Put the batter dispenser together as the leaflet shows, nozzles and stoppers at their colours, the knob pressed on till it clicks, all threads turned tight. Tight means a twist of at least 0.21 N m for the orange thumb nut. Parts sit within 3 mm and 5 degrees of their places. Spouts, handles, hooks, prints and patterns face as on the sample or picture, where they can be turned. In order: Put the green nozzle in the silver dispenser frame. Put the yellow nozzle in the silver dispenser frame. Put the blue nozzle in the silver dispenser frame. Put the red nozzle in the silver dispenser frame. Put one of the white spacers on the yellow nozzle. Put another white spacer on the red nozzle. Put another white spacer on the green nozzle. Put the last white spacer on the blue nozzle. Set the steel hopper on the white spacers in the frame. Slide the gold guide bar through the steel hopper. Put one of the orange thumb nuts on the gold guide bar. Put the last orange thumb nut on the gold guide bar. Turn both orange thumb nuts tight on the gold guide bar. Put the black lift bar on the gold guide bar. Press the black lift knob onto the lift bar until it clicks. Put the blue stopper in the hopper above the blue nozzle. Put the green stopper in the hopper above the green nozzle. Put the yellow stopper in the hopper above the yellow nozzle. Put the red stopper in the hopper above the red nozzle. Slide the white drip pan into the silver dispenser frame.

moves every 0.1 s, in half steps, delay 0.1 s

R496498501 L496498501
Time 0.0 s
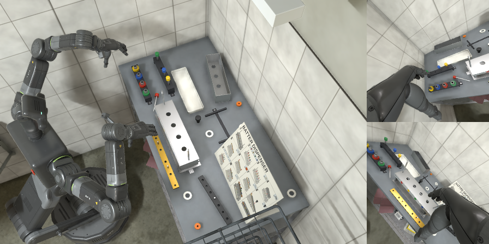C560 R439840428500600500578500563096t515488623i521606624m504606625r487607622l472604602e419835347 L405821526500600500423500437096t515512623i521394624m504394625r487393622l472396602e320810533

hold
Li501500500r500511501l500502501
Li502500500m501500500r500542494l502524507
Li502500500m502500500r502563467l506554496
Lr503550448l507561468
Ll505538455
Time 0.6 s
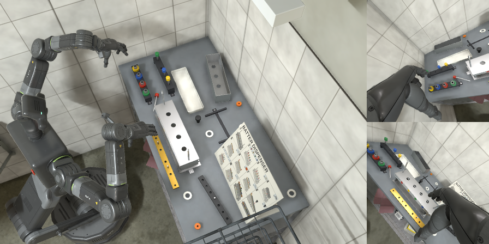C560 R439840428500600500578500563096t515488623i521606624m504606625r487607622l472604602e419835347 L405821526500600500423500437096t515512623i523395624m505394625r488450602l476438605e320810533

Ll501511465
Ll500500486
Li501502501r500500495l500499494
L504516500t500494501i500509501m500506500
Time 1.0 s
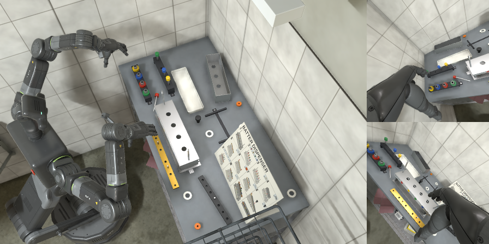C560 R439840428500600500578500563096t515488623i521606624m504606625r487607622l472604602e419835347 L405821526500600500423500437096t515512623i523394624m506394625r490460570l478462563e320810533

L517546505t500489501i500514501m500512500
L529576510500498500500t500488501i500512500m500512500
R498498501 L536592512t500487500i500510500m500512500
L539600513t500488500i500511500m500512500
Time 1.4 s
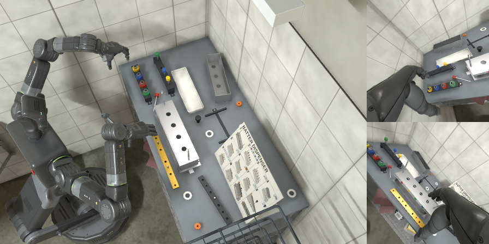C560 R439840428500600500578500563096t515488623i521606624m504606625r487607622l472604602e419835347 L409829526500600500423500436081t515502624i523408626m506404625r490460566l479461560e322814536

L536600512499498498500t500487500i500511500m500512500
L536600512t500487500i500511500m500512500
R496496500 L536600512t500489500i500511500m500512500
L535600513500498500500t500490500i500505500m500510500
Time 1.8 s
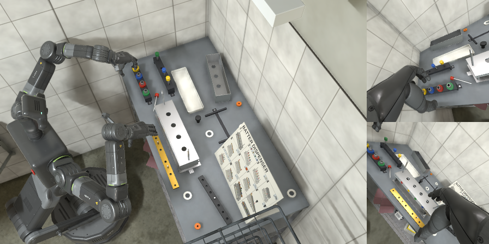C560 R439840428500600500578500563096t515488623i521606624m504606625r487607622l472604602e419835347 L418853529500600500424500435047t515485624i523423626m506421625r490460566l479461560e327825540

L535602513t500498500i500505500m500505500
L534602511500498500500t500498500m500503500
L532602512t500496499i500504499m500503499l500500499
L529604510t501480496i499510498m500510497r500499498l501499498
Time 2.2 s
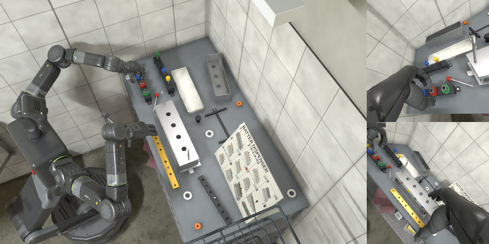C560 R439840428500600500578500563096t515488623i521606624m504606625r487607622l472604602e419835347 L426873532500600500424499434035t515479624i523430626m506429625r490460566l478461560e333836541

L524604508501498497500t500497500i500502500m500502500r500499500l501500500
L515578505t500504501i501497501m501497501l500500501
L505538502500498500500i501494501r500500501l500500501
L499504503
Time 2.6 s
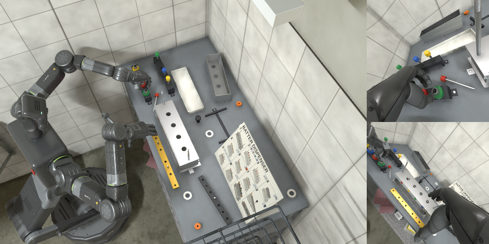C560 R439840428500600500578500563096t515488623i521606624m504606625r487607622l472604602e419835347 L431892533500600500425500434028t515474624i524432625m506431625r490459566l479461560e336843541

Lm500499500
hold
hold
hold
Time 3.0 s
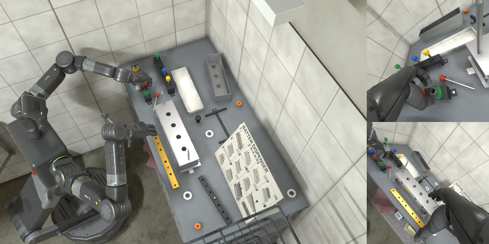C560 R439840428500600500578500563096t515488623i521606624m504606625r487607622l472604602e419835347 L431892533500600500425500434032t515477624i524430626m507430625r490460566l479461560e336843541

L496496501
hold
L496494500
L496496500
hold
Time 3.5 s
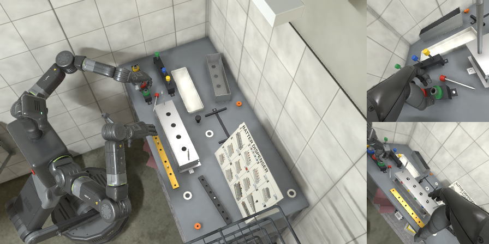C560 R439840428500600500578500563096t515488623i521606624m504606625r487607622l472604602e419835347 L430892533500600500425500434032t515477624i524430626m507430625r490460566l479461560e336843542

hold
L498512501
L498526501t500497500i500503500m500502500
L497532499t500495500i500506500m500505500
L497524499t500495500
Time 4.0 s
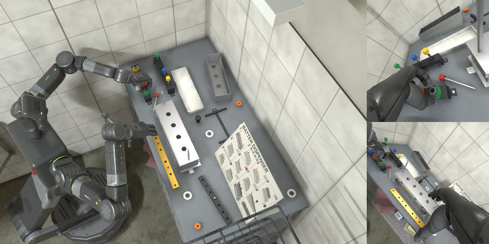C560 R439840428500600500578500563096t515488623i521606624m504606625r487607622l472604602e419835347 L430894533500600500425500433031t515476624i524430626m507430625r490460566l479461560e336844542

L497514499t500496500i500506500m500505500
L498506501t500496500i500506500m500505500
Lt500496500i500506500m500505500
Lt500499500i500506500m500505500
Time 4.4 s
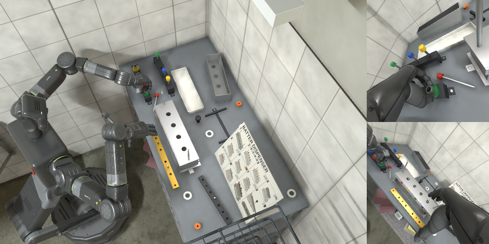C560 R439840428500600500578500563096t515488623i521606624m504606625r487607622l472604602e419835347 L430898533500600500425500434019t515471624i524438626m507436625r490460566l479461560e336846542

Lt500498500i499502500m500501500
Lt501491497i499504498m500502498r500500499l500500499
Lt501484495i499506497m499504497r500500497l500500497
R508502510 L496486500t502481494i499508497m499507497
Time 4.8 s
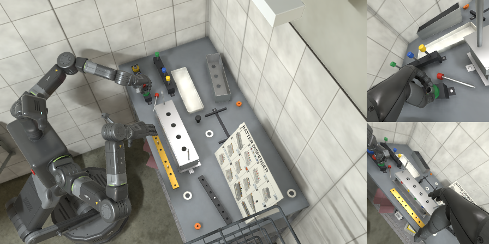C560 R439840428500600500578500563096t515488623i521606624m504606625r487607622l472604602e419835347 L431898533500600500425500434015t515470624i524440626m507438625r490460566l479461559e336846542

R529510527 L496460500t502484495r500500497l501500497
R552518547500502500500 L496436495i498509497m500508497r500500497l501499498
R568522558 L496426484l501499498
R575526564499502498500 L494430460500502500500r500500497l500500498
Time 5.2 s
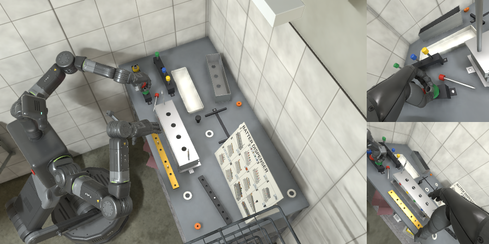C560 R445842433499600500578501563096t515488623i521606624m504606625r487607622l472604602e421834350 L430892533500600500425500433013t515468624i525440626m506439625r490460562l479460556e336843542

R575526564499502498500e520484548 L491436431
R575526564 L488444411r500500497l500500498
R574524562501504497500 L485452403502502499500
R575526564 L486456399
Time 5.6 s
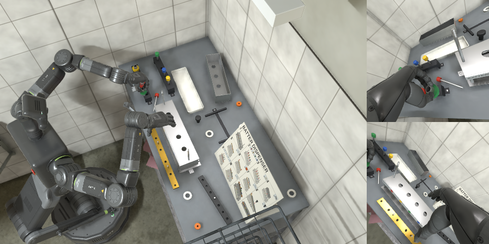C560 R462848447499600499579501562096t515488623i521606624m504606625r487607622l472604602e427830363 L429878518500600500425500434013t515468624i525440626m506439625r491460559l479460553e338834536

R576526568 L488460398500504500500r499499498l500499498
R574526566502502499500e520498571 L490464399
R574526566e515494575 L490468399
R575524564501504497500 L491468397499502498500t503485495r500498499l500499499
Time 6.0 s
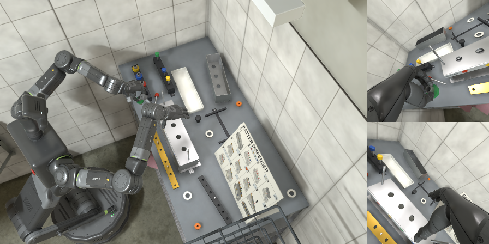C560 R478854460499600499580501560096t515488623i521606624m504606625r487607622l472604602e431830378 L427871498500600501423501436013t515468624i525440626m506439625r490459557l479459551e344828527

R576524566 L491468395499504498500
R560518552 L490474416
R529508527 L493486458
hold
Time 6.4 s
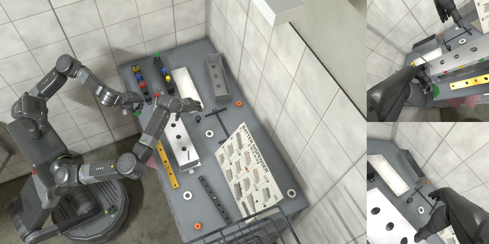C560 R491859471499600499581501559096t515488623i521606624m504606625r487607622l472604602e433831391 L426866481501600501422501437013t515468624i525440626m506439625r490457556l478458550e348825519

L496496501
hold
hold
hold
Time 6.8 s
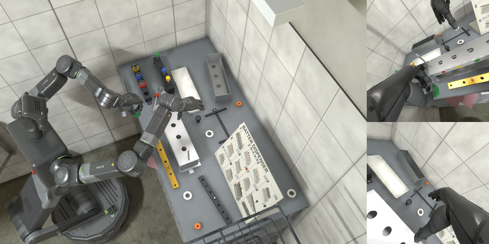C560 R492859472500600500581500559096t515488623i521606624m504606625r487607622l472604602e433831392 L426866479501600500422501437013t515468624i525440626m506439625r490457556l478458550e348824518

R496496501
R494494500
hold
hold
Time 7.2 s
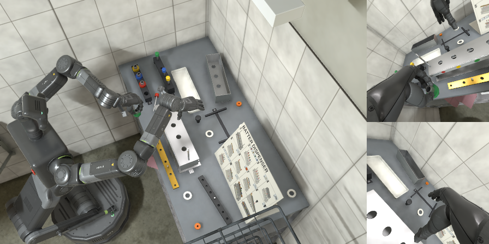C560 R492859472500600500581500559096t515488623i521606624m504606625r487607622l472604602e433831392 L426866479501600500422501437013t515468624i525440626m506439625r490457556l478458550e348824518

Li497510496
hold
hold
B501495502
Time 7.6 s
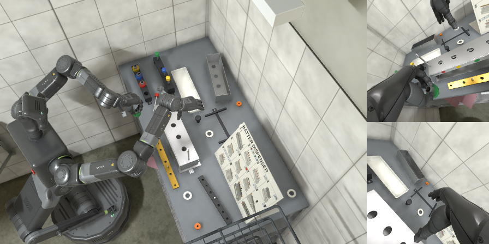C560 R492859472500600500581500559096t515488623i521606624m504606625r487607622l472604602e433831392 L426866479501600500422501437013t515468624i524441625m506439625r490457556l478458550e348824518

B502487505
B504477509
B505468512
B507459515
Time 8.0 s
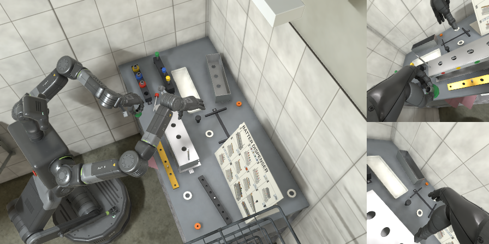C560 R495858471500600500580500561096t515488623i521606624m504606625r487607622l472604602e440831389 L429866478501600500423501436013t515468624i523441625m506439625r490457556l478458550e352824513

Lt503487496i499508497m500505498 B508453517
Lt502489497i499507498m500504499 B509448519
B509443521
B510440523
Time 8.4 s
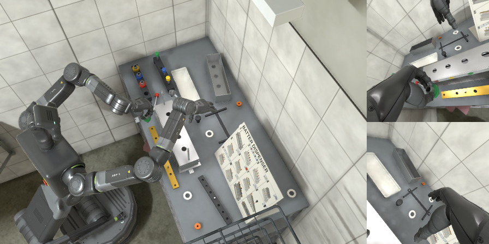C560 R509859467500600500576500565096t515488623i521606624m504606625r487607622l472604602e458831382 L443866470501600500427501432014t515468624i524440625m506439625r490457556l478458550e364824501

Lm500505498 B510440523
B511439523
B510441522
L496498501 B510445521
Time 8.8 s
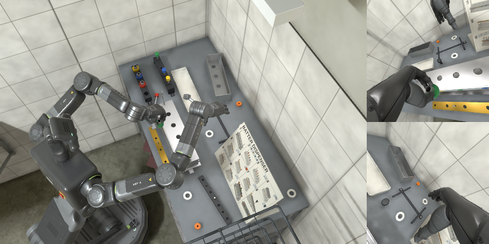C560 R524859463500600500572500569096t515488623i521606624m504606625r487607622l472604602e475831377 L458866462501600500431501428014t515468624i524440626m506439625r490457556l478458550e375824491

B509449519
B507455517
B505462514
B505471511
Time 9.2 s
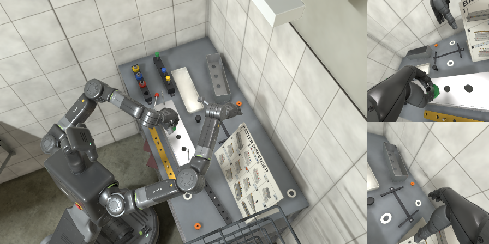C560 R540859461500600500568500573096t515488623i521606624m504606625r487607622l472604602e498831371 L474866456501600500436501423014t515468624i524440626m506439625r490457556l478458550e390824478

B504480507
B502490504
hold
hold
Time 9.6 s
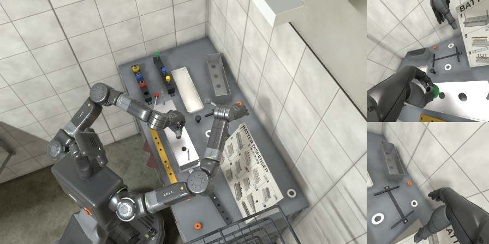C560 R545859460500600500567500575096t515488623i521606624m504606625r487607622l472604602e503831370 L479866454501600500437501422014t515468624i524440626m506439625r490457556l478458550e394824476

hold
hold
hold
hold
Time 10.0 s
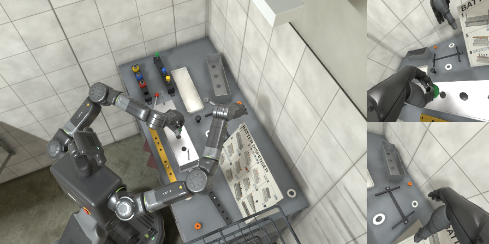C560 R544859460500600500566500575096t515488623i521606624m504606625r487607622l472604602e503831370 L478866454501600500437501422014t515468624i524440626m506439625r490457556l478458550e394824476

hold
hold
hold
hold
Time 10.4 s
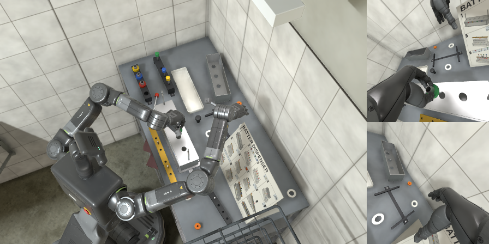C560 R544859460500600500567500575096t515488623i521606624m504606625r487607622l472604602e503831370 L478866454501600500437501422014t515468624i524440626m506439625r490457556l478458550e394824476

L496526501
L495556504500498500500
L493568505
L495558504
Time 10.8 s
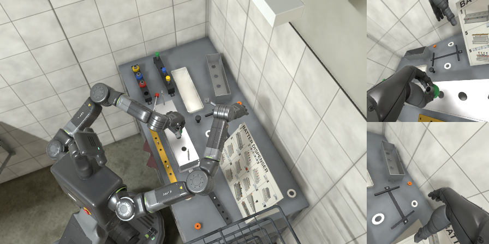C560 R544859460500600500567500575096t515488623i521606624m504606625r487607622l472604602e503831370 L478873454501600500438501422014t515468624i524440626m506439625r490457556l478458550e395828478

L496552500
L497548499t501492498i499506498m500504498
L497530499t500497499i500502499m500501499
L497510499500502500500t500501500i500499500m500499500
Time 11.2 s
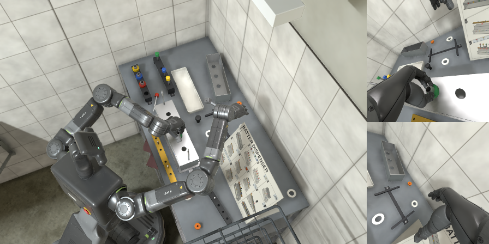C560 R544859460500600500567500575096t515488623i521606624m504606625r487607622l472604602e503831370 L478884455501600500438501422014t515469624i524440626m506439625r490457556l478458550e395833479

Lt500501500i500498500m500498500
Lt500501500i500498500m500498500
Lt500502500i500498500m500497500
Lt500505500i500494500m500495500r500501501l500501501
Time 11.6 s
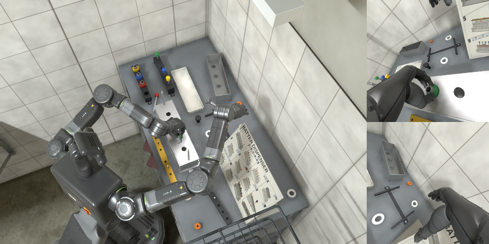C560 R544859460500600500567500575096t515488623i521606624m504606625r487607622l472604602e503831370 L478885455501600500437501422019t515471624i524438625m506436625r490457556l478458550e395833479

Li499494500r500503503l501503503
Lt500502500r500502506l500501504
L496494501t500501500i500497500m500498500r500501504l500501503
L494470502t500502500i500497500m500497500r500500503l500500505
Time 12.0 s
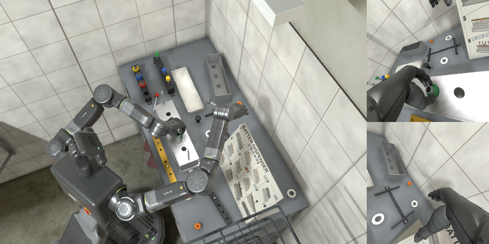C560 R544859460500600500567500575096t515488623i521606624m504606625r487607622l472604602e503831370 L478884455501600500437501422028t515475624i524432625m506432625r490460561l478460554e395833479

L488446509i500498500r500500502
L464442535r500500502l501500504
L438458563r500500502
L421474585r500500502
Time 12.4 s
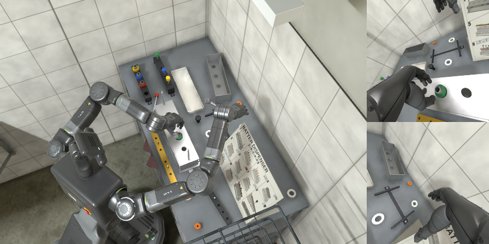C560 R544859460500600500567500575096t515488623i521606624m504606625r487607622l472604602e503831370 L472875461501600501437501422032t515476624i524430625m506429625r490460563l479461559e388828484

L418484588r500500502
L418492588r500500502
L419494588
L420498589
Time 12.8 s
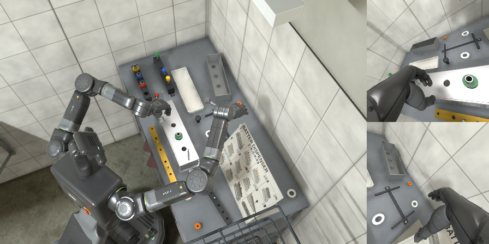C560 R544859460500600500567500575096t515488623i521606624m504606625r487607622l472604602e503831370 L456873479501600500437501422032t515477624i524430625m506429625r490460566l479461559e368830495

L421502593
L425506596
L431510596
L439512600
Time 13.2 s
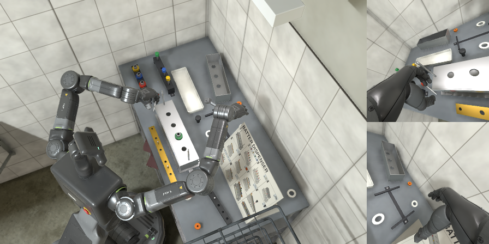C560 R544859460500600500566500575096t515488623i521606624m504606625r487607622l472604602e503831370 L441875498501600500437501422032t515477624i524430625m506429625r490460566l479461559e349835502

L447516603
L452518605497498499500
L455518608
L457518610500500500500
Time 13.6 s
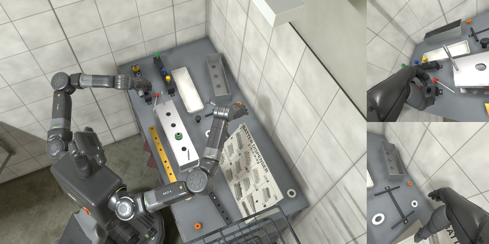C560 R544859460500600500567500575096t515488623i521606624m504606625r487607622l472604602e503831370 L432878517501600499438500422032t515477624i524430625m506429625r490460566l479461559e339840504

L459518609
L461518608e479514501
L464518609
L465518611
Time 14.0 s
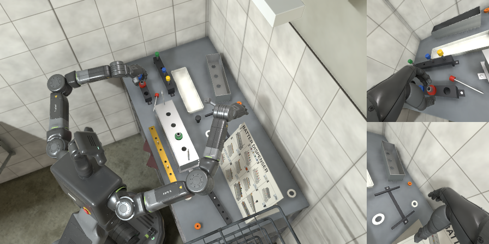C560 R544858460500600500566500575096t515488623i521606624m504606625r487607622l472604602e503831370 L424882542501600499437500422032t515477624i524430625m506429625r490460566l479461559e331845504

L465522611
L466518609502498499500
L466522609
L467528606
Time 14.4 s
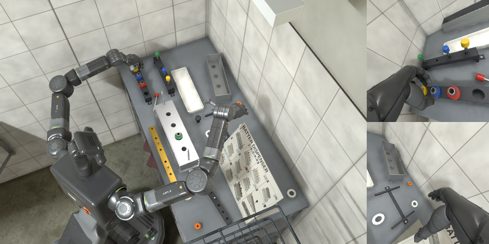C560 R544859461500600500567500575096t515488623i521606624m504606625r487607622l472604602e503831370 L417887565501600499438500422032t515477624i524430625m506429625r490460566l479461559e334849505

L472534596503500501500
L482524560
L493508522
hold
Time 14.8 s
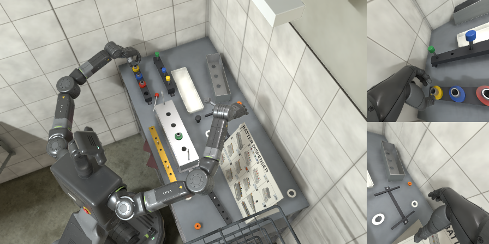C560 R544859461500600500566500575096t515488623i521606624m504606625r487607622l472604602e503831370 L413892578500600500438500422032t515477624i524430625m506429625r490460566l479461559e340852506

hold
hold
hold
hold
L503498497
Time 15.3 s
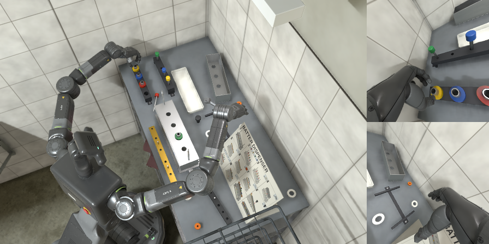C560 R544859460500600500567500575096t515488623i521606624m504606625r487607622l472604602e503831370 L413892578500600500438500422032t515477624i524430625m506429625r490460566l479461559e340852506

hold
L502496495
hold
hold
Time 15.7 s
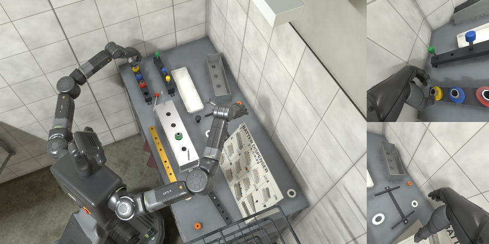C560 R544859460500600500567500575096t515488623i521606624m504606625r487607622l472604602e503831370 L413892578500600500438500422032t515477624i524430625m506429625r490460566l479461559e340852506

L497498499
L497504499
L493516498
L492526496t500496500i500505500m500504500
L494528496
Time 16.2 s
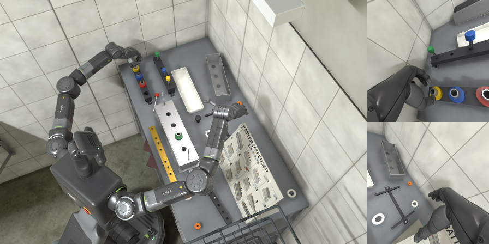C560 R544859460500600500567500575096t515488623i521606624m504606625r487607622l472604602e503831370 L413894578500600500438500422032t515477624i524430626m506429625r490460566l479461559e339853506

L499520496t500496500i500506500m500504500
L499510498t500496500i500506500m500504500
L499504498i500506500m500504500
Lt500497500i500506500m500504500
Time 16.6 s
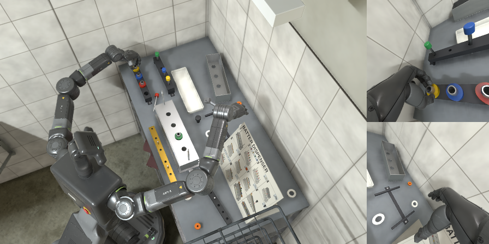C560 R544859461500600500567500575096t515488623i521606624m504606625r487607622l472604602e503831370 L413898578500600500438500422020t515471624i524438626m506435625r490460566l479461559e338855506

Lt500496500i500502499m500504500
Lt500501500i500500499m500504500
Lm500505500
Lt501494498i499505499m500501499
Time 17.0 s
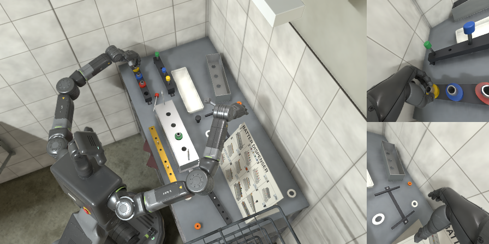C560 R544859460500600500567500575096t515488623i521606624m504606625r487607622l472604602e503831370 L413899578500600500438500422017t515471624i524439625m506439625r490460566l479461559e338855506

Lt501486497i499507499m500502498r500500497l500500497
Lt501487497
L497498497t501488497i499507498m500504498r500500497
Lt502489497r500500497l501499498
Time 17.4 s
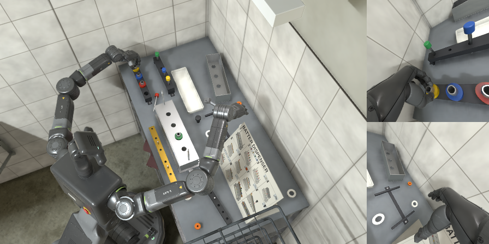C560 R544859460500600500567500575096t515488623i521606624m504606625r487607622l472604602e503831370 L412899578500600500438500422014t514469624i524440626m506439625r490460563l479461557e338855506

Lm500505498r500500497l501499498
Lt502488496i498508497r500500497l501499498
Lr500500497l500500498
L499494498t502487496l500500498
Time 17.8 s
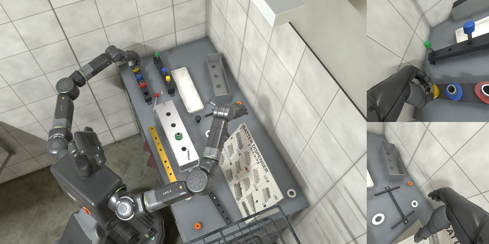C560 R544859460500600500567500575096t515488623i521606624m504606625r487607622l472604602e503831370 L412899577500600500438500422014t514469624i524441625m507439625r490460560l479459554e338855506

L499472498t503487496m499505498r500499498l500500498
L499442496t503486496r500499498l500499498
L503422480i498508497
L509418456501502497500i498509497m500505498r499499499
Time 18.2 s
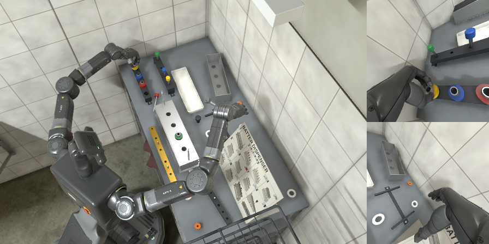C560 R544859461500600500566500575096t515488623i521606624m504606625r487607622l472604602e503831370 L412890577500600500438500422013t515468624i524441625m506440625r491459557l479459552e338851506

L517426425501504497500t503484496i498510497m500506498
L522436404501504497500r499499499
L527448390501504497500t502484495r500498499
L529454389501504497500e474472493
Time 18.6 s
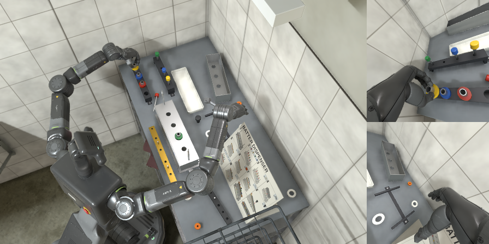C560 R544858460500600500567500575096t515488623i521606624m504606625r487607622l472604602e503831370 L417877559502600502436503423013t515468624i524440626m506440625r490458556l478459551e331846505

L531460388501504497500
L535462387499504498500
L539464385
L541468387499502498500
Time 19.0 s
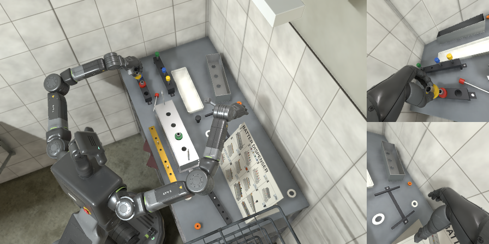C560 R544858460500600500567500575096t515488623i521606624m504606625r487607622l472604602e503831370 L424870537504600502434504425013t514468624i524440626m506439625r490457556l478459551e330841503

L546472387501502497500
L549474390
L553478391
L558484393
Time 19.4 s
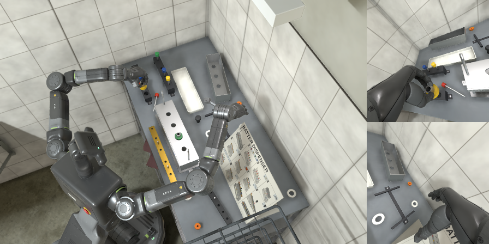C560 R544859460500600500567500575096t515488623i521606624m504606625r487607622l472604602e503831370 L434865515505600503434506425013t514468624i524440626m506439625r490457556l478459551e338836503

L562490396498498501500e574462486
L566492397e582462480
L570498401498498501500t503485495i498511496
L575504404498498501500
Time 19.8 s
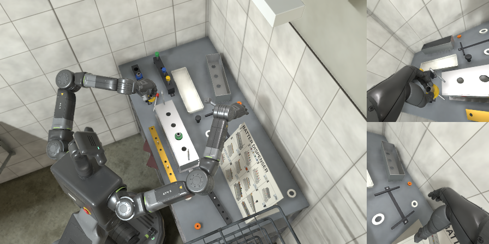C560 R544859460500600500567500575096t515488623i521606624m504606625r487607622l472604602e503831370 L447864495505600502435505424013t514468624i524440626m506439625r490457556l478459551e354829499

L579510409498496501500
L581518414499496503500
L580534421499496503500
L573544432498496501500
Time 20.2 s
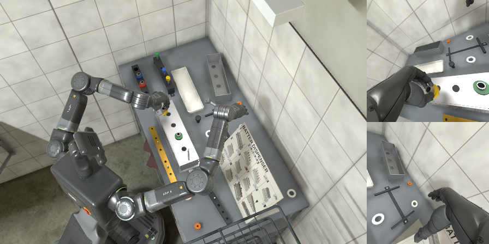C560 R544859460500600500567500575096t515488623i521606624m504606625r487607622l472604602e503831370 L464868477503600501437503423013t515468624i524441626m506440625r490457556l478459551e375827491

L547554455
L520560480500498500500
L501560497
L496556500t502488497i498509497m500505498
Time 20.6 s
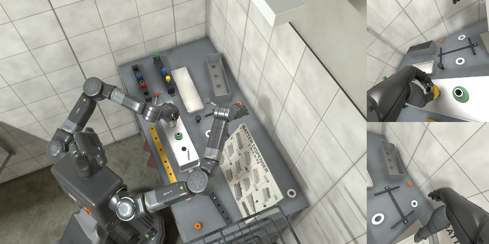C560 R544859460500600500567500575096t515488623i521606624m504606625r487607622l472604602e503831370 L471880471502600501438502421013t515468624i524441626m506440625r490457556l478459551e383831488

L496536500500502500500t501495499i499503499m500502499
Lt500501500i500499500m500499500
L497500499500502500500t500501500
Lt500501500i500498500m500498500
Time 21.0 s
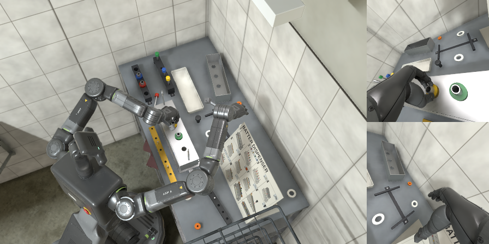C560 R544859460500600500566500575096t515488623i521606624m504606625r487607622l472604602e503831370 L471885471502600501437502422016t514470624i524439626m506438625r490457556l478459551e384834489

Lt500502500i500498500m500498500
Lt501505500i500493500m500495500r500500501l500500501
Lt501505500i500490500m500494500r500502504l500501502
Lt501503500i499491500m500496500r500501503l500502505
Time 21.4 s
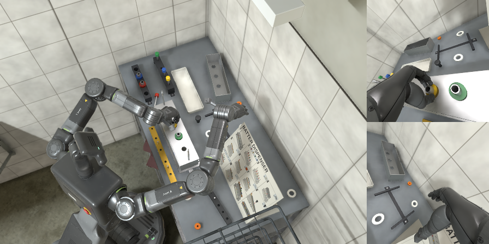C560 R544859460500600500567500575096t515488623i521606624m504606625r487607622l472604602e503831370 L471885471502600501437502422026t515474624i524433626m506433625r490458557l478459552e384834489

Li499497500r500502506l500501503
L494496502i500501500r500500504
Li500502500r500500504l500500502
Lr500500502
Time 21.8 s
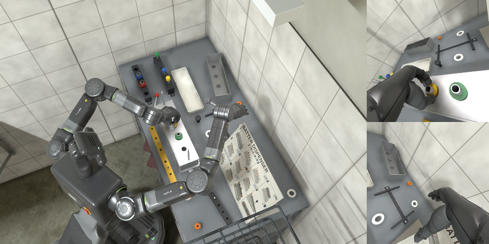C560 R544859460500600500567500575096t515488623i521606624m504606625r487607622l472604602e503831370 L471885472502600501437502422029t515475624i524431626m506432625r490459563l478460556e383834489

Li500501500r500500502
L498498501l501500502
Lr500500502
L496486500t500502500i500498500m500498500r500501501
L496460500r500501501l500501501
L481442511500502500500t500501500
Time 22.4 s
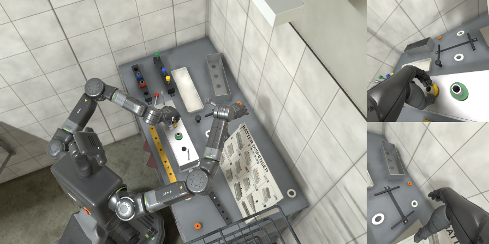C560 R544859460500600500567500575096t515488623i521606624m504606625r487607622l472604602e503831370 L471884472502600501437502422030t515476624i524431626m506431625r490460566l479460559e383832489

L452442531
L423458552500504500500
L408472564497506499500
L406482569498508501500
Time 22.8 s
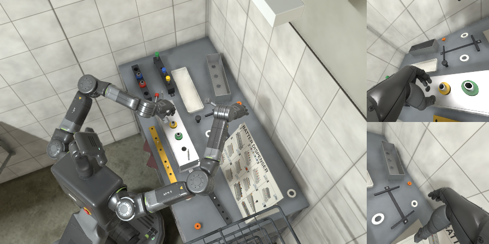C560 R544859460500600500567500575096t515488623i521606624m504606625r487607622l472604602e503831370 L461874479502600501435502424032t515477624i524430626m506430625r490460566l478461559e368830495

L409488570498508501500
L415490574501508502500
L420494579501508502500
L428500587501506502500e407522515
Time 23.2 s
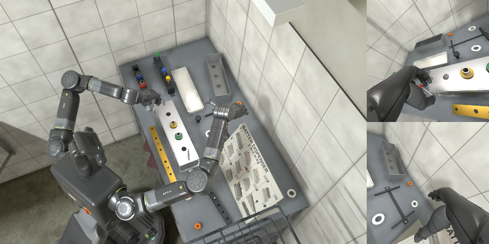C560 R544859460500600500567500575096t515488623i521606624m504606625r487607622l472604602e503831370 L443872494502600500431502427032t515477624i524430626m506430625r490460566l478461559e348833502

L437506594498506501500
L448512602498506501500
L460518604
L469522605501504502500
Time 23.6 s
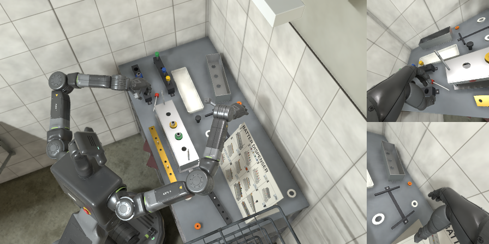C560 R544859460500600500567500575096t515488623i521606624m504606625r487607622l472604602e503831370 L432873510501600499428501430032t515477624i524430626m506430625r490460566l478461559e336838503

L473526606
L473528606502504499500
L472532604502504499500
L471532605
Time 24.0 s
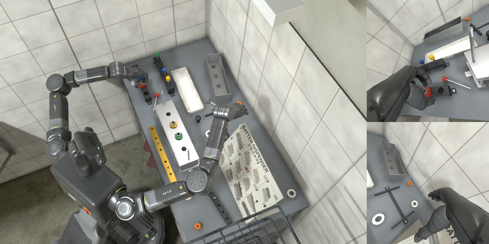C560 R544859460500600500567500575096t515488623i521606624m504606625r487607622l472604602e503831370 L426879534501600499426500432032t515477624i524430626m506430625r490460566l478461559e330845504

L472534604
L474538602502502499500e512516504
L475548594e519522506
L478544572
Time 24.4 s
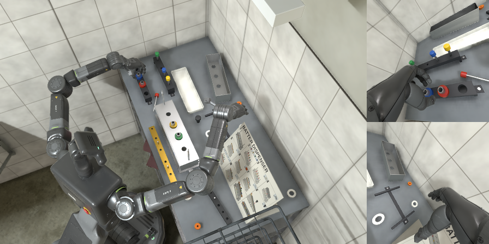C560 R544858461500600500567500575096t515488623i521606624m504606625r487607622l472604602e503831370 L420887555500600500425500434032t515477624i524430626m506430625r490460566l478461559e332849505

L487528539
hold
hold
hold
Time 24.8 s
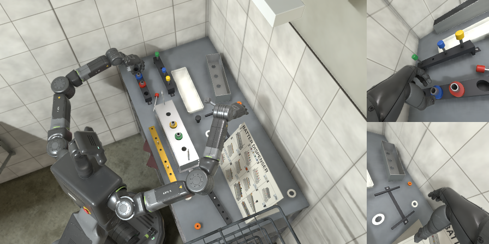C560 R544859461500600500566500575096t515488623i521606624m504606625r487607622l472604602e503831370 L418892563501600500425500434032t515477624i524430626m506430625r490460566l478461559e333852506

hold
hold
hold
L500498496
hold
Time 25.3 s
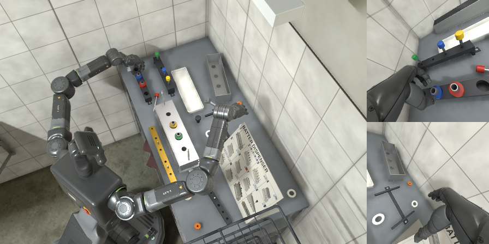C560 R544859461500600500567500575096t515488623i521606624m504606625r487607622l472604602e503831370 L418892563500600500425500434032t515477624i524430626m506430625r490460566l478461559e333852506

hold
hold
L499510498
L499522498t500497500i500504500m500502500
L499528498t500494500i500506500m500505500
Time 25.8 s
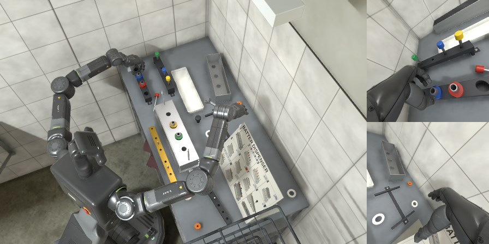C560 R544859460500600500567500575096t515488623i521606624m504606625r487607622l472604602e503831370 L419894563500600500425500434032t515477624i524430626m506430625r490460566l478461559e333853506

L499522498i500506500
L499514498500500500500t500495500i500506500m500505500
L497508499t500496500i500506500m500505500
Lt500496500i500506500m500505500
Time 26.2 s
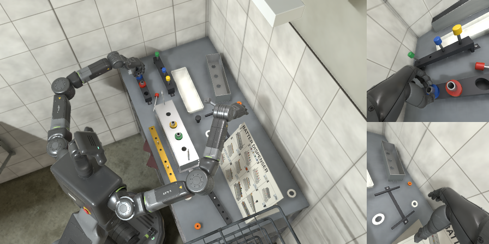C560 R544859461500600500567500575096t515488623i521606624m504606625r487607622l472604602e503831370 L419898563500600500425500434019t515470624i524437626m506436625r490460566l478461559e333854506

L499500498t500501500i500501500m500505500
Lt500494498i499503499m500502499r500500499
Lt501486496i499506498m500503498r500500497l501499498
Lt501483495i499507497m500504497
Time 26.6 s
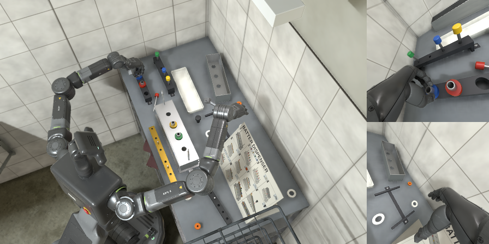C560 R544859460500600500567500575096t515488623i521606624m504606625r487607622l472604602e503831370 L419898563500600500425500434016t515471625i524440626m506439626r490460566l478461559e333854506

L499482498t501488497i499506498m500504498r500500497l501499497
L499456498t501488497i499507498m500506498r500500497
L502428489r500500497l500500498
L510418471r500500497l500500498
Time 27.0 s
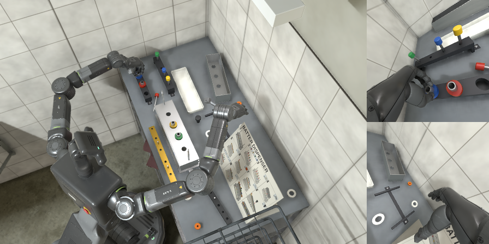C560 R544859461500600500567500575096t515488623i521606624m504606625r487607622l472604602e503831370 L419896563500600500425500434014t515468624i524440626m506438625r490460562l479460556e333853506

L522424445500502500500t502485495i498507497m500507497r500500497l500500498
L535438421t502484495i498507498m500508497l500499498
L543452403t502483494i498508497r500499497l500499498
L546466395500502500500m499509496l500499498e511472496
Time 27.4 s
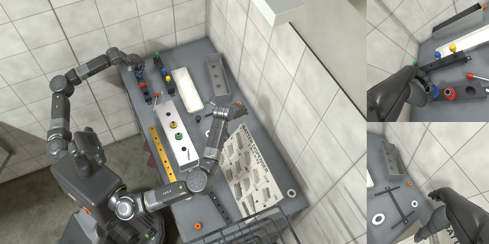C560 R544858460500600500567500575096t515488623i521606624m504606625r487607622l472604602e503831370 L423881553500600500425500434013t515468624i524441625m506438625r490460559l479460554e334847505

L550476392500504500500t502484495l500499498e522472496
L553486391r499499499
L554494393
L552500393498502501500
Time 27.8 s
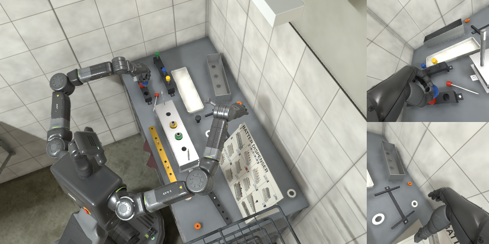C560 R544858460500600500567500575096t515488623i521606624m504606625r487607622l472604602e503831370 L433876532500600501424501435013t515467624i524442625m505438625r490459557l478458551e337842504

L541500414r500498499
L521498454500502500500
L504498488
hold
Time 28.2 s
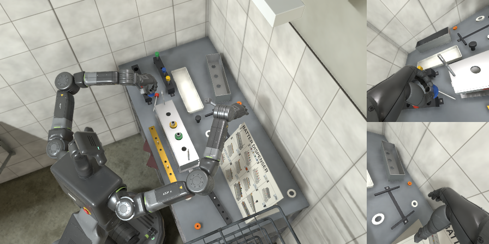C560 R544859460500600500567500575096t515488623i521606624m504606625r487607622l472604602e503831370 L442877516500600500423500436013t515467624i524442625m505438625r490457556l478458551e344839504

hold
hold
hold
hold
L496496500
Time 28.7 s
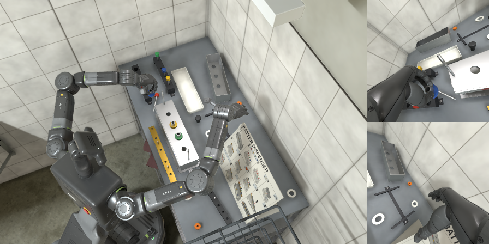C560 R544859460500600500567500575096t515488623i521606624m504606625r487607622l472604602e503831370 L442877516500600500423500436013t515467624i524442625m505438625r490457556l478458551e344840504

hold
hold
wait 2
R497500499 L499500498
Re499494503 Le502490499
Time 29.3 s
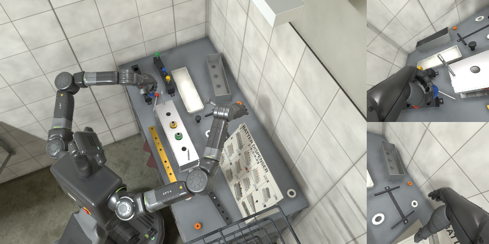C560 R544859460500600500567500575096t515488623i521606624m504606625r487607622l472604602e503831370 L441876516500600500423500436013t515467624i524442625m505438625r490457556l478458551e343839504

R497500499e498488501 L497502499e500482496
Re497482499 Le498478494
Re499482498 Le500482496
Re499478496 Le500476496
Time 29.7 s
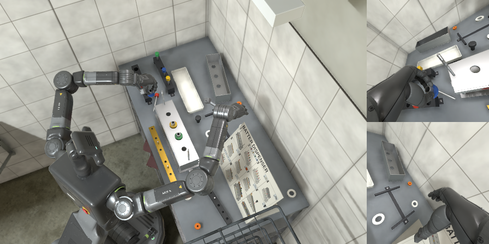C560 R544859460500600500566500575096t515488623i521606624m504606625r487607622l472604602e503828369 L441877516500600500423500436013t515467624i524442625m505438625r490457556l478458551e343836503

Re497472499 Le502472493
Re497474499 Le502474495
Re497474499 L497500499e502476495
Re497476499 Le501476497
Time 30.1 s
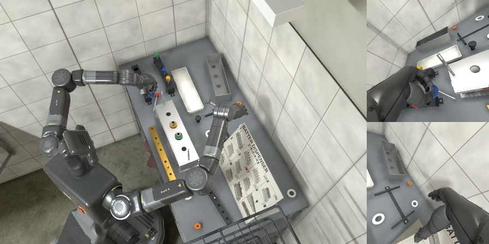C560 R544859460500600500567500575096t515488623i521606624m504606625r487607622l472604602e502822368 L441877516500600500423500436013t515467624i524442625m505438625r490457556l478458551e343830502

R497496499e498478501 L497496499e503480497
Re498484501 Lt500484495e503484497
Re500488500 Le503488497
R497498499
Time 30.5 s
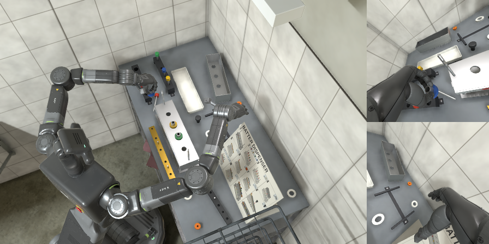C560 R544859460500600500566500575096t515488623i521606624m504606625r487607622l472604602e502819368 L441877516500600500423500436013t515467624i524442625m505438625r490457556l478458551e343827501

hold
hold
hold
hold
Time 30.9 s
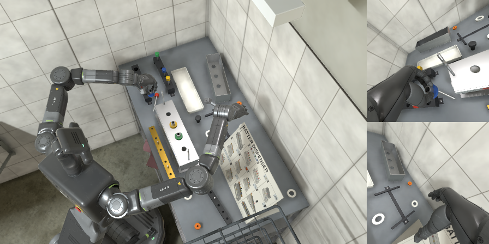C560 R544859461500600500567500575096t515488623i521606624m504606625r487607622l472604602e502818368 L441877516500600500423500436013t514467624i524442625m505438625r490457556l478458551e343827501

R497496497
L498492488
L499482458499504498500
L501472423499506498500
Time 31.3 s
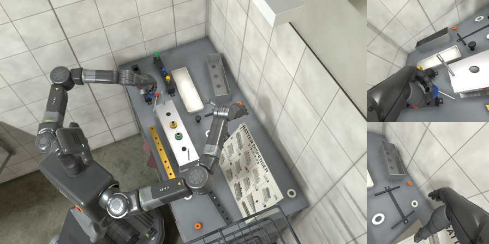C560 R544859460500600500566500575096t515488623i521606624m504606625r487607622l472604602e502818368 L441876513500600500422500437013t514467624i524442625m505438625r490457556l478458551e342826501

L507464399499508496500
L518460389499508496500
L533462388497508497500
L543466392497508499500
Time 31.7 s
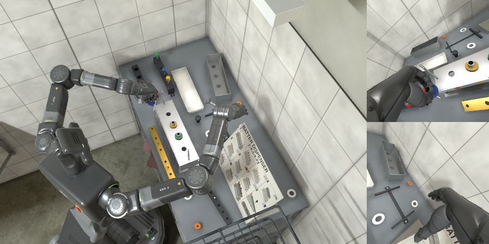C560 R544859460500600500567500575096t515488623i521606624m504606625r487607622l472604602e502818368 L445869492503600499419502441013t514467624i524442625m505438625r490457556l478458551e347821500

L555476394e577468478
L560482397499506498500
L565488399499506498500
L569492400499506498500
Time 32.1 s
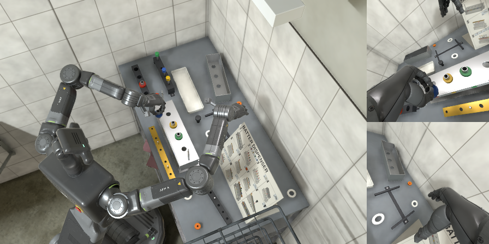C560 R544859460500600500567500575096t515488623i521606624m504606625r487607622l472604602e502819368 L456866474503600498417502444013t514467624i524442625m505438625r490457556l478458551e359817496

L571500403500504500500
L571506405502504499500t502484495i498507498
L570512408502504499500
L570518408
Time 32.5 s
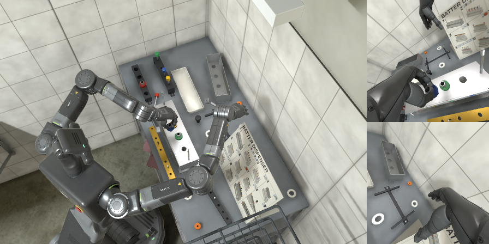C560 R544859460500600500567500575096t515488623i521606624m504606625r487607622l472604602e502818368 L473867452503600499415502447013t515467624i523441625m505438625r490457556l478458551e383815484

L568528413501502502500e592532432
L561540422e583550437
L536552453502500499500e554550461
L513556482e525550487
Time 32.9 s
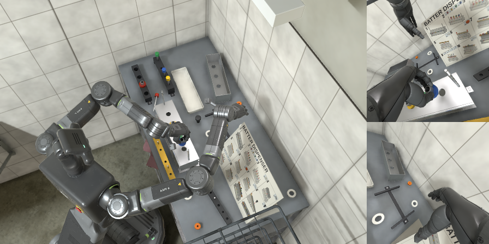C560 R544859460500600500567500575096t515488623i521606624m504606625r487607622l472604602e502819368 L485874437502600500415501448013t515467624i523441626m505438625r490457556l478458551e399823473

L497558499e511558502
L496550500500500500500t501490497i499505498m500506497e509552501
L496528500500502500500t500498500i500501500m500502500e503524501
Lt500501500i500499500m500499500e500504500
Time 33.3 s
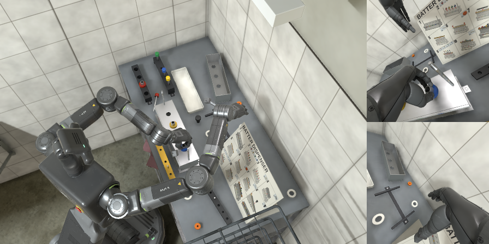C560 R544859461500600500566500575096t515488623i521606624m504606625r487607622l472604602e502818368 L485885437502600500415501448014t515468624i524441626m505438625r490457556l478458551e400831473

Lt500501500i500498500m500498500
Lt500501500i500498500m500498500
Lt500502500i500497500m500498500
Lt500505500i500492500m500495500r500501502l500501501
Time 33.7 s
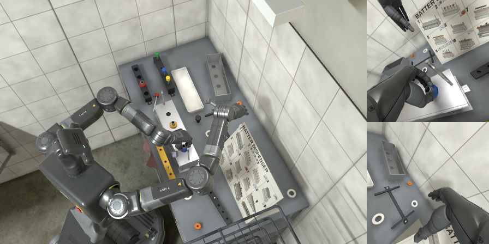C560 R544859460500600500567500575096t515488623i521606624m504606625r487607622l472604602e502818368 L485885437502600500414502448018t515470625i524438626m505435625r490457556l478458551e400831473

L498498501m501496500r500504503l500501503
Lm501498500r500501505l500501503
Lt500499500i500501500m501501500r500501504l501502505
L494480502t500502500i500498500m500498500r500499505l500500503
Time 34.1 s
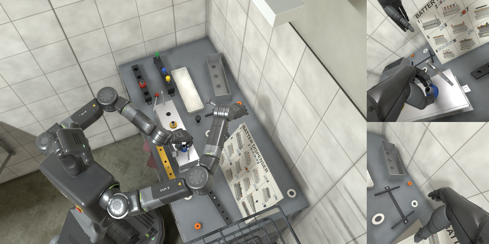C560 R544859460500600500567500575096t515488623i521606624m504606625r487607622l472604602e502818368 L485885437502600500414502448027t515474625i524432626m506432625r490459560l478460555e400831473

L491452505499502498500l500499503
L476440526499500496500r500500503l500500502
L451450557498496494500
L429466584498492494500r500500502
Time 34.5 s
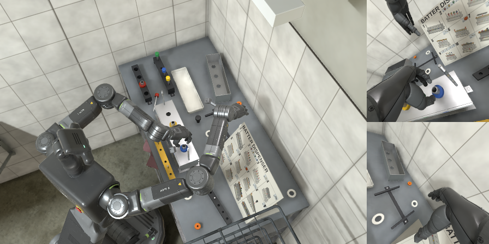C560 R544859460500600500567500575096t515488623i521606624m504606625r487607622l472604602e502818368 L481876442504600499415503448031t514476625i524430626m506430625r490459565l478460558e394826478

L421476593496490495500r500501501l501500501
L422484595496488495500l501500501
L426488594496488495500
L427490595499488496500l500501501
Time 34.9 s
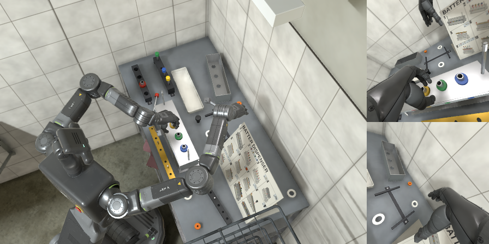C560 R544859460500600500566500575096t515488623i521606624m504606625r487607622l472604602e502818368 L466872461508600497419505441031t514476624i524430626m506430625r490460566l479460559e375826492

L429492595499486496500
L428496599499484498500
L430498599497484499500
L435500601498484501500
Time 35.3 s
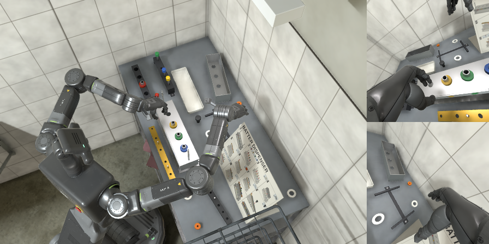C560 R544859460500600500567500575096t515488623i521606624m504606625r487607622l472604602e502818368 L452872481511599497426506433031t514476624i524430626m506430625r490460566l479461560e356827499

L438502602498482501500
L440506603501482502500
L443508606501480502500
L450512606501480504500
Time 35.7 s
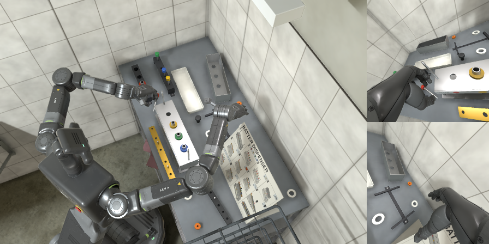C560 R544859460500600500567500575096t515488623i521606624m504606625r487607622l472604602e502819368 L441873502510599498435505424031t514476624i524430626m506430625r490460566l479461560e341830502

L453516609500478504500
L457522608500476506500
L459526607500476506500
L462534606502474506500
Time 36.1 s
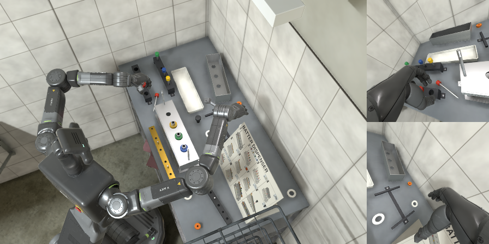C560 R544859460500600500567500575096t515488623i521606624m504606625r487607622l472604602e502819368 L433877521507600498446503416031t514476624i524430626m506430625r490460566l479461560e336832502

L467540602502474506500
L472552596501474508500
L475564588501472508500
L482554562503478508500
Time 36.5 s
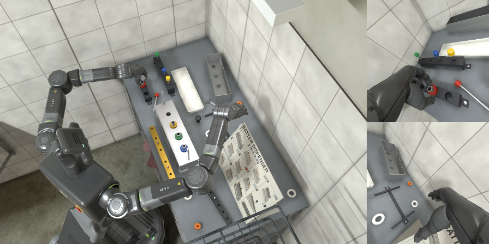C560 R544859460500600500566500575096t515488623i521606624m504606625r487607622l472604602e502818368 L425888544501600499464500407031t514476624i524430626m506430625r490460566l479461560e338837502

L491528529
L500502504
hold
hold
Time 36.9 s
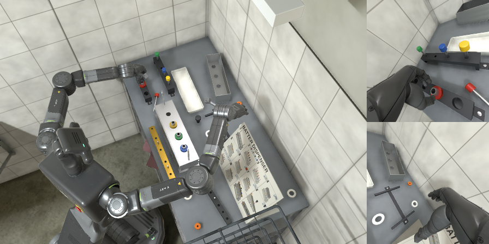C560 R544859460500600500566500575096t515488623i521606624m504606625r487607622l472604602e502818367 L424892548500600500468500405031t514476624i524430626m506430625r490460566l479461560e340838502

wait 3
L499498498
hold
hold
L499500498
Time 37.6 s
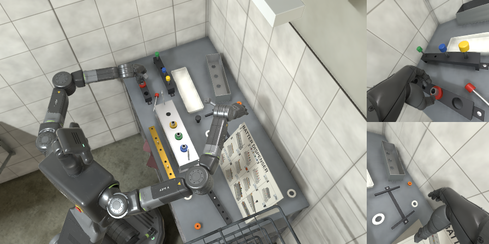C560 R544859460500600500566500575096t515488623i521606624m504606625r487607622l472604602e502818368 L425892548500600501468500405031t514476624i524430626m506430625r490460566l479461560e340838502

L499512498
L499526496t501497500i500504500m500503500
L497530497t501494500i500506500m500505500
L497524499i500506500m500505500
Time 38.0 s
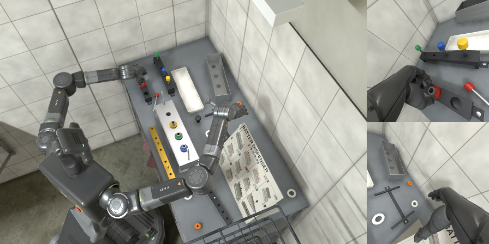C560 R544859460500600500567500575096t515488623i521606624m504606625r487607622l472604602e502818368 L425896548500600500468500405026t515474624i524433626m506432625r490460566l479461560e340840502

L497514499t500495500i500506500m500505500
L499508498t500496500i500506500m500505500
Lt500496500i500506500m500505500
Lt500499500i500502500m500501500
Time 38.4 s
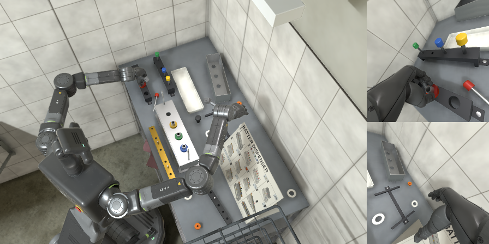C560 R544859460500600500567500575096t515488623i521606624m504606625r487607622l472604602e502818368 L425898548500600501468500405017t515470625i524439626m506437626r490460566l479461560e340841502

Lt500493498i499504499m500503499l500500499
Lt501486495i499506497m500505497r500500497l501500497
Lt502482493i498508496m500508496
L497482499t501483494r500500497l501499497
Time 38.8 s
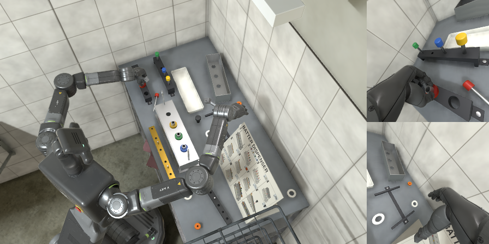C560 R544859460500600500567500575096t515488623i521606624m504606625r487607622l472604602e502818368 L425899548500600500468500405014t515468624i524440625m506438625r490460564l479461558e340841502

L497456499i498509498m500509497r500500497l501499497
L499428492499502496500r500500497
L498414477500506494500t501487496i499507498m500508497r500500497l500500498
L500414455501510491500t501485496i499508497m499509496r500500497l500500498
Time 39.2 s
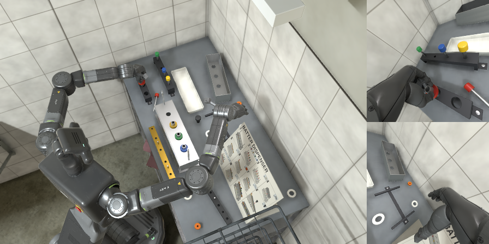C560 R544859460500600500566500575096t515488623i521606624m504606625r487607622l472604602e502818368 L425887546502600500467501406013t515467624i524441626m506438626r490460560l479460554e338837502

L507420427503514490500t501484495m499510496l500500498
L517432408501514491500r500499498l500499498
L527440400501512491500
L535450398501510491500
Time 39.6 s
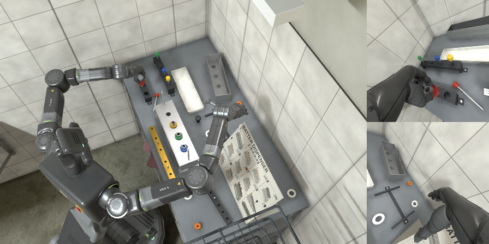C560 R544859460500600500567500575096t515488623i521606624m504606625r487607622l472604602e502818368 L428873530508600501459504409012t515467624i524442625m506438625r491460557l479460552e334832502

L543452397502508493500r499499499l500499499
L548458399
L553462401e569468491
L559468401499498503500r500498499e581466487
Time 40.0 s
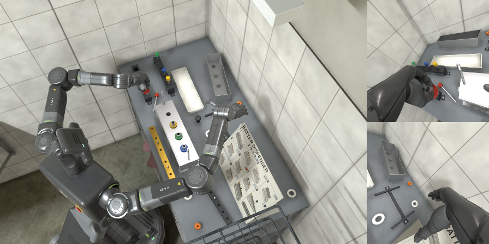C560 R544859460500600500567500575096t515488623i521606624m504606625r487607622l472604602e502819368 L438865510511599502456507410012t515467624i524442625m506438625r490459557l478459551e343827501

L566472403500496504500e597466479
L574486413500492506500
L583504424498490507500
L584532445499486509500
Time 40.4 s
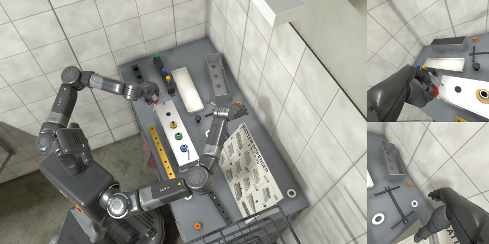C560 R544859460500600500567500575096t515488623i521606624m504606625r487607622l472604602e502819368 L453862492507600502460505408012t515467624i524442625m506438625r490457556l478458551e365821496

L575562472498484511500
L553576493499486509500
L524572502500492504500
L503562501
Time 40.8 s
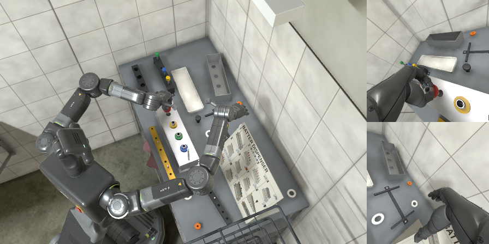C560 R544859460500600500567500575096t515488623i521606624m504606625r487607622l472604602e502819368 L465876489501600501468501405012t515467624i524442625m506438625r490457556l478459551e380827489

L494554500
L496540500t501492498i499503499m500505498
L497522499500502500500t501500500i500501500m500501500
Lt500501500i500499500m500499500
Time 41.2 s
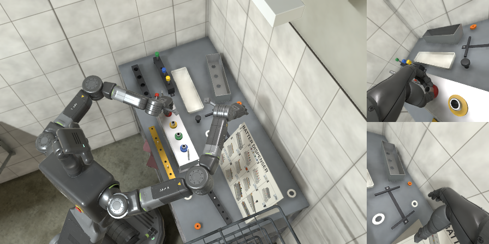C560 R544859460500600500566500575096t515488623i521606624m504606625r487607622l472604602e502818368 L465885489501600501468502405014t515468624i524441625m506438625r490457556l478459551e381831490

L497498499500502500500t500501500i500498500m500498500
L496498501t500501500i500497500m500497500
Lt500502500i500497500m500497500
Lt499506500i500493500m500495500r500500503l500500502
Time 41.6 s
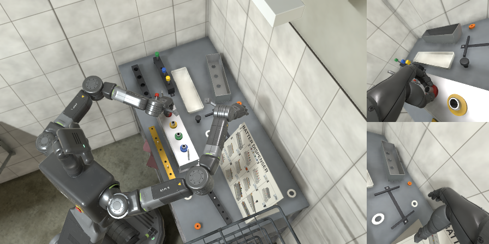C560 R544859460500600500567500575096t515488623i521606624m504606625r487607622l472604602e502819368 L465885489500600501467502405019t515470624i524438625m506435626r490457556l478459551e381831490

Lr500501504l500501503
Lt500503500i500495500m501498500r500502507l501502506
L496496500
Lr500499503l500500503
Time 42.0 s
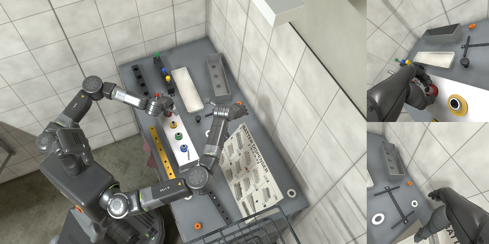C560 R544859460500600500567500575096t515488623i521606624m504606625r487607622l472604602e502819368 L465885489500600501467502405028t515475624i524432625m506431626r490459563l479460557e380831490

Lr500500502l500500502
Lr500500502l500500502
Lr500501502
hold
Lr500501501
Rr500499500
Ri501500500m501500500r500480501l501492504
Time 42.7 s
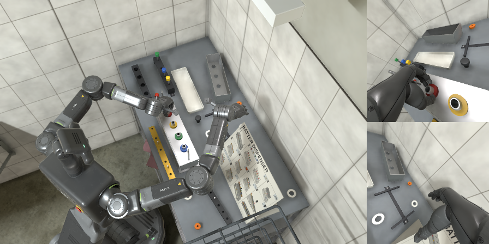C560 R544859460500600500567500575096t515488623i521606624m504606625r487606622l472604602e502819368 L464885489500600501467502405028t515475624i524432625m507431626r490460566l478460559e380831490

Ri502500500m502500500r501448487l503463506
Ri502500500r502438457l507439486
Rr502459447l506447460
Rl504474456
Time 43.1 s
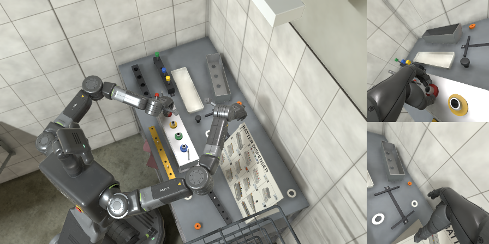C560 R544859460500600500567500575096t515488623i523606624m506606625r489541583l478543589e502819368 L464885489500600501467502405028t515475624i524432625m507431626r490460566l479460559e380831490

Rr501499488l500497474
Rr500500498l500500492
R494502500500498500500t500502501i500494501m500497500r500500497l501501495 L496494500
R479524506500492500500t500508501i500489501m500492500 L496474500
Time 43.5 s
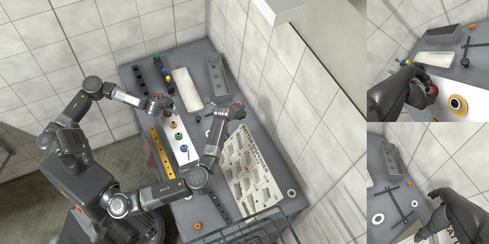C560 R544859460500600500566500575096t515488623i523604625m506606625r490540569l479539562e502819368 L464885489500600501467502405028t515475624i524432625m507431626r490460566l479460559e380831490

R462552512500484500500t500511501i501486501m500488500 L496448500500502500500
R447578518500478500500t500512501i501488500m500488500l500500499e508524497 L483426494502512499500
R439588519498476501500t500512500i500489500m500488500e506528500 L464416490502522499500
R434592518498476501500t500512500i500489500m500488500 L442418494501530497500
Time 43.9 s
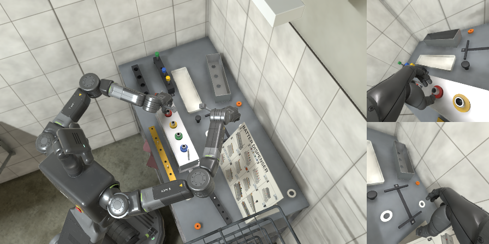C560 R535873463500600499556501583071t515502625i524587626m506591625r490540566l479539560e503823366 L462872488501600502460503408028t515475624i524432625m507431626r490460566l479460559e376824491

R437594519500476500500t500512500i500495500m501488500 L429428509499532498500
R441598520500476500500t500505500i500496500m501495500 L424442537500534500500
R445598518500476500500t500504500m500496500 L431458562499532503500
R451600516499476503500t500503500i500497500m500497500r500500499e499542522 L445476582499532503500
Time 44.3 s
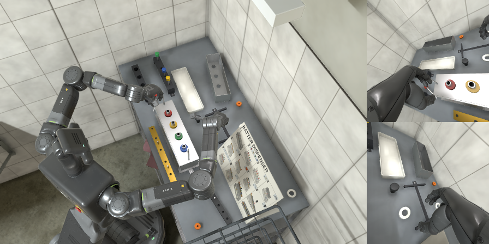C560 R523893467500600499541501591053t515512625i524580626m507581625r490540566l479539560e504832368 L448860494502600502441503420028t515475624i524432625m507431626r490460566l479460559e357820498

R460596513501480502500t501519497i499490499m499489498r500500497l500500498 L459486592496532501500
R476562509500486500500t500502500i500498500m500498500r500501500l501500500 L471496600496530501500
R488526502t500496500i500503500m500503500r500500501 L479498598499526503500
Rt499491501l500500501 L489498562501518502500
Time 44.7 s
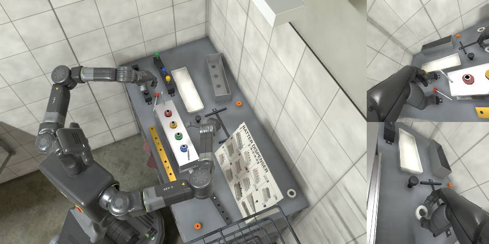C560 R518907469500600498531502595043t515519624i523577625m506576625r490540566l479539559e504838371 L442859513500600500426500433028t515475624i524432625m507431626r490460566l479460559e345824501

hold
hold
L499498496
hold
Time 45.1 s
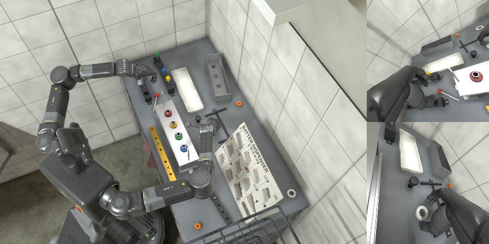C560 R518906469500600498531502595050t515515624i524579625m506579625r490540566l478539560e504838371 L441859516500600500423500436028t515475624i524432625m507431626r490460566l479460559e344825501

hold
hold
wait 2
R499504498
R499514498t500502500i500498500m500498500 L499500498
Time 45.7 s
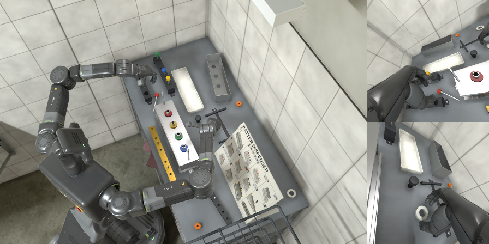C560 R518907469500600498531502595050t515514624i524579625m506579625r490540566l478539560e504838371 L441859516500600500423500436028t515475624i524432625m507431626r490460566l479460559e344825501

R499520498t500505500r500500499
R499520498t500503500r500501500
R497514499500502500500t500505500i500495500m500495500
R497508499t500504500i500495500
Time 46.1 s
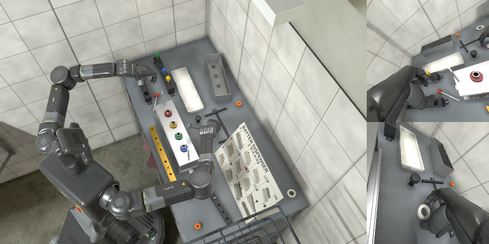C560 R518911469500600498532502595043t515518624i524577625m506577625r490540566l478539560e504840371 L441859516500600500423500436028t515475624i524432625m507431626r490460566l479460559e344825501

Rt500504500i500495500m500495500
Rt500504500i500495500m500496500
Rt500504500i500495500m500496500
Rt500499500i500500499m500495500
Rt500505499i500498500m500499500r500500499
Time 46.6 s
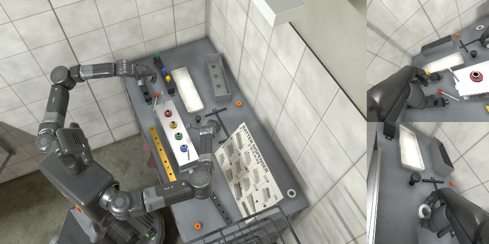C560 R518911469499600498532502595035t515521625i524572626m506571625r490541566l478539560e504840372 L441859516500600500423500436028t515475624i524432625m507431626r490460566l479460559e344825501

Rt501512498i499495499m500497499r500500497l501500498
Rm500498499
R496484500r500500497l501500497
R491456499i500493499m500495499r500500497
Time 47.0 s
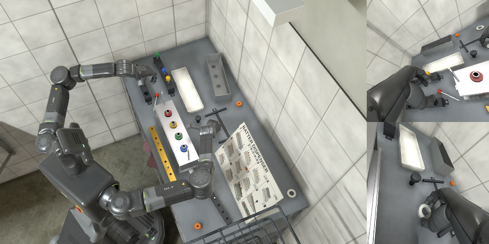C560 R518911469499600498532502595034t515523625i523572626m506571625r490541563l479539557e504840371 L441859516500600500423500436028t515475624i524432625m507431626r490460566l479460559e344825501

R478428499t500511498l501500497e501462491
R457412499r500500497e500454489 L497496497
R441410501e498452494
R430412500t501512497m500495498r500501497l500500498e496452495
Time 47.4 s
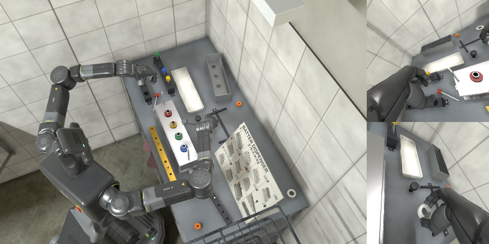C560 R511895469500600498532502595033t515523625i524571626m506570626r490540560l479539555e504832369 L441859516500600500423500436028t515475624i524432625m507431626r490460566l479460559e344825501

R426418502t502513497i499492498m500494498l500500498
R422422501t502515497r500501497
R417430501m500494498l500501498
R411436501i498492498r499501498
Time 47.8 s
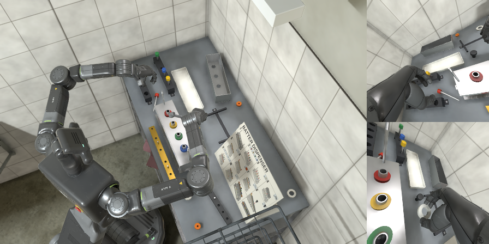C560 R496880470500600498532502595033t515523625i524571625m506570625r490541557l479540552e503823370 L441859516500600500423500436028t515475624i524432625m507431626r490460566l479460559e344825501

R403450504e485462523
R397470509e482470537
R408498511r500501499l500501500e483484540
R429530509e488500536
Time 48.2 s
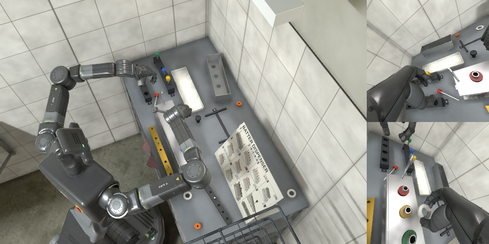C560 R476874471500600498532502595033t515523625i524571625m506570625r490542556l478541551e500817376 L441859516500600500423500436028t515475624i524432625m507431626r490460566l479460559e344825501

R459538505
R481524501501498502500
hold
R500498496501500502500
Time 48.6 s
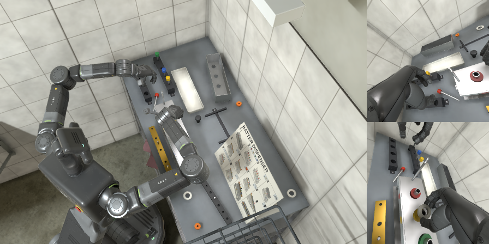C560 R471879472499600498532502595033t515523625i524571625m506570625r490543556l478541551e499819379 L441859516500600500423500436028t515475624i524432625m507431626r490460566l479460559e344825501

R499498496
hold
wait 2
R501498497
hold
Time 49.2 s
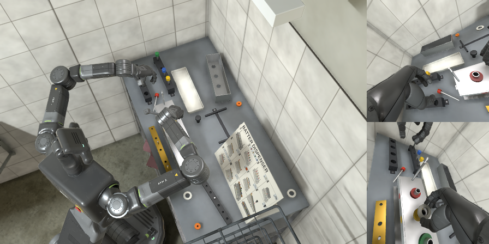C560 R471879472499600498532502595033t515523625i524571625m506570625r490543556l478541551e499819379 L441859516500600500423500436028t515475624i524432625m507431626r490460566l479460559e344825501

R501498497
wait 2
R499500496498500501500
R500502496
R499510496
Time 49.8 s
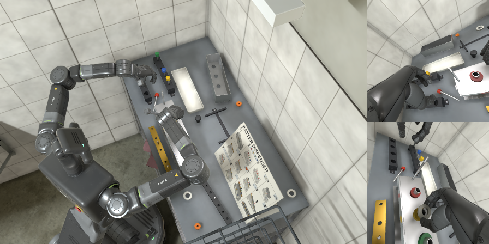C560 R472880472498600497532503595033t515523625i524571625m506570625r490543556l478541551e499819378 L441859516500600500423500436028t515475624i524432625m507431626r490460566l479460559e344825501

R499518496
R499524496
R499522498t501511498i500494499m500496499
R499514498500502500500t500504500i500498500m500498500
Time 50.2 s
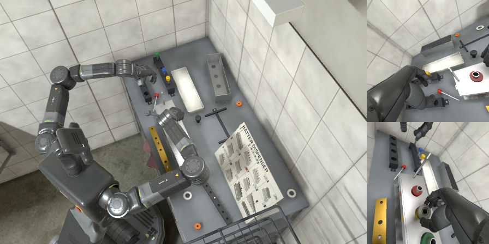C560 R472884471498600497532503595033t515523625i524571625m506570625r490543556l478541551e499821379 L441859516500600500423500436028t515475624i524432625m507431626r490460566l479460559e344825501

Rt500499500i500501500m500501500
R499498498500502500500t500499500i499501500m500501500
Rt500499500i500502500m500502500
Rt500498500i500502500m500503500
Rt500494500i500506500m500506500r500499501l500499501
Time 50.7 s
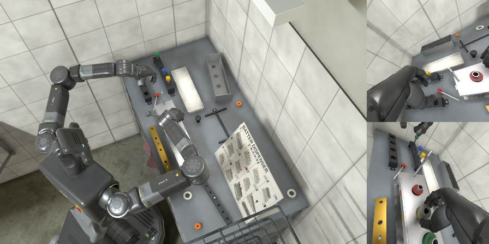C560 R472885471498600497533503594037t515520625i524573626m506572625r490543556l478541551e499822379 L441859516500600500423500436028t515475624i524432625m507431626r490460566l479460559e344825501

Ri500505500r500497503l500499504
Rt500497500i500503500r500498506l500499503
R499494498r500499504l501499506
R503472497r500500503l501499504
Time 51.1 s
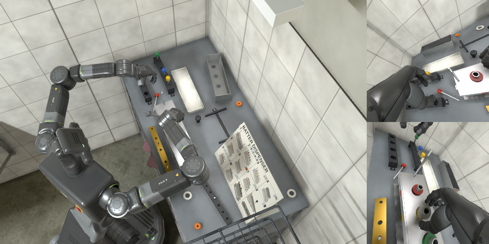C560 R472885471498600497533503594047t515515625i524578626m506577625r490540559l478540554e499822379 L441859516500600500423500436028t515475624i524432625m507431626r490460566l479460559e344825501

R514450493500502500500r500501504l501499504
R545448483501510497500r500500504
R576462474501516497500r500500502e511488455
R596476466502518499500r500500502e514494446
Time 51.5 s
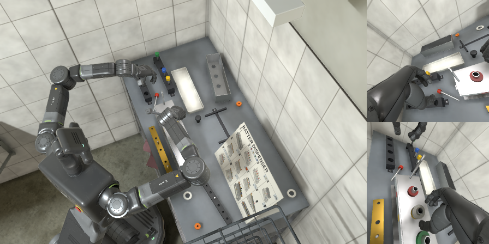C560 R477877470499600498537503593047t515515625i524578626m506578625r490540565l479539559e500819374 L441859516500600500423500436028t515475624i524432625m507431626r490460566l479460559e344825501

R602486464502520499500e515504448
R602494464502520499500e512508453
R601500467501520497500
R603504466501520497500
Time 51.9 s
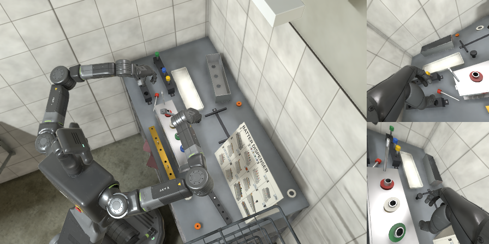C560 R495875464499600499548501588047t515515625i524578626m506578625r490540566l479539559e503819366 L441859516500600500423500436028t515475624i524432625m507431626r490460566l479460559e344825501

R594508467501518497500
R558508478501512497500
R524502489
hold
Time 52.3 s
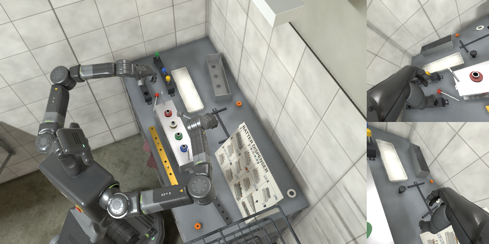C560 R514877458500600500558500581047t515515625i524578626m506578625r490540566l479539559e504822359 L441859516500600500423500436028t515475624i524432625m507431626r490460566l479460559e344825501

hold
hold
hold
hold
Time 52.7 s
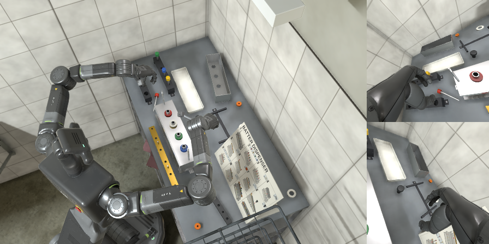C560 R514877458500600500558500581047t515515625i524578626m506578625r490540566l479539559e504822359 L441859516500600500423500436028t515475624i524432625m507431626r490460566l479460559e344825501

R496498500
hold
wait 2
B502503503
B509511512
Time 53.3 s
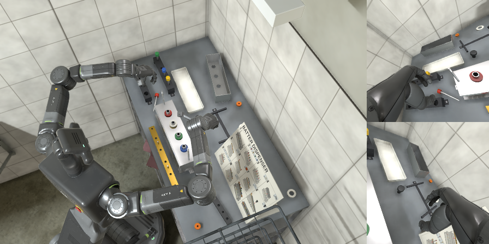C560 R513877458500600500558500582047t515515625i524578626m506578625r490540566l479539559e504822359 L441859516500600500423500436028t515475624i524432625m507431626r490460566l479460559e344825501

B518523524
B527534536
R493500515 B533543544
B536547549
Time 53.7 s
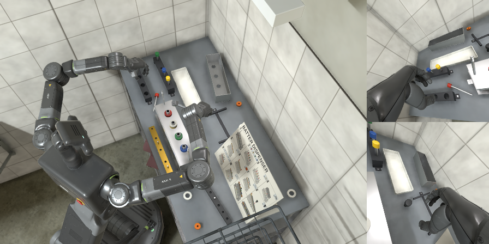C560 R501877486500600500550500587047t515515625i524578626m506578625r490540566l479539559e502822388 L424859537500600501430500429028t515475624i524432625m507431626r490460566l479460559e328825513

B537548549
L501494491500500500500 B534545547
B530539541
B522529531
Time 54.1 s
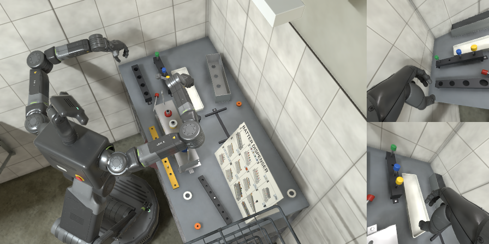C560 R479877526501600499538500593047t515515625i524578626m506578625r490540566l479539559e494822426 L396860566500600500440500420028t515475624i524432625m507431626r490460566l479460559e305825528

B514517519
hold
hold
hold
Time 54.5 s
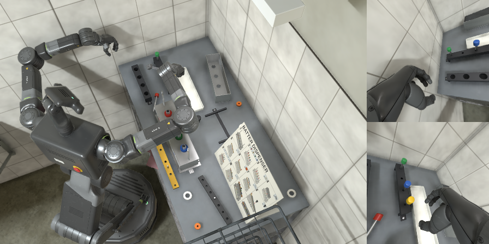C560 R474876534501600500535500594047t515515625i524578626m506578625r490540566l479539559e491822435 L389859571500600500443500418028t515475624i524432625m507431626r490460566l479460559e299825531

hold
hold
hold
R496498501500500500500
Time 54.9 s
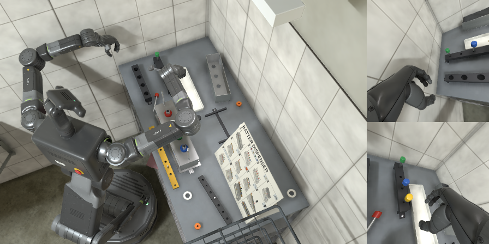C560 R474877534500600500535500594047t515515625i524578626m506578625r490540566l479539559e491822436 L389859571500600500443500418028t515475624i524432625m507431626r490460566l479460559e299825531

R499496496
hold
hold
R525504482502508499500t500499500i500501500m500502500
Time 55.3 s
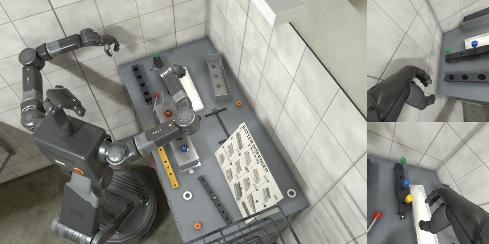C560 R474877534500600500535500594047t515515625i524578626m506578625r490540566l479539559e491822436 L389859571500600500443500418028t515475624i524432625m507431626r490460566l479460559e299825531

R555512465502516499500
R579520449502524499500
R588522444502526499500
R592524442502526499500e516516445
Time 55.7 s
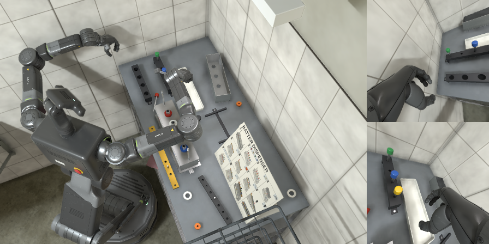C560 R488880526501600502548498588049t515515625i524579626m506579625r490540566l479539559e495826426 L389859571500600500443500418028t515475624i524432625m507431626r490460566l479460559e299825531

R592524442502526499500e513514444
R592524442502528499500e510512447
R594526442501528497500
R592524442500528500500
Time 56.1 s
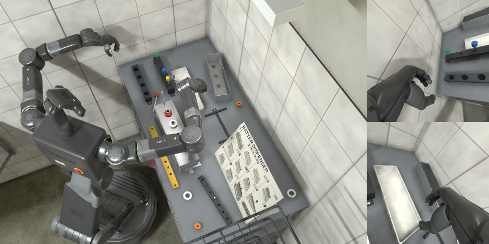C560 R507886514501600503563497577049t515515625i524579626m506579625r490540566l479539559e497829415 L389859571500600500443500418028t515475624i524432625m507431626r490460566l479460559e299825531

R591524441500530500500
R589524441500530500500
R588526439500532500500
R588526439498532501500
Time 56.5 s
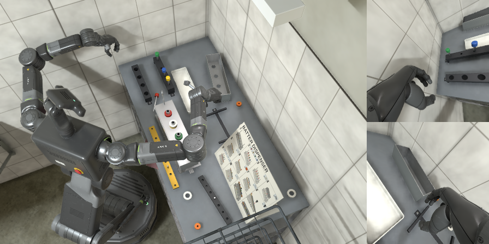C560 R526891503501600502578498562049t515515625i524579626m506579625r490540566l479539559e498833407 L389859571500600500443500418028t515475624i524432625m507431626r490460566l479460559e299825531

R587524442498532501500e502508482
R589526441498534501500e500504489
R589526441498534501500e500504496
R589528441499536503500e499510503
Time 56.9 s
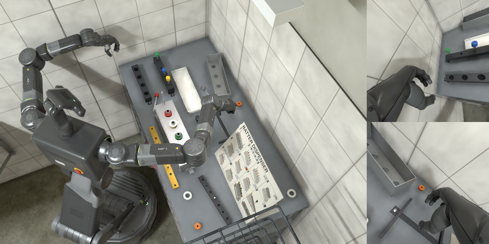C560 R544897491500600501591500543049t515515625i524579626m506579625r490540566l479539559e498835405 L389859571500600500443500418028t515475624i524432625m507431626r490460566l479460559e299825531

R585530443499534503500e502510510
R584536443498530501500e500508517
R577540448498524501500e502516523
R548524467500514500500e501512515
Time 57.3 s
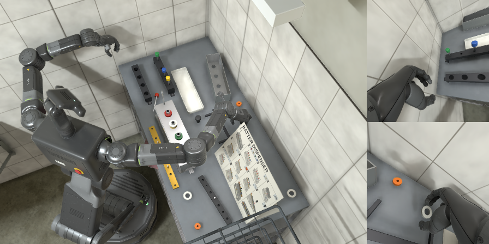C560 R561905480498600500597502523049t515515625i524579626m506579625r490540566l479539559e498837408 L389859571500600500443500418028t515475624i524432625m507431626r490460566l479460559e299825531

R517512483
hold
hold
hold
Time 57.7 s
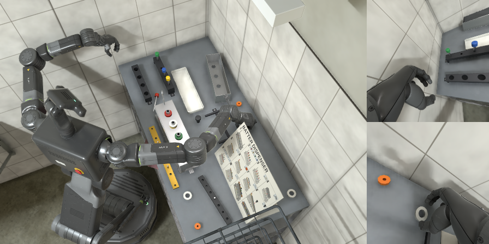C560 R564907478498600500598502520049t515515625i524579626m506579625r490540566l479539559e498838408 L389859571500600500443500418028t515475624i524432625m507431626r490460566l479460559e299826531

hold
R496506500
R494514500498500501500t500502500i500498500m500498500
R494518500t500506499
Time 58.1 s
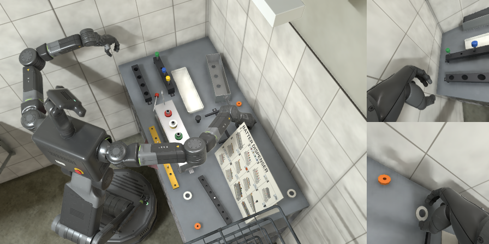C560 R564908478498600500598502520049t515515625i524579626m506579625r490540566l479539559e498838408 L389859571500600500443500418028t515475624i524432625m507431626r490460566l479460559e299826531

R496518501t500503500i500498500m500498500
R497514499t500505500i500495500m500495500
R497506499500502500500t500504500i500495500m500495500
R497500499t500505500i500495500m500495500
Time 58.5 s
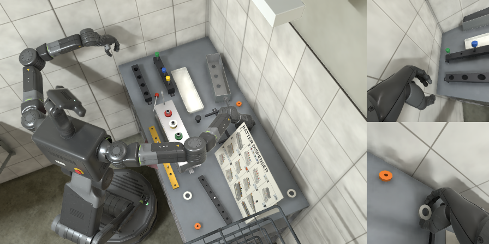C560 R564911478498600499598502520039t515521625i524574626m506574625r490540566l479539559e498839409 L389859571500600500443500418028t515475624i524432625m507431626r490460566l479460559e299826531

R497500499500500500500t500505500i500494500m500495500
Rt500499500i500494500m500498500
Rt500504499i500498499
Rt501510498i499497499m500497499r500500498l500500499
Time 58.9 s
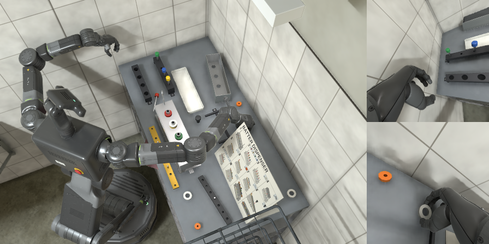C560 R564911478498600500598502520036t515521625i524572626m506572626r490540566l479539559e498839410 L389859571500600500443500418028t515475624i524432625m507431626r490460566l479460559e299826531

Rt501517496i499495498m500494498r500500497l501500497
Ri499494499
R489484498i499493499m500493498r500500497l501501497
R475456501m500492498r500500497
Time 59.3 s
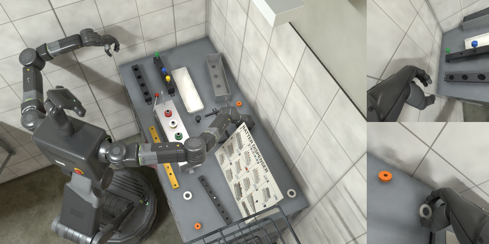C560 R563911478498600499598502520033t515524624i524572625m506572625r490540563l479539556e498839409 L389859571500600500443500418028t515475624i524432625m507431626r490460566l479460559e299826531

R453434505i499492499l500500498
R420430508r500500497l500500498
R397436510e498482460
R392444513r500501497l500501498e497486469
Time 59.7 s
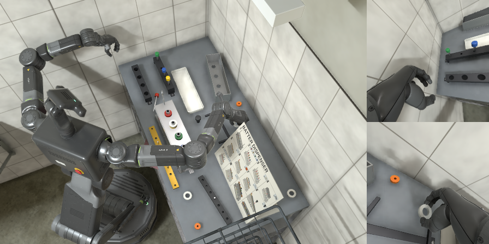C560 R549899480498600500598502520033t515523624i524572626m507572625r490540559l479540554e498836401 L389859571500600500443500418028t515475624i524432625m507431626r490460566l479460559e299825531

R390448513e495488481
R387452512e498490488
R388448514r499501498l500501499e498486494
R388446514e500484504
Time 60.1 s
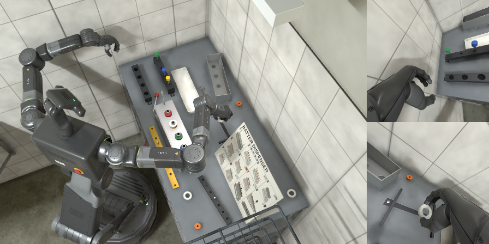C560 R528889482499600500598501520033t515523624i524572626m507572625r490541557l479541552e498833398 L389859571500600500443500418028t515475624i524432625m507431626r490460566l479460559e299825531

R386448515e500484517
R387446516r500502499l500501499e500476523
R387450516
R384452515
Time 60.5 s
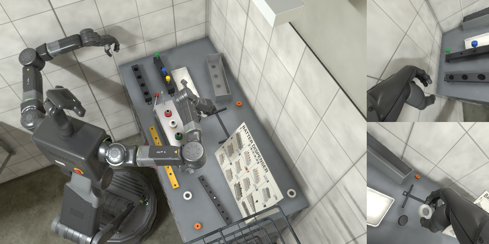C560 R506879485499600500598501520033t515523624i524572626m507572625r490543556l478542551e498829402 L389859571500600500443500418028t515475624i524432625m507431626r490460566l479460559e299825531

R381462512
R381470512
R378480511e492468565
R378494509e487464573
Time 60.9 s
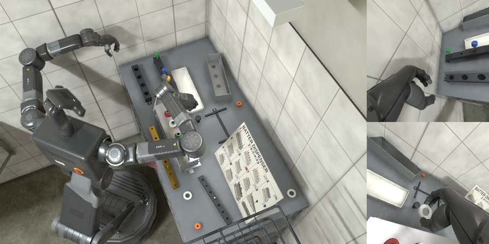C560 R483873488498600500598501520033t515523624i524572626m507572625r490543556l478542551e497824413 L389859571500600500443500418028t515475624i524432625m507431626r490460566l479460559e299825531

R389514507e485474574
R410538506e487494569
R441542503e492502548
R474524499501500502500e497504520
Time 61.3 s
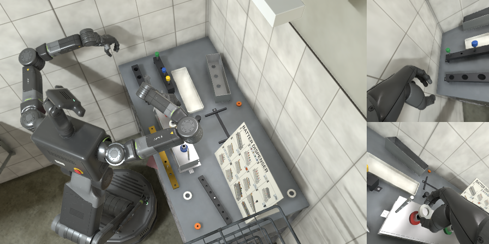C560 R465878489498600499598502520033t515523624i524572626m507572625r490543556l478542551e494821427 L389859571500600500443500418028t515475624i524432625m507431626r490460566l479460559e299825531

R493506498
hold
hold
R497498499501498502500
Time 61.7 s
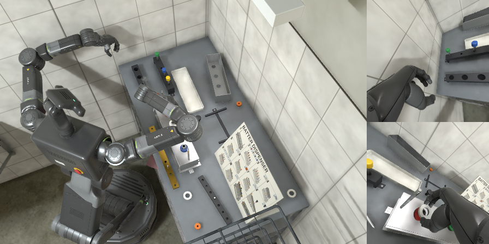C560 R464879489498600500598502520033t515523624i524572626m507572625r490543556l478542551e494821427 L389859571500600500443500418028t515475624i524432625m507431626r490460566l479460559e299825531

R497500499
R497510499
R499520498
R499524498
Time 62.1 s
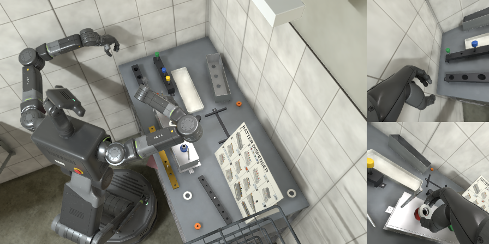C560 R464882489497600500598503521033t515523624i524572626m507572625r490543556l478542551e494822427 L389859571500600500443500418028t515475624i524432625m507431626r490460566l479460559e299825531

R499522498t501511498i499495499m499494498
R497514499502502499500t500504500i500498500m500498500
R497504499502504499500t500499500i500501500m500501500
Rt500499500
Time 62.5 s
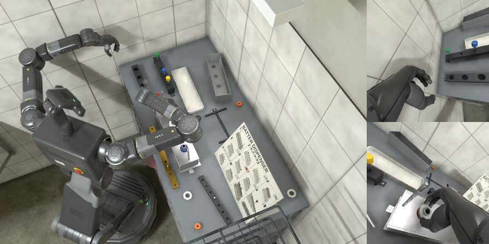C560 R464885489497600501598503519035t515522625i524572626m506572626r490543556l478542551e494824428 L389859571500600500443500418028t515475624i524432625m507431626r490460566l479460559e299825531

Rt500499500i500502500m500502500
R499498498t500498500i500503500m500503500
Rt500495500i500505500m500505500r500499501l500499501
Rr500499502l501497503
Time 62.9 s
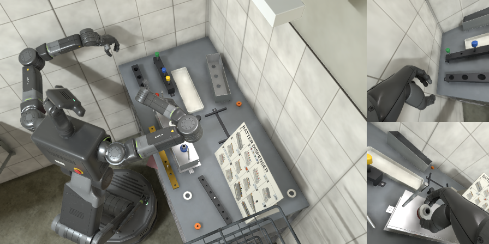C560 R464885489497600501598503519042t515519625i524576626m506576626r490543556l478542551e494824428 L389859571500600500443500418028t515475624i524432625m507431626r490460566l479460559e299825531

Rr500498506l501497504
Rr500499504l501499505
R499484498498498501500t500507500i500494500m500494500r500498508l500500506
R501460497494498500500t500506500m500489500
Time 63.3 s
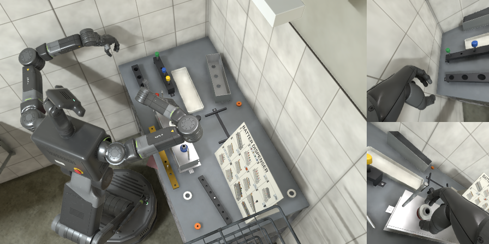C560 R464885489497600501598503519046t515516625i524578626m506578626r490541561l479539556e494824428 L389859571500600500443500418028t515475624i524432625m507431626r490460566l479460559e299825531

R511442496484494502500t500506500i500494500m500494500
R526436490473490502500t500505500i500494500m500495500e491458488
R542442482465488502500t500501500i500498500m500499500e489446481
R554448478462488501500t500505499i499496499m500496499r500501499l501500499e488446479
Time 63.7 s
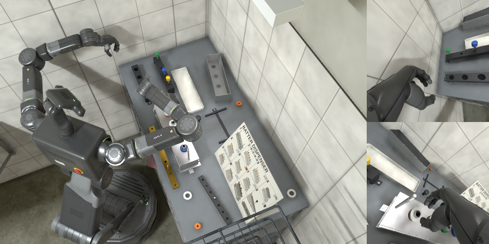C560 R469873487496599484597508524029t515524625i524569626m506568626r490540566l478540559e493816425 L389859571500600500443500418028t515475624i524432625m507431626r490460566l479460559e299825531

R561460475462486501500t500502500i500498500m500499500r500501500l501500500e493468481
R567470473461486499500t500505499i500496499m500498499e494472483
R572480471461488499500t500500501i500499500m500501500e493476488
R574486470461488499500t500499500i500501500
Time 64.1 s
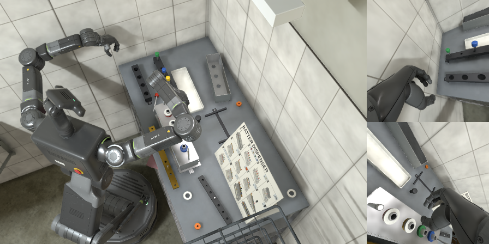C560 R483866481498591458594516530023t515528624i524566625m506567625r490541566l479540559e491810421 L389859571500600500443500418028t515475624i524432625m507431626r490460566l479460559e299825531

R576496470462488501500
R577504471462488501500i500501500
R581512470462488501500
R579516471462486501500e501508508
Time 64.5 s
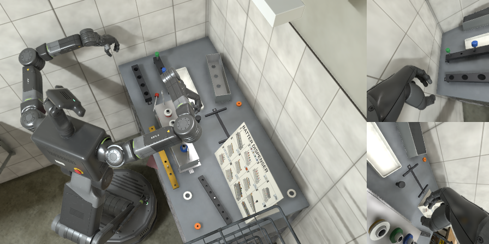C560 R497866475500578438592524531026t515526624i524567625m506568625r490541566l479540559e492811421 L389859571500600500443500418028t515475624i524432625m507431626r490460566l479460559e299825531

R581518470462486501500
R581520470462486501500
R581522470465486502500
R580524468465486502500
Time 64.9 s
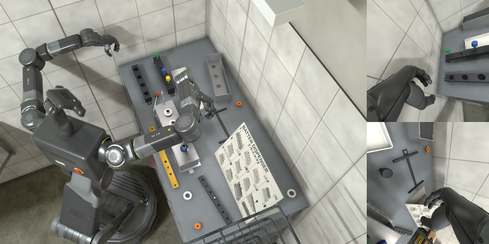C560 R514870468506559420588535532026t515526624i524567625m506568625r490541566l479540559e492813423 L389859571500600500443500418028t515475624i524432625m507431626r490460566l479460559e299825531

R580524468463484503500
R579524466463484503500
R577522467465482502500e508534510
R575522468464482501500e509542507
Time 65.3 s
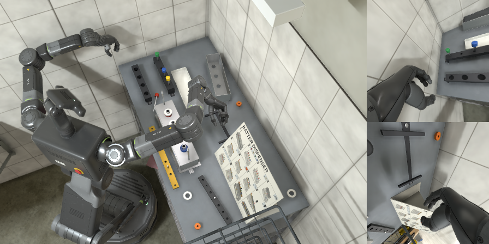C560 R533875461514535407584546530026t515526624i524567625m506568625r490541566l479540559e493819426 L389859571500600500443500418028t515475624i524432625m507431626r490460566l479460559e299825531

R559516474470486500500e507536506
R530508484e504522505
Re502508499
hold
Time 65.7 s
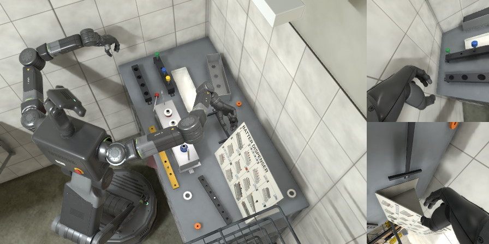C560 R541877458520522404582550529026t515526624i524567625m506568625r490541566l479540559e494824427 L389859571500600500443500418028t515475624i524432625m507431626r490460566l479460559e299825531

hold
hold
hold
hold
R496498500
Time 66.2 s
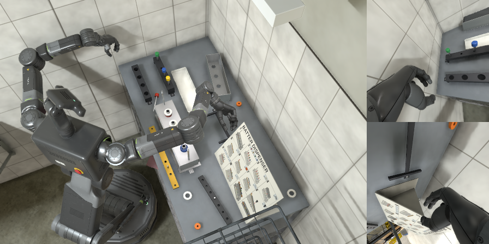C560 R541877458520522405582550529026t515526624i524567625m506568625r490541566l479540559e494824427 L389859571500600500443500418028t515475624i524432625m507431626r490460566l479460559e299825531

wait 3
R501500485
R503504467
R507506455
R507506455e510516453
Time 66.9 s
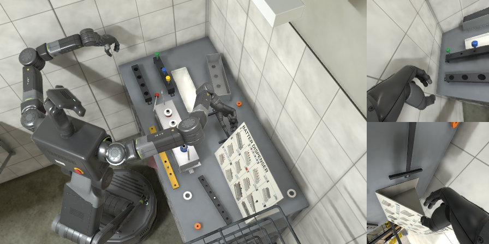C560 R542878454520522405582550529026t515526624i524567625m506568625r490541566l479540559e496825422 L389859571500600500443500418028t515475624i524432625m507431626r490460566l479460559e299825531

R506504459e509520456
R504504464e506514466
R501502480
hold
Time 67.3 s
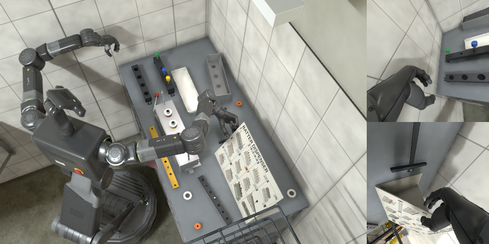C560 R543879446520522405582550529026t515526624i524567625m506568625r490541566l479540559e497827415 L389859571500600500443500418028t515475624i524432625m507431626r490460566l479460559e299825531

hold
R497496499t500503500i500498500m500498500
Rt500505500i500496500m500495500
Ri500496500
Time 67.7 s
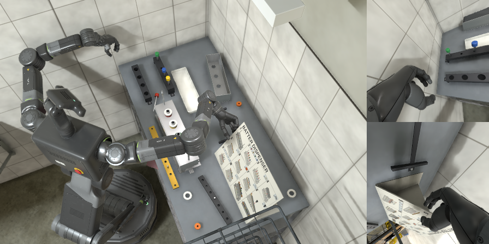C560 R543879446520522405582550529024t515527624i524566625m506567625r490541566l479540559e497827415 L389859571500600500443500418028t515475624i524432625m507431626r490460566l479460559e299825531

Rt500504500i500495500m500495500
Rt500504500i500495500m500495500
Rt500504500i500495500m500495500
Rt500504500i500495500m500495500
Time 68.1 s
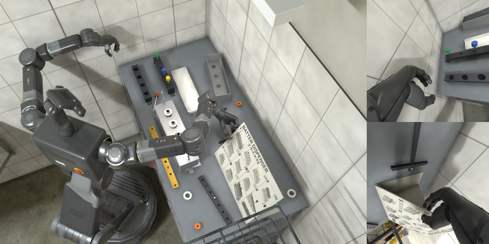C560 R543879446520522405582550529014t515532624i524561625m506561625r490541566l479540559e497827415 L389859571500600500443500418028t515475624i524432625m507431626r490460566l479460559e299825531

Rt500504500i500495500m500495500
Rt500504500i500495500m500495500
Rt500504500i500495500m500495500
Rt500504500i500495500m500496500
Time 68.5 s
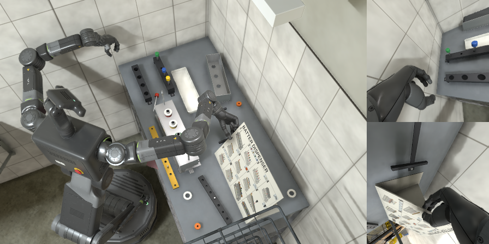C560 R543879446520522405582550529002t515537624i524554626m506554625r490541566l479540559e497827415 L389859571500600500443500418028t515475624i524432625m507431626r490460566l479460559e299825531

Rt500503499i499498499m500499499
Rt501510496i499496498m499496497r500500498l500500499
Rt502516494i498494497m499494496r500500497l500500497
Rt502517494i498493497m499492496
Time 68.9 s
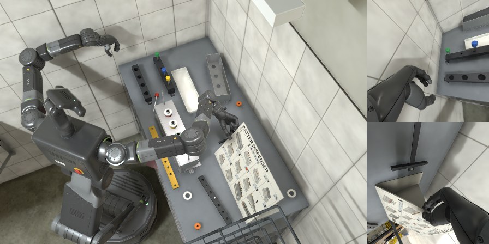C560 R543879446520522405582550529000t515539624i524553625m506553625r490541565l479540559e497827415 L389859571500600500443500418028t515475624i524432625m507431626r490460566l479460559e299825531

Ri498492497r500500497l501500498
Rr500500497l501501498
Rl501501498
Rr500500497l500500498
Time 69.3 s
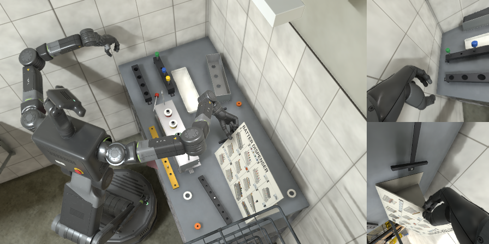C560 R543879446520522405582550529000t515540624i524553625m506553625r490541561l479540555e497827415 L389859571500600500443500418028t515475624i524432625m507431626r490460566l479460559e299825531

Rl500500498
Rt501516494r500501497l500500498
hold
Rr500501498l500501498
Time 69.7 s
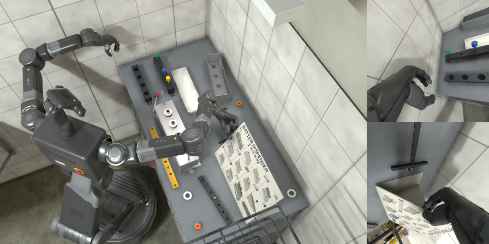C560 R543879446520522405582550529000t515540624i524552625m506553625r490541558l479541552e497827415 L389859571500600500443500418028t515475624i524432625m507431626r490460566l479460559e299825531

hold
Rr499501498
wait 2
R497478497
R496464500
R492462514
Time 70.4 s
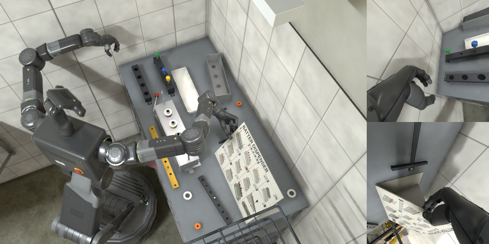C560 R544877446520522405582550529000t515540624i524553625m506553625r490542556l478541551e497827414 L389859571500600500443500418028t515475624i524432625m507431626r490460566l479460559e299825531

R488476530
R482484549502500499500
R477490560503500501500
R475492565
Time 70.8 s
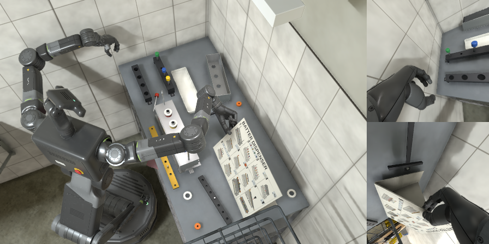C560 R541873453520523405582550529000t515540624i524552625m506553625r490542556l478541551e496825421 L389859571500600500443500418028t515475624i524432625m507431626r490460566l479460559e299825531

R478492566503500501500
R477492564
R477492564503500501500
R476492567e475498565
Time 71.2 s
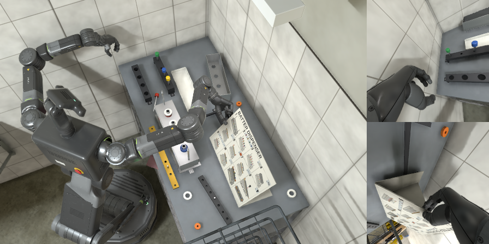C560 R538873465520525405581550530000t515540624i524553625m506553625r490542556l478541551e494825430 L389859571500600500443500418028t515475624i524432625m507431626r490460566l479460559e299825531

R476492567503498501500e473496565
R476492562
R478494555504500500500
R486506537
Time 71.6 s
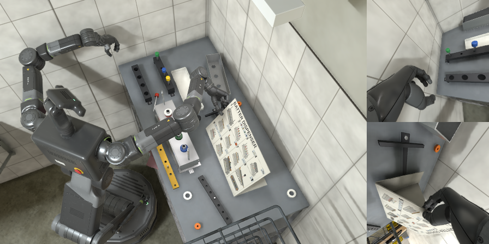C560 R533872478520526406580551531000t515540624i524553625m506553625r490542556l478541551e489825443 L389859571500600500443500418028t515475624i524432625m507431626r490460566l479460559e299825531

R492516520t501512496i498493497m500494497r500501500
R498514505t500504499i499498499m500498499
R497504499t500499500i500501500m500501500r500499500
Rt500499500i500501500m500502500r500499500
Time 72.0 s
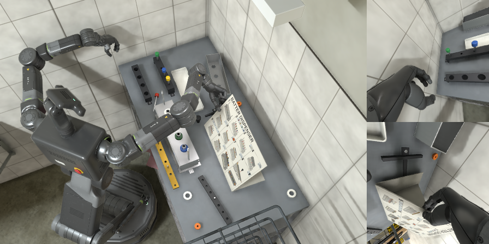C560 R532874484520528406581550531000t515539624i524553625m506553625r490543556l478541551e486827448 L389859571500600500443500418028t515475624i524432625m507431626r490460566l479460559e299825531

Rt500498500i500502500m500502500
Rt500498500i500502500m500502500
Rt500495500i500507500m500506500r500500501l500499501
Rt500489500i500511500m500511500r500499502l501498503
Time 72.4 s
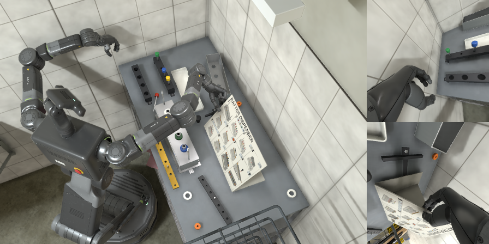C560 R532874483520528406581550532004t515537624i524556626m506556625r490542556l478541551e486827448 L389859571500600500443500418028t515475624i524432625m507431626r490460566l479460559e299825531

Rt500491500i500510500m500510500r500499506l500498505
Rt500494500r500499504
hold
Rm500501500r500500502l501500502
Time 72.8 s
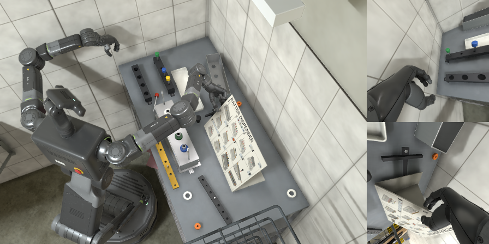C560 R532874483520528406581550532025t515527624i524567626m506567625r490540561l478539556e486827448 L389859571500600500443500418028t515475624i524432625m507431626r490460566l479460559e299825531

hold
Rr500500502l501500502
Rr500500502l500500502
Rr500500502
Rr500500502
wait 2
R494490519
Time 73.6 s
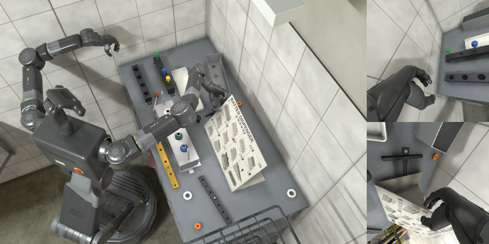C560 R532874483520528406581550532025t515527624i524567626m506567625r490540566l478539559e486827448 L389859571500600500443500418028t515475624i524432625m507431626r490460566l479460559e299825531

R489484540
R484480559
R485482557
R488486536
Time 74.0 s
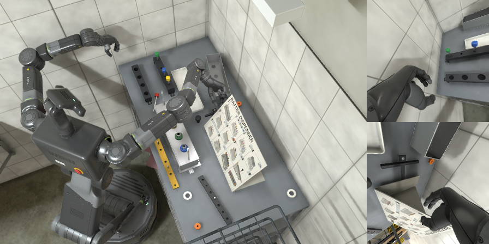C560 R530871493519528406581550531026t515527624i524567626m506567625r490540566l478539559e479829458 L389859571500600500443500418028t515475624i524432625m507431626r490460566l479460559e299825531

hold
hold
R500496496
hold
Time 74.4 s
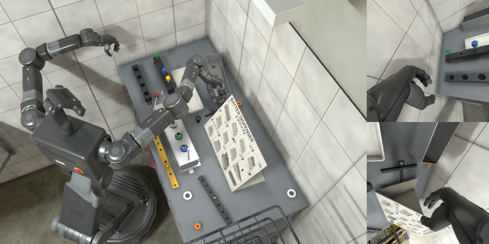C560 R529871495519528406581550531026t515527624i524567626m506567625r490540566l478539559e478829460 L389859571500600500443500418028t515475624i524432625m507431626r490460566l479460559e299825531

hold
R493466494511496500500
R492430484522492501500
R494404462530490502500e544422407
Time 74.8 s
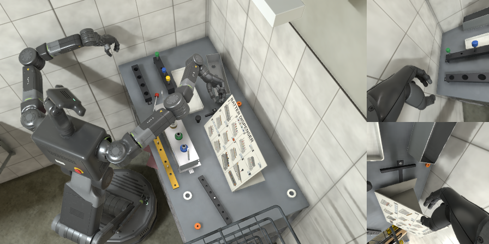C560 R529865495522534409579548537026t515527624i524567626m506567625r490540566l478539559e481824455 L389859571500600500443500418028t515475624i524432625m507431626r490460566l479460559e299825531

R499404441533490503500e546430387
R513412427535490502500
R530424421535490502500
R549438418533490503500
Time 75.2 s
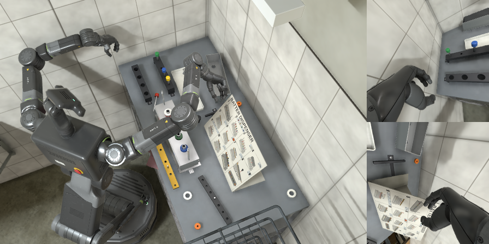C560 R532849482528555421575538553026t515527624i524567626m506567625r490540566l478539559e491813429 L389859571500600500443500418028t515475624i524432625m507431626r490460566l479460559e299825531

R557448419534490505500
R568454419534490505500
R571458422534490505500
R577462425533492503500e505520417
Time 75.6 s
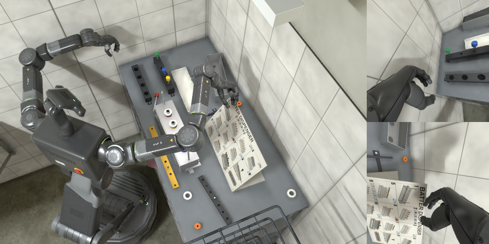C560 R545840467531573439570526567026t515527624i524567626m506567625r490540566l478539559e495817407 L389859571500600500443500418028t515475624i524432625m507431626r490460566l479460559e299825531

R578464428531492503500e502522431
R581466431531492503500e501522444
R585468436534492505500
R590470439536492504500
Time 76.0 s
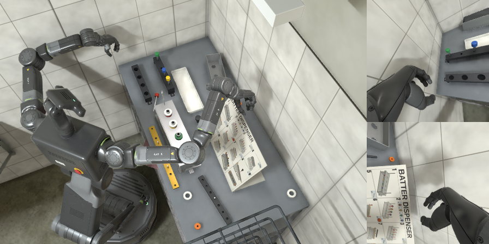C560 R562834454531585458565512575026t515527624i524567626m506567625r490540566l478539559e495821395 L389859571500600500443500418028t515475624i524432625m507431626r490460566l479460559e299825531

R585474447531492503500
R553482465520496501500
R519492487508498499500
hold
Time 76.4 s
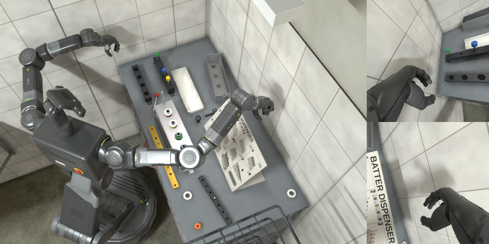C560 R575832447530591473563502578026t515527624i524567626m506567625r490540566l478539559e495822394 L389859571500600500443500418028t515475624i524432625m507431626r490460566l479460559e299825531

hold
hold
hold
hold
B495495500
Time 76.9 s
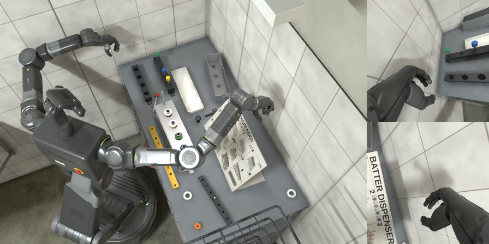C560 R575832447531591473563502578026t515527624i524567626m506567625r490540566l478539559e495822394 L389859571500600500443500418028t515475624i524432625m507431626r490460566l479460559e299825531

R496496500 B486487500
B476477501
B467469501
B459462501
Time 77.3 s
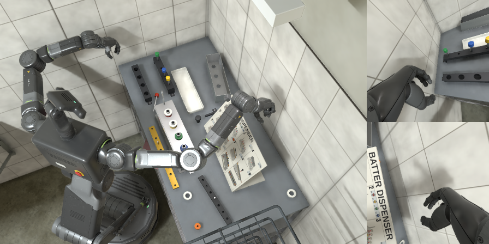C560 R577831440531591473562502578026t515527624i524567626m506567625r490540566l478539559e500822382 L391860563500600499443500418028t515475624i524432625m507431626r490460566l479460559e303825519

B455458501
B453456501
B454457501
B456459501
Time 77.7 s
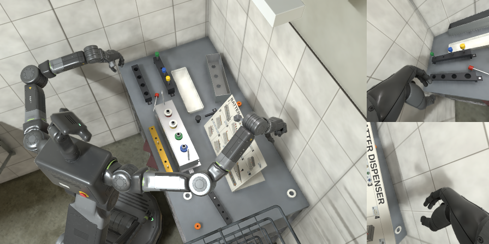C560 R585832417531591474562501578026t515527624i524567626m506567625r490540566l478539559e506822364 L399858540500600500443500418028t515475624i524432625m507431626r490460566l479460559e309825501

B461463501
B467469501
B477478500
B487488500
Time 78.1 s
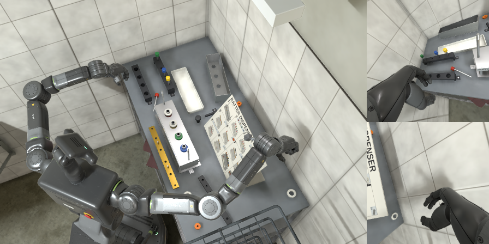C560 R594832394531591474562501578026t515527624i524567626m506567625r490540566l478539559e515822341 L407859517500600500443500418028t515475624i524432625m507431626r490460566l479460559e318825476

hold
hold
hold
hold
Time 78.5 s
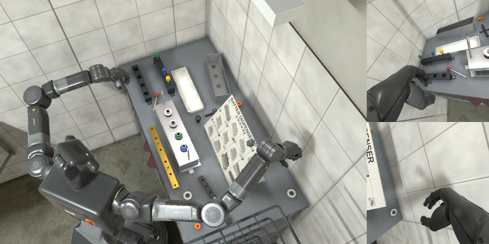C560 R594831393531591473562502578026t515527624i524567626m506567625r490540566l478539559e516822339 L408859515500600500443500418028t515475624i524432625m507431626r490460566l479460559e318825475

hold
hold
hold
hold
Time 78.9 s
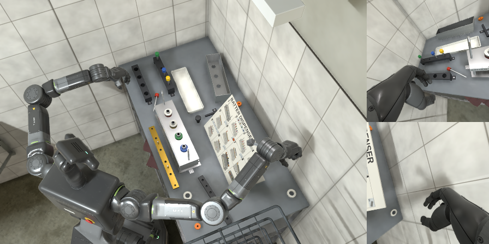C560 R595832392531591473562502578026t515527624i524567626m506567625r490540566l478539559e516822339 L408859515500600500443500418028t515475624i524432625m507431626r490460566l479460559e319825475

hold
hold
hold
Rt500496501i500505501m500497498
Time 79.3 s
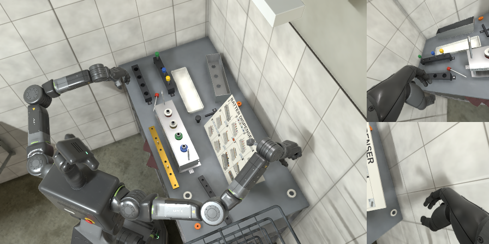C560 R594831393531591473562502578026t515527624i524567626m506567625r490540566l478539559e516822339 L408859516500600500443500418028t515475624i524432625m507431626r490460566l479460559e318825475

Rt500486502i498517502m499485488
Rt500472501i495529501m499476469
Rt500468498i494531497m500482462
Rt500475496i493521495m501493469
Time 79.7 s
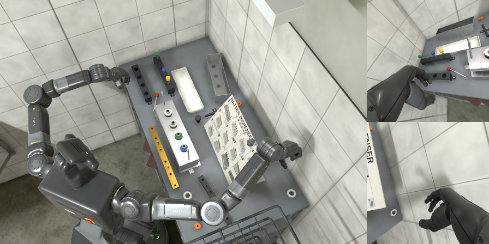C560 R594832393531591473562502578047t515506627i521591628m505546602r490540566l478539559e516822339 L408859515500600500443500418028t515475624i524432625m507431626r490460566l479460559e319825475

Ri496509497m501498483
Rm501498492
Rm500500495
Rm500501496
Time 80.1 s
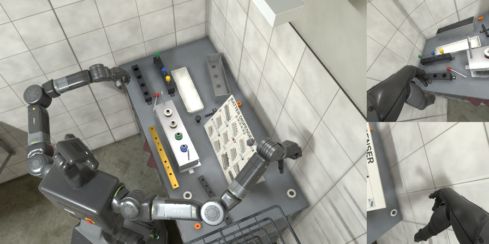C560 R594832393531591473562502578071t515488623i516605624m506542578r490540566l478539559e516822339 L408859515500600500443500418028t515475624i524432625m507431626r490460566l479460559e319825475

hold
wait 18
R497498499500498500500t500503501
R506508500500488500500t500512502i499494502
R515520499499478498500t500517502i499489502
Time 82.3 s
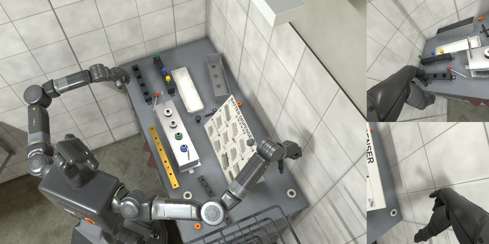C560 R594832393531591474561502579070t515489623i515605624m506543574r490540566l478539559e516822339 L408859515500600500443500418028t515475624i524432625m507431626r490460566l479460559e319825475

R523536500499468498500t500514501i500488501
R527546498499464498500t500510500i500489500
R530560493497462499500t500510499i500491499
R531570486497462499500t500505500i500489500
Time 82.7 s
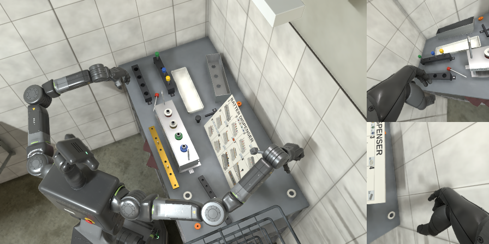C560 R599839393536591479545502589047t515505625i515591626m506543574r490540566l478539559e516824339 L408859515500600500443500418028t515475624i524432625m507431626r490460566l479460559e319825475

R533584479500464500500t500505500i500491500
R534596477500470500500t500504500i500495500
R531602476500482500500t500503500i500497500
R527604479t500499500
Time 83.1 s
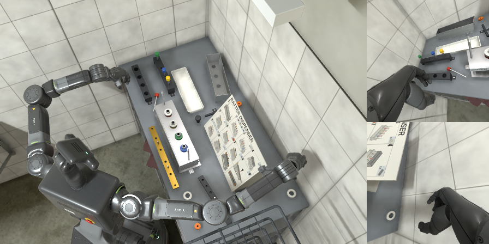C560 R607858390540591488521504598033t515513624i515580625m506543574r490540566l478539559e517830341 L408859515500600500443500418028t515475624i524432625m507431626r490460566l479460559e318825475

R521604482501506497500t501504500i501493500m500500499r500500499
R518606485502516499500t500501500i500499500m500501500r500500501
R511602490502526499500i500501500m500501500e501524491
R508598493502534499500m500500501r500500501
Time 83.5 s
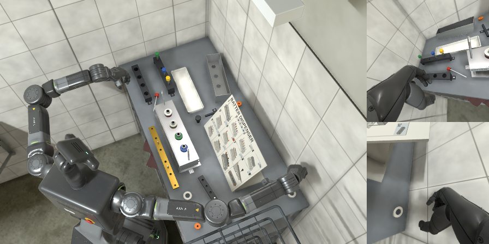C560 R612878387540591487524503597029t515515625i515575626m506544574r490540566l478539559e518836341 L408859515500600500443500418028t515475624i524432625m507431626r490460566l479460559e318825475

R505590496503538501500
R503584497503538501500i500501500
R502576499502538499500
R500566500502536499500
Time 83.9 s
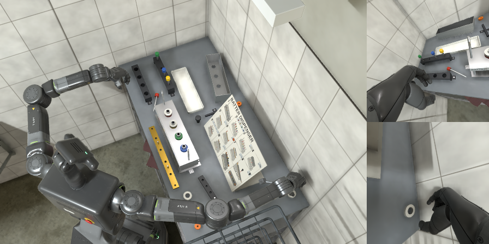C560 R614897385535591479548502588031t515515625i515578626m506544575r490540566l478539559e518840341 L408859515500600500443500418028t515475624i524432625m507431626r490460566l479460559e318825475

R498540501502524499500
hold
R496498500500502500500
hold
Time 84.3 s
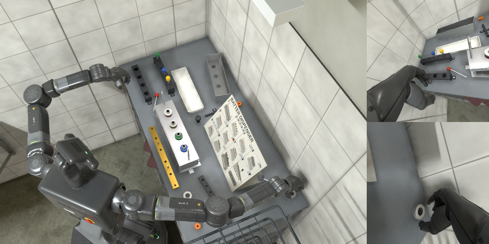C560 R614907385531591474562501579031t515515625i515579626m506544575r490540566l478539559e518842344 L408859515500600500443500418028t515475624i524432625m507431626r490460566l479460559e318825475

hold
R496502500
R493510498t500501500i500499500m500500499
R495518498t500505499i500495499r500500499
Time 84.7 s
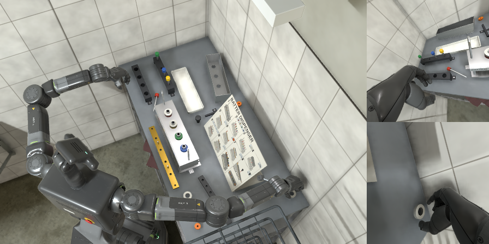C560 R614908385531591474562502578031t515515625i515579626m506544575r490540566l478539559e518842344 L408859515500600500443500418028t515475624i524432625m507431626r490460566l479460559e318825475

R497520497t500502500i500498500
R496514500t500505500i500495500
R496504500500502500500t500504500i500496500
R496498500t500504500i500495500
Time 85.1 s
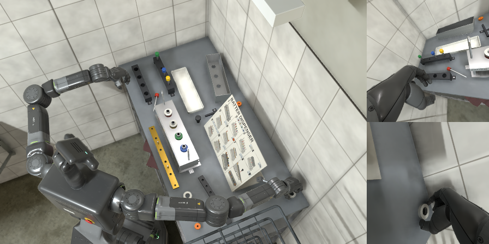C560 R614911385531591474562502578025t515519624i515575625m506544574r490540566l478539559e518844345 L408859515500600500443500418028t515475624i524432625m507431626r490460566l479460559e318825475

R496498500500500500500t500504500i500495500
R497498499500498500500
Rt501509498i502490498m500500497r500500498l501500498
Rt501514497i502486497r500500497
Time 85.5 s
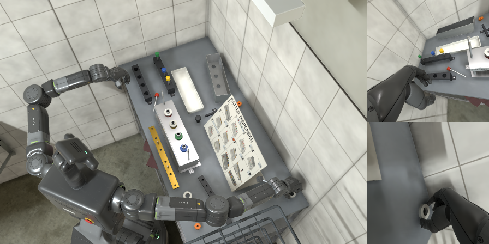C560 R614911385531591474562501578023t515521625i515573626m506544574r490540566l478539559e518844346 L408859515500600500443500418028t515475624i524432625m507431626r490460566l479460559e318825475

Rm500500497r500500497l501501497
Rt501515497i502485497m500500497r500500497
R498498494m500500497r500500497l501500498
R500496489m500500497r500500497l500500498
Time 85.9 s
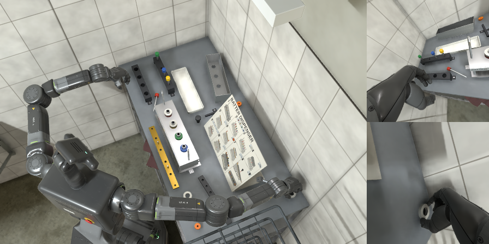C560 R614911385531591474562502578021t515522624i515572625m506544569r490540562l479540556e518844346 L408859515500600500443500418028t515475624i524432625m507431626r490460566l479460559e318825475

R501480485500498500500m500500497r500500497l500500498
R500454489500494500500
R497420497501486502500t501509498i500492498m500500497r500501497l500501498
R492394503503478503500t501506499i500495499
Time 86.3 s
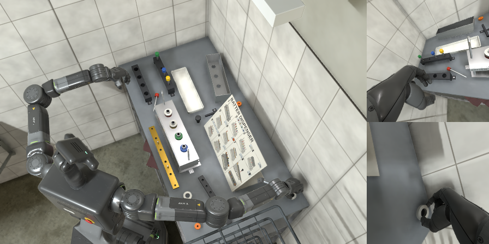C560 R614906383531591474560502580015t515525624i516567625m506544566r490540559l479540554e518842342 L408859515500600500443500418028t515475624i524432625m507431626r490460566l479460559e318825475

R489378506505472502500m500501498
R485374510505470502500r499501499l500501499
R481380518503470503500t501508498i501493499m500501499
R476382526503472503500t500510498i501492498r500502499
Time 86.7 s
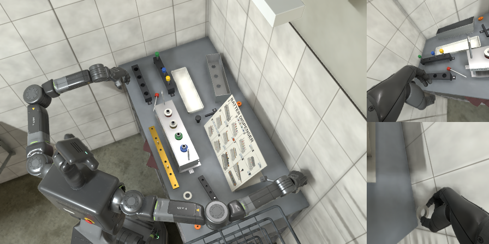C560 R613883385534593483543500590016t515525624i515567625m506545564r490541557l478541552e518836340 L408859515500600500443500418028t515475624i524432625m507431626r490460566l479460559e318825475

R466388540503472503500t500511498i501490498e499464520
R456396548503474503500t501513497i502489497r500501499e497460516
R446410561503476503500e498470511
R435424567503478503500t501515496i501487497
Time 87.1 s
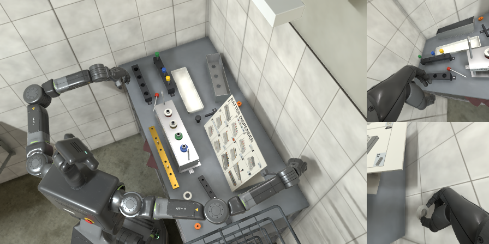C560 R607864393534594491528499596015t515525624i515567625m506545563r490543556l478542551e518831342 L408859515500600500443500418028t515475624i524432625m507431626r490460566l479460559e318824475

R425436575503480501500i501488497
R419452575501484502500
R411462578501486502500
R406466575503488501500
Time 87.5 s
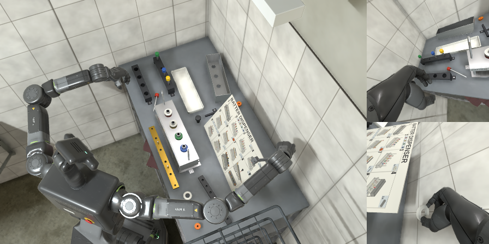C560 R594851407534594497514498599015t514525624i515567625m506545563r490543556l478542551e517828341 L408859515500600500443500418028t515475624i524432625m507431626r490460566l479460559e318824475

R402470570503490501500
R400474565501492502500e499494496
R395478562501496502500e496492495
R392484559
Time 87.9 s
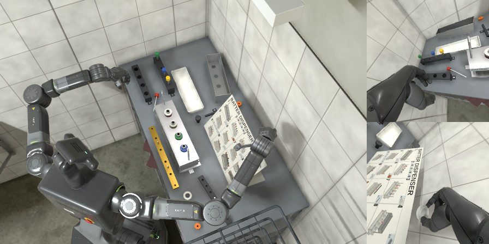C560 R572845424533594500506497600015t514525624i515567625m506545563r490543556l478542551e517827340 L408859515500600500443500418028t515475624i524432625m507431626r490460566l479460559e318824475

R388492554500502500500
R387494553500504500500
R388504548498508501500
R386510544498512501500
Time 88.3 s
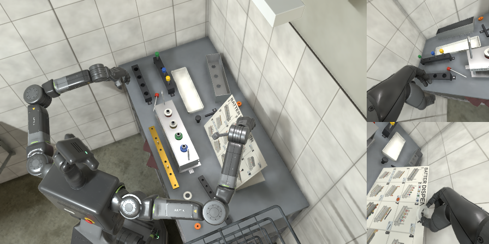C560 R550844435534594500508497600015t514525624i515567625m506545563r490543556l478542551e517827342 L408859515500600500443500418028t515475624i524432625m507431626r490460566l479460559e319825475

R384516543500514500500e501484525
R384522539500516500500e499478532
R385530536497518499500
R386538532496520500500
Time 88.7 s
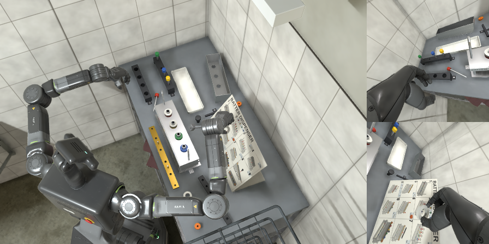C560 R528848443534594495518498598015t514525624i515567625m506545563r490543556l478542551e517823348 L408859515500600500443500418028t515475624i524432625m507431626r490460566l479460559e319825475

R388540531496522500500
R389544528497526499500
R388548527497528499500
R391552523497528497500e477478600
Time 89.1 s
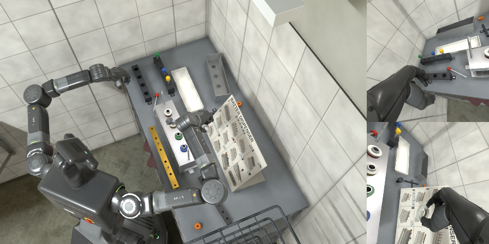C560 R506857449534593487534500594015t514525624i515567625m506545563r490543556l478542551e515820364 L408859515500600500443500418028t515475624i524432625m507431626r490460566l479460559e319825475

R396556524495528498500e468476608
R398562523495530498500
R409568519497530499500
R428572514497528499500
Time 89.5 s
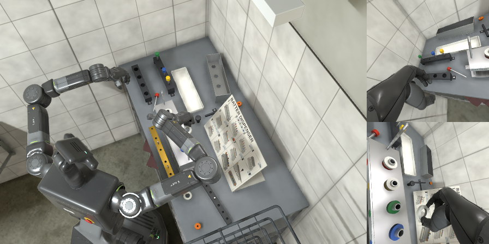C560 R485870453532592478552503585015t514525624i515567625m506545563r490543556l478542551e508817386 L408859515500600500443500418028t515475624i524432625m507431626r490460566l479460559e319824475

R453556507497522499500
R477528502
hold
hold
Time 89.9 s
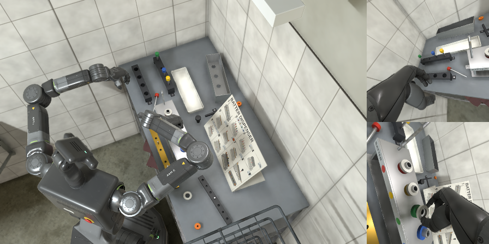C560 R477879455530591473562503578015t514525624i515567625m506545563r490543556l478542551e504820394 L408859516500600500443500418028t515475624i524432625m507431626r490460566l479460559e318824475

hold
hold
hold
R501500497
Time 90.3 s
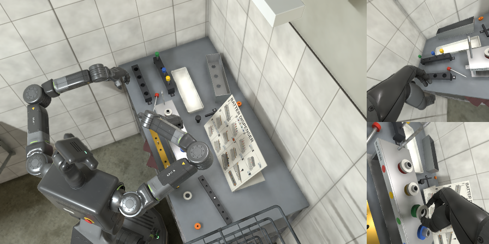C560 R477879455530592473562503579015t514525624i515567625m506545563r490543556l478542551e504820394 L408859515500600500443500418028t515475624i524432625m507431626r490460566l479460559e318824475

R503500497
hold
hold
hold
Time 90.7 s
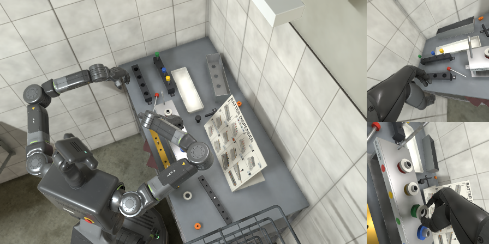C560 R477879455530592473562503579015t514525624i515567625m506545563r490543556l478542551e504820394 L408859515500600500443500418028t515475624i524432625m507431626r490460566l479460559e318824475

R500496500499500503500
R503496501498500505500
R505496502495500510500
R507498502494500513500
R507496502493500515500
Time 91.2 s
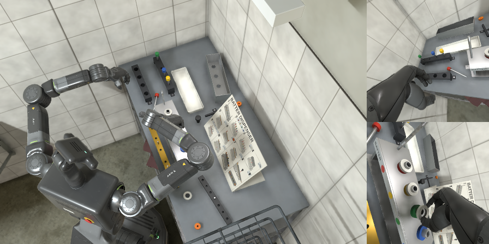C560 R478879455525592471562508578015t514525624i515567625m506545563r490543556l478542551e505821393 L408859515500600500443500418028t515475624i524432625m507431626r490460566l479460559e318824475

R505496502493500515500
R504496500496500512500
R503498501496500508500
hold
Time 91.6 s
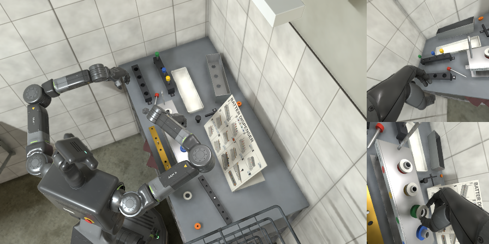C560 R479879456517593467560517578015t514525624i515567625m506545563r490543556l478542551e506822391 L408859515500600500443500418028t515475624i524432625m507431626r490460566l479460559e318824475

hold
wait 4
R499498496
hold
hold
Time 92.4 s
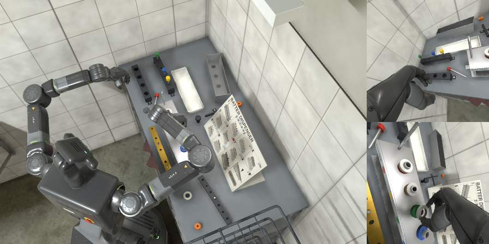C560 R479879456516593466560518578015t514525624i515567625m506545563r490543556l478542551e506822391 L408859515500600500443500418028t515475624i524432625m507431626r490460566l479460559e318824475

hold
R499498498501500502500
R501500497
R501510497
R499520498
R499524498
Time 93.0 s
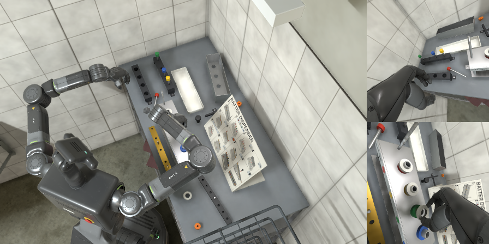C560 R479880456515593466560518578015t514525624i515567625m506545563r490543556l478542551e507823391 L408859515500600500443500418028t515475624i524432625m507431626r490460566l479460559e318824475

R497522499t501512497i501491498e498504505
R499514498t500504499i500497499
R499502498502502499500t500499500i500501500
R499498498t500499500
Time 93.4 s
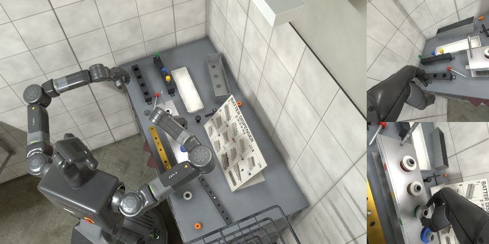C560 R479884456515593466560518578016t514525624i515567625m506545563r490543556l478542551e506824391 L408859515500600500443500418028t515475624i524432625m507431626r490460566l479460559e318824475

Rt500498500i500502500
Rt500497500i500503500
Rt500494500i500506500m500500502r500499501l500499501
Rt501493500i500508500m500499505r500497503l500498504
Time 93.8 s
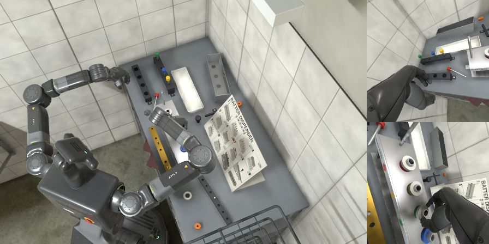C560 R479884456515593467561518577020t514522624i515570625m506545563r490543556l478542551e506824391 L408859515500600500443500418028t515475624i524432625m507431626r490460566l479460559e318824475

Rm500500506r500498506l500499503
Rm500500506r500499504l501498503
R499488498m500500505r500500503l501499504 L490498502500498500500
R500466500m500499504r500500502 L470498511500494500500
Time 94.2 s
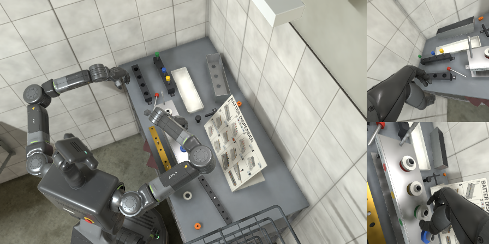C560 R479884456515593467561518577029t515517624i515577625m506544569r490540561l478540555e506824391 L408859515500600500443500418028t515475624i524432625m507431626r490460566l479460559e318824475

R509452512m500499503r500500502l500501503 L448498521500490500500
R527456537r500500502l500500502 L432496529500488500500
R540470562r500500502 L423498535500486500500
R547488574r500500502 L421498536500486500500
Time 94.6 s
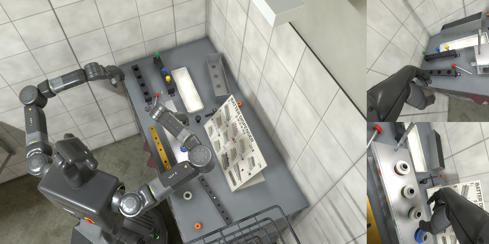C560 R483877461515593467561518577029t515516624i515577625m506543574r490540564l478539559e505821393 L397859520500600500449500414028t515475624i524432625m507431626r490460566l479460559e310826473

R546498579r500500502e472502545 L436500528500488500500
R544502584e467504549 L465498515
R534502568e469506543 L490498502
R518502538
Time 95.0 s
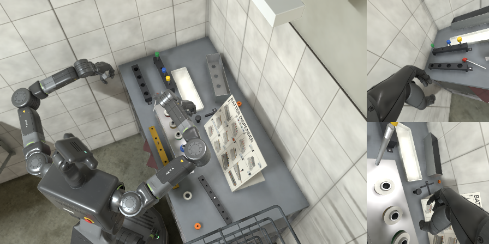C560 R491876477515593466561519577029t515516624i515577625m506543574r490540566l478539559e499822402 L387859525500600500455500411028t515475624i524432625m507431626r490460566l479460559e305826471

L500496496
hold
hold
hold
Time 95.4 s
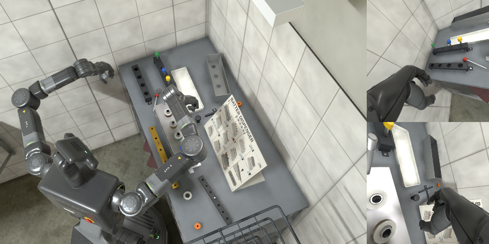C560 R493876480515593466561518577029t515516624i515577625m506543574r490540566l478539559e498822403 L387859525500600500455500411028t515475624i524432625m507431626r490460566l479460559e305827471

hold
R501500497 L502498499
R501500497 L504498499
hold
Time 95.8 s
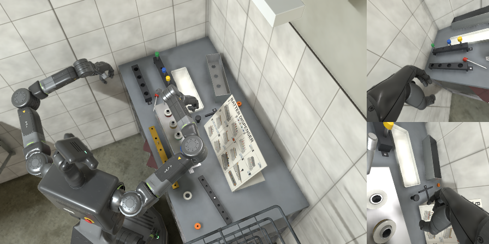C560 R493877480515593467561518577029t515516624i515577625m506543574r490540566l478539559e498822402 L387859525500600500455500411028t515475624i524432625m507431626r490460566l479460559e305826471

hold
hold
B500501498
B500503493
B501506486
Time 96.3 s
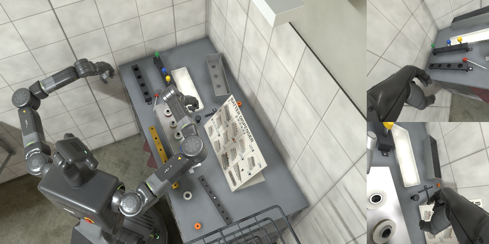C560 R493877480515593467561518577029t515516624i515577625m506543574r490540566l478539559e498822402 L388859525500600500455500411028t515475624i524432625m507431626r490460566l479460559e306826472

B502509478
B502513469
R498498501 B503517460
B504520453
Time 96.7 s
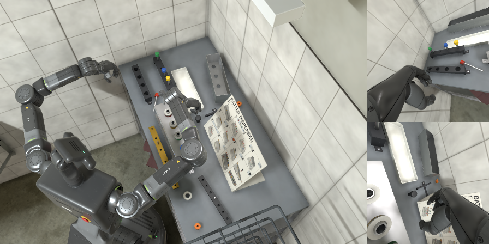C560 R497877474512593466567518572029t515516624i515577625m506543574r490540566l478539559e496822395 L396859527500600500448500414028t515475624i524432625m507431626r490460566l479460559e310827481

B504522447
B504524441
B505527435
B507530429
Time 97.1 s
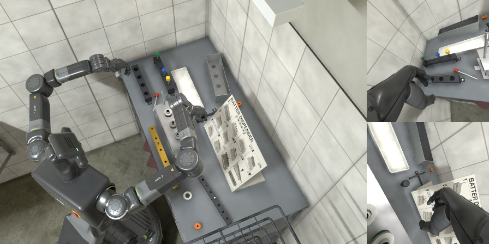C560 R505877460507593464577518561029t515516624i515577625m506543574r490540566l478539559e491822381 L413859529500600500435500424028t515475624i524432625m507431626r490460566l479460559e322827498

B507531425
B507533421
B507534419
B508536415
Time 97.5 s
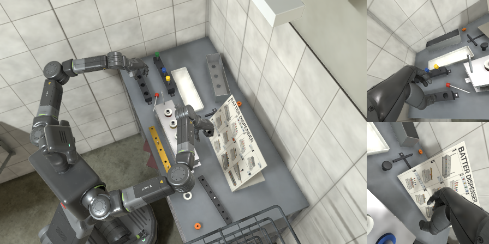C560 R511877440499593463589518543029t515516624i515577625m506543574r490540566l478539559e480822366 L436859527500600500420500440028t515475624i524432625m507431626r490460566l479460559e342827517

B508536413
B508536413
B508535415
B508535414
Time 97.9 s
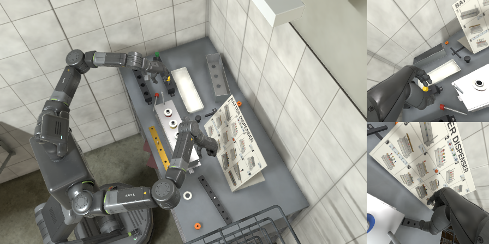C560 R512877415490593465597518519029t515516624i515577625m506543574r490540566l478539559e464822351 L462859518500600500408500462028t515475624i524432625m507431626r490460566l479460559e368827532

B508535416
B508534419
B507532424
B506530427
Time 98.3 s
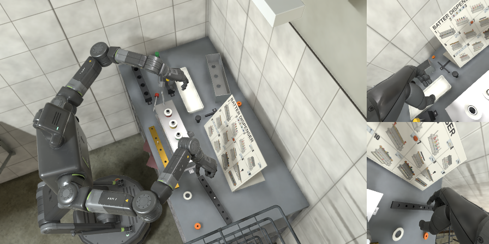C560 R508877392481593468598518495029t515516624i515577625m506543574r490540566l478539559e446822341 L484859504500600500401500485028t515475624i524432625m507431626r490460566l479460559e396826540

B505528432
B505526436
B505524442
B504521450
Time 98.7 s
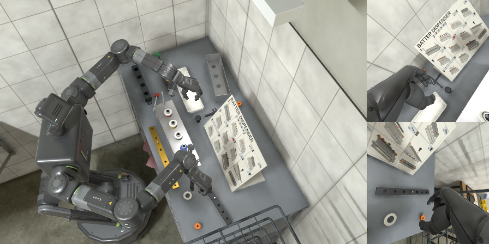C560 R500877374476593473595518476029t515516624i515577625m506543574r490540566l478539559e430822337 L499859489500600500400500505028t515475624i524432625m507431626r490460566l479460559e418826541

B504518457
B503515465
B502512472
B501508480
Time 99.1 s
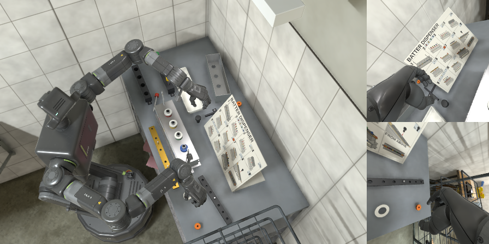C560 R495877364473593476592518465029t515516624i515577625m506543574r490540566l478539559e421822336 L507859478500600500401500517028t515475624i524432625m507431626r490460566l479460559e432826540

B501504489
hold
hold
hold
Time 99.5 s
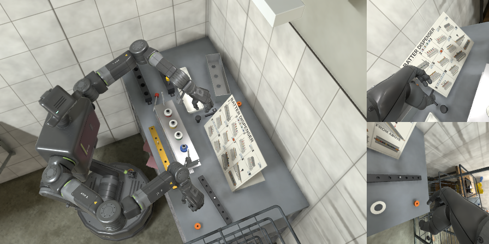C560 R493877362472593477591518462029t515516624i515577625m506543574r490540566l478539559e420822335 L508859476500600500402500519028t515475624i524432625m507431626r490460566l479460559e434826540

hold
hold
hold
Le496478500
Le489454500
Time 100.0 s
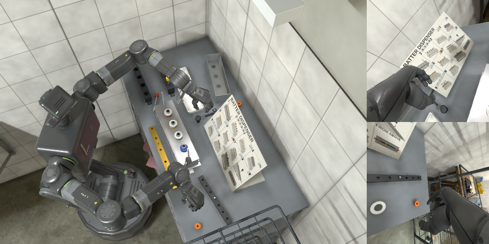C560 R493877362472593476591518462029t515516624i515577625m506543574r490540566l478539559e420822335 L508859476500600500402500519028t515475624i524432625m507431626r490460566l479460559e434826540

Le487446499
Le488452496
Le490452491
Le490452489
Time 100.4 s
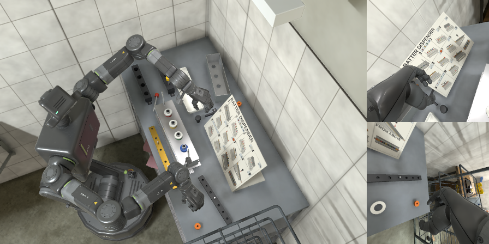C560 R493877362472593476591518462029t515516624i515577625m506543574r490540566l478539559e420822335 L508859475500600500402500519028t515475624i524432625m507431626r490460566l479460559e431815539

Le489452487
Le488452485
Le489454483
hold
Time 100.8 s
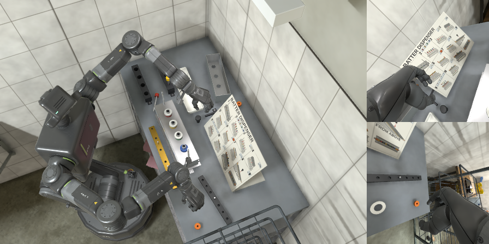C560 R493877362472593476591518462029t515516624i515577625m506543574r490540566l478539559e420822336 L508859476500600500402500519028t515475624i524432625m507431626r490460566l479460559e428805537

hold
hold
L505498507493492505500t500499500i500501500m500501500
L510500515484486508500
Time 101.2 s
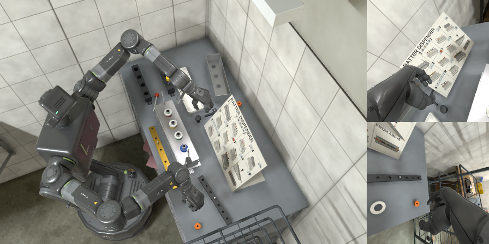C560 R493877362472593477591518462029t515516624i515577625m506543574r490540566l478539559e420822336 L508859476499600498402499518028t515475624i524432625m507431626r490460566l479460559e428804536

L515502524476480511500m500501500
L519504527473478514500
L521504528471476515500e502520510
L521504528471476513500e502520510
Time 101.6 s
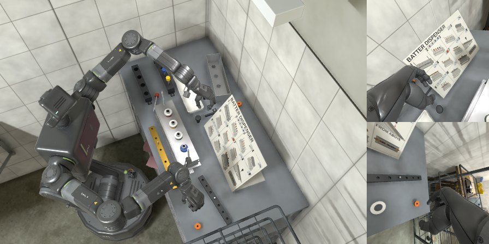C560 R493877362472593476591518462029t515516624i515577625m506543574r490540566l478539559e420822336 L512860480491598480400492504027t515474624i524433625m507432626r490460566l479460559e429809539

L521504528470478511500e500522513
L519504529470478511500
L519508529471478513500
L519510529471478513500
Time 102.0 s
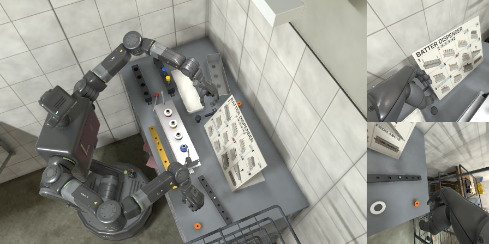C560 R493877362472593476591518462029t515516624i515577625m506543574r490540566l478539559e420822335 L517861485488590459402483491026t515474624i524433625m507432626r490460566l479460559e429813542

L518512525470478511500
L520512525470478511500
L519512523470478511500
L521512522470478511500
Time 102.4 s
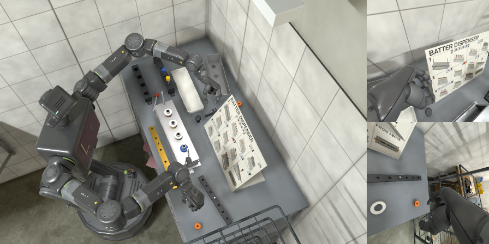C560 R493877362472593476591518462029t515516624i515577625m506543574r490540566l478539559e420822335 L521864490488578439406471481026t515474624i524433625m507432626r490460566l479460559e429819544

L521514518470478511500
L523514515469476509500
L525516514469476509500
L524514512471476509500
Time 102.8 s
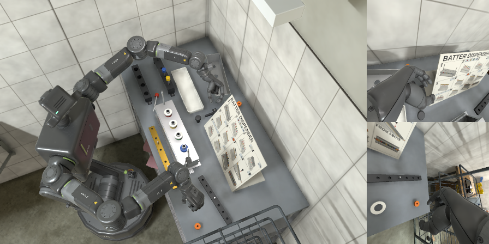C560 R493877362472593476591518462029t515516624i515577625m506543574r490540566l478539559e420822335 L526867493495563422412460474026t515474624i524433625m507432626r490460566l479460559e430825544

L522512509471478509500
L519510506472478506500
L512504504481484505500
L503500501
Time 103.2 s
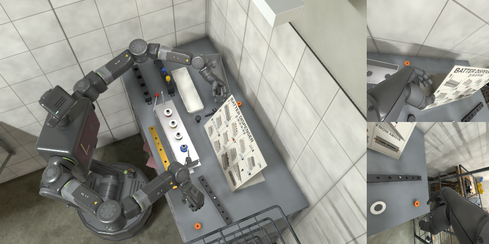C560 R493877362472593476591518462029t515516624i515577625m506543574r490540566l478539559e420822335 L531869495504547412419450470026t515474624i524433625m507432626r490460566l479460559e431830545

hold
hold
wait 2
L497494497
hold
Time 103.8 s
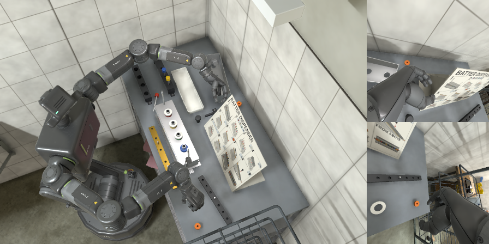C560 R493877362472593476591518462029t515516624i515577625m506543574r490540566l478539559e420822335 L531869494504547412419450470026t515474624i524433625m507432626r490460566l479460559e431830545

hold
L495498498
hold
hold
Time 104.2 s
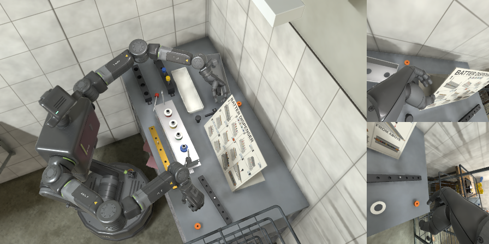C560 R493877362472593476591518462029t515516624i515577625m506543574r490540566l478539559e420822335 L531869494504547412419450470026t515474624i524433625m507432626r490460566l479460559e431830545

L498504484
L499514468
L499520458
L501518457e513498482
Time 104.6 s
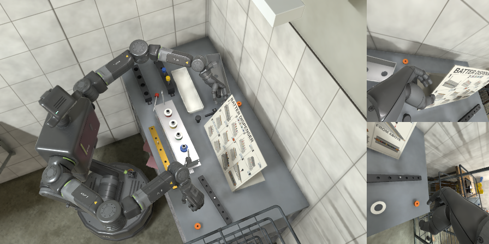C560 R493877362472593476591518462029t515516624i515577625m506543574r490540566l478539559e420822335 L531871489504547412419450470026t515474624i524433625m507432626r490460566l479460559e432831543

L501516461499500498500
L498514467
L497512480
hold
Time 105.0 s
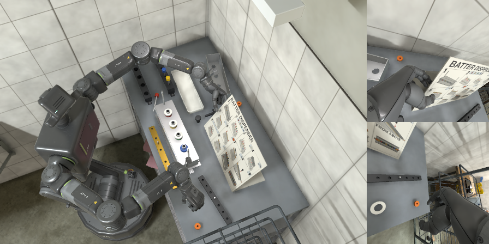C560 R493877362472593476591518462029t515516624i515577625m506543574r490540566l478539559e420822336 L531875483504547412419450470026t515474624i524433625m507432626r490460566l479460559e434831541

hold
Lt500498500i500503500m500503500
Lt500495500i500505500m500506500
Li500505500
Lt500496500i500505500m500506500
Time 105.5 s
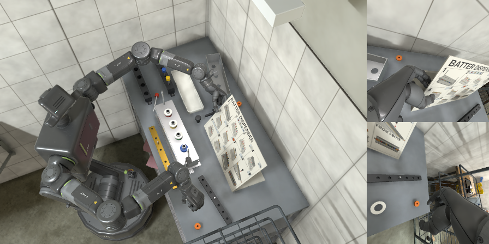C560 R493877362472593476591518462029t515516624i515577625m506543574r490540566l478539559e420822336 L532875483504547412419450470020t515471624i524436625m507436626r490460566l479460559e434831541

Lt500496500i500505500m500506500
Lt500496500i500506500m500506500
Lt500496500i500506500m500506500
Lt500496500i500506500m500506500
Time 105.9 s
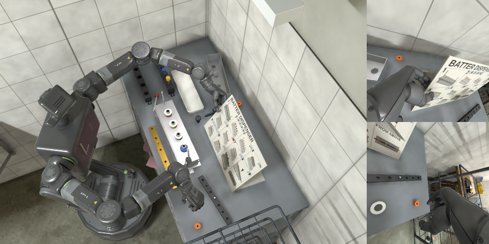C560 R493877362472593476591518462029t515516624i515577625m506543574r490540566l478539559e420822336 L532875483504547412419450470008t515466624i524443626m507444626r490460566l479460559e434831541

Lt500496500i500506500m500505500
Lt500495500m500504499
Lt500498500i499502499
Lt500493497i498504498m499504497r500500499
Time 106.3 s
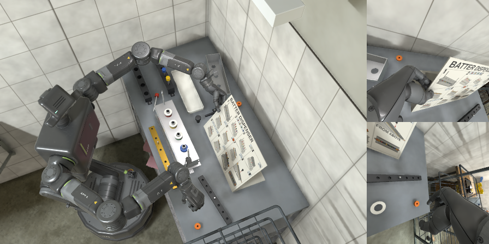C560 R493877362472593476591518462029t515516624i515577625m506543574r490540566l478539559e420822336 L532875483504547412419450470000t515463625i525448626m507448626r490460566l479460559e434831541

Lt501487495i498507497m499507496r500500497l500500498
Lt502482493i498508497m499509496l501500497
Lt502483494i498508497r500500497
Lm499508496r500500497l501499498
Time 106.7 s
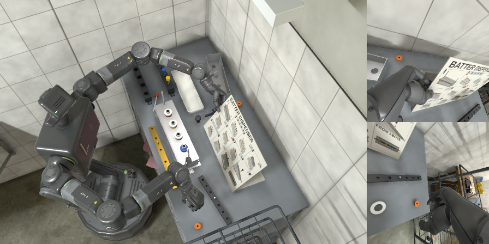C560 R493877362472593476591518462029t515516624i515577625m506543574r490540566l478539559e420822336 L532875483504547412419450470000t515462624i524449625m507449625r490460563l479460557e434831541

L499490496r500500497l500500498
L499480492r500500497l500500498
L502476478
L509486460r500499497l500499498
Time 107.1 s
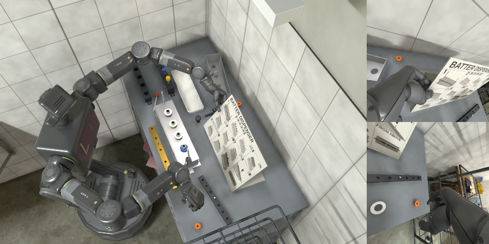C560 R493877362472593476591518462029t515516624i515577625m506543574r490540566l478539559e420822336 L532872482504547412419450470000t515462624i524449625m506449625r490460560l479460554e434829540

L515496443
L518500434497500499500
L519500429r499499499l500499498
L517502432
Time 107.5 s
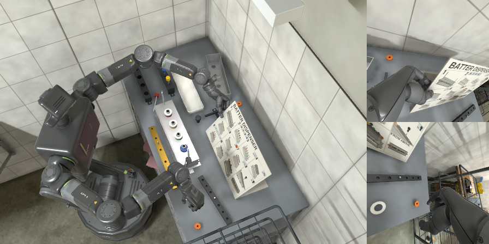C560 R493877362472593476591518462029t515516624i515577625m506543574r490540566l478539559e420822336 L535872471504546411418450470000t515462624i524449625m506449625r490459558l479459553e438830535

L517500432497498499500
L517500432r500499499
L517500432
L519500431497500499500
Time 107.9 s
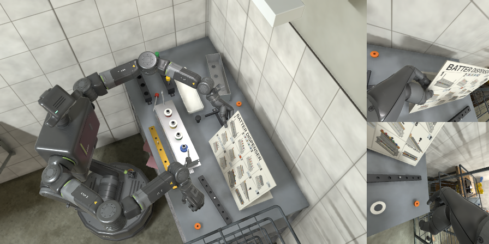C560 R493877362472593476591518462029t515516624i515577625m506543574r490540566l478539559e420822335 L540873456505545411418450471000t515462624i524449625m506449625r490458556l478458551e444831522

L518504438
L514508450
L507516467
L501526485
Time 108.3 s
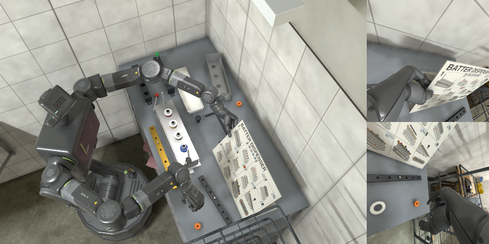C560 R493877362472593477591518462029t515516624i515577625m506543574r490540566l478539559e420822335 L544875446505544410418450471000t515462624i524449625m506449625r490458556l478458551e448834512

L497528499t501491497i499504498m500504498
Lt501500500i500499500m500501500
Lt499500500m500499500
Lt498501499i500498500m500498500
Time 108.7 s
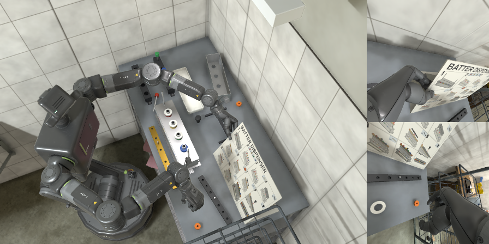C560 R493876362472593477591518462029t515516624i515577625m506543574r490540566l478539559e419822335 L544878445505543410418450471000t517464625i524449625m507449626r490458556l478458551e448836512

Lt499501499i500497500m500497500
Lt499501499i500496500m500496500
L496498501t499507500i500489500m500489500r500500503l500501503
Lt499512500i500487500m500486500r500501504
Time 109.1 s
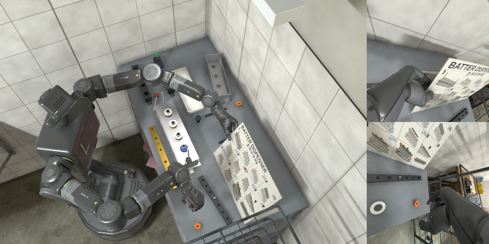C560 R493877362472593477591518462029t515516624i515577625m506543574r490540566l478539559e420822336 L544879445505544410418450471007t515467624i524445625m506445625r490458556l478458551e448836512

Lt500510500r500503505l501502506
Lt500503500r500501505l500501503
Lt500498500r500500504l500500503
Lr500499503l500500502
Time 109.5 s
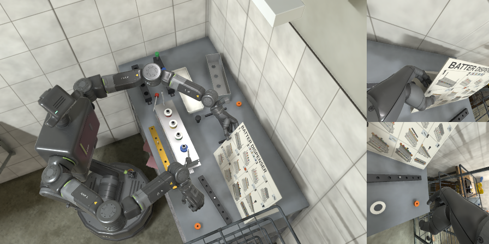C560 R493877362472593477591518462029t515516624i515577625m506543574r490540566l478539559e420822335 L544879445505544410418450471028t515476624i524433625m507432625r490460563l478460557e448836512

Lr500500502
Lr500500502
Ll501500501
hold
hold
Ll500501501
hold
L497498503
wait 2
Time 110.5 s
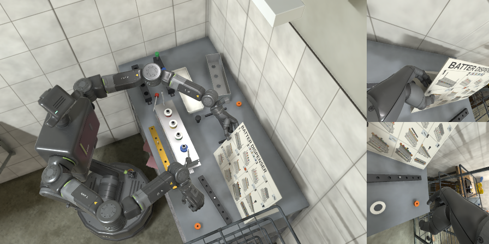C560 R493877362472593477591518462029t515516624i515577625m506543574r490540566l478539559e420822335 L544879446505544410418450471026t515474624i524433625m507432625r490460566l479461560e448836512

hold
L496488518
L494476541
L494468558
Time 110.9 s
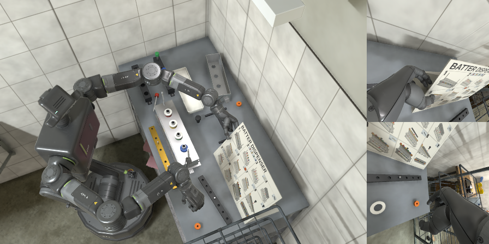C560 R493877361472593477591518462029t515516624i515577625m506543574r490540566l478539559e420822335 L543877449505544410418450471026t515474624i524433625m507432625r490460566l479461560e447835515

L494470558
L494480536
L497490514
hold
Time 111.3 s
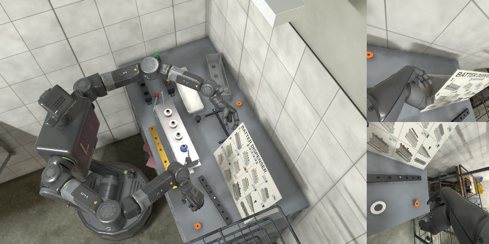C560 R493877362472593476591518462029t515516624i515577625m506543574r490540566l478539559e420822335 L543874457505544410418450471026t515474624i524433625m507432625r490460566l479461560e445834520

hold
hold
hold
Ri500501500
Rt500497501i501505502m500500505
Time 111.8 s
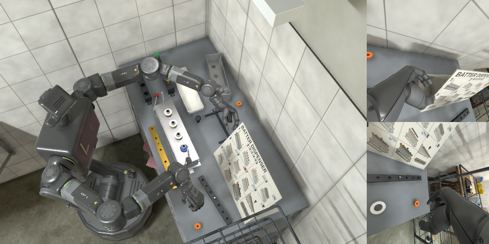C560 R493877362472593477591518462029t515516624i515577625m506543574r490540566l478539559e420822335 L543874457505544410418450471026t515474624i524433625m507432625r490460566l479461560e445834520

Rt500488501i503514502m499505522
Rt500479500i505520500m498528543
Rt500477498i506519498m499552543
Rt500483497i506515497m500555526
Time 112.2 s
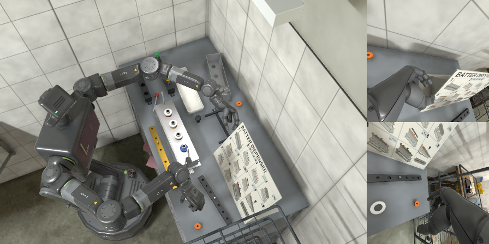C560 R493877362472593477591518462061t515500625i519595626m504558610r490540566l478539559e420822335 L543874457505544410418450471026t515474624i524433625m507432625r490460566l479461560e445834520

Rt500491498m502534506
Rm502516500
Ri500501500m501506500
hold
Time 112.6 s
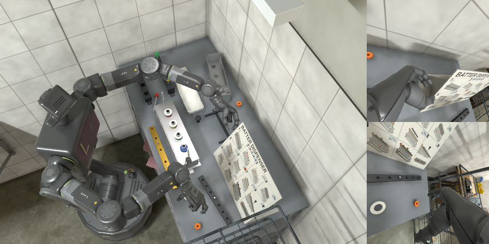C560 R493877362472593477591518462096t515487623i524606624m506606625r490540566l478539559e420822335 L543874457505544410418450471026t515474624i524433625m507432625r490460566l479461560e445834520

hold
hold
R492516520504504494500t500510502i500491502m500495500
R489538540510506488500t500516502i500486501m500490500
R484558559515508484500t500516501i500486501m500488500
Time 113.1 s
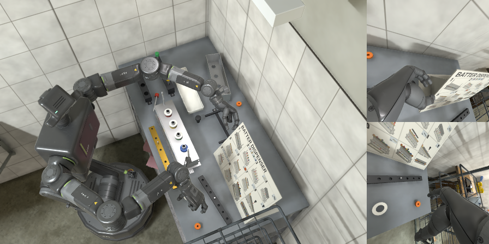C560 R492880365475595480591516461088t515496624i523597626m506601625r490540566l478539559e420824335 L543874457505544410418450471026t515474624i524433625m507432625r490460566l479461560e445834520

R483566564516510481500t500512500i500489500m500488500
R481572565518510479500t500510500i500489500m500488500
R481576558519510476500t500507500i500490500m500488500
R482582549519510476500t500506500i500496500m500490500
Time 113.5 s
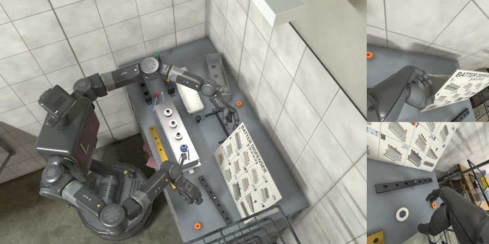C560 R490893377486599491590509457061t515509625i523584626m506587625r490540566l478539559e420830334 L543874457505544410418450471026t515474624i524433625m507432625r490460566l479461560e445834520

R484582538518510479500i500497500m500495500
R491556521512506485500t500501500m500499500
Rt500506499i500495499m500498499r500500498l501500499
R498498501t500501500i500499500m500499500r500501500l501500500
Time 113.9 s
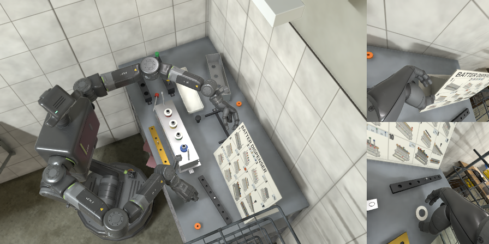C560 R488907384499600501588502453050t515514624i523579625m506580625r490540566l479539559e420840333 L543874457505544410418450471026t515474624i524433625m507432625r490460566l479461560e445834520

Rt500506500i500497500m500496500r500500499l500500499
Rt500498500i500502500m500500501r500500501l500500501
Rt500498500
R499500498
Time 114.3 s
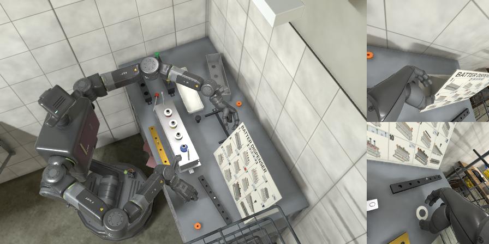C560 R488906384499600501588502453048t515516624i523579625m506579626r490540566l479539560e420840333 L543874457505544410418450471026t515474624i524433625m507432625r490460566l479461560e445834520

R499506498
R497514499t500501500i500498500m500498499
R498520501t500505500m500497499l500500499
R498522501t500502500l500501500
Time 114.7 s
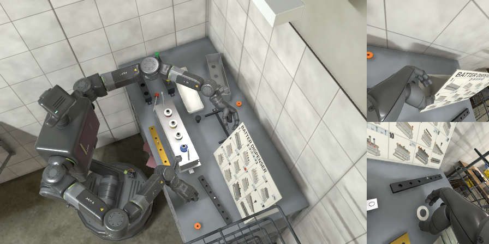C560 R488909384498600501588502453047t515516624i523578625m506578625r490540566l479539560e420842333 L543874457505544410418450471026t515474624i524433625m507432625r490460566l479461560e445834520

R497516499t500505500i500495500m500496500l501500500
R497506499500502500500t500504500m500496500l501500500
R497500499t500504500i500496500m500496500
R498500501500500500500t500504500i500496500m500496500
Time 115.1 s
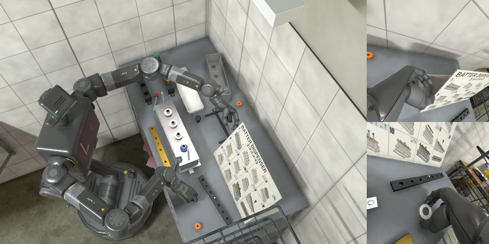C560 R488911384498600501588502452038t515521624i523574625m506573625r490540566l479539559e420843334 L543874457505544410418450471026t515474624i524433625m507432625r490460566l479461560e445834520

Rt500501500i500496500m500496500
Rt500499500i500499500m500501500
Rt500505499i500499500m500499500r500500499
Rt501512498i500497499m500497499r500500497l500500498
Rt501516497i500494499m500493498l500500497
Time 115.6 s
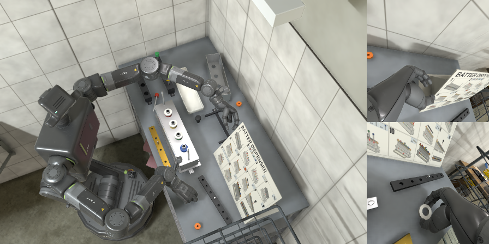C560 R488911384499600501588502452036t515521624i523572625m506572625r490540566l479539559e420843334 L543874457505544410418450471026t515474624i524433625m507432625r490460566l479461560e445834520

R496484501t501514497r500500497
R491456505i499492499m500492498r500500497l501500497
R484428519499498498500t501513497r500500497
R470418541t500508499i499494499m500495499r500500497l501501498
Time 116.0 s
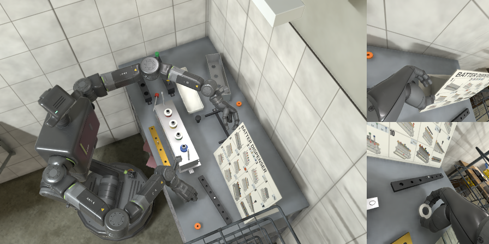C560 R488906385498600501588502452034t515523624i524572625m506571625r490540562l479539556e420840333 L543874457505544410418450471026t515474624i524433625m507432625r490460566l479461560e445834520

R457422563t500509498r500500497l500500498
R456430578497500499500t501511498l500500498
R459438584t501513497i499494499m500494498r500501498l500500498
R461442591t501514497i499493499e535466560
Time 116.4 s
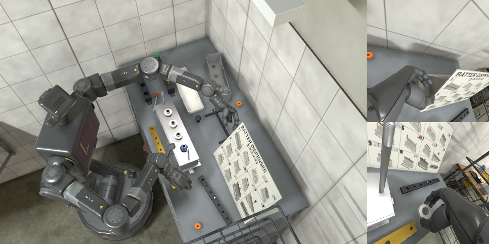C560 R481893395500600500588500453034t515522624i524572625m506571625r491540559l479539553e422835337 L543874457505544410418450471026t515474624i524433625m507432625r490460566l479461560e445834520

R466444592r499501499l500501499e533468565
R471448594t501509498i500495499m500496499r499501499e531470572
R480444595l500501499e527468579
R487452597501500502500r500501499l500501499e526474586
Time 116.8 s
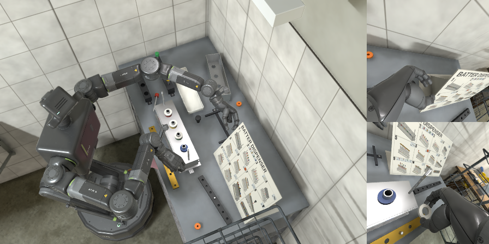C560 R474881416500600499588500453034t515522624i524572625m506571625r490541557l479540552e430827354 L543873457505544410418450471026t515474624i524433625m506432625r490460566l479461560e445834520

R509458593t500510498r500501499e521484586
R538468586503500501500e518490589
R555496561t500511498m500495499r500501499e513500574
R554528531t501512498i499494499
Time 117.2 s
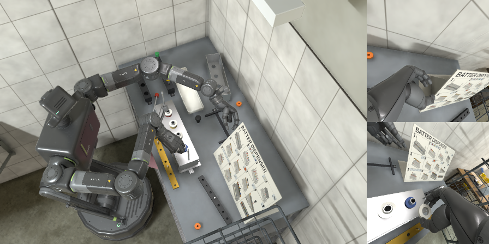C560 R476874433499600500588501453034t515522624i524572625m506571625r490542556l478541551e433825368 L543874457505544410418450471026t515474624i524433625m506432625r490460566l479461560e446835520

R539540507502500499500t501514497m500494498
R518526497i499493499
R503506497m500493498
Rt501512498i499494499m500495499
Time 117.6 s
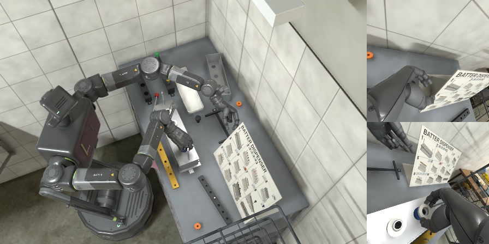C560 R485880437498600501588502453034t515523624i524572625m506571625r490543556l478541551e435828374 L543874457505544410418450471026t515474624i524433625m506432625r490460566l479461560e446834520

Rt501509498i499495499m500496499
hold
R499500496502502499500
R498502494504502499500
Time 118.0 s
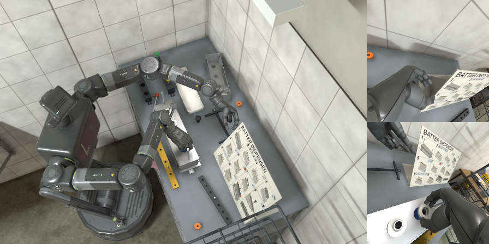C560 R485880438499600501588502453034t515522624i524572626m506571625r490543556l478541551e435828374 L543874457505544410418450471026t515474624i524433625m506432625r490460566l479461560e446835520

R496510495
R497518497
R497524499
R497522499t500507499i500496499m500497499
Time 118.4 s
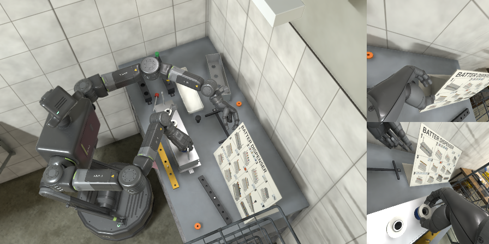C560 R485883437499600502588502452034t515522624i524572626m506571625r490543556l478541551e435830373 L543874457505544410418450471026t515474624i524433625m506432625r490460566l479461560e446835520

R497514499500502500500t500502500i500499500m500499500
Rt500499500i500501500m500501500
Rt500499500i500502500m500502500
Rt500498500i500502500m500502500
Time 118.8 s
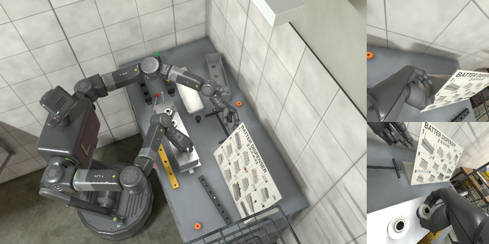C560 R485885437499600502587502451036t515521624i524573626m506572625r490543556l478541551e435831374 L543874457505544410418450471026t515474624i524433625m506432625r490460566l479461560e446835520

Rt500498500i500502500m500503500
Rt500496500i500504500m500505500r500499501l500499501
R497498499502502499500r500497503l501498503
Rr500498506l500498505
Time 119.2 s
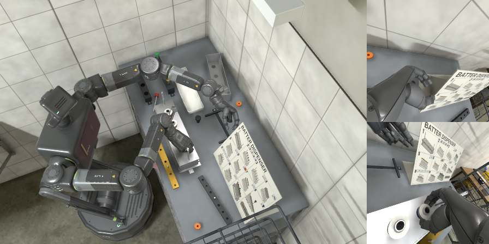C560 R485885437499600502587502451044t515518624i524576626m506576625r490542556l478541551e435832374 L543874457505544410418450471026t515474624i524433625m506432625r490460566l479461560e446835520

hold
Rt500499500r500500503l500500502
Rr500500502l500501503
R497496497r500500502
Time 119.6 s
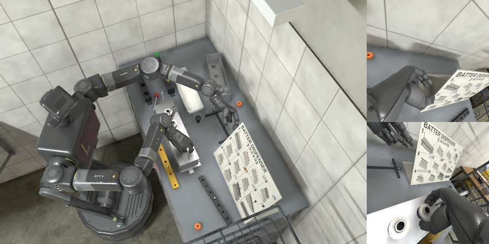C560 R485885437499600503587502451046t515516624i524578626m506578625r490540562l478539556e435832374 L543874457505544410418450471026t515474624i524433625m506432625r490460566l479461560e446835520

Rr500500502l501500502
R497496497r500500502l501500501
Rr500500502
Rr500500502l500500501
hold
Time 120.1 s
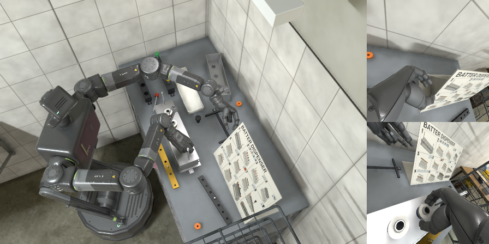C560 R484885437499600503587502451047t515516624i524578626m506578625r490540566l479540559e435832373 L543874457505544410418450471026t515474624i524433625m506432625r490460566l479461560e446835520

Rl500499501
R495482498 L483496513498498494500t500506500i500494500m500494500
R489452500500498500500 L460498536495496487500t500511500i500488500m500489500
R469440490499496498500 L437500566492494479500t500516500i500484500m500484500
R436452472499492496500e489468453 L422502582491494476500t500517500i500483500m500483500
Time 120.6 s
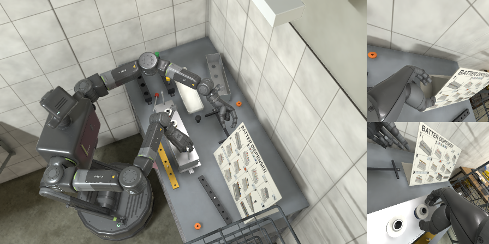C560 R482878437499600503588502452047t515516624i524578626m506578625r490540566l479539560e435828372 L537874464510541409415456470048t515484624i524422625m507422626r490460566l479461560e439833533

R423482441499492496500 L421498587501498478500t500518500i500482500m500483500
R438508412499492498500 L430498577518504485500t500518500i500482500m500483500
R462528391499492498500 L441498571533508490500t501517499i500487500m500483500
R478534382500492500500e460516391 L448502573540508494500i500491498
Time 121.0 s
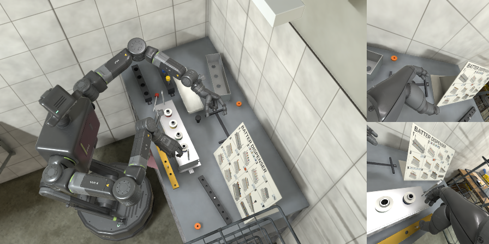C560 R470878422502600502590499457047t515516624i524578626m506578625r490540566l479539560e430828353 L523875481515547413410469468094t515508624i524398625m507399626r490460566l479461560e425830550

R487534383498492501500 L455502579541506495500
R492530388498490501500 L458502582541506495500
R496534386498490501500 L464508582540506498500t500501500
R502530384498492501500 L476508579540504500500e470504522
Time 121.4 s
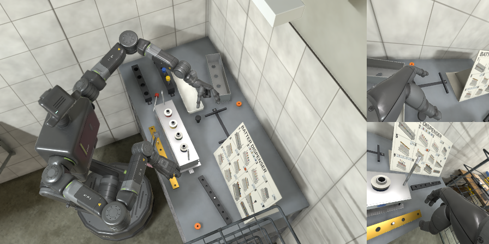C560 R469885399502600501593499463047t515516624i524578626m506578625r490540566l479539560e419832332 L515877498514569429408482464096t515512623i523399626m507394626r490460566l479461560e416826558

R506528383498492501500e426514416 L487510575541504502500e481506513
R510528383498492501500e425510425 L494512575541506502500e490500508
R515522386498492501500e424510434 L500508570539506502500e499486498
R514526384499492503500e426516444 L503512571540506504500e504488494
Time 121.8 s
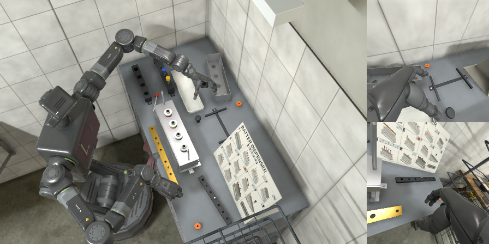C560 R471891375501600500595499468047t515516624i524578626m506578625r490540566l479539560e404835316 L514880514510586451407491464096t515513623i523399626m507394626r490460566l479461560e413826560

R512520410499492503500e445512461 L509512565540506504500e511504494
R505508451 L513512563541506506500
L517514562541506506500
R498498501 L520514561541508506500
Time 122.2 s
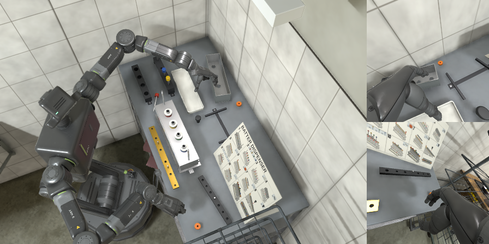C560 R473894363499600500596500472047t515516624i524578626m506578625r490540566l479539560e396836311 L516883529505597476406496466096t515513623i523399626m507394626r490460566l479461560e416826557

L523514556540508504500
L524512553540510504500
L527508550540510504500e531508476
L529506549541510506500
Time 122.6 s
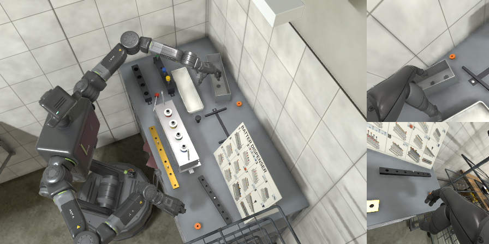C560 R473894364500600500596500472047t515516624i524578626m506578625r490540566l479539560e396836311 L521886541501600503404501472096t515513623i523399626m507394626r490460566l479461560e422825553

L530506546538510505500
L531504544538512505500
L536508544537512508500
L545516545534512511500
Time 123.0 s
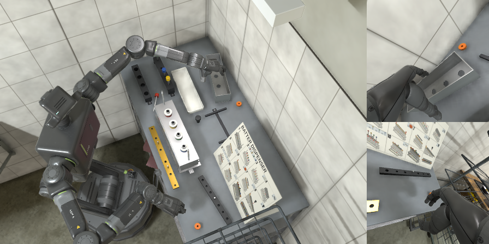C560 R473894364500600500596500472047t515516624i524578626m506578625r490540566l479539560e396836311 L528888551497596529402503480096t515513623i523399626m507394626r490460566l479461560e429827546

L541514536525510510500
L521508518
L504498505504502500500
hold
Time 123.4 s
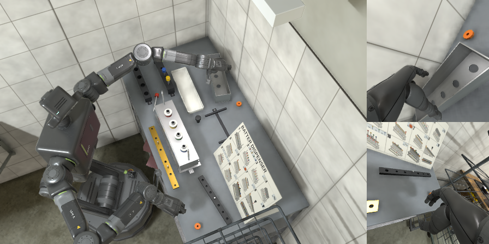C560 R473894364500600500596500472047t515516624i524578626m506578625r490540566l479539560e396836311 L533891557493591540401499485096t515513623i523399626m507394626r490460566l479461560e435830539

hold
hold
hold
R500500500 L501500497
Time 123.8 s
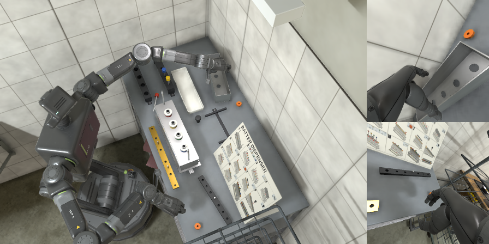C560 R473894364500600500596500472047t515516624i524578626m506578625r490540566l479539560e396836311 L533890557494591540401500485096t515513623i523399626m507394626r490460566l479461560e435830539

R501500502 L500498496
hold
hold
hold
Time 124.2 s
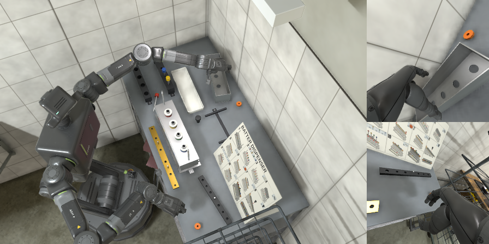C560 R473894364500600500596500472047t515516624i524578626m506578625r490540566l479539560e397836312 L533891556494591540401500485096t515513623i523399626m507394626r490460566l479461560e435830539

L496516501
L494536502t500495502i500500499m500503500
L494540502t500493502i500502500m500505500
L496528501i500501499
L496516501t499495500i501495499m500504500
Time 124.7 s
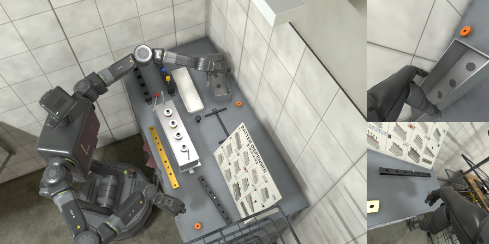C560 R473894364500600500596500472047t515516624i524578626m506578625r490540566l479539560e397836312 L533896557494591540401500485093t516507625i523401626m507397626r490460566l479461560e436833539

L494512500m500504500
L496504500t500501500m500504500
Lm500504500
Lm500504500
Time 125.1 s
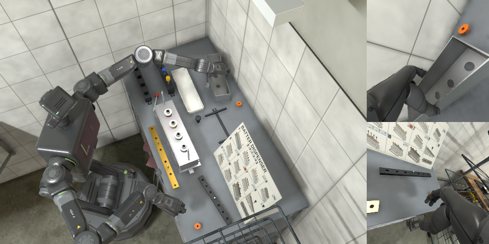C560 R473894364500600500596500472047t515516624i524578626m506578625r490540566l479539560e397836312 L533899557494591540401500485092t515507624i524398625m506402626r490460566l479461560e436834539

Lm500504500
Lt501499500m500504500
Lm500505500
Lm500500499
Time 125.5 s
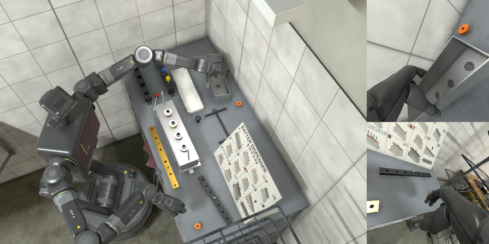C560 R473894364500600500596500472047t515516624i524578626m506578625r490540566l479539560e397836312 L533899557494591540401500485091t515508624i524398625m506407626r490460566l479461560e436834539

Lt500488502i500504501m500504499r500500499l500500499
Lt500476503i499510502m500509499r500500497l501500497
Lt501469503i499513503m500514499
Lm500514499r500500497l501499497
Lt501470501i500513502m500515499r500500497l501499497
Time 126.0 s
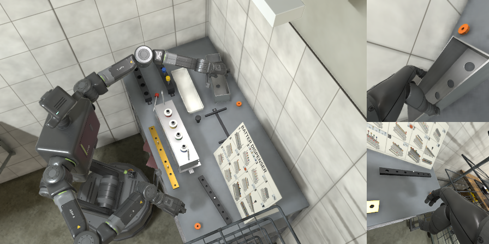C560 R473894364500600500596500472047t515516624i524578626m506578625r490540566l479539560e397836312 L533899557494591540401500485084t514503625i523401627m507408625r490460563l479461557e436834539

L498494501
L498474501m499517499r500500497l500500498
L498454501
L499454498t500474501i499509502m499519498r500499497l500500498
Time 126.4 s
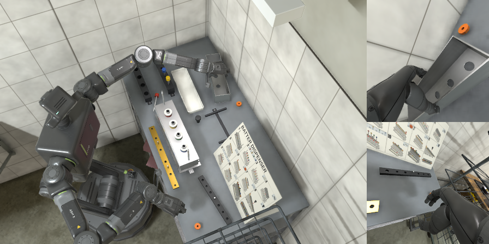C560 R473894364500600500596500472047t515516624i524578626m506578625r490540566l479539560e397836312 L533897557493591540401500485080t515501625i524404627m507407626r490460560l479460554e435832539

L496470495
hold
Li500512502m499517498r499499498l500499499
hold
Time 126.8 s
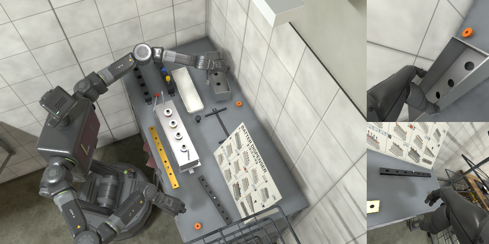C560 R473894364500600500596500472047t515516624i524578626m506578625r490540566l479539560e397836312 L533892557494591540401500485082t516502625i523401627m507408626r490459558l479460553e435831540

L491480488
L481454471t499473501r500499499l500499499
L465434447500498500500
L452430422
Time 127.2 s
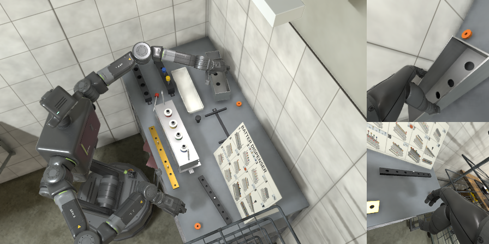C560 R473894364499600500596500472047t515516624i524578626m506578625r490540566l479539560e397836312 L531888554494591540401500485081t515502625i524403627m507407626r490458556l478459551e432826542

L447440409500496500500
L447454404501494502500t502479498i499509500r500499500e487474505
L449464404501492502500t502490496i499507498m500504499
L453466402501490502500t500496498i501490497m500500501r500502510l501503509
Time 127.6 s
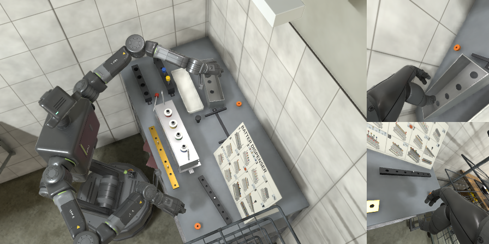C560 R473894364500600500596500472047t515516624i524578626m506578625r490540566l479539560e397836312 L521876536493591540402501482038t516473626i523416628m506424624r490457556l478458551e429819544

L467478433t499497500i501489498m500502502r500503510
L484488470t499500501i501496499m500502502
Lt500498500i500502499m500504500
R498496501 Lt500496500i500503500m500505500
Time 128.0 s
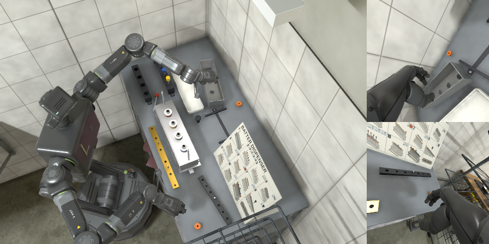C560 R473894364500600500596500472047t515516624i524578626m506578625r490540566l479539560e397836312 L516873525492591540402501478037t515469625i524408626m506426625r490460565l479462559e429817542

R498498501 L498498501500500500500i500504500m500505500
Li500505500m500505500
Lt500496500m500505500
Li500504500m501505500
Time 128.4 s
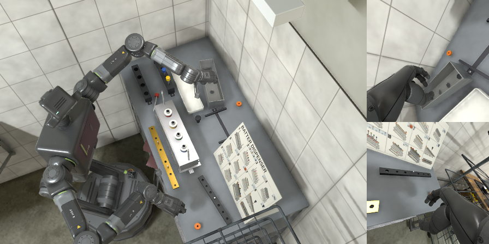C560 R473894364500600500596500472047t515516624i524578626m506578625r490540566l479539560e397836312 L516873525492591540402501478027t515466625i524415626m506433625r490460566l479461560e429817542

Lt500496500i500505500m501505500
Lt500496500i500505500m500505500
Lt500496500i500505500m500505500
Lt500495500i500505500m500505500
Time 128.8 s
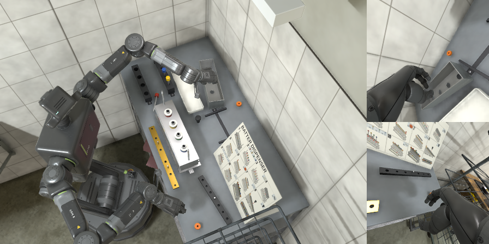C560 R473894364500600500596500472047t515516624i524578626m506578625r490540566l479539560e397836312 L516873525492591540402501478016t515461625i524420626m506439625r490460566l479461560e429817542

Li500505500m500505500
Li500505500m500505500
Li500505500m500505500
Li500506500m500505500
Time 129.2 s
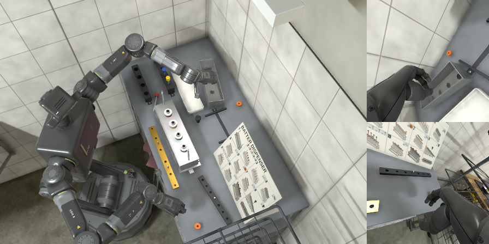C560 R473894364500600500596500472047t515516624i524578626m506578625r490540566l479539560e397836312 L516873525492591540402501478006t516457625i524427626m506445626r490460566l479461560e429817542

Li500506500
L498498501t499505500i500512500m500495500
L502502516493500498500t499513499i500505500m500488499
L507508536483502495500t500517499i500497499m500484499
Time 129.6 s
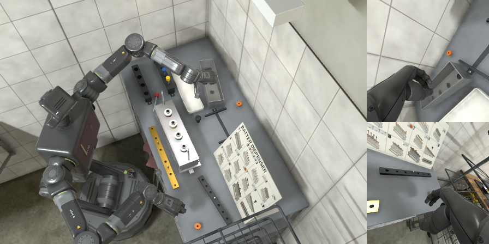C560 R473894364500600500596500472047t515516624i524578626m506578625r490540566l479539560e397836312 L516873525492591540402501478004t515459625i524437626m507445626r490460566l479461560e429817543

L511516558475504495500t500520500i500487500m500482500
L516524571470504494500t500519500i500483500m500482500
L519536574468504495500t500519500i500483500m500482500
L520546571468504495500t500518500i500483500m500483500
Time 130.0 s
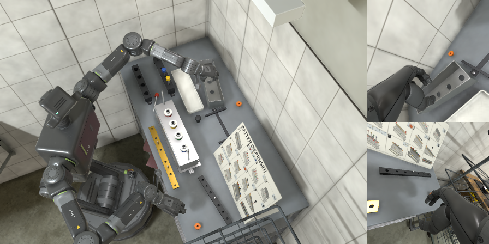C560 R473894364500600500596500472047t515516624i524578626m506578625r490540566l479539560e397836312 L519877536495597523402500480045t515483625i524423626m507423625r490460566l479461560e424823550

L517556562468504495500t500518500i500483500m500483500
L512562551468504495500t500518499i500486500m500483500
L507546530478504493500t500515498i500488499m500485500
L502518512490502495500i500491499
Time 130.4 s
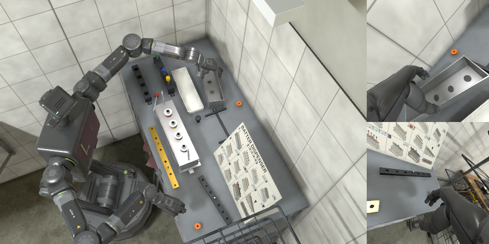C560 R473894364500600500596500472047t515516624i524578626m506578625r490540566l479539560e397836312 L523888546498600504401499483085t515503625i524404626m507403626r490460566l479461560e422830553

Li500494499
L497496497
hold
hold
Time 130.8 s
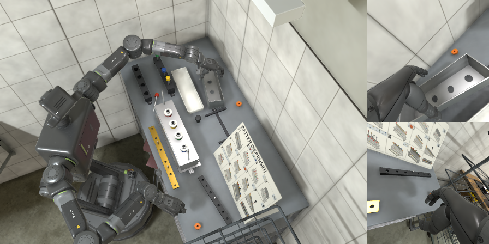C560 R473894364500600500596500472047t515516624i524578626m506578625r490540566l479539560e397836312 L523891548500600499401500484096t515512623i524394624m507394626r490460566l479461560e422832554

hold
hold
L496496500
hold
hold
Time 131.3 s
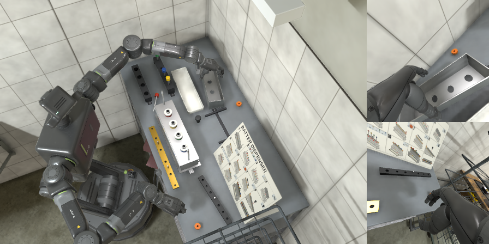C560 R473894364500600500596500472047t515516624i524578626m506578625r490540566l479539560e397836312 L523891548500600500401500484096t515512623i524394624m507394626r490460566l479461560e421832554

hold
L499516498
L500532496t500492502i500503501m500503500
L499536496t500490501i500505501m500505499
L499526498m500504500
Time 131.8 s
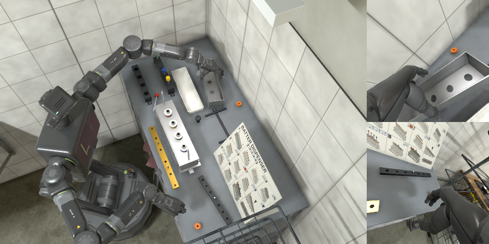C560 R473894364500600500596500472047t515516624i524578626m506578625r490540566l479539560e397836312 L523895548500600500401500484096t515508624i524396625m507396625r490460566l479461560e422834554

L497514499t500495500i500505500m500505500
L497508499t500501500i500505500m500506500
Lt500501500i500505500
Li500505500m500505500
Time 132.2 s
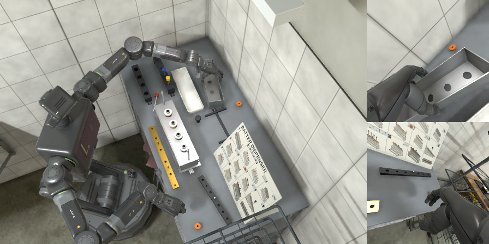C560 R473894364500600500596500472047t515516624i524578626m506578625r490540566l479539560e397836312 L523898548500600500401500484085t515503624i524403625m507403625r490460566l479461560e422835554

Li500505500m500505500
Li500501500m500505500
Lt500497500i500501500m500501500
Lt500486502i500506501m500505500r500500499l500499499
Lt501474501i499512501m499511500r500500497l501500497
Lt501468500i499516501m499516499l501500497
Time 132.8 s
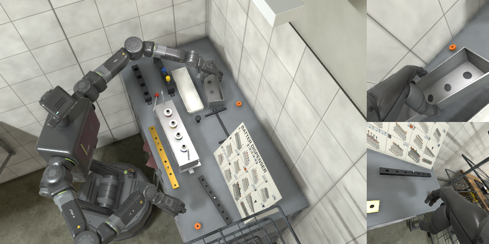C560 R473894364500600500596500472047t515516624i524578626m506578625r490540566l479539560e397836312 L523899548500600500401500484080t515502624i524407625m507407625r490460565l479461559e422835554

Lr500500497l501500497
Lt501470499i499516500r500500497l501500497
hold
Lr500500497l500500498
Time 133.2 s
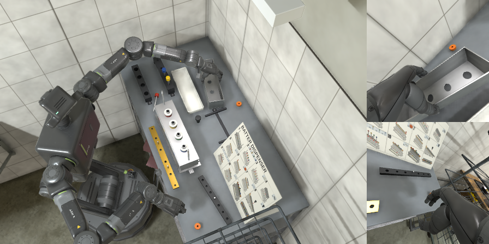C560 R473894364500600500596500472047t515516624i524578626m506578625r490540566l479539560e397836312 L523898548500600500401500484078t515501625i524407626m506407625r490460562l479461556e422835554

hold
L499494503r500499497l500499498
L498488505
L498468505
L498448501r500499498l500499499
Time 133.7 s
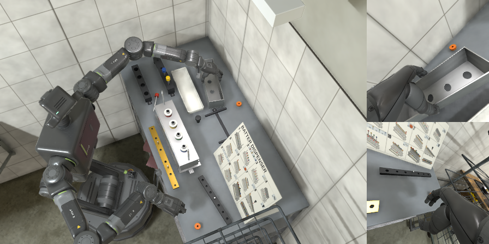C560 R473894364500600500596500472047t515516624i524578626m506578625r490540566l479539560e397836312 L523898549499600500401499484078t515501625i524407625m506407625r490459558l479460553e422835554

L499452496
L497472497
Lm500515498r499498499l500499499
hold
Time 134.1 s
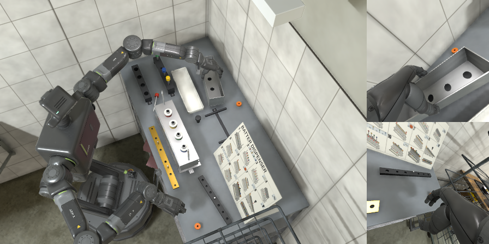C560 R473894364500600500596500472047t515516624i524578626m506578625r490540566l479539560e397836312 L523892549500600500401500484078t515501625i523407625m506407625r490459556l479459552e421833554

hold
Re500500500 L489466476500498500500e494480502
L478440453e487466505
L468422426502496499500
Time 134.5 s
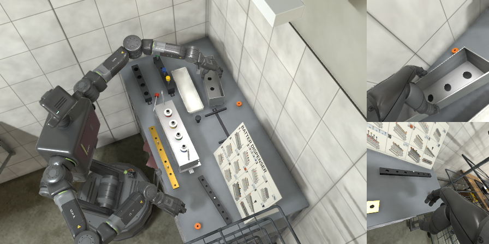C560 R473894364500600500596500472047t515516624i524578626m506578625r490540566l479539560e397836312 L522889546500600499401500483078t515501625i524407625m506407625r490457556l478458551e420829555

L460432415
L457432403500496500500
L457438401498494501500
L459444400498494501500
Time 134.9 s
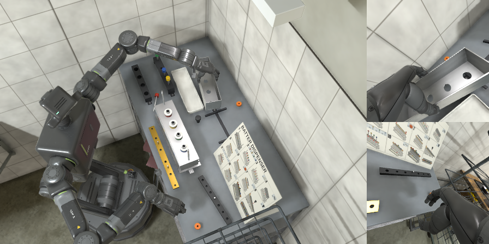C560 R473894364500600500596500472047t515516624i524578626m506578625r490540566l479539560e397837311 L515876529500600500402500481078t515501625i524407625m506407625r490457556l478458551e418824556

L457446396501494502500
L455450395501496502500
L454452393500496500500e519464472
L454458393500494500500e524464466
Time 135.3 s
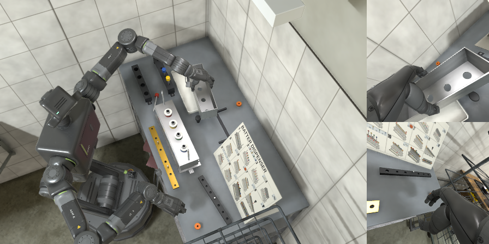C560 R473894364500600500596500472047t515516624i524578626m506578625r490540566l479539560e397837312 L507867509500600500403500477078t515501625i524407625m506407625r490457556l478458551e421818552

L454460393500492500500e527460458
L452468394501492502500e529462453
L448470395500494500500e528462449
L443476398500494500500e529464445
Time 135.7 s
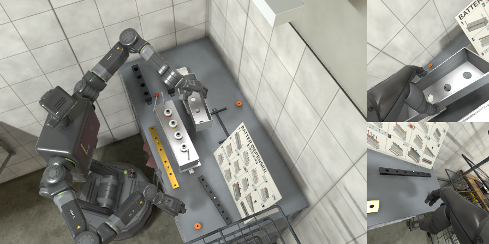C560 R473894364500600500596500472047t515516624i524578626m506578625r490540566l479539560e397837312 L498860488500600500404500472078t515501625i524407625m506407625r490457556l478458551e426810543

L434480403500492500500e524462444
L423490413500492500500
L416504424500492500500
L426528449500492500500
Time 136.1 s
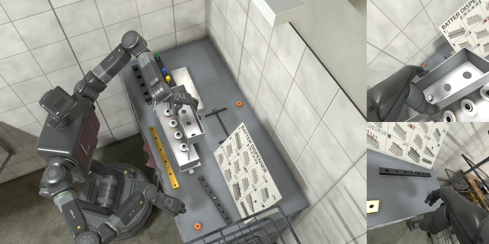C560 R473894364500600500596500472047t515516624i524578626m506578625r490540566l479539560e397837312 L484858468501600501406501467078t515501625i524407625m506407625r490457556l478458551e430804532

L442546470499494503500
L469536490
hold
L499496503
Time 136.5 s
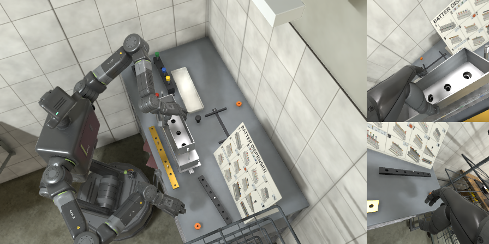C560 R473894364500600500596500472047t515516624i524578626m506578625r490540566l479539560e397837312 L475866463500600500407500464078t515501625i524407625m506407625r490457556l478458551e433805530

hold
hold
hold
hold
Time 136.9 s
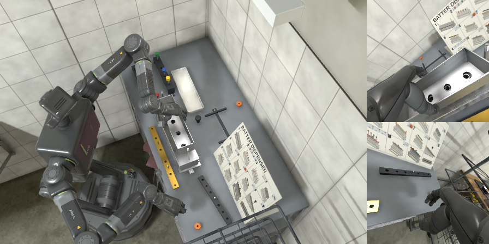C560 R473894364500600500596500472047t515516624i524578626m506578625r490540566l479539560e397837312 L475866463499600500407500464078t515501625i524407625m506407625r490457556l478458551e433805530

hold
L499496503
hold
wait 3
L495494504501498497500
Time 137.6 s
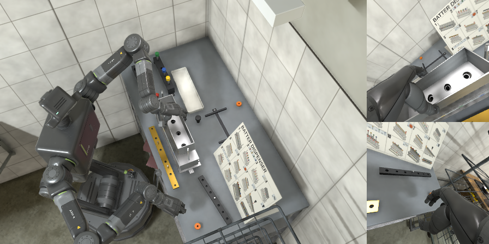C560 R473894364500600500596500472047t515516624i524578626m506578625r490540566l479539560e397837312 L475866463499600500407499464078t515501625i524407625m506407625r490457556l478458551e433805530

L495498504
L497502503
L496506501
L498508501
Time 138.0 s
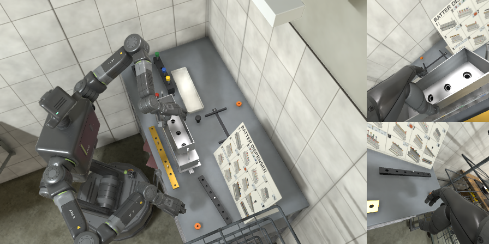C560 R473894364500600500596500472047t515516624i524578626m506578625r490540566l479539560e397837312 L475867463500600501407501463078t515501625i524407625m506407625r490457556l478458551e433806530

L498508501
L498508501
L496510501t501473500i499515501m500514499
Lt500488501i500507501m500506500
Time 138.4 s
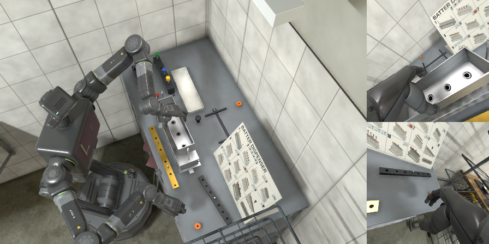C560 R473894364500600500596500472047t515516624i524578626m506578625r490540566l479539560e397837312 L475870463500600501407501463078t515501625i524407625m506407625r490457556l478458551e434807530

L498498501t500501500i500499500m500499500
L498496501
L498496501t500501500i500498500m500499500
Lt500502500i500498500m500498500
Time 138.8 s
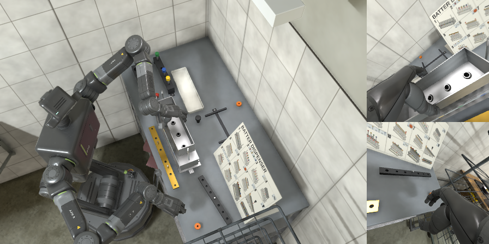C560 R473894364500600500596500472047t515516624i524578626m506578625r490540566l479539560e397837312 L475870463500600501407501463083t515503624i524405625m506405625r490457556l478458551e434807530

Lt500503500i500497500m500496500
Lt500507499i500493500m500491500r500502504l500501504
Lt500505500i500493500m500493500r500501504l500501503
Lr500502507l501502506
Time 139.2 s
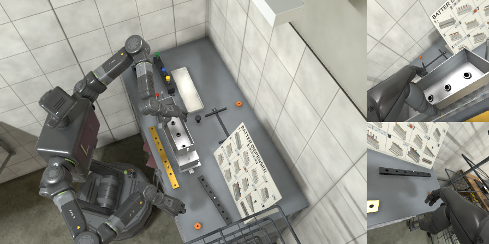C560 R473894364500600500596500472047t515516624i524578626m506578625r490540566l479539560e397837312 L475870463500600501407501463096t515509624i524397625m507397626r490459559l478459554e434807530

L498488501t500493501i500506500m500506500r500501507l501502506
L498464501t500487501i500510500m500511500
L490442495497504499500t500486501i500510500m500511500e482472504
L469434480493510494500t500498500i500510500m500511500
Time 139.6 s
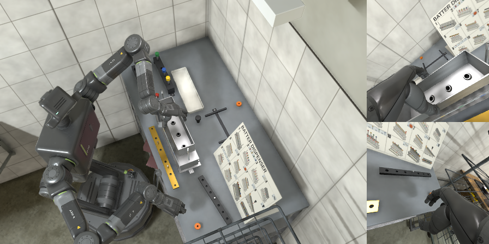C560 R473894364500600500596500472047t515516624i524578626m506578625r490540566l479539560e397837312 L474864463501600500407501463077t515499625i524406626m506406626r490460566l479461559e432804530

L447442460490516489500t500498500i500502500m500502500
L427466442489518487500t500492500i500503500m500504500r500500498l500499498
L420496434489518487500t500498500m500503500r500500501l500499500
L420524429492514490500t500495500i500508500m500510500r500500501
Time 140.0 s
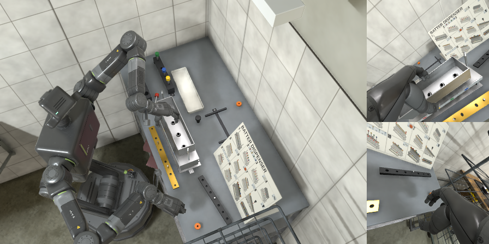C560 R473894364500600500596500472047t515516624i524578626m506578625r490540566l479539560e397837312 L462857452509599493404507474066t515493625i524412626m506413626r490460565l478461559e431799527

L434548433493510494500t500492500i500510500m500512500l501500501
L456572439i500510500m500505500e538508420
L480590452500500500500t500491500i500504500m500504500
L495602470503494503500t500498500i500503500
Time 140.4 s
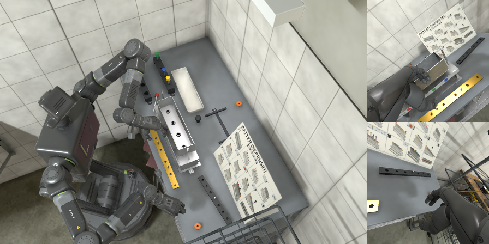C560 R473894364500600500596500472047t515516624i524578626m506578625r490540566l479539560e397837312 L453870439511599490403509478048t515485625i524422626m506422626r490460566l479461560e438801512

L503610484504490505500t500497500
L504610494507488508500t501493499i500506499m500505499r500500499l500500499
L503610497510484509500t500498500i500501500m500501500r500501500l500501500
L501608497510482511500r500501500
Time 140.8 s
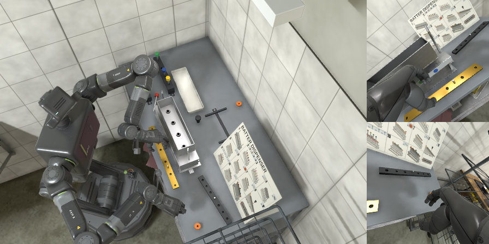C560 R473894364500600500596500472047t515516624i524578626m506578625r490540566l479539560e397837312 L454893437507600496405505470039t515480625i524426625m506426625r490460566l479461559e446813500

L500594500510482511500t500502500i500498500m500498500r500500501l500500501
L501554502r500499500
L499516503
hold
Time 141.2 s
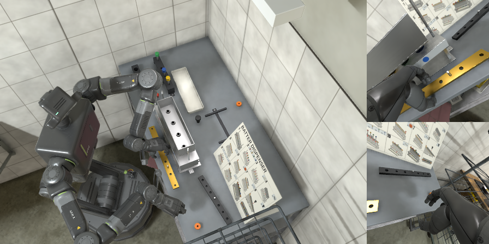C560 R473894363500600500596500472047t515516624i524578626m506578625r490540566l479539560e397837312 L454906437502600501407502463042t515482625i524425625m506424625r490460566l479461560e449822494

hold
L503508503
L507518506
L509520507
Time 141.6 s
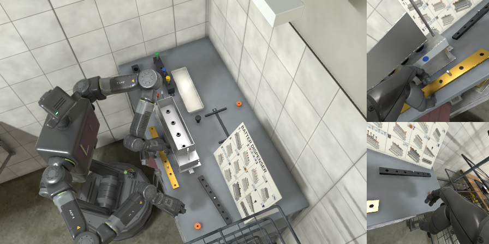C560 R473894364500600500596500472047t515516624i524578626m506578625r490540566l479539560e397837312 L454908437502600501407502463042t515482625i524425625m506424625r490459566l479461560e449823494

L509514507t500498500i500502500m500502500
L507512506t500493499i500503499m500503499r500500499l500500499e503516508
L504510505t501487498i499506499m500505499r500500497l501500497
L501506504t501481496i499509499m500508498
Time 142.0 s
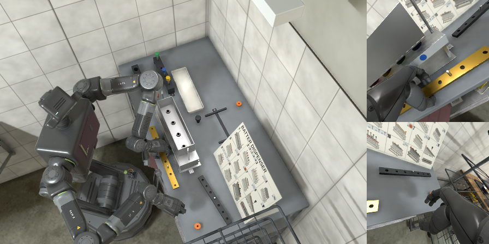C560 R473894364500600500596500472047t515516624i524578626m506578625r490540566l479539560e397837312 L456911438502600501407502463033t516475624i524428625m506427624r490459565l479461559e449826495

L501502502t501481495i499510499m500509498r500500497l501499497
L499502503t499507501i501498501m500498501r500500502l500500502
Lt499509502r500500502l500500502
Lt499510501m500497501
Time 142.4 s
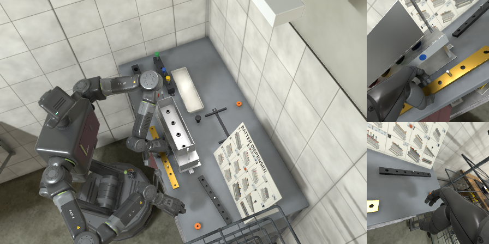C560 R473894363500600500596500472047t515516624i524578626m506578625r490540566l479539560e397837312 L456911438502600501407502463033t515476624i524428626m506428625r490460565l479461559e449826495

Lt500505501r500500501l500500501
hold
Lt500495500i500506500m500505500
Lt500494500
Lt500494500i500503500m500505500
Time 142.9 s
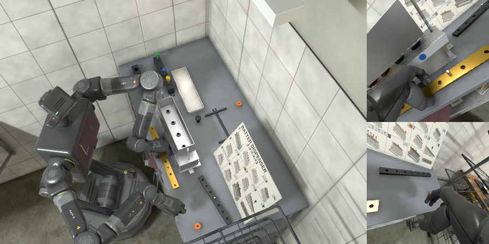C560 R473894364500600500596500472047t515516624i524578626m506578625r490540566l479539560e397837312 L456911438502600501407502463034t515478625i524429626m507429626r490460566l479461559e449826495

Lt500494500i499500500m500499500
Lt501494499i499504499m500502499
Lt501486496i499509497m499507497r500500498l500500498
Lt502479493i499514496m499512496r500500497l501500497
Lt502477492
Lr500500497l501499497
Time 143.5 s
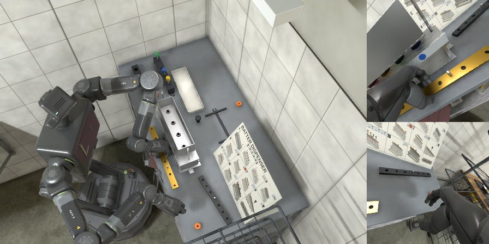C560 R473894364500600500596500472047t515516624i524578626m506578625r490540566l479539560e397837312 L456911438501600501407502463027t515474624i524433625m506432625r490460563l479461557e449826495

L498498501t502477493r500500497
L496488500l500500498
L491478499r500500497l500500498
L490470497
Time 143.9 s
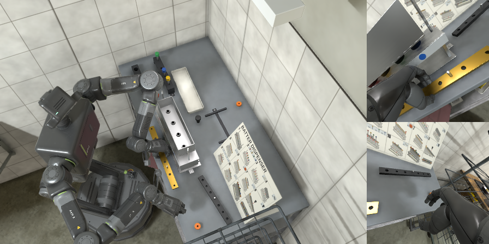C560 R473894364500600500596500472047t515516624i524578626m506578625r490540566l479539560e397837312 L456911438501600501407502463027t515474624i524433625m506432625r490460561l479460555e449826495

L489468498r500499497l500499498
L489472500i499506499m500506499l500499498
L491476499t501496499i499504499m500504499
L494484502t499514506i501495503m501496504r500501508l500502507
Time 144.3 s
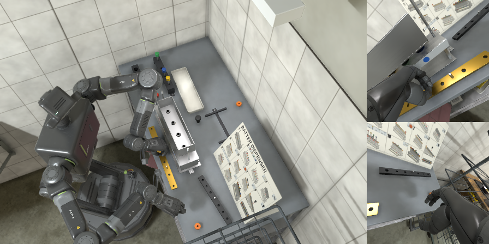C560 R473894364500600500596500472047t515516624i524578626m506578625r490540566l479539560e397837312 L454904437502600501407502463000t516453618i523444623m506444622r490459557l478459552e449822495

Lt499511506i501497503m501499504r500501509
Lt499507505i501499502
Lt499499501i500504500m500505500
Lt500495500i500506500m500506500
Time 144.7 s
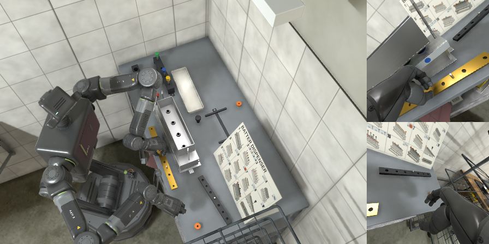C560 R473894364500600500596500472047t515516624i524578626m506578625r490540566l479539560e397837312 L454904437502600501407502463005t515463624i524442625m507443626r490460566l478461559e449821495

Lt500505500i500496500m500495500
L499500503500502500500t500512500i500489500m500487500
L499504503t500518500i500483500m500482500
L501506502500502500500t500516500i500485500m500485500
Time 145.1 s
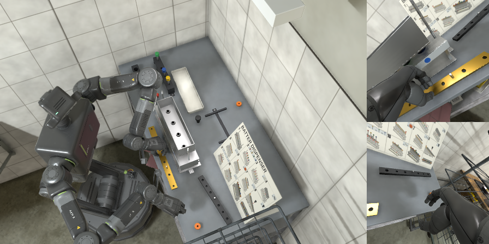C560 R473894364500600500596500472047t515516624i524578626m506578625r490540566l479539560e397837312 L454904437502600501407502464024t515472624i524434626m507433626r490460566l478461559e449822495

L501506502
L501504502
L499504503
L499506503
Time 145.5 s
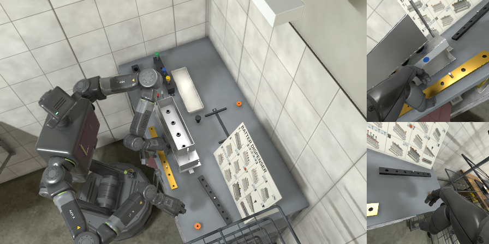C560 R473894364500600500596500472047t515516624i524578626m506578625r490540566l479539560e397837312 L454905437502600501407502464042t515482624i524425625m507424626r490460566l478461559e449822495

L500506504
L501506504
L501508504
L503512503
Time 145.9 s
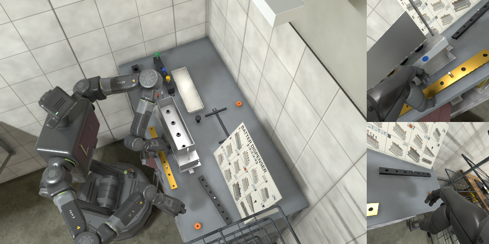C560 R473894364500600500596500472047t515516624i524578626m506578625r490540566l479539560e397837312 L454907437502600501407502464043t515482624i524424625m507425625r490460566l478461559e449824495

L503516503
L503516503
L501512504t500497500i500501500m500501500
L501508502t501491499i500504500m500504499r500500499
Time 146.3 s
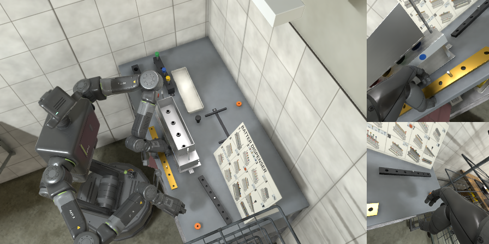C560 R473894364500600500596500472047t515516624i524578626m506578625r490540566l479539560e397837312 L455911438502600501407502464042t515482624i524425625m507424626r490460566l478461559e449826495

L499504503t500499500i500502500m500502500r499500500
Lt500501500
Lt500504500
hold
Lr501500500
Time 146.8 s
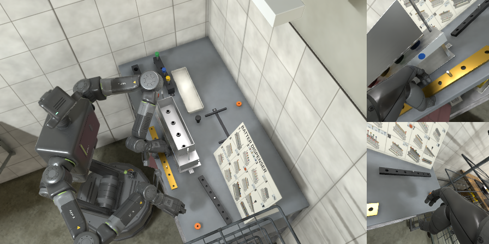C560 R473894364500600500596500472047t515516624i524578626m506578625r490540566l479539560e397837312 L455911438502600501407502464038t515480624i524427625m507426625r490460566l478461559e449826495

Lt500500501i500502500m500502500
Lt500496501i500505500m500505500
L498500501498502501500t500496500i500505500m500505500
L498502501t500495500i500505500m500505500
Lt500494500i500501500m500501500
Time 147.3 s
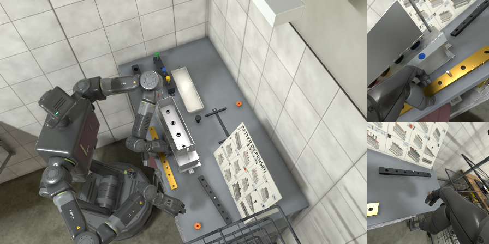C560 R473894364500600500596500472047t515516624i524578626m506578625r490540566l479539560e397837312 L455911437501600500406501465032t515478625i524430626m507430626r490460566l478461559e449826495

Lt500495500
Lt500497500i500499500
Lt500492498i499506499m499506498r500500499
Lt501484496i499510498m499510497r500500497l501499498
Lt502476492i498514496m499513495
Li499512497m500511496r500500497l501499497
L499498503501498497500t502476493i499512497m500511496r500500497
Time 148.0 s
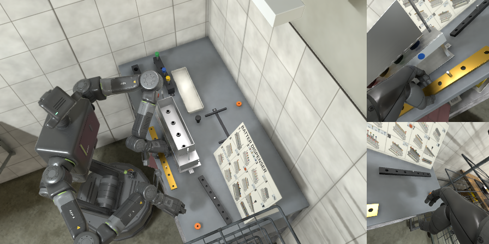C560 R473894364500600500596500472047t515516624i524578626m506578625r490540566l479539560e397837312 L455911437501600500406501465027t515475624i523433625m506433625r491460563l479460557e449826495

L500492504l500500498
L499484503r500500497l500500498
L499478503
L498470501m499512496r499500497l500499498
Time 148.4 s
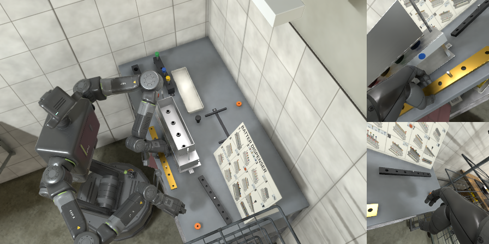C560 R473894364500600500596500472047t515516624i524578626m506578625r490540566l479539560e397837312 L455910438502600501407502464027t515474624i524433626m507433625r491460560l479460555e449825495

L499468503
L498464501r500499498l500499498
L498472501
hold
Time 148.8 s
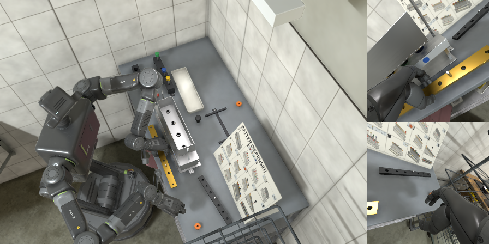C560 R473894364500600500596500472047t515516624i524578626m506578625r490540566l479539560e397836312 L455905437502600501407502464027t515475624i524433626m506433626r490460557l478459552e449822496

L499492503r499499499l500499499
hold
hold
L497480503498502501500r500498499
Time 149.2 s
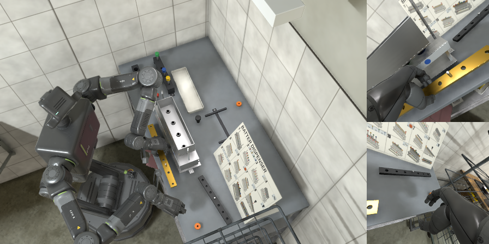C560 R473894364500600500596500472047t515516624i524578626m506578625r490540566l479539560e397837312 L455904437502600501407502464027t515475624i524433626m506433626r490459557l478458551e449822496

L497464503496502501500
L498442505496502500500
L498428505493502498500
L494416507493502498500
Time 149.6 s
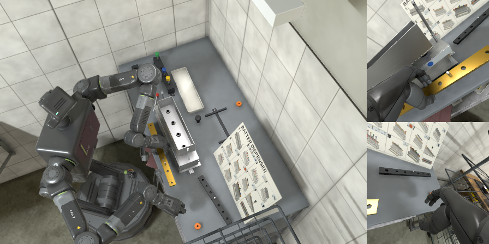C560 R473894364500600500596500472047t515516624i524578626m506578625r490540566l479539560e397837312 L455897438502600498406501466027t515475624i524433626m506433626r490457556l478458551e447816501

L493408509494502500500
L491406516496502500500
L491406522496502500500
L501410525
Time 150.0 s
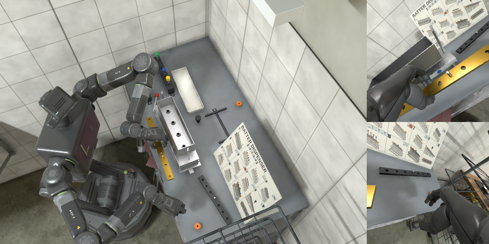C560 R473894364500600500596500472047t515516624i524578626m506578625r490540566l479539560e397837312 L454880440502600494406500467027t515475625i524433626m506433626r490457556l478458551e442807509

L513412525498500501500e468460546
L528414524e470466539
L539416524e471472536
L545426530504498500500
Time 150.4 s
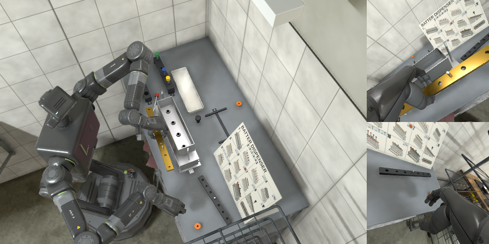C560 R473894364500600500596500472047t515516624i524578626m506578625r490540566l479539560e397836312 L458863444502600493406500467027t515475624i524433626m506433626r490457556l478458551e436800518

L549434539506496500500
L550446554507496502500
L549458563506496500500
L544478567506496500500
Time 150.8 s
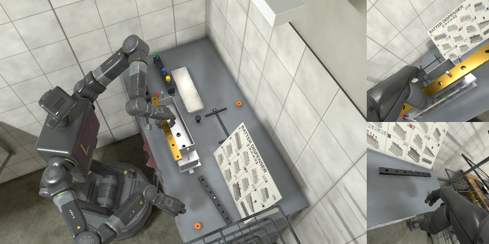C560 R473894364500600500596500472047t515516624i524578626m506578625r490540566l479539560e397836312 L468851453501600497406500465027t515475624i524433626m506433626r490457556l478458551e432799525

L537498559506496500500
L523516538506498500500
L510522520504498500500
L500516506
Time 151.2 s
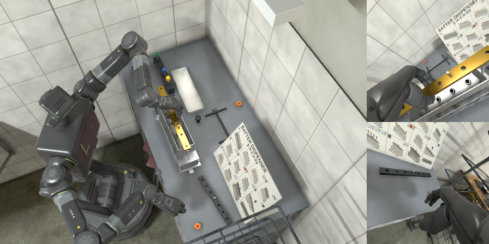C560 R473894364500600500596500472047t515516624i524578626m506578625r490540566l479539560e397836312 L475853463501600501407501463027t515475624i524433626m506433626r490457556l478458551e431802530

L498502501502500499500t503476493i498513496m500512495
hold
hold
hold
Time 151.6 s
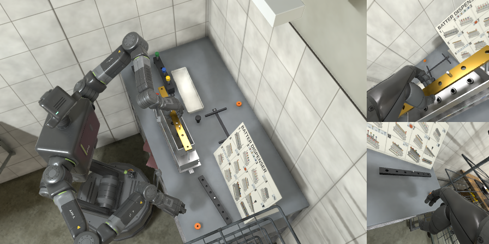C560 R473894364500600500596500472047t515516624i524578626m506578625r490540566l479539560e397836312 L475854463501600502407501463026t515475625i524433626m507433626r490457556l478458551e431803530

L498496501
L497496499499498498500
L497500499
L497502499
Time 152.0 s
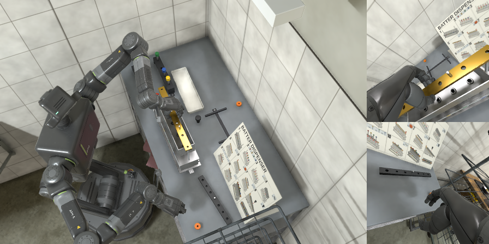C560 R473894364500600500596500472047t515516624i524578626m506578625r490540566l479539560e397836312 L475855463501600502407502463026t515475625i524433626m507433626r490457556l478458551e432803530

L498506501
L496506501
L496508501
L496508501
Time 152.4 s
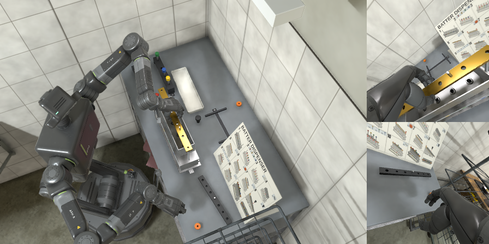C560 R473894364500600500596500472047t515516624i524578626m506578625r490540566l479539560e397836312 L475857463501600502407502462026t515475625i524433626m507433626r490457556l478458551e432804530

L498508501
L498506501
L498506501
L496506501
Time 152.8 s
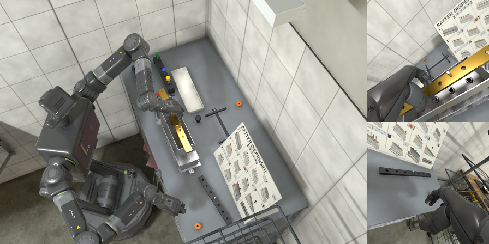C560 R473894364500600500596500472047t515516624i524578626m506578625r490540566l479539560e397836312 L475859463501600502407502462026t515475625i524433626m507433626r490457556l478458551e433805530

L496506501e500500500
L498506501e499498498
L498506501
L498506501
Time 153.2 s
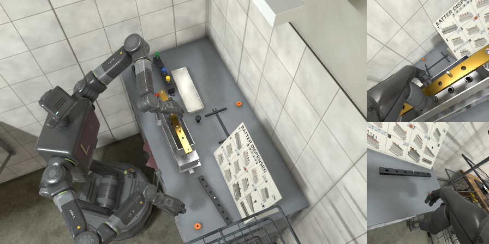C560 R473894364500600500596500472047t515516624i524578626m506578625r490540566l479539560e397837312 L475862463501600502407502462026t515475625i524433626m507433626r490457556l478458551e433805529

L498506501
L498510501t502484496i499508498m499508497
L496508501t500496500i500502500m500502500
L498498501t500501500i500499500m500499500
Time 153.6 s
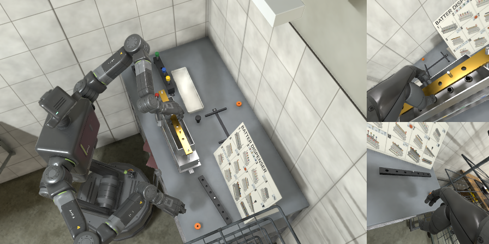C560 R473894364500600500596500472047t515516624i524578626m506578625r490540566l479539560e397837312 L475863463502600502407503462027t515475625i524433626m507433625r490457556l478458551e433806529

Lt500501500i500498500m500498500
Lt500501500i500498500m500498500
Lt500502500i500497500m500497500
Lt500505500i500494500m500494500r500501502l500501501
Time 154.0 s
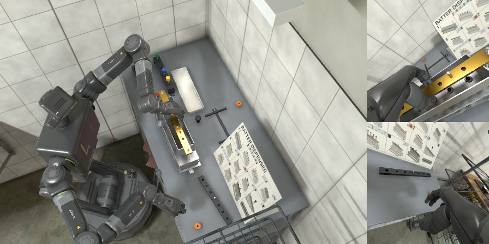C560 R473894364500600500596500472047t515516624i524578626m506578625r490540566l479539560e397837312 L475863463501600502407502462032t515477625i524431626m507431626r490457556l478458551e433806529

Lr500503503l501502505
Lt500502500r500501505l500501503
Lr500501503l501502504
L498484505500502500500r500499504l501502503
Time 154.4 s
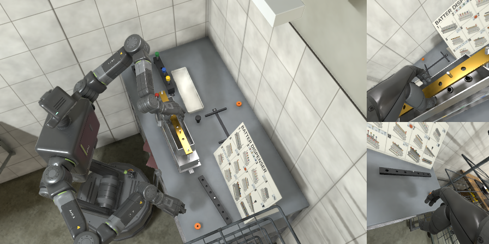C560 R473894364500600500596500472047t515516624i524578626m506578625r490540566l479539560e397837312 L475863463501600502407502462041t515481625i524425626m507425626r490459560l478459555e433806529

L496458508r500499504l501501503
L498442530500506496500r500499503
L502444568502512493500r500500502l500500502
L505462599504510492500
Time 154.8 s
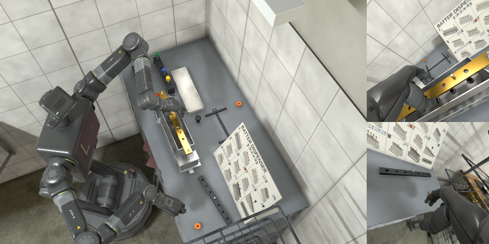C560 R473894363500600500596500472047t515516624i524578626m506578625r490540566l479539560e397837312 L475855466503600502406504465041t515481625i524425626m507425626r490458564l479461558e428804536

L508476614504502492500r500501501
L511490615502492493500r500501501
L511496615502484495500e443530566
L512502613502478495500r500501501
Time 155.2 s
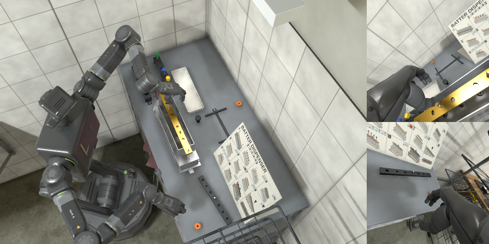C560 R473894364500600500596500472047t515516624i524578626m506578625r490540566l479539560e397837312 L477851489508600504407509465041t515481625i524425626m507425626r490459565l479461559e416811552

L513508610502476495500
L514516612502474495500
L514520612502474495500
L513522610500472496500
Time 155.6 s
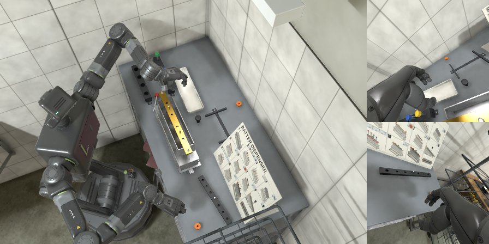C560 R473894364500600500596500472047t515516624i524578626m506578625r490540566l479539560e397837312 L480854512510599507414512450041t515481625i524425626m507425626r490460566l479461559e407819561

L514526608499472496500
L513528608499468498500
L512528607499466498500e474522516
L510528607499464498500
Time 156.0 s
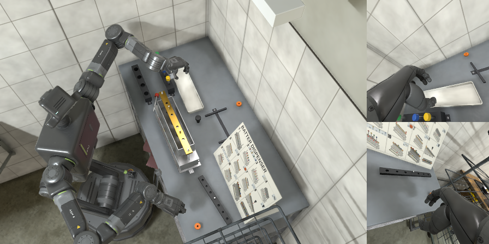C560 R473894364500600500596500472047t515516624i524578626m506578625r490540566l479539560e397837312 L483859534510599508426513434041t515481625i524425626m507425626r490460566l479461559e401826566

L508526608497464499500
L502528610496462501500
L499524607496462501500
L496520604496460501500
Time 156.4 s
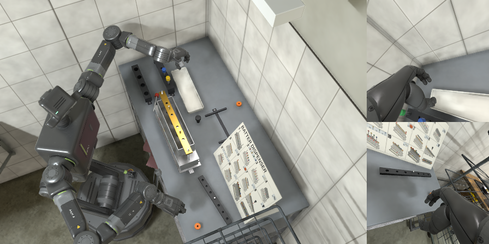C560 R473894364500600500596500472047t515516624i524578626m506578625r490540566l479539560e397837312 L485865556508599508446511417041t515481625i524425626m507425626r490460566l479461559e397830568

L494516598496460501500
L491516595496460501500
L488518590496462501500
L486522588496462501500
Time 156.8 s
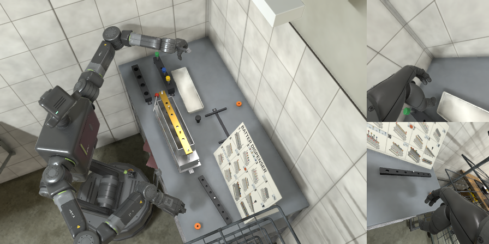C560 R473894364500600500596500472047t515516624i524578626m506578625r490540566l479539560e397837312 L483870576505600506470507405041t515481625i524425626m507425626r490460566l479461559e397831569

L486528584496462501500e509494495
L485538574494462502500
L486550565494460502500
L488564547494460502500
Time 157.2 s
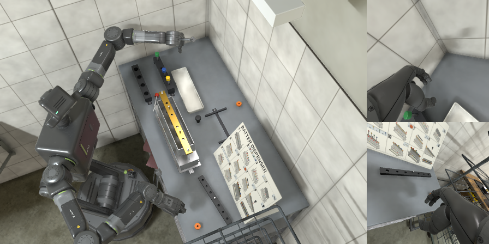C560 R473894364500600500596500472047t515516624i524578626m506578625r490540566l479539560e397837312 L480877593502600503497503400041t515481625i524425626m507425626r490460566l479461559e400831567

L492574531496462501500
L495562515496470501500
L497532503498484501500
L497504499
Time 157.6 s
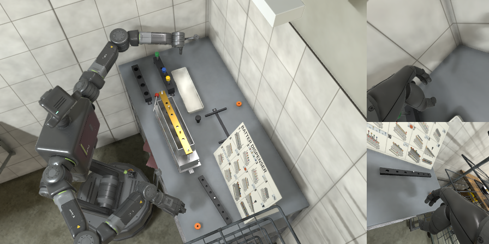C560 R473894364500600500596500472047t515516624i524578626m506578625r490540566l479539560e397837312 L479890599500600499520499402041t515481625i524425626m507425626r490460566l479461559e406832565

hold
hold
hold
hold
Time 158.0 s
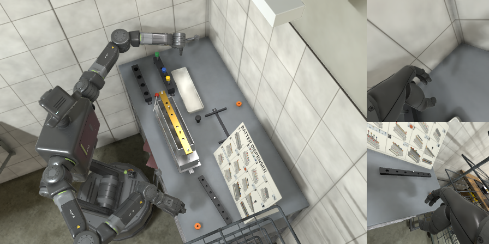C560 R473894364500600500596500472047t515516624i524578626m506578625r490540566l479539560e397837312 L479890599500600500521499402041t515481625i524425626m507425626r490460566l479461559e405832565

L499496496
hold
L499496496
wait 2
B500500497
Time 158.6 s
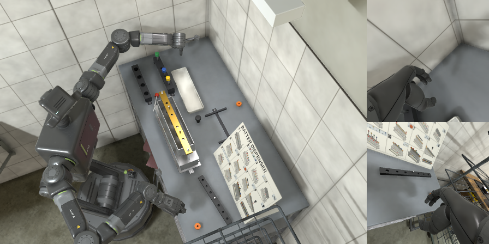C560 R473894364500600500596500472047t515516624i524578626m506578625r490540566l479539560e397837312 L479890598500600500521500402041t515481625i524425626m507425626r490460566l479461559e405832565

B502498487
L499496496 B504496472
B506493456
B507492444
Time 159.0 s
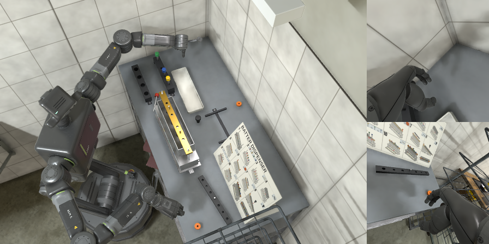C560 R470894357500600499594500467047t515516624i524578626m506578625r490540566l479539560e389837307 L488890591500600499515499401041t515481625i524425626m507425626r490460566l479461559e416832559

B509490435
B510489429
B510489425
B509489424
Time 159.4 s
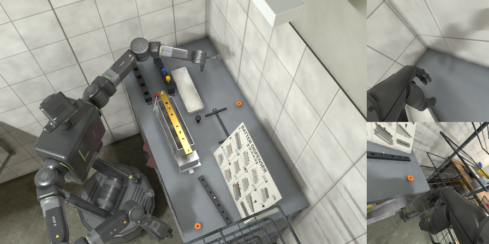C560 R458894335500600500588500452047t515516624i524578626m506578625r490540566l479539560e372837300 L514890562500600499499499400041t515481625i524425626m507425626r490460566l479461559e435832546

B509489428
B509490434
B508492444
B506493455
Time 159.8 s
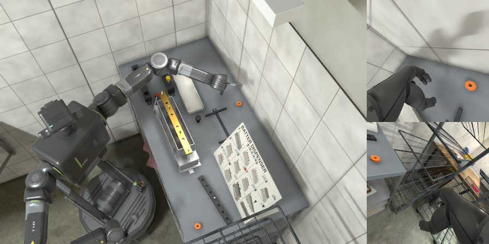C560 R435894309500600500574500433047t515516624i524578626m506578625r490540566l479539560e341837295 L542890517500600500476500403041t515481625i524425626m507425626r490460566l479461559e463832517

B504495470
B502498485
hold
hold
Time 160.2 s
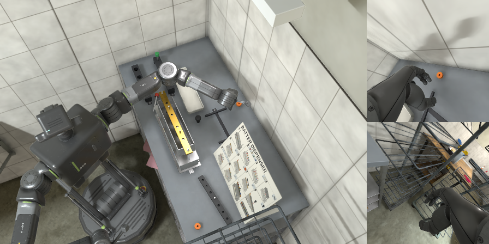C560 R426894301500600500569500427047t515516624i524578626m506578625r490540566l479539560e334837294 L549890501500600500469500405041t515481625i524425626m507425626r490460566l479461559e468832509

hold
hold
hold
hold
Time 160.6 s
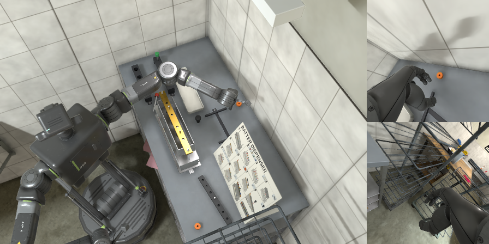C560 R426894302499600500569500428047t515516624i524578626m506578625r490540566l479539560e334837295 L549890502500600499469499405041t515481625i524425626m507425626r490460566l479461559e468832509

hold
hold
L513508517
L530520534
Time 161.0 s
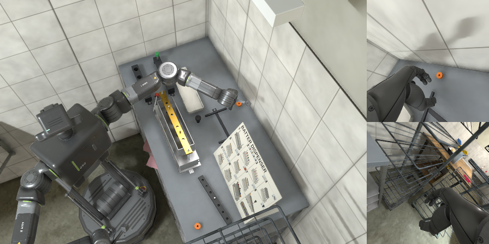C560 R426894302499600500569500427047t515516624i524578626m506578625r490540566l479539560e334837295 L549890502500600499469499405041t515481625i524425626m507425626r490460566l479461559e468832509

L541532549
L547540551
L543552548
L534558539
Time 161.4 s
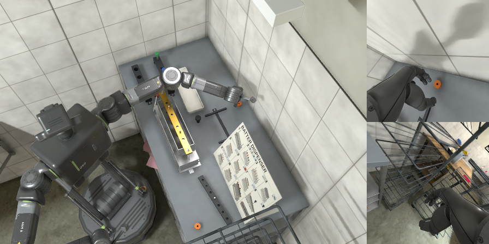C560 R426894302499600500569500427047t515516624i524578626m506578625r490540566l479539560e334837294 L559900512499600499469499405041t515481625i524425626m507425626r490460566l479461559e473836501

L518540521
L505516509
hold
hold
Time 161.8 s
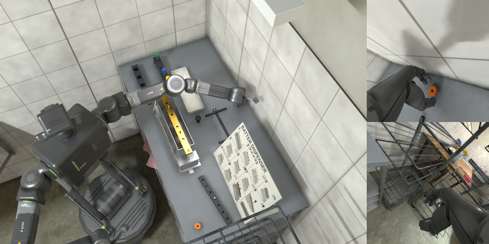C560 R426894302499600500569500427047t515516624i524578626m506578625r490540566l479539560e334837294 L561905515500600499469499405041t515481625i524425626m507425626r490460566l479461559e475839497

hold
L497506499502500499500
L497516499t500498500i500502500m500501500
L497522499t501493499i499504499m499503499r500500499
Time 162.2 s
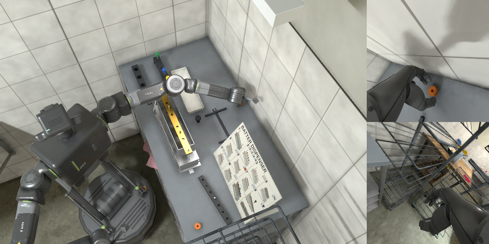C560 R426894302499600500569500427047t515516624i524578626m506578625r490540566l479539560e334837295 L561907515500600500469500405040t515481625i524426626m507425626r490460566l479461559e476840497

L497520499t500496500i500503500m500503500r499500500
L497512499500502500500t500494500i500506500m500505500r500499500
L497504499t500496500m500505500r500500501
Lt500495500i500506500m500505500
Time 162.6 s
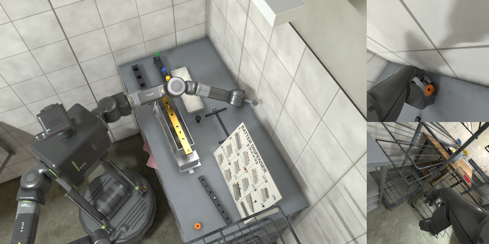C560 R426894302499600500569500427047t515516624i524578626m506578625r490540566l479539560e334837295 L561910515500600500468500405028t515474625i524432626m506431625r490460566l479461559e476842496

Lt500495500i500506500m500505500
Lt500495500i500506500m500505500
Lt500496499i499502499m500502499r500500499
Lt501489497i499504498m500504498r500500498l500499499
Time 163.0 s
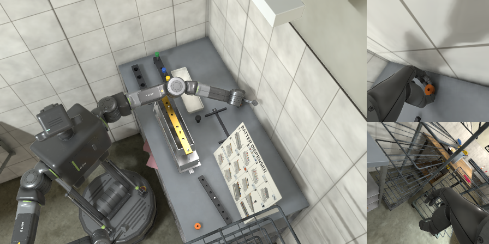C560 R426894302499600500569500427047t515516624i524578626m506578625r490540566l479539560e334837295 L561910515500600500468500405023t515473625i524436626m506434626r490460566l479461559e476842496

Lt502483494i499506497m499506497r500500497l501500497
Lt502482494i499508498m499508497r500500497l501499497
L494482496i499509498m500509497r500500497
L491454488r500500497l501500498
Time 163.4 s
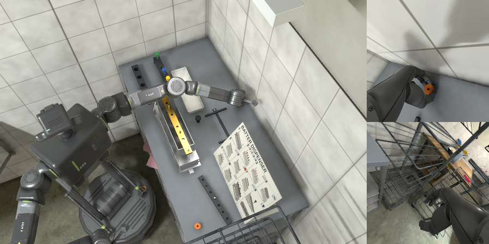C560 R426894302499600500569500427047t515516624i524578626m506578625r490540566l479539560e334837295 L561911515500600500468500405021t516470624i524435625m506433625r490460563l479460557e476842496

L483432470500504500500t501484495r500500497l500500498
L472426447500514500500r500500497l500500498
L464428426500522500500
L460434417500524500500r500499497l500499498
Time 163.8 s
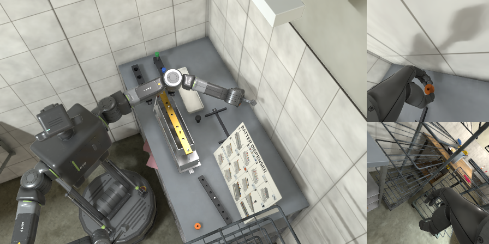C560 R426894302499600500569500427047t515516624i524578626m506578625r490540566l479539560e334837294 L557897506500600501460501408021t515470624i524436625m507433625r490460560l479460554e471834505

L459442413500526500500
L458446411500526500500
L458448409498526501500r500499499l500499498e490482512
L458450409499524503500e496480501
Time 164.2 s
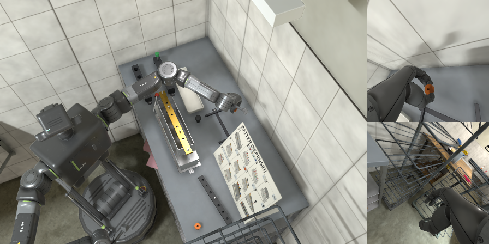C560 R426894302499600500569500427047t515516624i524578626m506578625r490540566l479539560e334837295 L549886488501600500445501417021t515470624i524436625m507433625r490459557l478459552e468831510

L457452407501526502500e499478496
L456454403500526500500r499499499e502484493
L457454407498524501500
L458454405498524501500
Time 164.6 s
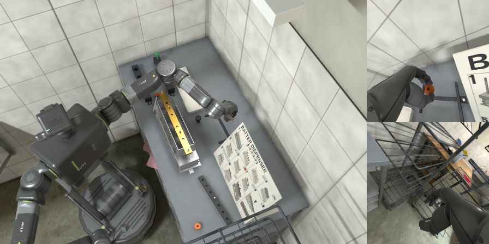C560 R426894302499600500569500427047t515516624i524578626m506578625r490540566l479539560e334837295 L541877469501600500431501427020t515470624i524436625m507433625r490458556l478458551e468827508

L458454405501526502500
L458456405500526500500
L457456407500526500500
L457454407500526500500e510466464
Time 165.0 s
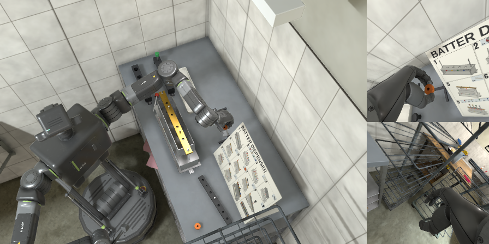C560 R426894302499600500569500427047t515516624i524578626m506578625r490540566l479539560e334837295 L533868450501600500419501441020t515470624i524436625m507433625r490458556l478458551e471823503

L457452407500526500500
L457452407498526501500
L465464428499520503500
L480480465
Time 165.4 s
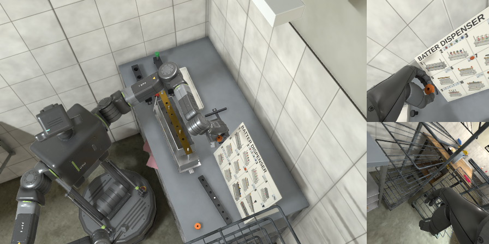C560 R426894302499600500569500427047t515516624i524578626m506578625r490540566l479539560e334837295 L526860434501600500411501454020t515470624i524436625m507433625r490458556l478458551e472818496

L493492492
hold
hold
Lt503484495i498509497m499510496r500499499
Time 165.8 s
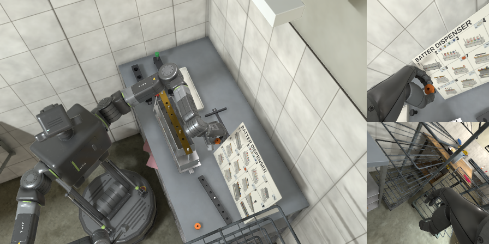C560 R426894302499600500569500428047t515516624i524578626m506578625r490540566l479539560e334837295 L524859431500600500410500456020t515470624i524436625m507433625r490458556l478458551e473816494

hold
B500500503
B500500510
B500500522
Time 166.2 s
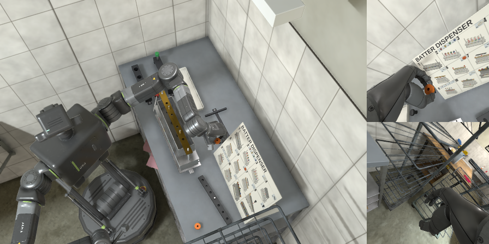C560 R428894302500600500570500428047t515516624i524578626m506578625r490540566l479539560e336837294 L524859433500600500411500455020t516471624i524436625m506435625r490457556l478458551e472816495

B500500534
B501500546
B501500556
Lt501483495m500508497 B501499563
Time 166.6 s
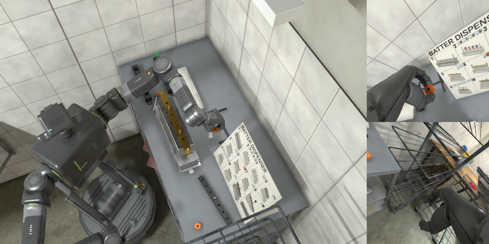C560 R442894311500600500578500437047t515516624i524578626m506578625r490540566l479539560e352837292 L522859453500600500417500445020t516471624i524436625m506435625r490457556l478458551e463816508

B500499571
B500499576
B501500580
B501500581
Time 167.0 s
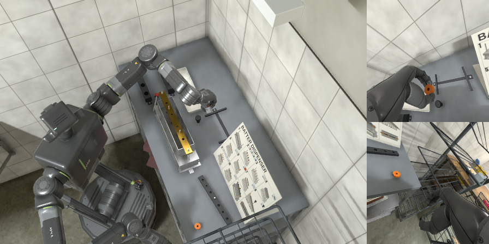C560 R465894331500600500590500456047t515516624i524578626m506578625r490540566l479539560e381837292 L512859486500600500431500428020t516471624i524436625m506434625r490457556l478458551e442816527

B501500580
B501500579
B501499574
B500499569
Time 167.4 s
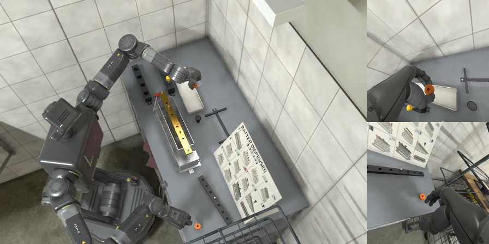C560 R483894356499600500597500477047t515516624i524578626m506578625r490540566l479539560e410837300 L494859518500600500449500414020t516471624i524436625m506434625r490457556l478458551e417816543

B500500562
B501500553
B501500542
Lt500483495 B500500532
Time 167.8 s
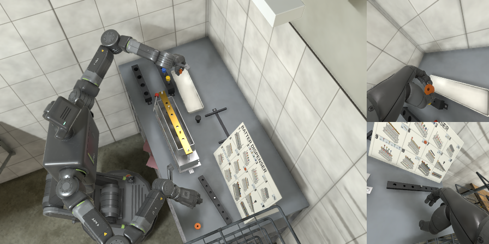C560 R493894377500600499600500493047t515516624i524578626m506578625r490540566l479539560e430837309 L477859538500600500463500407020t516471624i524436625m506434625r490457556l478458551e397816550

B500500520
B500500509
hold
hold
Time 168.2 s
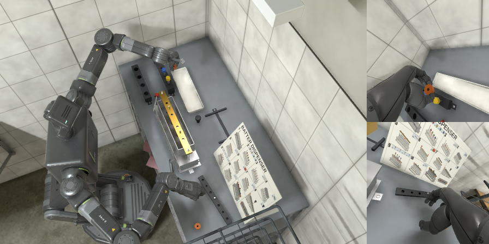C560 R494894381500600499600500497047t515516624i524578626m506578625r490540566l479539560e434837312 L473859542500600500467500406020t515471624i524437625m506434625r490457556l478458551e392816551

hold
hold
L488484474499508496500
L479470448496518495500
L470458426495524493500
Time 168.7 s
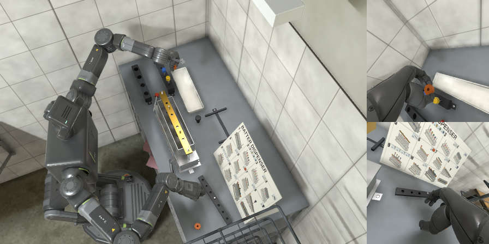C560 R494894381500600500600500497047t515516624i524578626m506578625r490540566l479539560e434837311 L472858539501600499463500407020t515471624i524437625m506434625r490457556l478458551e391816551

L467456416495526493500
L464460409497526497500
L461470406500522500500
L460484404503520503500e513472484
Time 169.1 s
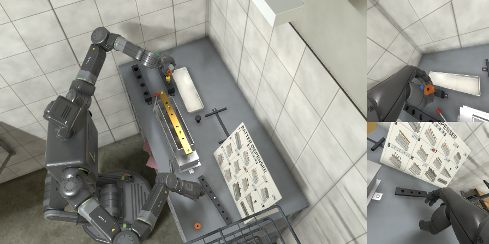C560 R494894381500600500600500497047t515516624i524578626m506578625r490540566l479539560e434837311 L466850522504600496448499415020t515471624i524437625m506434625r490457556l478458551e390813551

L461498406504518505500e520470480
L470520424504512505500
L478538446504508505500
L488532473501506504500
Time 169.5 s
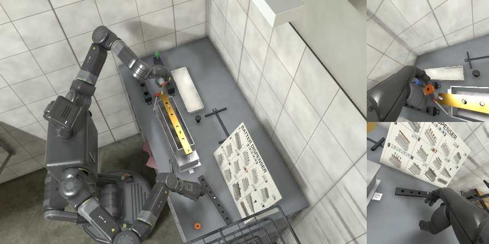C560 R494894381500600500600500497047t515516624i524578626m506578625r490540566l479539560e434837311 L459851505501600499439500421020t515471624i524437625m506434625r490457556l478458551e394809547

Lt503483495
L498500501
hold
hold
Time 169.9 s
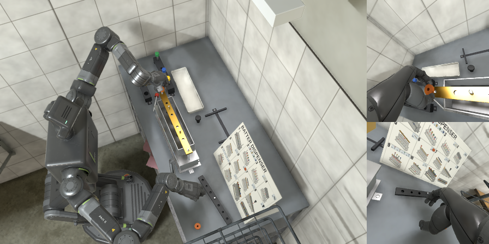C560 R494894381500600500600500497047t515516624i524578626m506578625r490540566l479539560e434837311 L458855503500600500437500422020t515471624i524437625m506434625r490457556l478458551e395810547

hold
hold
L498498501
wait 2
L498500501
L498500501502498499500
L498502501
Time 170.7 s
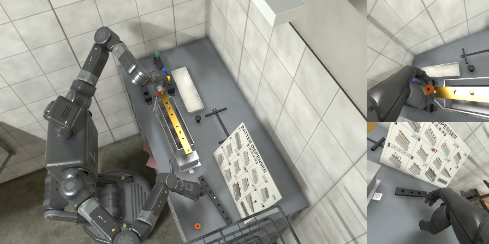C560 R494894381500600500600500497047t515516624i524578626m506578625r490540566l479539560e434837311 L458855504500600500438500422020t515471624i524437625m506434625r490457556l478458551e395810547

L497506499
L497510499
L498512501
L498510501
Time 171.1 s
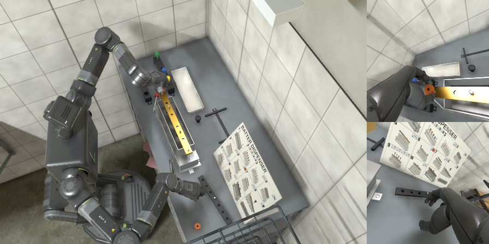C560 R494894381500600500600500497047t515516624i524578626m506578625r490540566l479539560e434837311 L458856504500600500438500421020t515471624i524437625m506434625r490457556l478458551e395810547

L498510501
L498510501
L498512501
L498512501
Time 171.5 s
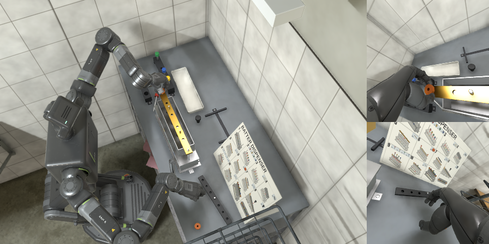C560 R494894381500600500600500497047t515516624i524578626m506578625r490540566l479539560e434837311 L458859504500600500438500421021t516471624i524437625m506434625r490457556l478458551e396811547

L498510501
L498498501t500483495i499508498
hold
hold
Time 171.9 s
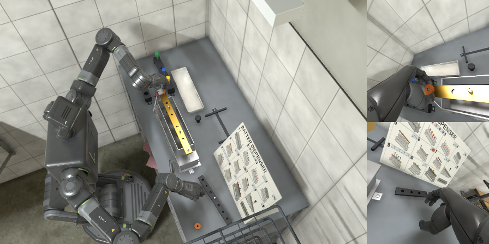C560 R494894381500600500600500497047t515516624i524578626m506578625r490540566l479539560e434837311 L458860503500600500438501421021t516471624i524436625m506435625r490457556l478458551e396812547

hold
hold
hold
L498500501500544500500
L498500501501586502500
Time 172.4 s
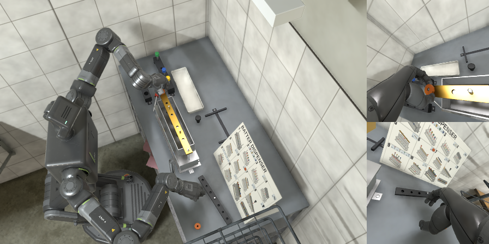C560 R494894381500600500600500497047t515516624i524578626m506578625r490540566l479539560e434837311 L459860503500600500431500427020t515471624i524437625m506434625r490457556l478458551e394813549

L497498503500608500500
L497498503500606500500t501487496i499506498m500506498
L499498503499570498500t500495499i499502499m500502499
L499498503499532498500t499500500i499500500m500499500
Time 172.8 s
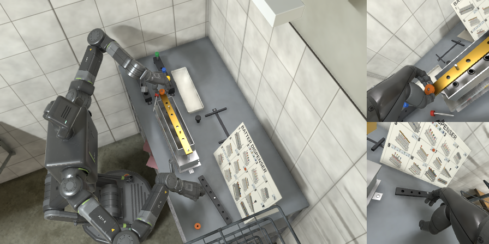C560 R494894381500600500600500497047t515516624i524578626m506578625r490540566l479539560e434837311 L458860504500600501401500485022t516472624i524436625m507435625r490457556l478458551e380823557

L500500500500508500500t498501500i500499500m500498500
Lt498501500i500499500m500498500
Lt499502500i500498500m500497500
Lt499505499i500493500m500494500r500501501l500501501
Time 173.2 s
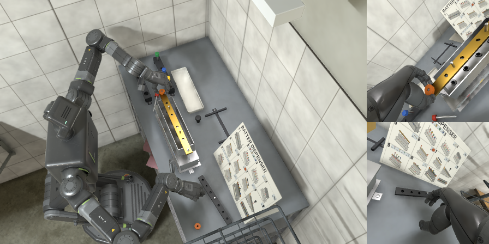C560 R494894381500600500600500497047t515516624i524578626m506578625r490540566l479539560e434837311 L458860504500600501401500488026t516475625i524435625m507432625r490457556l478458551e379823557

L498498501t499506499i500493500r500501502
Lr500502506l500501504
Lt500502500r500501504l501501504
R500498483500496500500t500501500i500499500m500499500 Ll501501506
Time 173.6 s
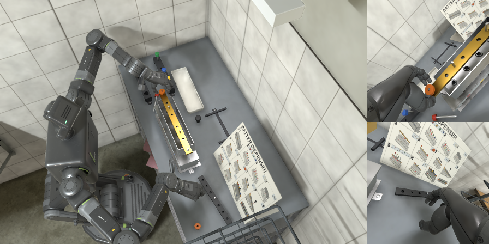C560 R494894381500600500600500497047t515516624i524578626m506578625r490540566l479539560e434837311 L458860504500600501401500488038t515480624i524428625m507427625r490459560l478460554e379823557

R503498456500488500500t500506499i500497499m500497499r500500499l500500499 Lr500502503
R506500425500480500500t500502500i500497500m500498500r499500500l501500500 Lt500499500r500502503l500501504
R508504407502472499500t500503500m500498500 Lr500501503l500500502
R511512398502468499500t500507499i499496500m500496499r500501498l500501498
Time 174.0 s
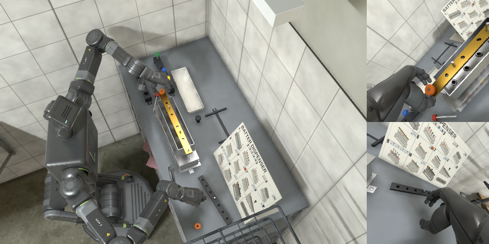C560 R496895369500600500600500509041t515519624i524575625m506576625r490540566l479539560e424838303 L458860504500600501401500488037t515480624i524428625m507427625r490461564l478461559e379823557

R514522399502468499500t500501500i500499500m500499500r501500500l500501500 Lr500499501
R516536406499468498500t500498500r500500501l500500501 Lr500499501
R516550417499468498500t500496501 Lr500499501
R512546440500474500500e484504491 Lr500500501
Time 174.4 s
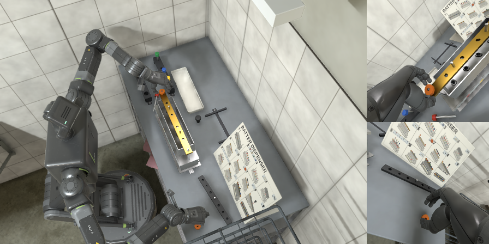C560 R499902350500600500595500531039t515520624i524574625m506574625r490540566l479539560e414840296 L458860504500600501401500488037t515479624i524428625m507427625r490460565l478461559e379823557

R506526470 Lr500500501
R502504495499496498500
R499498503
hold
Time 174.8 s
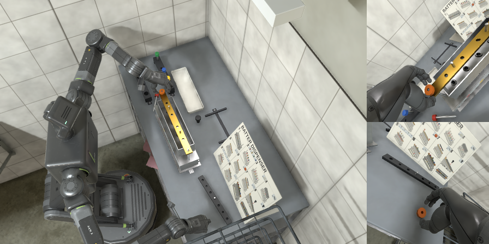C560 R500905346500600500593500537040t515519625i524574625m506574625r490540566l479539560e413840296 L458860504500600501401500488037t515479624i524428625m507427625r490460566l478461559e379823557

hold
hold
R498498501
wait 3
R499506503
R499516503t500502500i500498500m500498500
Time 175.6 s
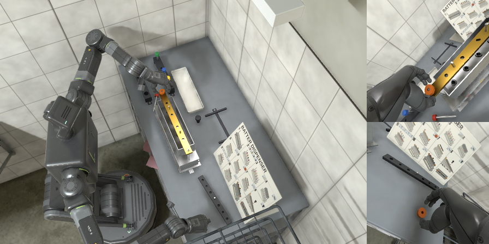C560 R500905346500600500593499537040t515519625i524574625m506574625r490540566l479539560e413840296 L458860504500600501401500488037t515479624i524428625m507427625r490460566l478461559e379823557

R501524502t500506499r500500499l500500499
R501524502t500503500
R499516503t500505500i500495500m500495500
R498508501500500500500l501500500
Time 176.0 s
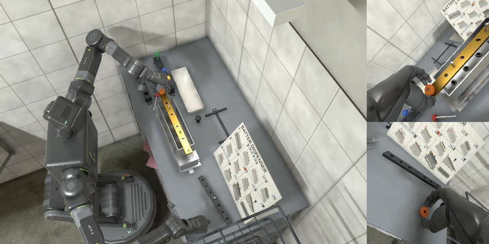C560 R500910347500600500593500537034t515523624i524572625m506572625r490540566l478539559e414842296 L458860504500600501401500488037t515479624i524428625m507427625r490460566l478461559e379823557

Rt500504500i500495500m500495500r500500501
Rt500504500i500495500m500495500
Rt500504500i500495500m500495500
Rt500499500i499500500m500495500
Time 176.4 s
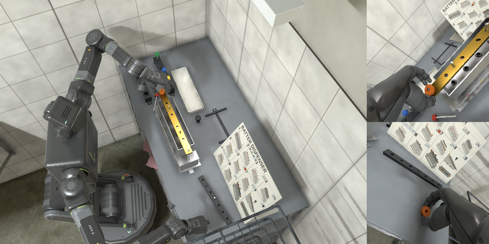C560 R500911347500600500593500537025t515526625i524566626m506566625r490540566l479539559e414842296 L458860504500600501401500488037t515479624i524428625m507427625r490460566l478461559e379823557

Rt500505499i499498499m500499499
Rt501512497i499495498m500497498r500501498l500500498
Rt501515496i500494498m500497498r500500497
R500482504500498500500t501513497r500500497l501500497
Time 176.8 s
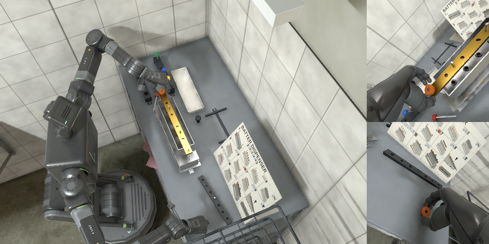C560 R500911347500600500593500537023t515527624i523565625m506565625r490540566l479539559e414842296 L458860504500600501401500488037t515479624i524428625m507427625r490460566l478461559e379823557

R498454511i499493498m500495498r500500497
R496428529500498500500m500494498r500500497l501501498
R491416550501498502500t502512497r500500497l500500498
R489412568501496502500i499492498r500500497l500500498
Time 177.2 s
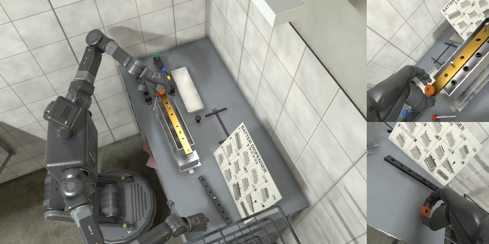C560 R499901350500600500593500538022t515528624i524566625m506565625r490540562l479540556e414839296 L458860503500600501401500488037t515479624i524428625m507427625r490460566l478461559e379823557

R489414574498494501500t502513496l500500498
R491416578t502514496r500501497l500501498e533468520
R489420579500496500500l500501498 Le497492499
R489420581501496502500r500501498l500501498
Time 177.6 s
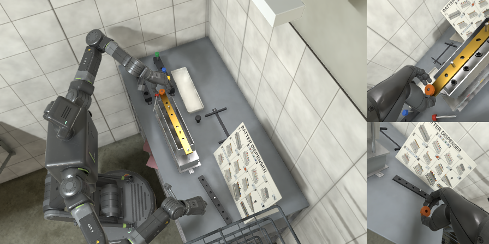C560 R497886363500600500592500540022t515528624i524565625m506565625r490540559l479540553e418835299 L458860504500600501401500488037t515479624i524428625m507427625r490460566l478461559e379823557

R489420581501494502500t502514496i498491498m500494498r500501498
R490422583500494500500t502515496l500501499
R489424581500494500500r500501499
R491424584500494500500r499502499
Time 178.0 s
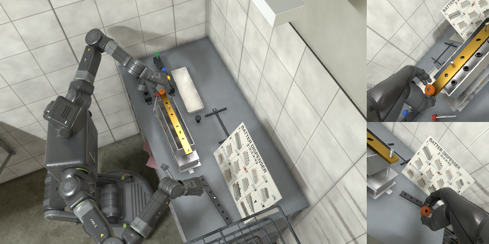C560 R495869381499600500590501544022t515528624i524565625m506565625r490541556l478541551e429827308 L458860504500600501401500488037t515479624i524428625m507427625r490460566l478461559e379822557

R492426586500494500500t502516495m500493497
R492434588500494500500e541456559
R490438593502494499500i498490497e539454565
R487450599502494499500e540458573
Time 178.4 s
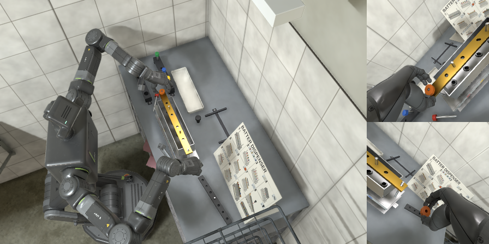C560 R494855399499600500588501548021t515529624i524565626m507565625r490543556l478542551e437818320 L458860504500600501401500488037t515479624i524428625m507427625r490460566l478461559e379822557

R487466603500494500500e539468575
R489492596499492498500e535480570
R491524574
R493534543502496499500
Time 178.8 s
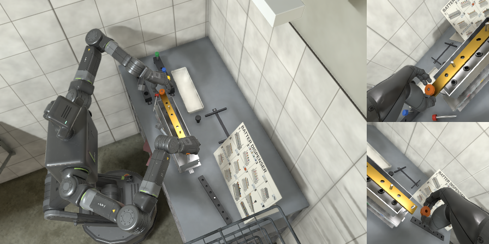C560 R491850419500600499586501552021t515528624i523565625m507564625r490543556l478542551e444814334 L458860504500600501401500488037t515479624i524428625m507427625r490460566l478461559e379823557

R494524517
hold
hold
hold
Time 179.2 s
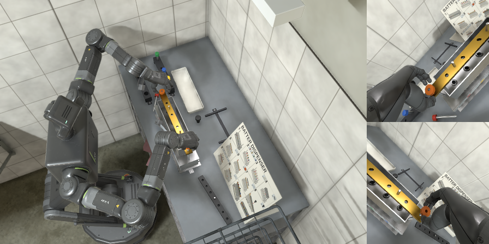C560 R491855423500600500585500553021t515528624i523565625m507564625r490543556l478542551e445815335 L458860504500600501401500488037t515479624i524428625m507427625r490460566l478461559e379822557

hold
hold
R499498496
hold
hold
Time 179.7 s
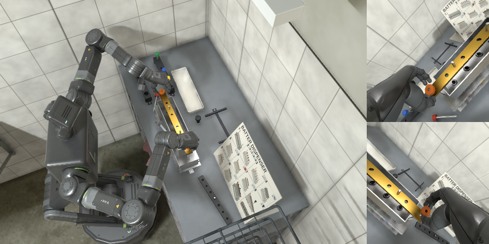C560 R491855423500600500585500553021t515528624i523565625m507564625r490543556l478542551e445815335 L458860504500600501401500488037t515479624i524428625m507427625r490460566l478461559e379823557

R499498496
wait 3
R499498496
R498500494502502499500
R498504494
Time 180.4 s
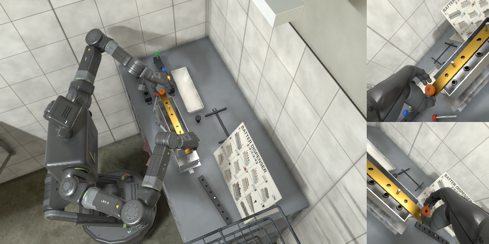C560 R491855423500600500585500552021t515528624i523565625m507564625r490543556l478542551e445815334 L458860504500600501401500488037t515479624i524428625m507427625r490460566l478461559e379823557

R496508495
R497510497
R497510499
R499510498
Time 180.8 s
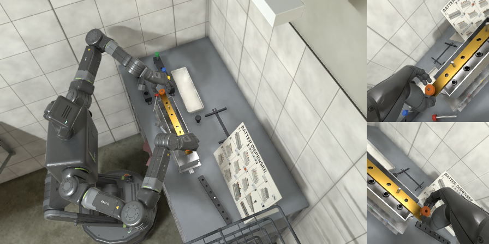C560 R491857422500600501585500552021t515528624i523565625m507564625r490543556l478542551e445817334 L458860504500600501401500488037t515479624i524428625m507427625r490460566l478461559e379823557

R499510498
R499510496
R497510497
R497510497
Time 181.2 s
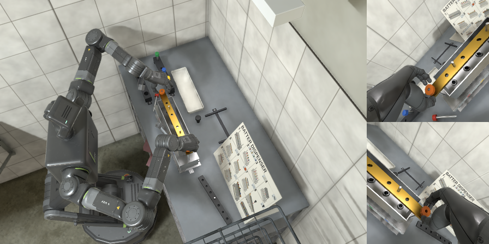C560 R491859422500600501585500552021t515528624i523565625m507564625r490543556l478542551e446818334 L458860504500600501401500488037t515479624i524428625m507427625r490460566l478461559e379823557

R497510499
R497510499
R499498496
R499496496
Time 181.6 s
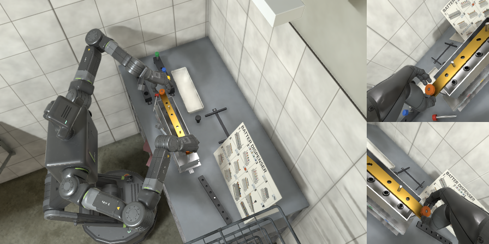C560 R491860422500600501585499552021t515528624i523565625m507564624r490543556l478542551e446818333 L458860504500600501401500488037t515479624i524428625m507427625r490460566l478461559e379823557

hold
hold
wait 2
R497498499501542502500
R497498499501586502500
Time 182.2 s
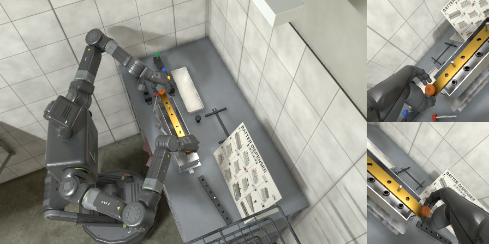C560 R491860422500600501586500551021t515528624i523565625m507564624r490543556l478542551e446817335 L458860504500600501401500488037t515479624i524428625m507427625r490460566l478461559e379823557

R497498499500610500500i499490497m499494498e516456577
R497498499498604501500t502510497i499493498m499496499
R499498498500570500500t501504500i500498500m500499500
R499498498500532500500t500499500i500501500m501500500
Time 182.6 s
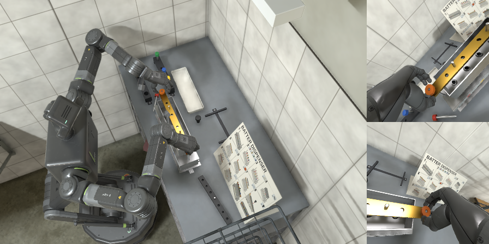C560 R491860422500600501600501491021t514528624i524565625m506564624r490543556l478542551e448811346 L458860504500600501401500488037t515479624i524428625m507427625r490460566l478461559e379822557

R499498496t501499500i500502500m501501500
Rt501499500i500503500m500502500
Rt501499500i500503500m500503500
Rt501495500i500505500m500506500r500499501l500499501
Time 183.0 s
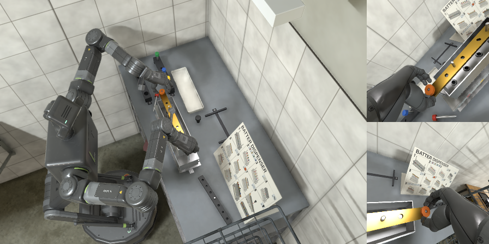C560 R491860422500600501597501477026t514525624i524568625m507566625r490543556l478542551e449811350 L458860504500600501401500488037t515479624i524428625m507427625r490460566l478461559e379822557

Rt501495500r500499502l500500503
Ri500503500m500504500r500498506l500499503
R500498496i500502500m500503500r500499504l501498506 L501496497i500499500
R514498493r501497504 L515496499
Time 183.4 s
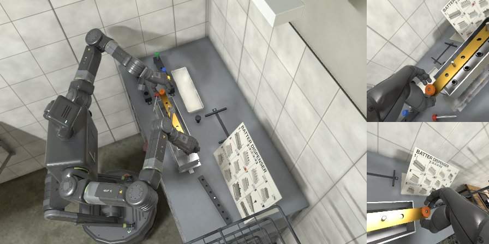C560 R491860422500600501597501477036t515521624i524572625m507572625r490541560l478541554e449811350 L458860504500600501401500488037t515479624i524428625m507427625r490460566l478461559e379822557

R526496497498498501500r501498503l500500503 L525496505498500501500
R531498508498492501500r500499503l500500502 L525496516498496501500
R530498519499484498500e503500514 L522496526499492498500t500496500
R532500518501480497500t502508500r500501503 L527498526501488497500t499491500
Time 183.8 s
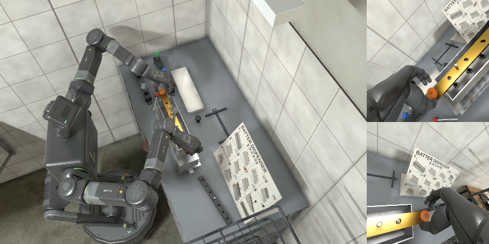C560 R495860423499600500598501481046t513513625i524573625m507574625r490539564l478540558e450811351 L462860506499600500401499486046t516488625i524427625m507427625r490460566l478461559e381822556

R536500510500478500500t502511499r500501501l501500501 L532500518500488500500t499489500
R535500496500476500500t500513499r500501501 L535500502500488500500t501488499
R528500483500476500500t498513499 L529498485500490500500t503490499
R511500472502478499500t497509499 L516496473502490499500t504493499
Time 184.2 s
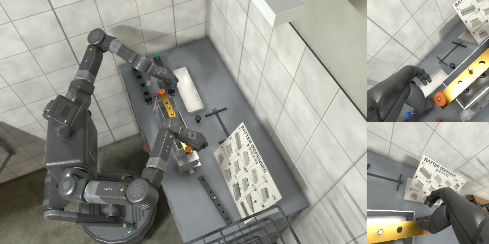C560 R501860426499600500600501496038t518520624i524573625m507574625r490540566l479539560e450813350 L468860510500600499402500479036t513478624i524427625m507427625r490460566l478461559e385821555

R495498470502478499500t496504499 L501496468502488499500t503497500
R480496475501478497500t499497500 L486496469502488499500t501502500
R473496484499478498500t499494501 L476498477500490500500t500505501
R470498494500478500500t500493501 L470500488500490500500t499508501
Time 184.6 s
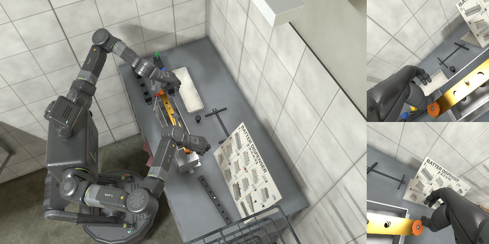C560 R500860420500600500599500511030t515528623i524573625m507574625r490540566l479539560e448815342 L468860504500600500404500471030t516472623i524427625m507427625r490460566l478461559e389818553

R468500506501476502500t500490501 L467500497500490500500t498510501
R468500518500476500500t502489501 L468500512500488500500t497512501
R475498531500478500500t503489502e502500506 L473500525500488500500t494513501
R486498542500478500500t506492502e506500517 L486500537500490500500t492510501
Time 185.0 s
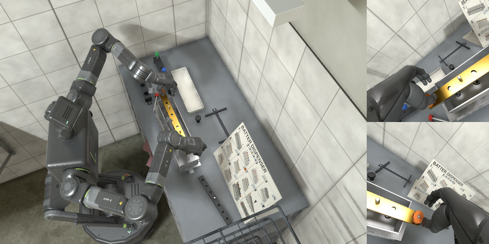C560 R496860421500600500596500527038t510520624i524573625m507574625r490540566l479539560e447816339 L463860503500600500407500464036t521478624i524427625m507427625r490460566l478461559e386819554

R500498545500478500500t508497501e508502523 L499500543500490500500t490506500e483502506
R511500541500478500500t509502500 L513500542500490500500t491499500
R523498532502478499500t507507500 L524500531500490500500t494494499
R527500516502478499500t504511499 L528502513501490502500t498491499
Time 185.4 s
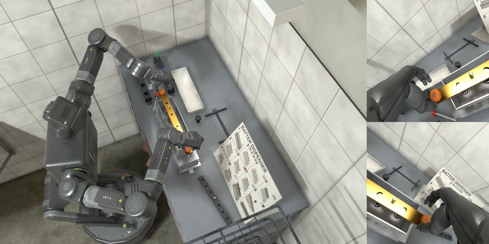C560 R495860429500600500591500542049t518509625i524573625m507574625r490540566l479539560e449817343 L463859510500600500409500457047t511489625i524427625m507427625r490460566l478461559e384819555

R527500498500478500500t500511499 L528500494501490502500t502493500
R517500483500478500500t499508499 L520496478500488500500t504494500
R509498473502478499500t496505500 L508496469501488497500t505495500
R497498469502478499500t495502500 L496496465501490497500t507498501
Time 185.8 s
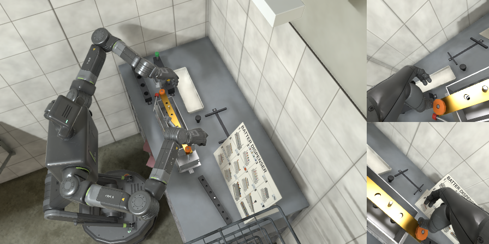C560 R500860429500600500583500555035t521524624i524573625m507574625r490540566l479539560e449820341 L468860510499600500413499451036t509478624i524427625m507427625r490460566l478461559e390817552

R488500468500478500500t494498500 L485498465500490500500t508502501
R477500472500478500500t494494501 L474498471500488500500t507507502
R468500482500478500500t495490501 L466500483500488500500t505511502
R461500499501478502500t498487502 L464500501500490500500t501512502
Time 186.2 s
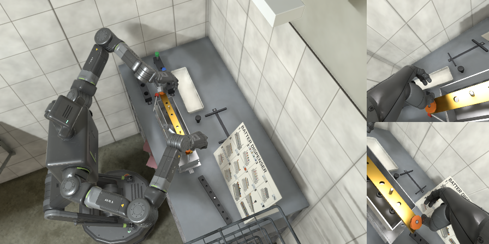C560 R499860425500600500576500566028t515531623i524573625m507574625r490540566l479539560e448821336 L467860505500600500416500445029t518471623i524427625m507427625r490460566l478461559e393815550

R463498516500478500500t500487502 L466500519501490502500t497512501
R469498531500478500500t504490501 L478498532501490502500t495509500
R479500540500478500500t506495501e511500524 L487500539500490500500t494506500
R490500542501478502500t508500500e513502529 L502500540500490500500t493500500
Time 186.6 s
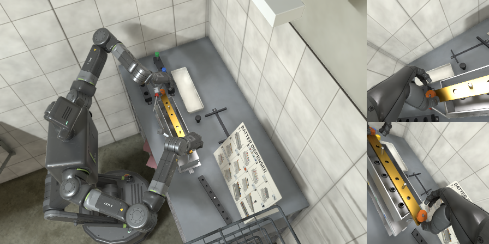C560 R493860426500600500563500577046t509512624i524573625m507574625r490540566l479539560e448823336 L461860507500600500421500439046t523488625i524427625m507427625r490460566l478461559e389816552

R500498540500478500500t508507500e514504533 L513500536500488500500t493493500
R512500532500478500500t506513500e513510529 L524502525500488500500t493487499
R522498520500478500500t502516500 L529500510500488500500t496483499
R526500501500478500500t498515499 L529500491502490499500t501482499
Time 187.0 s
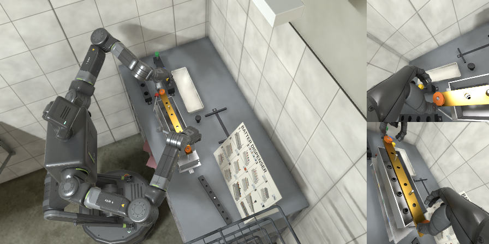C560 R493860433500600500551500586046t521512625i524573625m507574625r490540566l479539560e451824342 L463860513500600500426500433049t509491624i524427625m507427625r490460566l478461559e390817552

R524502485500476500500t495511499 L523498475502490499500t505486499
R513500472503476501500t496505499 L510496464502488499500t507491500
R502500465501478502500t496501500 L495496463500488500500t507497500
R488498468500478500500t497497500 L480498469500490500500t506503501e511484490
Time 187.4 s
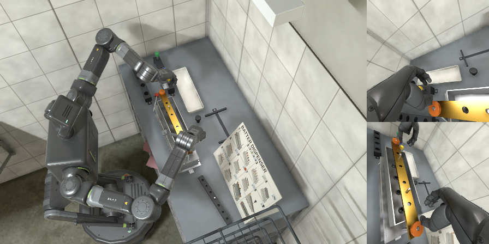C560 R497860431499600501536500593030t517529623i524573625m507574625r490540566l479539560e451828341 L467860509500600500431500427028t512470623i524427625m507427625r490460566l478461559e396814548

R478498474499478498500t498493501 L469498480500490500500t504506501
R467498485500478500500t500490502 L466498494500488500500t501509502
R460498496500478500500t502489502 L464500507500488500500t497513503
R457498510500478500500t506489502 L468500523500490500500t493515503
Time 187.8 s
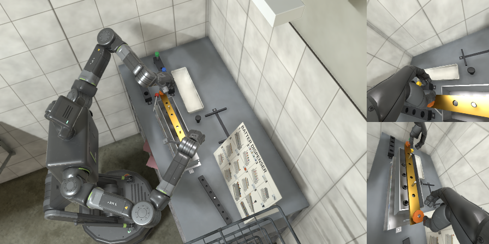C560 R494860426500600500522500598033t508525623i524573625m507574625r490540566l479539560e450829338 L463860506500600500437500422027t524469622i524427625m507427625r490460566l478461559e396812548

R457498522500478500500t509494501 L472500534500490500500t492515502
R466498534500478500500t510499501 L483502540501490502500t486511501
R479498540499478503500t509505500 L497502544501490502500t484501500
R495498538499478503500t506509500 L515502535501490502500t485492499
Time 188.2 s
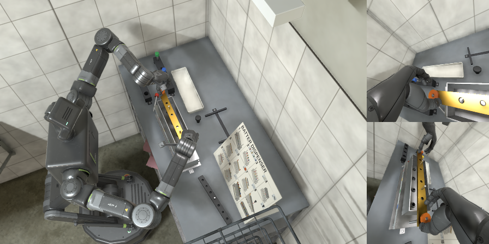C560 R488860428500600501509499600048t514511625i524573625m507574625r490540566l479539560e451830339 L460860509500600500442500419051t524493625i524427625m507427625r490460566l478461559e393814550

R511500530500478500500t502511499 L527502520500490500500t491486499
R522500513500478500500t498510499 L530502500500488500500t498485499
R525500497500478500500t496506499 L525498482502488499500t503487499
R522500483500478500500t495502500e506500521 L516496468502490499500t505489499
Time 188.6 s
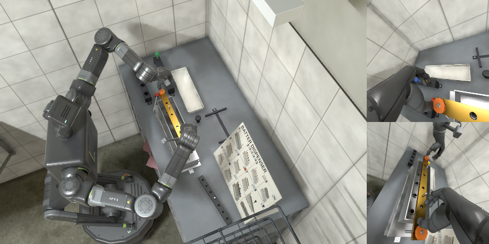C560 R489860434500600500493500600037t521521624i524573625m507574625r490540566l479539560e453832348 L463860515500600499448499414043t505485624i524427625m507427625r490460566l478461559e395814549

R516500473502478499500t495499500e505498513 L505496462502490499500
R507500467500478500500t495495501 L491498465500490500500t506502501e518480480
R496500465500478500500t496491501 L481498471500488500500t506508503e509476484
R481500466500478500500t499489502 L470500481500488500500t506514504e495476491
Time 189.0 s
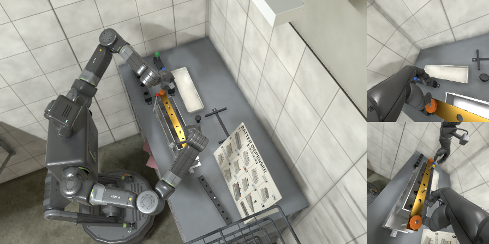C560 R493860430500600500476500597028t513530623i524573625m507574625r490540566l479539560e454832350 L465860509500600500455500410021t510463620i524427625m507427625r490460566l478461559e400810544

R469498473500478500500t501487502 L463500492500490500500t506521505e484476497
R458498484500478500500t505488502 L461500504500490500500t504528506e474480505
R451498495500478500500t509493501 L464500513498490501500t500532506e476492509
R454496509500478500500t512500501 L473500521499490503500t494536506
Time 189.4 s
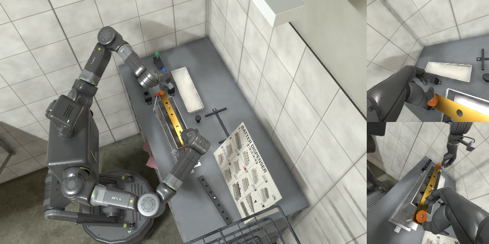C560 R489861426500600501461499592046t507512624i524573625m507574625r490540566l479539560e454833347 L460860510501600500463501407017t525459619i524427625m507427625r490460566l478461559e396806545

R462496518500478500500t511507500 L485502523499492503500t492540505
R476496526500476500500t507512500 L499504520501492502500t491541503
R492498524500478500500t502515499 L510506511501492502500t489539500
R508498521500478500500t497514499 L518506496501492504500t488536499
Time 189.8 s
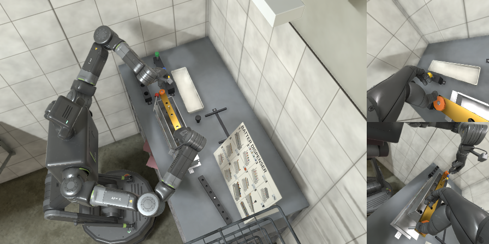C560 R483860430500600500447500585046t523513625i524573625m507574625r490540566l479539560e455833353 L459859515501600500470500404034t525476624i524427625m507427625r490460566l478461559e395807546

R521500509500478500500t494510499 L520508480501492504500t486531497
R526500497500476500500t492505500 L517508466501492502500t488527497
R525500487500478500500t494501500 L509508456501492502500t489527497
R518498474500478500500t495497501 L495506451501492502500e525486476
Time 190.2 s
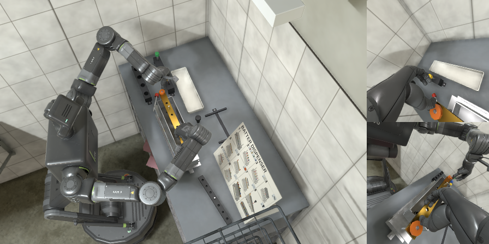C560 R487860432500600500435500576031t517528623i524573625m507574625r490540566l479539560e456833362 L464859515500600500478500402037t511479624i524427625m507427625r490460566l478461559e401805541

R509498467500478500500t497495501 L481506454501492502500t498528499e515480477
R496498461500478500500t499493501 L468504461500492500500t500531499e501476485
R486498462500480500500t501491501 L463504469500492500500t500535500e495484493
R484496474t504492501 L468504478t493534501
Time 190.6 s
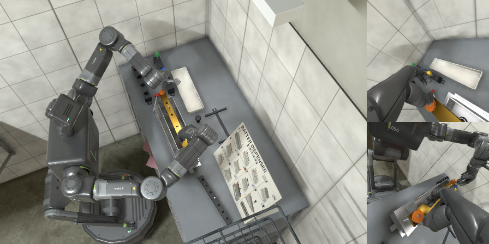C560 R489861427499600500424499565034t509525624i524573625m507574625r490540566l479539560e456832362 L462860509501600500484500401033t522474623i524427625m507427625r490460566l478461559e402800538

R487496488500496500500t508495501 Lt490518498
Rt509500500 L493498505t500490501
Rt507503500 Lt502483502
Rt506505500 Lt503482502
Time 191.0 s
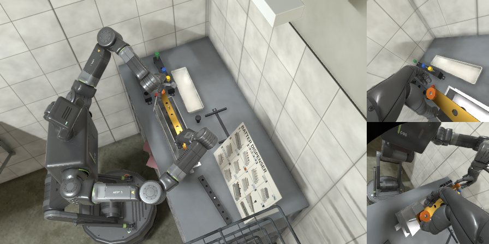C560 R488860424500600501422499562045t514514625i524573625m507574625r490540566l479539560e456832362 L459860507500600500485500401054t512496624i524427625m507427625r490460566l478461559e401801538

Rt504507500 Lt502488500
Rt502509500 Lt502489499
Rt502509499 Lt503488499
Rt501510499 Lt503488499
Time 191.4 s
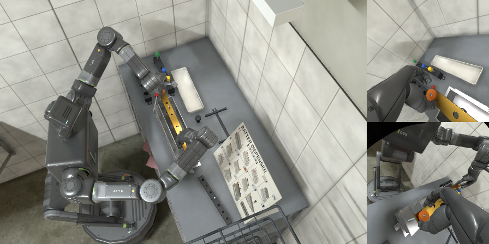C560 R488860424499600501422499562043t517515625i524573625m507574625r490540566l479539560e456832363 L459860507500600500485500401045t513486625i524427625m507427625r490460566l478461559e401801538

Rt501510499 Lt503488499
Rt501511499 Lt503487499
R491498505 L498498505t504486498
R482498496t500512498 L489498510t504485498
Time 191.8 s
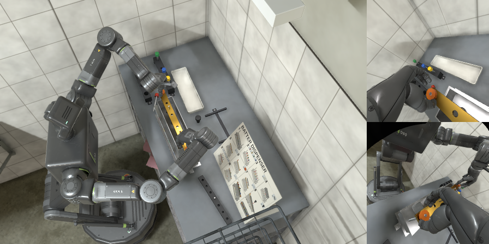C560 R488860424500600501422499562042t516517625i524573625m507574625r490540566l479539560e456832363 L459860507500600500485500401043t514485625i524427625m507427625r490460566l478461559e401801538

R471498490 L482498520t504485498
R461498498t500513498 L481498530t503484498
R457498512500500500500e498502477 L486498537t501481497
R464498528 L499498539t502480497
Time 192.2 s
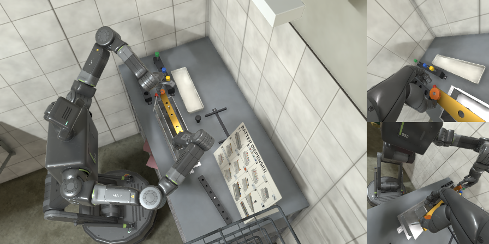C560 R482860423500600501422499562031t516528623i524573625m507574625r490540566l479539560e455834357 L455861510500600500485500401042t512483625i524427625m507427625r490460566l478461559e398802542

R478498534t499496501 L513498534500498500500t505482497
R496500536t499492501 L524500519t505491498
R509500531t499492501 L527498503t500507502
R521498522 L525496487t498512503
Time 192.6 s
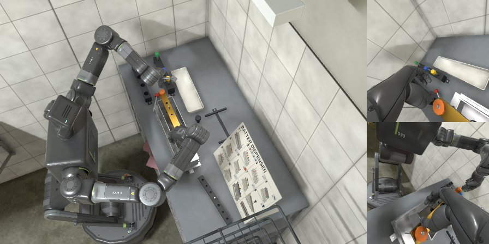C560 R481861430499600500422499562036t515523624i524573625m507574625r490540566l479539560e456833361 L459861516499600500486500401026t517467622i524427625m507427625r490460566l478461559e398803542

R528496513 L520496478t498512502
R535496502 L514498474
R535498491t499497501 L507498467t499509501
R530500476 L498498467t499511501
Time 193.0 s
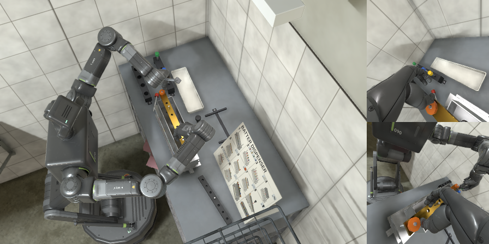C560 R487860432499600500422499562037t515521624i524573625m507574625r490540566l479539560e456832368 L463861512500600500486500401030t517471623i524427625m507427625r490460566l478461559e402802539

R517498466 L486498469t498513501
R501496461 L473498478t496513501
R487496466t501501500 L468498488t494511501
R486498480 L475498496
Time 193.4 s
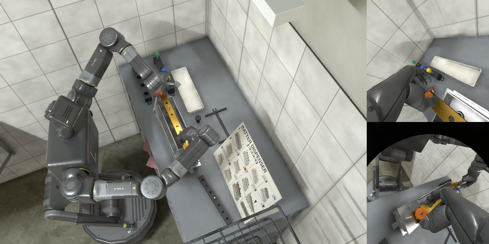C560 R490861425500600501422499562040t512519625i524573625m507574625r490540566l479539560e456832364 L460861507500600500486500401043t519485625i524427625m507427625r490460566l478461559e403801538

R490498491t503502499e501492491 Lt493501500
Rt504503499e499492496 Lt495497500
Lt498495500
Rt504505500 Lt499494500
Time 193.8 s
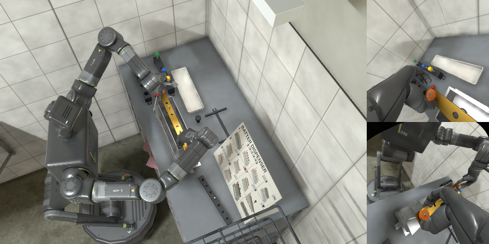C560 R489861424500600500422499562041t513517624i524573625m507574625r490540566l479539560e456831362 L459861508500600500486500401046t512488625i524427625m507427625r490460566l478461559e402801539

R497498499t504505500 L497498497t500492500
R502496495t504506500 L493498488t501491499
R509496490t503503500i500498500m499499501 L493496475t502496499i500502500m500501500
R509496490500502500500t501500500i500495500m499496501 L494496477500502500500t503500499i500505500m500504500
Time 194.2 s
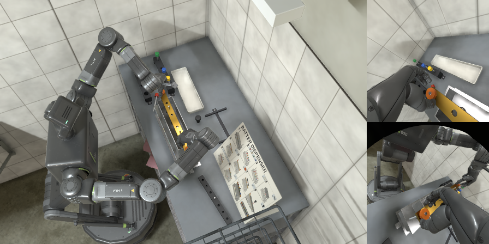C560 R490860423500600500422499562037t516521624i524573625m507573625r490540566l479539560e456831363 L458861505500600500486500401039t513481624i524427625m507427625r490460566l478461559e403801537

R504498494500506500500t499498500i500495500m500495500 L497498486500506500500t502503500
R499498498500508500500i500495500m500494500 L499498496500508500500i500505500m500504500
R497498499500508500500i500495500m500494500 L497498499500508500500i500505500m500504500
Ri500495500m500495500 Li500505500m500504500
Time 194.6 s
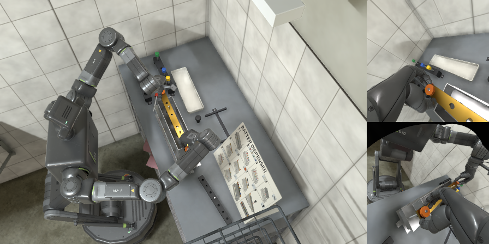C560 R491860423499600500424499565032t515519624i524566625m506567626r490540566l479539560e456831362 L458861504499600500481500402036t514484624i524433625m507432625r490460566l478461559e403801537

Ri500495500m500494500 Li500505500m500504500
Ri500499500m500494500 Li499500499m500504500
Rt500502500i499498500m500499500 Li499500499m500502500
R499500496t500512498i499494498m500496497r500500499l500500499 L499498496t501489499i499506499m500503499r500500499
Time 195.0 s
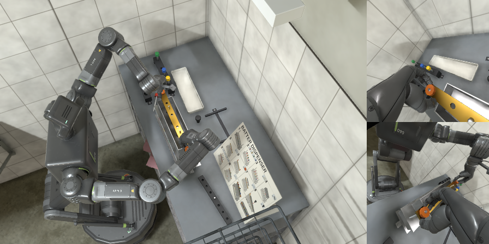C560 R491860423499600500425499566029t515519624i524564626m506562626r490540566l479539560e456831362 L458861504500600500481500402034t514484624i524435625m507435625r490460566l478461559e403801538

Rt502526494i498487496m499489494r500500497l500500497 Lt502474495i498514497m499509496r500500497l501500498
R499500496499506498500t503536486i497481492m499483491 L499498496500506500500t504463488i497520493m499516492
R500498494499516498500t504537485i497479492m499482491r500500497l501500497 L498498494499516498500t504466486i497521491m499517491r500500497l501500497e489496504
R500498494500534500500t505537484i496477491m499480491r500500497l501501498 L498496494499534498500t504465485i497524491m499519492r500500497
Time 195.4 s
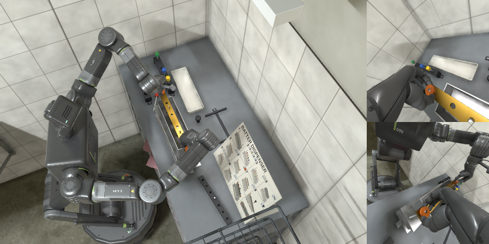C560 R491861423500600500428500569019t514527623i524562625m506561624r490540563l479540557e456832360 L458861504500600500477500403020t515473623i524437625m506438624r490460563l479461557e402801538

R500498494500554500500l501501498 L498496494500556500500l501500498
R500498494500570500500r500500497l500500498 L499496496500570500500r500500497l500500498
R500500496502576499500i498475490m505484492l500500498e481502420 L499498496500576500500t504466485m500519491l500500498
R499500496502578499500t503536484r500501497l500500498 L499498496499576498500
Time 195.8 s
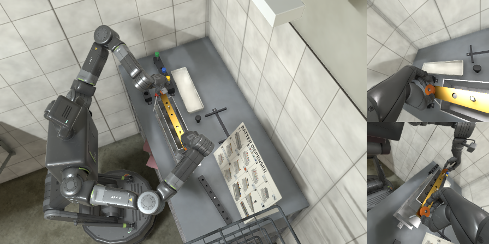C560 R491861423500600500463500593018t516527624i523563626m502558624r490540559l479540554e453833347 L458861504500600500438500422017t515472623i529442625m505439625r490460560l479460554e394805545

R498498494500578500500 L499496496500578500500t505465484r500499498l500499498
R495500493500578500500t503537483i493478490l500501498 L497496497500578500500
R495500493500576500500 L497498497500578500500
R495500493500576500500t509537484m498480490r499501499e479470461 L497498497499576498500m500519490r500499498l500499498e445546529
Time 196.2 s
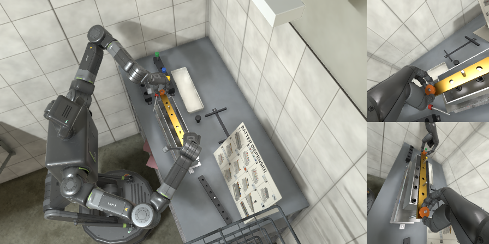C560 R491861423500600500508500600017t510528623i528560625m507561625r491541557l479541552e450832338 L459861504499600500409499458017t515472623i529442625m505439625r490459558l478460553e385812552

R496500495500578500500t511536484m498480489l500501499e481464473 L497498497499576498500
R494500496500578500500 L497496497500576500500
R494498496500578500500t513536483m495479489r500501499 L497496499500578500500t505465484i491520490r499498499
R492498496501576502500 L497496499500564500500
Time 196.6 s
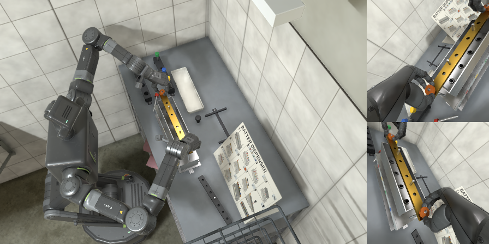C560 R491861423500600500558499582017t510528623i528559625m510561625r490542556l478542551e447826331 L458861504499600500400499510016t516472623i528442625m503439624r490459556l478459551e375820557

R494498496500576500500t514537483i492478490r500501499e499458520 L497496499499534498500
R496498500500576500500i492476489m503486493
R494498502498578501500i491474488m504490495
R495498504500576500500 Li491521490
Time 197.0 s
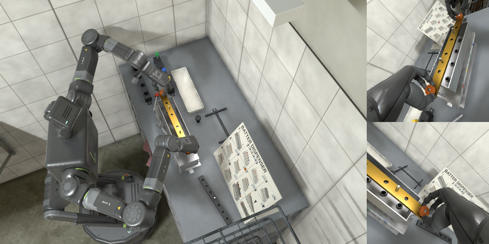C560 R491861421500600500594500535014t516529623i526564626m503553623r490543556l478542551e446817336 L458861504500600500405500531016t516472623i529443624m503440624r490457556l478459551e373824558

R494498507500576500500
R495498510500576500500t505535483i495470486m501494496e514472567
R498496511500576500500e513472576 Li498522490m503519489
R500496511500576500500e511476577
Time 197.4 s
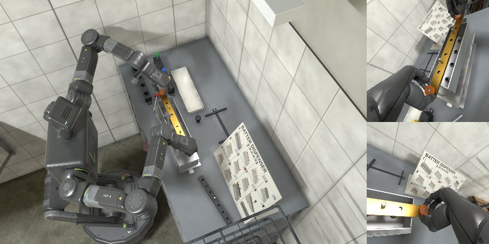C560 R491861421500600500600500490014t519529623i525564626m504552622r490543556l478542551e448813344 L458861503500600500405500531018t516472623i521439626m502439625r490457556l478459551e373824558

R500498511500576500500e510482578
R502498510502566499500e509494565 Lt503465484i495523489m502519490
R502498510501538497500e505496541
R503498508e503500518 Lt502465485i493524489
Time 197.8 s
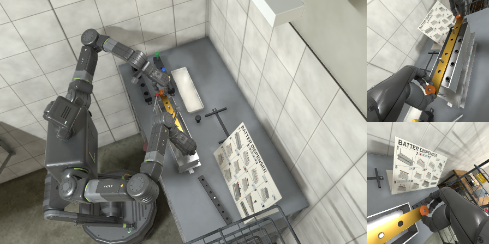C560 R490861421500600499584500446015t513529623i526564626m504555623r490543556l478542551e450810358 L458861504501600500405501531016t517472623i528442625m503439624r490457556l478459551e373824558

R503498508502502499500
hold
R500498500500500500500t510535484i493470485m501490495
Lm502520489
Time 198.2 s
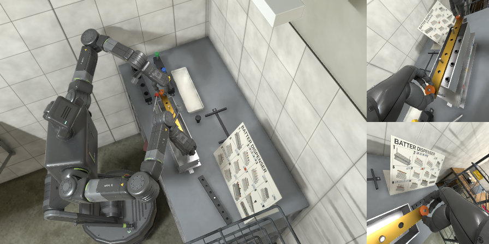C560 R490861421500600499584500446015t513529623i526564626m504555623r490543556l478542551e450810359 L458861503500600499405501531017t516472623i525440625m503439625r490457556l478459551e373823558

hold
Rt510535484m501491496 Lt502465484m500518490
Rt509532487i494472488m501492497 L496498500503502501500t501467487i494522490m496515494
R502498506502502499500t504515496i497487496m501497499 L496498501t501484496i498509497m498507498
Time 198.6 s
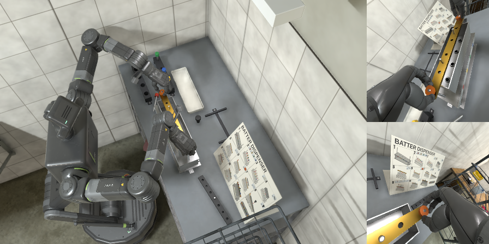C560 R490861421500600499584499446015t515529623i525564626m505554623r490543556l478542551e450810359 L458861503500600500405501531019t514473624i524441626m507437625r490457556l478459551e373823558

R503498509502504499500t499500500i501500500m500501500 L498498505501502502500t502500500i502499500m502501500
R503498509t499500500i500501500m499502500 Lt502501500i502498500m502500500
R503498509t500499500i499502500m499502500 L497500503500502500500t502502500i501498500m501499499
R503498508502502499500t501499499i499502499m500502499 L498500501t501502500i500498500m501499499
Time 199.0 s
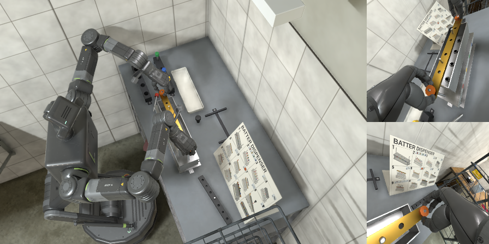C560 R490861421500600499583500444019t513526624i526565626m504556623r490543556l478542551e450810359 L458860504500600500405500532024t516475624i526438626m510435626r490457556l478459551e373823558

Rt501497499i500504499m500504499 Lt500504500i500497500m501498499
Rt502492500i499508500m501515501r500499504l500498504 Lt499507500i499488499m499492499r500502504l500500503
Rt502491501i499507500m501518502r500499503l500499503 Lt499504500i498488499m499491499r500501504l500501503
Rt502496501m502517501r500498506l501498506 Li498493499m497495500r500502507l501502506
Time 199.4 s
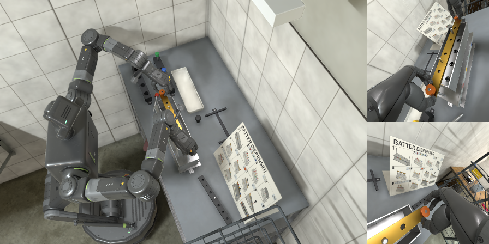C560 R491861423500600500583500444037t514519623i525573626m504570624r490542558l478541553e450810360 L458861504500600500406500533038t516481624i525427625m509427625r490459559l478459553e373824558

Rt501501501i499501500m502505501r500499504l500500503 L499498496t499499500i499499500l501501503
Rm502498501l500500503 Lm498501500r500500504l500500503
Rr500500502l500500502 L498498494m499501500r500500502l500500502
Rr500500502 Lr500500502
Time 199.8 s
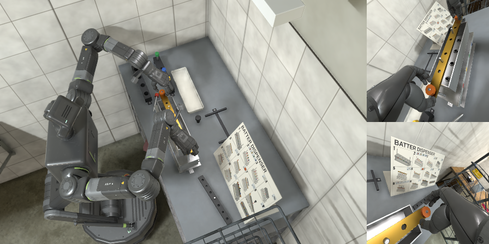C560 R491861423500600500583500444039t515520624i524574626m507574626r490541563l478540557e450810360 L458861504500600500406500533039t515480624i524426625m507426625r490459564l478460557e373823558

Rr500500502
Rr500500502l501500501 Lr500500501l501500501
R499498498500496500500 L497496499500496500500r500500501
R497498497502486499500l500499501 L497496497501486502500
R497498497502466499500r500500501l500499501 L497496497501468502500
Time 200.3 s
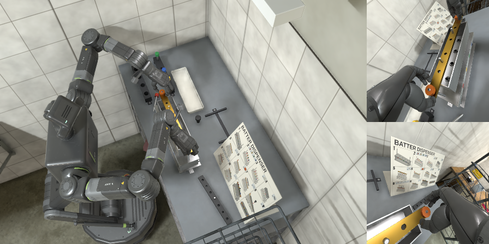C560 R491861423500600500584500445039t515520624i524574626m507574626r490541565l479540559e450810359 L458861504500600500405500531038t515480624i524426625m507427625r490460566l479460559e374823558

R499498496500436500500 L499496496502440499500
R498498494500410500500e487514419 L499496496502418499500
R498498494500396500500 L499496496502408499500e545450477
R499498496502392499500 L499498496500404500500
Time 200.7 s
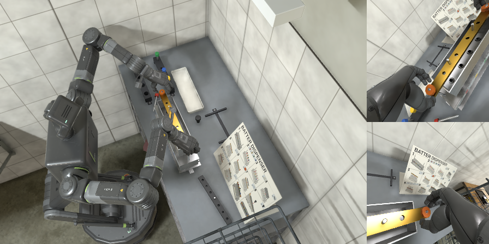C560 R491861423500600500599500490039t515520624i524574626m507574626r490540566l478539560e448813345 L458861504499600500401499488038t515480624i524426625m507427625r490460566l479460559e379817556

R499498498502392499500 L499498498500404500500
R499498498502406499500 L499500498500404500500e572440448
R500496500502442499500 L500498500502404499500
L499496498502402499500
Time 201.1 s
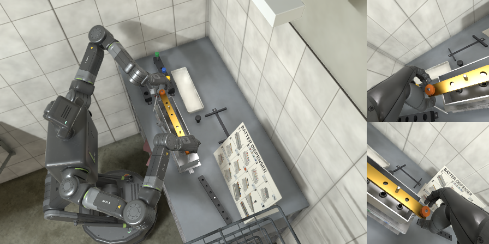C560 R491861422500600500587500550039t515520624i524574626m507574626r490540566l478539560e446819334 L458861504500600499423499436038t515480624i524426625m507427625r490460566l479460559e389809549

R497498499 L497498499501404502500
L497498499501416502500e559474446
L497498499500448500500
hold
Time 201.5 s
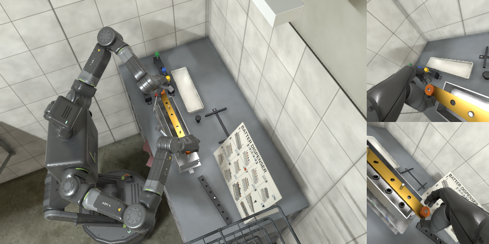C560 R491861422500600501581500558039t515520624i524574626m507574626r490540566l478539560e446820333 L459861504499600500482500402038t515480624i524426625m507427625r490460566l479460559e404800537

hold
hold
hold
hold
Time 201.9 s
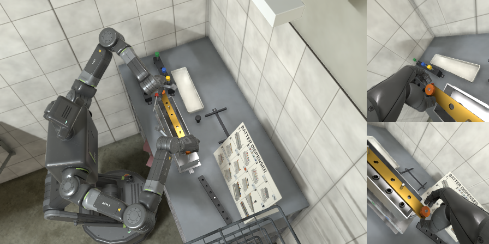C560 R491861422500600501581500558039t515520624i524574626m507574626r490540566l478539560e446820333 L458860504500600500486500401038t515480624i524426625m507427625r490460566l479460559e404800537

R500498500500502500500t500504500i500495500m500495500 L499500498500504500500t500497500i500504500m500503500
R500498500500506500500t500505500i500494500m500494500 L497500499500506500500t500496500i500505500m500504500
R498498501500508500500i500494500m500494500 L497498499502508499500i500505500m500504500
R497498499500506500500t500504500i500494500m500494500 L498496501502506499500t500497500i500505500m500504500
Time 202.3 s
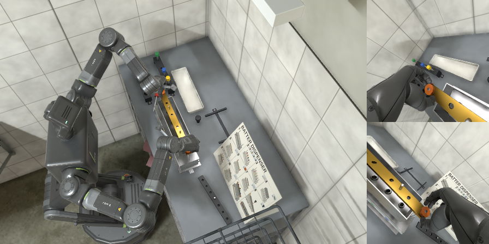C560 R491861423500600501583500556029t515524624i524568626m507568626r490540566l478539560e446820333 L458861504500600500483500402031t515477624i524431625m507430625r490460566l479460559e403801537

R497498499500504500500t500504500i500494500m500494500 L497498499500504500500t500497500i500505500m500504500
Rt500504500i500494500m500494500 L497498499t500497500i500505500m500504500
Rt500501499i500498499m500498499 Lt500497500i499500500m500504500
Rt501517495i498491497m499492496r500500498l501500499 Lt500497500m500499500
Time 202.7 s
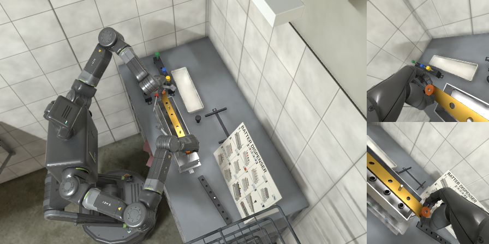C560 R491861423500600501584500554024t515525625i524564626m507564626r490540566l478539560e446820334 L458861504500600500481500402025t515474624i524435626m507433625r490460566l479460559e403801537

Rt503532488i497484494m499486493r500500497l501500497 Lt501494499i499505499m499503499
Rt505541481i497479491m499481490 Lt502481495i499513497m499509497r500500497l500500498
Rt505539482r500500497l501500497 Lt502476492i498515495m499513495
R496496500t505539482i496478492m498481491r500500497l501500497 Lt503474490i498516494m500513494r500500497l501500497
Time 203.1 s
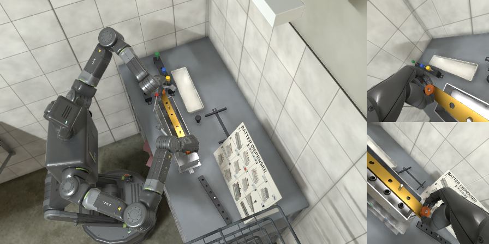C560 R491861422500600501584500554020t515528624i525563625m508562625r490540563l479539557e446820333 L459861504500600500481500402021t515472624i524436626m506435625r490460564l479460557e403801537

Ri495479492 L495498498t503473489i497516494m500513494r500500497
Rr500500497l500500498 Ll501499498
Rt506539482i497477491l500500498 Lt503472489i497516494m499513494r500500497l500500498
Lt504469487i497519493m499515493l500500498
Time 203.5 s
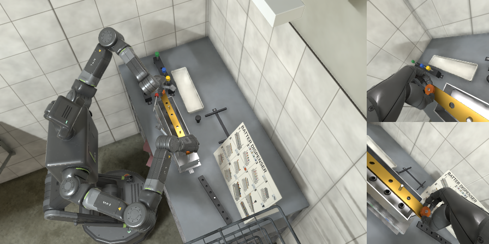C560 R491861423500600501584500554019t514528624i524564626m503561624r490540560l479539554e446820333 L458861504500600500481500402020t515471623i524436625m506435624r490460561l479460555e403801537

Rm502484492r500501498l500501498 Lt504465484i497521492m499517492r500499497l500500498
R497496499499506498500 L496496500500506500500t505464483i496521492m500518492l500499498
R499496498497518499500 L496496500500518500500r500499498l500499498
R497496499498536501500m502483491r499501499l500501499e503478520 L496496500500536500500r500499498
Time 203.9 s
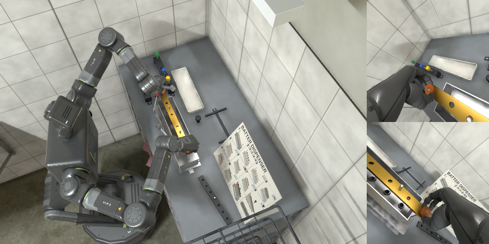C560 R491861423500600500586500550018t514529624i527562625m504561625r491541557l479540552e446819334 L458861504500600500476500403019t516470623i525437625m505436624r490459558l478459552e402801538

R499496498500556500500 L497496499500556500500
R499496498500570500500 L497496499500570500500
R497496499500576500500t510539482i493479491m498481491r500501499l500501499 L497496499500578500500t500465483m500516492r500499499l500499499
R497496499500576500500t514539482m497479490e510470562 L499496498500578500500
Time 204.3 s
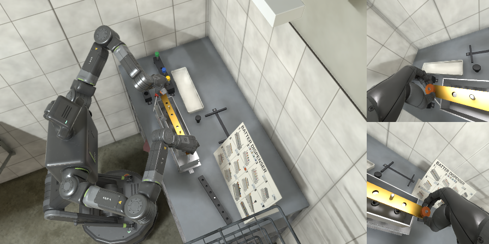C560 R491861423500600500600500510017t506530623i526560625m509564625r490542557l478541551e448814342 L458861504499600500437500422019t519470623i525436625m505437624r490458556l478459551e394806546

R497496497500578500500 L499496498500578500500e437538543
R496496495498566501500t519539481r500501499 L499496496500566500500
R497496497498548501500t521539481 L499496496499548498500
R495494498500534500500 L499496496499532498500t497465483m500515493
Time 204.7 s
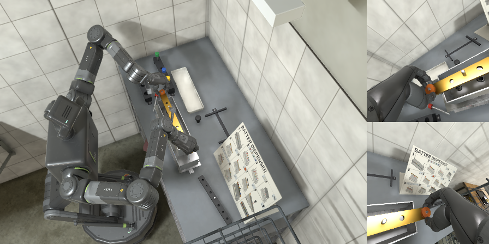C560 R491861423501600500594499466017t504530623i524560625m512564625r490543556l478542550e450810353 L458861504500600500410500457019t520470623i524436625m505437624r490457556l478458551e383813553

R494494496500528500500t524539481m493478489 L499496496500526500500
R499498496500492500500 L499496496500494500500
Rt525540480 Lt495465483
Ri496477490m505488494
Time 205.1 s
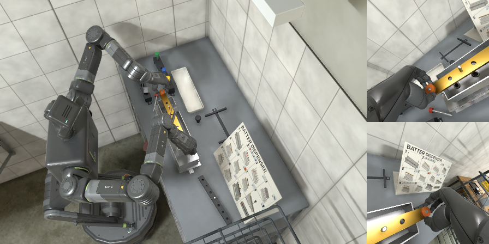C560 R491861422501600500594499465015t509529623i524562625m500556623r490543555l478542550e450811353 L458861504500600500409500459018t519470623i524436625m504437624r490457556l478458551e383813553

Ri495476489m505491496
Ri492475488 Lt496466484m501516492
Rt518540479i488475487m501490495 L499498498500504500500
L501496497499516503500
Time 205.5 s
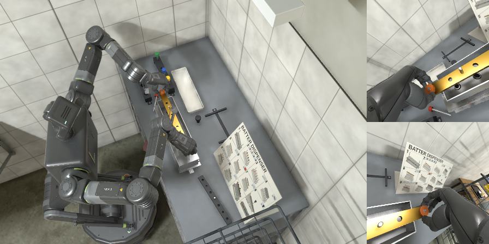C560 R490861421501600499594499465015t513529624i529562625m505557623r490543555l478542550e450811353 L458861504501600501409501459018t518470623i524436625m504437624r490457556l478458551e383814553

L501496497499530503500t495466484i496522491
Ri494472487m500490495 L501496497498548501500
Ri497474489m500491495 L501496497498558501500
L501496497498564501500
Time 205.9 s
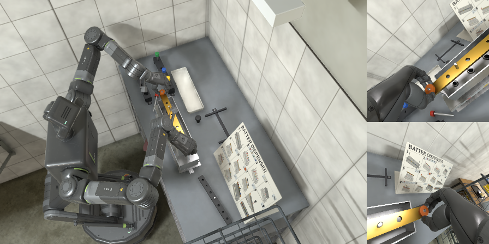C560 R490861421501600499593499464015t514529624i526563626m505554622r490543555l478542550e450811353 L458861504500600500401500485018t518470623i524436625m504437624r490457556l478458551e378819556

Rt506539482i495478492m500490494 L501496497498564501500t494466484e472520510
Ri489482493 L501498497498566501500
L501496502500554500500t493466484i497519492m501517492
Rt511534483i491478491m500490494 L501496504499534498500
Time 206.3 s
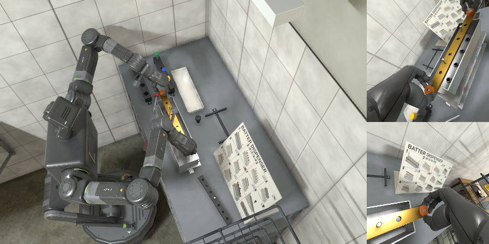C560 R490861421501600499593499464011t510533623i528564626m505554622r490543555l478542550e450811353 L458861503499600500403499522017t518469623i523439625m505436624r490457556l478458551e374822558

Lt492466484i497515494m501518492
hold
hold
R501500504500500500500 L501500504500500500500t490466484
hold
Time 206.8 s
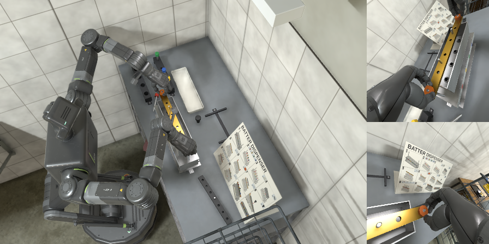C560 R490861420501600499593499464010t509533623i522563626m505554622r490543555l478542550e450811353 L458861503500600500405500531016t519469623i523440624m505435625r490457556l478458551e373823558

hold
Rt511532484i498477490
hold
R501500502500500500500 L501500502500500500500
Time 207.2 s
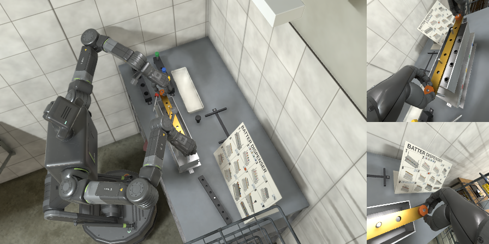C560 R490861420501600498593498463009t510534622i524563626m505552621r490543555l478542550e450811353 L458861503501600500405501530016t518469623i523440624m505435625r490457556l478458551e373823558

Rt512532484m500496498
Rt509535483i495474490m500495499
hold
R504498505t506522492i500482495m500497499 Lt494479492i499509497m500512495
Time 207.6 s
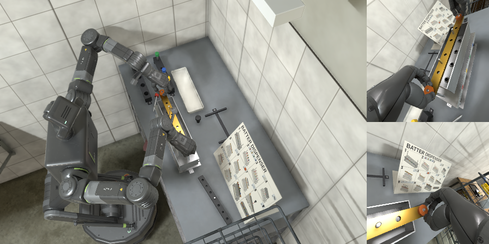C560 R490861420502600498593498463005t510535622i519563626m506546618r490543555l478542550e450811353 L458861502501600500405501530016t518469623i523441624m505435625r490457556l478458551e373823558

R505498513503498501500t501504499i506497499m499500499 L502498506499506503500t499496499i500501499m500502499
R506498517505498502500t500499500i504502500m499502500 L503496508t500501500i500499500m500499500
Ri502503499m499503499 L502498506499504503500t499501500i499499500m501498500
Rt502500499i501503500m500504501 L502498506501502502500t498501500i499499500m500498500
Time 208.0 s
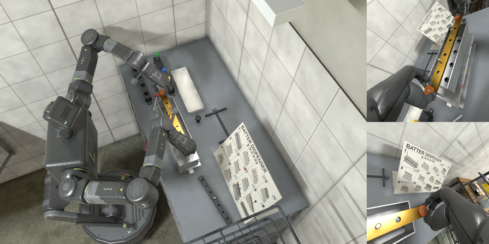C560 R490861420501600499593499462008t508531623i524565626m505544617r490543555l478542550e450811353 L458860503500600500405500532020t520471624i523439625m505434625r490457556l478458551e374823558

Rt502499500i501503500m500506502 Lt498502500i500498500m500498500
Rt504493501i500506500m501517506r500498502l500499502 Lt497508500i500491500m500493500r500501502l500501502
Rt506488502i499509500m501529508r500499503l501498505 L501500504t496509500i500489500m501493500r500501504l500501503
Rt505489501i499505500m502535509r500498507l500499504 Lt496507500i500490500m501496500r500503505l501502506
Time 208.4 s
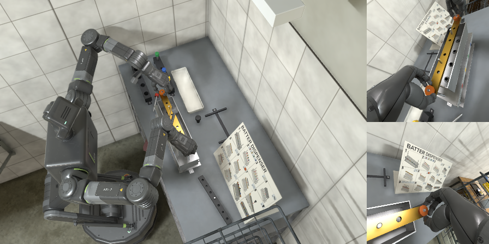C560 R490861421500600499593499462017t511527623i525570626m505548616r490542557l478541551e450811353 L458860503500600500406500533031t518476624i523432625m505428625r490458557l478459552e374823558

Rt503495501m503538509l501498504 Lt498502500i501496500m501500500r500501506l500501504
Rm503540508r500499503l501499504 Li501500500l500500503
Rm504533506r500500502l501499504 Lr500499503l500500502
Rm500496501r500500502 Lr500500502
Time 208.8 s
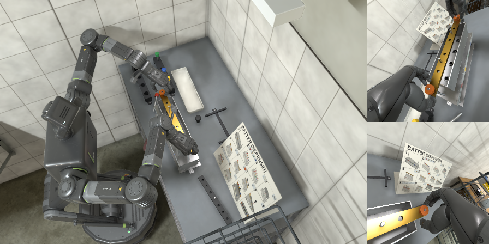C560 R491861422501600500593499463046t515520624i524574626m508588625r490540563l479539557e450811354 L458860504500600500406500533039t515480624i524426625m506427625r490460564l478460557e374823558

R496498501500492500500m498484500r500500502 Lr500500502
R496494506502482499500m498484499r500500502l500500501 Ll501500501
R497496510503458501500m499492499
R500498506501426502500
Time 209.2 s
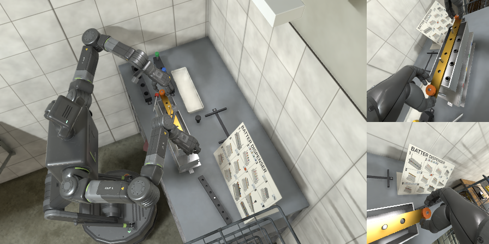C560 R491860424501600500596500471040t515520624i524574626m506575625r490540565l479539559e450812352 L458860504500600500406499533038t515480624i524427625m506427625r490459566l479460558e374823558

R502500499500404500500e487524424 Ll500501501
R500498496500396500500
R499498496502396499500
R497498497502396499500
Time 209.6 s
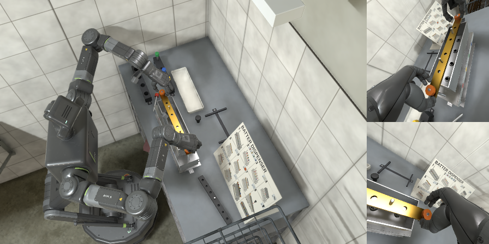C560 R491861424499600499594501535039t515520625i524574626m506574625r490540566l479539560e447818338 L458860504499600500406499533038t515480624i524427625m506427625r490459566l479461559e374823558

R499496498502418499500t500505500i500493500m500495500
R499496498502458499500
R499498498502490499500t499500500i500493500m500495500
R499498498502506499500i500493499m500495500
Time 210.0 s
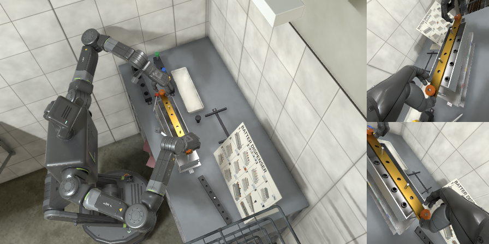C560 R491861424500600500569500572033t516520625i524568626m506569625r490540566l479539560e447823333 L458861504499600500406499533038t515480624i524427625m506427625r490459566l479461559e374823558

Ri500493499m500495500
R499498498500504500500i500494500m500495500
Ri500496500m500495500
Ri500495500m500495500
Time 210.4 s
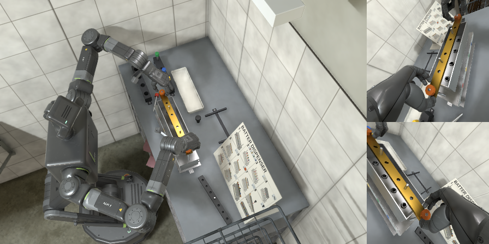C560 R491861424500600501571500570028t516519625i524560626m506563625r490540566l479539560e447823333 L458861504499600500406499533038t515480624i524427625m506427625r490459566l479461559e374823558

Ri500494500m500495500
Rm500495500
Rt500509499i499497499m500497499
R499500496t501526494i497491496m500491495r500500498l500501498
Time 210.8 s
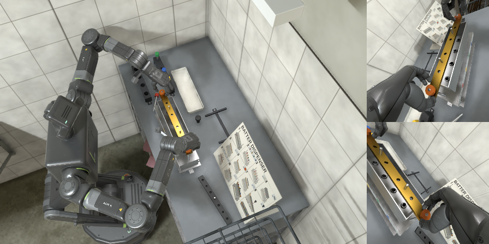C560 R491860425500600501571500570023t516519625i524556626m506559626r490540566l479539560e447823334 L458861504499600500406499533038t515480624i524427625m506427625r490459566l479461559e374823558

R500500496t503540486i496484492m499485491r500500497l501500497
Rt504544481i496481490m499482489l501500497
Rt503544481i496479490m498480489r500500497l501501497
Rt502542482r500500497l501500497
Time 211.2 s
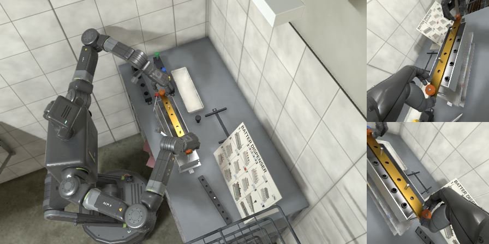C560 R491861425500600500571500570015t518525624i522553624m502558624r490540562l479539556e447823334 L458860504500600500406500533038t515480624i524427625m506427625r490459566l479461559e374823558

Rt501540483m503480489l500500498
R504498494500502500500r500500497l500500498
R502498495500512500500e500488504
R504498494499522498500t499541482m500480489r500501497l500501498
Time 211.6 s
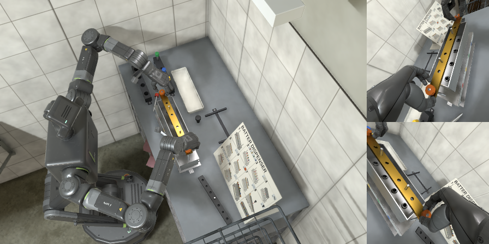C560 R491861425500600501573500568016t518524624i521554625m505558625r490540559l479540553e447822334 L458860504500600500406500533038t515480624i524427625m506427625r490459566l479461559e374823558

R504498492499534498500
R505498492500544500500
R505498492500550500500t502541482i498482491m501478488r499501499l500501499
R505498492500550500500e503474526
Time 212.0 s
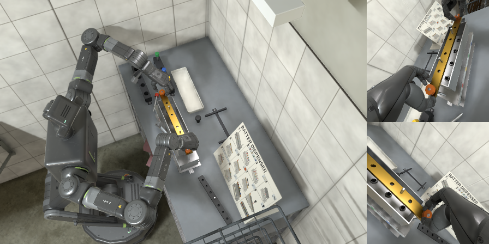C560 R491861425500600501588500547016t512524624i522552624m504560626r490541557l479541552e447819337 L458861504500600500406500533038t515480624i524427625m506427625r490459566l479461559e374823558

R505498492500550500500
R505498492500550500500i497486493m499476486r500502499l500501499
R505498492498552501500t510541483i497487494
R503498490498548501500
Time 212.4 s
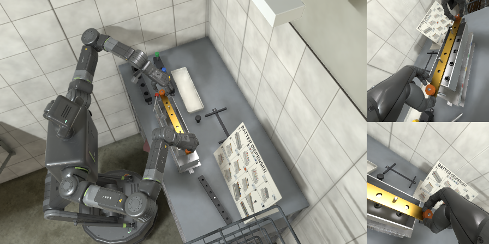C560 R491861425500600501599500516015t506525623i523549624m507561626r490543556l478542551e448815343 L458860504499600500406499533038t515480624i524427625m506427625r490459566l479461559e374823558

R503498490497534499500t515540483i497489494m497474485
hold
R502498489500506500500t519541483i498489494m497473485
Rt520541483
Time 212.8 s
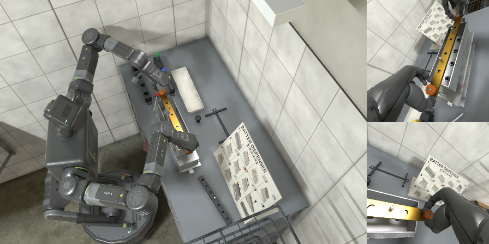C560 R491861425501600501600499502015t503525623i521549623m508561626r490543556l478542551e449814346 L458861504499600500406499533038t515480624i524427625m506427625r490459566l479461559e374823558

Rt521541482m497473484
R499498496500500500500
Rt523542481
hold
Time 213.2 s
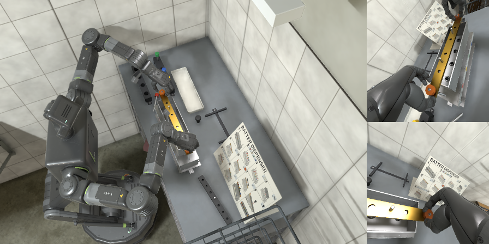C560 R491861426501600501600499504013t509527623i521549623m507561626r490543556l478542551e449814346 L458861504499600500406499533038t515480624i524427625m506427625r490459566l479461559e374823558

Rt518539482m498472484
Rt497521490i498482492m499478489
Ri498479491
Rt497519489i496478490m499481490
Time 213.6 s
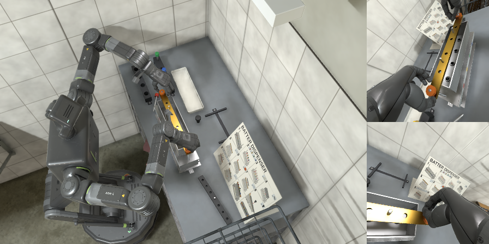C560 R493861426501600501600499503000t521547618i522553626m506555625r490543556l478542551e449814346 L459861504499600500406499533038t515480624i524427625m506427625r490459566l479461559e373823558

Rt499520488m499478488
R488500490499504503500t498514491i495481492m499482490r500499501l501499501
R489500487499506503500t495497499i498499499m500497496r500500503l500499501
R489500487499506503500t493477504i499516501m500513499r500498505l501497505
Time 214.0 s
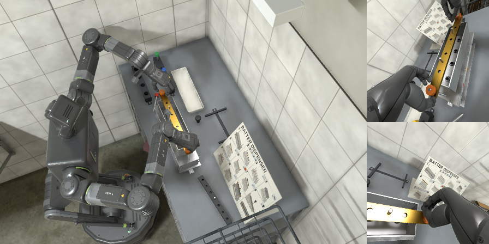C560 R493861426501600501600499501000t522547618i527552626m507556625r490543557l478541551e449814346 L459861504499600500406499533038t515480624i524427625m506427625r490459566l479461559e373823558

Rt493471505i499523502m499517500r500498508l501498508
Rt491465506i501519501m499517500
Rt489464507i499510500m500508501r500499505
Rt490474503i498502499m500502500r500500502
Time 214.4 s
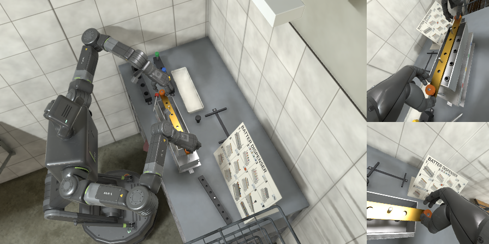C560 R491861425500600501600500500037t517522622i526574627m506574625r490541564l479539559e449814346 L458860504500600500406500533038t515480624i524427625m506427625r490459566l479461559e374823558

Rt499499501m500499500r500500501
R500498500t502509500i499499499
R501498502t503511500
R501498502t502507500
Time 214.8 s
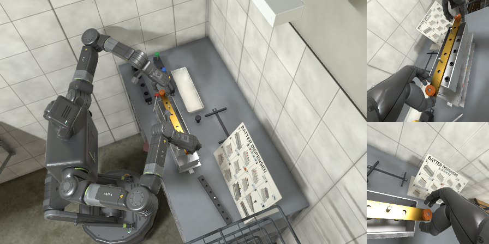C560 R492861425500600501600500500042t514517624i524574626m506574625r490540566l479539559e449814346 L458861504499600500406499533038t515480624i524427625m506427625r490459566l479461559e374823558

hold
Ri500499499
hold
hold
R500470496i500501500m500501500 L501472497
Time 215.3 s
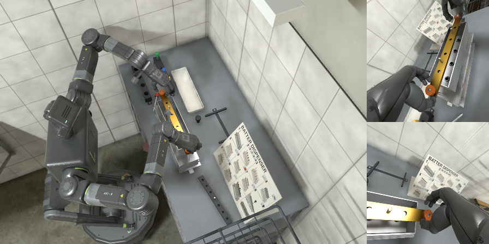C560 R492861425500600501600500500038t515520624i524573625m506574625r490540566l479539559e449814347 L458861504499600500406499533038t515480624i524427625m506427625r490459566l479461559e374823558

R506446487500496500500 L512448498499498498500
R523446459500488500500t500499500 L547444493499492496500
R543476426500482500500i500501500e480504439 L579464490500488496500
R556514411500480500500e482528430 L604490487500484496500
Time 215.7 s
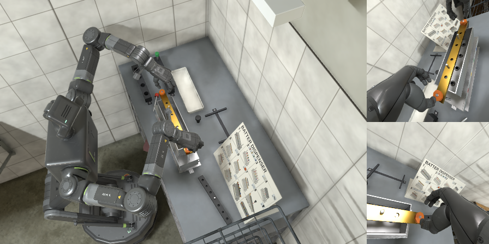C560 R496853418500600500600500507040t515519624i524574625m506575625r490540566l479539559e447813340 L467852503501600499404501529038t515480624i524427625m506427625r490459566l479461559e381817555

R555546413500480500500e484540433 L608510487500484496500
R547570425499480498500 L607528490499482498500
R540578436499480498500 L600542493499482498500e576486459
R535586440499480498500 L595552492499480498500
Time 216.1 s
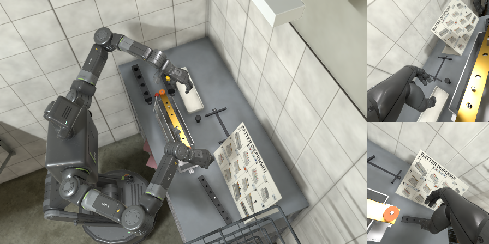C560 R507865403500600500598500521041t515519624i524574625m506575625r490540566l479539559e444822328 L489857501502600499401502517038t515480624i524427625m506427625r490459566l479461559e397812547

R533586441500480500500 L591556492501480497500
R531590439502480499500 L591560492502478499500
R531590439502480499500 L592562494501476502500
R531592439499482498500e487544475 L592562494499476503500
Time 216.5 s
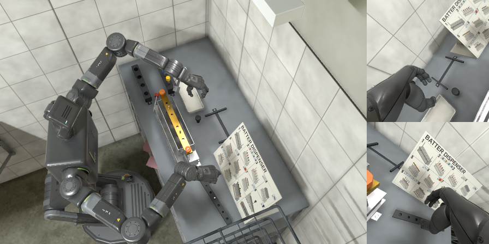C560 R514884391500600500594500535041t515519624i524574625m506575625r490540566l479539559e441833320 L508868500501600500400501502038t515480624i524427625m506427625r490459566l479461559e413814537

R530590442499482498500e489540483 L585558494501478502500
R527592445499480498500e494542489 L554538497500484500500
R521588454502482499500e493544492 L522514501
R511556472501488497500
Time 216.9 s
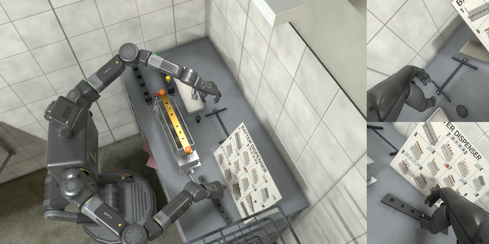C560 R520903380500600500589500546041t515519624i524574625m506575625r490540566l479539559e439841318 L520877499500600500400500491038t515480624i524427625m506427625r490459566l479461559e423818528

R503520490
hold
hold
hold
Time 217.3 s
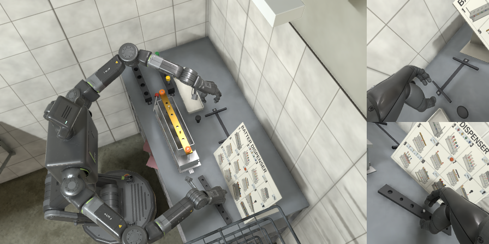C560 R521905379502600501587498548041t515519624i524574625m506575625r490540566l479539559e439843317 L519876499501600500400500491038t515480624i524427625m506427625r490459566l479461559e423818528

hold
hold
R496494500 L497496503
hold
R496496500
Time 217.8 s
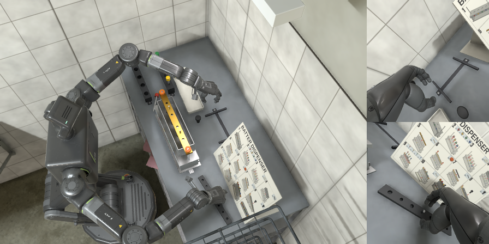C560 R521905378502600501588498548041t515519624i524574625m506575625r490540566l479539559e439843317 L520876499500600500400500492038t515480624i524427625m506427625r490459566l479461559e422818529

hold
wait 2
R499510503501498502500
R500520506t500502500i500498500m500498500
R500526506t501505500
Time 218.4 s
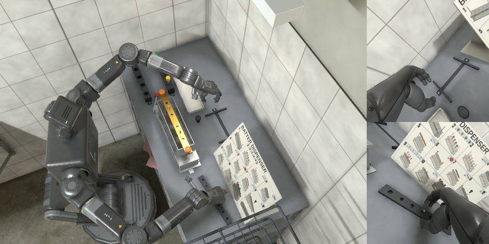C560 R520907379501600501587499549040t515519624i524574625m506575625r490540566l479539559e439844318 L520876500500600500400500491038t515480624i524427625m506427625r490459566l479461559e422818529

R500524504t500502500
R498516501t500502500i500499500m500499500
R497506499t501509498i500495499m500495498r500500498l500500499
R497500499t500502500i500499500m500499500r500499500l500499500
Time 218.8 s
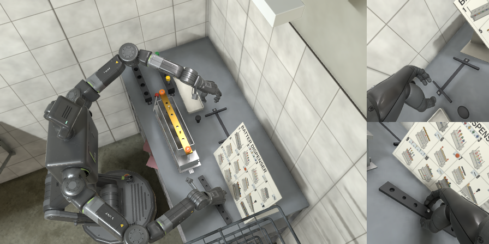C560 R521911379501600501587499549035t515522624i524572625m506573625r490540566l479539559e440846319 L520876500500600500400500491038t515480624i524427625m506427625r490459566l479461559e422818529

Rt501509498i499495499m500495499r500500499l500500499
Rt500500501i500500501m500500501r500500501l500500501
Rt499496501i500501501m500501501
Rt499494502i501502501
R498498501t499497500m500496500
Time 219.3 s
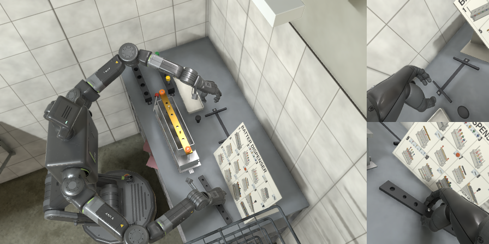C560 R521911379501600501587499549030t515525624i523570626m506570625r490540566l479539560e440846319 L520876500500600500400500491038t515480624i524427625m506427625r490459566l479461559e422818529

Rm500495500
R498500501m500495500
Rt501505499i499496499m500499499
R498498501t501514497i499492498m500496498r500500498l500500498
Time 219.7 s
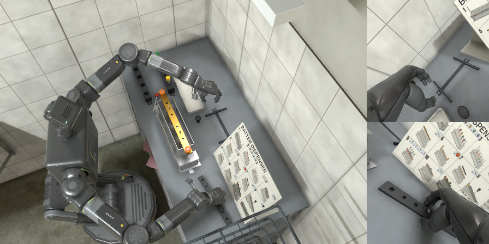C560 R521911379501600501587499549030t515523624i524571626m506566625r490540566l479539560e440846319 L520876500500600500400500491038t515480624i524427625m506427625r490459566l479461559e422818529

Rt502522494i499489497m500493496r500500497l501500497
Rt502521494i499490497m500490496
Rr500500497l501501497
Rm499489496r500500497
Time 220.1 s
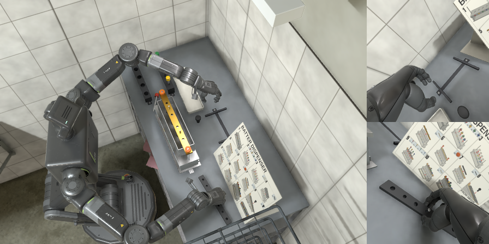C560 R521912379501600501587499549023t515528623i524566625m506566624r490540563l479539557e440846319 L520876500500600500400500491038t515480624i524427625m506427625r490459566l479461559e422818529

R498494501l500500498
R498484501r500500497l500500498
R498470501
R498460501r500501497l500501498
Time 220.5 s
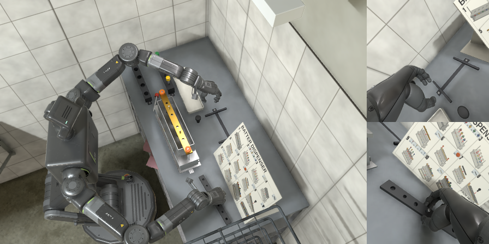C560 R521910379501600501587499549023t515528624i524566625m506566624r490540560l479540554e440845319 L520876500500600500400500491038t515480624i524427625m506427625r490459566l479461559e422818529

R498458501
R498470501
Rt501520494m500490497r499501499l500501498
hold
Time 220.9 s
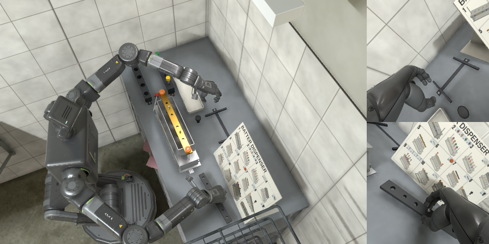C560 R521904379501600501587499549023t515528624i523566625m506566624r490541557l479541552e439843318 L520876500500600500400500491038t515480624i524427625m506427625r490459566l479461559e422818529

hold
Rm500490496r500501499
R496480501
R495448504501502497500e499474496
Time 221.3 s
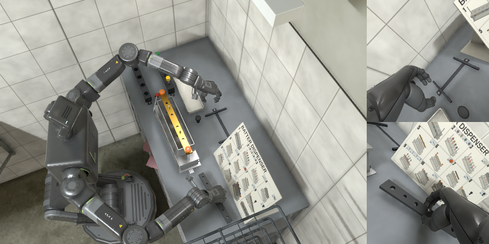C560 R521904379501600501587499549023t515528624i524566625m507566625r490542556l478542551e439843318 L520876500500600500400500491038t515480624i524427625m506427625r490459566l479461559e422818529

R495414510501506497500
R492396518501506497500
R488392530502506499500
R484396542504506499500
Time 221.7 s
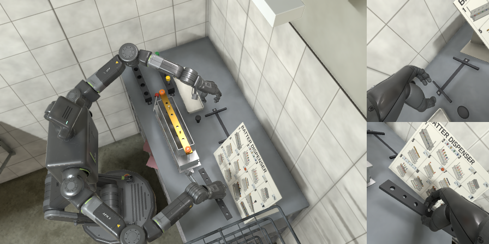C560 R520887382502600502589497546023t515528624i524566625m507566625r490542556l478542551e439835317 L520876499500600500400500491038t515480624i524427625m506427625r490459566l479461559e422818529

R479404557502506499500e513454523
R474412567502506499500e516454530
R468420576502506499500e518456536
R465428583e520460542
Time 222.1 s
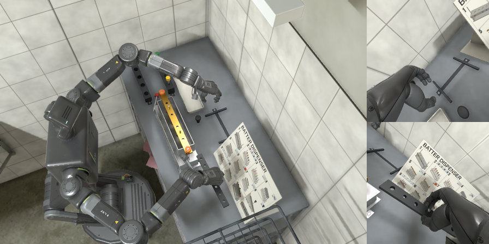C560 R516869393503600504591496542023t515528624i524566625m507566625r490542556l478542551e441826322 L520876500500600500400500491038t515480624i524427625m506427625r490459566l479461559e422818529

R462436587499504498500
R457440591500504500500
R451448591500504500500
R448452590
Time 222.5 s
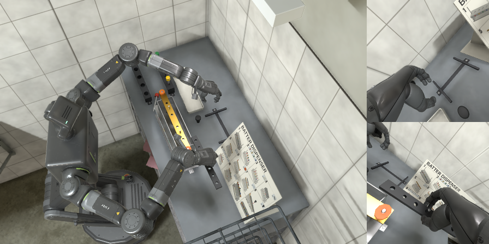C560 R508857411503600504592495539023t515528624i524566625m507566625r490542556l478542551e445819332 L520876500500600500400500491038t515480624i524427625m506427625r490459566l479461559e422818529

R446454590500502500500e515458563 L497498499
R443460587498502501500e512458566
R438464587e509458569
R435472588498500501500
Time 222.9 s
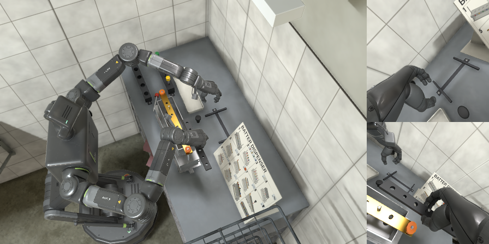C560 R498849429504600503592496538023t515528624i524566625m507566625r490542556l478542551e448811345 L520877500500600500400500491038t515480624i524427625m506427625r490459566l479461559e422818529

R435478588498500501500
R433488591497500503500
R435496590
R438508591497498503500e500484587
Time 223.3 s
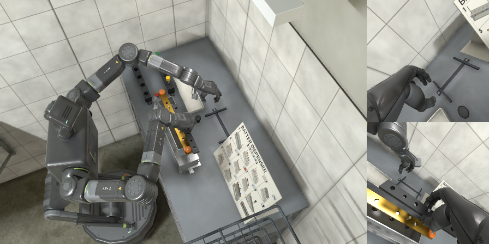C560 R485845447502600501592498538023t515528624i524566625m507566625r490542556l478542551e449806361 L520877500500600500400500491038t515480624i524427625m506427625r490459566l479461559e422818529

R446526578e499492577
R458544560498498501500
R475544535498498501500i499491498m499489495r500501500
R488524513
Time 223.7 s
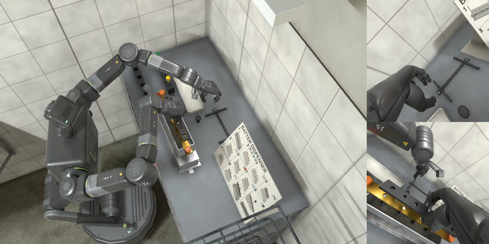C560 R475852462501600499592499539023t515528624i524566625m507566625r490542556l478542551e449806374 L519877500500600500400500491038t515480624i524427625m506427625r490459566l479461559e422818529

hold
hold
hold
hold
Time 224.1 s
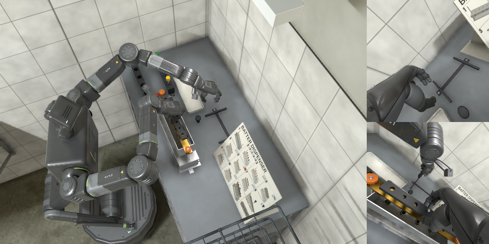C560 R474854463501600499592500540023t515528624i524566625m507566625r490543556l478542551e449806374 L520877500500600500400500492038t515480624i524427625m506427625r490459566l479461559e422818529

hold
hold
R499496496
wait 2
R499498496
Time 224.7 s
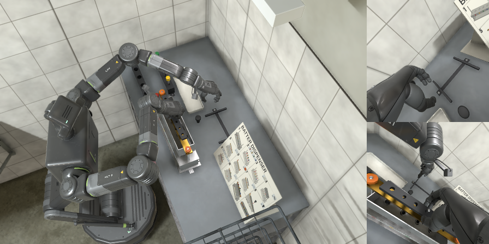C560 R474854463501600499592500540023t515528624i524566625m507566625r490543556l478542551e449806374 L520877500500600500400500491038t515480624i524427625m506427625r490459566l479461559e422818529

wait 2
R500498496504502500500
R502498493507504502500
R500502494
R499508496
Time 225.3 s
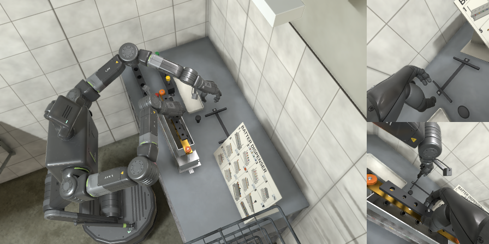C560 R475854463500600501592499538023t515528624i524566625m507566625r490543556l478542551e449807373 L520877500500600500400500491038t515480624i524427625m506427625r490459566l479461559e422818529

R497510499
R497510499
R497510497
R497510497
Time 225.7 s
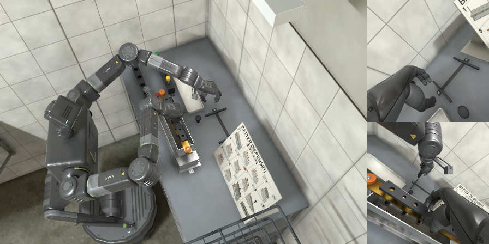C560 R475857463500600501592500538023t515528624i524566625m507566625r490543556l478542551e450808372 L520877500500600500400500492038t515480624i524427625m506427625r490459566l479461559e422818529

R499508496
R499508498
R497510499
R497510497
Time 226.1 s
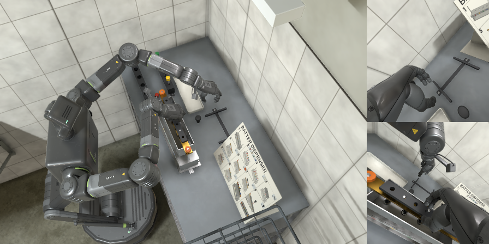C560 R475859463500600502593499538023t515528624i524566625m507566625r490543556l478542551e450809372 L520877500500600500400500491038t515480624i524427625m506427625r490459566l479461559e422818529

R497510497
R499510496
R499510498t502517495i499492498m499491497
Rt501507498i500497499m500496499
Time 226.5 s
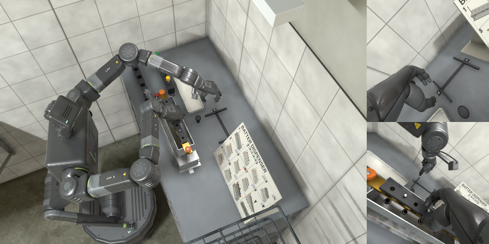C560 R475862463500600501592500538023t515528624i524566625m507566625r490543556l478542551e451811372 L520877500500600500400500491038t515480624i524427625m506427625r490459566l479461559e422818529

R499500496t500499500i500501500m500501500
R499498496t500499500i500501500
Rt500499500i500502500m500502500
Rt500498500i500502500m500502500
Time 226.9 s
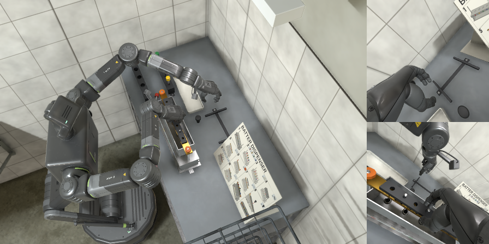C560 R475862463500600501592500538027t515526624i524568625m506567625r490543556l478542551e451811372 L520877500500600500400500491038t515480624i524427625m506427625r490459566l479461559e423818529

R497498499t500496500i500504500m500504500
Ri500503500
Rt500497500m500503500r500499502l500499501
R499488496i500501500r500500504l500498505 L497498497500496500500t500502500i500498500m500498500
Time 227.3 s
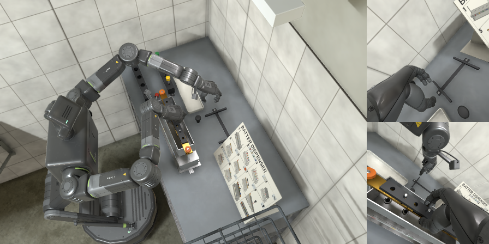C560 R475862463500600501593500538034t515522624i524571625m507571625r490543557l478541551e451811373 L520877500500600500400500491038t515480624i524427625m506427625r490459566l479461559e422818529

R497462492i500501500r500499504l500499504 L493500494500486500500
R492434479m500501500r500497504l501498504 L488504492500474500500
R481422449500498500500r500498504l501499504 L483508489500466500500
R473424421r500499505l501500504 L481512488500462500500
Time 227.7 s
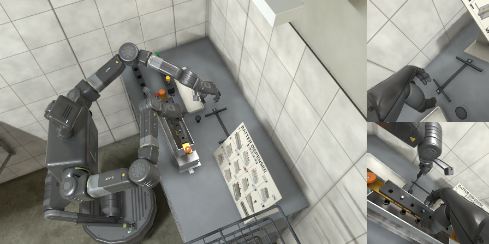C560 R473852459500600501592499538036t515522624i524572625m507573625r490540562l479539556e449807368 L518878499500600499403500476042t515482624i524425625m506425625r490459566l479461559e423817527

R469432400500496500500e479470408 L479512484502460499500
R467440393e474476401 L481512484502458499500
R466446391498496501500l500500501e469484400 L480514486500458500500
R464452392e466492402 L481514488500460500500
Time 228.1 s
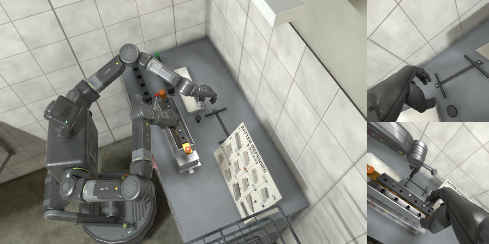C560 R467840439500600502592499540036t515522624i524572625m507573625r490540566l479539559e444802349 L514881496501600500413501450042t515482624i524425625m506425625r490459566l479461559e425814523

R462456391498496501500 L479516491501460502500
R462460391498496501500 L481514488500460500500
R461464389 L481518488500460500500
R459466389498496501500 L481518490500460500500
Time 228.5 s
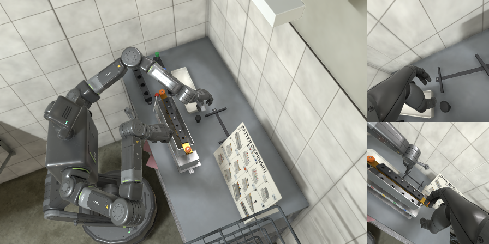C560 R461833419500600501591499542036t515522624i524572625m507573625r490540566l479539560e438802333 L511884495501600500428501431042t515482624i524425625m506425625r490459566l479461559e427814519

R457468390 L481520490501460502500
R462472403e441518422 L483520489500460500500
R476482441 L483520489500460500500
L484522491500460500500
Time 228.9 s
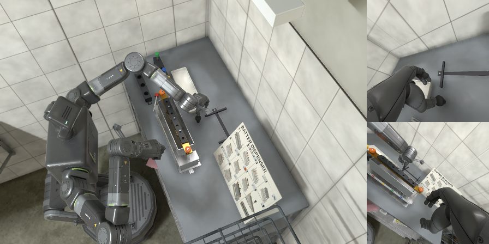C560 R454827399501600501590499544036t515522624i524572625m507573625r490540566l479539560e427806315 L508888492501600500450501413042t515482624i524425625m506425625r490459566l479461559e431816513

R499498503 L485522495501460502500
L485524495498460501500
L485524495498460501500
L487524494500460500500
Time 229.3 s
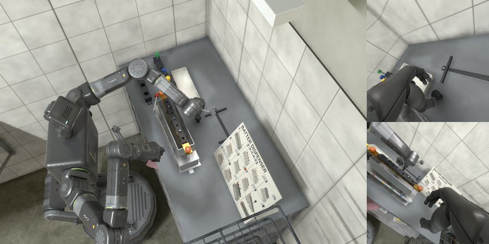C560 R454827398500600500590500544036t515522624i524572625m507573625r490540566l479539560e425806313 L505894491500600500480500402042t515482624i524425625m506425625r490459566l479461559e436821506

R496498500500498500500 L489524493500460500500
Re499502498 L492522495500466500500e514538475
L496514500500478500500e510532488
hold
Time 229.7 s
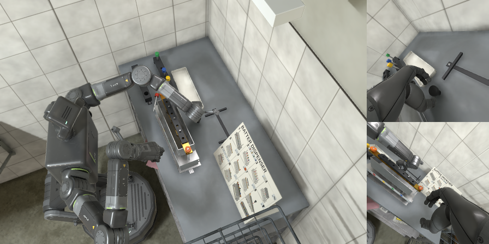C560 R453827398500600500590500544036t515522624i524572625m507573625r490540566l479539560e425807313 L504899489500600500503500400042t515482624i524425625m506425625r490459566l479461559e439827502

hold
hold
hold
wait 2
R497498503
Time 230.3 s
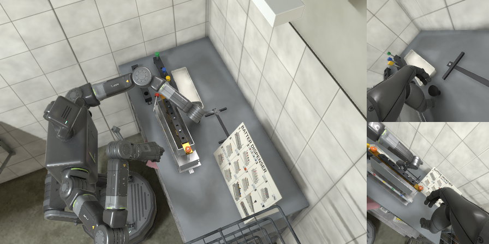C560 R454827398500600500590500544036t515522624i524572625m507573625r490540566l479539560e425806313 L504899489500600500503500400042t515482624i524425625m506425625r490459566l479461559e439827502

hold
hold
hold
L499506503
L497514503t500497500i500502500m500502500
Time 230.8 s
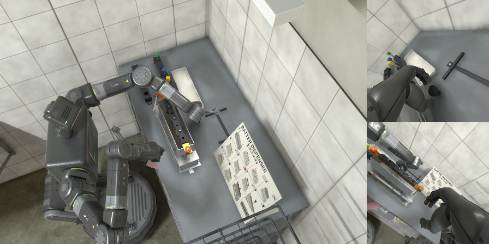C560 R453827398500600500590500544036t515522624i524572625m507573625r490540566l479539560e425806313 L504899490500600500503500400042t515482624i524425625m506425625r490459566l479461559e439827502

L497522503t500495500i500504500m500504500
L498520501m500504500
L498516501t500496500i500504500m500504500
L498508501t500497500i500503500m500504500
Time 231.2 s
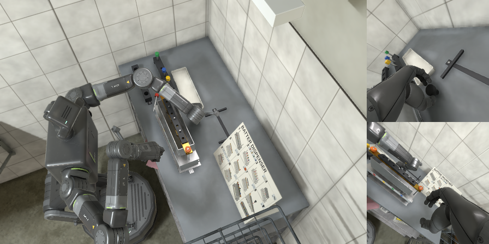C560 R453827398500600500590500544036t515522624i524572625m507573625r490540566l479539560e425806313 L504903490500600500503500400033t515477624i524429625m506429625r490459566l479461559e439830501

Lt500497500i500503500m500504500
Lt500497500i500503500m500504500
Lt500497500i500503500m500504500
Lt500502500i500503500m500499500
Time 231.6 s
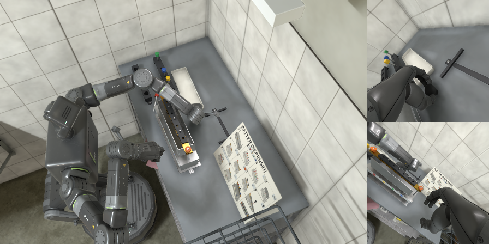C560 R453827398500600500590500544036t515522624i524572625m507573625r490540566l479539560e425806313 L504904490500600500503500400027t516475624i524433625m506433625r490459566l479461559e439830501

Li500503501m500499500
Li500503501
Li500505500
Li500507499
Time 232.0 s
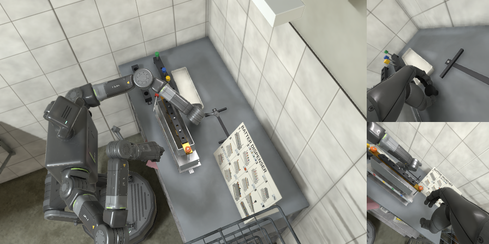C560 R453827398500600500590500544036t515522624i524572625m507573625r490540566l479539560e425806313 L504904490500600500503500400028t515477624i524436626m506432625r490459566l479461559e439830501

Lt500498500i499502500m500501500
Lt501488498i499504499m500505499r500500499l500500499
Lt502481496i498506498m500508498r500500497l501500497
Lt502481495i498509497m500507497
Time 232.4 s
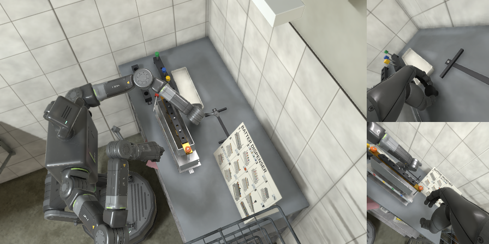C560 R453827398500600500590500544036t515522624i524572625m507573625r490540566l479539560e425806313 L504904490500600500503500400024t515475624i524437626m506435625r490459565l479461558e439830501

L498494501t502480494i498512495m499508496r500500497l501499497
L496468500500504500500r500500497l501500498
L492436496500508500500t502479494i498514496m500510497l500500498
L483410489500514500500i498513496m500509497r499500497l500500498
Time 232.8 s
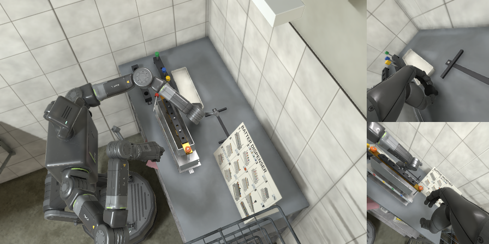C560 R454827398500600500590500544036t515522624i524572625m507573625r490540566l479539560e425806313 L503898489500600500500500400022t515474624i524437625m506436624r491460561l479461555e438826503

L475400479500518500500
L469392475502520499500r500499497l500499498
L469394473502520499500
L471396473501520502500t502477493i498513495m500510496r500499498l500499498
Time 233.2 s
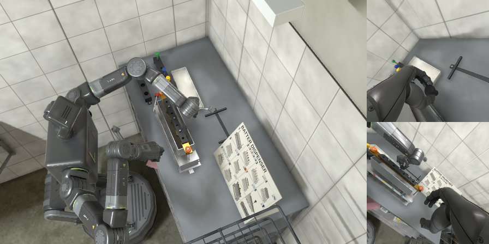C560 R453827398500600500590500544036t515522624i524572625m507573625r490540566l479539560e425806313 L498878485501600501487501401022t515474624i524438626m506436625r490459558l479460553e434813506

R499498503 L471396473501520502500t502478494i498513496m500509497
L470394471500522500500r499499499l500499499
L467396469500522500500i497512496e467436497
L460400466500520500500e461426487
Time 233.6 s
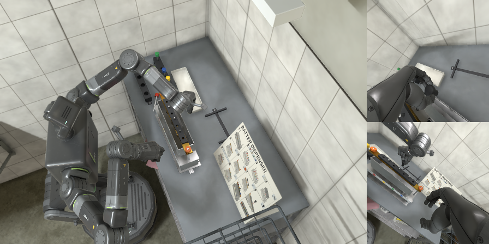C560 R454827398500600500590500544036t515522624i524572625m507573625r490540566l479539560e425806313 L493857479501600501473501404022t515474624i524438626m506436625r490458557l478459551e428801507

L451410459503520501500r500499499e457428482
L438424448503520501500e454428479
L430448443502520499500e458440484
L437490451500518500500e474466493
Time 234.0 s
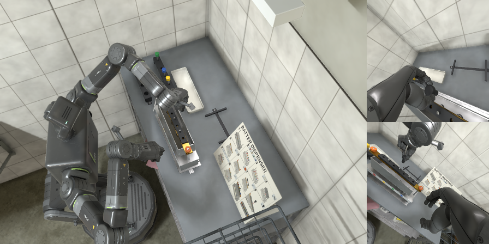C560 R453826398500600500590500544036t515522624i524572625m507573625r490540566l479539560e426806313 L481842469501600503460503409022t515474624i524438626m506436625r490457556l478458551e419787504

L450524463500516500500
L472528483499510503500t502475492i498514495m499510496
L490512495t502478493i498513495m499509496
Lt502477493m500510496
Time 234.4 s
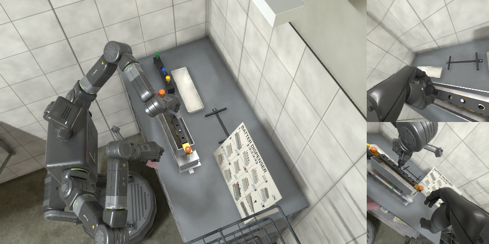C560 R453827398500600500590500544036t515522624i524572625m507573625r490540566l479539560e426807313 L475846463501600503453503412022t515474624i524438626m506436625r490457556l478458551e417786504

L498498501500500500500t502478493i498512496m500509496
hold
L498498501
L500500500497500499500
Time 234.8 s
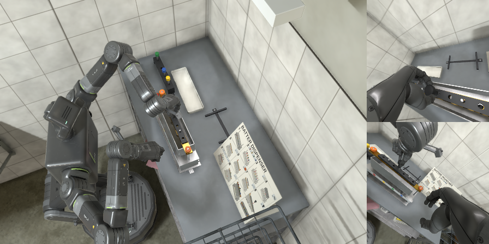C560 R453827398500600500590500544036t515522624i524572625m507573625r490540566l479539560e426806313 L475846463501600503453503412022t515474624i524438626m506436625r490457556l478458551e418786504

L503504501496500500500
L501506502
L499510503
L496510501
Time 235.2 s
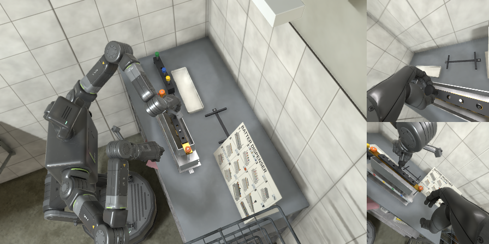C560 R453827398500600500590500544036t515522624i524572625m507573625r490540566l479539560e426806313 L475847463501600501453501412022t515474624i524438626m506436625r490457556l478458551e418787504

L496510501
L499510503
L499510503
L499510503
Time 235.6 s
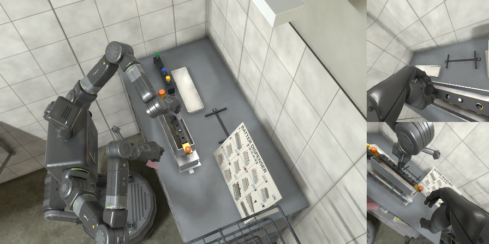C560 R453827398500600500590500544036t515522624i524572625m507573625r490540566l479539560e426806313 L475849463501600501453501412022t515474624i524438626m506436625r490457556l478458551e419788504

L498510501
L498508501
L498498501t503477492i498514495
Lt503474492i497515495m500511496
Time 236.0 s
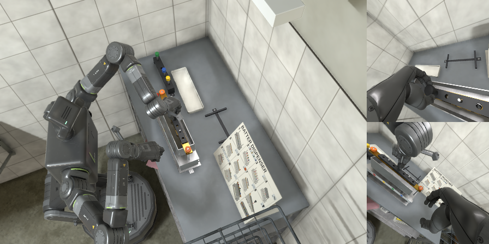C560 R453827398500600500590500544036t515522624i524572625m507573625r490540566l479539560e426806313 L475851463501600501453501412022t515474624i524438626m506436625r490457556l478458551e419788505

hold
hold
Lt503474491
hold
Lt503475492
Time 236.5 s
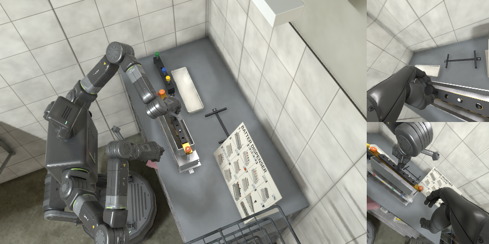C560 R453827398500600500590500544036t515522624i524572625m507573625r490540566l479539560e426807313 L475851463501600501453501412022t515473624i523438626m506435625r490457556l478458551e419788504

L497504503t503479493i498513495m500509496
L496510501
L496518501t503477493i498514495m500510496
L498524501500500500500t503474491i498515495m499511496
L499528503t503471490i498516495m499512496
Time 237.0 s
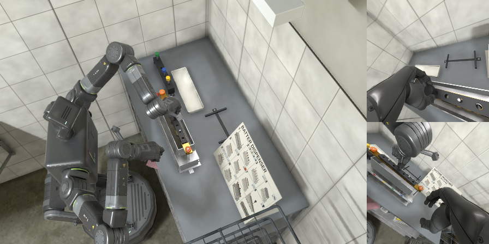C560 R453827398500600500590500544036t515522624i524572625m507573625r490540566l479539560e426806313 L475851463502600501453502412022t515474624i524438625m506436624r490457556l478458551e420789505

L499534503t503470489i497517494m499513495
L499536503
hold
hold
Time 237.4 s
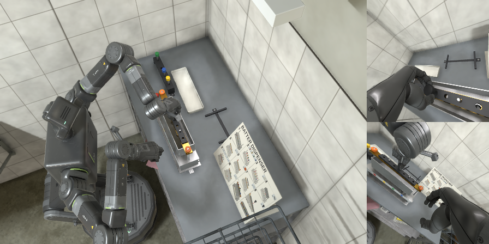C560 R453827398500600500590500544036t515522624i524572625m507573625r490540566l479539560e426806313 L475852463503600501453502412021t514473623i524438626m505435624r490457556l478458551e420789505

L500520504
L499506503
L499494503
L499484503
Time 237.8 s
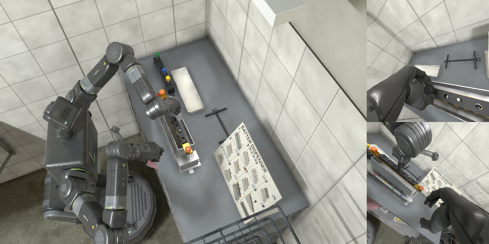C560 R453827398500600500590500544036t515522624i524572625m507573625r490540566l479539560e426807313 L475851463501600501453501412022t514473624i524438626m505435624r490457556l478458551e419789505

L497484503
Lt503477493i498513495m501510496r500499499
L496494501t503479494i498512496
hold
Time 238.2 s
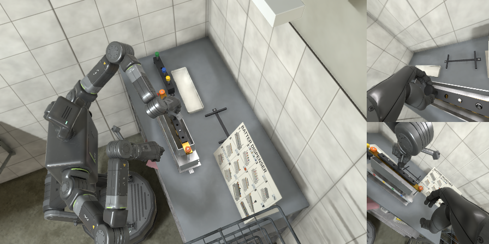C560 R453827398500600500590500544036t515522624i524572625m507573625r490540566l479539560e426806313 L475849463501600501453501412022t514474624i524438626m506436625r490457556l478458551e419788505

Lm500509497
hold
L499500503
L499506503
L499508503t501489497i499506498m500505498
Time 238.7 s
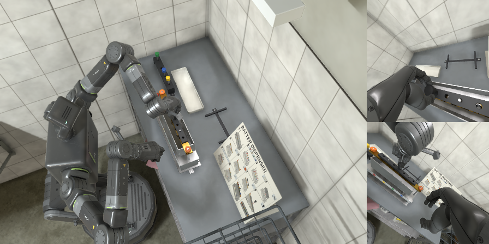C560 R453827398500600500590500544036t515522624i524572625m507573625r490540566l479539560e426806313 L476850463501600501453501412022t515474624i524438626m506435625r490457556l478458551e419788505

L498504501500502500500t499500500i500501500m500501500
L498500501500504500500t500501500i500499500m500499500
Lt500501500i500498500m500498500
Lt500501500i500498500m500498500
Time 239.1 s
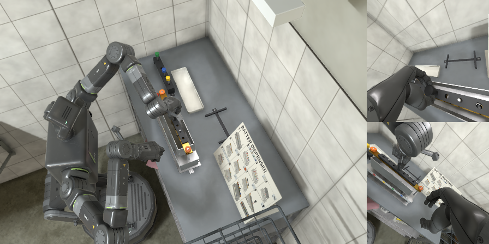C560 R453827398500600500590500544036t515522624i524572625m507573625r490540566l479539560e426806313 L476851463501600501452501413026t514476624i524436626m506434625r490457556l478458551e419789505

Lt500502500i500497500m500497500
Lt500505500i500491500m500494500r500502504l500500502
Lt500503500l500501503
Li500495499r500502507l501503504
Lt501498500i500500499m500501500r500500504l501502505
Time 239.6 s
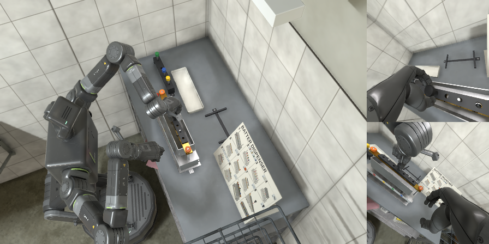C560 R453827398500600500590500544036t515522624i524572625m507573625r490540566l479539560e426806313 L476851463501600501451501413037t514480624i524427626m506428625r490459559l478459553e419789505

L498480505m500501500r500500504l500500503
L496452512i500501500r500500502l500500503
L493440539500498500500r500500502
L488452577500496500500r500500502
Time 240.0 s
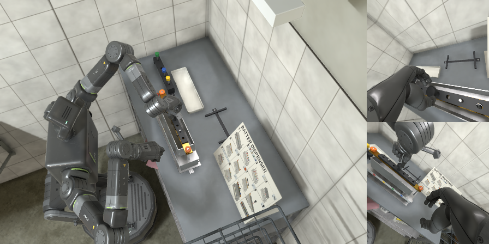C560 R454827398500600500590500544036t515522624i524572625m507573625r490540566l479539560e426806313 L475845464501600501451501413035t515478624i524428625m506429625r490459564l478461558e417787507

L485480608500494500500l501500501e453500575
L481504620500494500500r500501501e450510583
L480522618500494500500e454522583
L479532610500494500500e457530580
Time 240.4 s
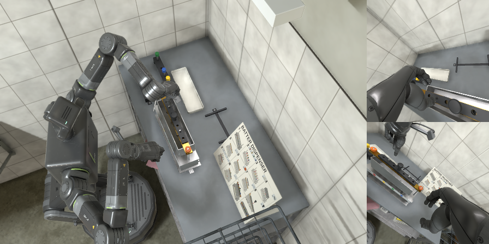C560 R453827398500600500590500544036t515522624i524572625m507573625r490540566l479539560e426807313 L472842485501600501455501411034t515478624i524429625m506429625r490459566l479461559e407788523

L478542608500492500500e456536576
L478546606500492500500e454540572
L478548606500494500500e451544569
L477546605500494500500
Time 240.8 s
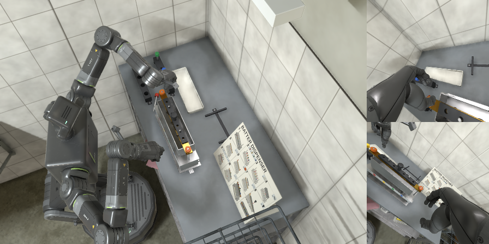C560 R453827398500600500590500544036t515522624i524572625m507573625r490540566l479539560e426807313 L469850504501600500459501409034t515478624i524429625m506429625r490460566l479461559e400794535

L475548605500494500500
L477548605500494500500
L478548606502494499500e450570555
L477548605502494499500e452574548
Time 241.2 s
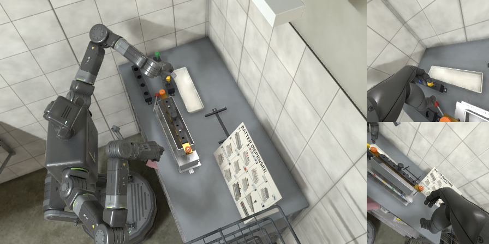C560 R453827398500600500590500544036t515522624i524572625m507573625r490540566l479539560e426806313 L464860525501600500462500407034t515478624i524429625m506429625r490460566l479461559e390805547

L477550605500492500500e448578545
L476552603500494500500e447574537
L477556600500494500500e451570529
L479562593502496499500e455560521
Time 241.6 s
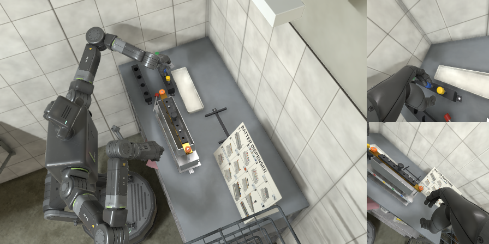C560 R453826398500600500590500544036t515522624i524572625m507573625r490540566l479539560e426807313 L459872549501600500466500406034t515478624i524429625m506429625r490460566l479461559e376823558

L485548568502496499500e471546513
L493524533
hold
L500496496
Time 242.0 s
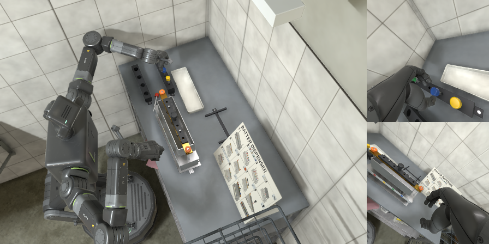C560 R453826399500600500590500544036t515522624i524572625m507573625r490540566l479539560e426806313 L457880561501600500469500405034t515478624i524429625m506429625r490460566l479461559e372829559

hold
hold
hold
L501498497
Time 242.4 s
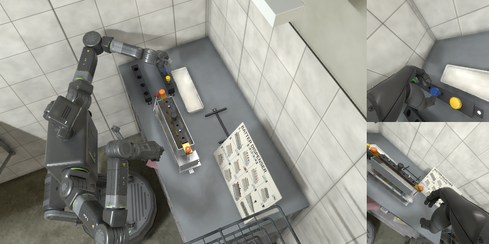C560 R453827398500600500590500544036t515522624i524572625m507573625r490540566l479539560e426806313 L457880561501600500469501405034t515478624i524429625m506429625r490460566l479461559e372829559

hold
hold
hold
L500510496
L502524493t500498500i500502500m500502500
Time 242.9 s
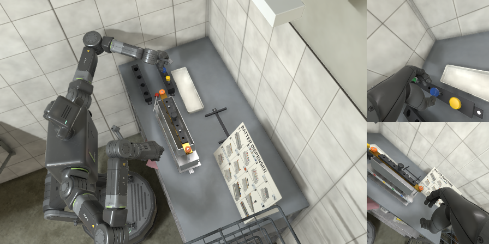C560 R453827398500600500590500544036t515522624i524572625m507573625r490540566l479539560e426806313 L457880560501600500469501405034t515478624i524429625m506429625r490460566l479461559e373829559

L500528494t500496500i500504500m500505500
L500524496t500496500i500504500
L499514498t500496500i500504500m500505500
L499508498t500496500i500504500m500505500
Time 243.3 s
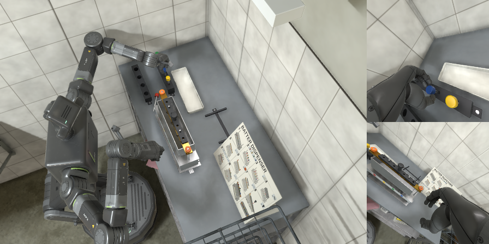C560 R453827399500600500590500544036t515522624i524572625m507573625r490540566l479539560e426806313 L457886560501600500469501405025t515474624i524433625m506434625r490460566l479461559e373830559

Lt500496500i500504500m500505500
Lt500496500i500504500m500505500
Lt500501500i500504500m501500500
Li500504500m500499500
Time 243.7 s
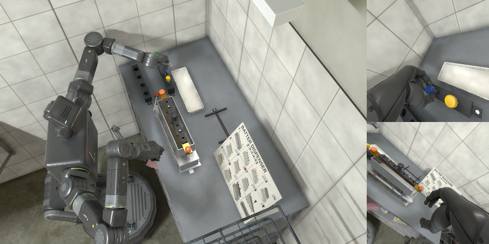C560 R453827398500600500590500544036t515522624i524572625m507573625r490540566l479539560e426806313 L457886560501600500469501405019t516471625i524438625m506437626r490460566l479461559e373830559

Li500505500
Lt500494499i499501500m500503499
Lt501488498i499503499m500506498r500500498l500500498
Lr500500497
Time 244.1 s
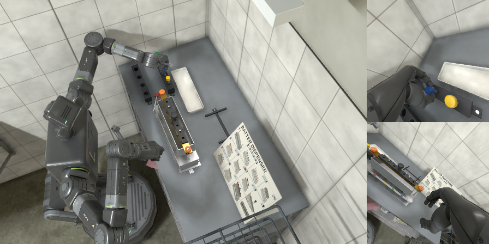C560 R453827398500600500590500544036t515522624i524572625m507573625r490540566l479539560e426806313 L457886560501600500469501405017t516471624i524440626m506437625r490460565l479461559e373830559

Lt500490497i499504498m500506498r500500497l501500497
Lt500488497i499505498m500508497r500500497
Lt500488496i499506498r500500497l501499498
Lt500487496m499508497r500500497l500500498
R501504497 L499494498r500500497l500500498
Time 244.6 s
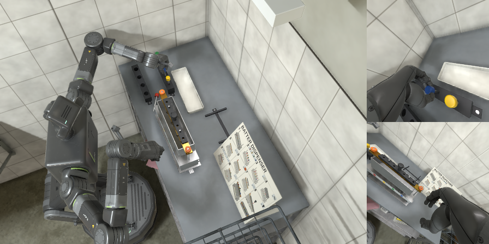C560 R453827399500600500590500544036t515522624i524572625m507573625r490540566l479539560e426806313 L457886560501600500469501405016t515470624i523440625m507437625r490460561l479460555e373830559

R515528501 L499472498t501486496m499509497l500500498
R532558501500502500500 L499444498m500509496r500499497l500499498
R546580502 L501428497l500499498
R552592502500502500500 L502422495500502500500t501485495i499506498
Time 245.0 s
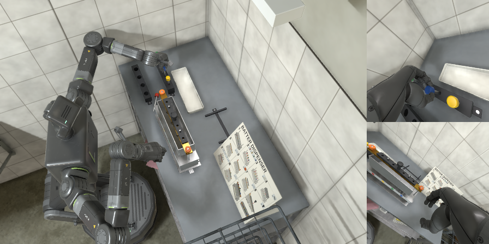C560 R457834399500600500590500544036t515522624i524572625m507573625r490540566l479539560e428811313 L457879560501600500469501405015t515469624i524441625m506438625r490459558l479460553e373829559

R555598505500502500500 L503412484500506500500t501483494i499507497m499510495r499499499l500499499
R555598505e517542500 L506404470500512500500t501482494e506464493
R553598506502502499500e518540502 L511404449501518502500r500499499l500499499e517454487
R553596504e518542504 L515412431501520502500r500498499e527458486
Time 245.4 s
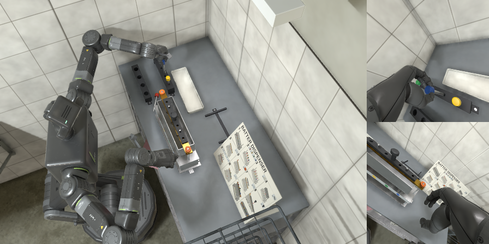C560 R468854401499600500590501543036t515522624i524572625m507573625r490540566l479539560e432820313 L458862556501600500463501407015t516469624i524441624m505438625r490459557l478459551e374822558

R555598503501504497500e521544509 L519422414501520502500e536458482
R555598505 L523430408498520501500e540452476
R555598505 L526438403498522501500e543448471
R555598505500502500500 L527442400498522501500
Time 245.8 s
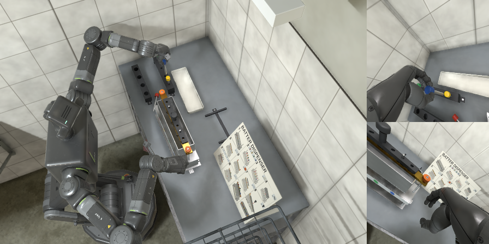C560 R479874402500600500591500541036t515522624i524572625m507573625r490540566l479539560e436829315 L462847540500600500451500413014t516469624i524441624m505438625r490457556l478458551e382813553

R555598505 L526450398501520502500
R549590505 L527454400501520502500
R530558502501502497500 L528458398498520501500
R513520500 L529462395498520501500
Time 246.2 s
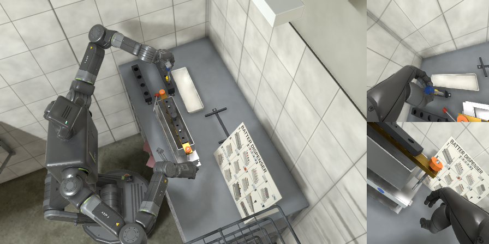C560 R489891403499600500591501541036t515522624i524572625m507573625r490540566l479539560e440836319 L467839522499600500440500420014t516469624i524441624m505438625r490457556l478458551e390806548

L527464394498520501500e549456448
R497496499 L526466392500522500500e549458441
R497498499500500500500 L527468394500520500500e546464440
L529472393498520501500e549470437
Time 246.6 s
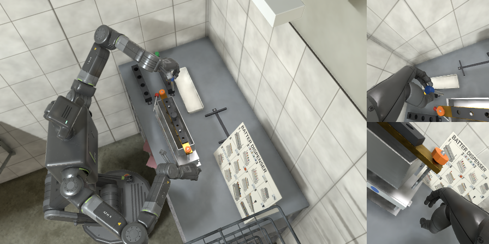C560 R491894403500600500592500540036t515522624i524572625m507573625r490540566l479539560e440838319 L474831498499600500428499431014t516469624i524441624m505438625r490457556l478458551e403796534

L528474391498520501500
L524478393498520501500t500482494
L521480390500522500500
L519482391500522500500
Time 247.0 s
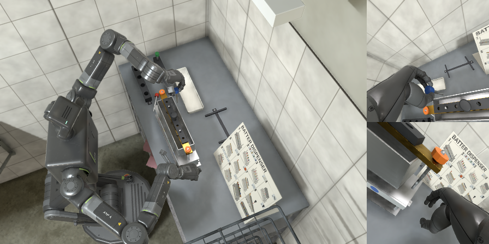C560 R491894403500600500592500540036t515522624i524572625m507573625r490540566l479539560e440838319 L480827479497600500420498440014t515469624i524441624m505438625r490457556l478458551e410792524

L517488389500520500500
L516492387498520501500
L511500387498520501500e531492422
L506510391500520500500
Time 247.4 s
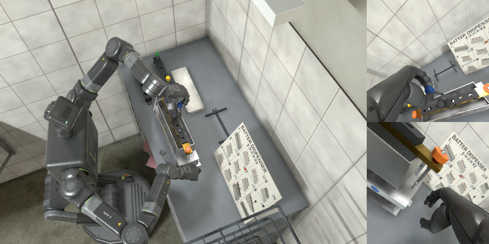C560 R491894403500600500592500540036t515522624i524572625m507573625r490540566l479539560e440838319 L484825454497600500411497454014t515469624i524441624m505438625r490457556l478458551e420789505

L501530412500516500500
L500542436500510500500
L499534468
hold
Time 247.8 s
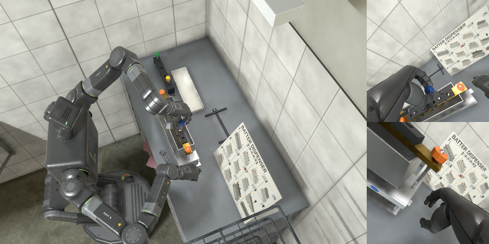C560 R491894403500600500592500540036t515522624i524572625m507573625r490540566l479539560e440838319 L485831437496600501407497463014t515469624i524441624m505438625r490457556l478458551e424791496

L497500503497500499500
hold
hold
hold
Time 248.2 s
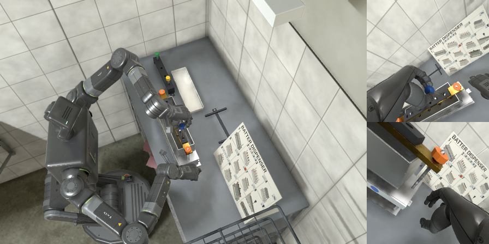C560 R491894403500600500592500540036t515522624i524572625m507573625r490540566l479539560e440838319 L485832437496600500407497463014t515469624i524441624m505438625r490457556l478458551e424791496

L498502501499500498500
L499518503
L497538503
L497550503
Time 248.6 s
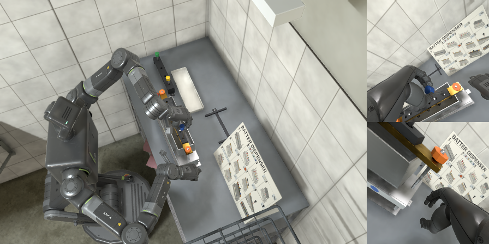C560 R491894403500600500592500540036t515522624i524572625m507573625r490540566l479539560e440838319 L485836437497600500407497463014t515469624i524441624m505438625r490457556l478458551e425792497

L496552501i499506498m501511495
L497552503
L496552501
L496554501
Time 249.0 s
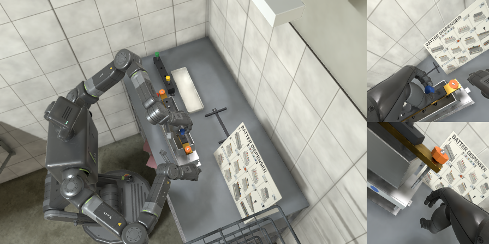C560 R491894403500600500592500540036t515522624i524572625m507573625r490540566l479539560e440838319 L485847436497600500407497463015t515469624i524441624m507437625r490457556l478458551e428796499

L499550503
L499546503
L499534503t500487496i499504499m499509497
L496520501500502500500t500495499i500501500m500503499
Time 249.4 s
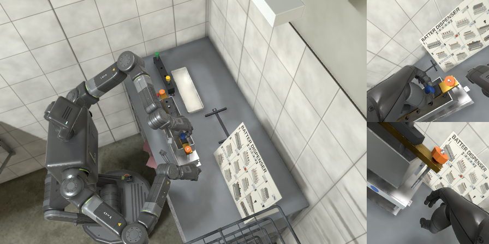C560 R491894403500600500592500540036t515522624i524572625m507573625r490540566l479539560e440838319 L485856437497600500407497463015t515469624i524441624m507437625r490457556l478458551e429800499

Lt500501500i500499500m500499500
L497498503500502500500t500501500
Lt500502500i500498500m500499500
Lt500502500i500497500m500498500
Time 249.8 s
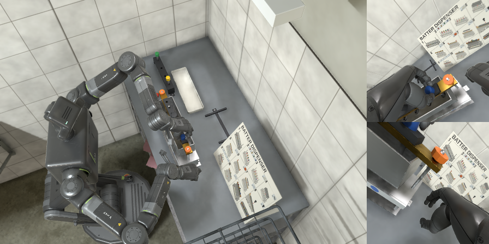C560 R491894403500600500592500540036t515522624i524572625m507573625r490540566l479539560e440838319 L485858437497600500407497464019t515471624i524440625m507435625r490457556l478458551e430801500

Lt500504500i500494500m500495500r500501501l500501501
Lt500504500i500494500r500501502
Li500495501r500502506l500501504
Lr500501504
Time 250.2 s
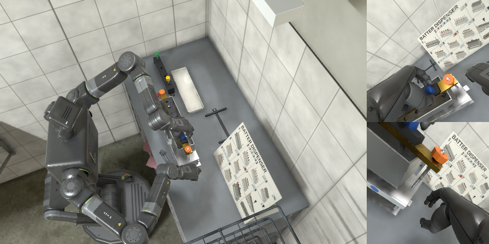C560 R491894403500600500592500540036t515522624i524572625m507573625r490540566l479539560e440838319 L485858437497600500407497464029t515475624i524433625m507431626r490458558l478459552e430801500

L495496504i499498500r500501507l501501506
Li499499500m499500500l500500503
Lr500501503l500500503
Lr500500502
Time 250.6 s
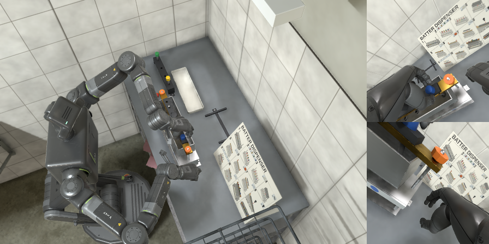C560 R491894403500600500592500540036t515522624i524572625m507573625r490540566l479539560e440838319 L485857437497600500407497464030t514476624i523431625m506430626r490460565l478460558e430801500

Ll501501502
hold
L497484503t501502500i500498500m500498500
L496456506
L490434525500498500500e476468515
L481432558500494500500
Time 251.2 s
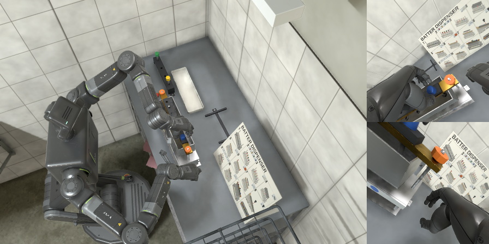C560 R491894403500600500592500540036t515522624i524572625m507573625r490540566l479539560e440838319 L485852438497600500407497464033t515477624i523429625m506429626r490460566l479461559e427797501

L473446589500486500500
L469462607503480501500
L470480614503474501500
L472494613503472503500
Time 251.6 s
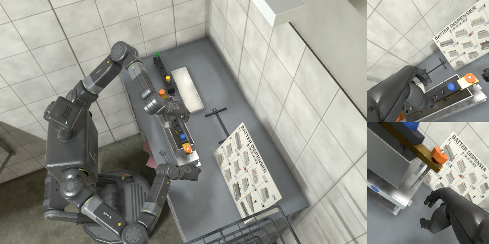C560 R491894403500600500592500540036t515522624i524572625m507573625r490540566l479539560e440838319 L480843455496600501411497454034t515478624i523429625m506428626r490460566l479461559e419794515

L472504615505472502500
L474514614505474502500e456510565
L473522612505474502500
L473526612503474503500
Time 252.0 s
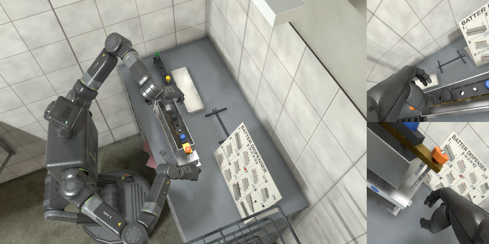C560 R491894403500600500592500540036t515522624i524572625m507573625r490540566l479539560e440838319 L475845478495600502421497438034t515478624i523429625m506428626r490460566l479461559e410797528

L475528612503474503500
L475530612503476501500
L475530610504476500500
L473530610505476502500e450530550
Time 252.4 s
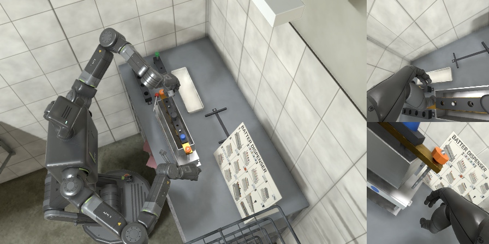C560 R491894403500600500592500540036t515522624i524572625m507573625r490540566l479539560e440838319 L470851500493600503433497426034t515478624i523429625m506428626r490460566l479461559e401803540

L472530609503478503500e450530544
L473530610503478503500e450532542
L472530609503478501500
L472528609503478501500
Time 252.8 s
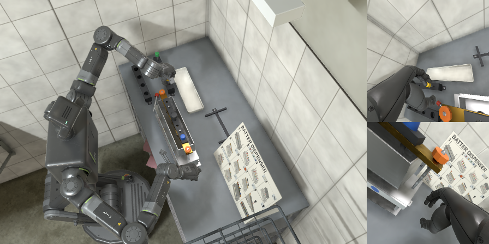C560 R491894403500600500592500540036t515522624i524572625m507573625r490540566l479539560e440838319 L465857523491600503446498416034t515478624i523429625m506428626r490460566l479461559e391810549

L470530609503480503500
L469528607503480503500
L469528607503480501500
L469528607503480501500
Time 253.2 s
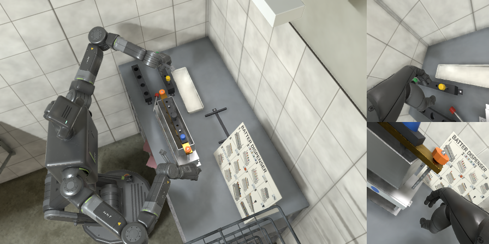C560 R491894403500600500592500540036t515522624i524572625m507573625r490540566l479539560e440838319 L459864545489599503459498409034t515478624i523429625m506428626r490460566l479461559e381819556

L469530607503480501500e459532517
L469530607503480503500e462528514
L471528605503482501500e467522510
L471532605503482501500e474530510
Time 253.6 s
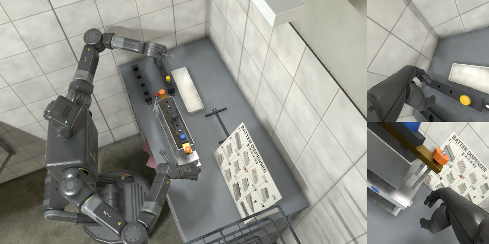C560 R491894403500600500592500540036t515522624i524572625m507573625r490540566l479539560e440838319 L453870567487599503472499404034t515478624i523429625m506428626r490460566l479461559e373825558

L470534603503482501500e477532508
L469542601503482503500e483530506
L475536577503486501500
L487518539
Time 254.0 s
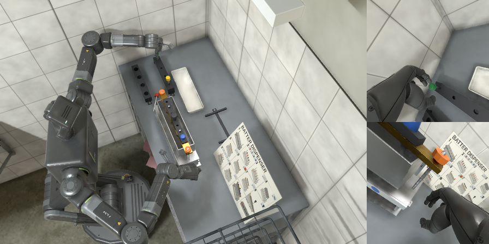C560 R491894403500600500592500540036t515522624i524572625m507573625r490540566l479539560e440838319 L447878588485599502484499401034t515478624i523429625m506428626r490460566l479461559e370830560

hold
hold
hold
hold
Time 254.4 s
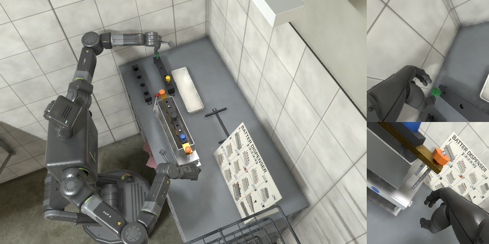C560 R491894403500600500592500540036t515522624i524572625m507573625r490540566l479539560e440838319 L446880591485599502485500401034t515478624i523429625m506428626r490460566l479461559e370831560

hold
L500498496
hold
L500496494
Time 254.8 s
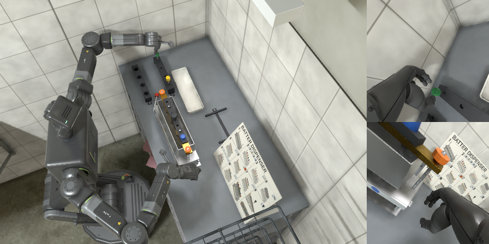C560 R491894403500600500592500540036t515522624i524572625m507573625r490540566l479539560e440838319 L446880591485599502485500401034t515478624i523429625m506428626r490460566l479461559e370831560

hold
hold
L499496498
L499498498
L499510496
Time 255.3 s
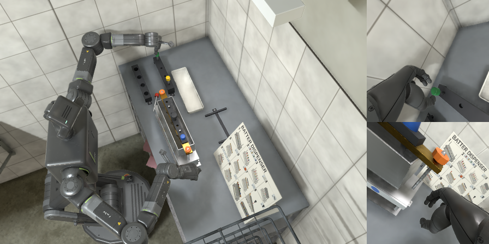C560 R491894403500600500592500540036t515522624i524572625m507573625r490540566l479539560e440838319 L446880591485599502485500401034t515478624i523429625m506428626r490460566l479461559e370831560

L498522494501500502500t500498500i500503500m500503500
L499526496t500495500i500505500m500506500
L499522496i500505500
L499514498t500496500i500505500m500506500
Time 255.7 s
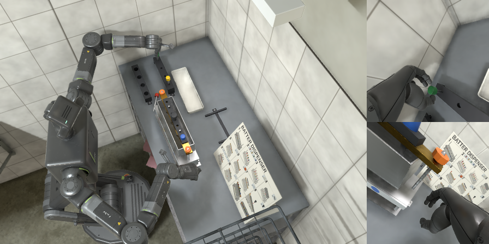C560 R491894403500600500592500540036t515522624i524572625m507573625r490540566l479539560e440838319 L446885590484599502485500401026t515474624i523433625m506433626r490460566l479461559e371831560

L499508498t500497500i500505500m500506500
Lt500497500i500505500m500506500
Lt499496500i500505500m500503500
Lt499501500i500505500m500500499
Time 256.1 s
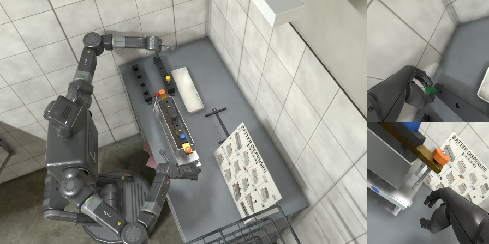C560 R491894403500600500592500540036t515522624i524572625m507573625r490540566l479539560e440838319 L446886590484599502485500401018t515472624i524439626m506438626r490460566l479461559e371832560

Lt500499500i500502500m500502499
Lt501492498i499503499m500506498r500500499l500500499
Lt502483495i499505497m500509497r500500497l500500497
Ll501500497
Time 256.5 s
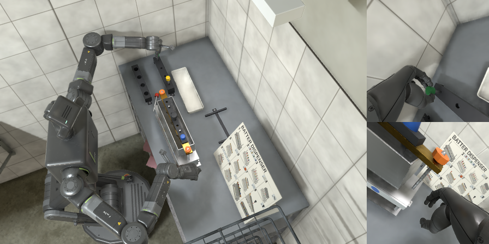C560 R491894403500600500592500540036t515522624i524572625m507573625r490540566l479539560e440838319 L446886590484599502485500401016t515471624i523440625m506439626r490460565l479461558e371832560

Li499507498r500500497
Lm499509497r500500497l501499498
Lt500485496r500500497l500500498
Lr500500497l500500498
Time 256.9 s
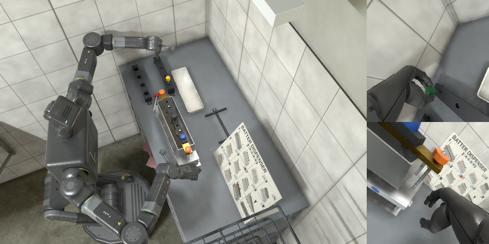C560 R491894403500600500592500540036t515522624i524572625m507573625r490540566l479539560e440838319 L446886590484599502485500401015t516471624i524441625m506440626r490460561l479460555e371832560

Lt501484495i499507497m500509496r500500497l500500498
L497492497t501483495l500499498
L497470497i499507497r500499497l500499498
L499442496t501482495
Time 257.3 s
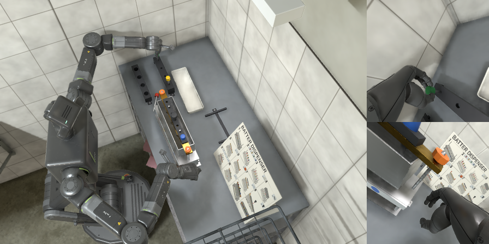C560 R491894403500600500592500540036t515522624i524572625m507573625r490540566l479539560e440838319 L446884590484599502485500401015t516471624i524441625m506440626r490459558l479460553e370831560

L499424496i498507498m500510496l500499499
L501420491t501481494i498508498r499499499l500499499
L507420467499502498500t501480493i498508497m500511495
L518420438497506497500i498509497r499499499
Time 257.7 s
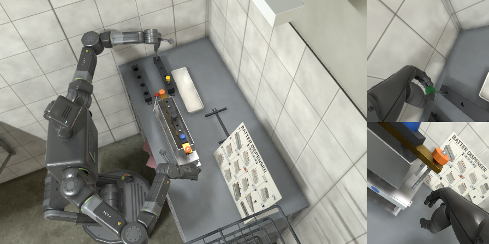C560 R491894403500600500592500540036t515522624i524572625m507573625r490540566l479539560e440838319 L447870588485599502485500401015t516470624i524441625m506439626r490458557l478459551e371829559

L524424414496516495500r500499499
L527434405496524495500
L526442398494528496500
L528444396494528496500
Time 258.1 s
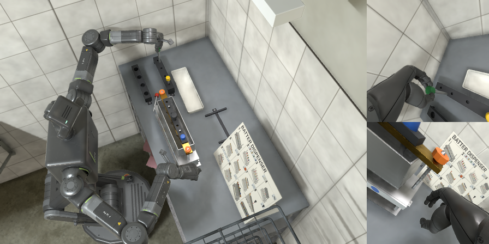C560 R491894403500600500592500540036t515522624i524572625m507573625r490540566l479539560e440838319 L452856570489599501471498404015t516470624i524441625m506439626r490458556l478459551e374824558

L528446396496526495500e523464487
L527448394497526497500e524458485
L526452392497526497500
L525454390495528498500
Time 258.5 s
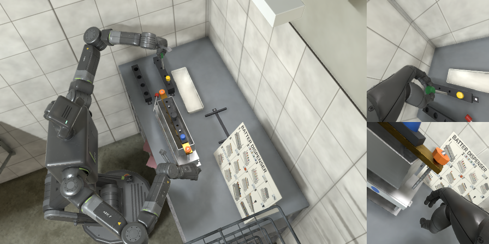C560 R491894403500600500592500540036t515522624i524572625m507573625r490540566l479539560e440838319 L458846549491600501454497411015t516470624i524441625m506439626r490458556l478459551e380817555

L524456391497528497500
L524456391497528497500
L524458391497526499500
L524458391499526498500
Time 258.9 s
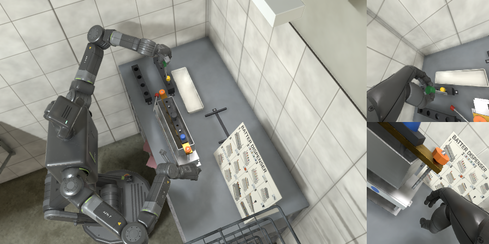C560 R491894403500600500592500540036t515522624i524572625m507573625r490540566l479539560e440838319 L464838528493600500438496422015t516470624i524441625m506439626r490458556l478459551e388809550

L521458390499526498500e542454459
L521456390499528498500e541452455
L521454390500528500500
L519456391502526499500
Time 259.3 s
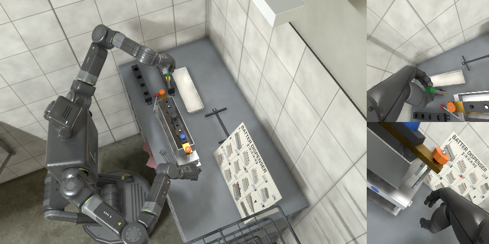C560 R491894403500600500592500540036t515522624i524572625m507573625r490540566l479539560e440838319 L469830506494600502424496435015t516470624i524441625m506439626r490458556l478459551e397800541

L519456391502526499500
L519454391502528499500
L517452391503528501500
L517456391504526500500e537462428
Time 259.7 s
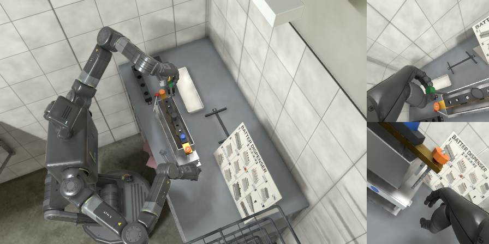C560 R491894403500600500592500540036t515522624i524572625m507573625r490540566l479539560e440838319 L473822487494600505414497448015t516470624i524441625m506439626r490458556l478459551e404795532

L517464389504526499500e536466425
L518478387504526499500e536474425
L516512398504526500500
L514544412504526500500
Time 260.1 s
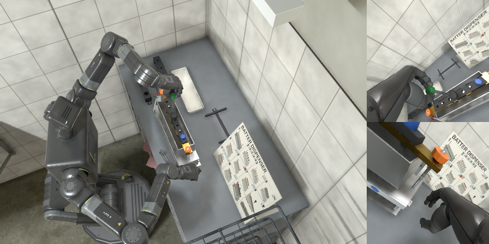C560 R491894403500600500592500540036t515522624i524572625m507573625r490540566l479539560e440838319 L477818462495599510406499467015t516470624i524441625m506439626r490458556l478459551e414788514

L507572444504524500500
L501578474503520501500
L498554494
hold
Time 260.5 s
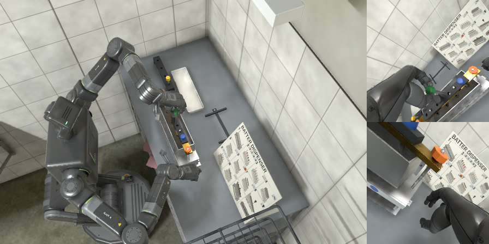C560 R491894403500600500592500540036t515522624i524572625m507573625r490540566l479539560e440838319 L479832454495599513402498480015t516470624i524441625m506439626r490458556l478459551e419792513

L496498501
hold
hold
hold
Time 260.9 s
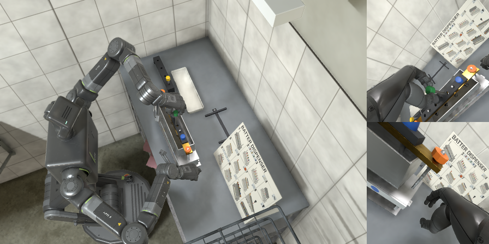C560 R491894403500600500592500540036t515522624i524572625m507573625r490540566l479539560e440838319 L478832454496599513402498480015t516470624i524441625m506439626r490458556l478459551e419793513

hold
L498498505
L498498505t500481494m499512494r500499500
L498498505
hold
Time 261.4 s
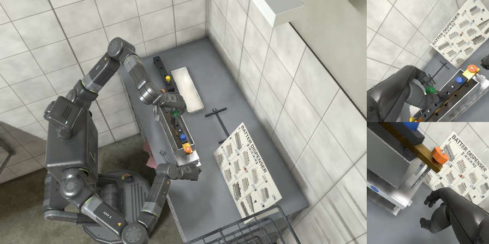C560 R491894403500600500592500540036t515522624i524572625m507573625r490540566l479539560e440838319 L479832454496599513402498480015t516470624i524441625m506440626r490457556l478459551e419793513

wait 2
L497496499499502498500
L497496497499502496500
L497496497
L497498497499500496500
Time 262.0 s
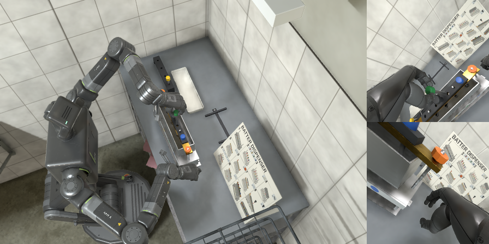C560 R491894403500600500592500540036t515522624i524572625m507573625r490540566l479539560e440838319 L479832454497599512402499480015t516470624i523441625m506440626r490457556l478459551e418793513

L497498499
hold
hold
hold
L497502503501498502500
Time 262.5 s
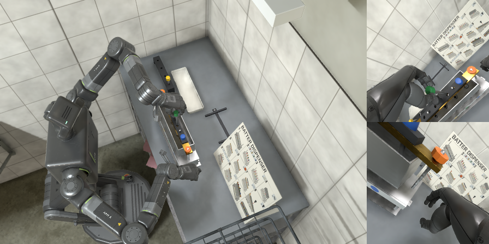C560 R491894403500600500592500540036t515522624i524572625m507573625r490540566l479539560e440838319 L479832454498599512402501480015t516470624i523441625m506440626r490457556l478459551e418793514

L496520501
L496538501
L498550501
L499552503
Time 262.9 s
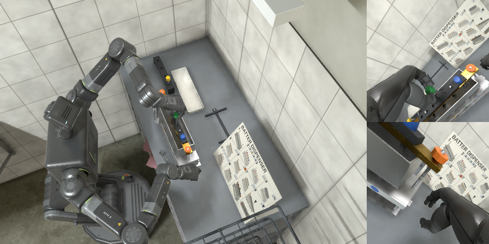C560 R491894403500600500592500540036t515522624i524572625m507573625r490540566l479539560e440838319 L479838454497599512402500480015t516470624i523441625m506440626r490457556l478459551e420795514

L498552501
L496552501e506512504
L496552501e508514504
L496550501
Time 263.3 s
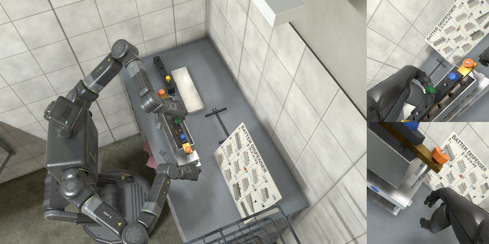C560 R491894403500600500592500540036t515522624i524572625m507573625r490540566l479539560e440838319 L479848454497599512402500480015t516470624i523441625m506440626r490457556l478459551e421798515

L498544501
L499538503t499485495i499506498m500508496
L499520503500502500500t500495499i500502499m500503499
L496506501t500501500i500499500m500499500
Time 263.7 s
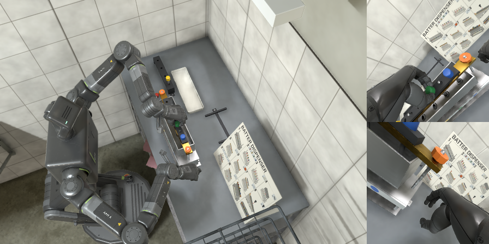C560 R491894403500600500592500540036t515522624i524572625m507573625r490540566l479539560e440838319 L479857454497599512402500480016t515470624i524441625m506439626r490457556l478459551e423802516

L496496501500502500500t501501500i500499500m500499500
Lt500502500i500498500m500498500
Lt500502500i500498500m500498500
L498498501t500505500i500493500m500493500r500501501l500501501
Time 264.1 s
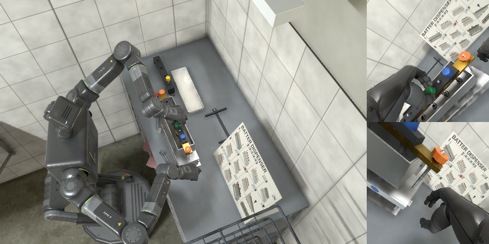C560 R491894403500600500592500540036t515522624i524572625m507573625r490540566l479539560e440838319 L479857454497599512402500481020t516473624i524439625m506437626r490457556l478459551e423802516

Li500492500m500494499r500500503l501502503
Lt500502500r500502506l501502505
Lr500501503
L496500500t500499500r500503504
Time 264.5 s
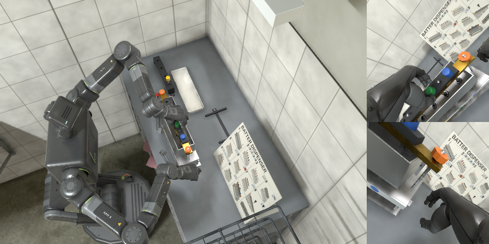C560 R491894403500600500592500540036t515522624i524572625m507573625r490540566l479539560e440838319 L479857454497599512402500481031t515477624i524431625m506431625r490458561l479461555e423802516

Lr500501505l500500502
hold
Lr500500502l500500502
Lr500500501l500500502
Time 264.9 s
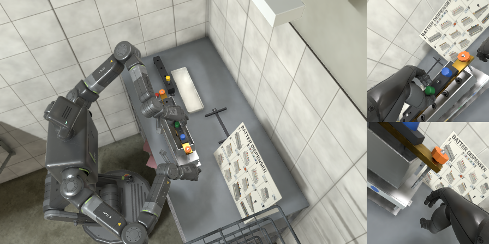C560 R491894403500600500592500540036t515522624i524572625m507573625r490540566l479539560e440838319 L478858454497599512402500481030t516476624i524431625m506431625r490460566l479461558e423802516

hold
L498482501t499502500i500498500m500498500
L497454503
L494432519499496498500
L489426551497488499500
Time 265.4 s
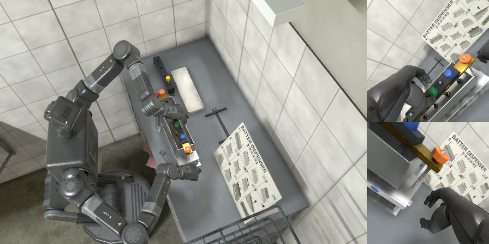C560 R491894403500600500592500540036t515522624i524572625m507573625r490540566l479539560e440838319 L478850455497599512402500480034t515478624i524429625m506429625r490460566l478461559e421799516

L484442583497482499500
L480470606497478499500
L481498616497478499500
L486516616495478498500e445524571
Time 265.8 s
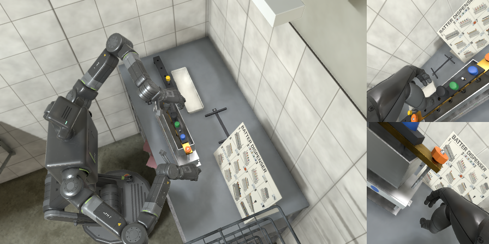C560 R491894403500600500592500540036t515522624i524572625m507573625r490540566l479539560e440838319 L475843473497600509406500467034t515478624i524429625m506429625r490460566l478461559e412800529

L487526616497476497500
L489532613497476499500
L491536608497478499500
L490544606497478499500
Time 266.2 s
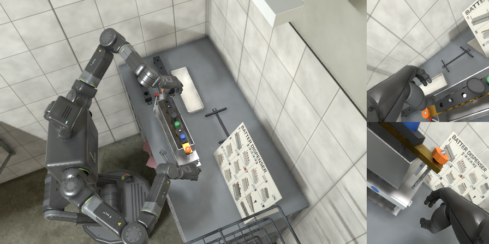C560 R491894403500600500592500540036t515522624i524572625m507573625r490540566l479539560e440838319 L473850496497600506412500452034t515478624i524429625m506429625r490460566l478461559e401807542

L486548606497478497500
L483550604499476496500
L481550603499476496500e444540540
L477552600499478498500
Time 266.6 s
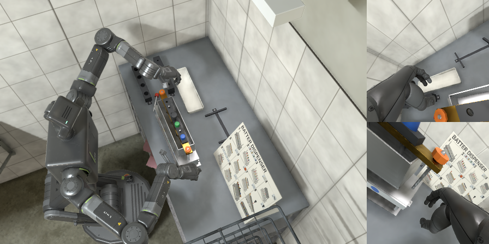C560 R491894403500600500592500540036t515522624i524572625m507573625r490540566l479539560e440838319 L470860517498600504421501439034t515478624i524429625m506429625r490460566l478461559e391816551

L475552599497478497500
L472558598497478497500
L471562594499476496500
L473568587499476496500
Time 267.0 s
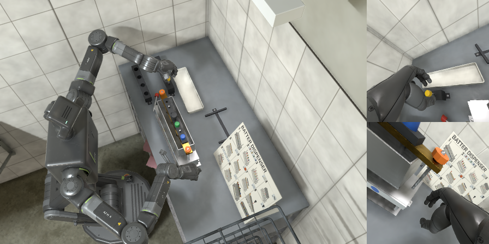C560 R491894403500600500592500540036t515522624i524572625m507573625r490540566l479539560e440838319 L465872537500600501432501427034t515478624i524429625m506429625r490460566l478461559e379826558

L477556564499482498500
L488528532
L496504506502498499500
hold
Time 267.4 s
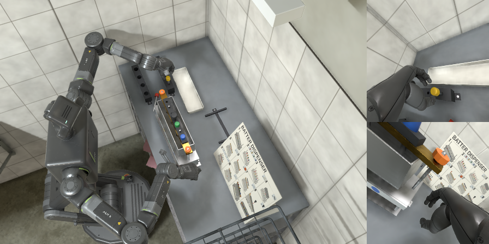C560 R491894403500600500592500540036t515522624i524572625m507573625r490540566l479539560e440838319 L463880546501600501438501422034t515478624i524429625m506429625r490460566l478461559e374830559

hold
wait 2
L500496496
hold
L500496496
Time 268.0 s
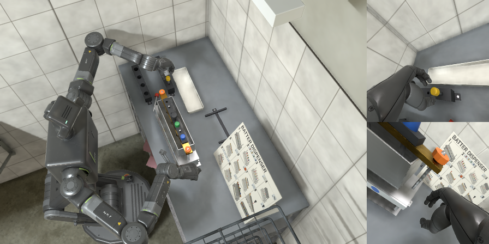C560 R491894403500600500592500540036t515522624i524572625m507573625r490540566l479539560e440838319 L463880546501600501438501422034t515478624i524429625m506429625r490460566l478461559e375830559

hold
hold
hold
L497510499499500498500
L497522499t500496500i500503500m500503500
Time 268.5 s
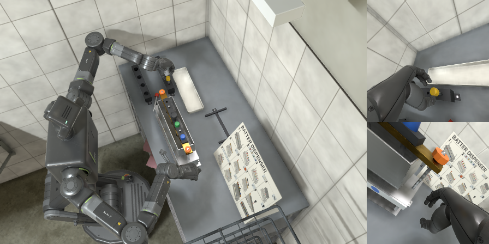C560 R491894403500600500592500540036t515522624i524572625m507573625r490540566l479539560e440838319 L463880545501600501438501422034t515478624i524429625m506429625r490460566l478461559e375830559

L497528497t500494500i500505500m500505500
L499522496i500505500
L499514498t500495500i500505500m500505500
L499506498t500496500i500505500m500505500
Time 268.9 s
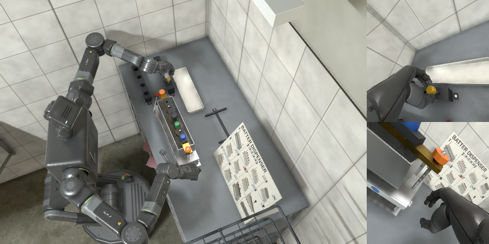C560 R491894403500600500592500540036t515522624i524572625m507573625r490540566l479539560e440838319 L463886545501600501438501422023t515472624i524434625m506434625r490460566l478461559e375832559

L497500499t500496500i500505500m500505500
Lt500498500i500505500m500505500
Lt500496499i499502499m500501499
L499498498t501488496i499504498m500504497r500500498l501500499
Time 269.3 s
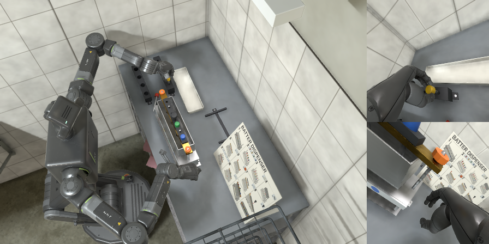C560 R491894403500600500592500540036t515522624i524572625m507573625r490540566l479539560e440838319 L463886545501600501438501422018t515471625i524438626m506438626r490460566l478461559e375832559

Lt502481493i498507497m500507496r500500497l501500497
L499482498t502480493i498509497m500509496
L499456498t502482494i498510497r500500497l501500497
L499430498r500500497e496482500
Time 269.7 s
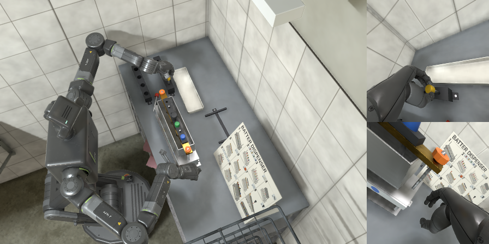C560 R491894403500600500592500540036t515522624i524572625m507573625r490540566l479539560e440838319 L463883545501600501438501422015t515468624i523438625m506437625r490460563l479461556e375831559

L499422496498500501500r500500497l500500498e499478498
L499416481498504501500t501482494r500500497l500500498e505474496
L502414454500510500500e518470491
L507414427500516500500r500499497l500499498e527462488
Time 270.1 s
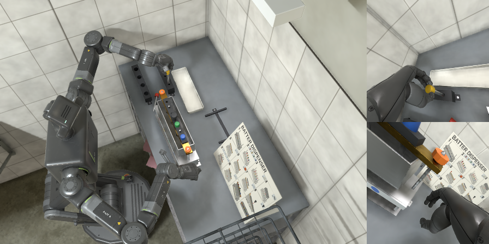C560 R491894403500600500592500540036t515522624i524572625m507573625r490540566l479539560e440838319 L463867542501600500436501424015t515468624i523438625m506437625r491460559l479461554e376826558

L510416413501520502500e538454482
L512418406501520502500e543450478
L511422404500520500500r499499499l500499499e543448473
L510424407500518500500e542446469
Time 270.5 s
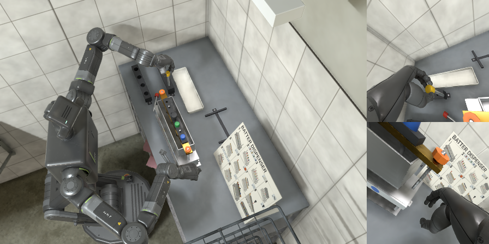C560 R491894403500600500592500540036t515522624i524572625m507573625r490540566l479539560e440838319 L466851524501600500426501433015t515468624i523438625m506437625r490459557l479460552e384816554

L510424407500518500500
L509424405500520500500r500499499l500499499
L509426403498520501500
L508430401498520501500
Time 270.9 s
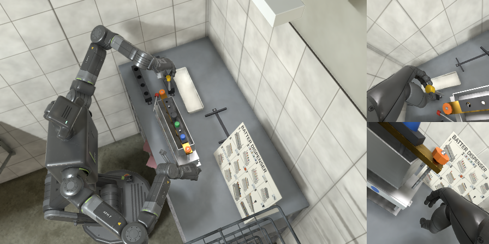C560 R491894403500600500592500540036t515522624i524572625m507573625r490540566l479539560e440838319 L468836505501600500417500444015t515468624i523438625m506437625r490458556l478458551e393806546

L507438399500520500500e542446446
L507452393500520500500e540450442
L507466386500520500500
L506496395498518501500
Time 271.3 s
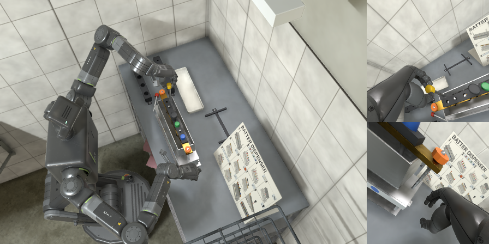C560 R491894403500600500592500540036t515522624i524572625m507573625r490540566l479539560e440838319 L470827484500600500410500455015t515468624i523438625m506437625r490458556l478458551e402796535

L503526416500516500500
L501536446498512501500
L498522477
hold
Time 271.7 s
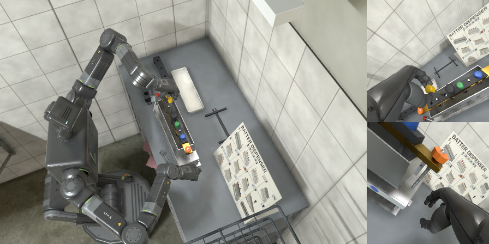C560 R491894403500600500592500540036t515522624i524572625m507573625r490540566l479539560e440838319 L471832471499600500407499463015t515468624i523438625m506437625r490458556l478458551e407796530

hold
hold
hold
hold
hold
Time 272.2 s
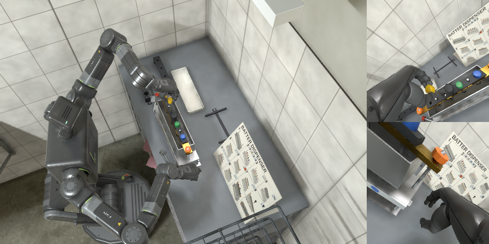C560 R491894403500600500592500540036t515522624i524572625m507573625r490540566l479539560e440838319 L471832472500600499407499463015t515468624i523438625m506437625r490458556l478458551e407796530

L499498503
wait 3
L497498499500500496500
L497502497500500494500
L495520498
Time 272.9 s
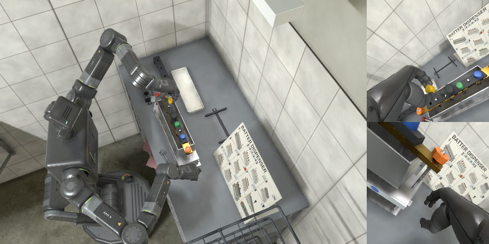C560 R491894403500600500592500540036t515522624i524572625m507573625r490540566l479539560e440838319 L471832471502600499407501463015t515468624i523438625m506437625r490458556l478458551e407796530

L496538500
L498550501
L498554501e507514506
L498554501
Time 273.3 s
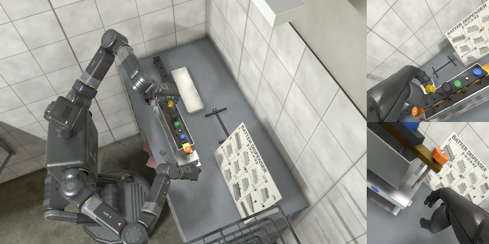C560 R491894403500600500592500540036t515522624i524572625m507573625r490540566l479539560e440838319 L471841471502600499407502463015t515468624i523438625m506437625r490458556l478458551e408799532

L496552501
L498554501
L497552499
L497546499
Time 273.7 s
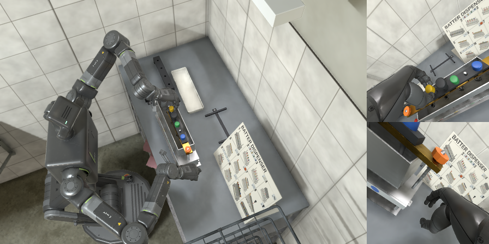C560 R491894403500600500592500540036t515522624i524572625m507573625r490540566l479539560e440838319 L471853471502600499407502463015t515468624i523438625m506437625r490458556l478458551e410803533

L498536501t500487496i499507498m500507498r500499500
L498518501501502497500t500496499i500503499m500502499
Lt500501500i500499500m500499500r500501500
L497498499500502500500t500501500r500501500
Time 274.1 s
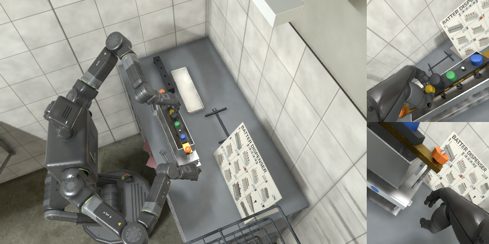C560 R491894403500600500592500540036t515522624i524572625m507573625r490540566l479539560e440838319 L471858471503600500407503464017t515469624i524437625m506436625r490458556l478458551e411805534

Lt500501500i499498500m500498500
L498498501t500502500i500498500m500498500
Lt500505500i500495500m500495500r500500501l500501501
Lr500502503
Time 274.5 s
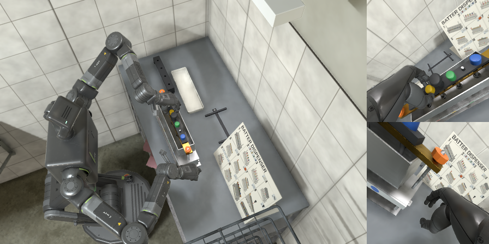C560 R491894403500600500592500540036t515522624i524572625m507573625r490540566l479539560e440838319 L471858471502600499407502464023t515472624i524434625m506433625r490458556l478458551e411806534

Lr500501506l501502505
L498494501t501498500i500503500m500503500r500501509l501502508
L498470501t501496500i500502500m500502500r500500506
L500448506t501490498i500504499m500504499r500500502l500500502
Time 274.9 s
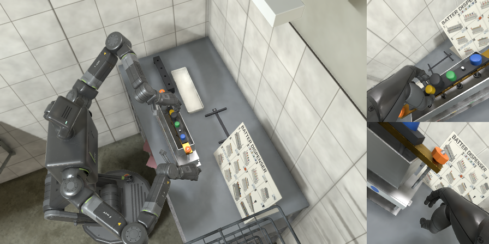C560 R491894403500600500592500540036t515522624i524572625m507573625r490540566l479539560e440838319 L471856472502600499407502464024t515473624i524434625m506433625r490460565l479461558e411805534

L511444534t500499500i500501500m500501500r500500501l500500501
L522458566t500495499i500504499m500504499r500500499l501500500
L532490591500502500500t499504501i500500501m500500501r500500501l500500501e462522542
L534520596t500496499i500502499m500502499r500499500e465532543
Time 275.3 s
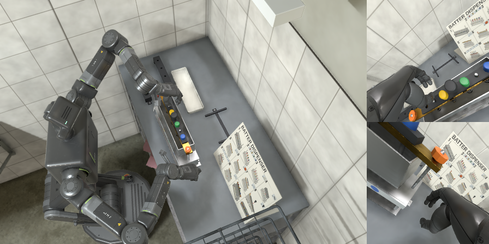C560 R491894403500600500592500540036t515522624i524572625m507573625r490540566l479539560e440838319 L475848482502600499406502465017t515468623i524436625m506436625r490460565l479461559e405806539

L534546596t500504501i500498501m500499501r500500501
L532556591500500500500t500503501
L529564583
L527566579
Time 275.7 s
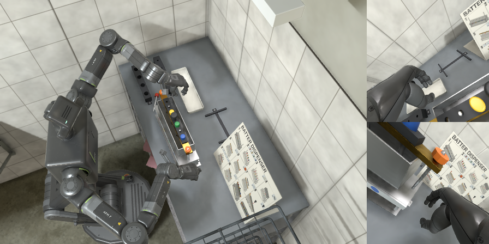C560 R491894403500600500592500540036t515522624i524572625m507573625r490540566l479539560e440838319 L482859501502600499406501465022t515471624i524434626m506435626r490460566l478461559e400815547

L527568579503500501500
L527568579
L529568579500502500500
L529570579
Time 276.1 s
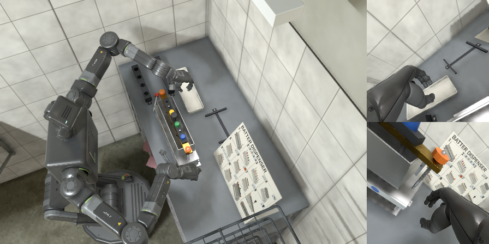C560 R491894403500600500592500540036t515522624i524572625m507573625r490540566l479539560e440838319 L487872515501600500406501466022t515472624i524434626m506435626r490460566l478461559e397821550

L529568579e495528508
L529568577e501524504
L529570577
L527570573502500499500
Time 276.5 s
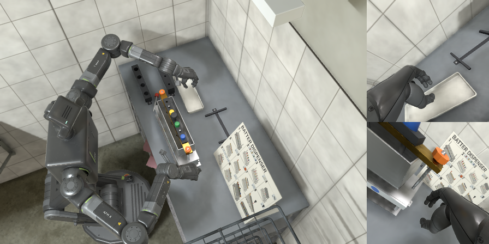C560 R491894403500600500592500540036t515522624i524572625m507573625r490540566l479539560e440838319 L494888533501600499406500466022t515472624i524434626m506435626r490460566l478461559e397829552

L528576571
L525574561500502500500
L514550538
hold
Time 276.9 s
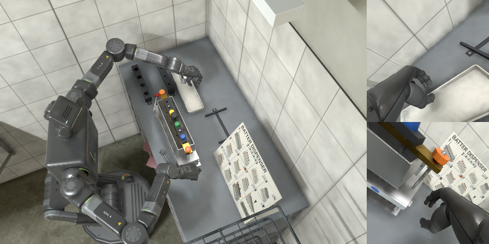C560 R491894403500600500592500540036t515522624i524572625m507573625r490540566l479539560e440838319 L499902546500600499406500467022t515472624i524434626m506435626r490460566l478461559e400835551

hold
L497494497
hold
hold
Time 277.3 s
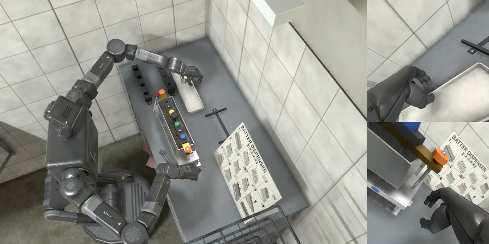C560 R491894403500600500592500540036t515522624i524572625m507573625r490540566l479539560e440838319 L499902546500600500405500467022t515472624i524434626m506435626r490460566l478461559e400835551

hold
L499496496
hold
L499496496
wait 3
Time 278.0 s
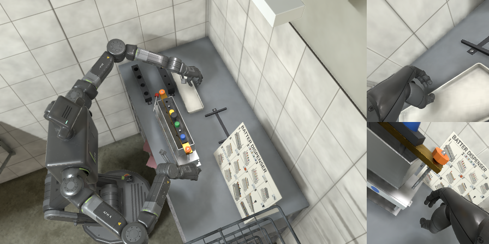C560 R491894403500600500592500540036t515522624i524572625m507573625r490540566l479539560e440838319 L499902545500600500405500467022t515472624i524434626m506435626r490460566l478461559e400835551

L497512499
L497524499
L497534499
L499530498
L497518499
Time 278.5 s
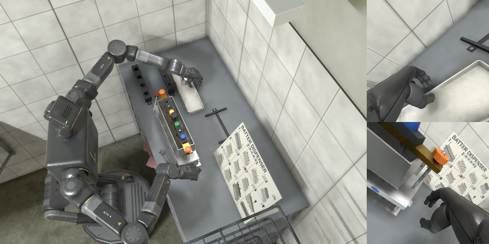C560 R491894403500600500592500540036t515522624i524572625m507573625r490540566l479539560e440838319 L499907545500600499405500467022t515472624i524434626m506435626r490460566l478461559e401837550

hold
hold
Lt500497500i500505500m500503500
Lt500494500i500507500m500505500
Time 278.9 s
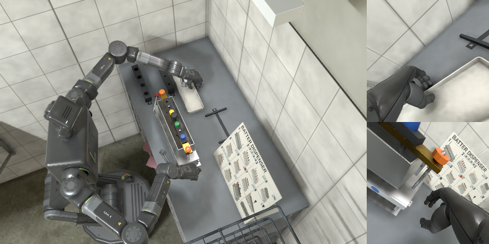C560 R491894403500600500592500540036t515522624i524572625m507573625r490540566l479539560e440838319 L499909545500600500405500467021t515471624i524435626m506435626r490460566l478461559e401837550

Li500507500m500506500
Lt500495500i500507500m500506500
Lt500495500i500507500m500506500
Lt500495500i500507499m500506500
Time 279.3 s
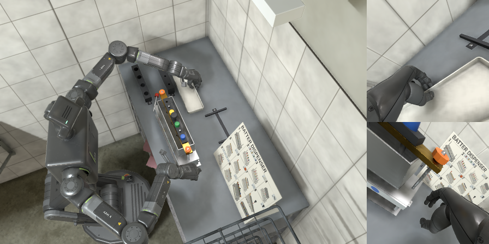C560 R491894403500600500592500540036t515522624i524572625m507573625r490540566l479539560e440838319 L499909546500600500405500467008t515465625i524443626m506442626r490460566l478461559e401837550

Lt500495500i500505499m500506500
Li500502499m500505499
Lt500495498i499504498m500502498
Lt501490496i498506498m500503497r500500497l501500498
L499498498t501486495i498508498m500504497
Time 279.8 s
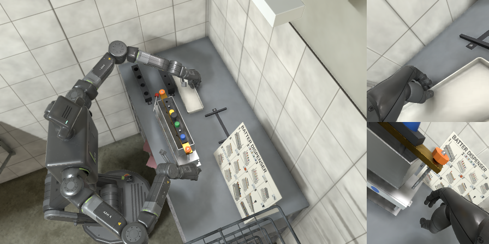C560 R491894403500600500592500540036t515522624i524572625m507573625r490540566l479539560e440838319 L499909546500600500406500467000t515462625i524447626m506447626r490460566l478461559e401837550

Lr500500497l501500497
Li498508497m499505498r500500497
Lr500500497l501500498
Lr500500497l500500498
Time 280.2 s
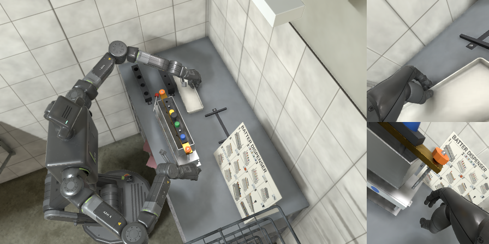C560 R491894403500600500592500540036t515522624i524572625m507573625r490540566l479539560e440838319 L499909545500600500406500467000t515461624i524449626m506447625r490460562l479461556e401838550

hold
L503498501t502487495r500500497l500500498
L513496506
L521496509r499499498l500499498
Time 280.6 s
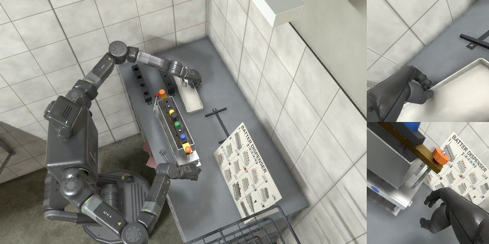C560 R491894403500600500592500540036t515522624i524572625m507573625r490540566l479539560e440838319 L500909546500600499406500467000t515462624i524449626m506448625r491460558l479461553e402838550

L526496512
L524496512
L523496511r500499499l500499499
L521496511
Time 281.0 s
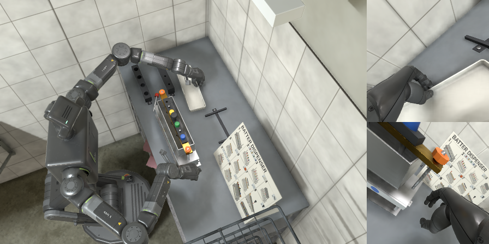C560 R491894403500600500592500540036t515522624i524572625m507573625r490540566l479539560e440838319 L506909549500600499405500467000t515462624i524449626m506448625r490459557l478459552e407839547

L521496511
L516496509t501493498i499503499m500502499
L510496503t500501500i500501500m500501500l500501500
Li500499500m500499500
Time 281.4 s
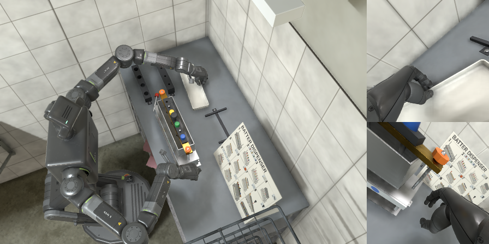C560 R491894403500600500592500540036t515522624i524572625m507573625r490540566l479539560e440838319 L509909551500600500405500467000t515463624i524448626m506447625r490459557l478459552e410840545

Lt500501500i500498500m500498500
Lt500501500i500497500m500497500
L497498499t500502500i500497500m500497500
Lt500508500i500489500m500491500r500500503l501501502
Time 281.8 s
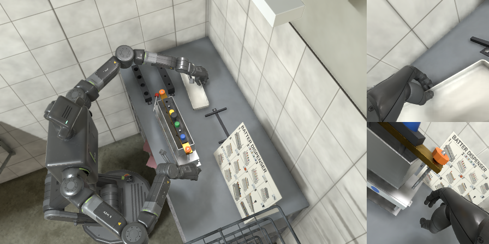C560 R491894403500600500592500540036t515522624i524572625m507573625r490540566l479539560e440838319 L509909551500600500405500467005t515465625i524446626m506444625r490459557l478460552e410840545

Li500489500m500491500r500501504l501501505
Lm500493500
Lr500501505
Lr500500504l500500502
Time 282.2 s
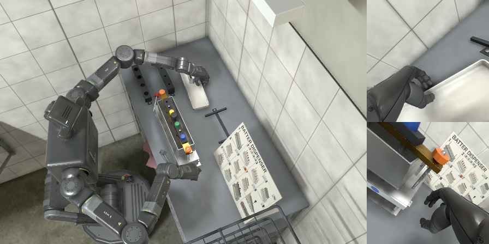C560 R491894403500600500592500540036t515522624i524572625m507573625r490540566l479539560e440838319 L509909551500600500406500467021t515472625i524435626m506435625r490460561l479461556e410840545

Lm500499500r500500504
Ll500500502
Lr500500502
Ll501500502
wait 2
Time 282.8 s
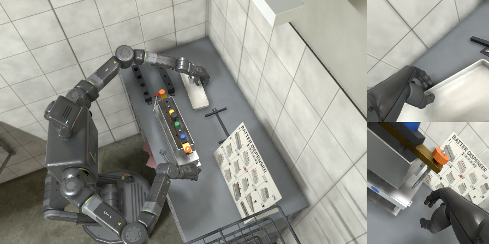C560 R491894403500600500592500540036t515522624i524572625m507573625r490540566l479539560e440838319 L509909551500600500406500467022t515472625i524435626m506435625r490460566l479461560e410840545

R511480477500506500500 L497468499
R524462455500512500500 L498440494e492466503
R536444436500516500500e478472476 L494416472e491456505
R537442428500518500500e479474478 L489412447
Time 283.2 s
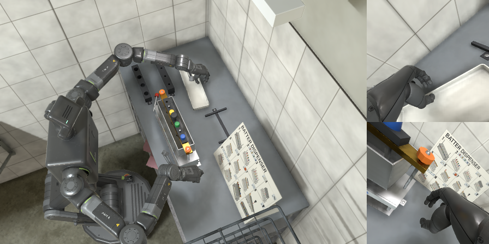C560 R494890398500600500594500535036t515522624i524572625m507573625r490540566l479539560e439836317 L509902550501600500406500467022t515472625i524435626m506435625r490460566l479461560e409837545

R542436425500520500500e476472475 L485412425
R542438425500520500500 L483420415
R543438426500518500500 L481428409
R542440425500518500500 L480432405501500502500
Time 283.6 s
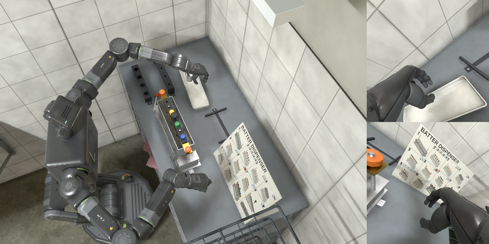C560 R504876381499600500598500521036t515522624i524572625m507573625r490540566l479539560e433830312 L506884533501600500406501467022t515472625i524435626m506435625r490460566l479461560e407826546

R542434425499518498500 L481430403
R541436425499518498500 L481432403
R541436425500520500500 L481434403
R536442431498520501500 L480434405
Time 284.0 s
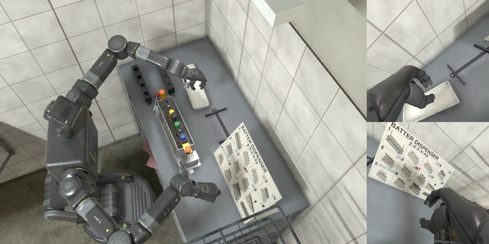C560 R513864366500600501600500508036t515522624i524572625m507573625r490540566l479539560e431827310 L503871514500600500406500467022t515472625i524435626m506435625r490460566l479461560e409819542

R524462457 L480432405
R509482484499504498500 L482436411
L487456441
hold
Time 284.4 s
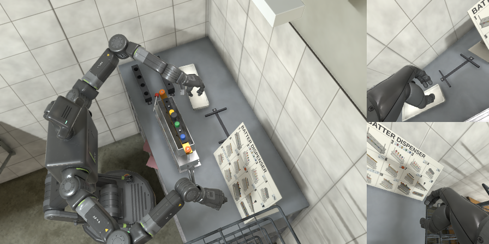C560 R516859361500600500600500503036t515522624i524572625m507573625r490540566l479539560e431826311 L500860498500600500406500467022t515472625i524435626m506435625r490460566l479461560e412813538

hold
hold
hold
hold
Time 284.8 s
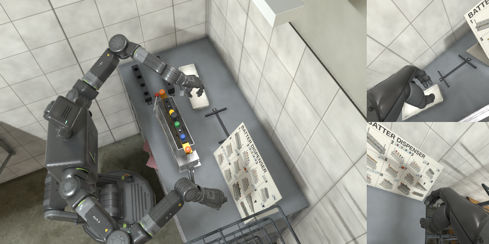C560 R516859361500600500600500503036t515522624i524572625m507573625r490540566l479539560e431826311 L500859497500600500406500467022t515472625i524435626m506435625r490460566l479461560e412812537

hold
hold
R498498501
L497498503
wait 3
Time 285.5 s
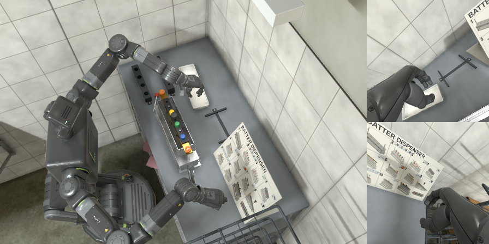C560 R516859361500600500600500503036t515522624i524572625m507573625r490540566l479539560e431826311 L499859497500600500406500467022t515472625i524435626m506435625r490460566l479461560e412812537

B500500503
B498500510
B496501521
B494501533
B492502544
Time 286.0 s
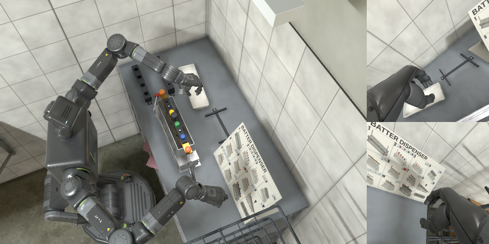C560 R518859367500600500600500507036t515522624i524572625m507573625r490540566l479539560e436826314 L496859502500600500407500463022t515472625i524435626m506435625r490460566l479461560e404812539

B490502554
B488502562
B487501569
B486502574
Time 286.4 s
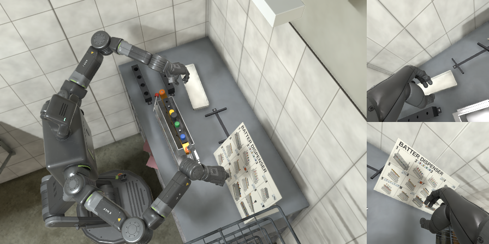C560 R520859393500600500597500523036t515522624i524572625m507573625r490540566l479539560e449826329 L476859523500600500414500449022t515472625i524435626m506435625r490460566l479461560e378812545

B485502579
B485502581
B485502583
B485502581
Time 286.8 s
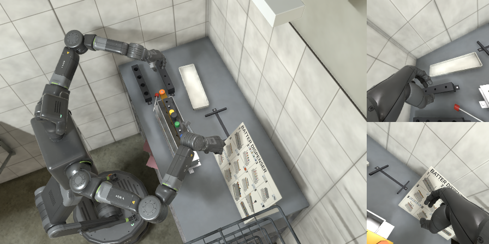C560 R517859430500600500590500545036t515522624i524572625m507573625r490540566l479539560e462826352 L444859546500600500428500430022t515472625i524435626m506435625r490460566l479461560e343812545

B485502578
B486502574
B487501568
B489501560
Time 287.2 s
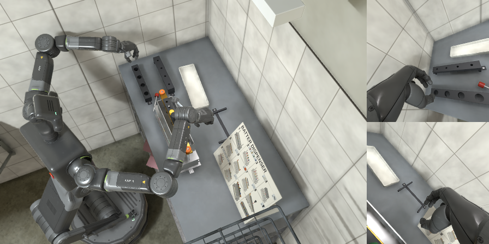C560 R505859464500600500577500563036t515522624i524572625m507573625r490540566l479539560e469826374 L408859561500600500445500416022t515472625i524435626m506435625r490460566l479461560e312812538

B490501551
B492502542
B494501531
B497501520
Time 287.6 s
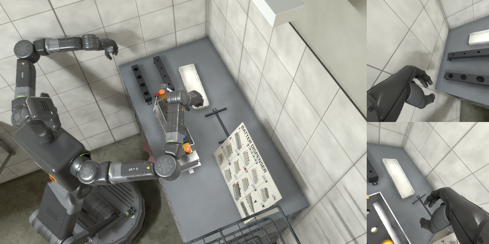C560 R494859483500600500568500574036t515522624i524572625m507573625r490540566l479539560e471826389 L384859566500600500458500409022t515472625i524435626m506435625r490460566l479461560e294812530

hold
hold
hold
hold
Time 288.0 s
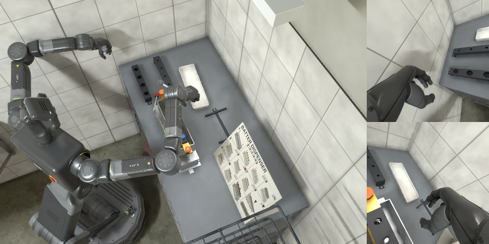C560 R492859487500600500566500575036t515522624i524572625m507573625r490540566l479539560e471826390 L381859567500600500460500408022t515472625i524435626m506435625r490460566l479461560e292812529

L497496497
hold
hold
hold
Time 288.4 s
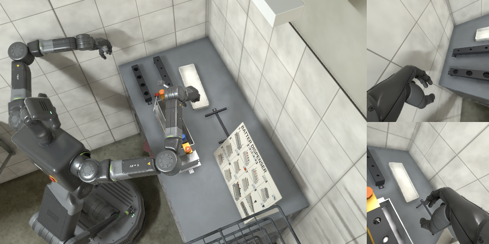C560 R492859486500600500566500575036t515522624i524572625m507573625r490540566l479539560e471826390 L381859567500600500460500408022t515472625i524435626m506435625r490460566l479461560e292812529

Rt500499501i500501501
Rt500496501i499505501m499496498
Rt500486502i497516502m499483488
Rt500476500i495526500m499472468
Rt500473498i494526497m500477459
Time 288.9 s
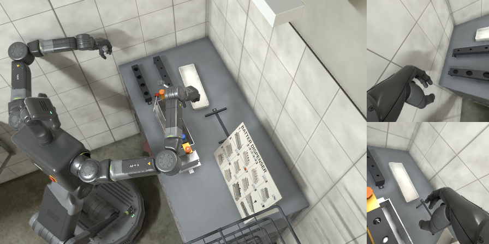C560 R492859486500600500566500575049t515508626i521589627m505554610r490540566l479539560e471826390 L381859567500600500460500408022t515472625i524435626m506435625r490460566l479461560e292812529

Rt500480497i494516496m501489465
Rm501498485
Rm500499494
Rm500500497
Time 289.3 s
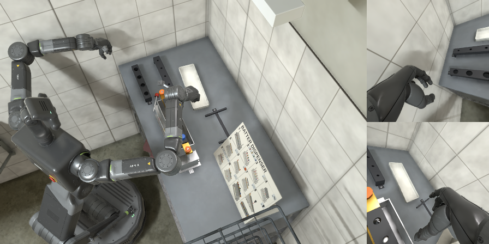C560 R492859486500600500566500575071t515488623i515605623m506543577r490540566l479539560e471826390 L381859567500600500460500408022t515472625i524435626m506435625r490460566l479461560e292812529

hold
hold
hold
R483490528504510499500t500506502i500495502
R470484556506522500500t500512502i500486502
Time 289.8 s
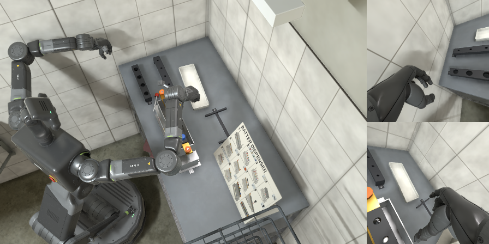C560 R492859486500600500566500575071t515488623i515605623m506543575r490540566l479539560e471826391 L381859567500600500460500408022t515472625i524435626m506435625r490460566l479461560e292812529

R459482573506534500500t500516501i500483501
R460484566506540500500t500511500i500488500
R460488560506540500500t500508499i500490500
R459490556506540500500t500510499i500488500e474478580
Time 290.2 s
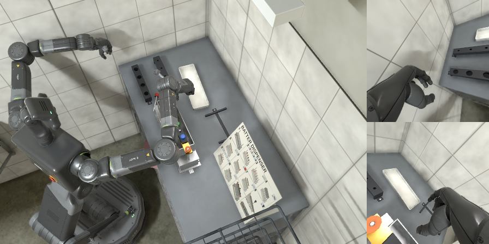C560 R485856500501600505582497557046t515504625i515588625m506543575r490540566l479539560e468823407 L381859567500600500460500408022t515472625i524435626m506435625r490460566l479461560e292812529

R453494558504540500500t500513500i500488500e466478587
R449498559504542499500t500512500i500489500
R441508560502542499500t500510500i500495500
R435512560504542500500t500499500
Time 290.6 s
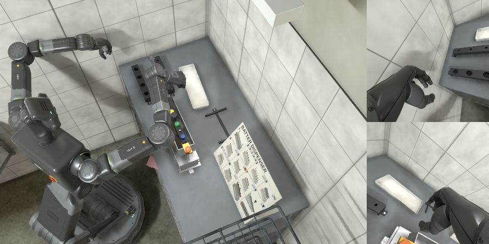C560 R476856512502600507595496532025t515518624i515573625m506543574r490540566l479539560e460819425 L381859567500600500460500408022t515472625i524435626m506435625r490460566l479461560e292812529

R426522559503540501500t501506499i501490498m500500498r500500499l500500499
R420532560503540501500t500502500i500499500m500501500r500500501l501500500e426506600
R418548554500536500500t500506499i500495499m500501500r499500500
R419564547498532501500t501513498i501489498m500500498r500500498l500500498
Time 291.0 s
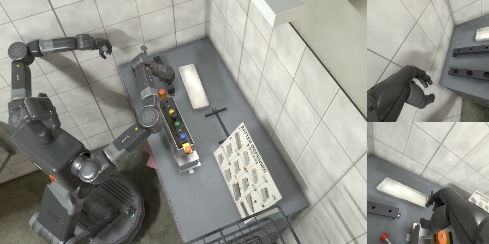C560 R461861525504600508600496504019t515522624i516569625m506543574r490540566l479539559e447821444 L381859567500600500460500408022t515472625i524435626m506435625r490460566l479461560e292812529

R430584537497526503500t499500500i499502500m500500501r500500501l499500500
R446596526497520503500t499496501m500500501r500500501l500500501
R465606515495514504500
R477612506495510504500
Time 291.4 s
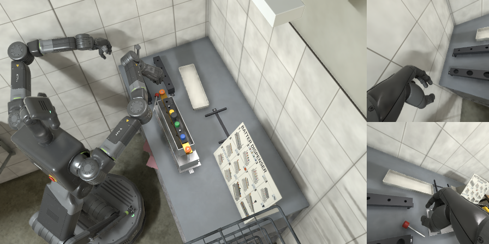C560 R447879532503600505599497487017t515524624i515569625m506544574r490540566l478539560e435832456 L380859567500600500460500408022t515472625i524435626m506435625r490460566l479461560e292812529

R486614503495508504500t500499500
R492610501493506505500
R497568499
R499526496
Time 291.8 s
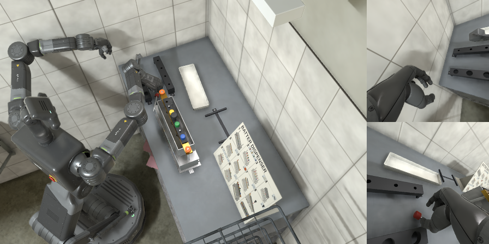C560 R445902533500600500598500482020t515522624i515571625m506544574r490540566l479539560e429844459 L380859567500600500460500408022t515472625i524435626m506435625r490460566l479461560e292812529

hold
hold
hold
hold
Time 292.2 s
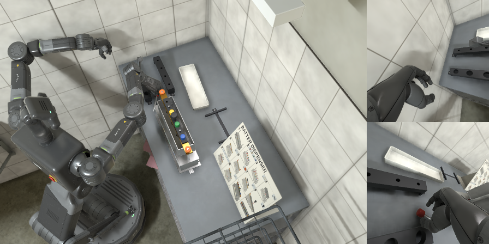C560 R445903533500600500598500482020t515522624i515571625m506544574r490540566l479539560e429845459 L380859567500600500460500408022t515472625i524435626m506435625r490460566l479461560e292812529

R501498497
R503498497
hold
hold
hold
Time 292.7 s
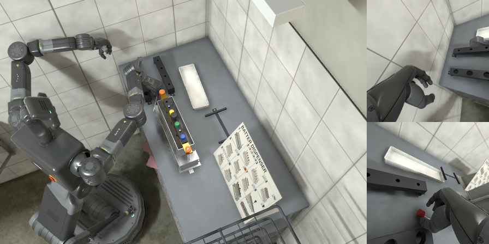C560 R445903533500600500598500482020t515522624i515571625m506544574r490540566l479539560e430845459 L380859567500600500460500408022t515472625i524435626m506435625r490460566l479461560e292812529

R500514496500498500500
R500530496500496500500t500502500i500499500
R500534496t500505500i500497500
R500524496500498500500
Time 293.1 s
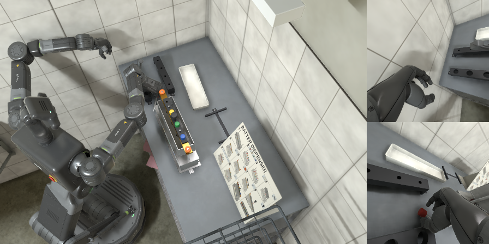C560 R445908533500600500599500483017t515524624i515570625m506544574r490540566l479539560e430847459 L380859567500600500460500408022t515472625i524435626m506435625r490460566l479461560e292812529

R499516496t500504500i500497500
R499508496t500503500i500497500
Rt500498500i500497500
Ri500496500
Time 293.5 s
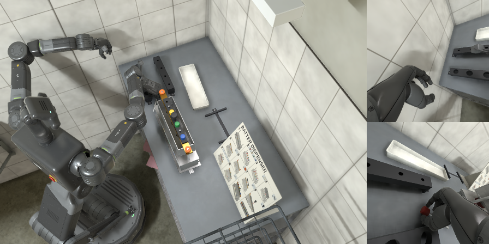C560 R445910533500600500599500484011t515529624i515566625m506544574r490540566l479539560e429849459 L380859567500600500460500408022t515472625i524435626m506435625r490460566l479461560e292812529

hold
Ri500496500
Rt500499500i499500500
Rt500504499i500497499m500500499r500500498l500500498
Rm500500497r500500497
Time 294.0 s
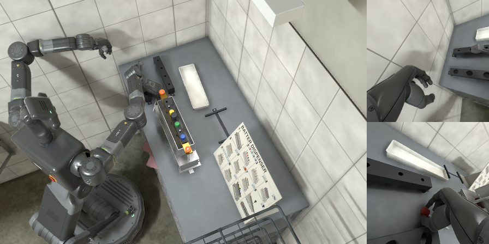C560 R445910533500600500599500484011t516528624i515564625m506544574r490540566l479539559e429849459 L380859567500600500460500408022t515472625i524435626m506435625r490460566l479461560e292812529

Rl500500497
Rt500503500i501497499m500500497r500500497
Rm500500497l501501498
Rr500501498
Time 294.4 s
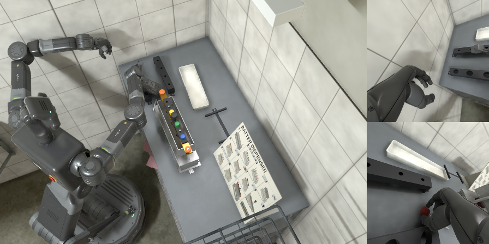C560 R445910533500600500599500484010t516529624i516564625m506544570r490540562l479540556e429849459 L380859567500600500460500408022t515472625i524435626m506435625r490460566l479461560e292812529

hold
R501496497
R501478497
R500456496
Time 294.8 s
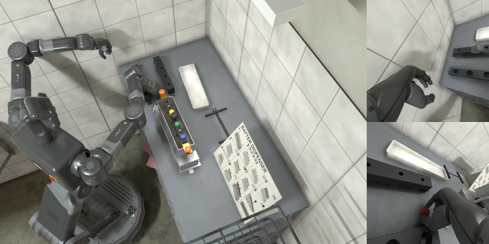C560 R445909533500600499599500484010t515529624i516564625m506544569r490541561l479540556e429848459 L380859567500600500460500408022t515472625i524435626m506435625r490460566l479461560e292812529

R500438496
R500436496
R501434497
R500438496m500500499r500500499l500500499
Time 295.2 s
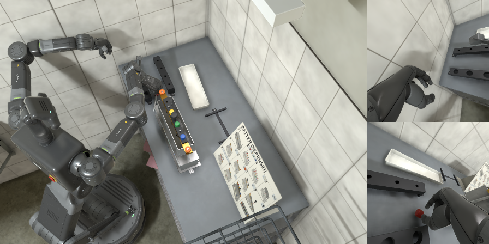C560 R445897533500600500599500484006t516531624i516561624m506544569r490541561l479540556e431842458 L380859567500600500460500408022t515472625i524435626m506435625r490460566l479461560e292812529

R499438498t499500501i499503501m500500506r500499505l500499504
R501450497t499502501i499500501m500500506
R500472496t499503500r500500504
R500490496t500505500i500496500
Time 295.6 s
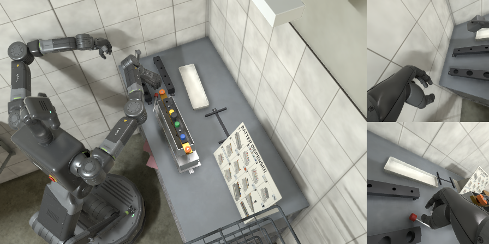C560 R445888533500600500599500484006t515532625i515563625m506543574r490540566l479539559e431838458 L380859567500600500460500408022t515472625i524435626m506435625r490460566l479461560e292812529

Rt500505500i500496500
Rt500504500i500496500
Rt500505500i500496500
Rt500504500i500496500
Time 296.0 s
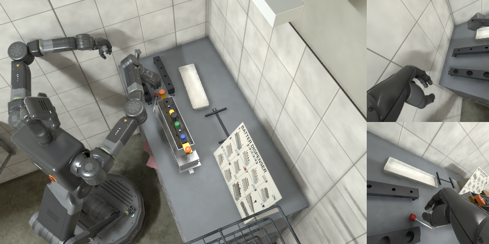C560 R445888533500600500599500484000t515538624i516558625m506544574r490540566l479539560e432837458 L380859567500600500460500408022t515472625i524435626m506435625r490460566l479461560e292812529

Rt500504500i500495500
R500504496501498504500t500493500i499504500
R500520496502496516500t500486500i499511500
R502544495503494525500t500483500i499516500
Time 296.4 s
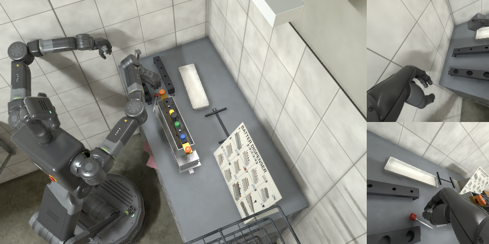C560 R445889533496600500599504485002t515535625i516559625m506544574r490540566l479539560e433838457 L380859567500600500460500408022t515472625i524435626m506435625r490460566l479461560e292812529

R505574496506496528500t500488500
R503582497506496521500
R500552496503498514500
R499514496
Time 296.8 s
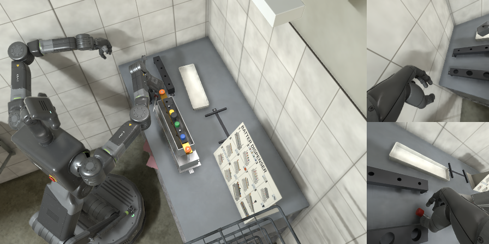C560 R445903533481598502597519488019t515523625i515571626m506544575r490540566l479539560e436846455 L381859567500600500460500408022t515472625i524435626m506435625r490460566l479461560e292812529

hold
hold
R501516497
R501534497t500504500i500496500
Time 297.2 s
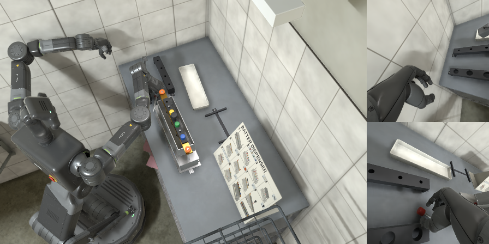C560 R445904533481598503597519488020t515523625i515571626m506544575r490540566l479539560e436847455 L380859567500600500460500408022t515472625i524435626m506435625r490460566l479461560e292812529

R500538496t500506500i500494500
R501524497499500498500t500506500i500494500
R501514497t500505500i500494500
R499508496t500505500i500494500
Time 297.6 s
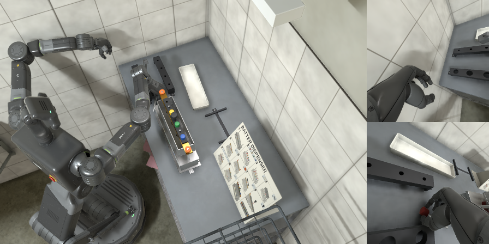C560 R445910533481598502597519488011t515529625i515565626m506544574r490540566l479539560e435850455 L380859567500600500460500408022t515472625i524435626m506435625r490460566l479461560e292812529

Rt500501499i500497499
Rt501506498i501494498m500500498r500500498l500500499
Rt500507498i501493498m500500497r500500497l500500497
R501498497t500508498m500500497r500500497
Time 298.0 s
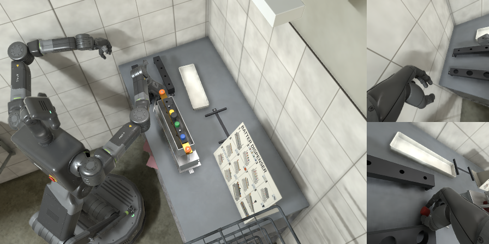C560 R445911533481598502598519488010t515529624i515563626m506544573r490540565l479539559e435850455 L380859567500600500460500408022t515472625i524435626m506435625r490460566l479461560e292812529

Rm500500497r500500497l501500497
R499488498m500500497r500500497
R499470498500500496500m500500497r500500497l501501498
R499452498499500492500e498470505
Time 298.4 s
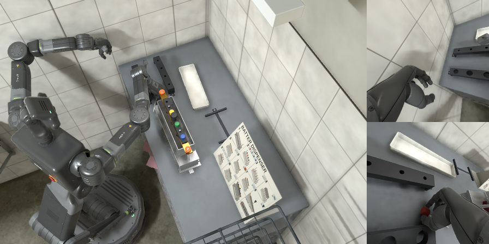C560 R444908533482598502598518488009t515529624i515563626m507544569r490540561l479540555e435849456 L380859567500600500460500408022t515472625i524435626m506435625r490460566l479461560e292812529

R499446496498500490500i501493498m500500497r500501498l500501498
R499444496499500492500
R499448496499500492500
R500446496499500492500t501507499m500500498r499501499
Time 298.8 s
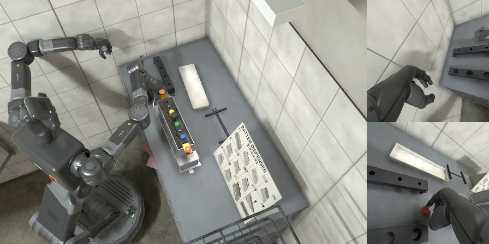C560 R445898533489599501599511488009t515529624i515563626m507544566r490541559l479541553e435843456 L380859567500600500460500408022t515472625i524435626m506435625r490460566l479461560e292812529

R499448496499500492500
R499446496498500490500
R497448499498500490500
R497448499498500490500
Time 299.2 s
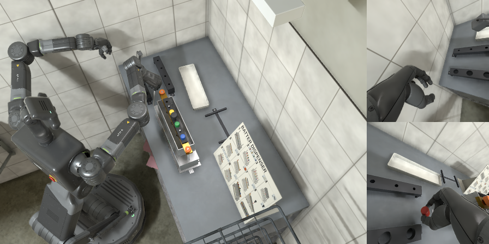C560 R445888533495600500599505488010t515529625i515563626m507544565r490542559l479541553e434838457 L380859567500600500460500408022t515472625i524435626m506435625r490460566l479461560e292812529

R499448496499500492500
R500458496500500494500
R500476496
hold
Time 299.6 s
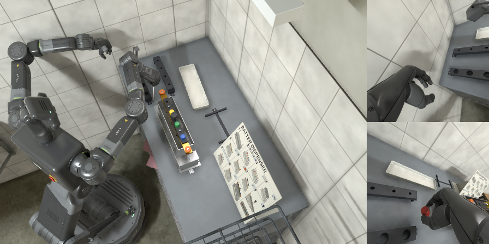C560 R444881533500600500599500488010t515529625i515563626m507544565r490542559l479541553e433835457 L380859567500600500460500408022t515472625i524435626m506435625r490460566l479461560e292812529

hold
hold
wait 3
R500500496
hold
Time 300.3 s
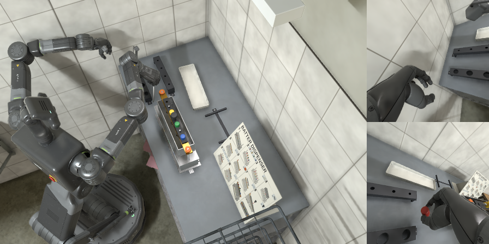C560 R444880533500600500599500488010t515529625i515563626m507544565r490542559l479541553e433834457 L380859567500600500460500408022t515472625i524435626m506435625r490460566l479461560e292812529

R500498496
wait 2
Rt501506498i501494498m500500501
Ri501495499
Rt501505499
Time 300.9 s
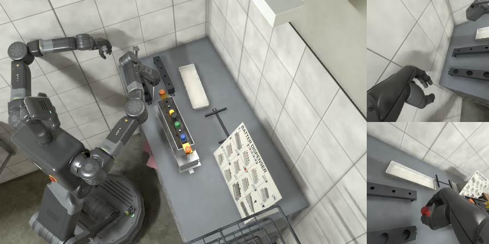C560 R444881533500600500599500488010t515529625i515563626m507544565r490542559l479541553e433835457 L380859567500600500460500408022t515472625i524435626m506435625r490460566l479461560e292812529

Rt500505499m500500501r500500501l500500501
hold
Rm500500502
Rr500500501
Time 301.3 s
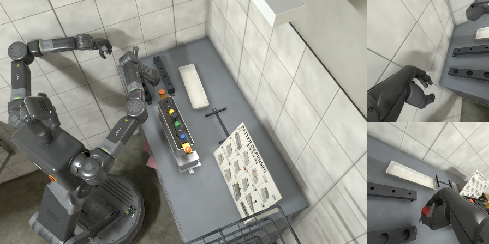C560 R444881533500600500599500488010t515529624i516564626m507544566r490541560l478541554e433834457 L380859567500600500460500408022t515472625i524435626m506435625r490460566l479461560e292812529

R501482491503498501500t501509498i501491498e510484492
R502452482507494502500t501514496i501487496m500500499r500500499l501500499
R508424469514488503500t502515496i502485495m500500497r500501498l501500498
R511408455518480504500t501516496i502484495r500501497l500501498
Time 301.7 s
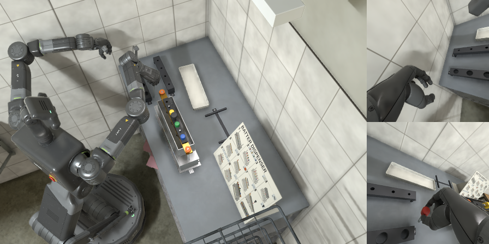C560 R445875531499600503600501491009t515530624i515563626m507544567r490541559l478541554e439830453 L380859567500600500460500408022t515472625i524435626m506435625r490460566l479461560e292812529

R513404444520478503500m500500497l500501498
R514402439518476504500m500501498r500501498
R512406440517478505500e557464423
R512406440516478503500e549464424
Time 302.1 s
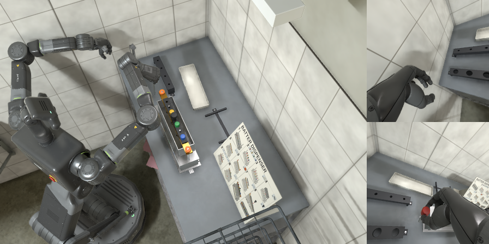C560 R447856521495599516600504506009t515530625i515563626m507545563r490543557l478542551e453823437 L381859567500600500460500408022t515472625i524435626m506435625r490460566l479461560e292812529

R513408438515480501500e542468425
R515410437513480501500e536474429
R522416432511482500500e532476426
R530422427510482498500
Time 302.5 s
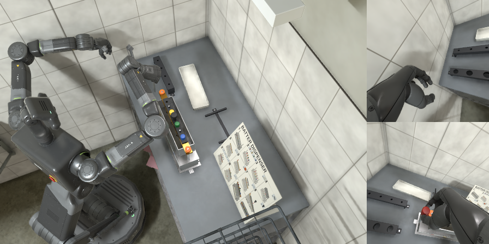C560 R450838509492596525598503521009t515530625i515563626m507545563r490543556l478542551e461817422 L380859567500600500460500408022t515472625i524435626m506435625r490460566l479461560e292812529

R543442420508484497500
R555462418507484495500
R558490425505486496500
R547522442503488497500
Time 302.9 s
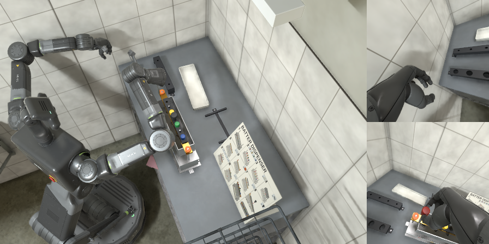C560 R457828496491595529595500531009t515530625i515563626m507545563r490543556l478542551e466817409 L380859567500600500460500408022t515472625i524435626m506435625r490460566l479461560e292812529

R528534466501490497500
R512522485
hold
hold
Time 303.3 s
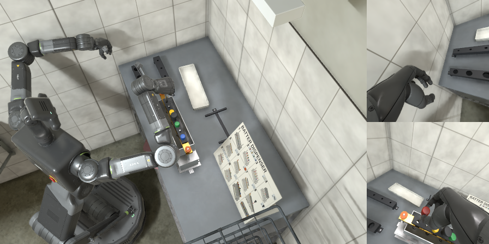C560 R465833488491595530593498537009t515530625i515563626m507545563r490543556l478542551e470823397 L381859567500600500460500408022t515472625i524435626m506435625r490460566l479461560e292812529

hold
hold
hold
hold
hold
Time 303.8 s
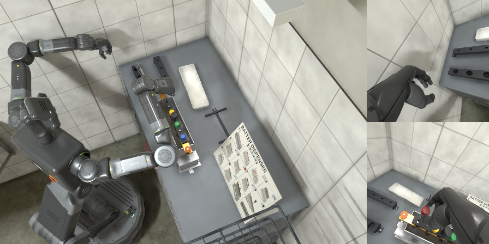C560 R465833488491595530593498537009t515530625i515563626m507545563r490543556l478542551e470822397 L381859567500600500460500408022t515472625i524435626m506435625r490460566l479461560e292812529

hold
R500498500505500502500
R502502499508500505500
R501520497
R499538498
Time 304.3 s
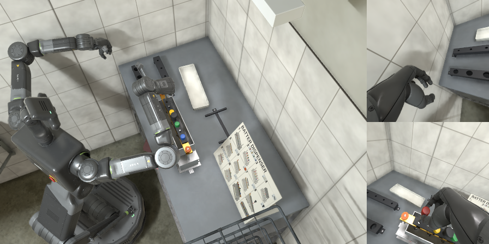C560 R465833488489594533593498537009t515530625i515563626m507545563r490543556l478542551e470823396 L381859567500600500460500408022t515472625i524435626m506435625r490460566l479461560e292812529

R497550499e504518488
R497552499e505518483
R497552499
R497552499
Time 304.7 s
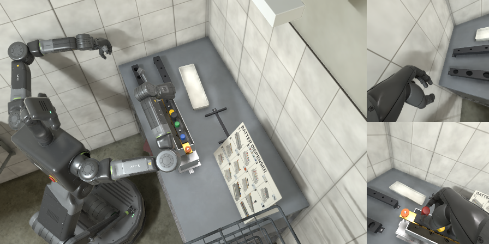C560 R465845489488594533593498537009t515530625i515563626m507545563r490543556l478542551e472828393 L381859567500600500460500408022t515472625i524435626m506435625r490460566l479461560e292812529

R499552498
R499552496
R499544498
R497536499t501511497i502488497
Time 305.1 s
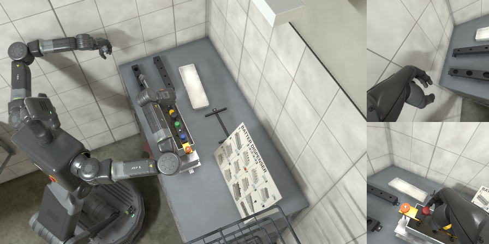C560 R465856488488594533593499537009t515530625i515563626m507545563r490543556l478542551e472833391 L381859567500600500460500408022t515472625i524435626m506435625r490460566l479461560e292812529

R499520498500502500500t501504499i501496499
Rt500499500i500501500
R497498499500502500500t500499500
Rt500498500i500502500
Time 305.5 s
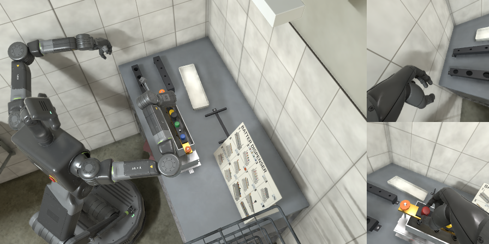C560 R465859488489594533593499536011t515528625i515565626m507545563r490543556l478542551e472834391 L381859567500600500460500408022t515472625i524435626m506435625r490460566l479461560e292812529

Rt500498500i500502500
Rt500495500i500506500m500500502r500499501l500499501
Rt500495500m500501504r500498504l500500503
Rm499498507r500499504l501498505
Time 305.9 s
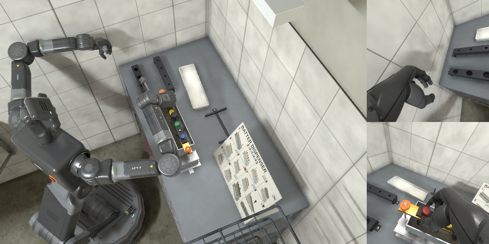C560 R465859488489594533593499536018t515524625i515570626m507545565r490542558l478541552e472834391 L381859567500600500460500408022t515472625i524435626m506435625r490460566l479461560e292812529

R499492498i500501499m499498508r500499503l500499503 L497492499
R499474498m500498505r500499505l501498504 L499468498500498504500
R497452499m500500502r500499505 L499440498
R497430499m500501502l501499503e498468511 L499414498501500502500
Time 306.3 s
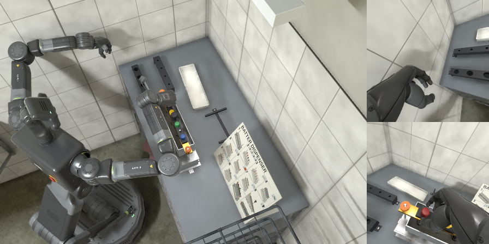C560 R465854488489594533593499536019t515523625i515571625m506543572r490540564l479539558e472833392 L381854567498600500461499408022t515472625i524435626m506435625r490460566l479461560e294810529

R499418498e494462513 L496412500500502496500
R497408497r500500501l500500501e493456515 L497438497
R497412497m500500501 L497476497
R497438499
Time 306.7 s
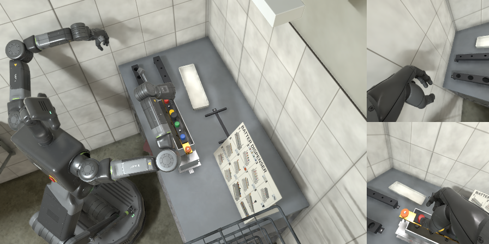C560 R465838488489594533593499536020t515522625i515571625m506544574r490540566l479539559e471825394 L380842566500600500460500408022t515472625i524435626m506435625r490460566l479461560e294806527

R498472501
hold
hold
hold
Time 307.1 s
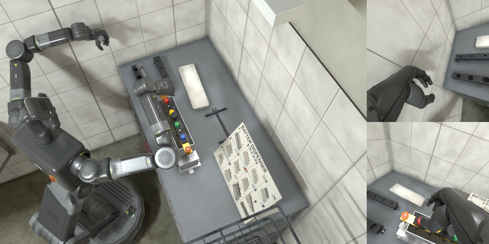C560 R465834488489594533593499536020t515522625i515571625m506543574r490540566l479539559e470823395 L381842567500600500460500408022t515472625i524435626m506435625r490460566l479461560e294806527

L497496499 B500500497
B499500490
B499501479
B498501467
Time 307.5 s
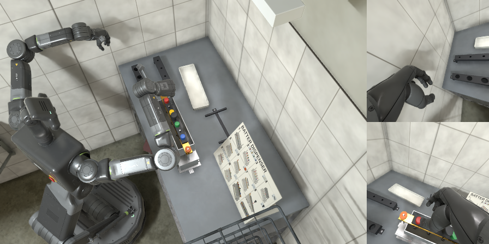C560 R466834485490594533594499533020t515522625i515571625m506543574r490540566l479539559e470823392 L385842565500600500457500410022t515472625i524435626m506435625r490460566l479461560e297806528

B498502455
B497502445
B497502438
B496502432
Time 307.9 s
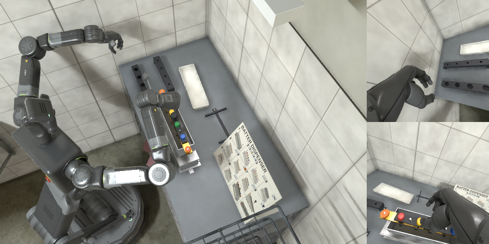C560 R474834465495594535598499518020t515522625i515571625m506543574r490540566l479539559e463823372 L405842557500600500444500417022t515472625i524435626m506435625r490460566l479461560e313806533

B496502426
B495503419
B496503418
B496503418
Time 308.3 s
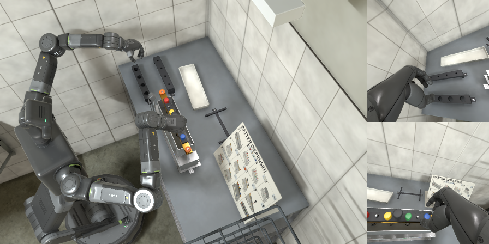C560 R480834433503594535600499496020t515522625i515571625m506543574r490540566l479539559e448823345 L434841538500600500427500432022t515472625i524435626m506435625r490460566l479461560e338806536

B496503419
B495502423
B496502428
B496502434
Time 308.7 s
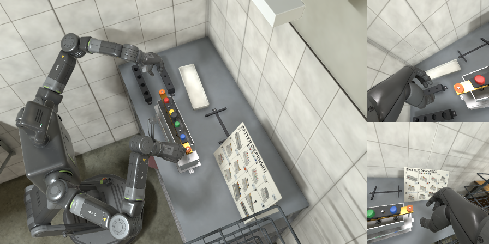C560 R478834401510594534596499474020t515522625i515571625m506543574r490540566l479539559e428824323 L457842514500600500414500450022t515472625i524435626m506435625r490460566l479461560e363806533

B497502441
B497502451
B498502460
B498501472
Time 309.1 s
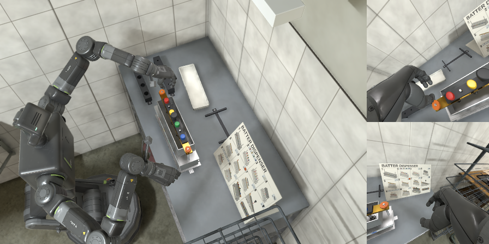C560 R473834380515594532591499459020t515522625i515571625m506543574r490540566l479539559e411824310 L469841495500600500407500463022t515472625i524435626m506435625r490460566l479461560e379806528

B499500484
hold
hold
hold
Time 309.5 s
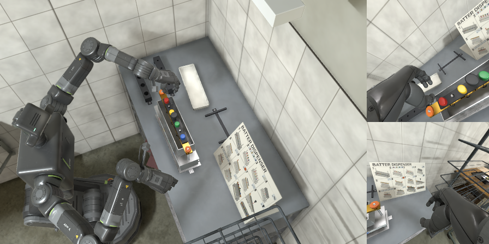C560 R472834376516594531590499457020t515522625i515571625m506543574r490540566l479539559e408824308 L471841491500600500406500466022t515472625i524435626m506435625r490460566l479461560e382806527

hold
hold
hold
L506518523
L516540548
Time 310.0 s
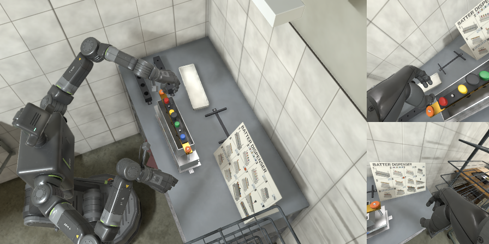C560 R472834376516594531590499457020t515522625i515571625m506543574r490540566l479539559e408823308 L471842491500600500406500466022t515472625i524435626m506435625r490460566l479461560e382806528

L521560569500502500500
L526564576499502498500
L527570578499502496500
L524570576500502496500
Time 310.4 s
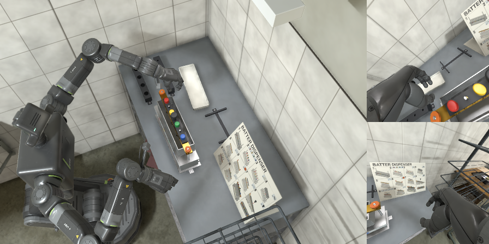C560 R472834377516594531590499457020t515522625i515571625m506543574r490540566l479539559e408823308 L476854505500600500406500467022t515472625i524435626m506435625r490460566l479461560e381815532

L522568577500502496500
L523568579502502493500
L521568580502502493500
L518570578504502492500
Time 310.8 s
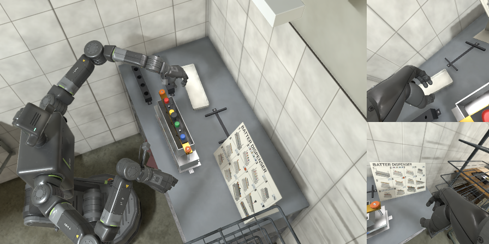C560 R472834376516594531590499457020t515522625i515571625m506543574r490540566l479539559e408823308 L481868521504600500405503469022t515472625i524435626m506435625r490460566l479461560e380823536

L518570577503502490500
L514574572504504488500
L512580566504504488500e493538509
L508584557504502488500
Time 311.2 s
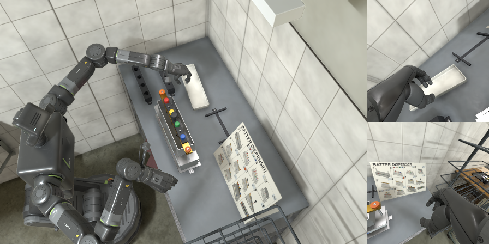C560 R472834377516594531590499457020t515522625i515571625m506543574r490540566l479539559e408823308 L485883536510599502405510471022t515472625i524435626m506435625r490460566l479461560e379831539

L505592541506502487500
L502594527506502487500
L500562511
L499522503
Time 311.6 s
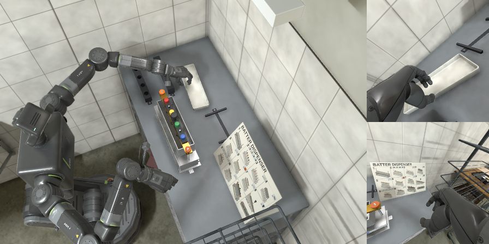C560 R472834377516594531590499457020t515522625i515571625m506543574r490540566l479539559e408823308 L486902544517598505405518473022t515472625i524435626m506435625r490460566l479461560e379839539

hold
hold
hold
hold
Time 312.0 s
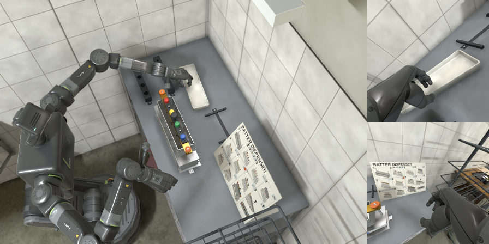C560 R472834377516594531590499457020t515522625i515571625m506543574r490540566l479539559e408823308 L487903544518598505406519473022t515472625i524435626m506435625r490460566l479461560e379840539

L499496498
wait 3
L499510498
L499524496t500496500i500505500m500503500
L497530497t500494500i500507500m500505500
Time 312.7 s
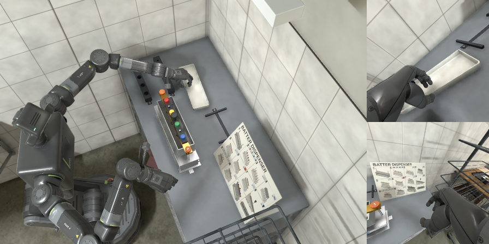C560 R472834377516594531590499457020t515522625i515571625m506543574r490540566l479539559e408823308 L487905544518598505406519473021t515471625i524436626m506435625r490460566l479461560e379841539

L497524499t500494500i500507500
L498514501t500495500i499507499m500505500
L499506498t500495500i499507499m500505500
Lt500495500i500506500m500505500
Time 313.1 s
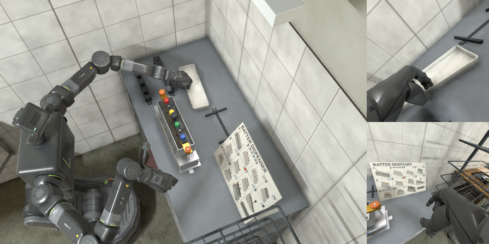C560 R472834377516594531590499457020t515522625i515571625m506543574r490540566l479539559e408823308 L487909544518598505406519473006t515464625i524445625m506442625r490460566l479461560e380842538

Lt500495500i500505500m500505500
L497498499t500498500i500499500m500505500
Lt500497499i499500499m500503500
Lt501488496i498508498m500503498r500500499l500500499
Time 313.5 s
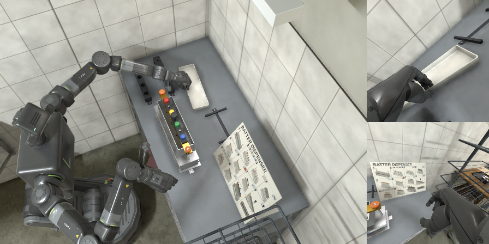C560 R472834377516594531590499457020t515522625i515571625m506543574r490540566l479539559e408823308 L487909544518598505406519473001t515462625i524446626m506446626r490460566l479461560e380842538

Lt502479492i497513496m500507495r500500497l500500497
Lt503473488i496516493m499511493
L496498500r500500497l501500497
Li497514494m499509495r500500497l501499497
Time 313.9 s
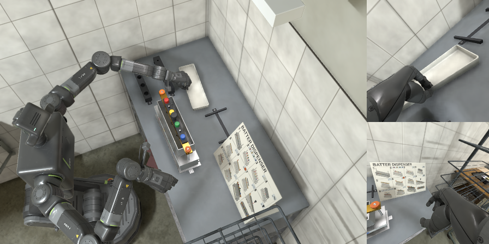C560 R472834377516594531590499457020t515522625i515571625m506543574r490540566l479539559e408823308 L487909544518598505406519473000t514461624i521449626m505448624r490460563l479461557e380842538

Lr500500497
L500498500r500500497l500500498
Lr500500497l500500498
L499498498
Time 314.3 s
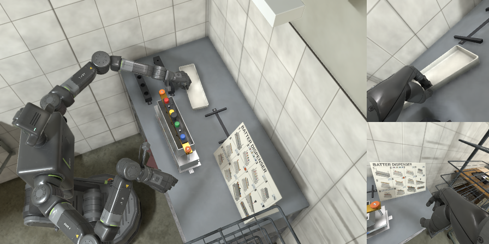C560 R472834377516594531590499457020t515522625i515571625m506543574r490540566l479539559e408823308 L487909544518598505406519473000t514460624i521448626m505447625r491460559l479460553e380843538

hold
Lt504475489r500499498l500499498
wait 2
L497478499r499499499l500499499
L497456499
L499438498
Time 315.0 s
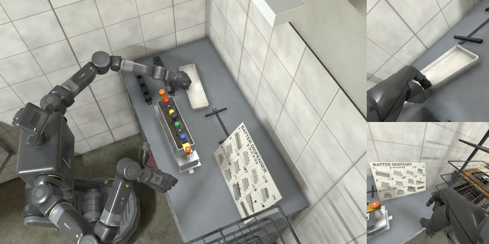C560 R472834377516594531590499457020t515522625i515571625m506543574r490540566l479539559e408823308 L487907544518598505406519473000t514460624i521448626m505447625r490459557l478459551e379841539

L497438499r500498499
L497458499
hold
hold
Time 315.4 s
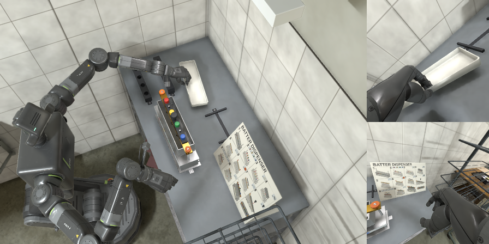C560 R472834377516594531590499457020t515522625i515571625m506543574r490540566l479539559e408823308 L486898544518598505406519473000t513460624i521448626m505446625r490457556l478458550e378838540

hold
hold
L494460489499500496500
L487426477498498494500
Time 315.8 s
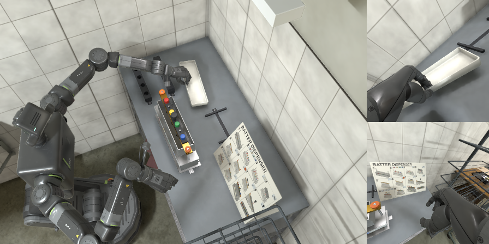C560 R472834377516594531590499457020t515522625i515571625m506543574r490540566l479539559e408823308 L486898544518598505406519473000t513460624i521448626m505446625r490457556l478458550e377837540

L476400460495498493500e472456517
L466400442496496495500
L460404432496496495500
L456408427496496495500
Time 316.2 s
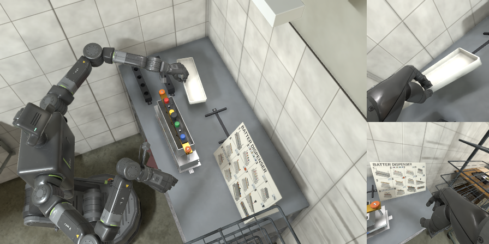C560 R472835377516594531590499457020t515522625i515571625m506543574r490540566l479539559e408824308 L483882537521598503407521471000t513459624i521448626m506446625r490457556l478458550e372831543

L451416424495496498500
L445418422497496497500
L441422422497496497500
L435426424497498497500
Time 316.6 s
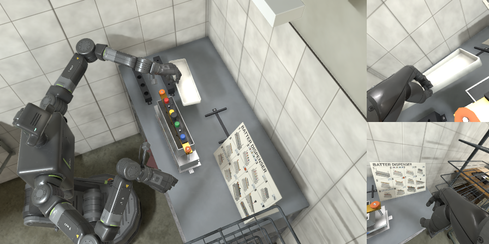C560 R472834377516594531590499457020t515522625i515571625m506543574r490540566l479539559e408824308 L472863520525597501409524467000t513459624i521448626m506446625r490457556l478458550e365824545

L430430421497498497500
L428436422497496497500
L425442419
L424452417499498498500e497468492
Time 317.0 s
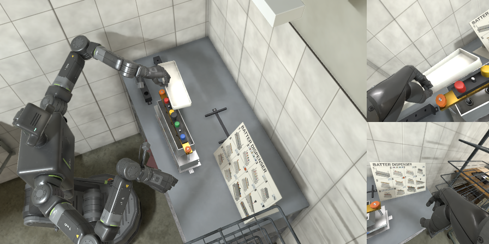C560 R472834377516594531590499457020t515522625i515571625m506543574r490540566l479539559e408824308 L459850505527596500410526464000t513459624i521448626m506446625r490457556l478458550e361820546

L424460409499498498500e506462487
L428472403e520458478
L434488397500498500500t504477490m500511494
L444504390502496499500
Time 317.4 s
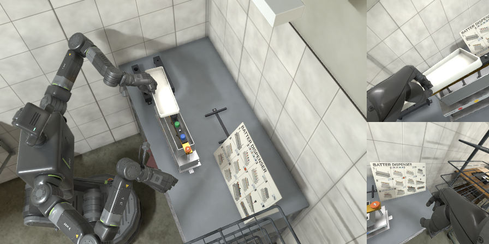C560 R472834377516594531590499457020t515522625i515571625m506543574r490540566l479539559e408823308 L444844487529596500411527463000t513459624i521448626m506446625r490457556l478458550e364812542

L457522390
L467542393503498501500m498512493
L476562402503498501500
L483578415504498500500e587492419
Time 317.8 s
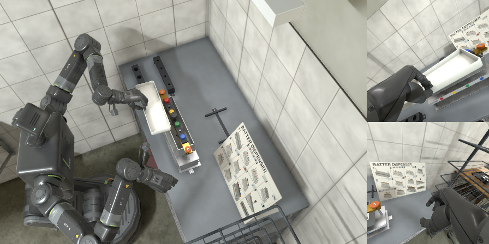C560 R472834376516594531590499457020t515522625i515571625m506543574r490540566l479539559e408823308 L436850466529596502412528461000t513459624i521448626m506446625r490457556l478458550e380806529

L489592430m500511494e582510421
L494604443503498501500
L495610457503498501500
L496614467504498500500
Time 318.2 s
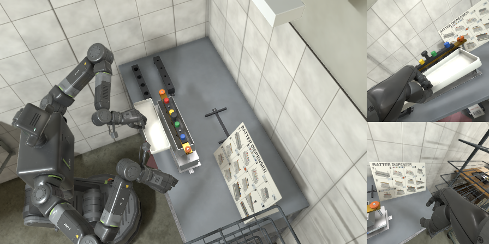C560 R472834376516594531590499457020t515522625i515571625m506543574r490540566l479539559e408823308 L435869452528596505413528460000t513459624i521448626m505446625r490457556l478458550e396811514

L497614475504498500500
L497616482504498500500
L497614491505498502500
L496608495505500502500
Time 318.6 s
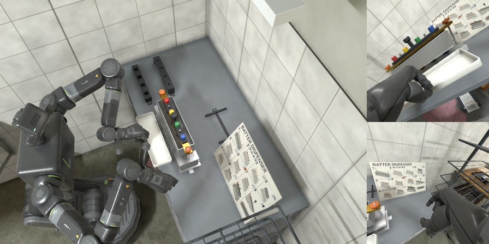C560 R472835376516594531590499457020t515522625i515571625m506543574r490540566l479539559e408823308 L435893447527596509413528460000t513459624i521448626m505446625r490457556l478458550e406825504

L497572499504500500500
hold
hold
hold
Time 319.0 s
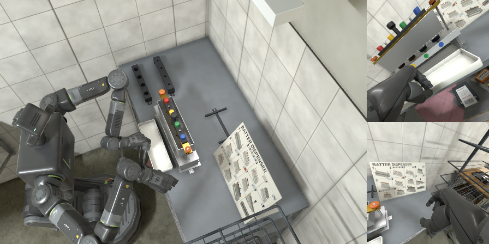C560 R472834376516594531590499457020t515522625i515571625m506543574r490540566l479539559e408823308 L435905447527596511413529461000t513459624i521448626m505446625r490457556l478458550e408831501

hold
hold
L499496503
hold
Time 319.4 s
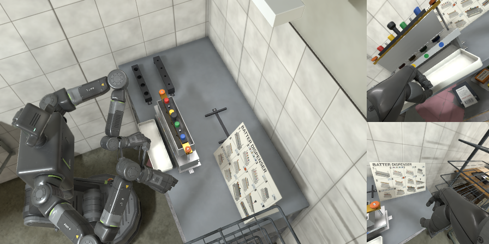C560 R472834376516594531590499457020t515522625i515571625m506543574r490540566l479539559e408823308 L435905447527596511413529461000t513459624i521448626m505446625r490457556l478458550e408831501

hold
L497498503
hold
hold
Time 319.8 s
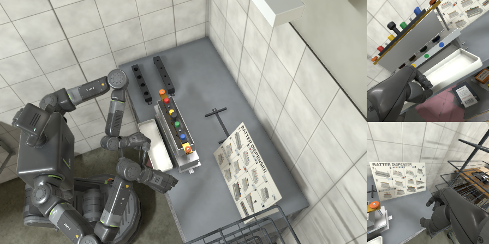C560 R472834376516594531590499457020t515522625i515571625m506543574r490540566l479539559e408823308 L435905447527596511413529461000t513459624i521448626m505446625r490457556l478458550e408831502

L513496506504498494500
L530496512507496491500
L542498516505496492500
L546498519
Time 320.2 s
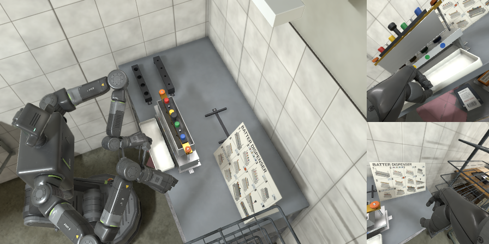C560 R472834376516594531590499457020t515522625i515571625m506543574r490540566l479539559e408823308 L439905448530594514415533460000t513459624i521448626m505446625r490457556l478458550e408831501

L548498521
L546498521
L541504519
L531510514t502483493i499512494m500509495
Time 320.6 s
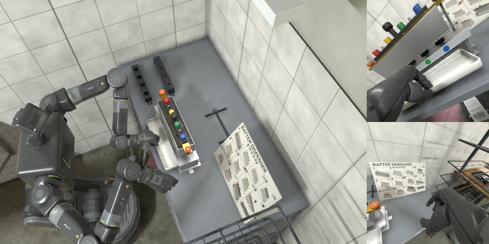C560 R472835376516594531590499457020t515522625i515571625m506543574r490540566l479539559e408823308 L448905452530594515415534459000t513459624i521448626m505446625r490457556l478458550e407830503

L516508509t501494498i500504499m500503499
Lt500501500i500499500m500499500
Lt500501500i499499500m500499500
Lt500502500i499499500m500498500
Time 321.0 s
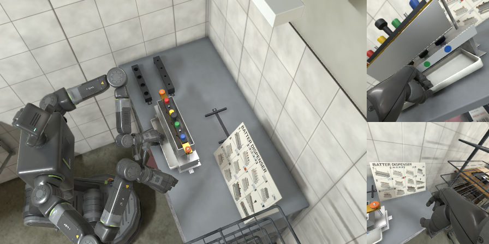C560 R472834376516594531590499457020t515522625i515571625m506543574r490540566l479539559e408823308 L452907454530594515415534460001t513461624i522447626m505445626r490457556l478458550e407831504

Lt500501500i499497500m500498500
Lt501504500i500490500m500494500r500501501l500501501
Lt502505500i501487499m500496500r500501502l500501503
Li503490498r500502506l501502506
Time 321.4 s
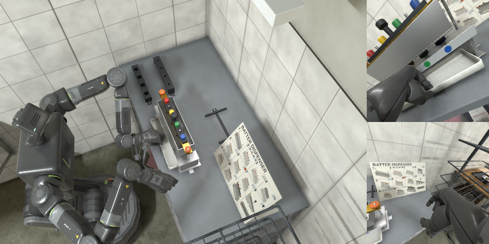C560 R472834376516594531590499457020t515522625i515571625m506543574r490540566l479539559e408823308 L452907454531594515415534460008t513465625i521443627m505441625r490458556l478459551e407831504

Lt501501500i503497499m501499500r500501504l500500504
Li502502500r500503504l500500502
Lr500502503l500500502
Lr500501503
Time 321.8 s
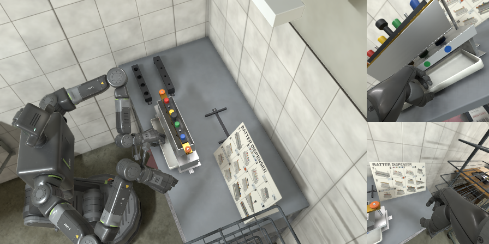C560 R472834376516594531590499457020t515522625i515571625m506543574r490540566l479539559e408823308 L452907454531594515415534460014t515467625i524438625m506439625r490460562l478460556e407831504

hold
Lr500500502l500500502
Lr500499502
R495502510497494497500t501494500i500505500 L498484501
R488512524493484494500t501489500i500511500 L499458503l501501501
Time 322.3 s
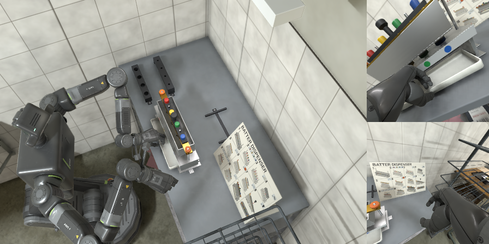C560 R472835377516594531591498458021t515521625i515572625m506544574r490540566l479539559e408824308 L452906453531594515415534460013t515467625i524439625m506439625r490460566l478460559e407830504

R482520539490476489500t500484500i500516500 L492430512499502503500
R478526549486470486500t500484500i500516500 L480410527496508508500
R476528556483468483500i500510500 L467404542493514515500
R473530559482468481500 L458410558492518520500
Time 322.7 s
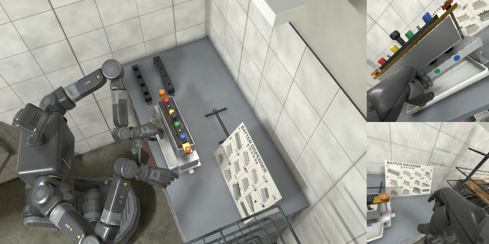C560 R468840385519595526596487477049t515503625i515591625m506544574r490540566l479539559e409826309 L449890458526596511411529463013t515467625i524439625m506439625r490460566l479461559e399819514

R475530558482468481500 L451420569492522520500
R476532556485470482500 L452424573492524520500
R477534553482470481500 L455422574492524520500
R475532554482470481500e515504518 L461420574495524521500
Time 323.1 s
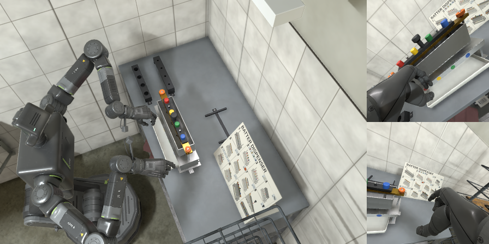C560 R464847396527594519596472500051t515501625i515592625m506544574r490540566l479539559e412829311 L439875471514599503404514477013t515467625i524439625m506439625r490460566l479461559e377812535

R475534554480470482500 L466418575497526520500
R477532553480472480500 L466420576499526520500
R479534553480472480500 L473438559499520515500
R480534554480472482500 L484468532
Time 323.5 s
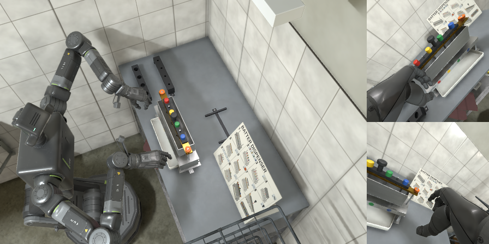C560 R460854407537592512589461524051t515501625i515592625m506544574r490540566l479539559e415830316 L432860486502600499400502492013t515467625i524439625m506439625r490460566l479461559e356814545

R483534551480472482500 L496492506501504504500
R482534549479472482500
R483534547478472480500e518504532
R484534549478472480500e519502534 Le497492499
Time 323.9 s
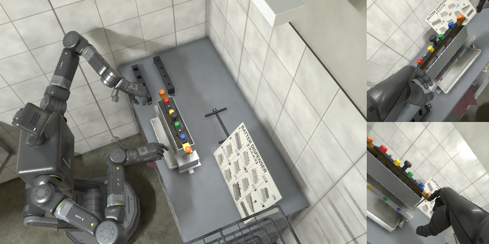C560 R457861417547588507577456546051t515501625i515592625m506544574r490540566l479539559e420832323 L432859487500600500400500494013t515467625i524439625m506439625r490460566l479461559e356814546

R484532549479472482500
R484532549479474482500
R483534547477474483500
R483534547477472483500
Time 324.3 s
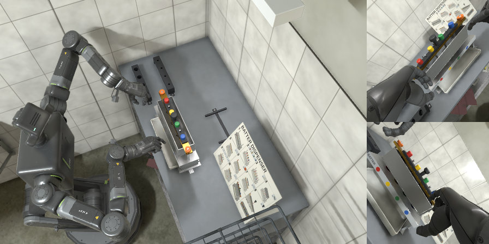C560 R454868427556582503561456566051t515501625i515592625m506544574r490540566l479539559e423834331 L432859487500600500400500494013t515467625i524439625m506439625r490460566l479461559e355813546

R483532547479472482500
R483534545479472482500e513500540
R484534542479472482500
R485534540479472482500
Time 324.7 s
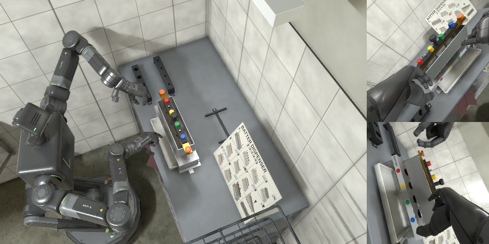C560 R452874437566575502541462583051t515501625i515592625m506544574r490540566l479539559e426834338 L432859487500600500400500494013t515467625i524439625m506439625r490460566l479461559e355813545

R483536536479472482500
R483538534479470482500
R486540531479470482500
R487544528481470484500e505504524
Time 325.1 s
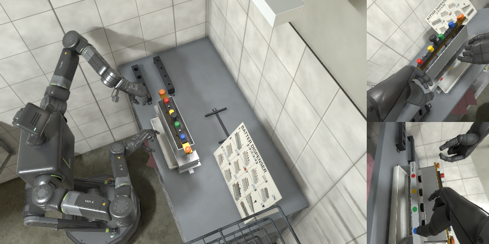C560 R449882444574567505519472594051t515501625i515592625m506544574r490540566l479539559e428836344 L432859487500600500400500494013t515467625i524439625m506439625r490460566l479461559e355813545

R488546524483470483500
R491548521483468483500
R491550516483468483500
R494548513485468482500
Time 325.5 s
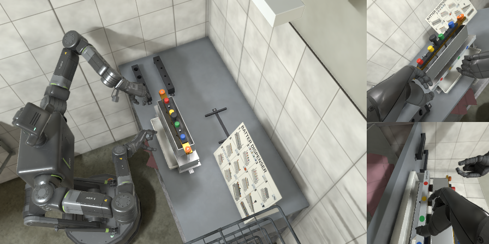C560 R448891449579560513498482598051t515501625i515592625m506544574r490540566l479539559e428837347 L432859487500600500400500494013t515467625i524439625m506439625r490460566l479461559e355813545

R493550509487468483500
R494552507487466483500
R496550501488468485500e499516496
R497554499487472488500
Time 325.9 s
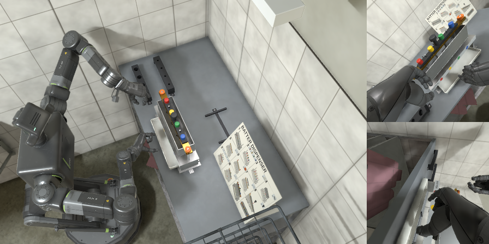C560 R447902452581551527472494596051t515501625i515592625m506544574r490540566l479539559e428842347 L432859487500600500400500494013t515467625i524439625m506439625r490460566l479461559e355813545

R497542499489480493500
R497522499495490498500
hold
hold
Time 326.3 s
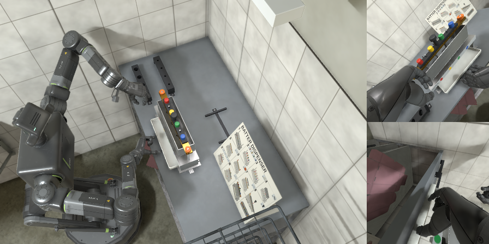C560 R447908452580550532463500593051t515501625i515592625m506544574r490540566l479539559e428844347 L432859487500600500400500494013t515467625i524439625m506439625r490460566l479461559e355813545

hold
hold
hold
L498498494
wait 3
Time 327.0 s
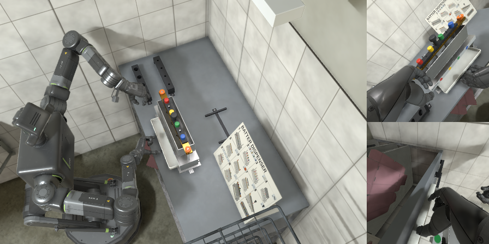C560 R447908452580550532463500593051t515501625i515592625m506544574r490540566l479539559e428844347 L432859487500600500400500494013t515467625i524439625m506439625r490460566l479461559e356813545

hold
R511498500
R521498505499500498500
R526498507
R527498509
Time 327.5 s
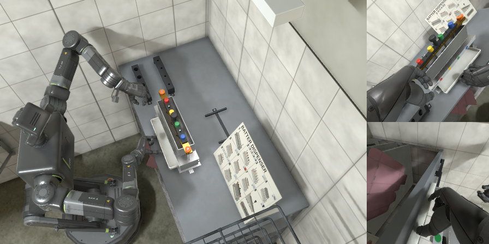C560 R449908453581550532463500593051t515501625i515592625m506544574r490540566l479539559e428844348 L432859486500600500400500494013t515467625i524439625m506439625r490460566l479461559e356813545

R527498509
R527498509
R526498507
R526496507
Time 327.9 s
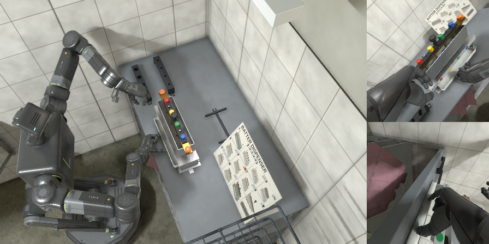C560 R455908455581550532463501593051t515501625i515592625m506544574r490540566l479539559e428844350 L432859487500600500400500494013t515467625i524439625m506439625r490460566l479461559e356813545

R524496508
R522496507
R512498504
hold
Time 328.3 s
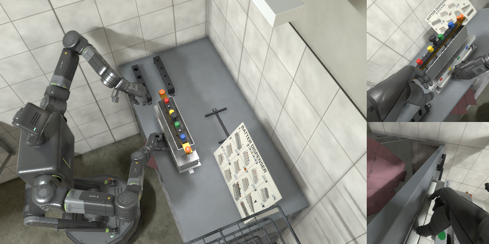C560 R460908457581550532463501593051t515501625i515592625m506544574r490540566l479539559e429844351 L432859487500600500400500494013t515467625i524439625m506439625r490460566l479461559e356813545

hold
hold
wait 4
R481496490e500490494
R461492482
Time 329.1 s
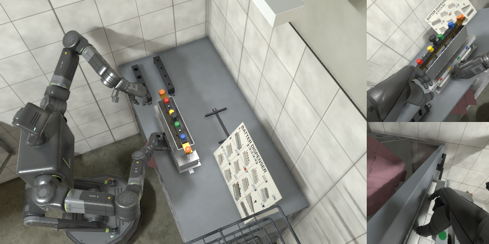C560 R460908457581550532463500593051t515501625i515592625m506544574r490540566l479539559e429844351 L432859487500600500400500494013t515467625i524439625m506439625r490460566l479461559e356813545

R442480477
R432470472
R432456472
R435448473e496450484
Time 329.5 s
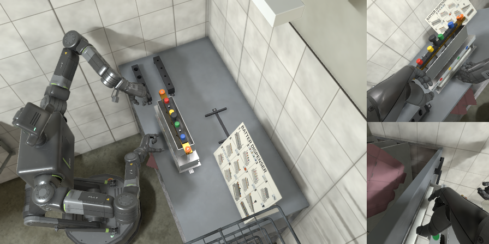C560 R448904453581550532463500593051t515501625i515592625m506544574r490540566l479539559e428839346 L432859486500600500400500494013t515467625i524439625m506439625r490460566l479461559e356813545

R442438475
R447440479
R467460487
R486482492
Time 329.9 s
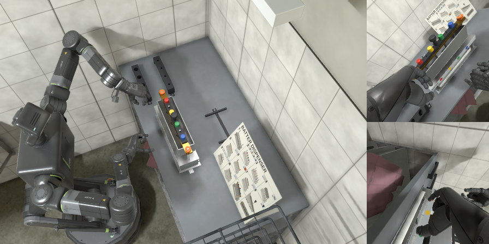C560 R437893448581550532463500593051t515501625i515592625m506544574r490540566l479539559e427830344 L432859487500600500400500494013t515467625i524439625m506439625r490460566l479461559e356813545

R499496496
hold
hold
hold
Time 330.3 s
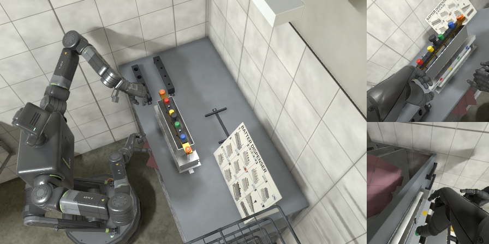C560 R437892448581550532463500593051t515501625i515592625m506544574r490540566l479539559e427829344 L432859487500600500400500494013t515467625i524439625m506439625r490460566l479461559e356813545

L489494504t500503500i500498500m500498500
L478492510t500508500i500492500m500492500
L471490513t500513500i500487500m500487500
L471492513t500516500i500484500m500484500
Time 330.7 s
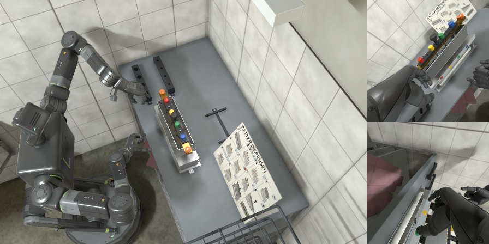C560 R437892448581550532463500593051t515501625i515592625m506544574r490540566l479539559e427829344 L429859488500600500400500494028t515474625i524432625m506431625r490460566l479461559e352814547

L471492515i500489500m500489500
L473492514
L473490512
L474492512
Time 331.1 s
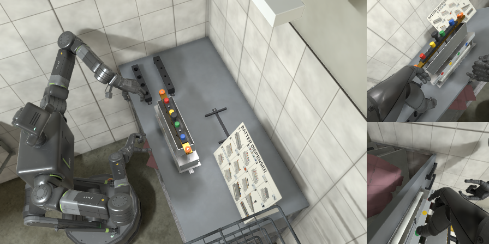C560 R437892448581550532463500593051t515501625i515592625m506544574r490540566l479539559e427829344 L423857492500600500400500494050t515486625i524421625m506421625r490460566l479461559e346818549

L483494506
hold
hold
hold
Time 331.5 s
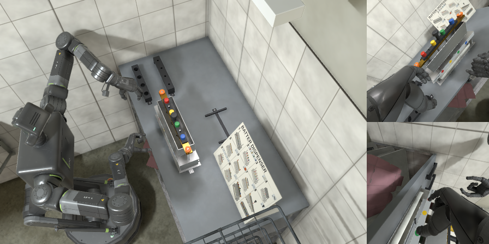C560 R437892448581550532463500593051t515501625i515592625m506544574r490540566l479539559e427829344 L421857493500600500400500494050t515486625i524421625m506421625r490460566l479461559e344819550

hold
hold
hold
hold
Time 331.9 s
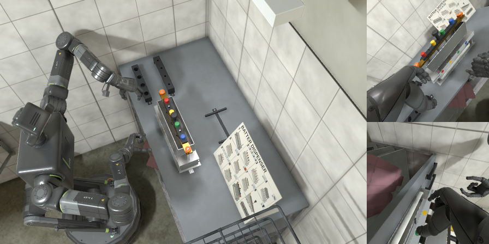C560 R437892448581550532463500593051t515501625i515592625m506544574r490540566l479539559e427829344 L421857493500600500400500494050t515486625i524421625m506421625r490460566l479461559e344819550

hold
hold
hold
hold
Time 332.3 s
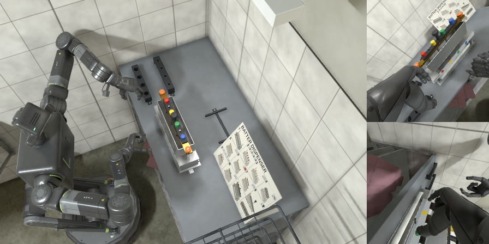C560 R437892448581550532463500593051t515501625i515592625m506544574r490540566l479539559e427829344 L421857493500600500400500494050t515486625i524421625m506421625r490460566l479461559e344819550

done
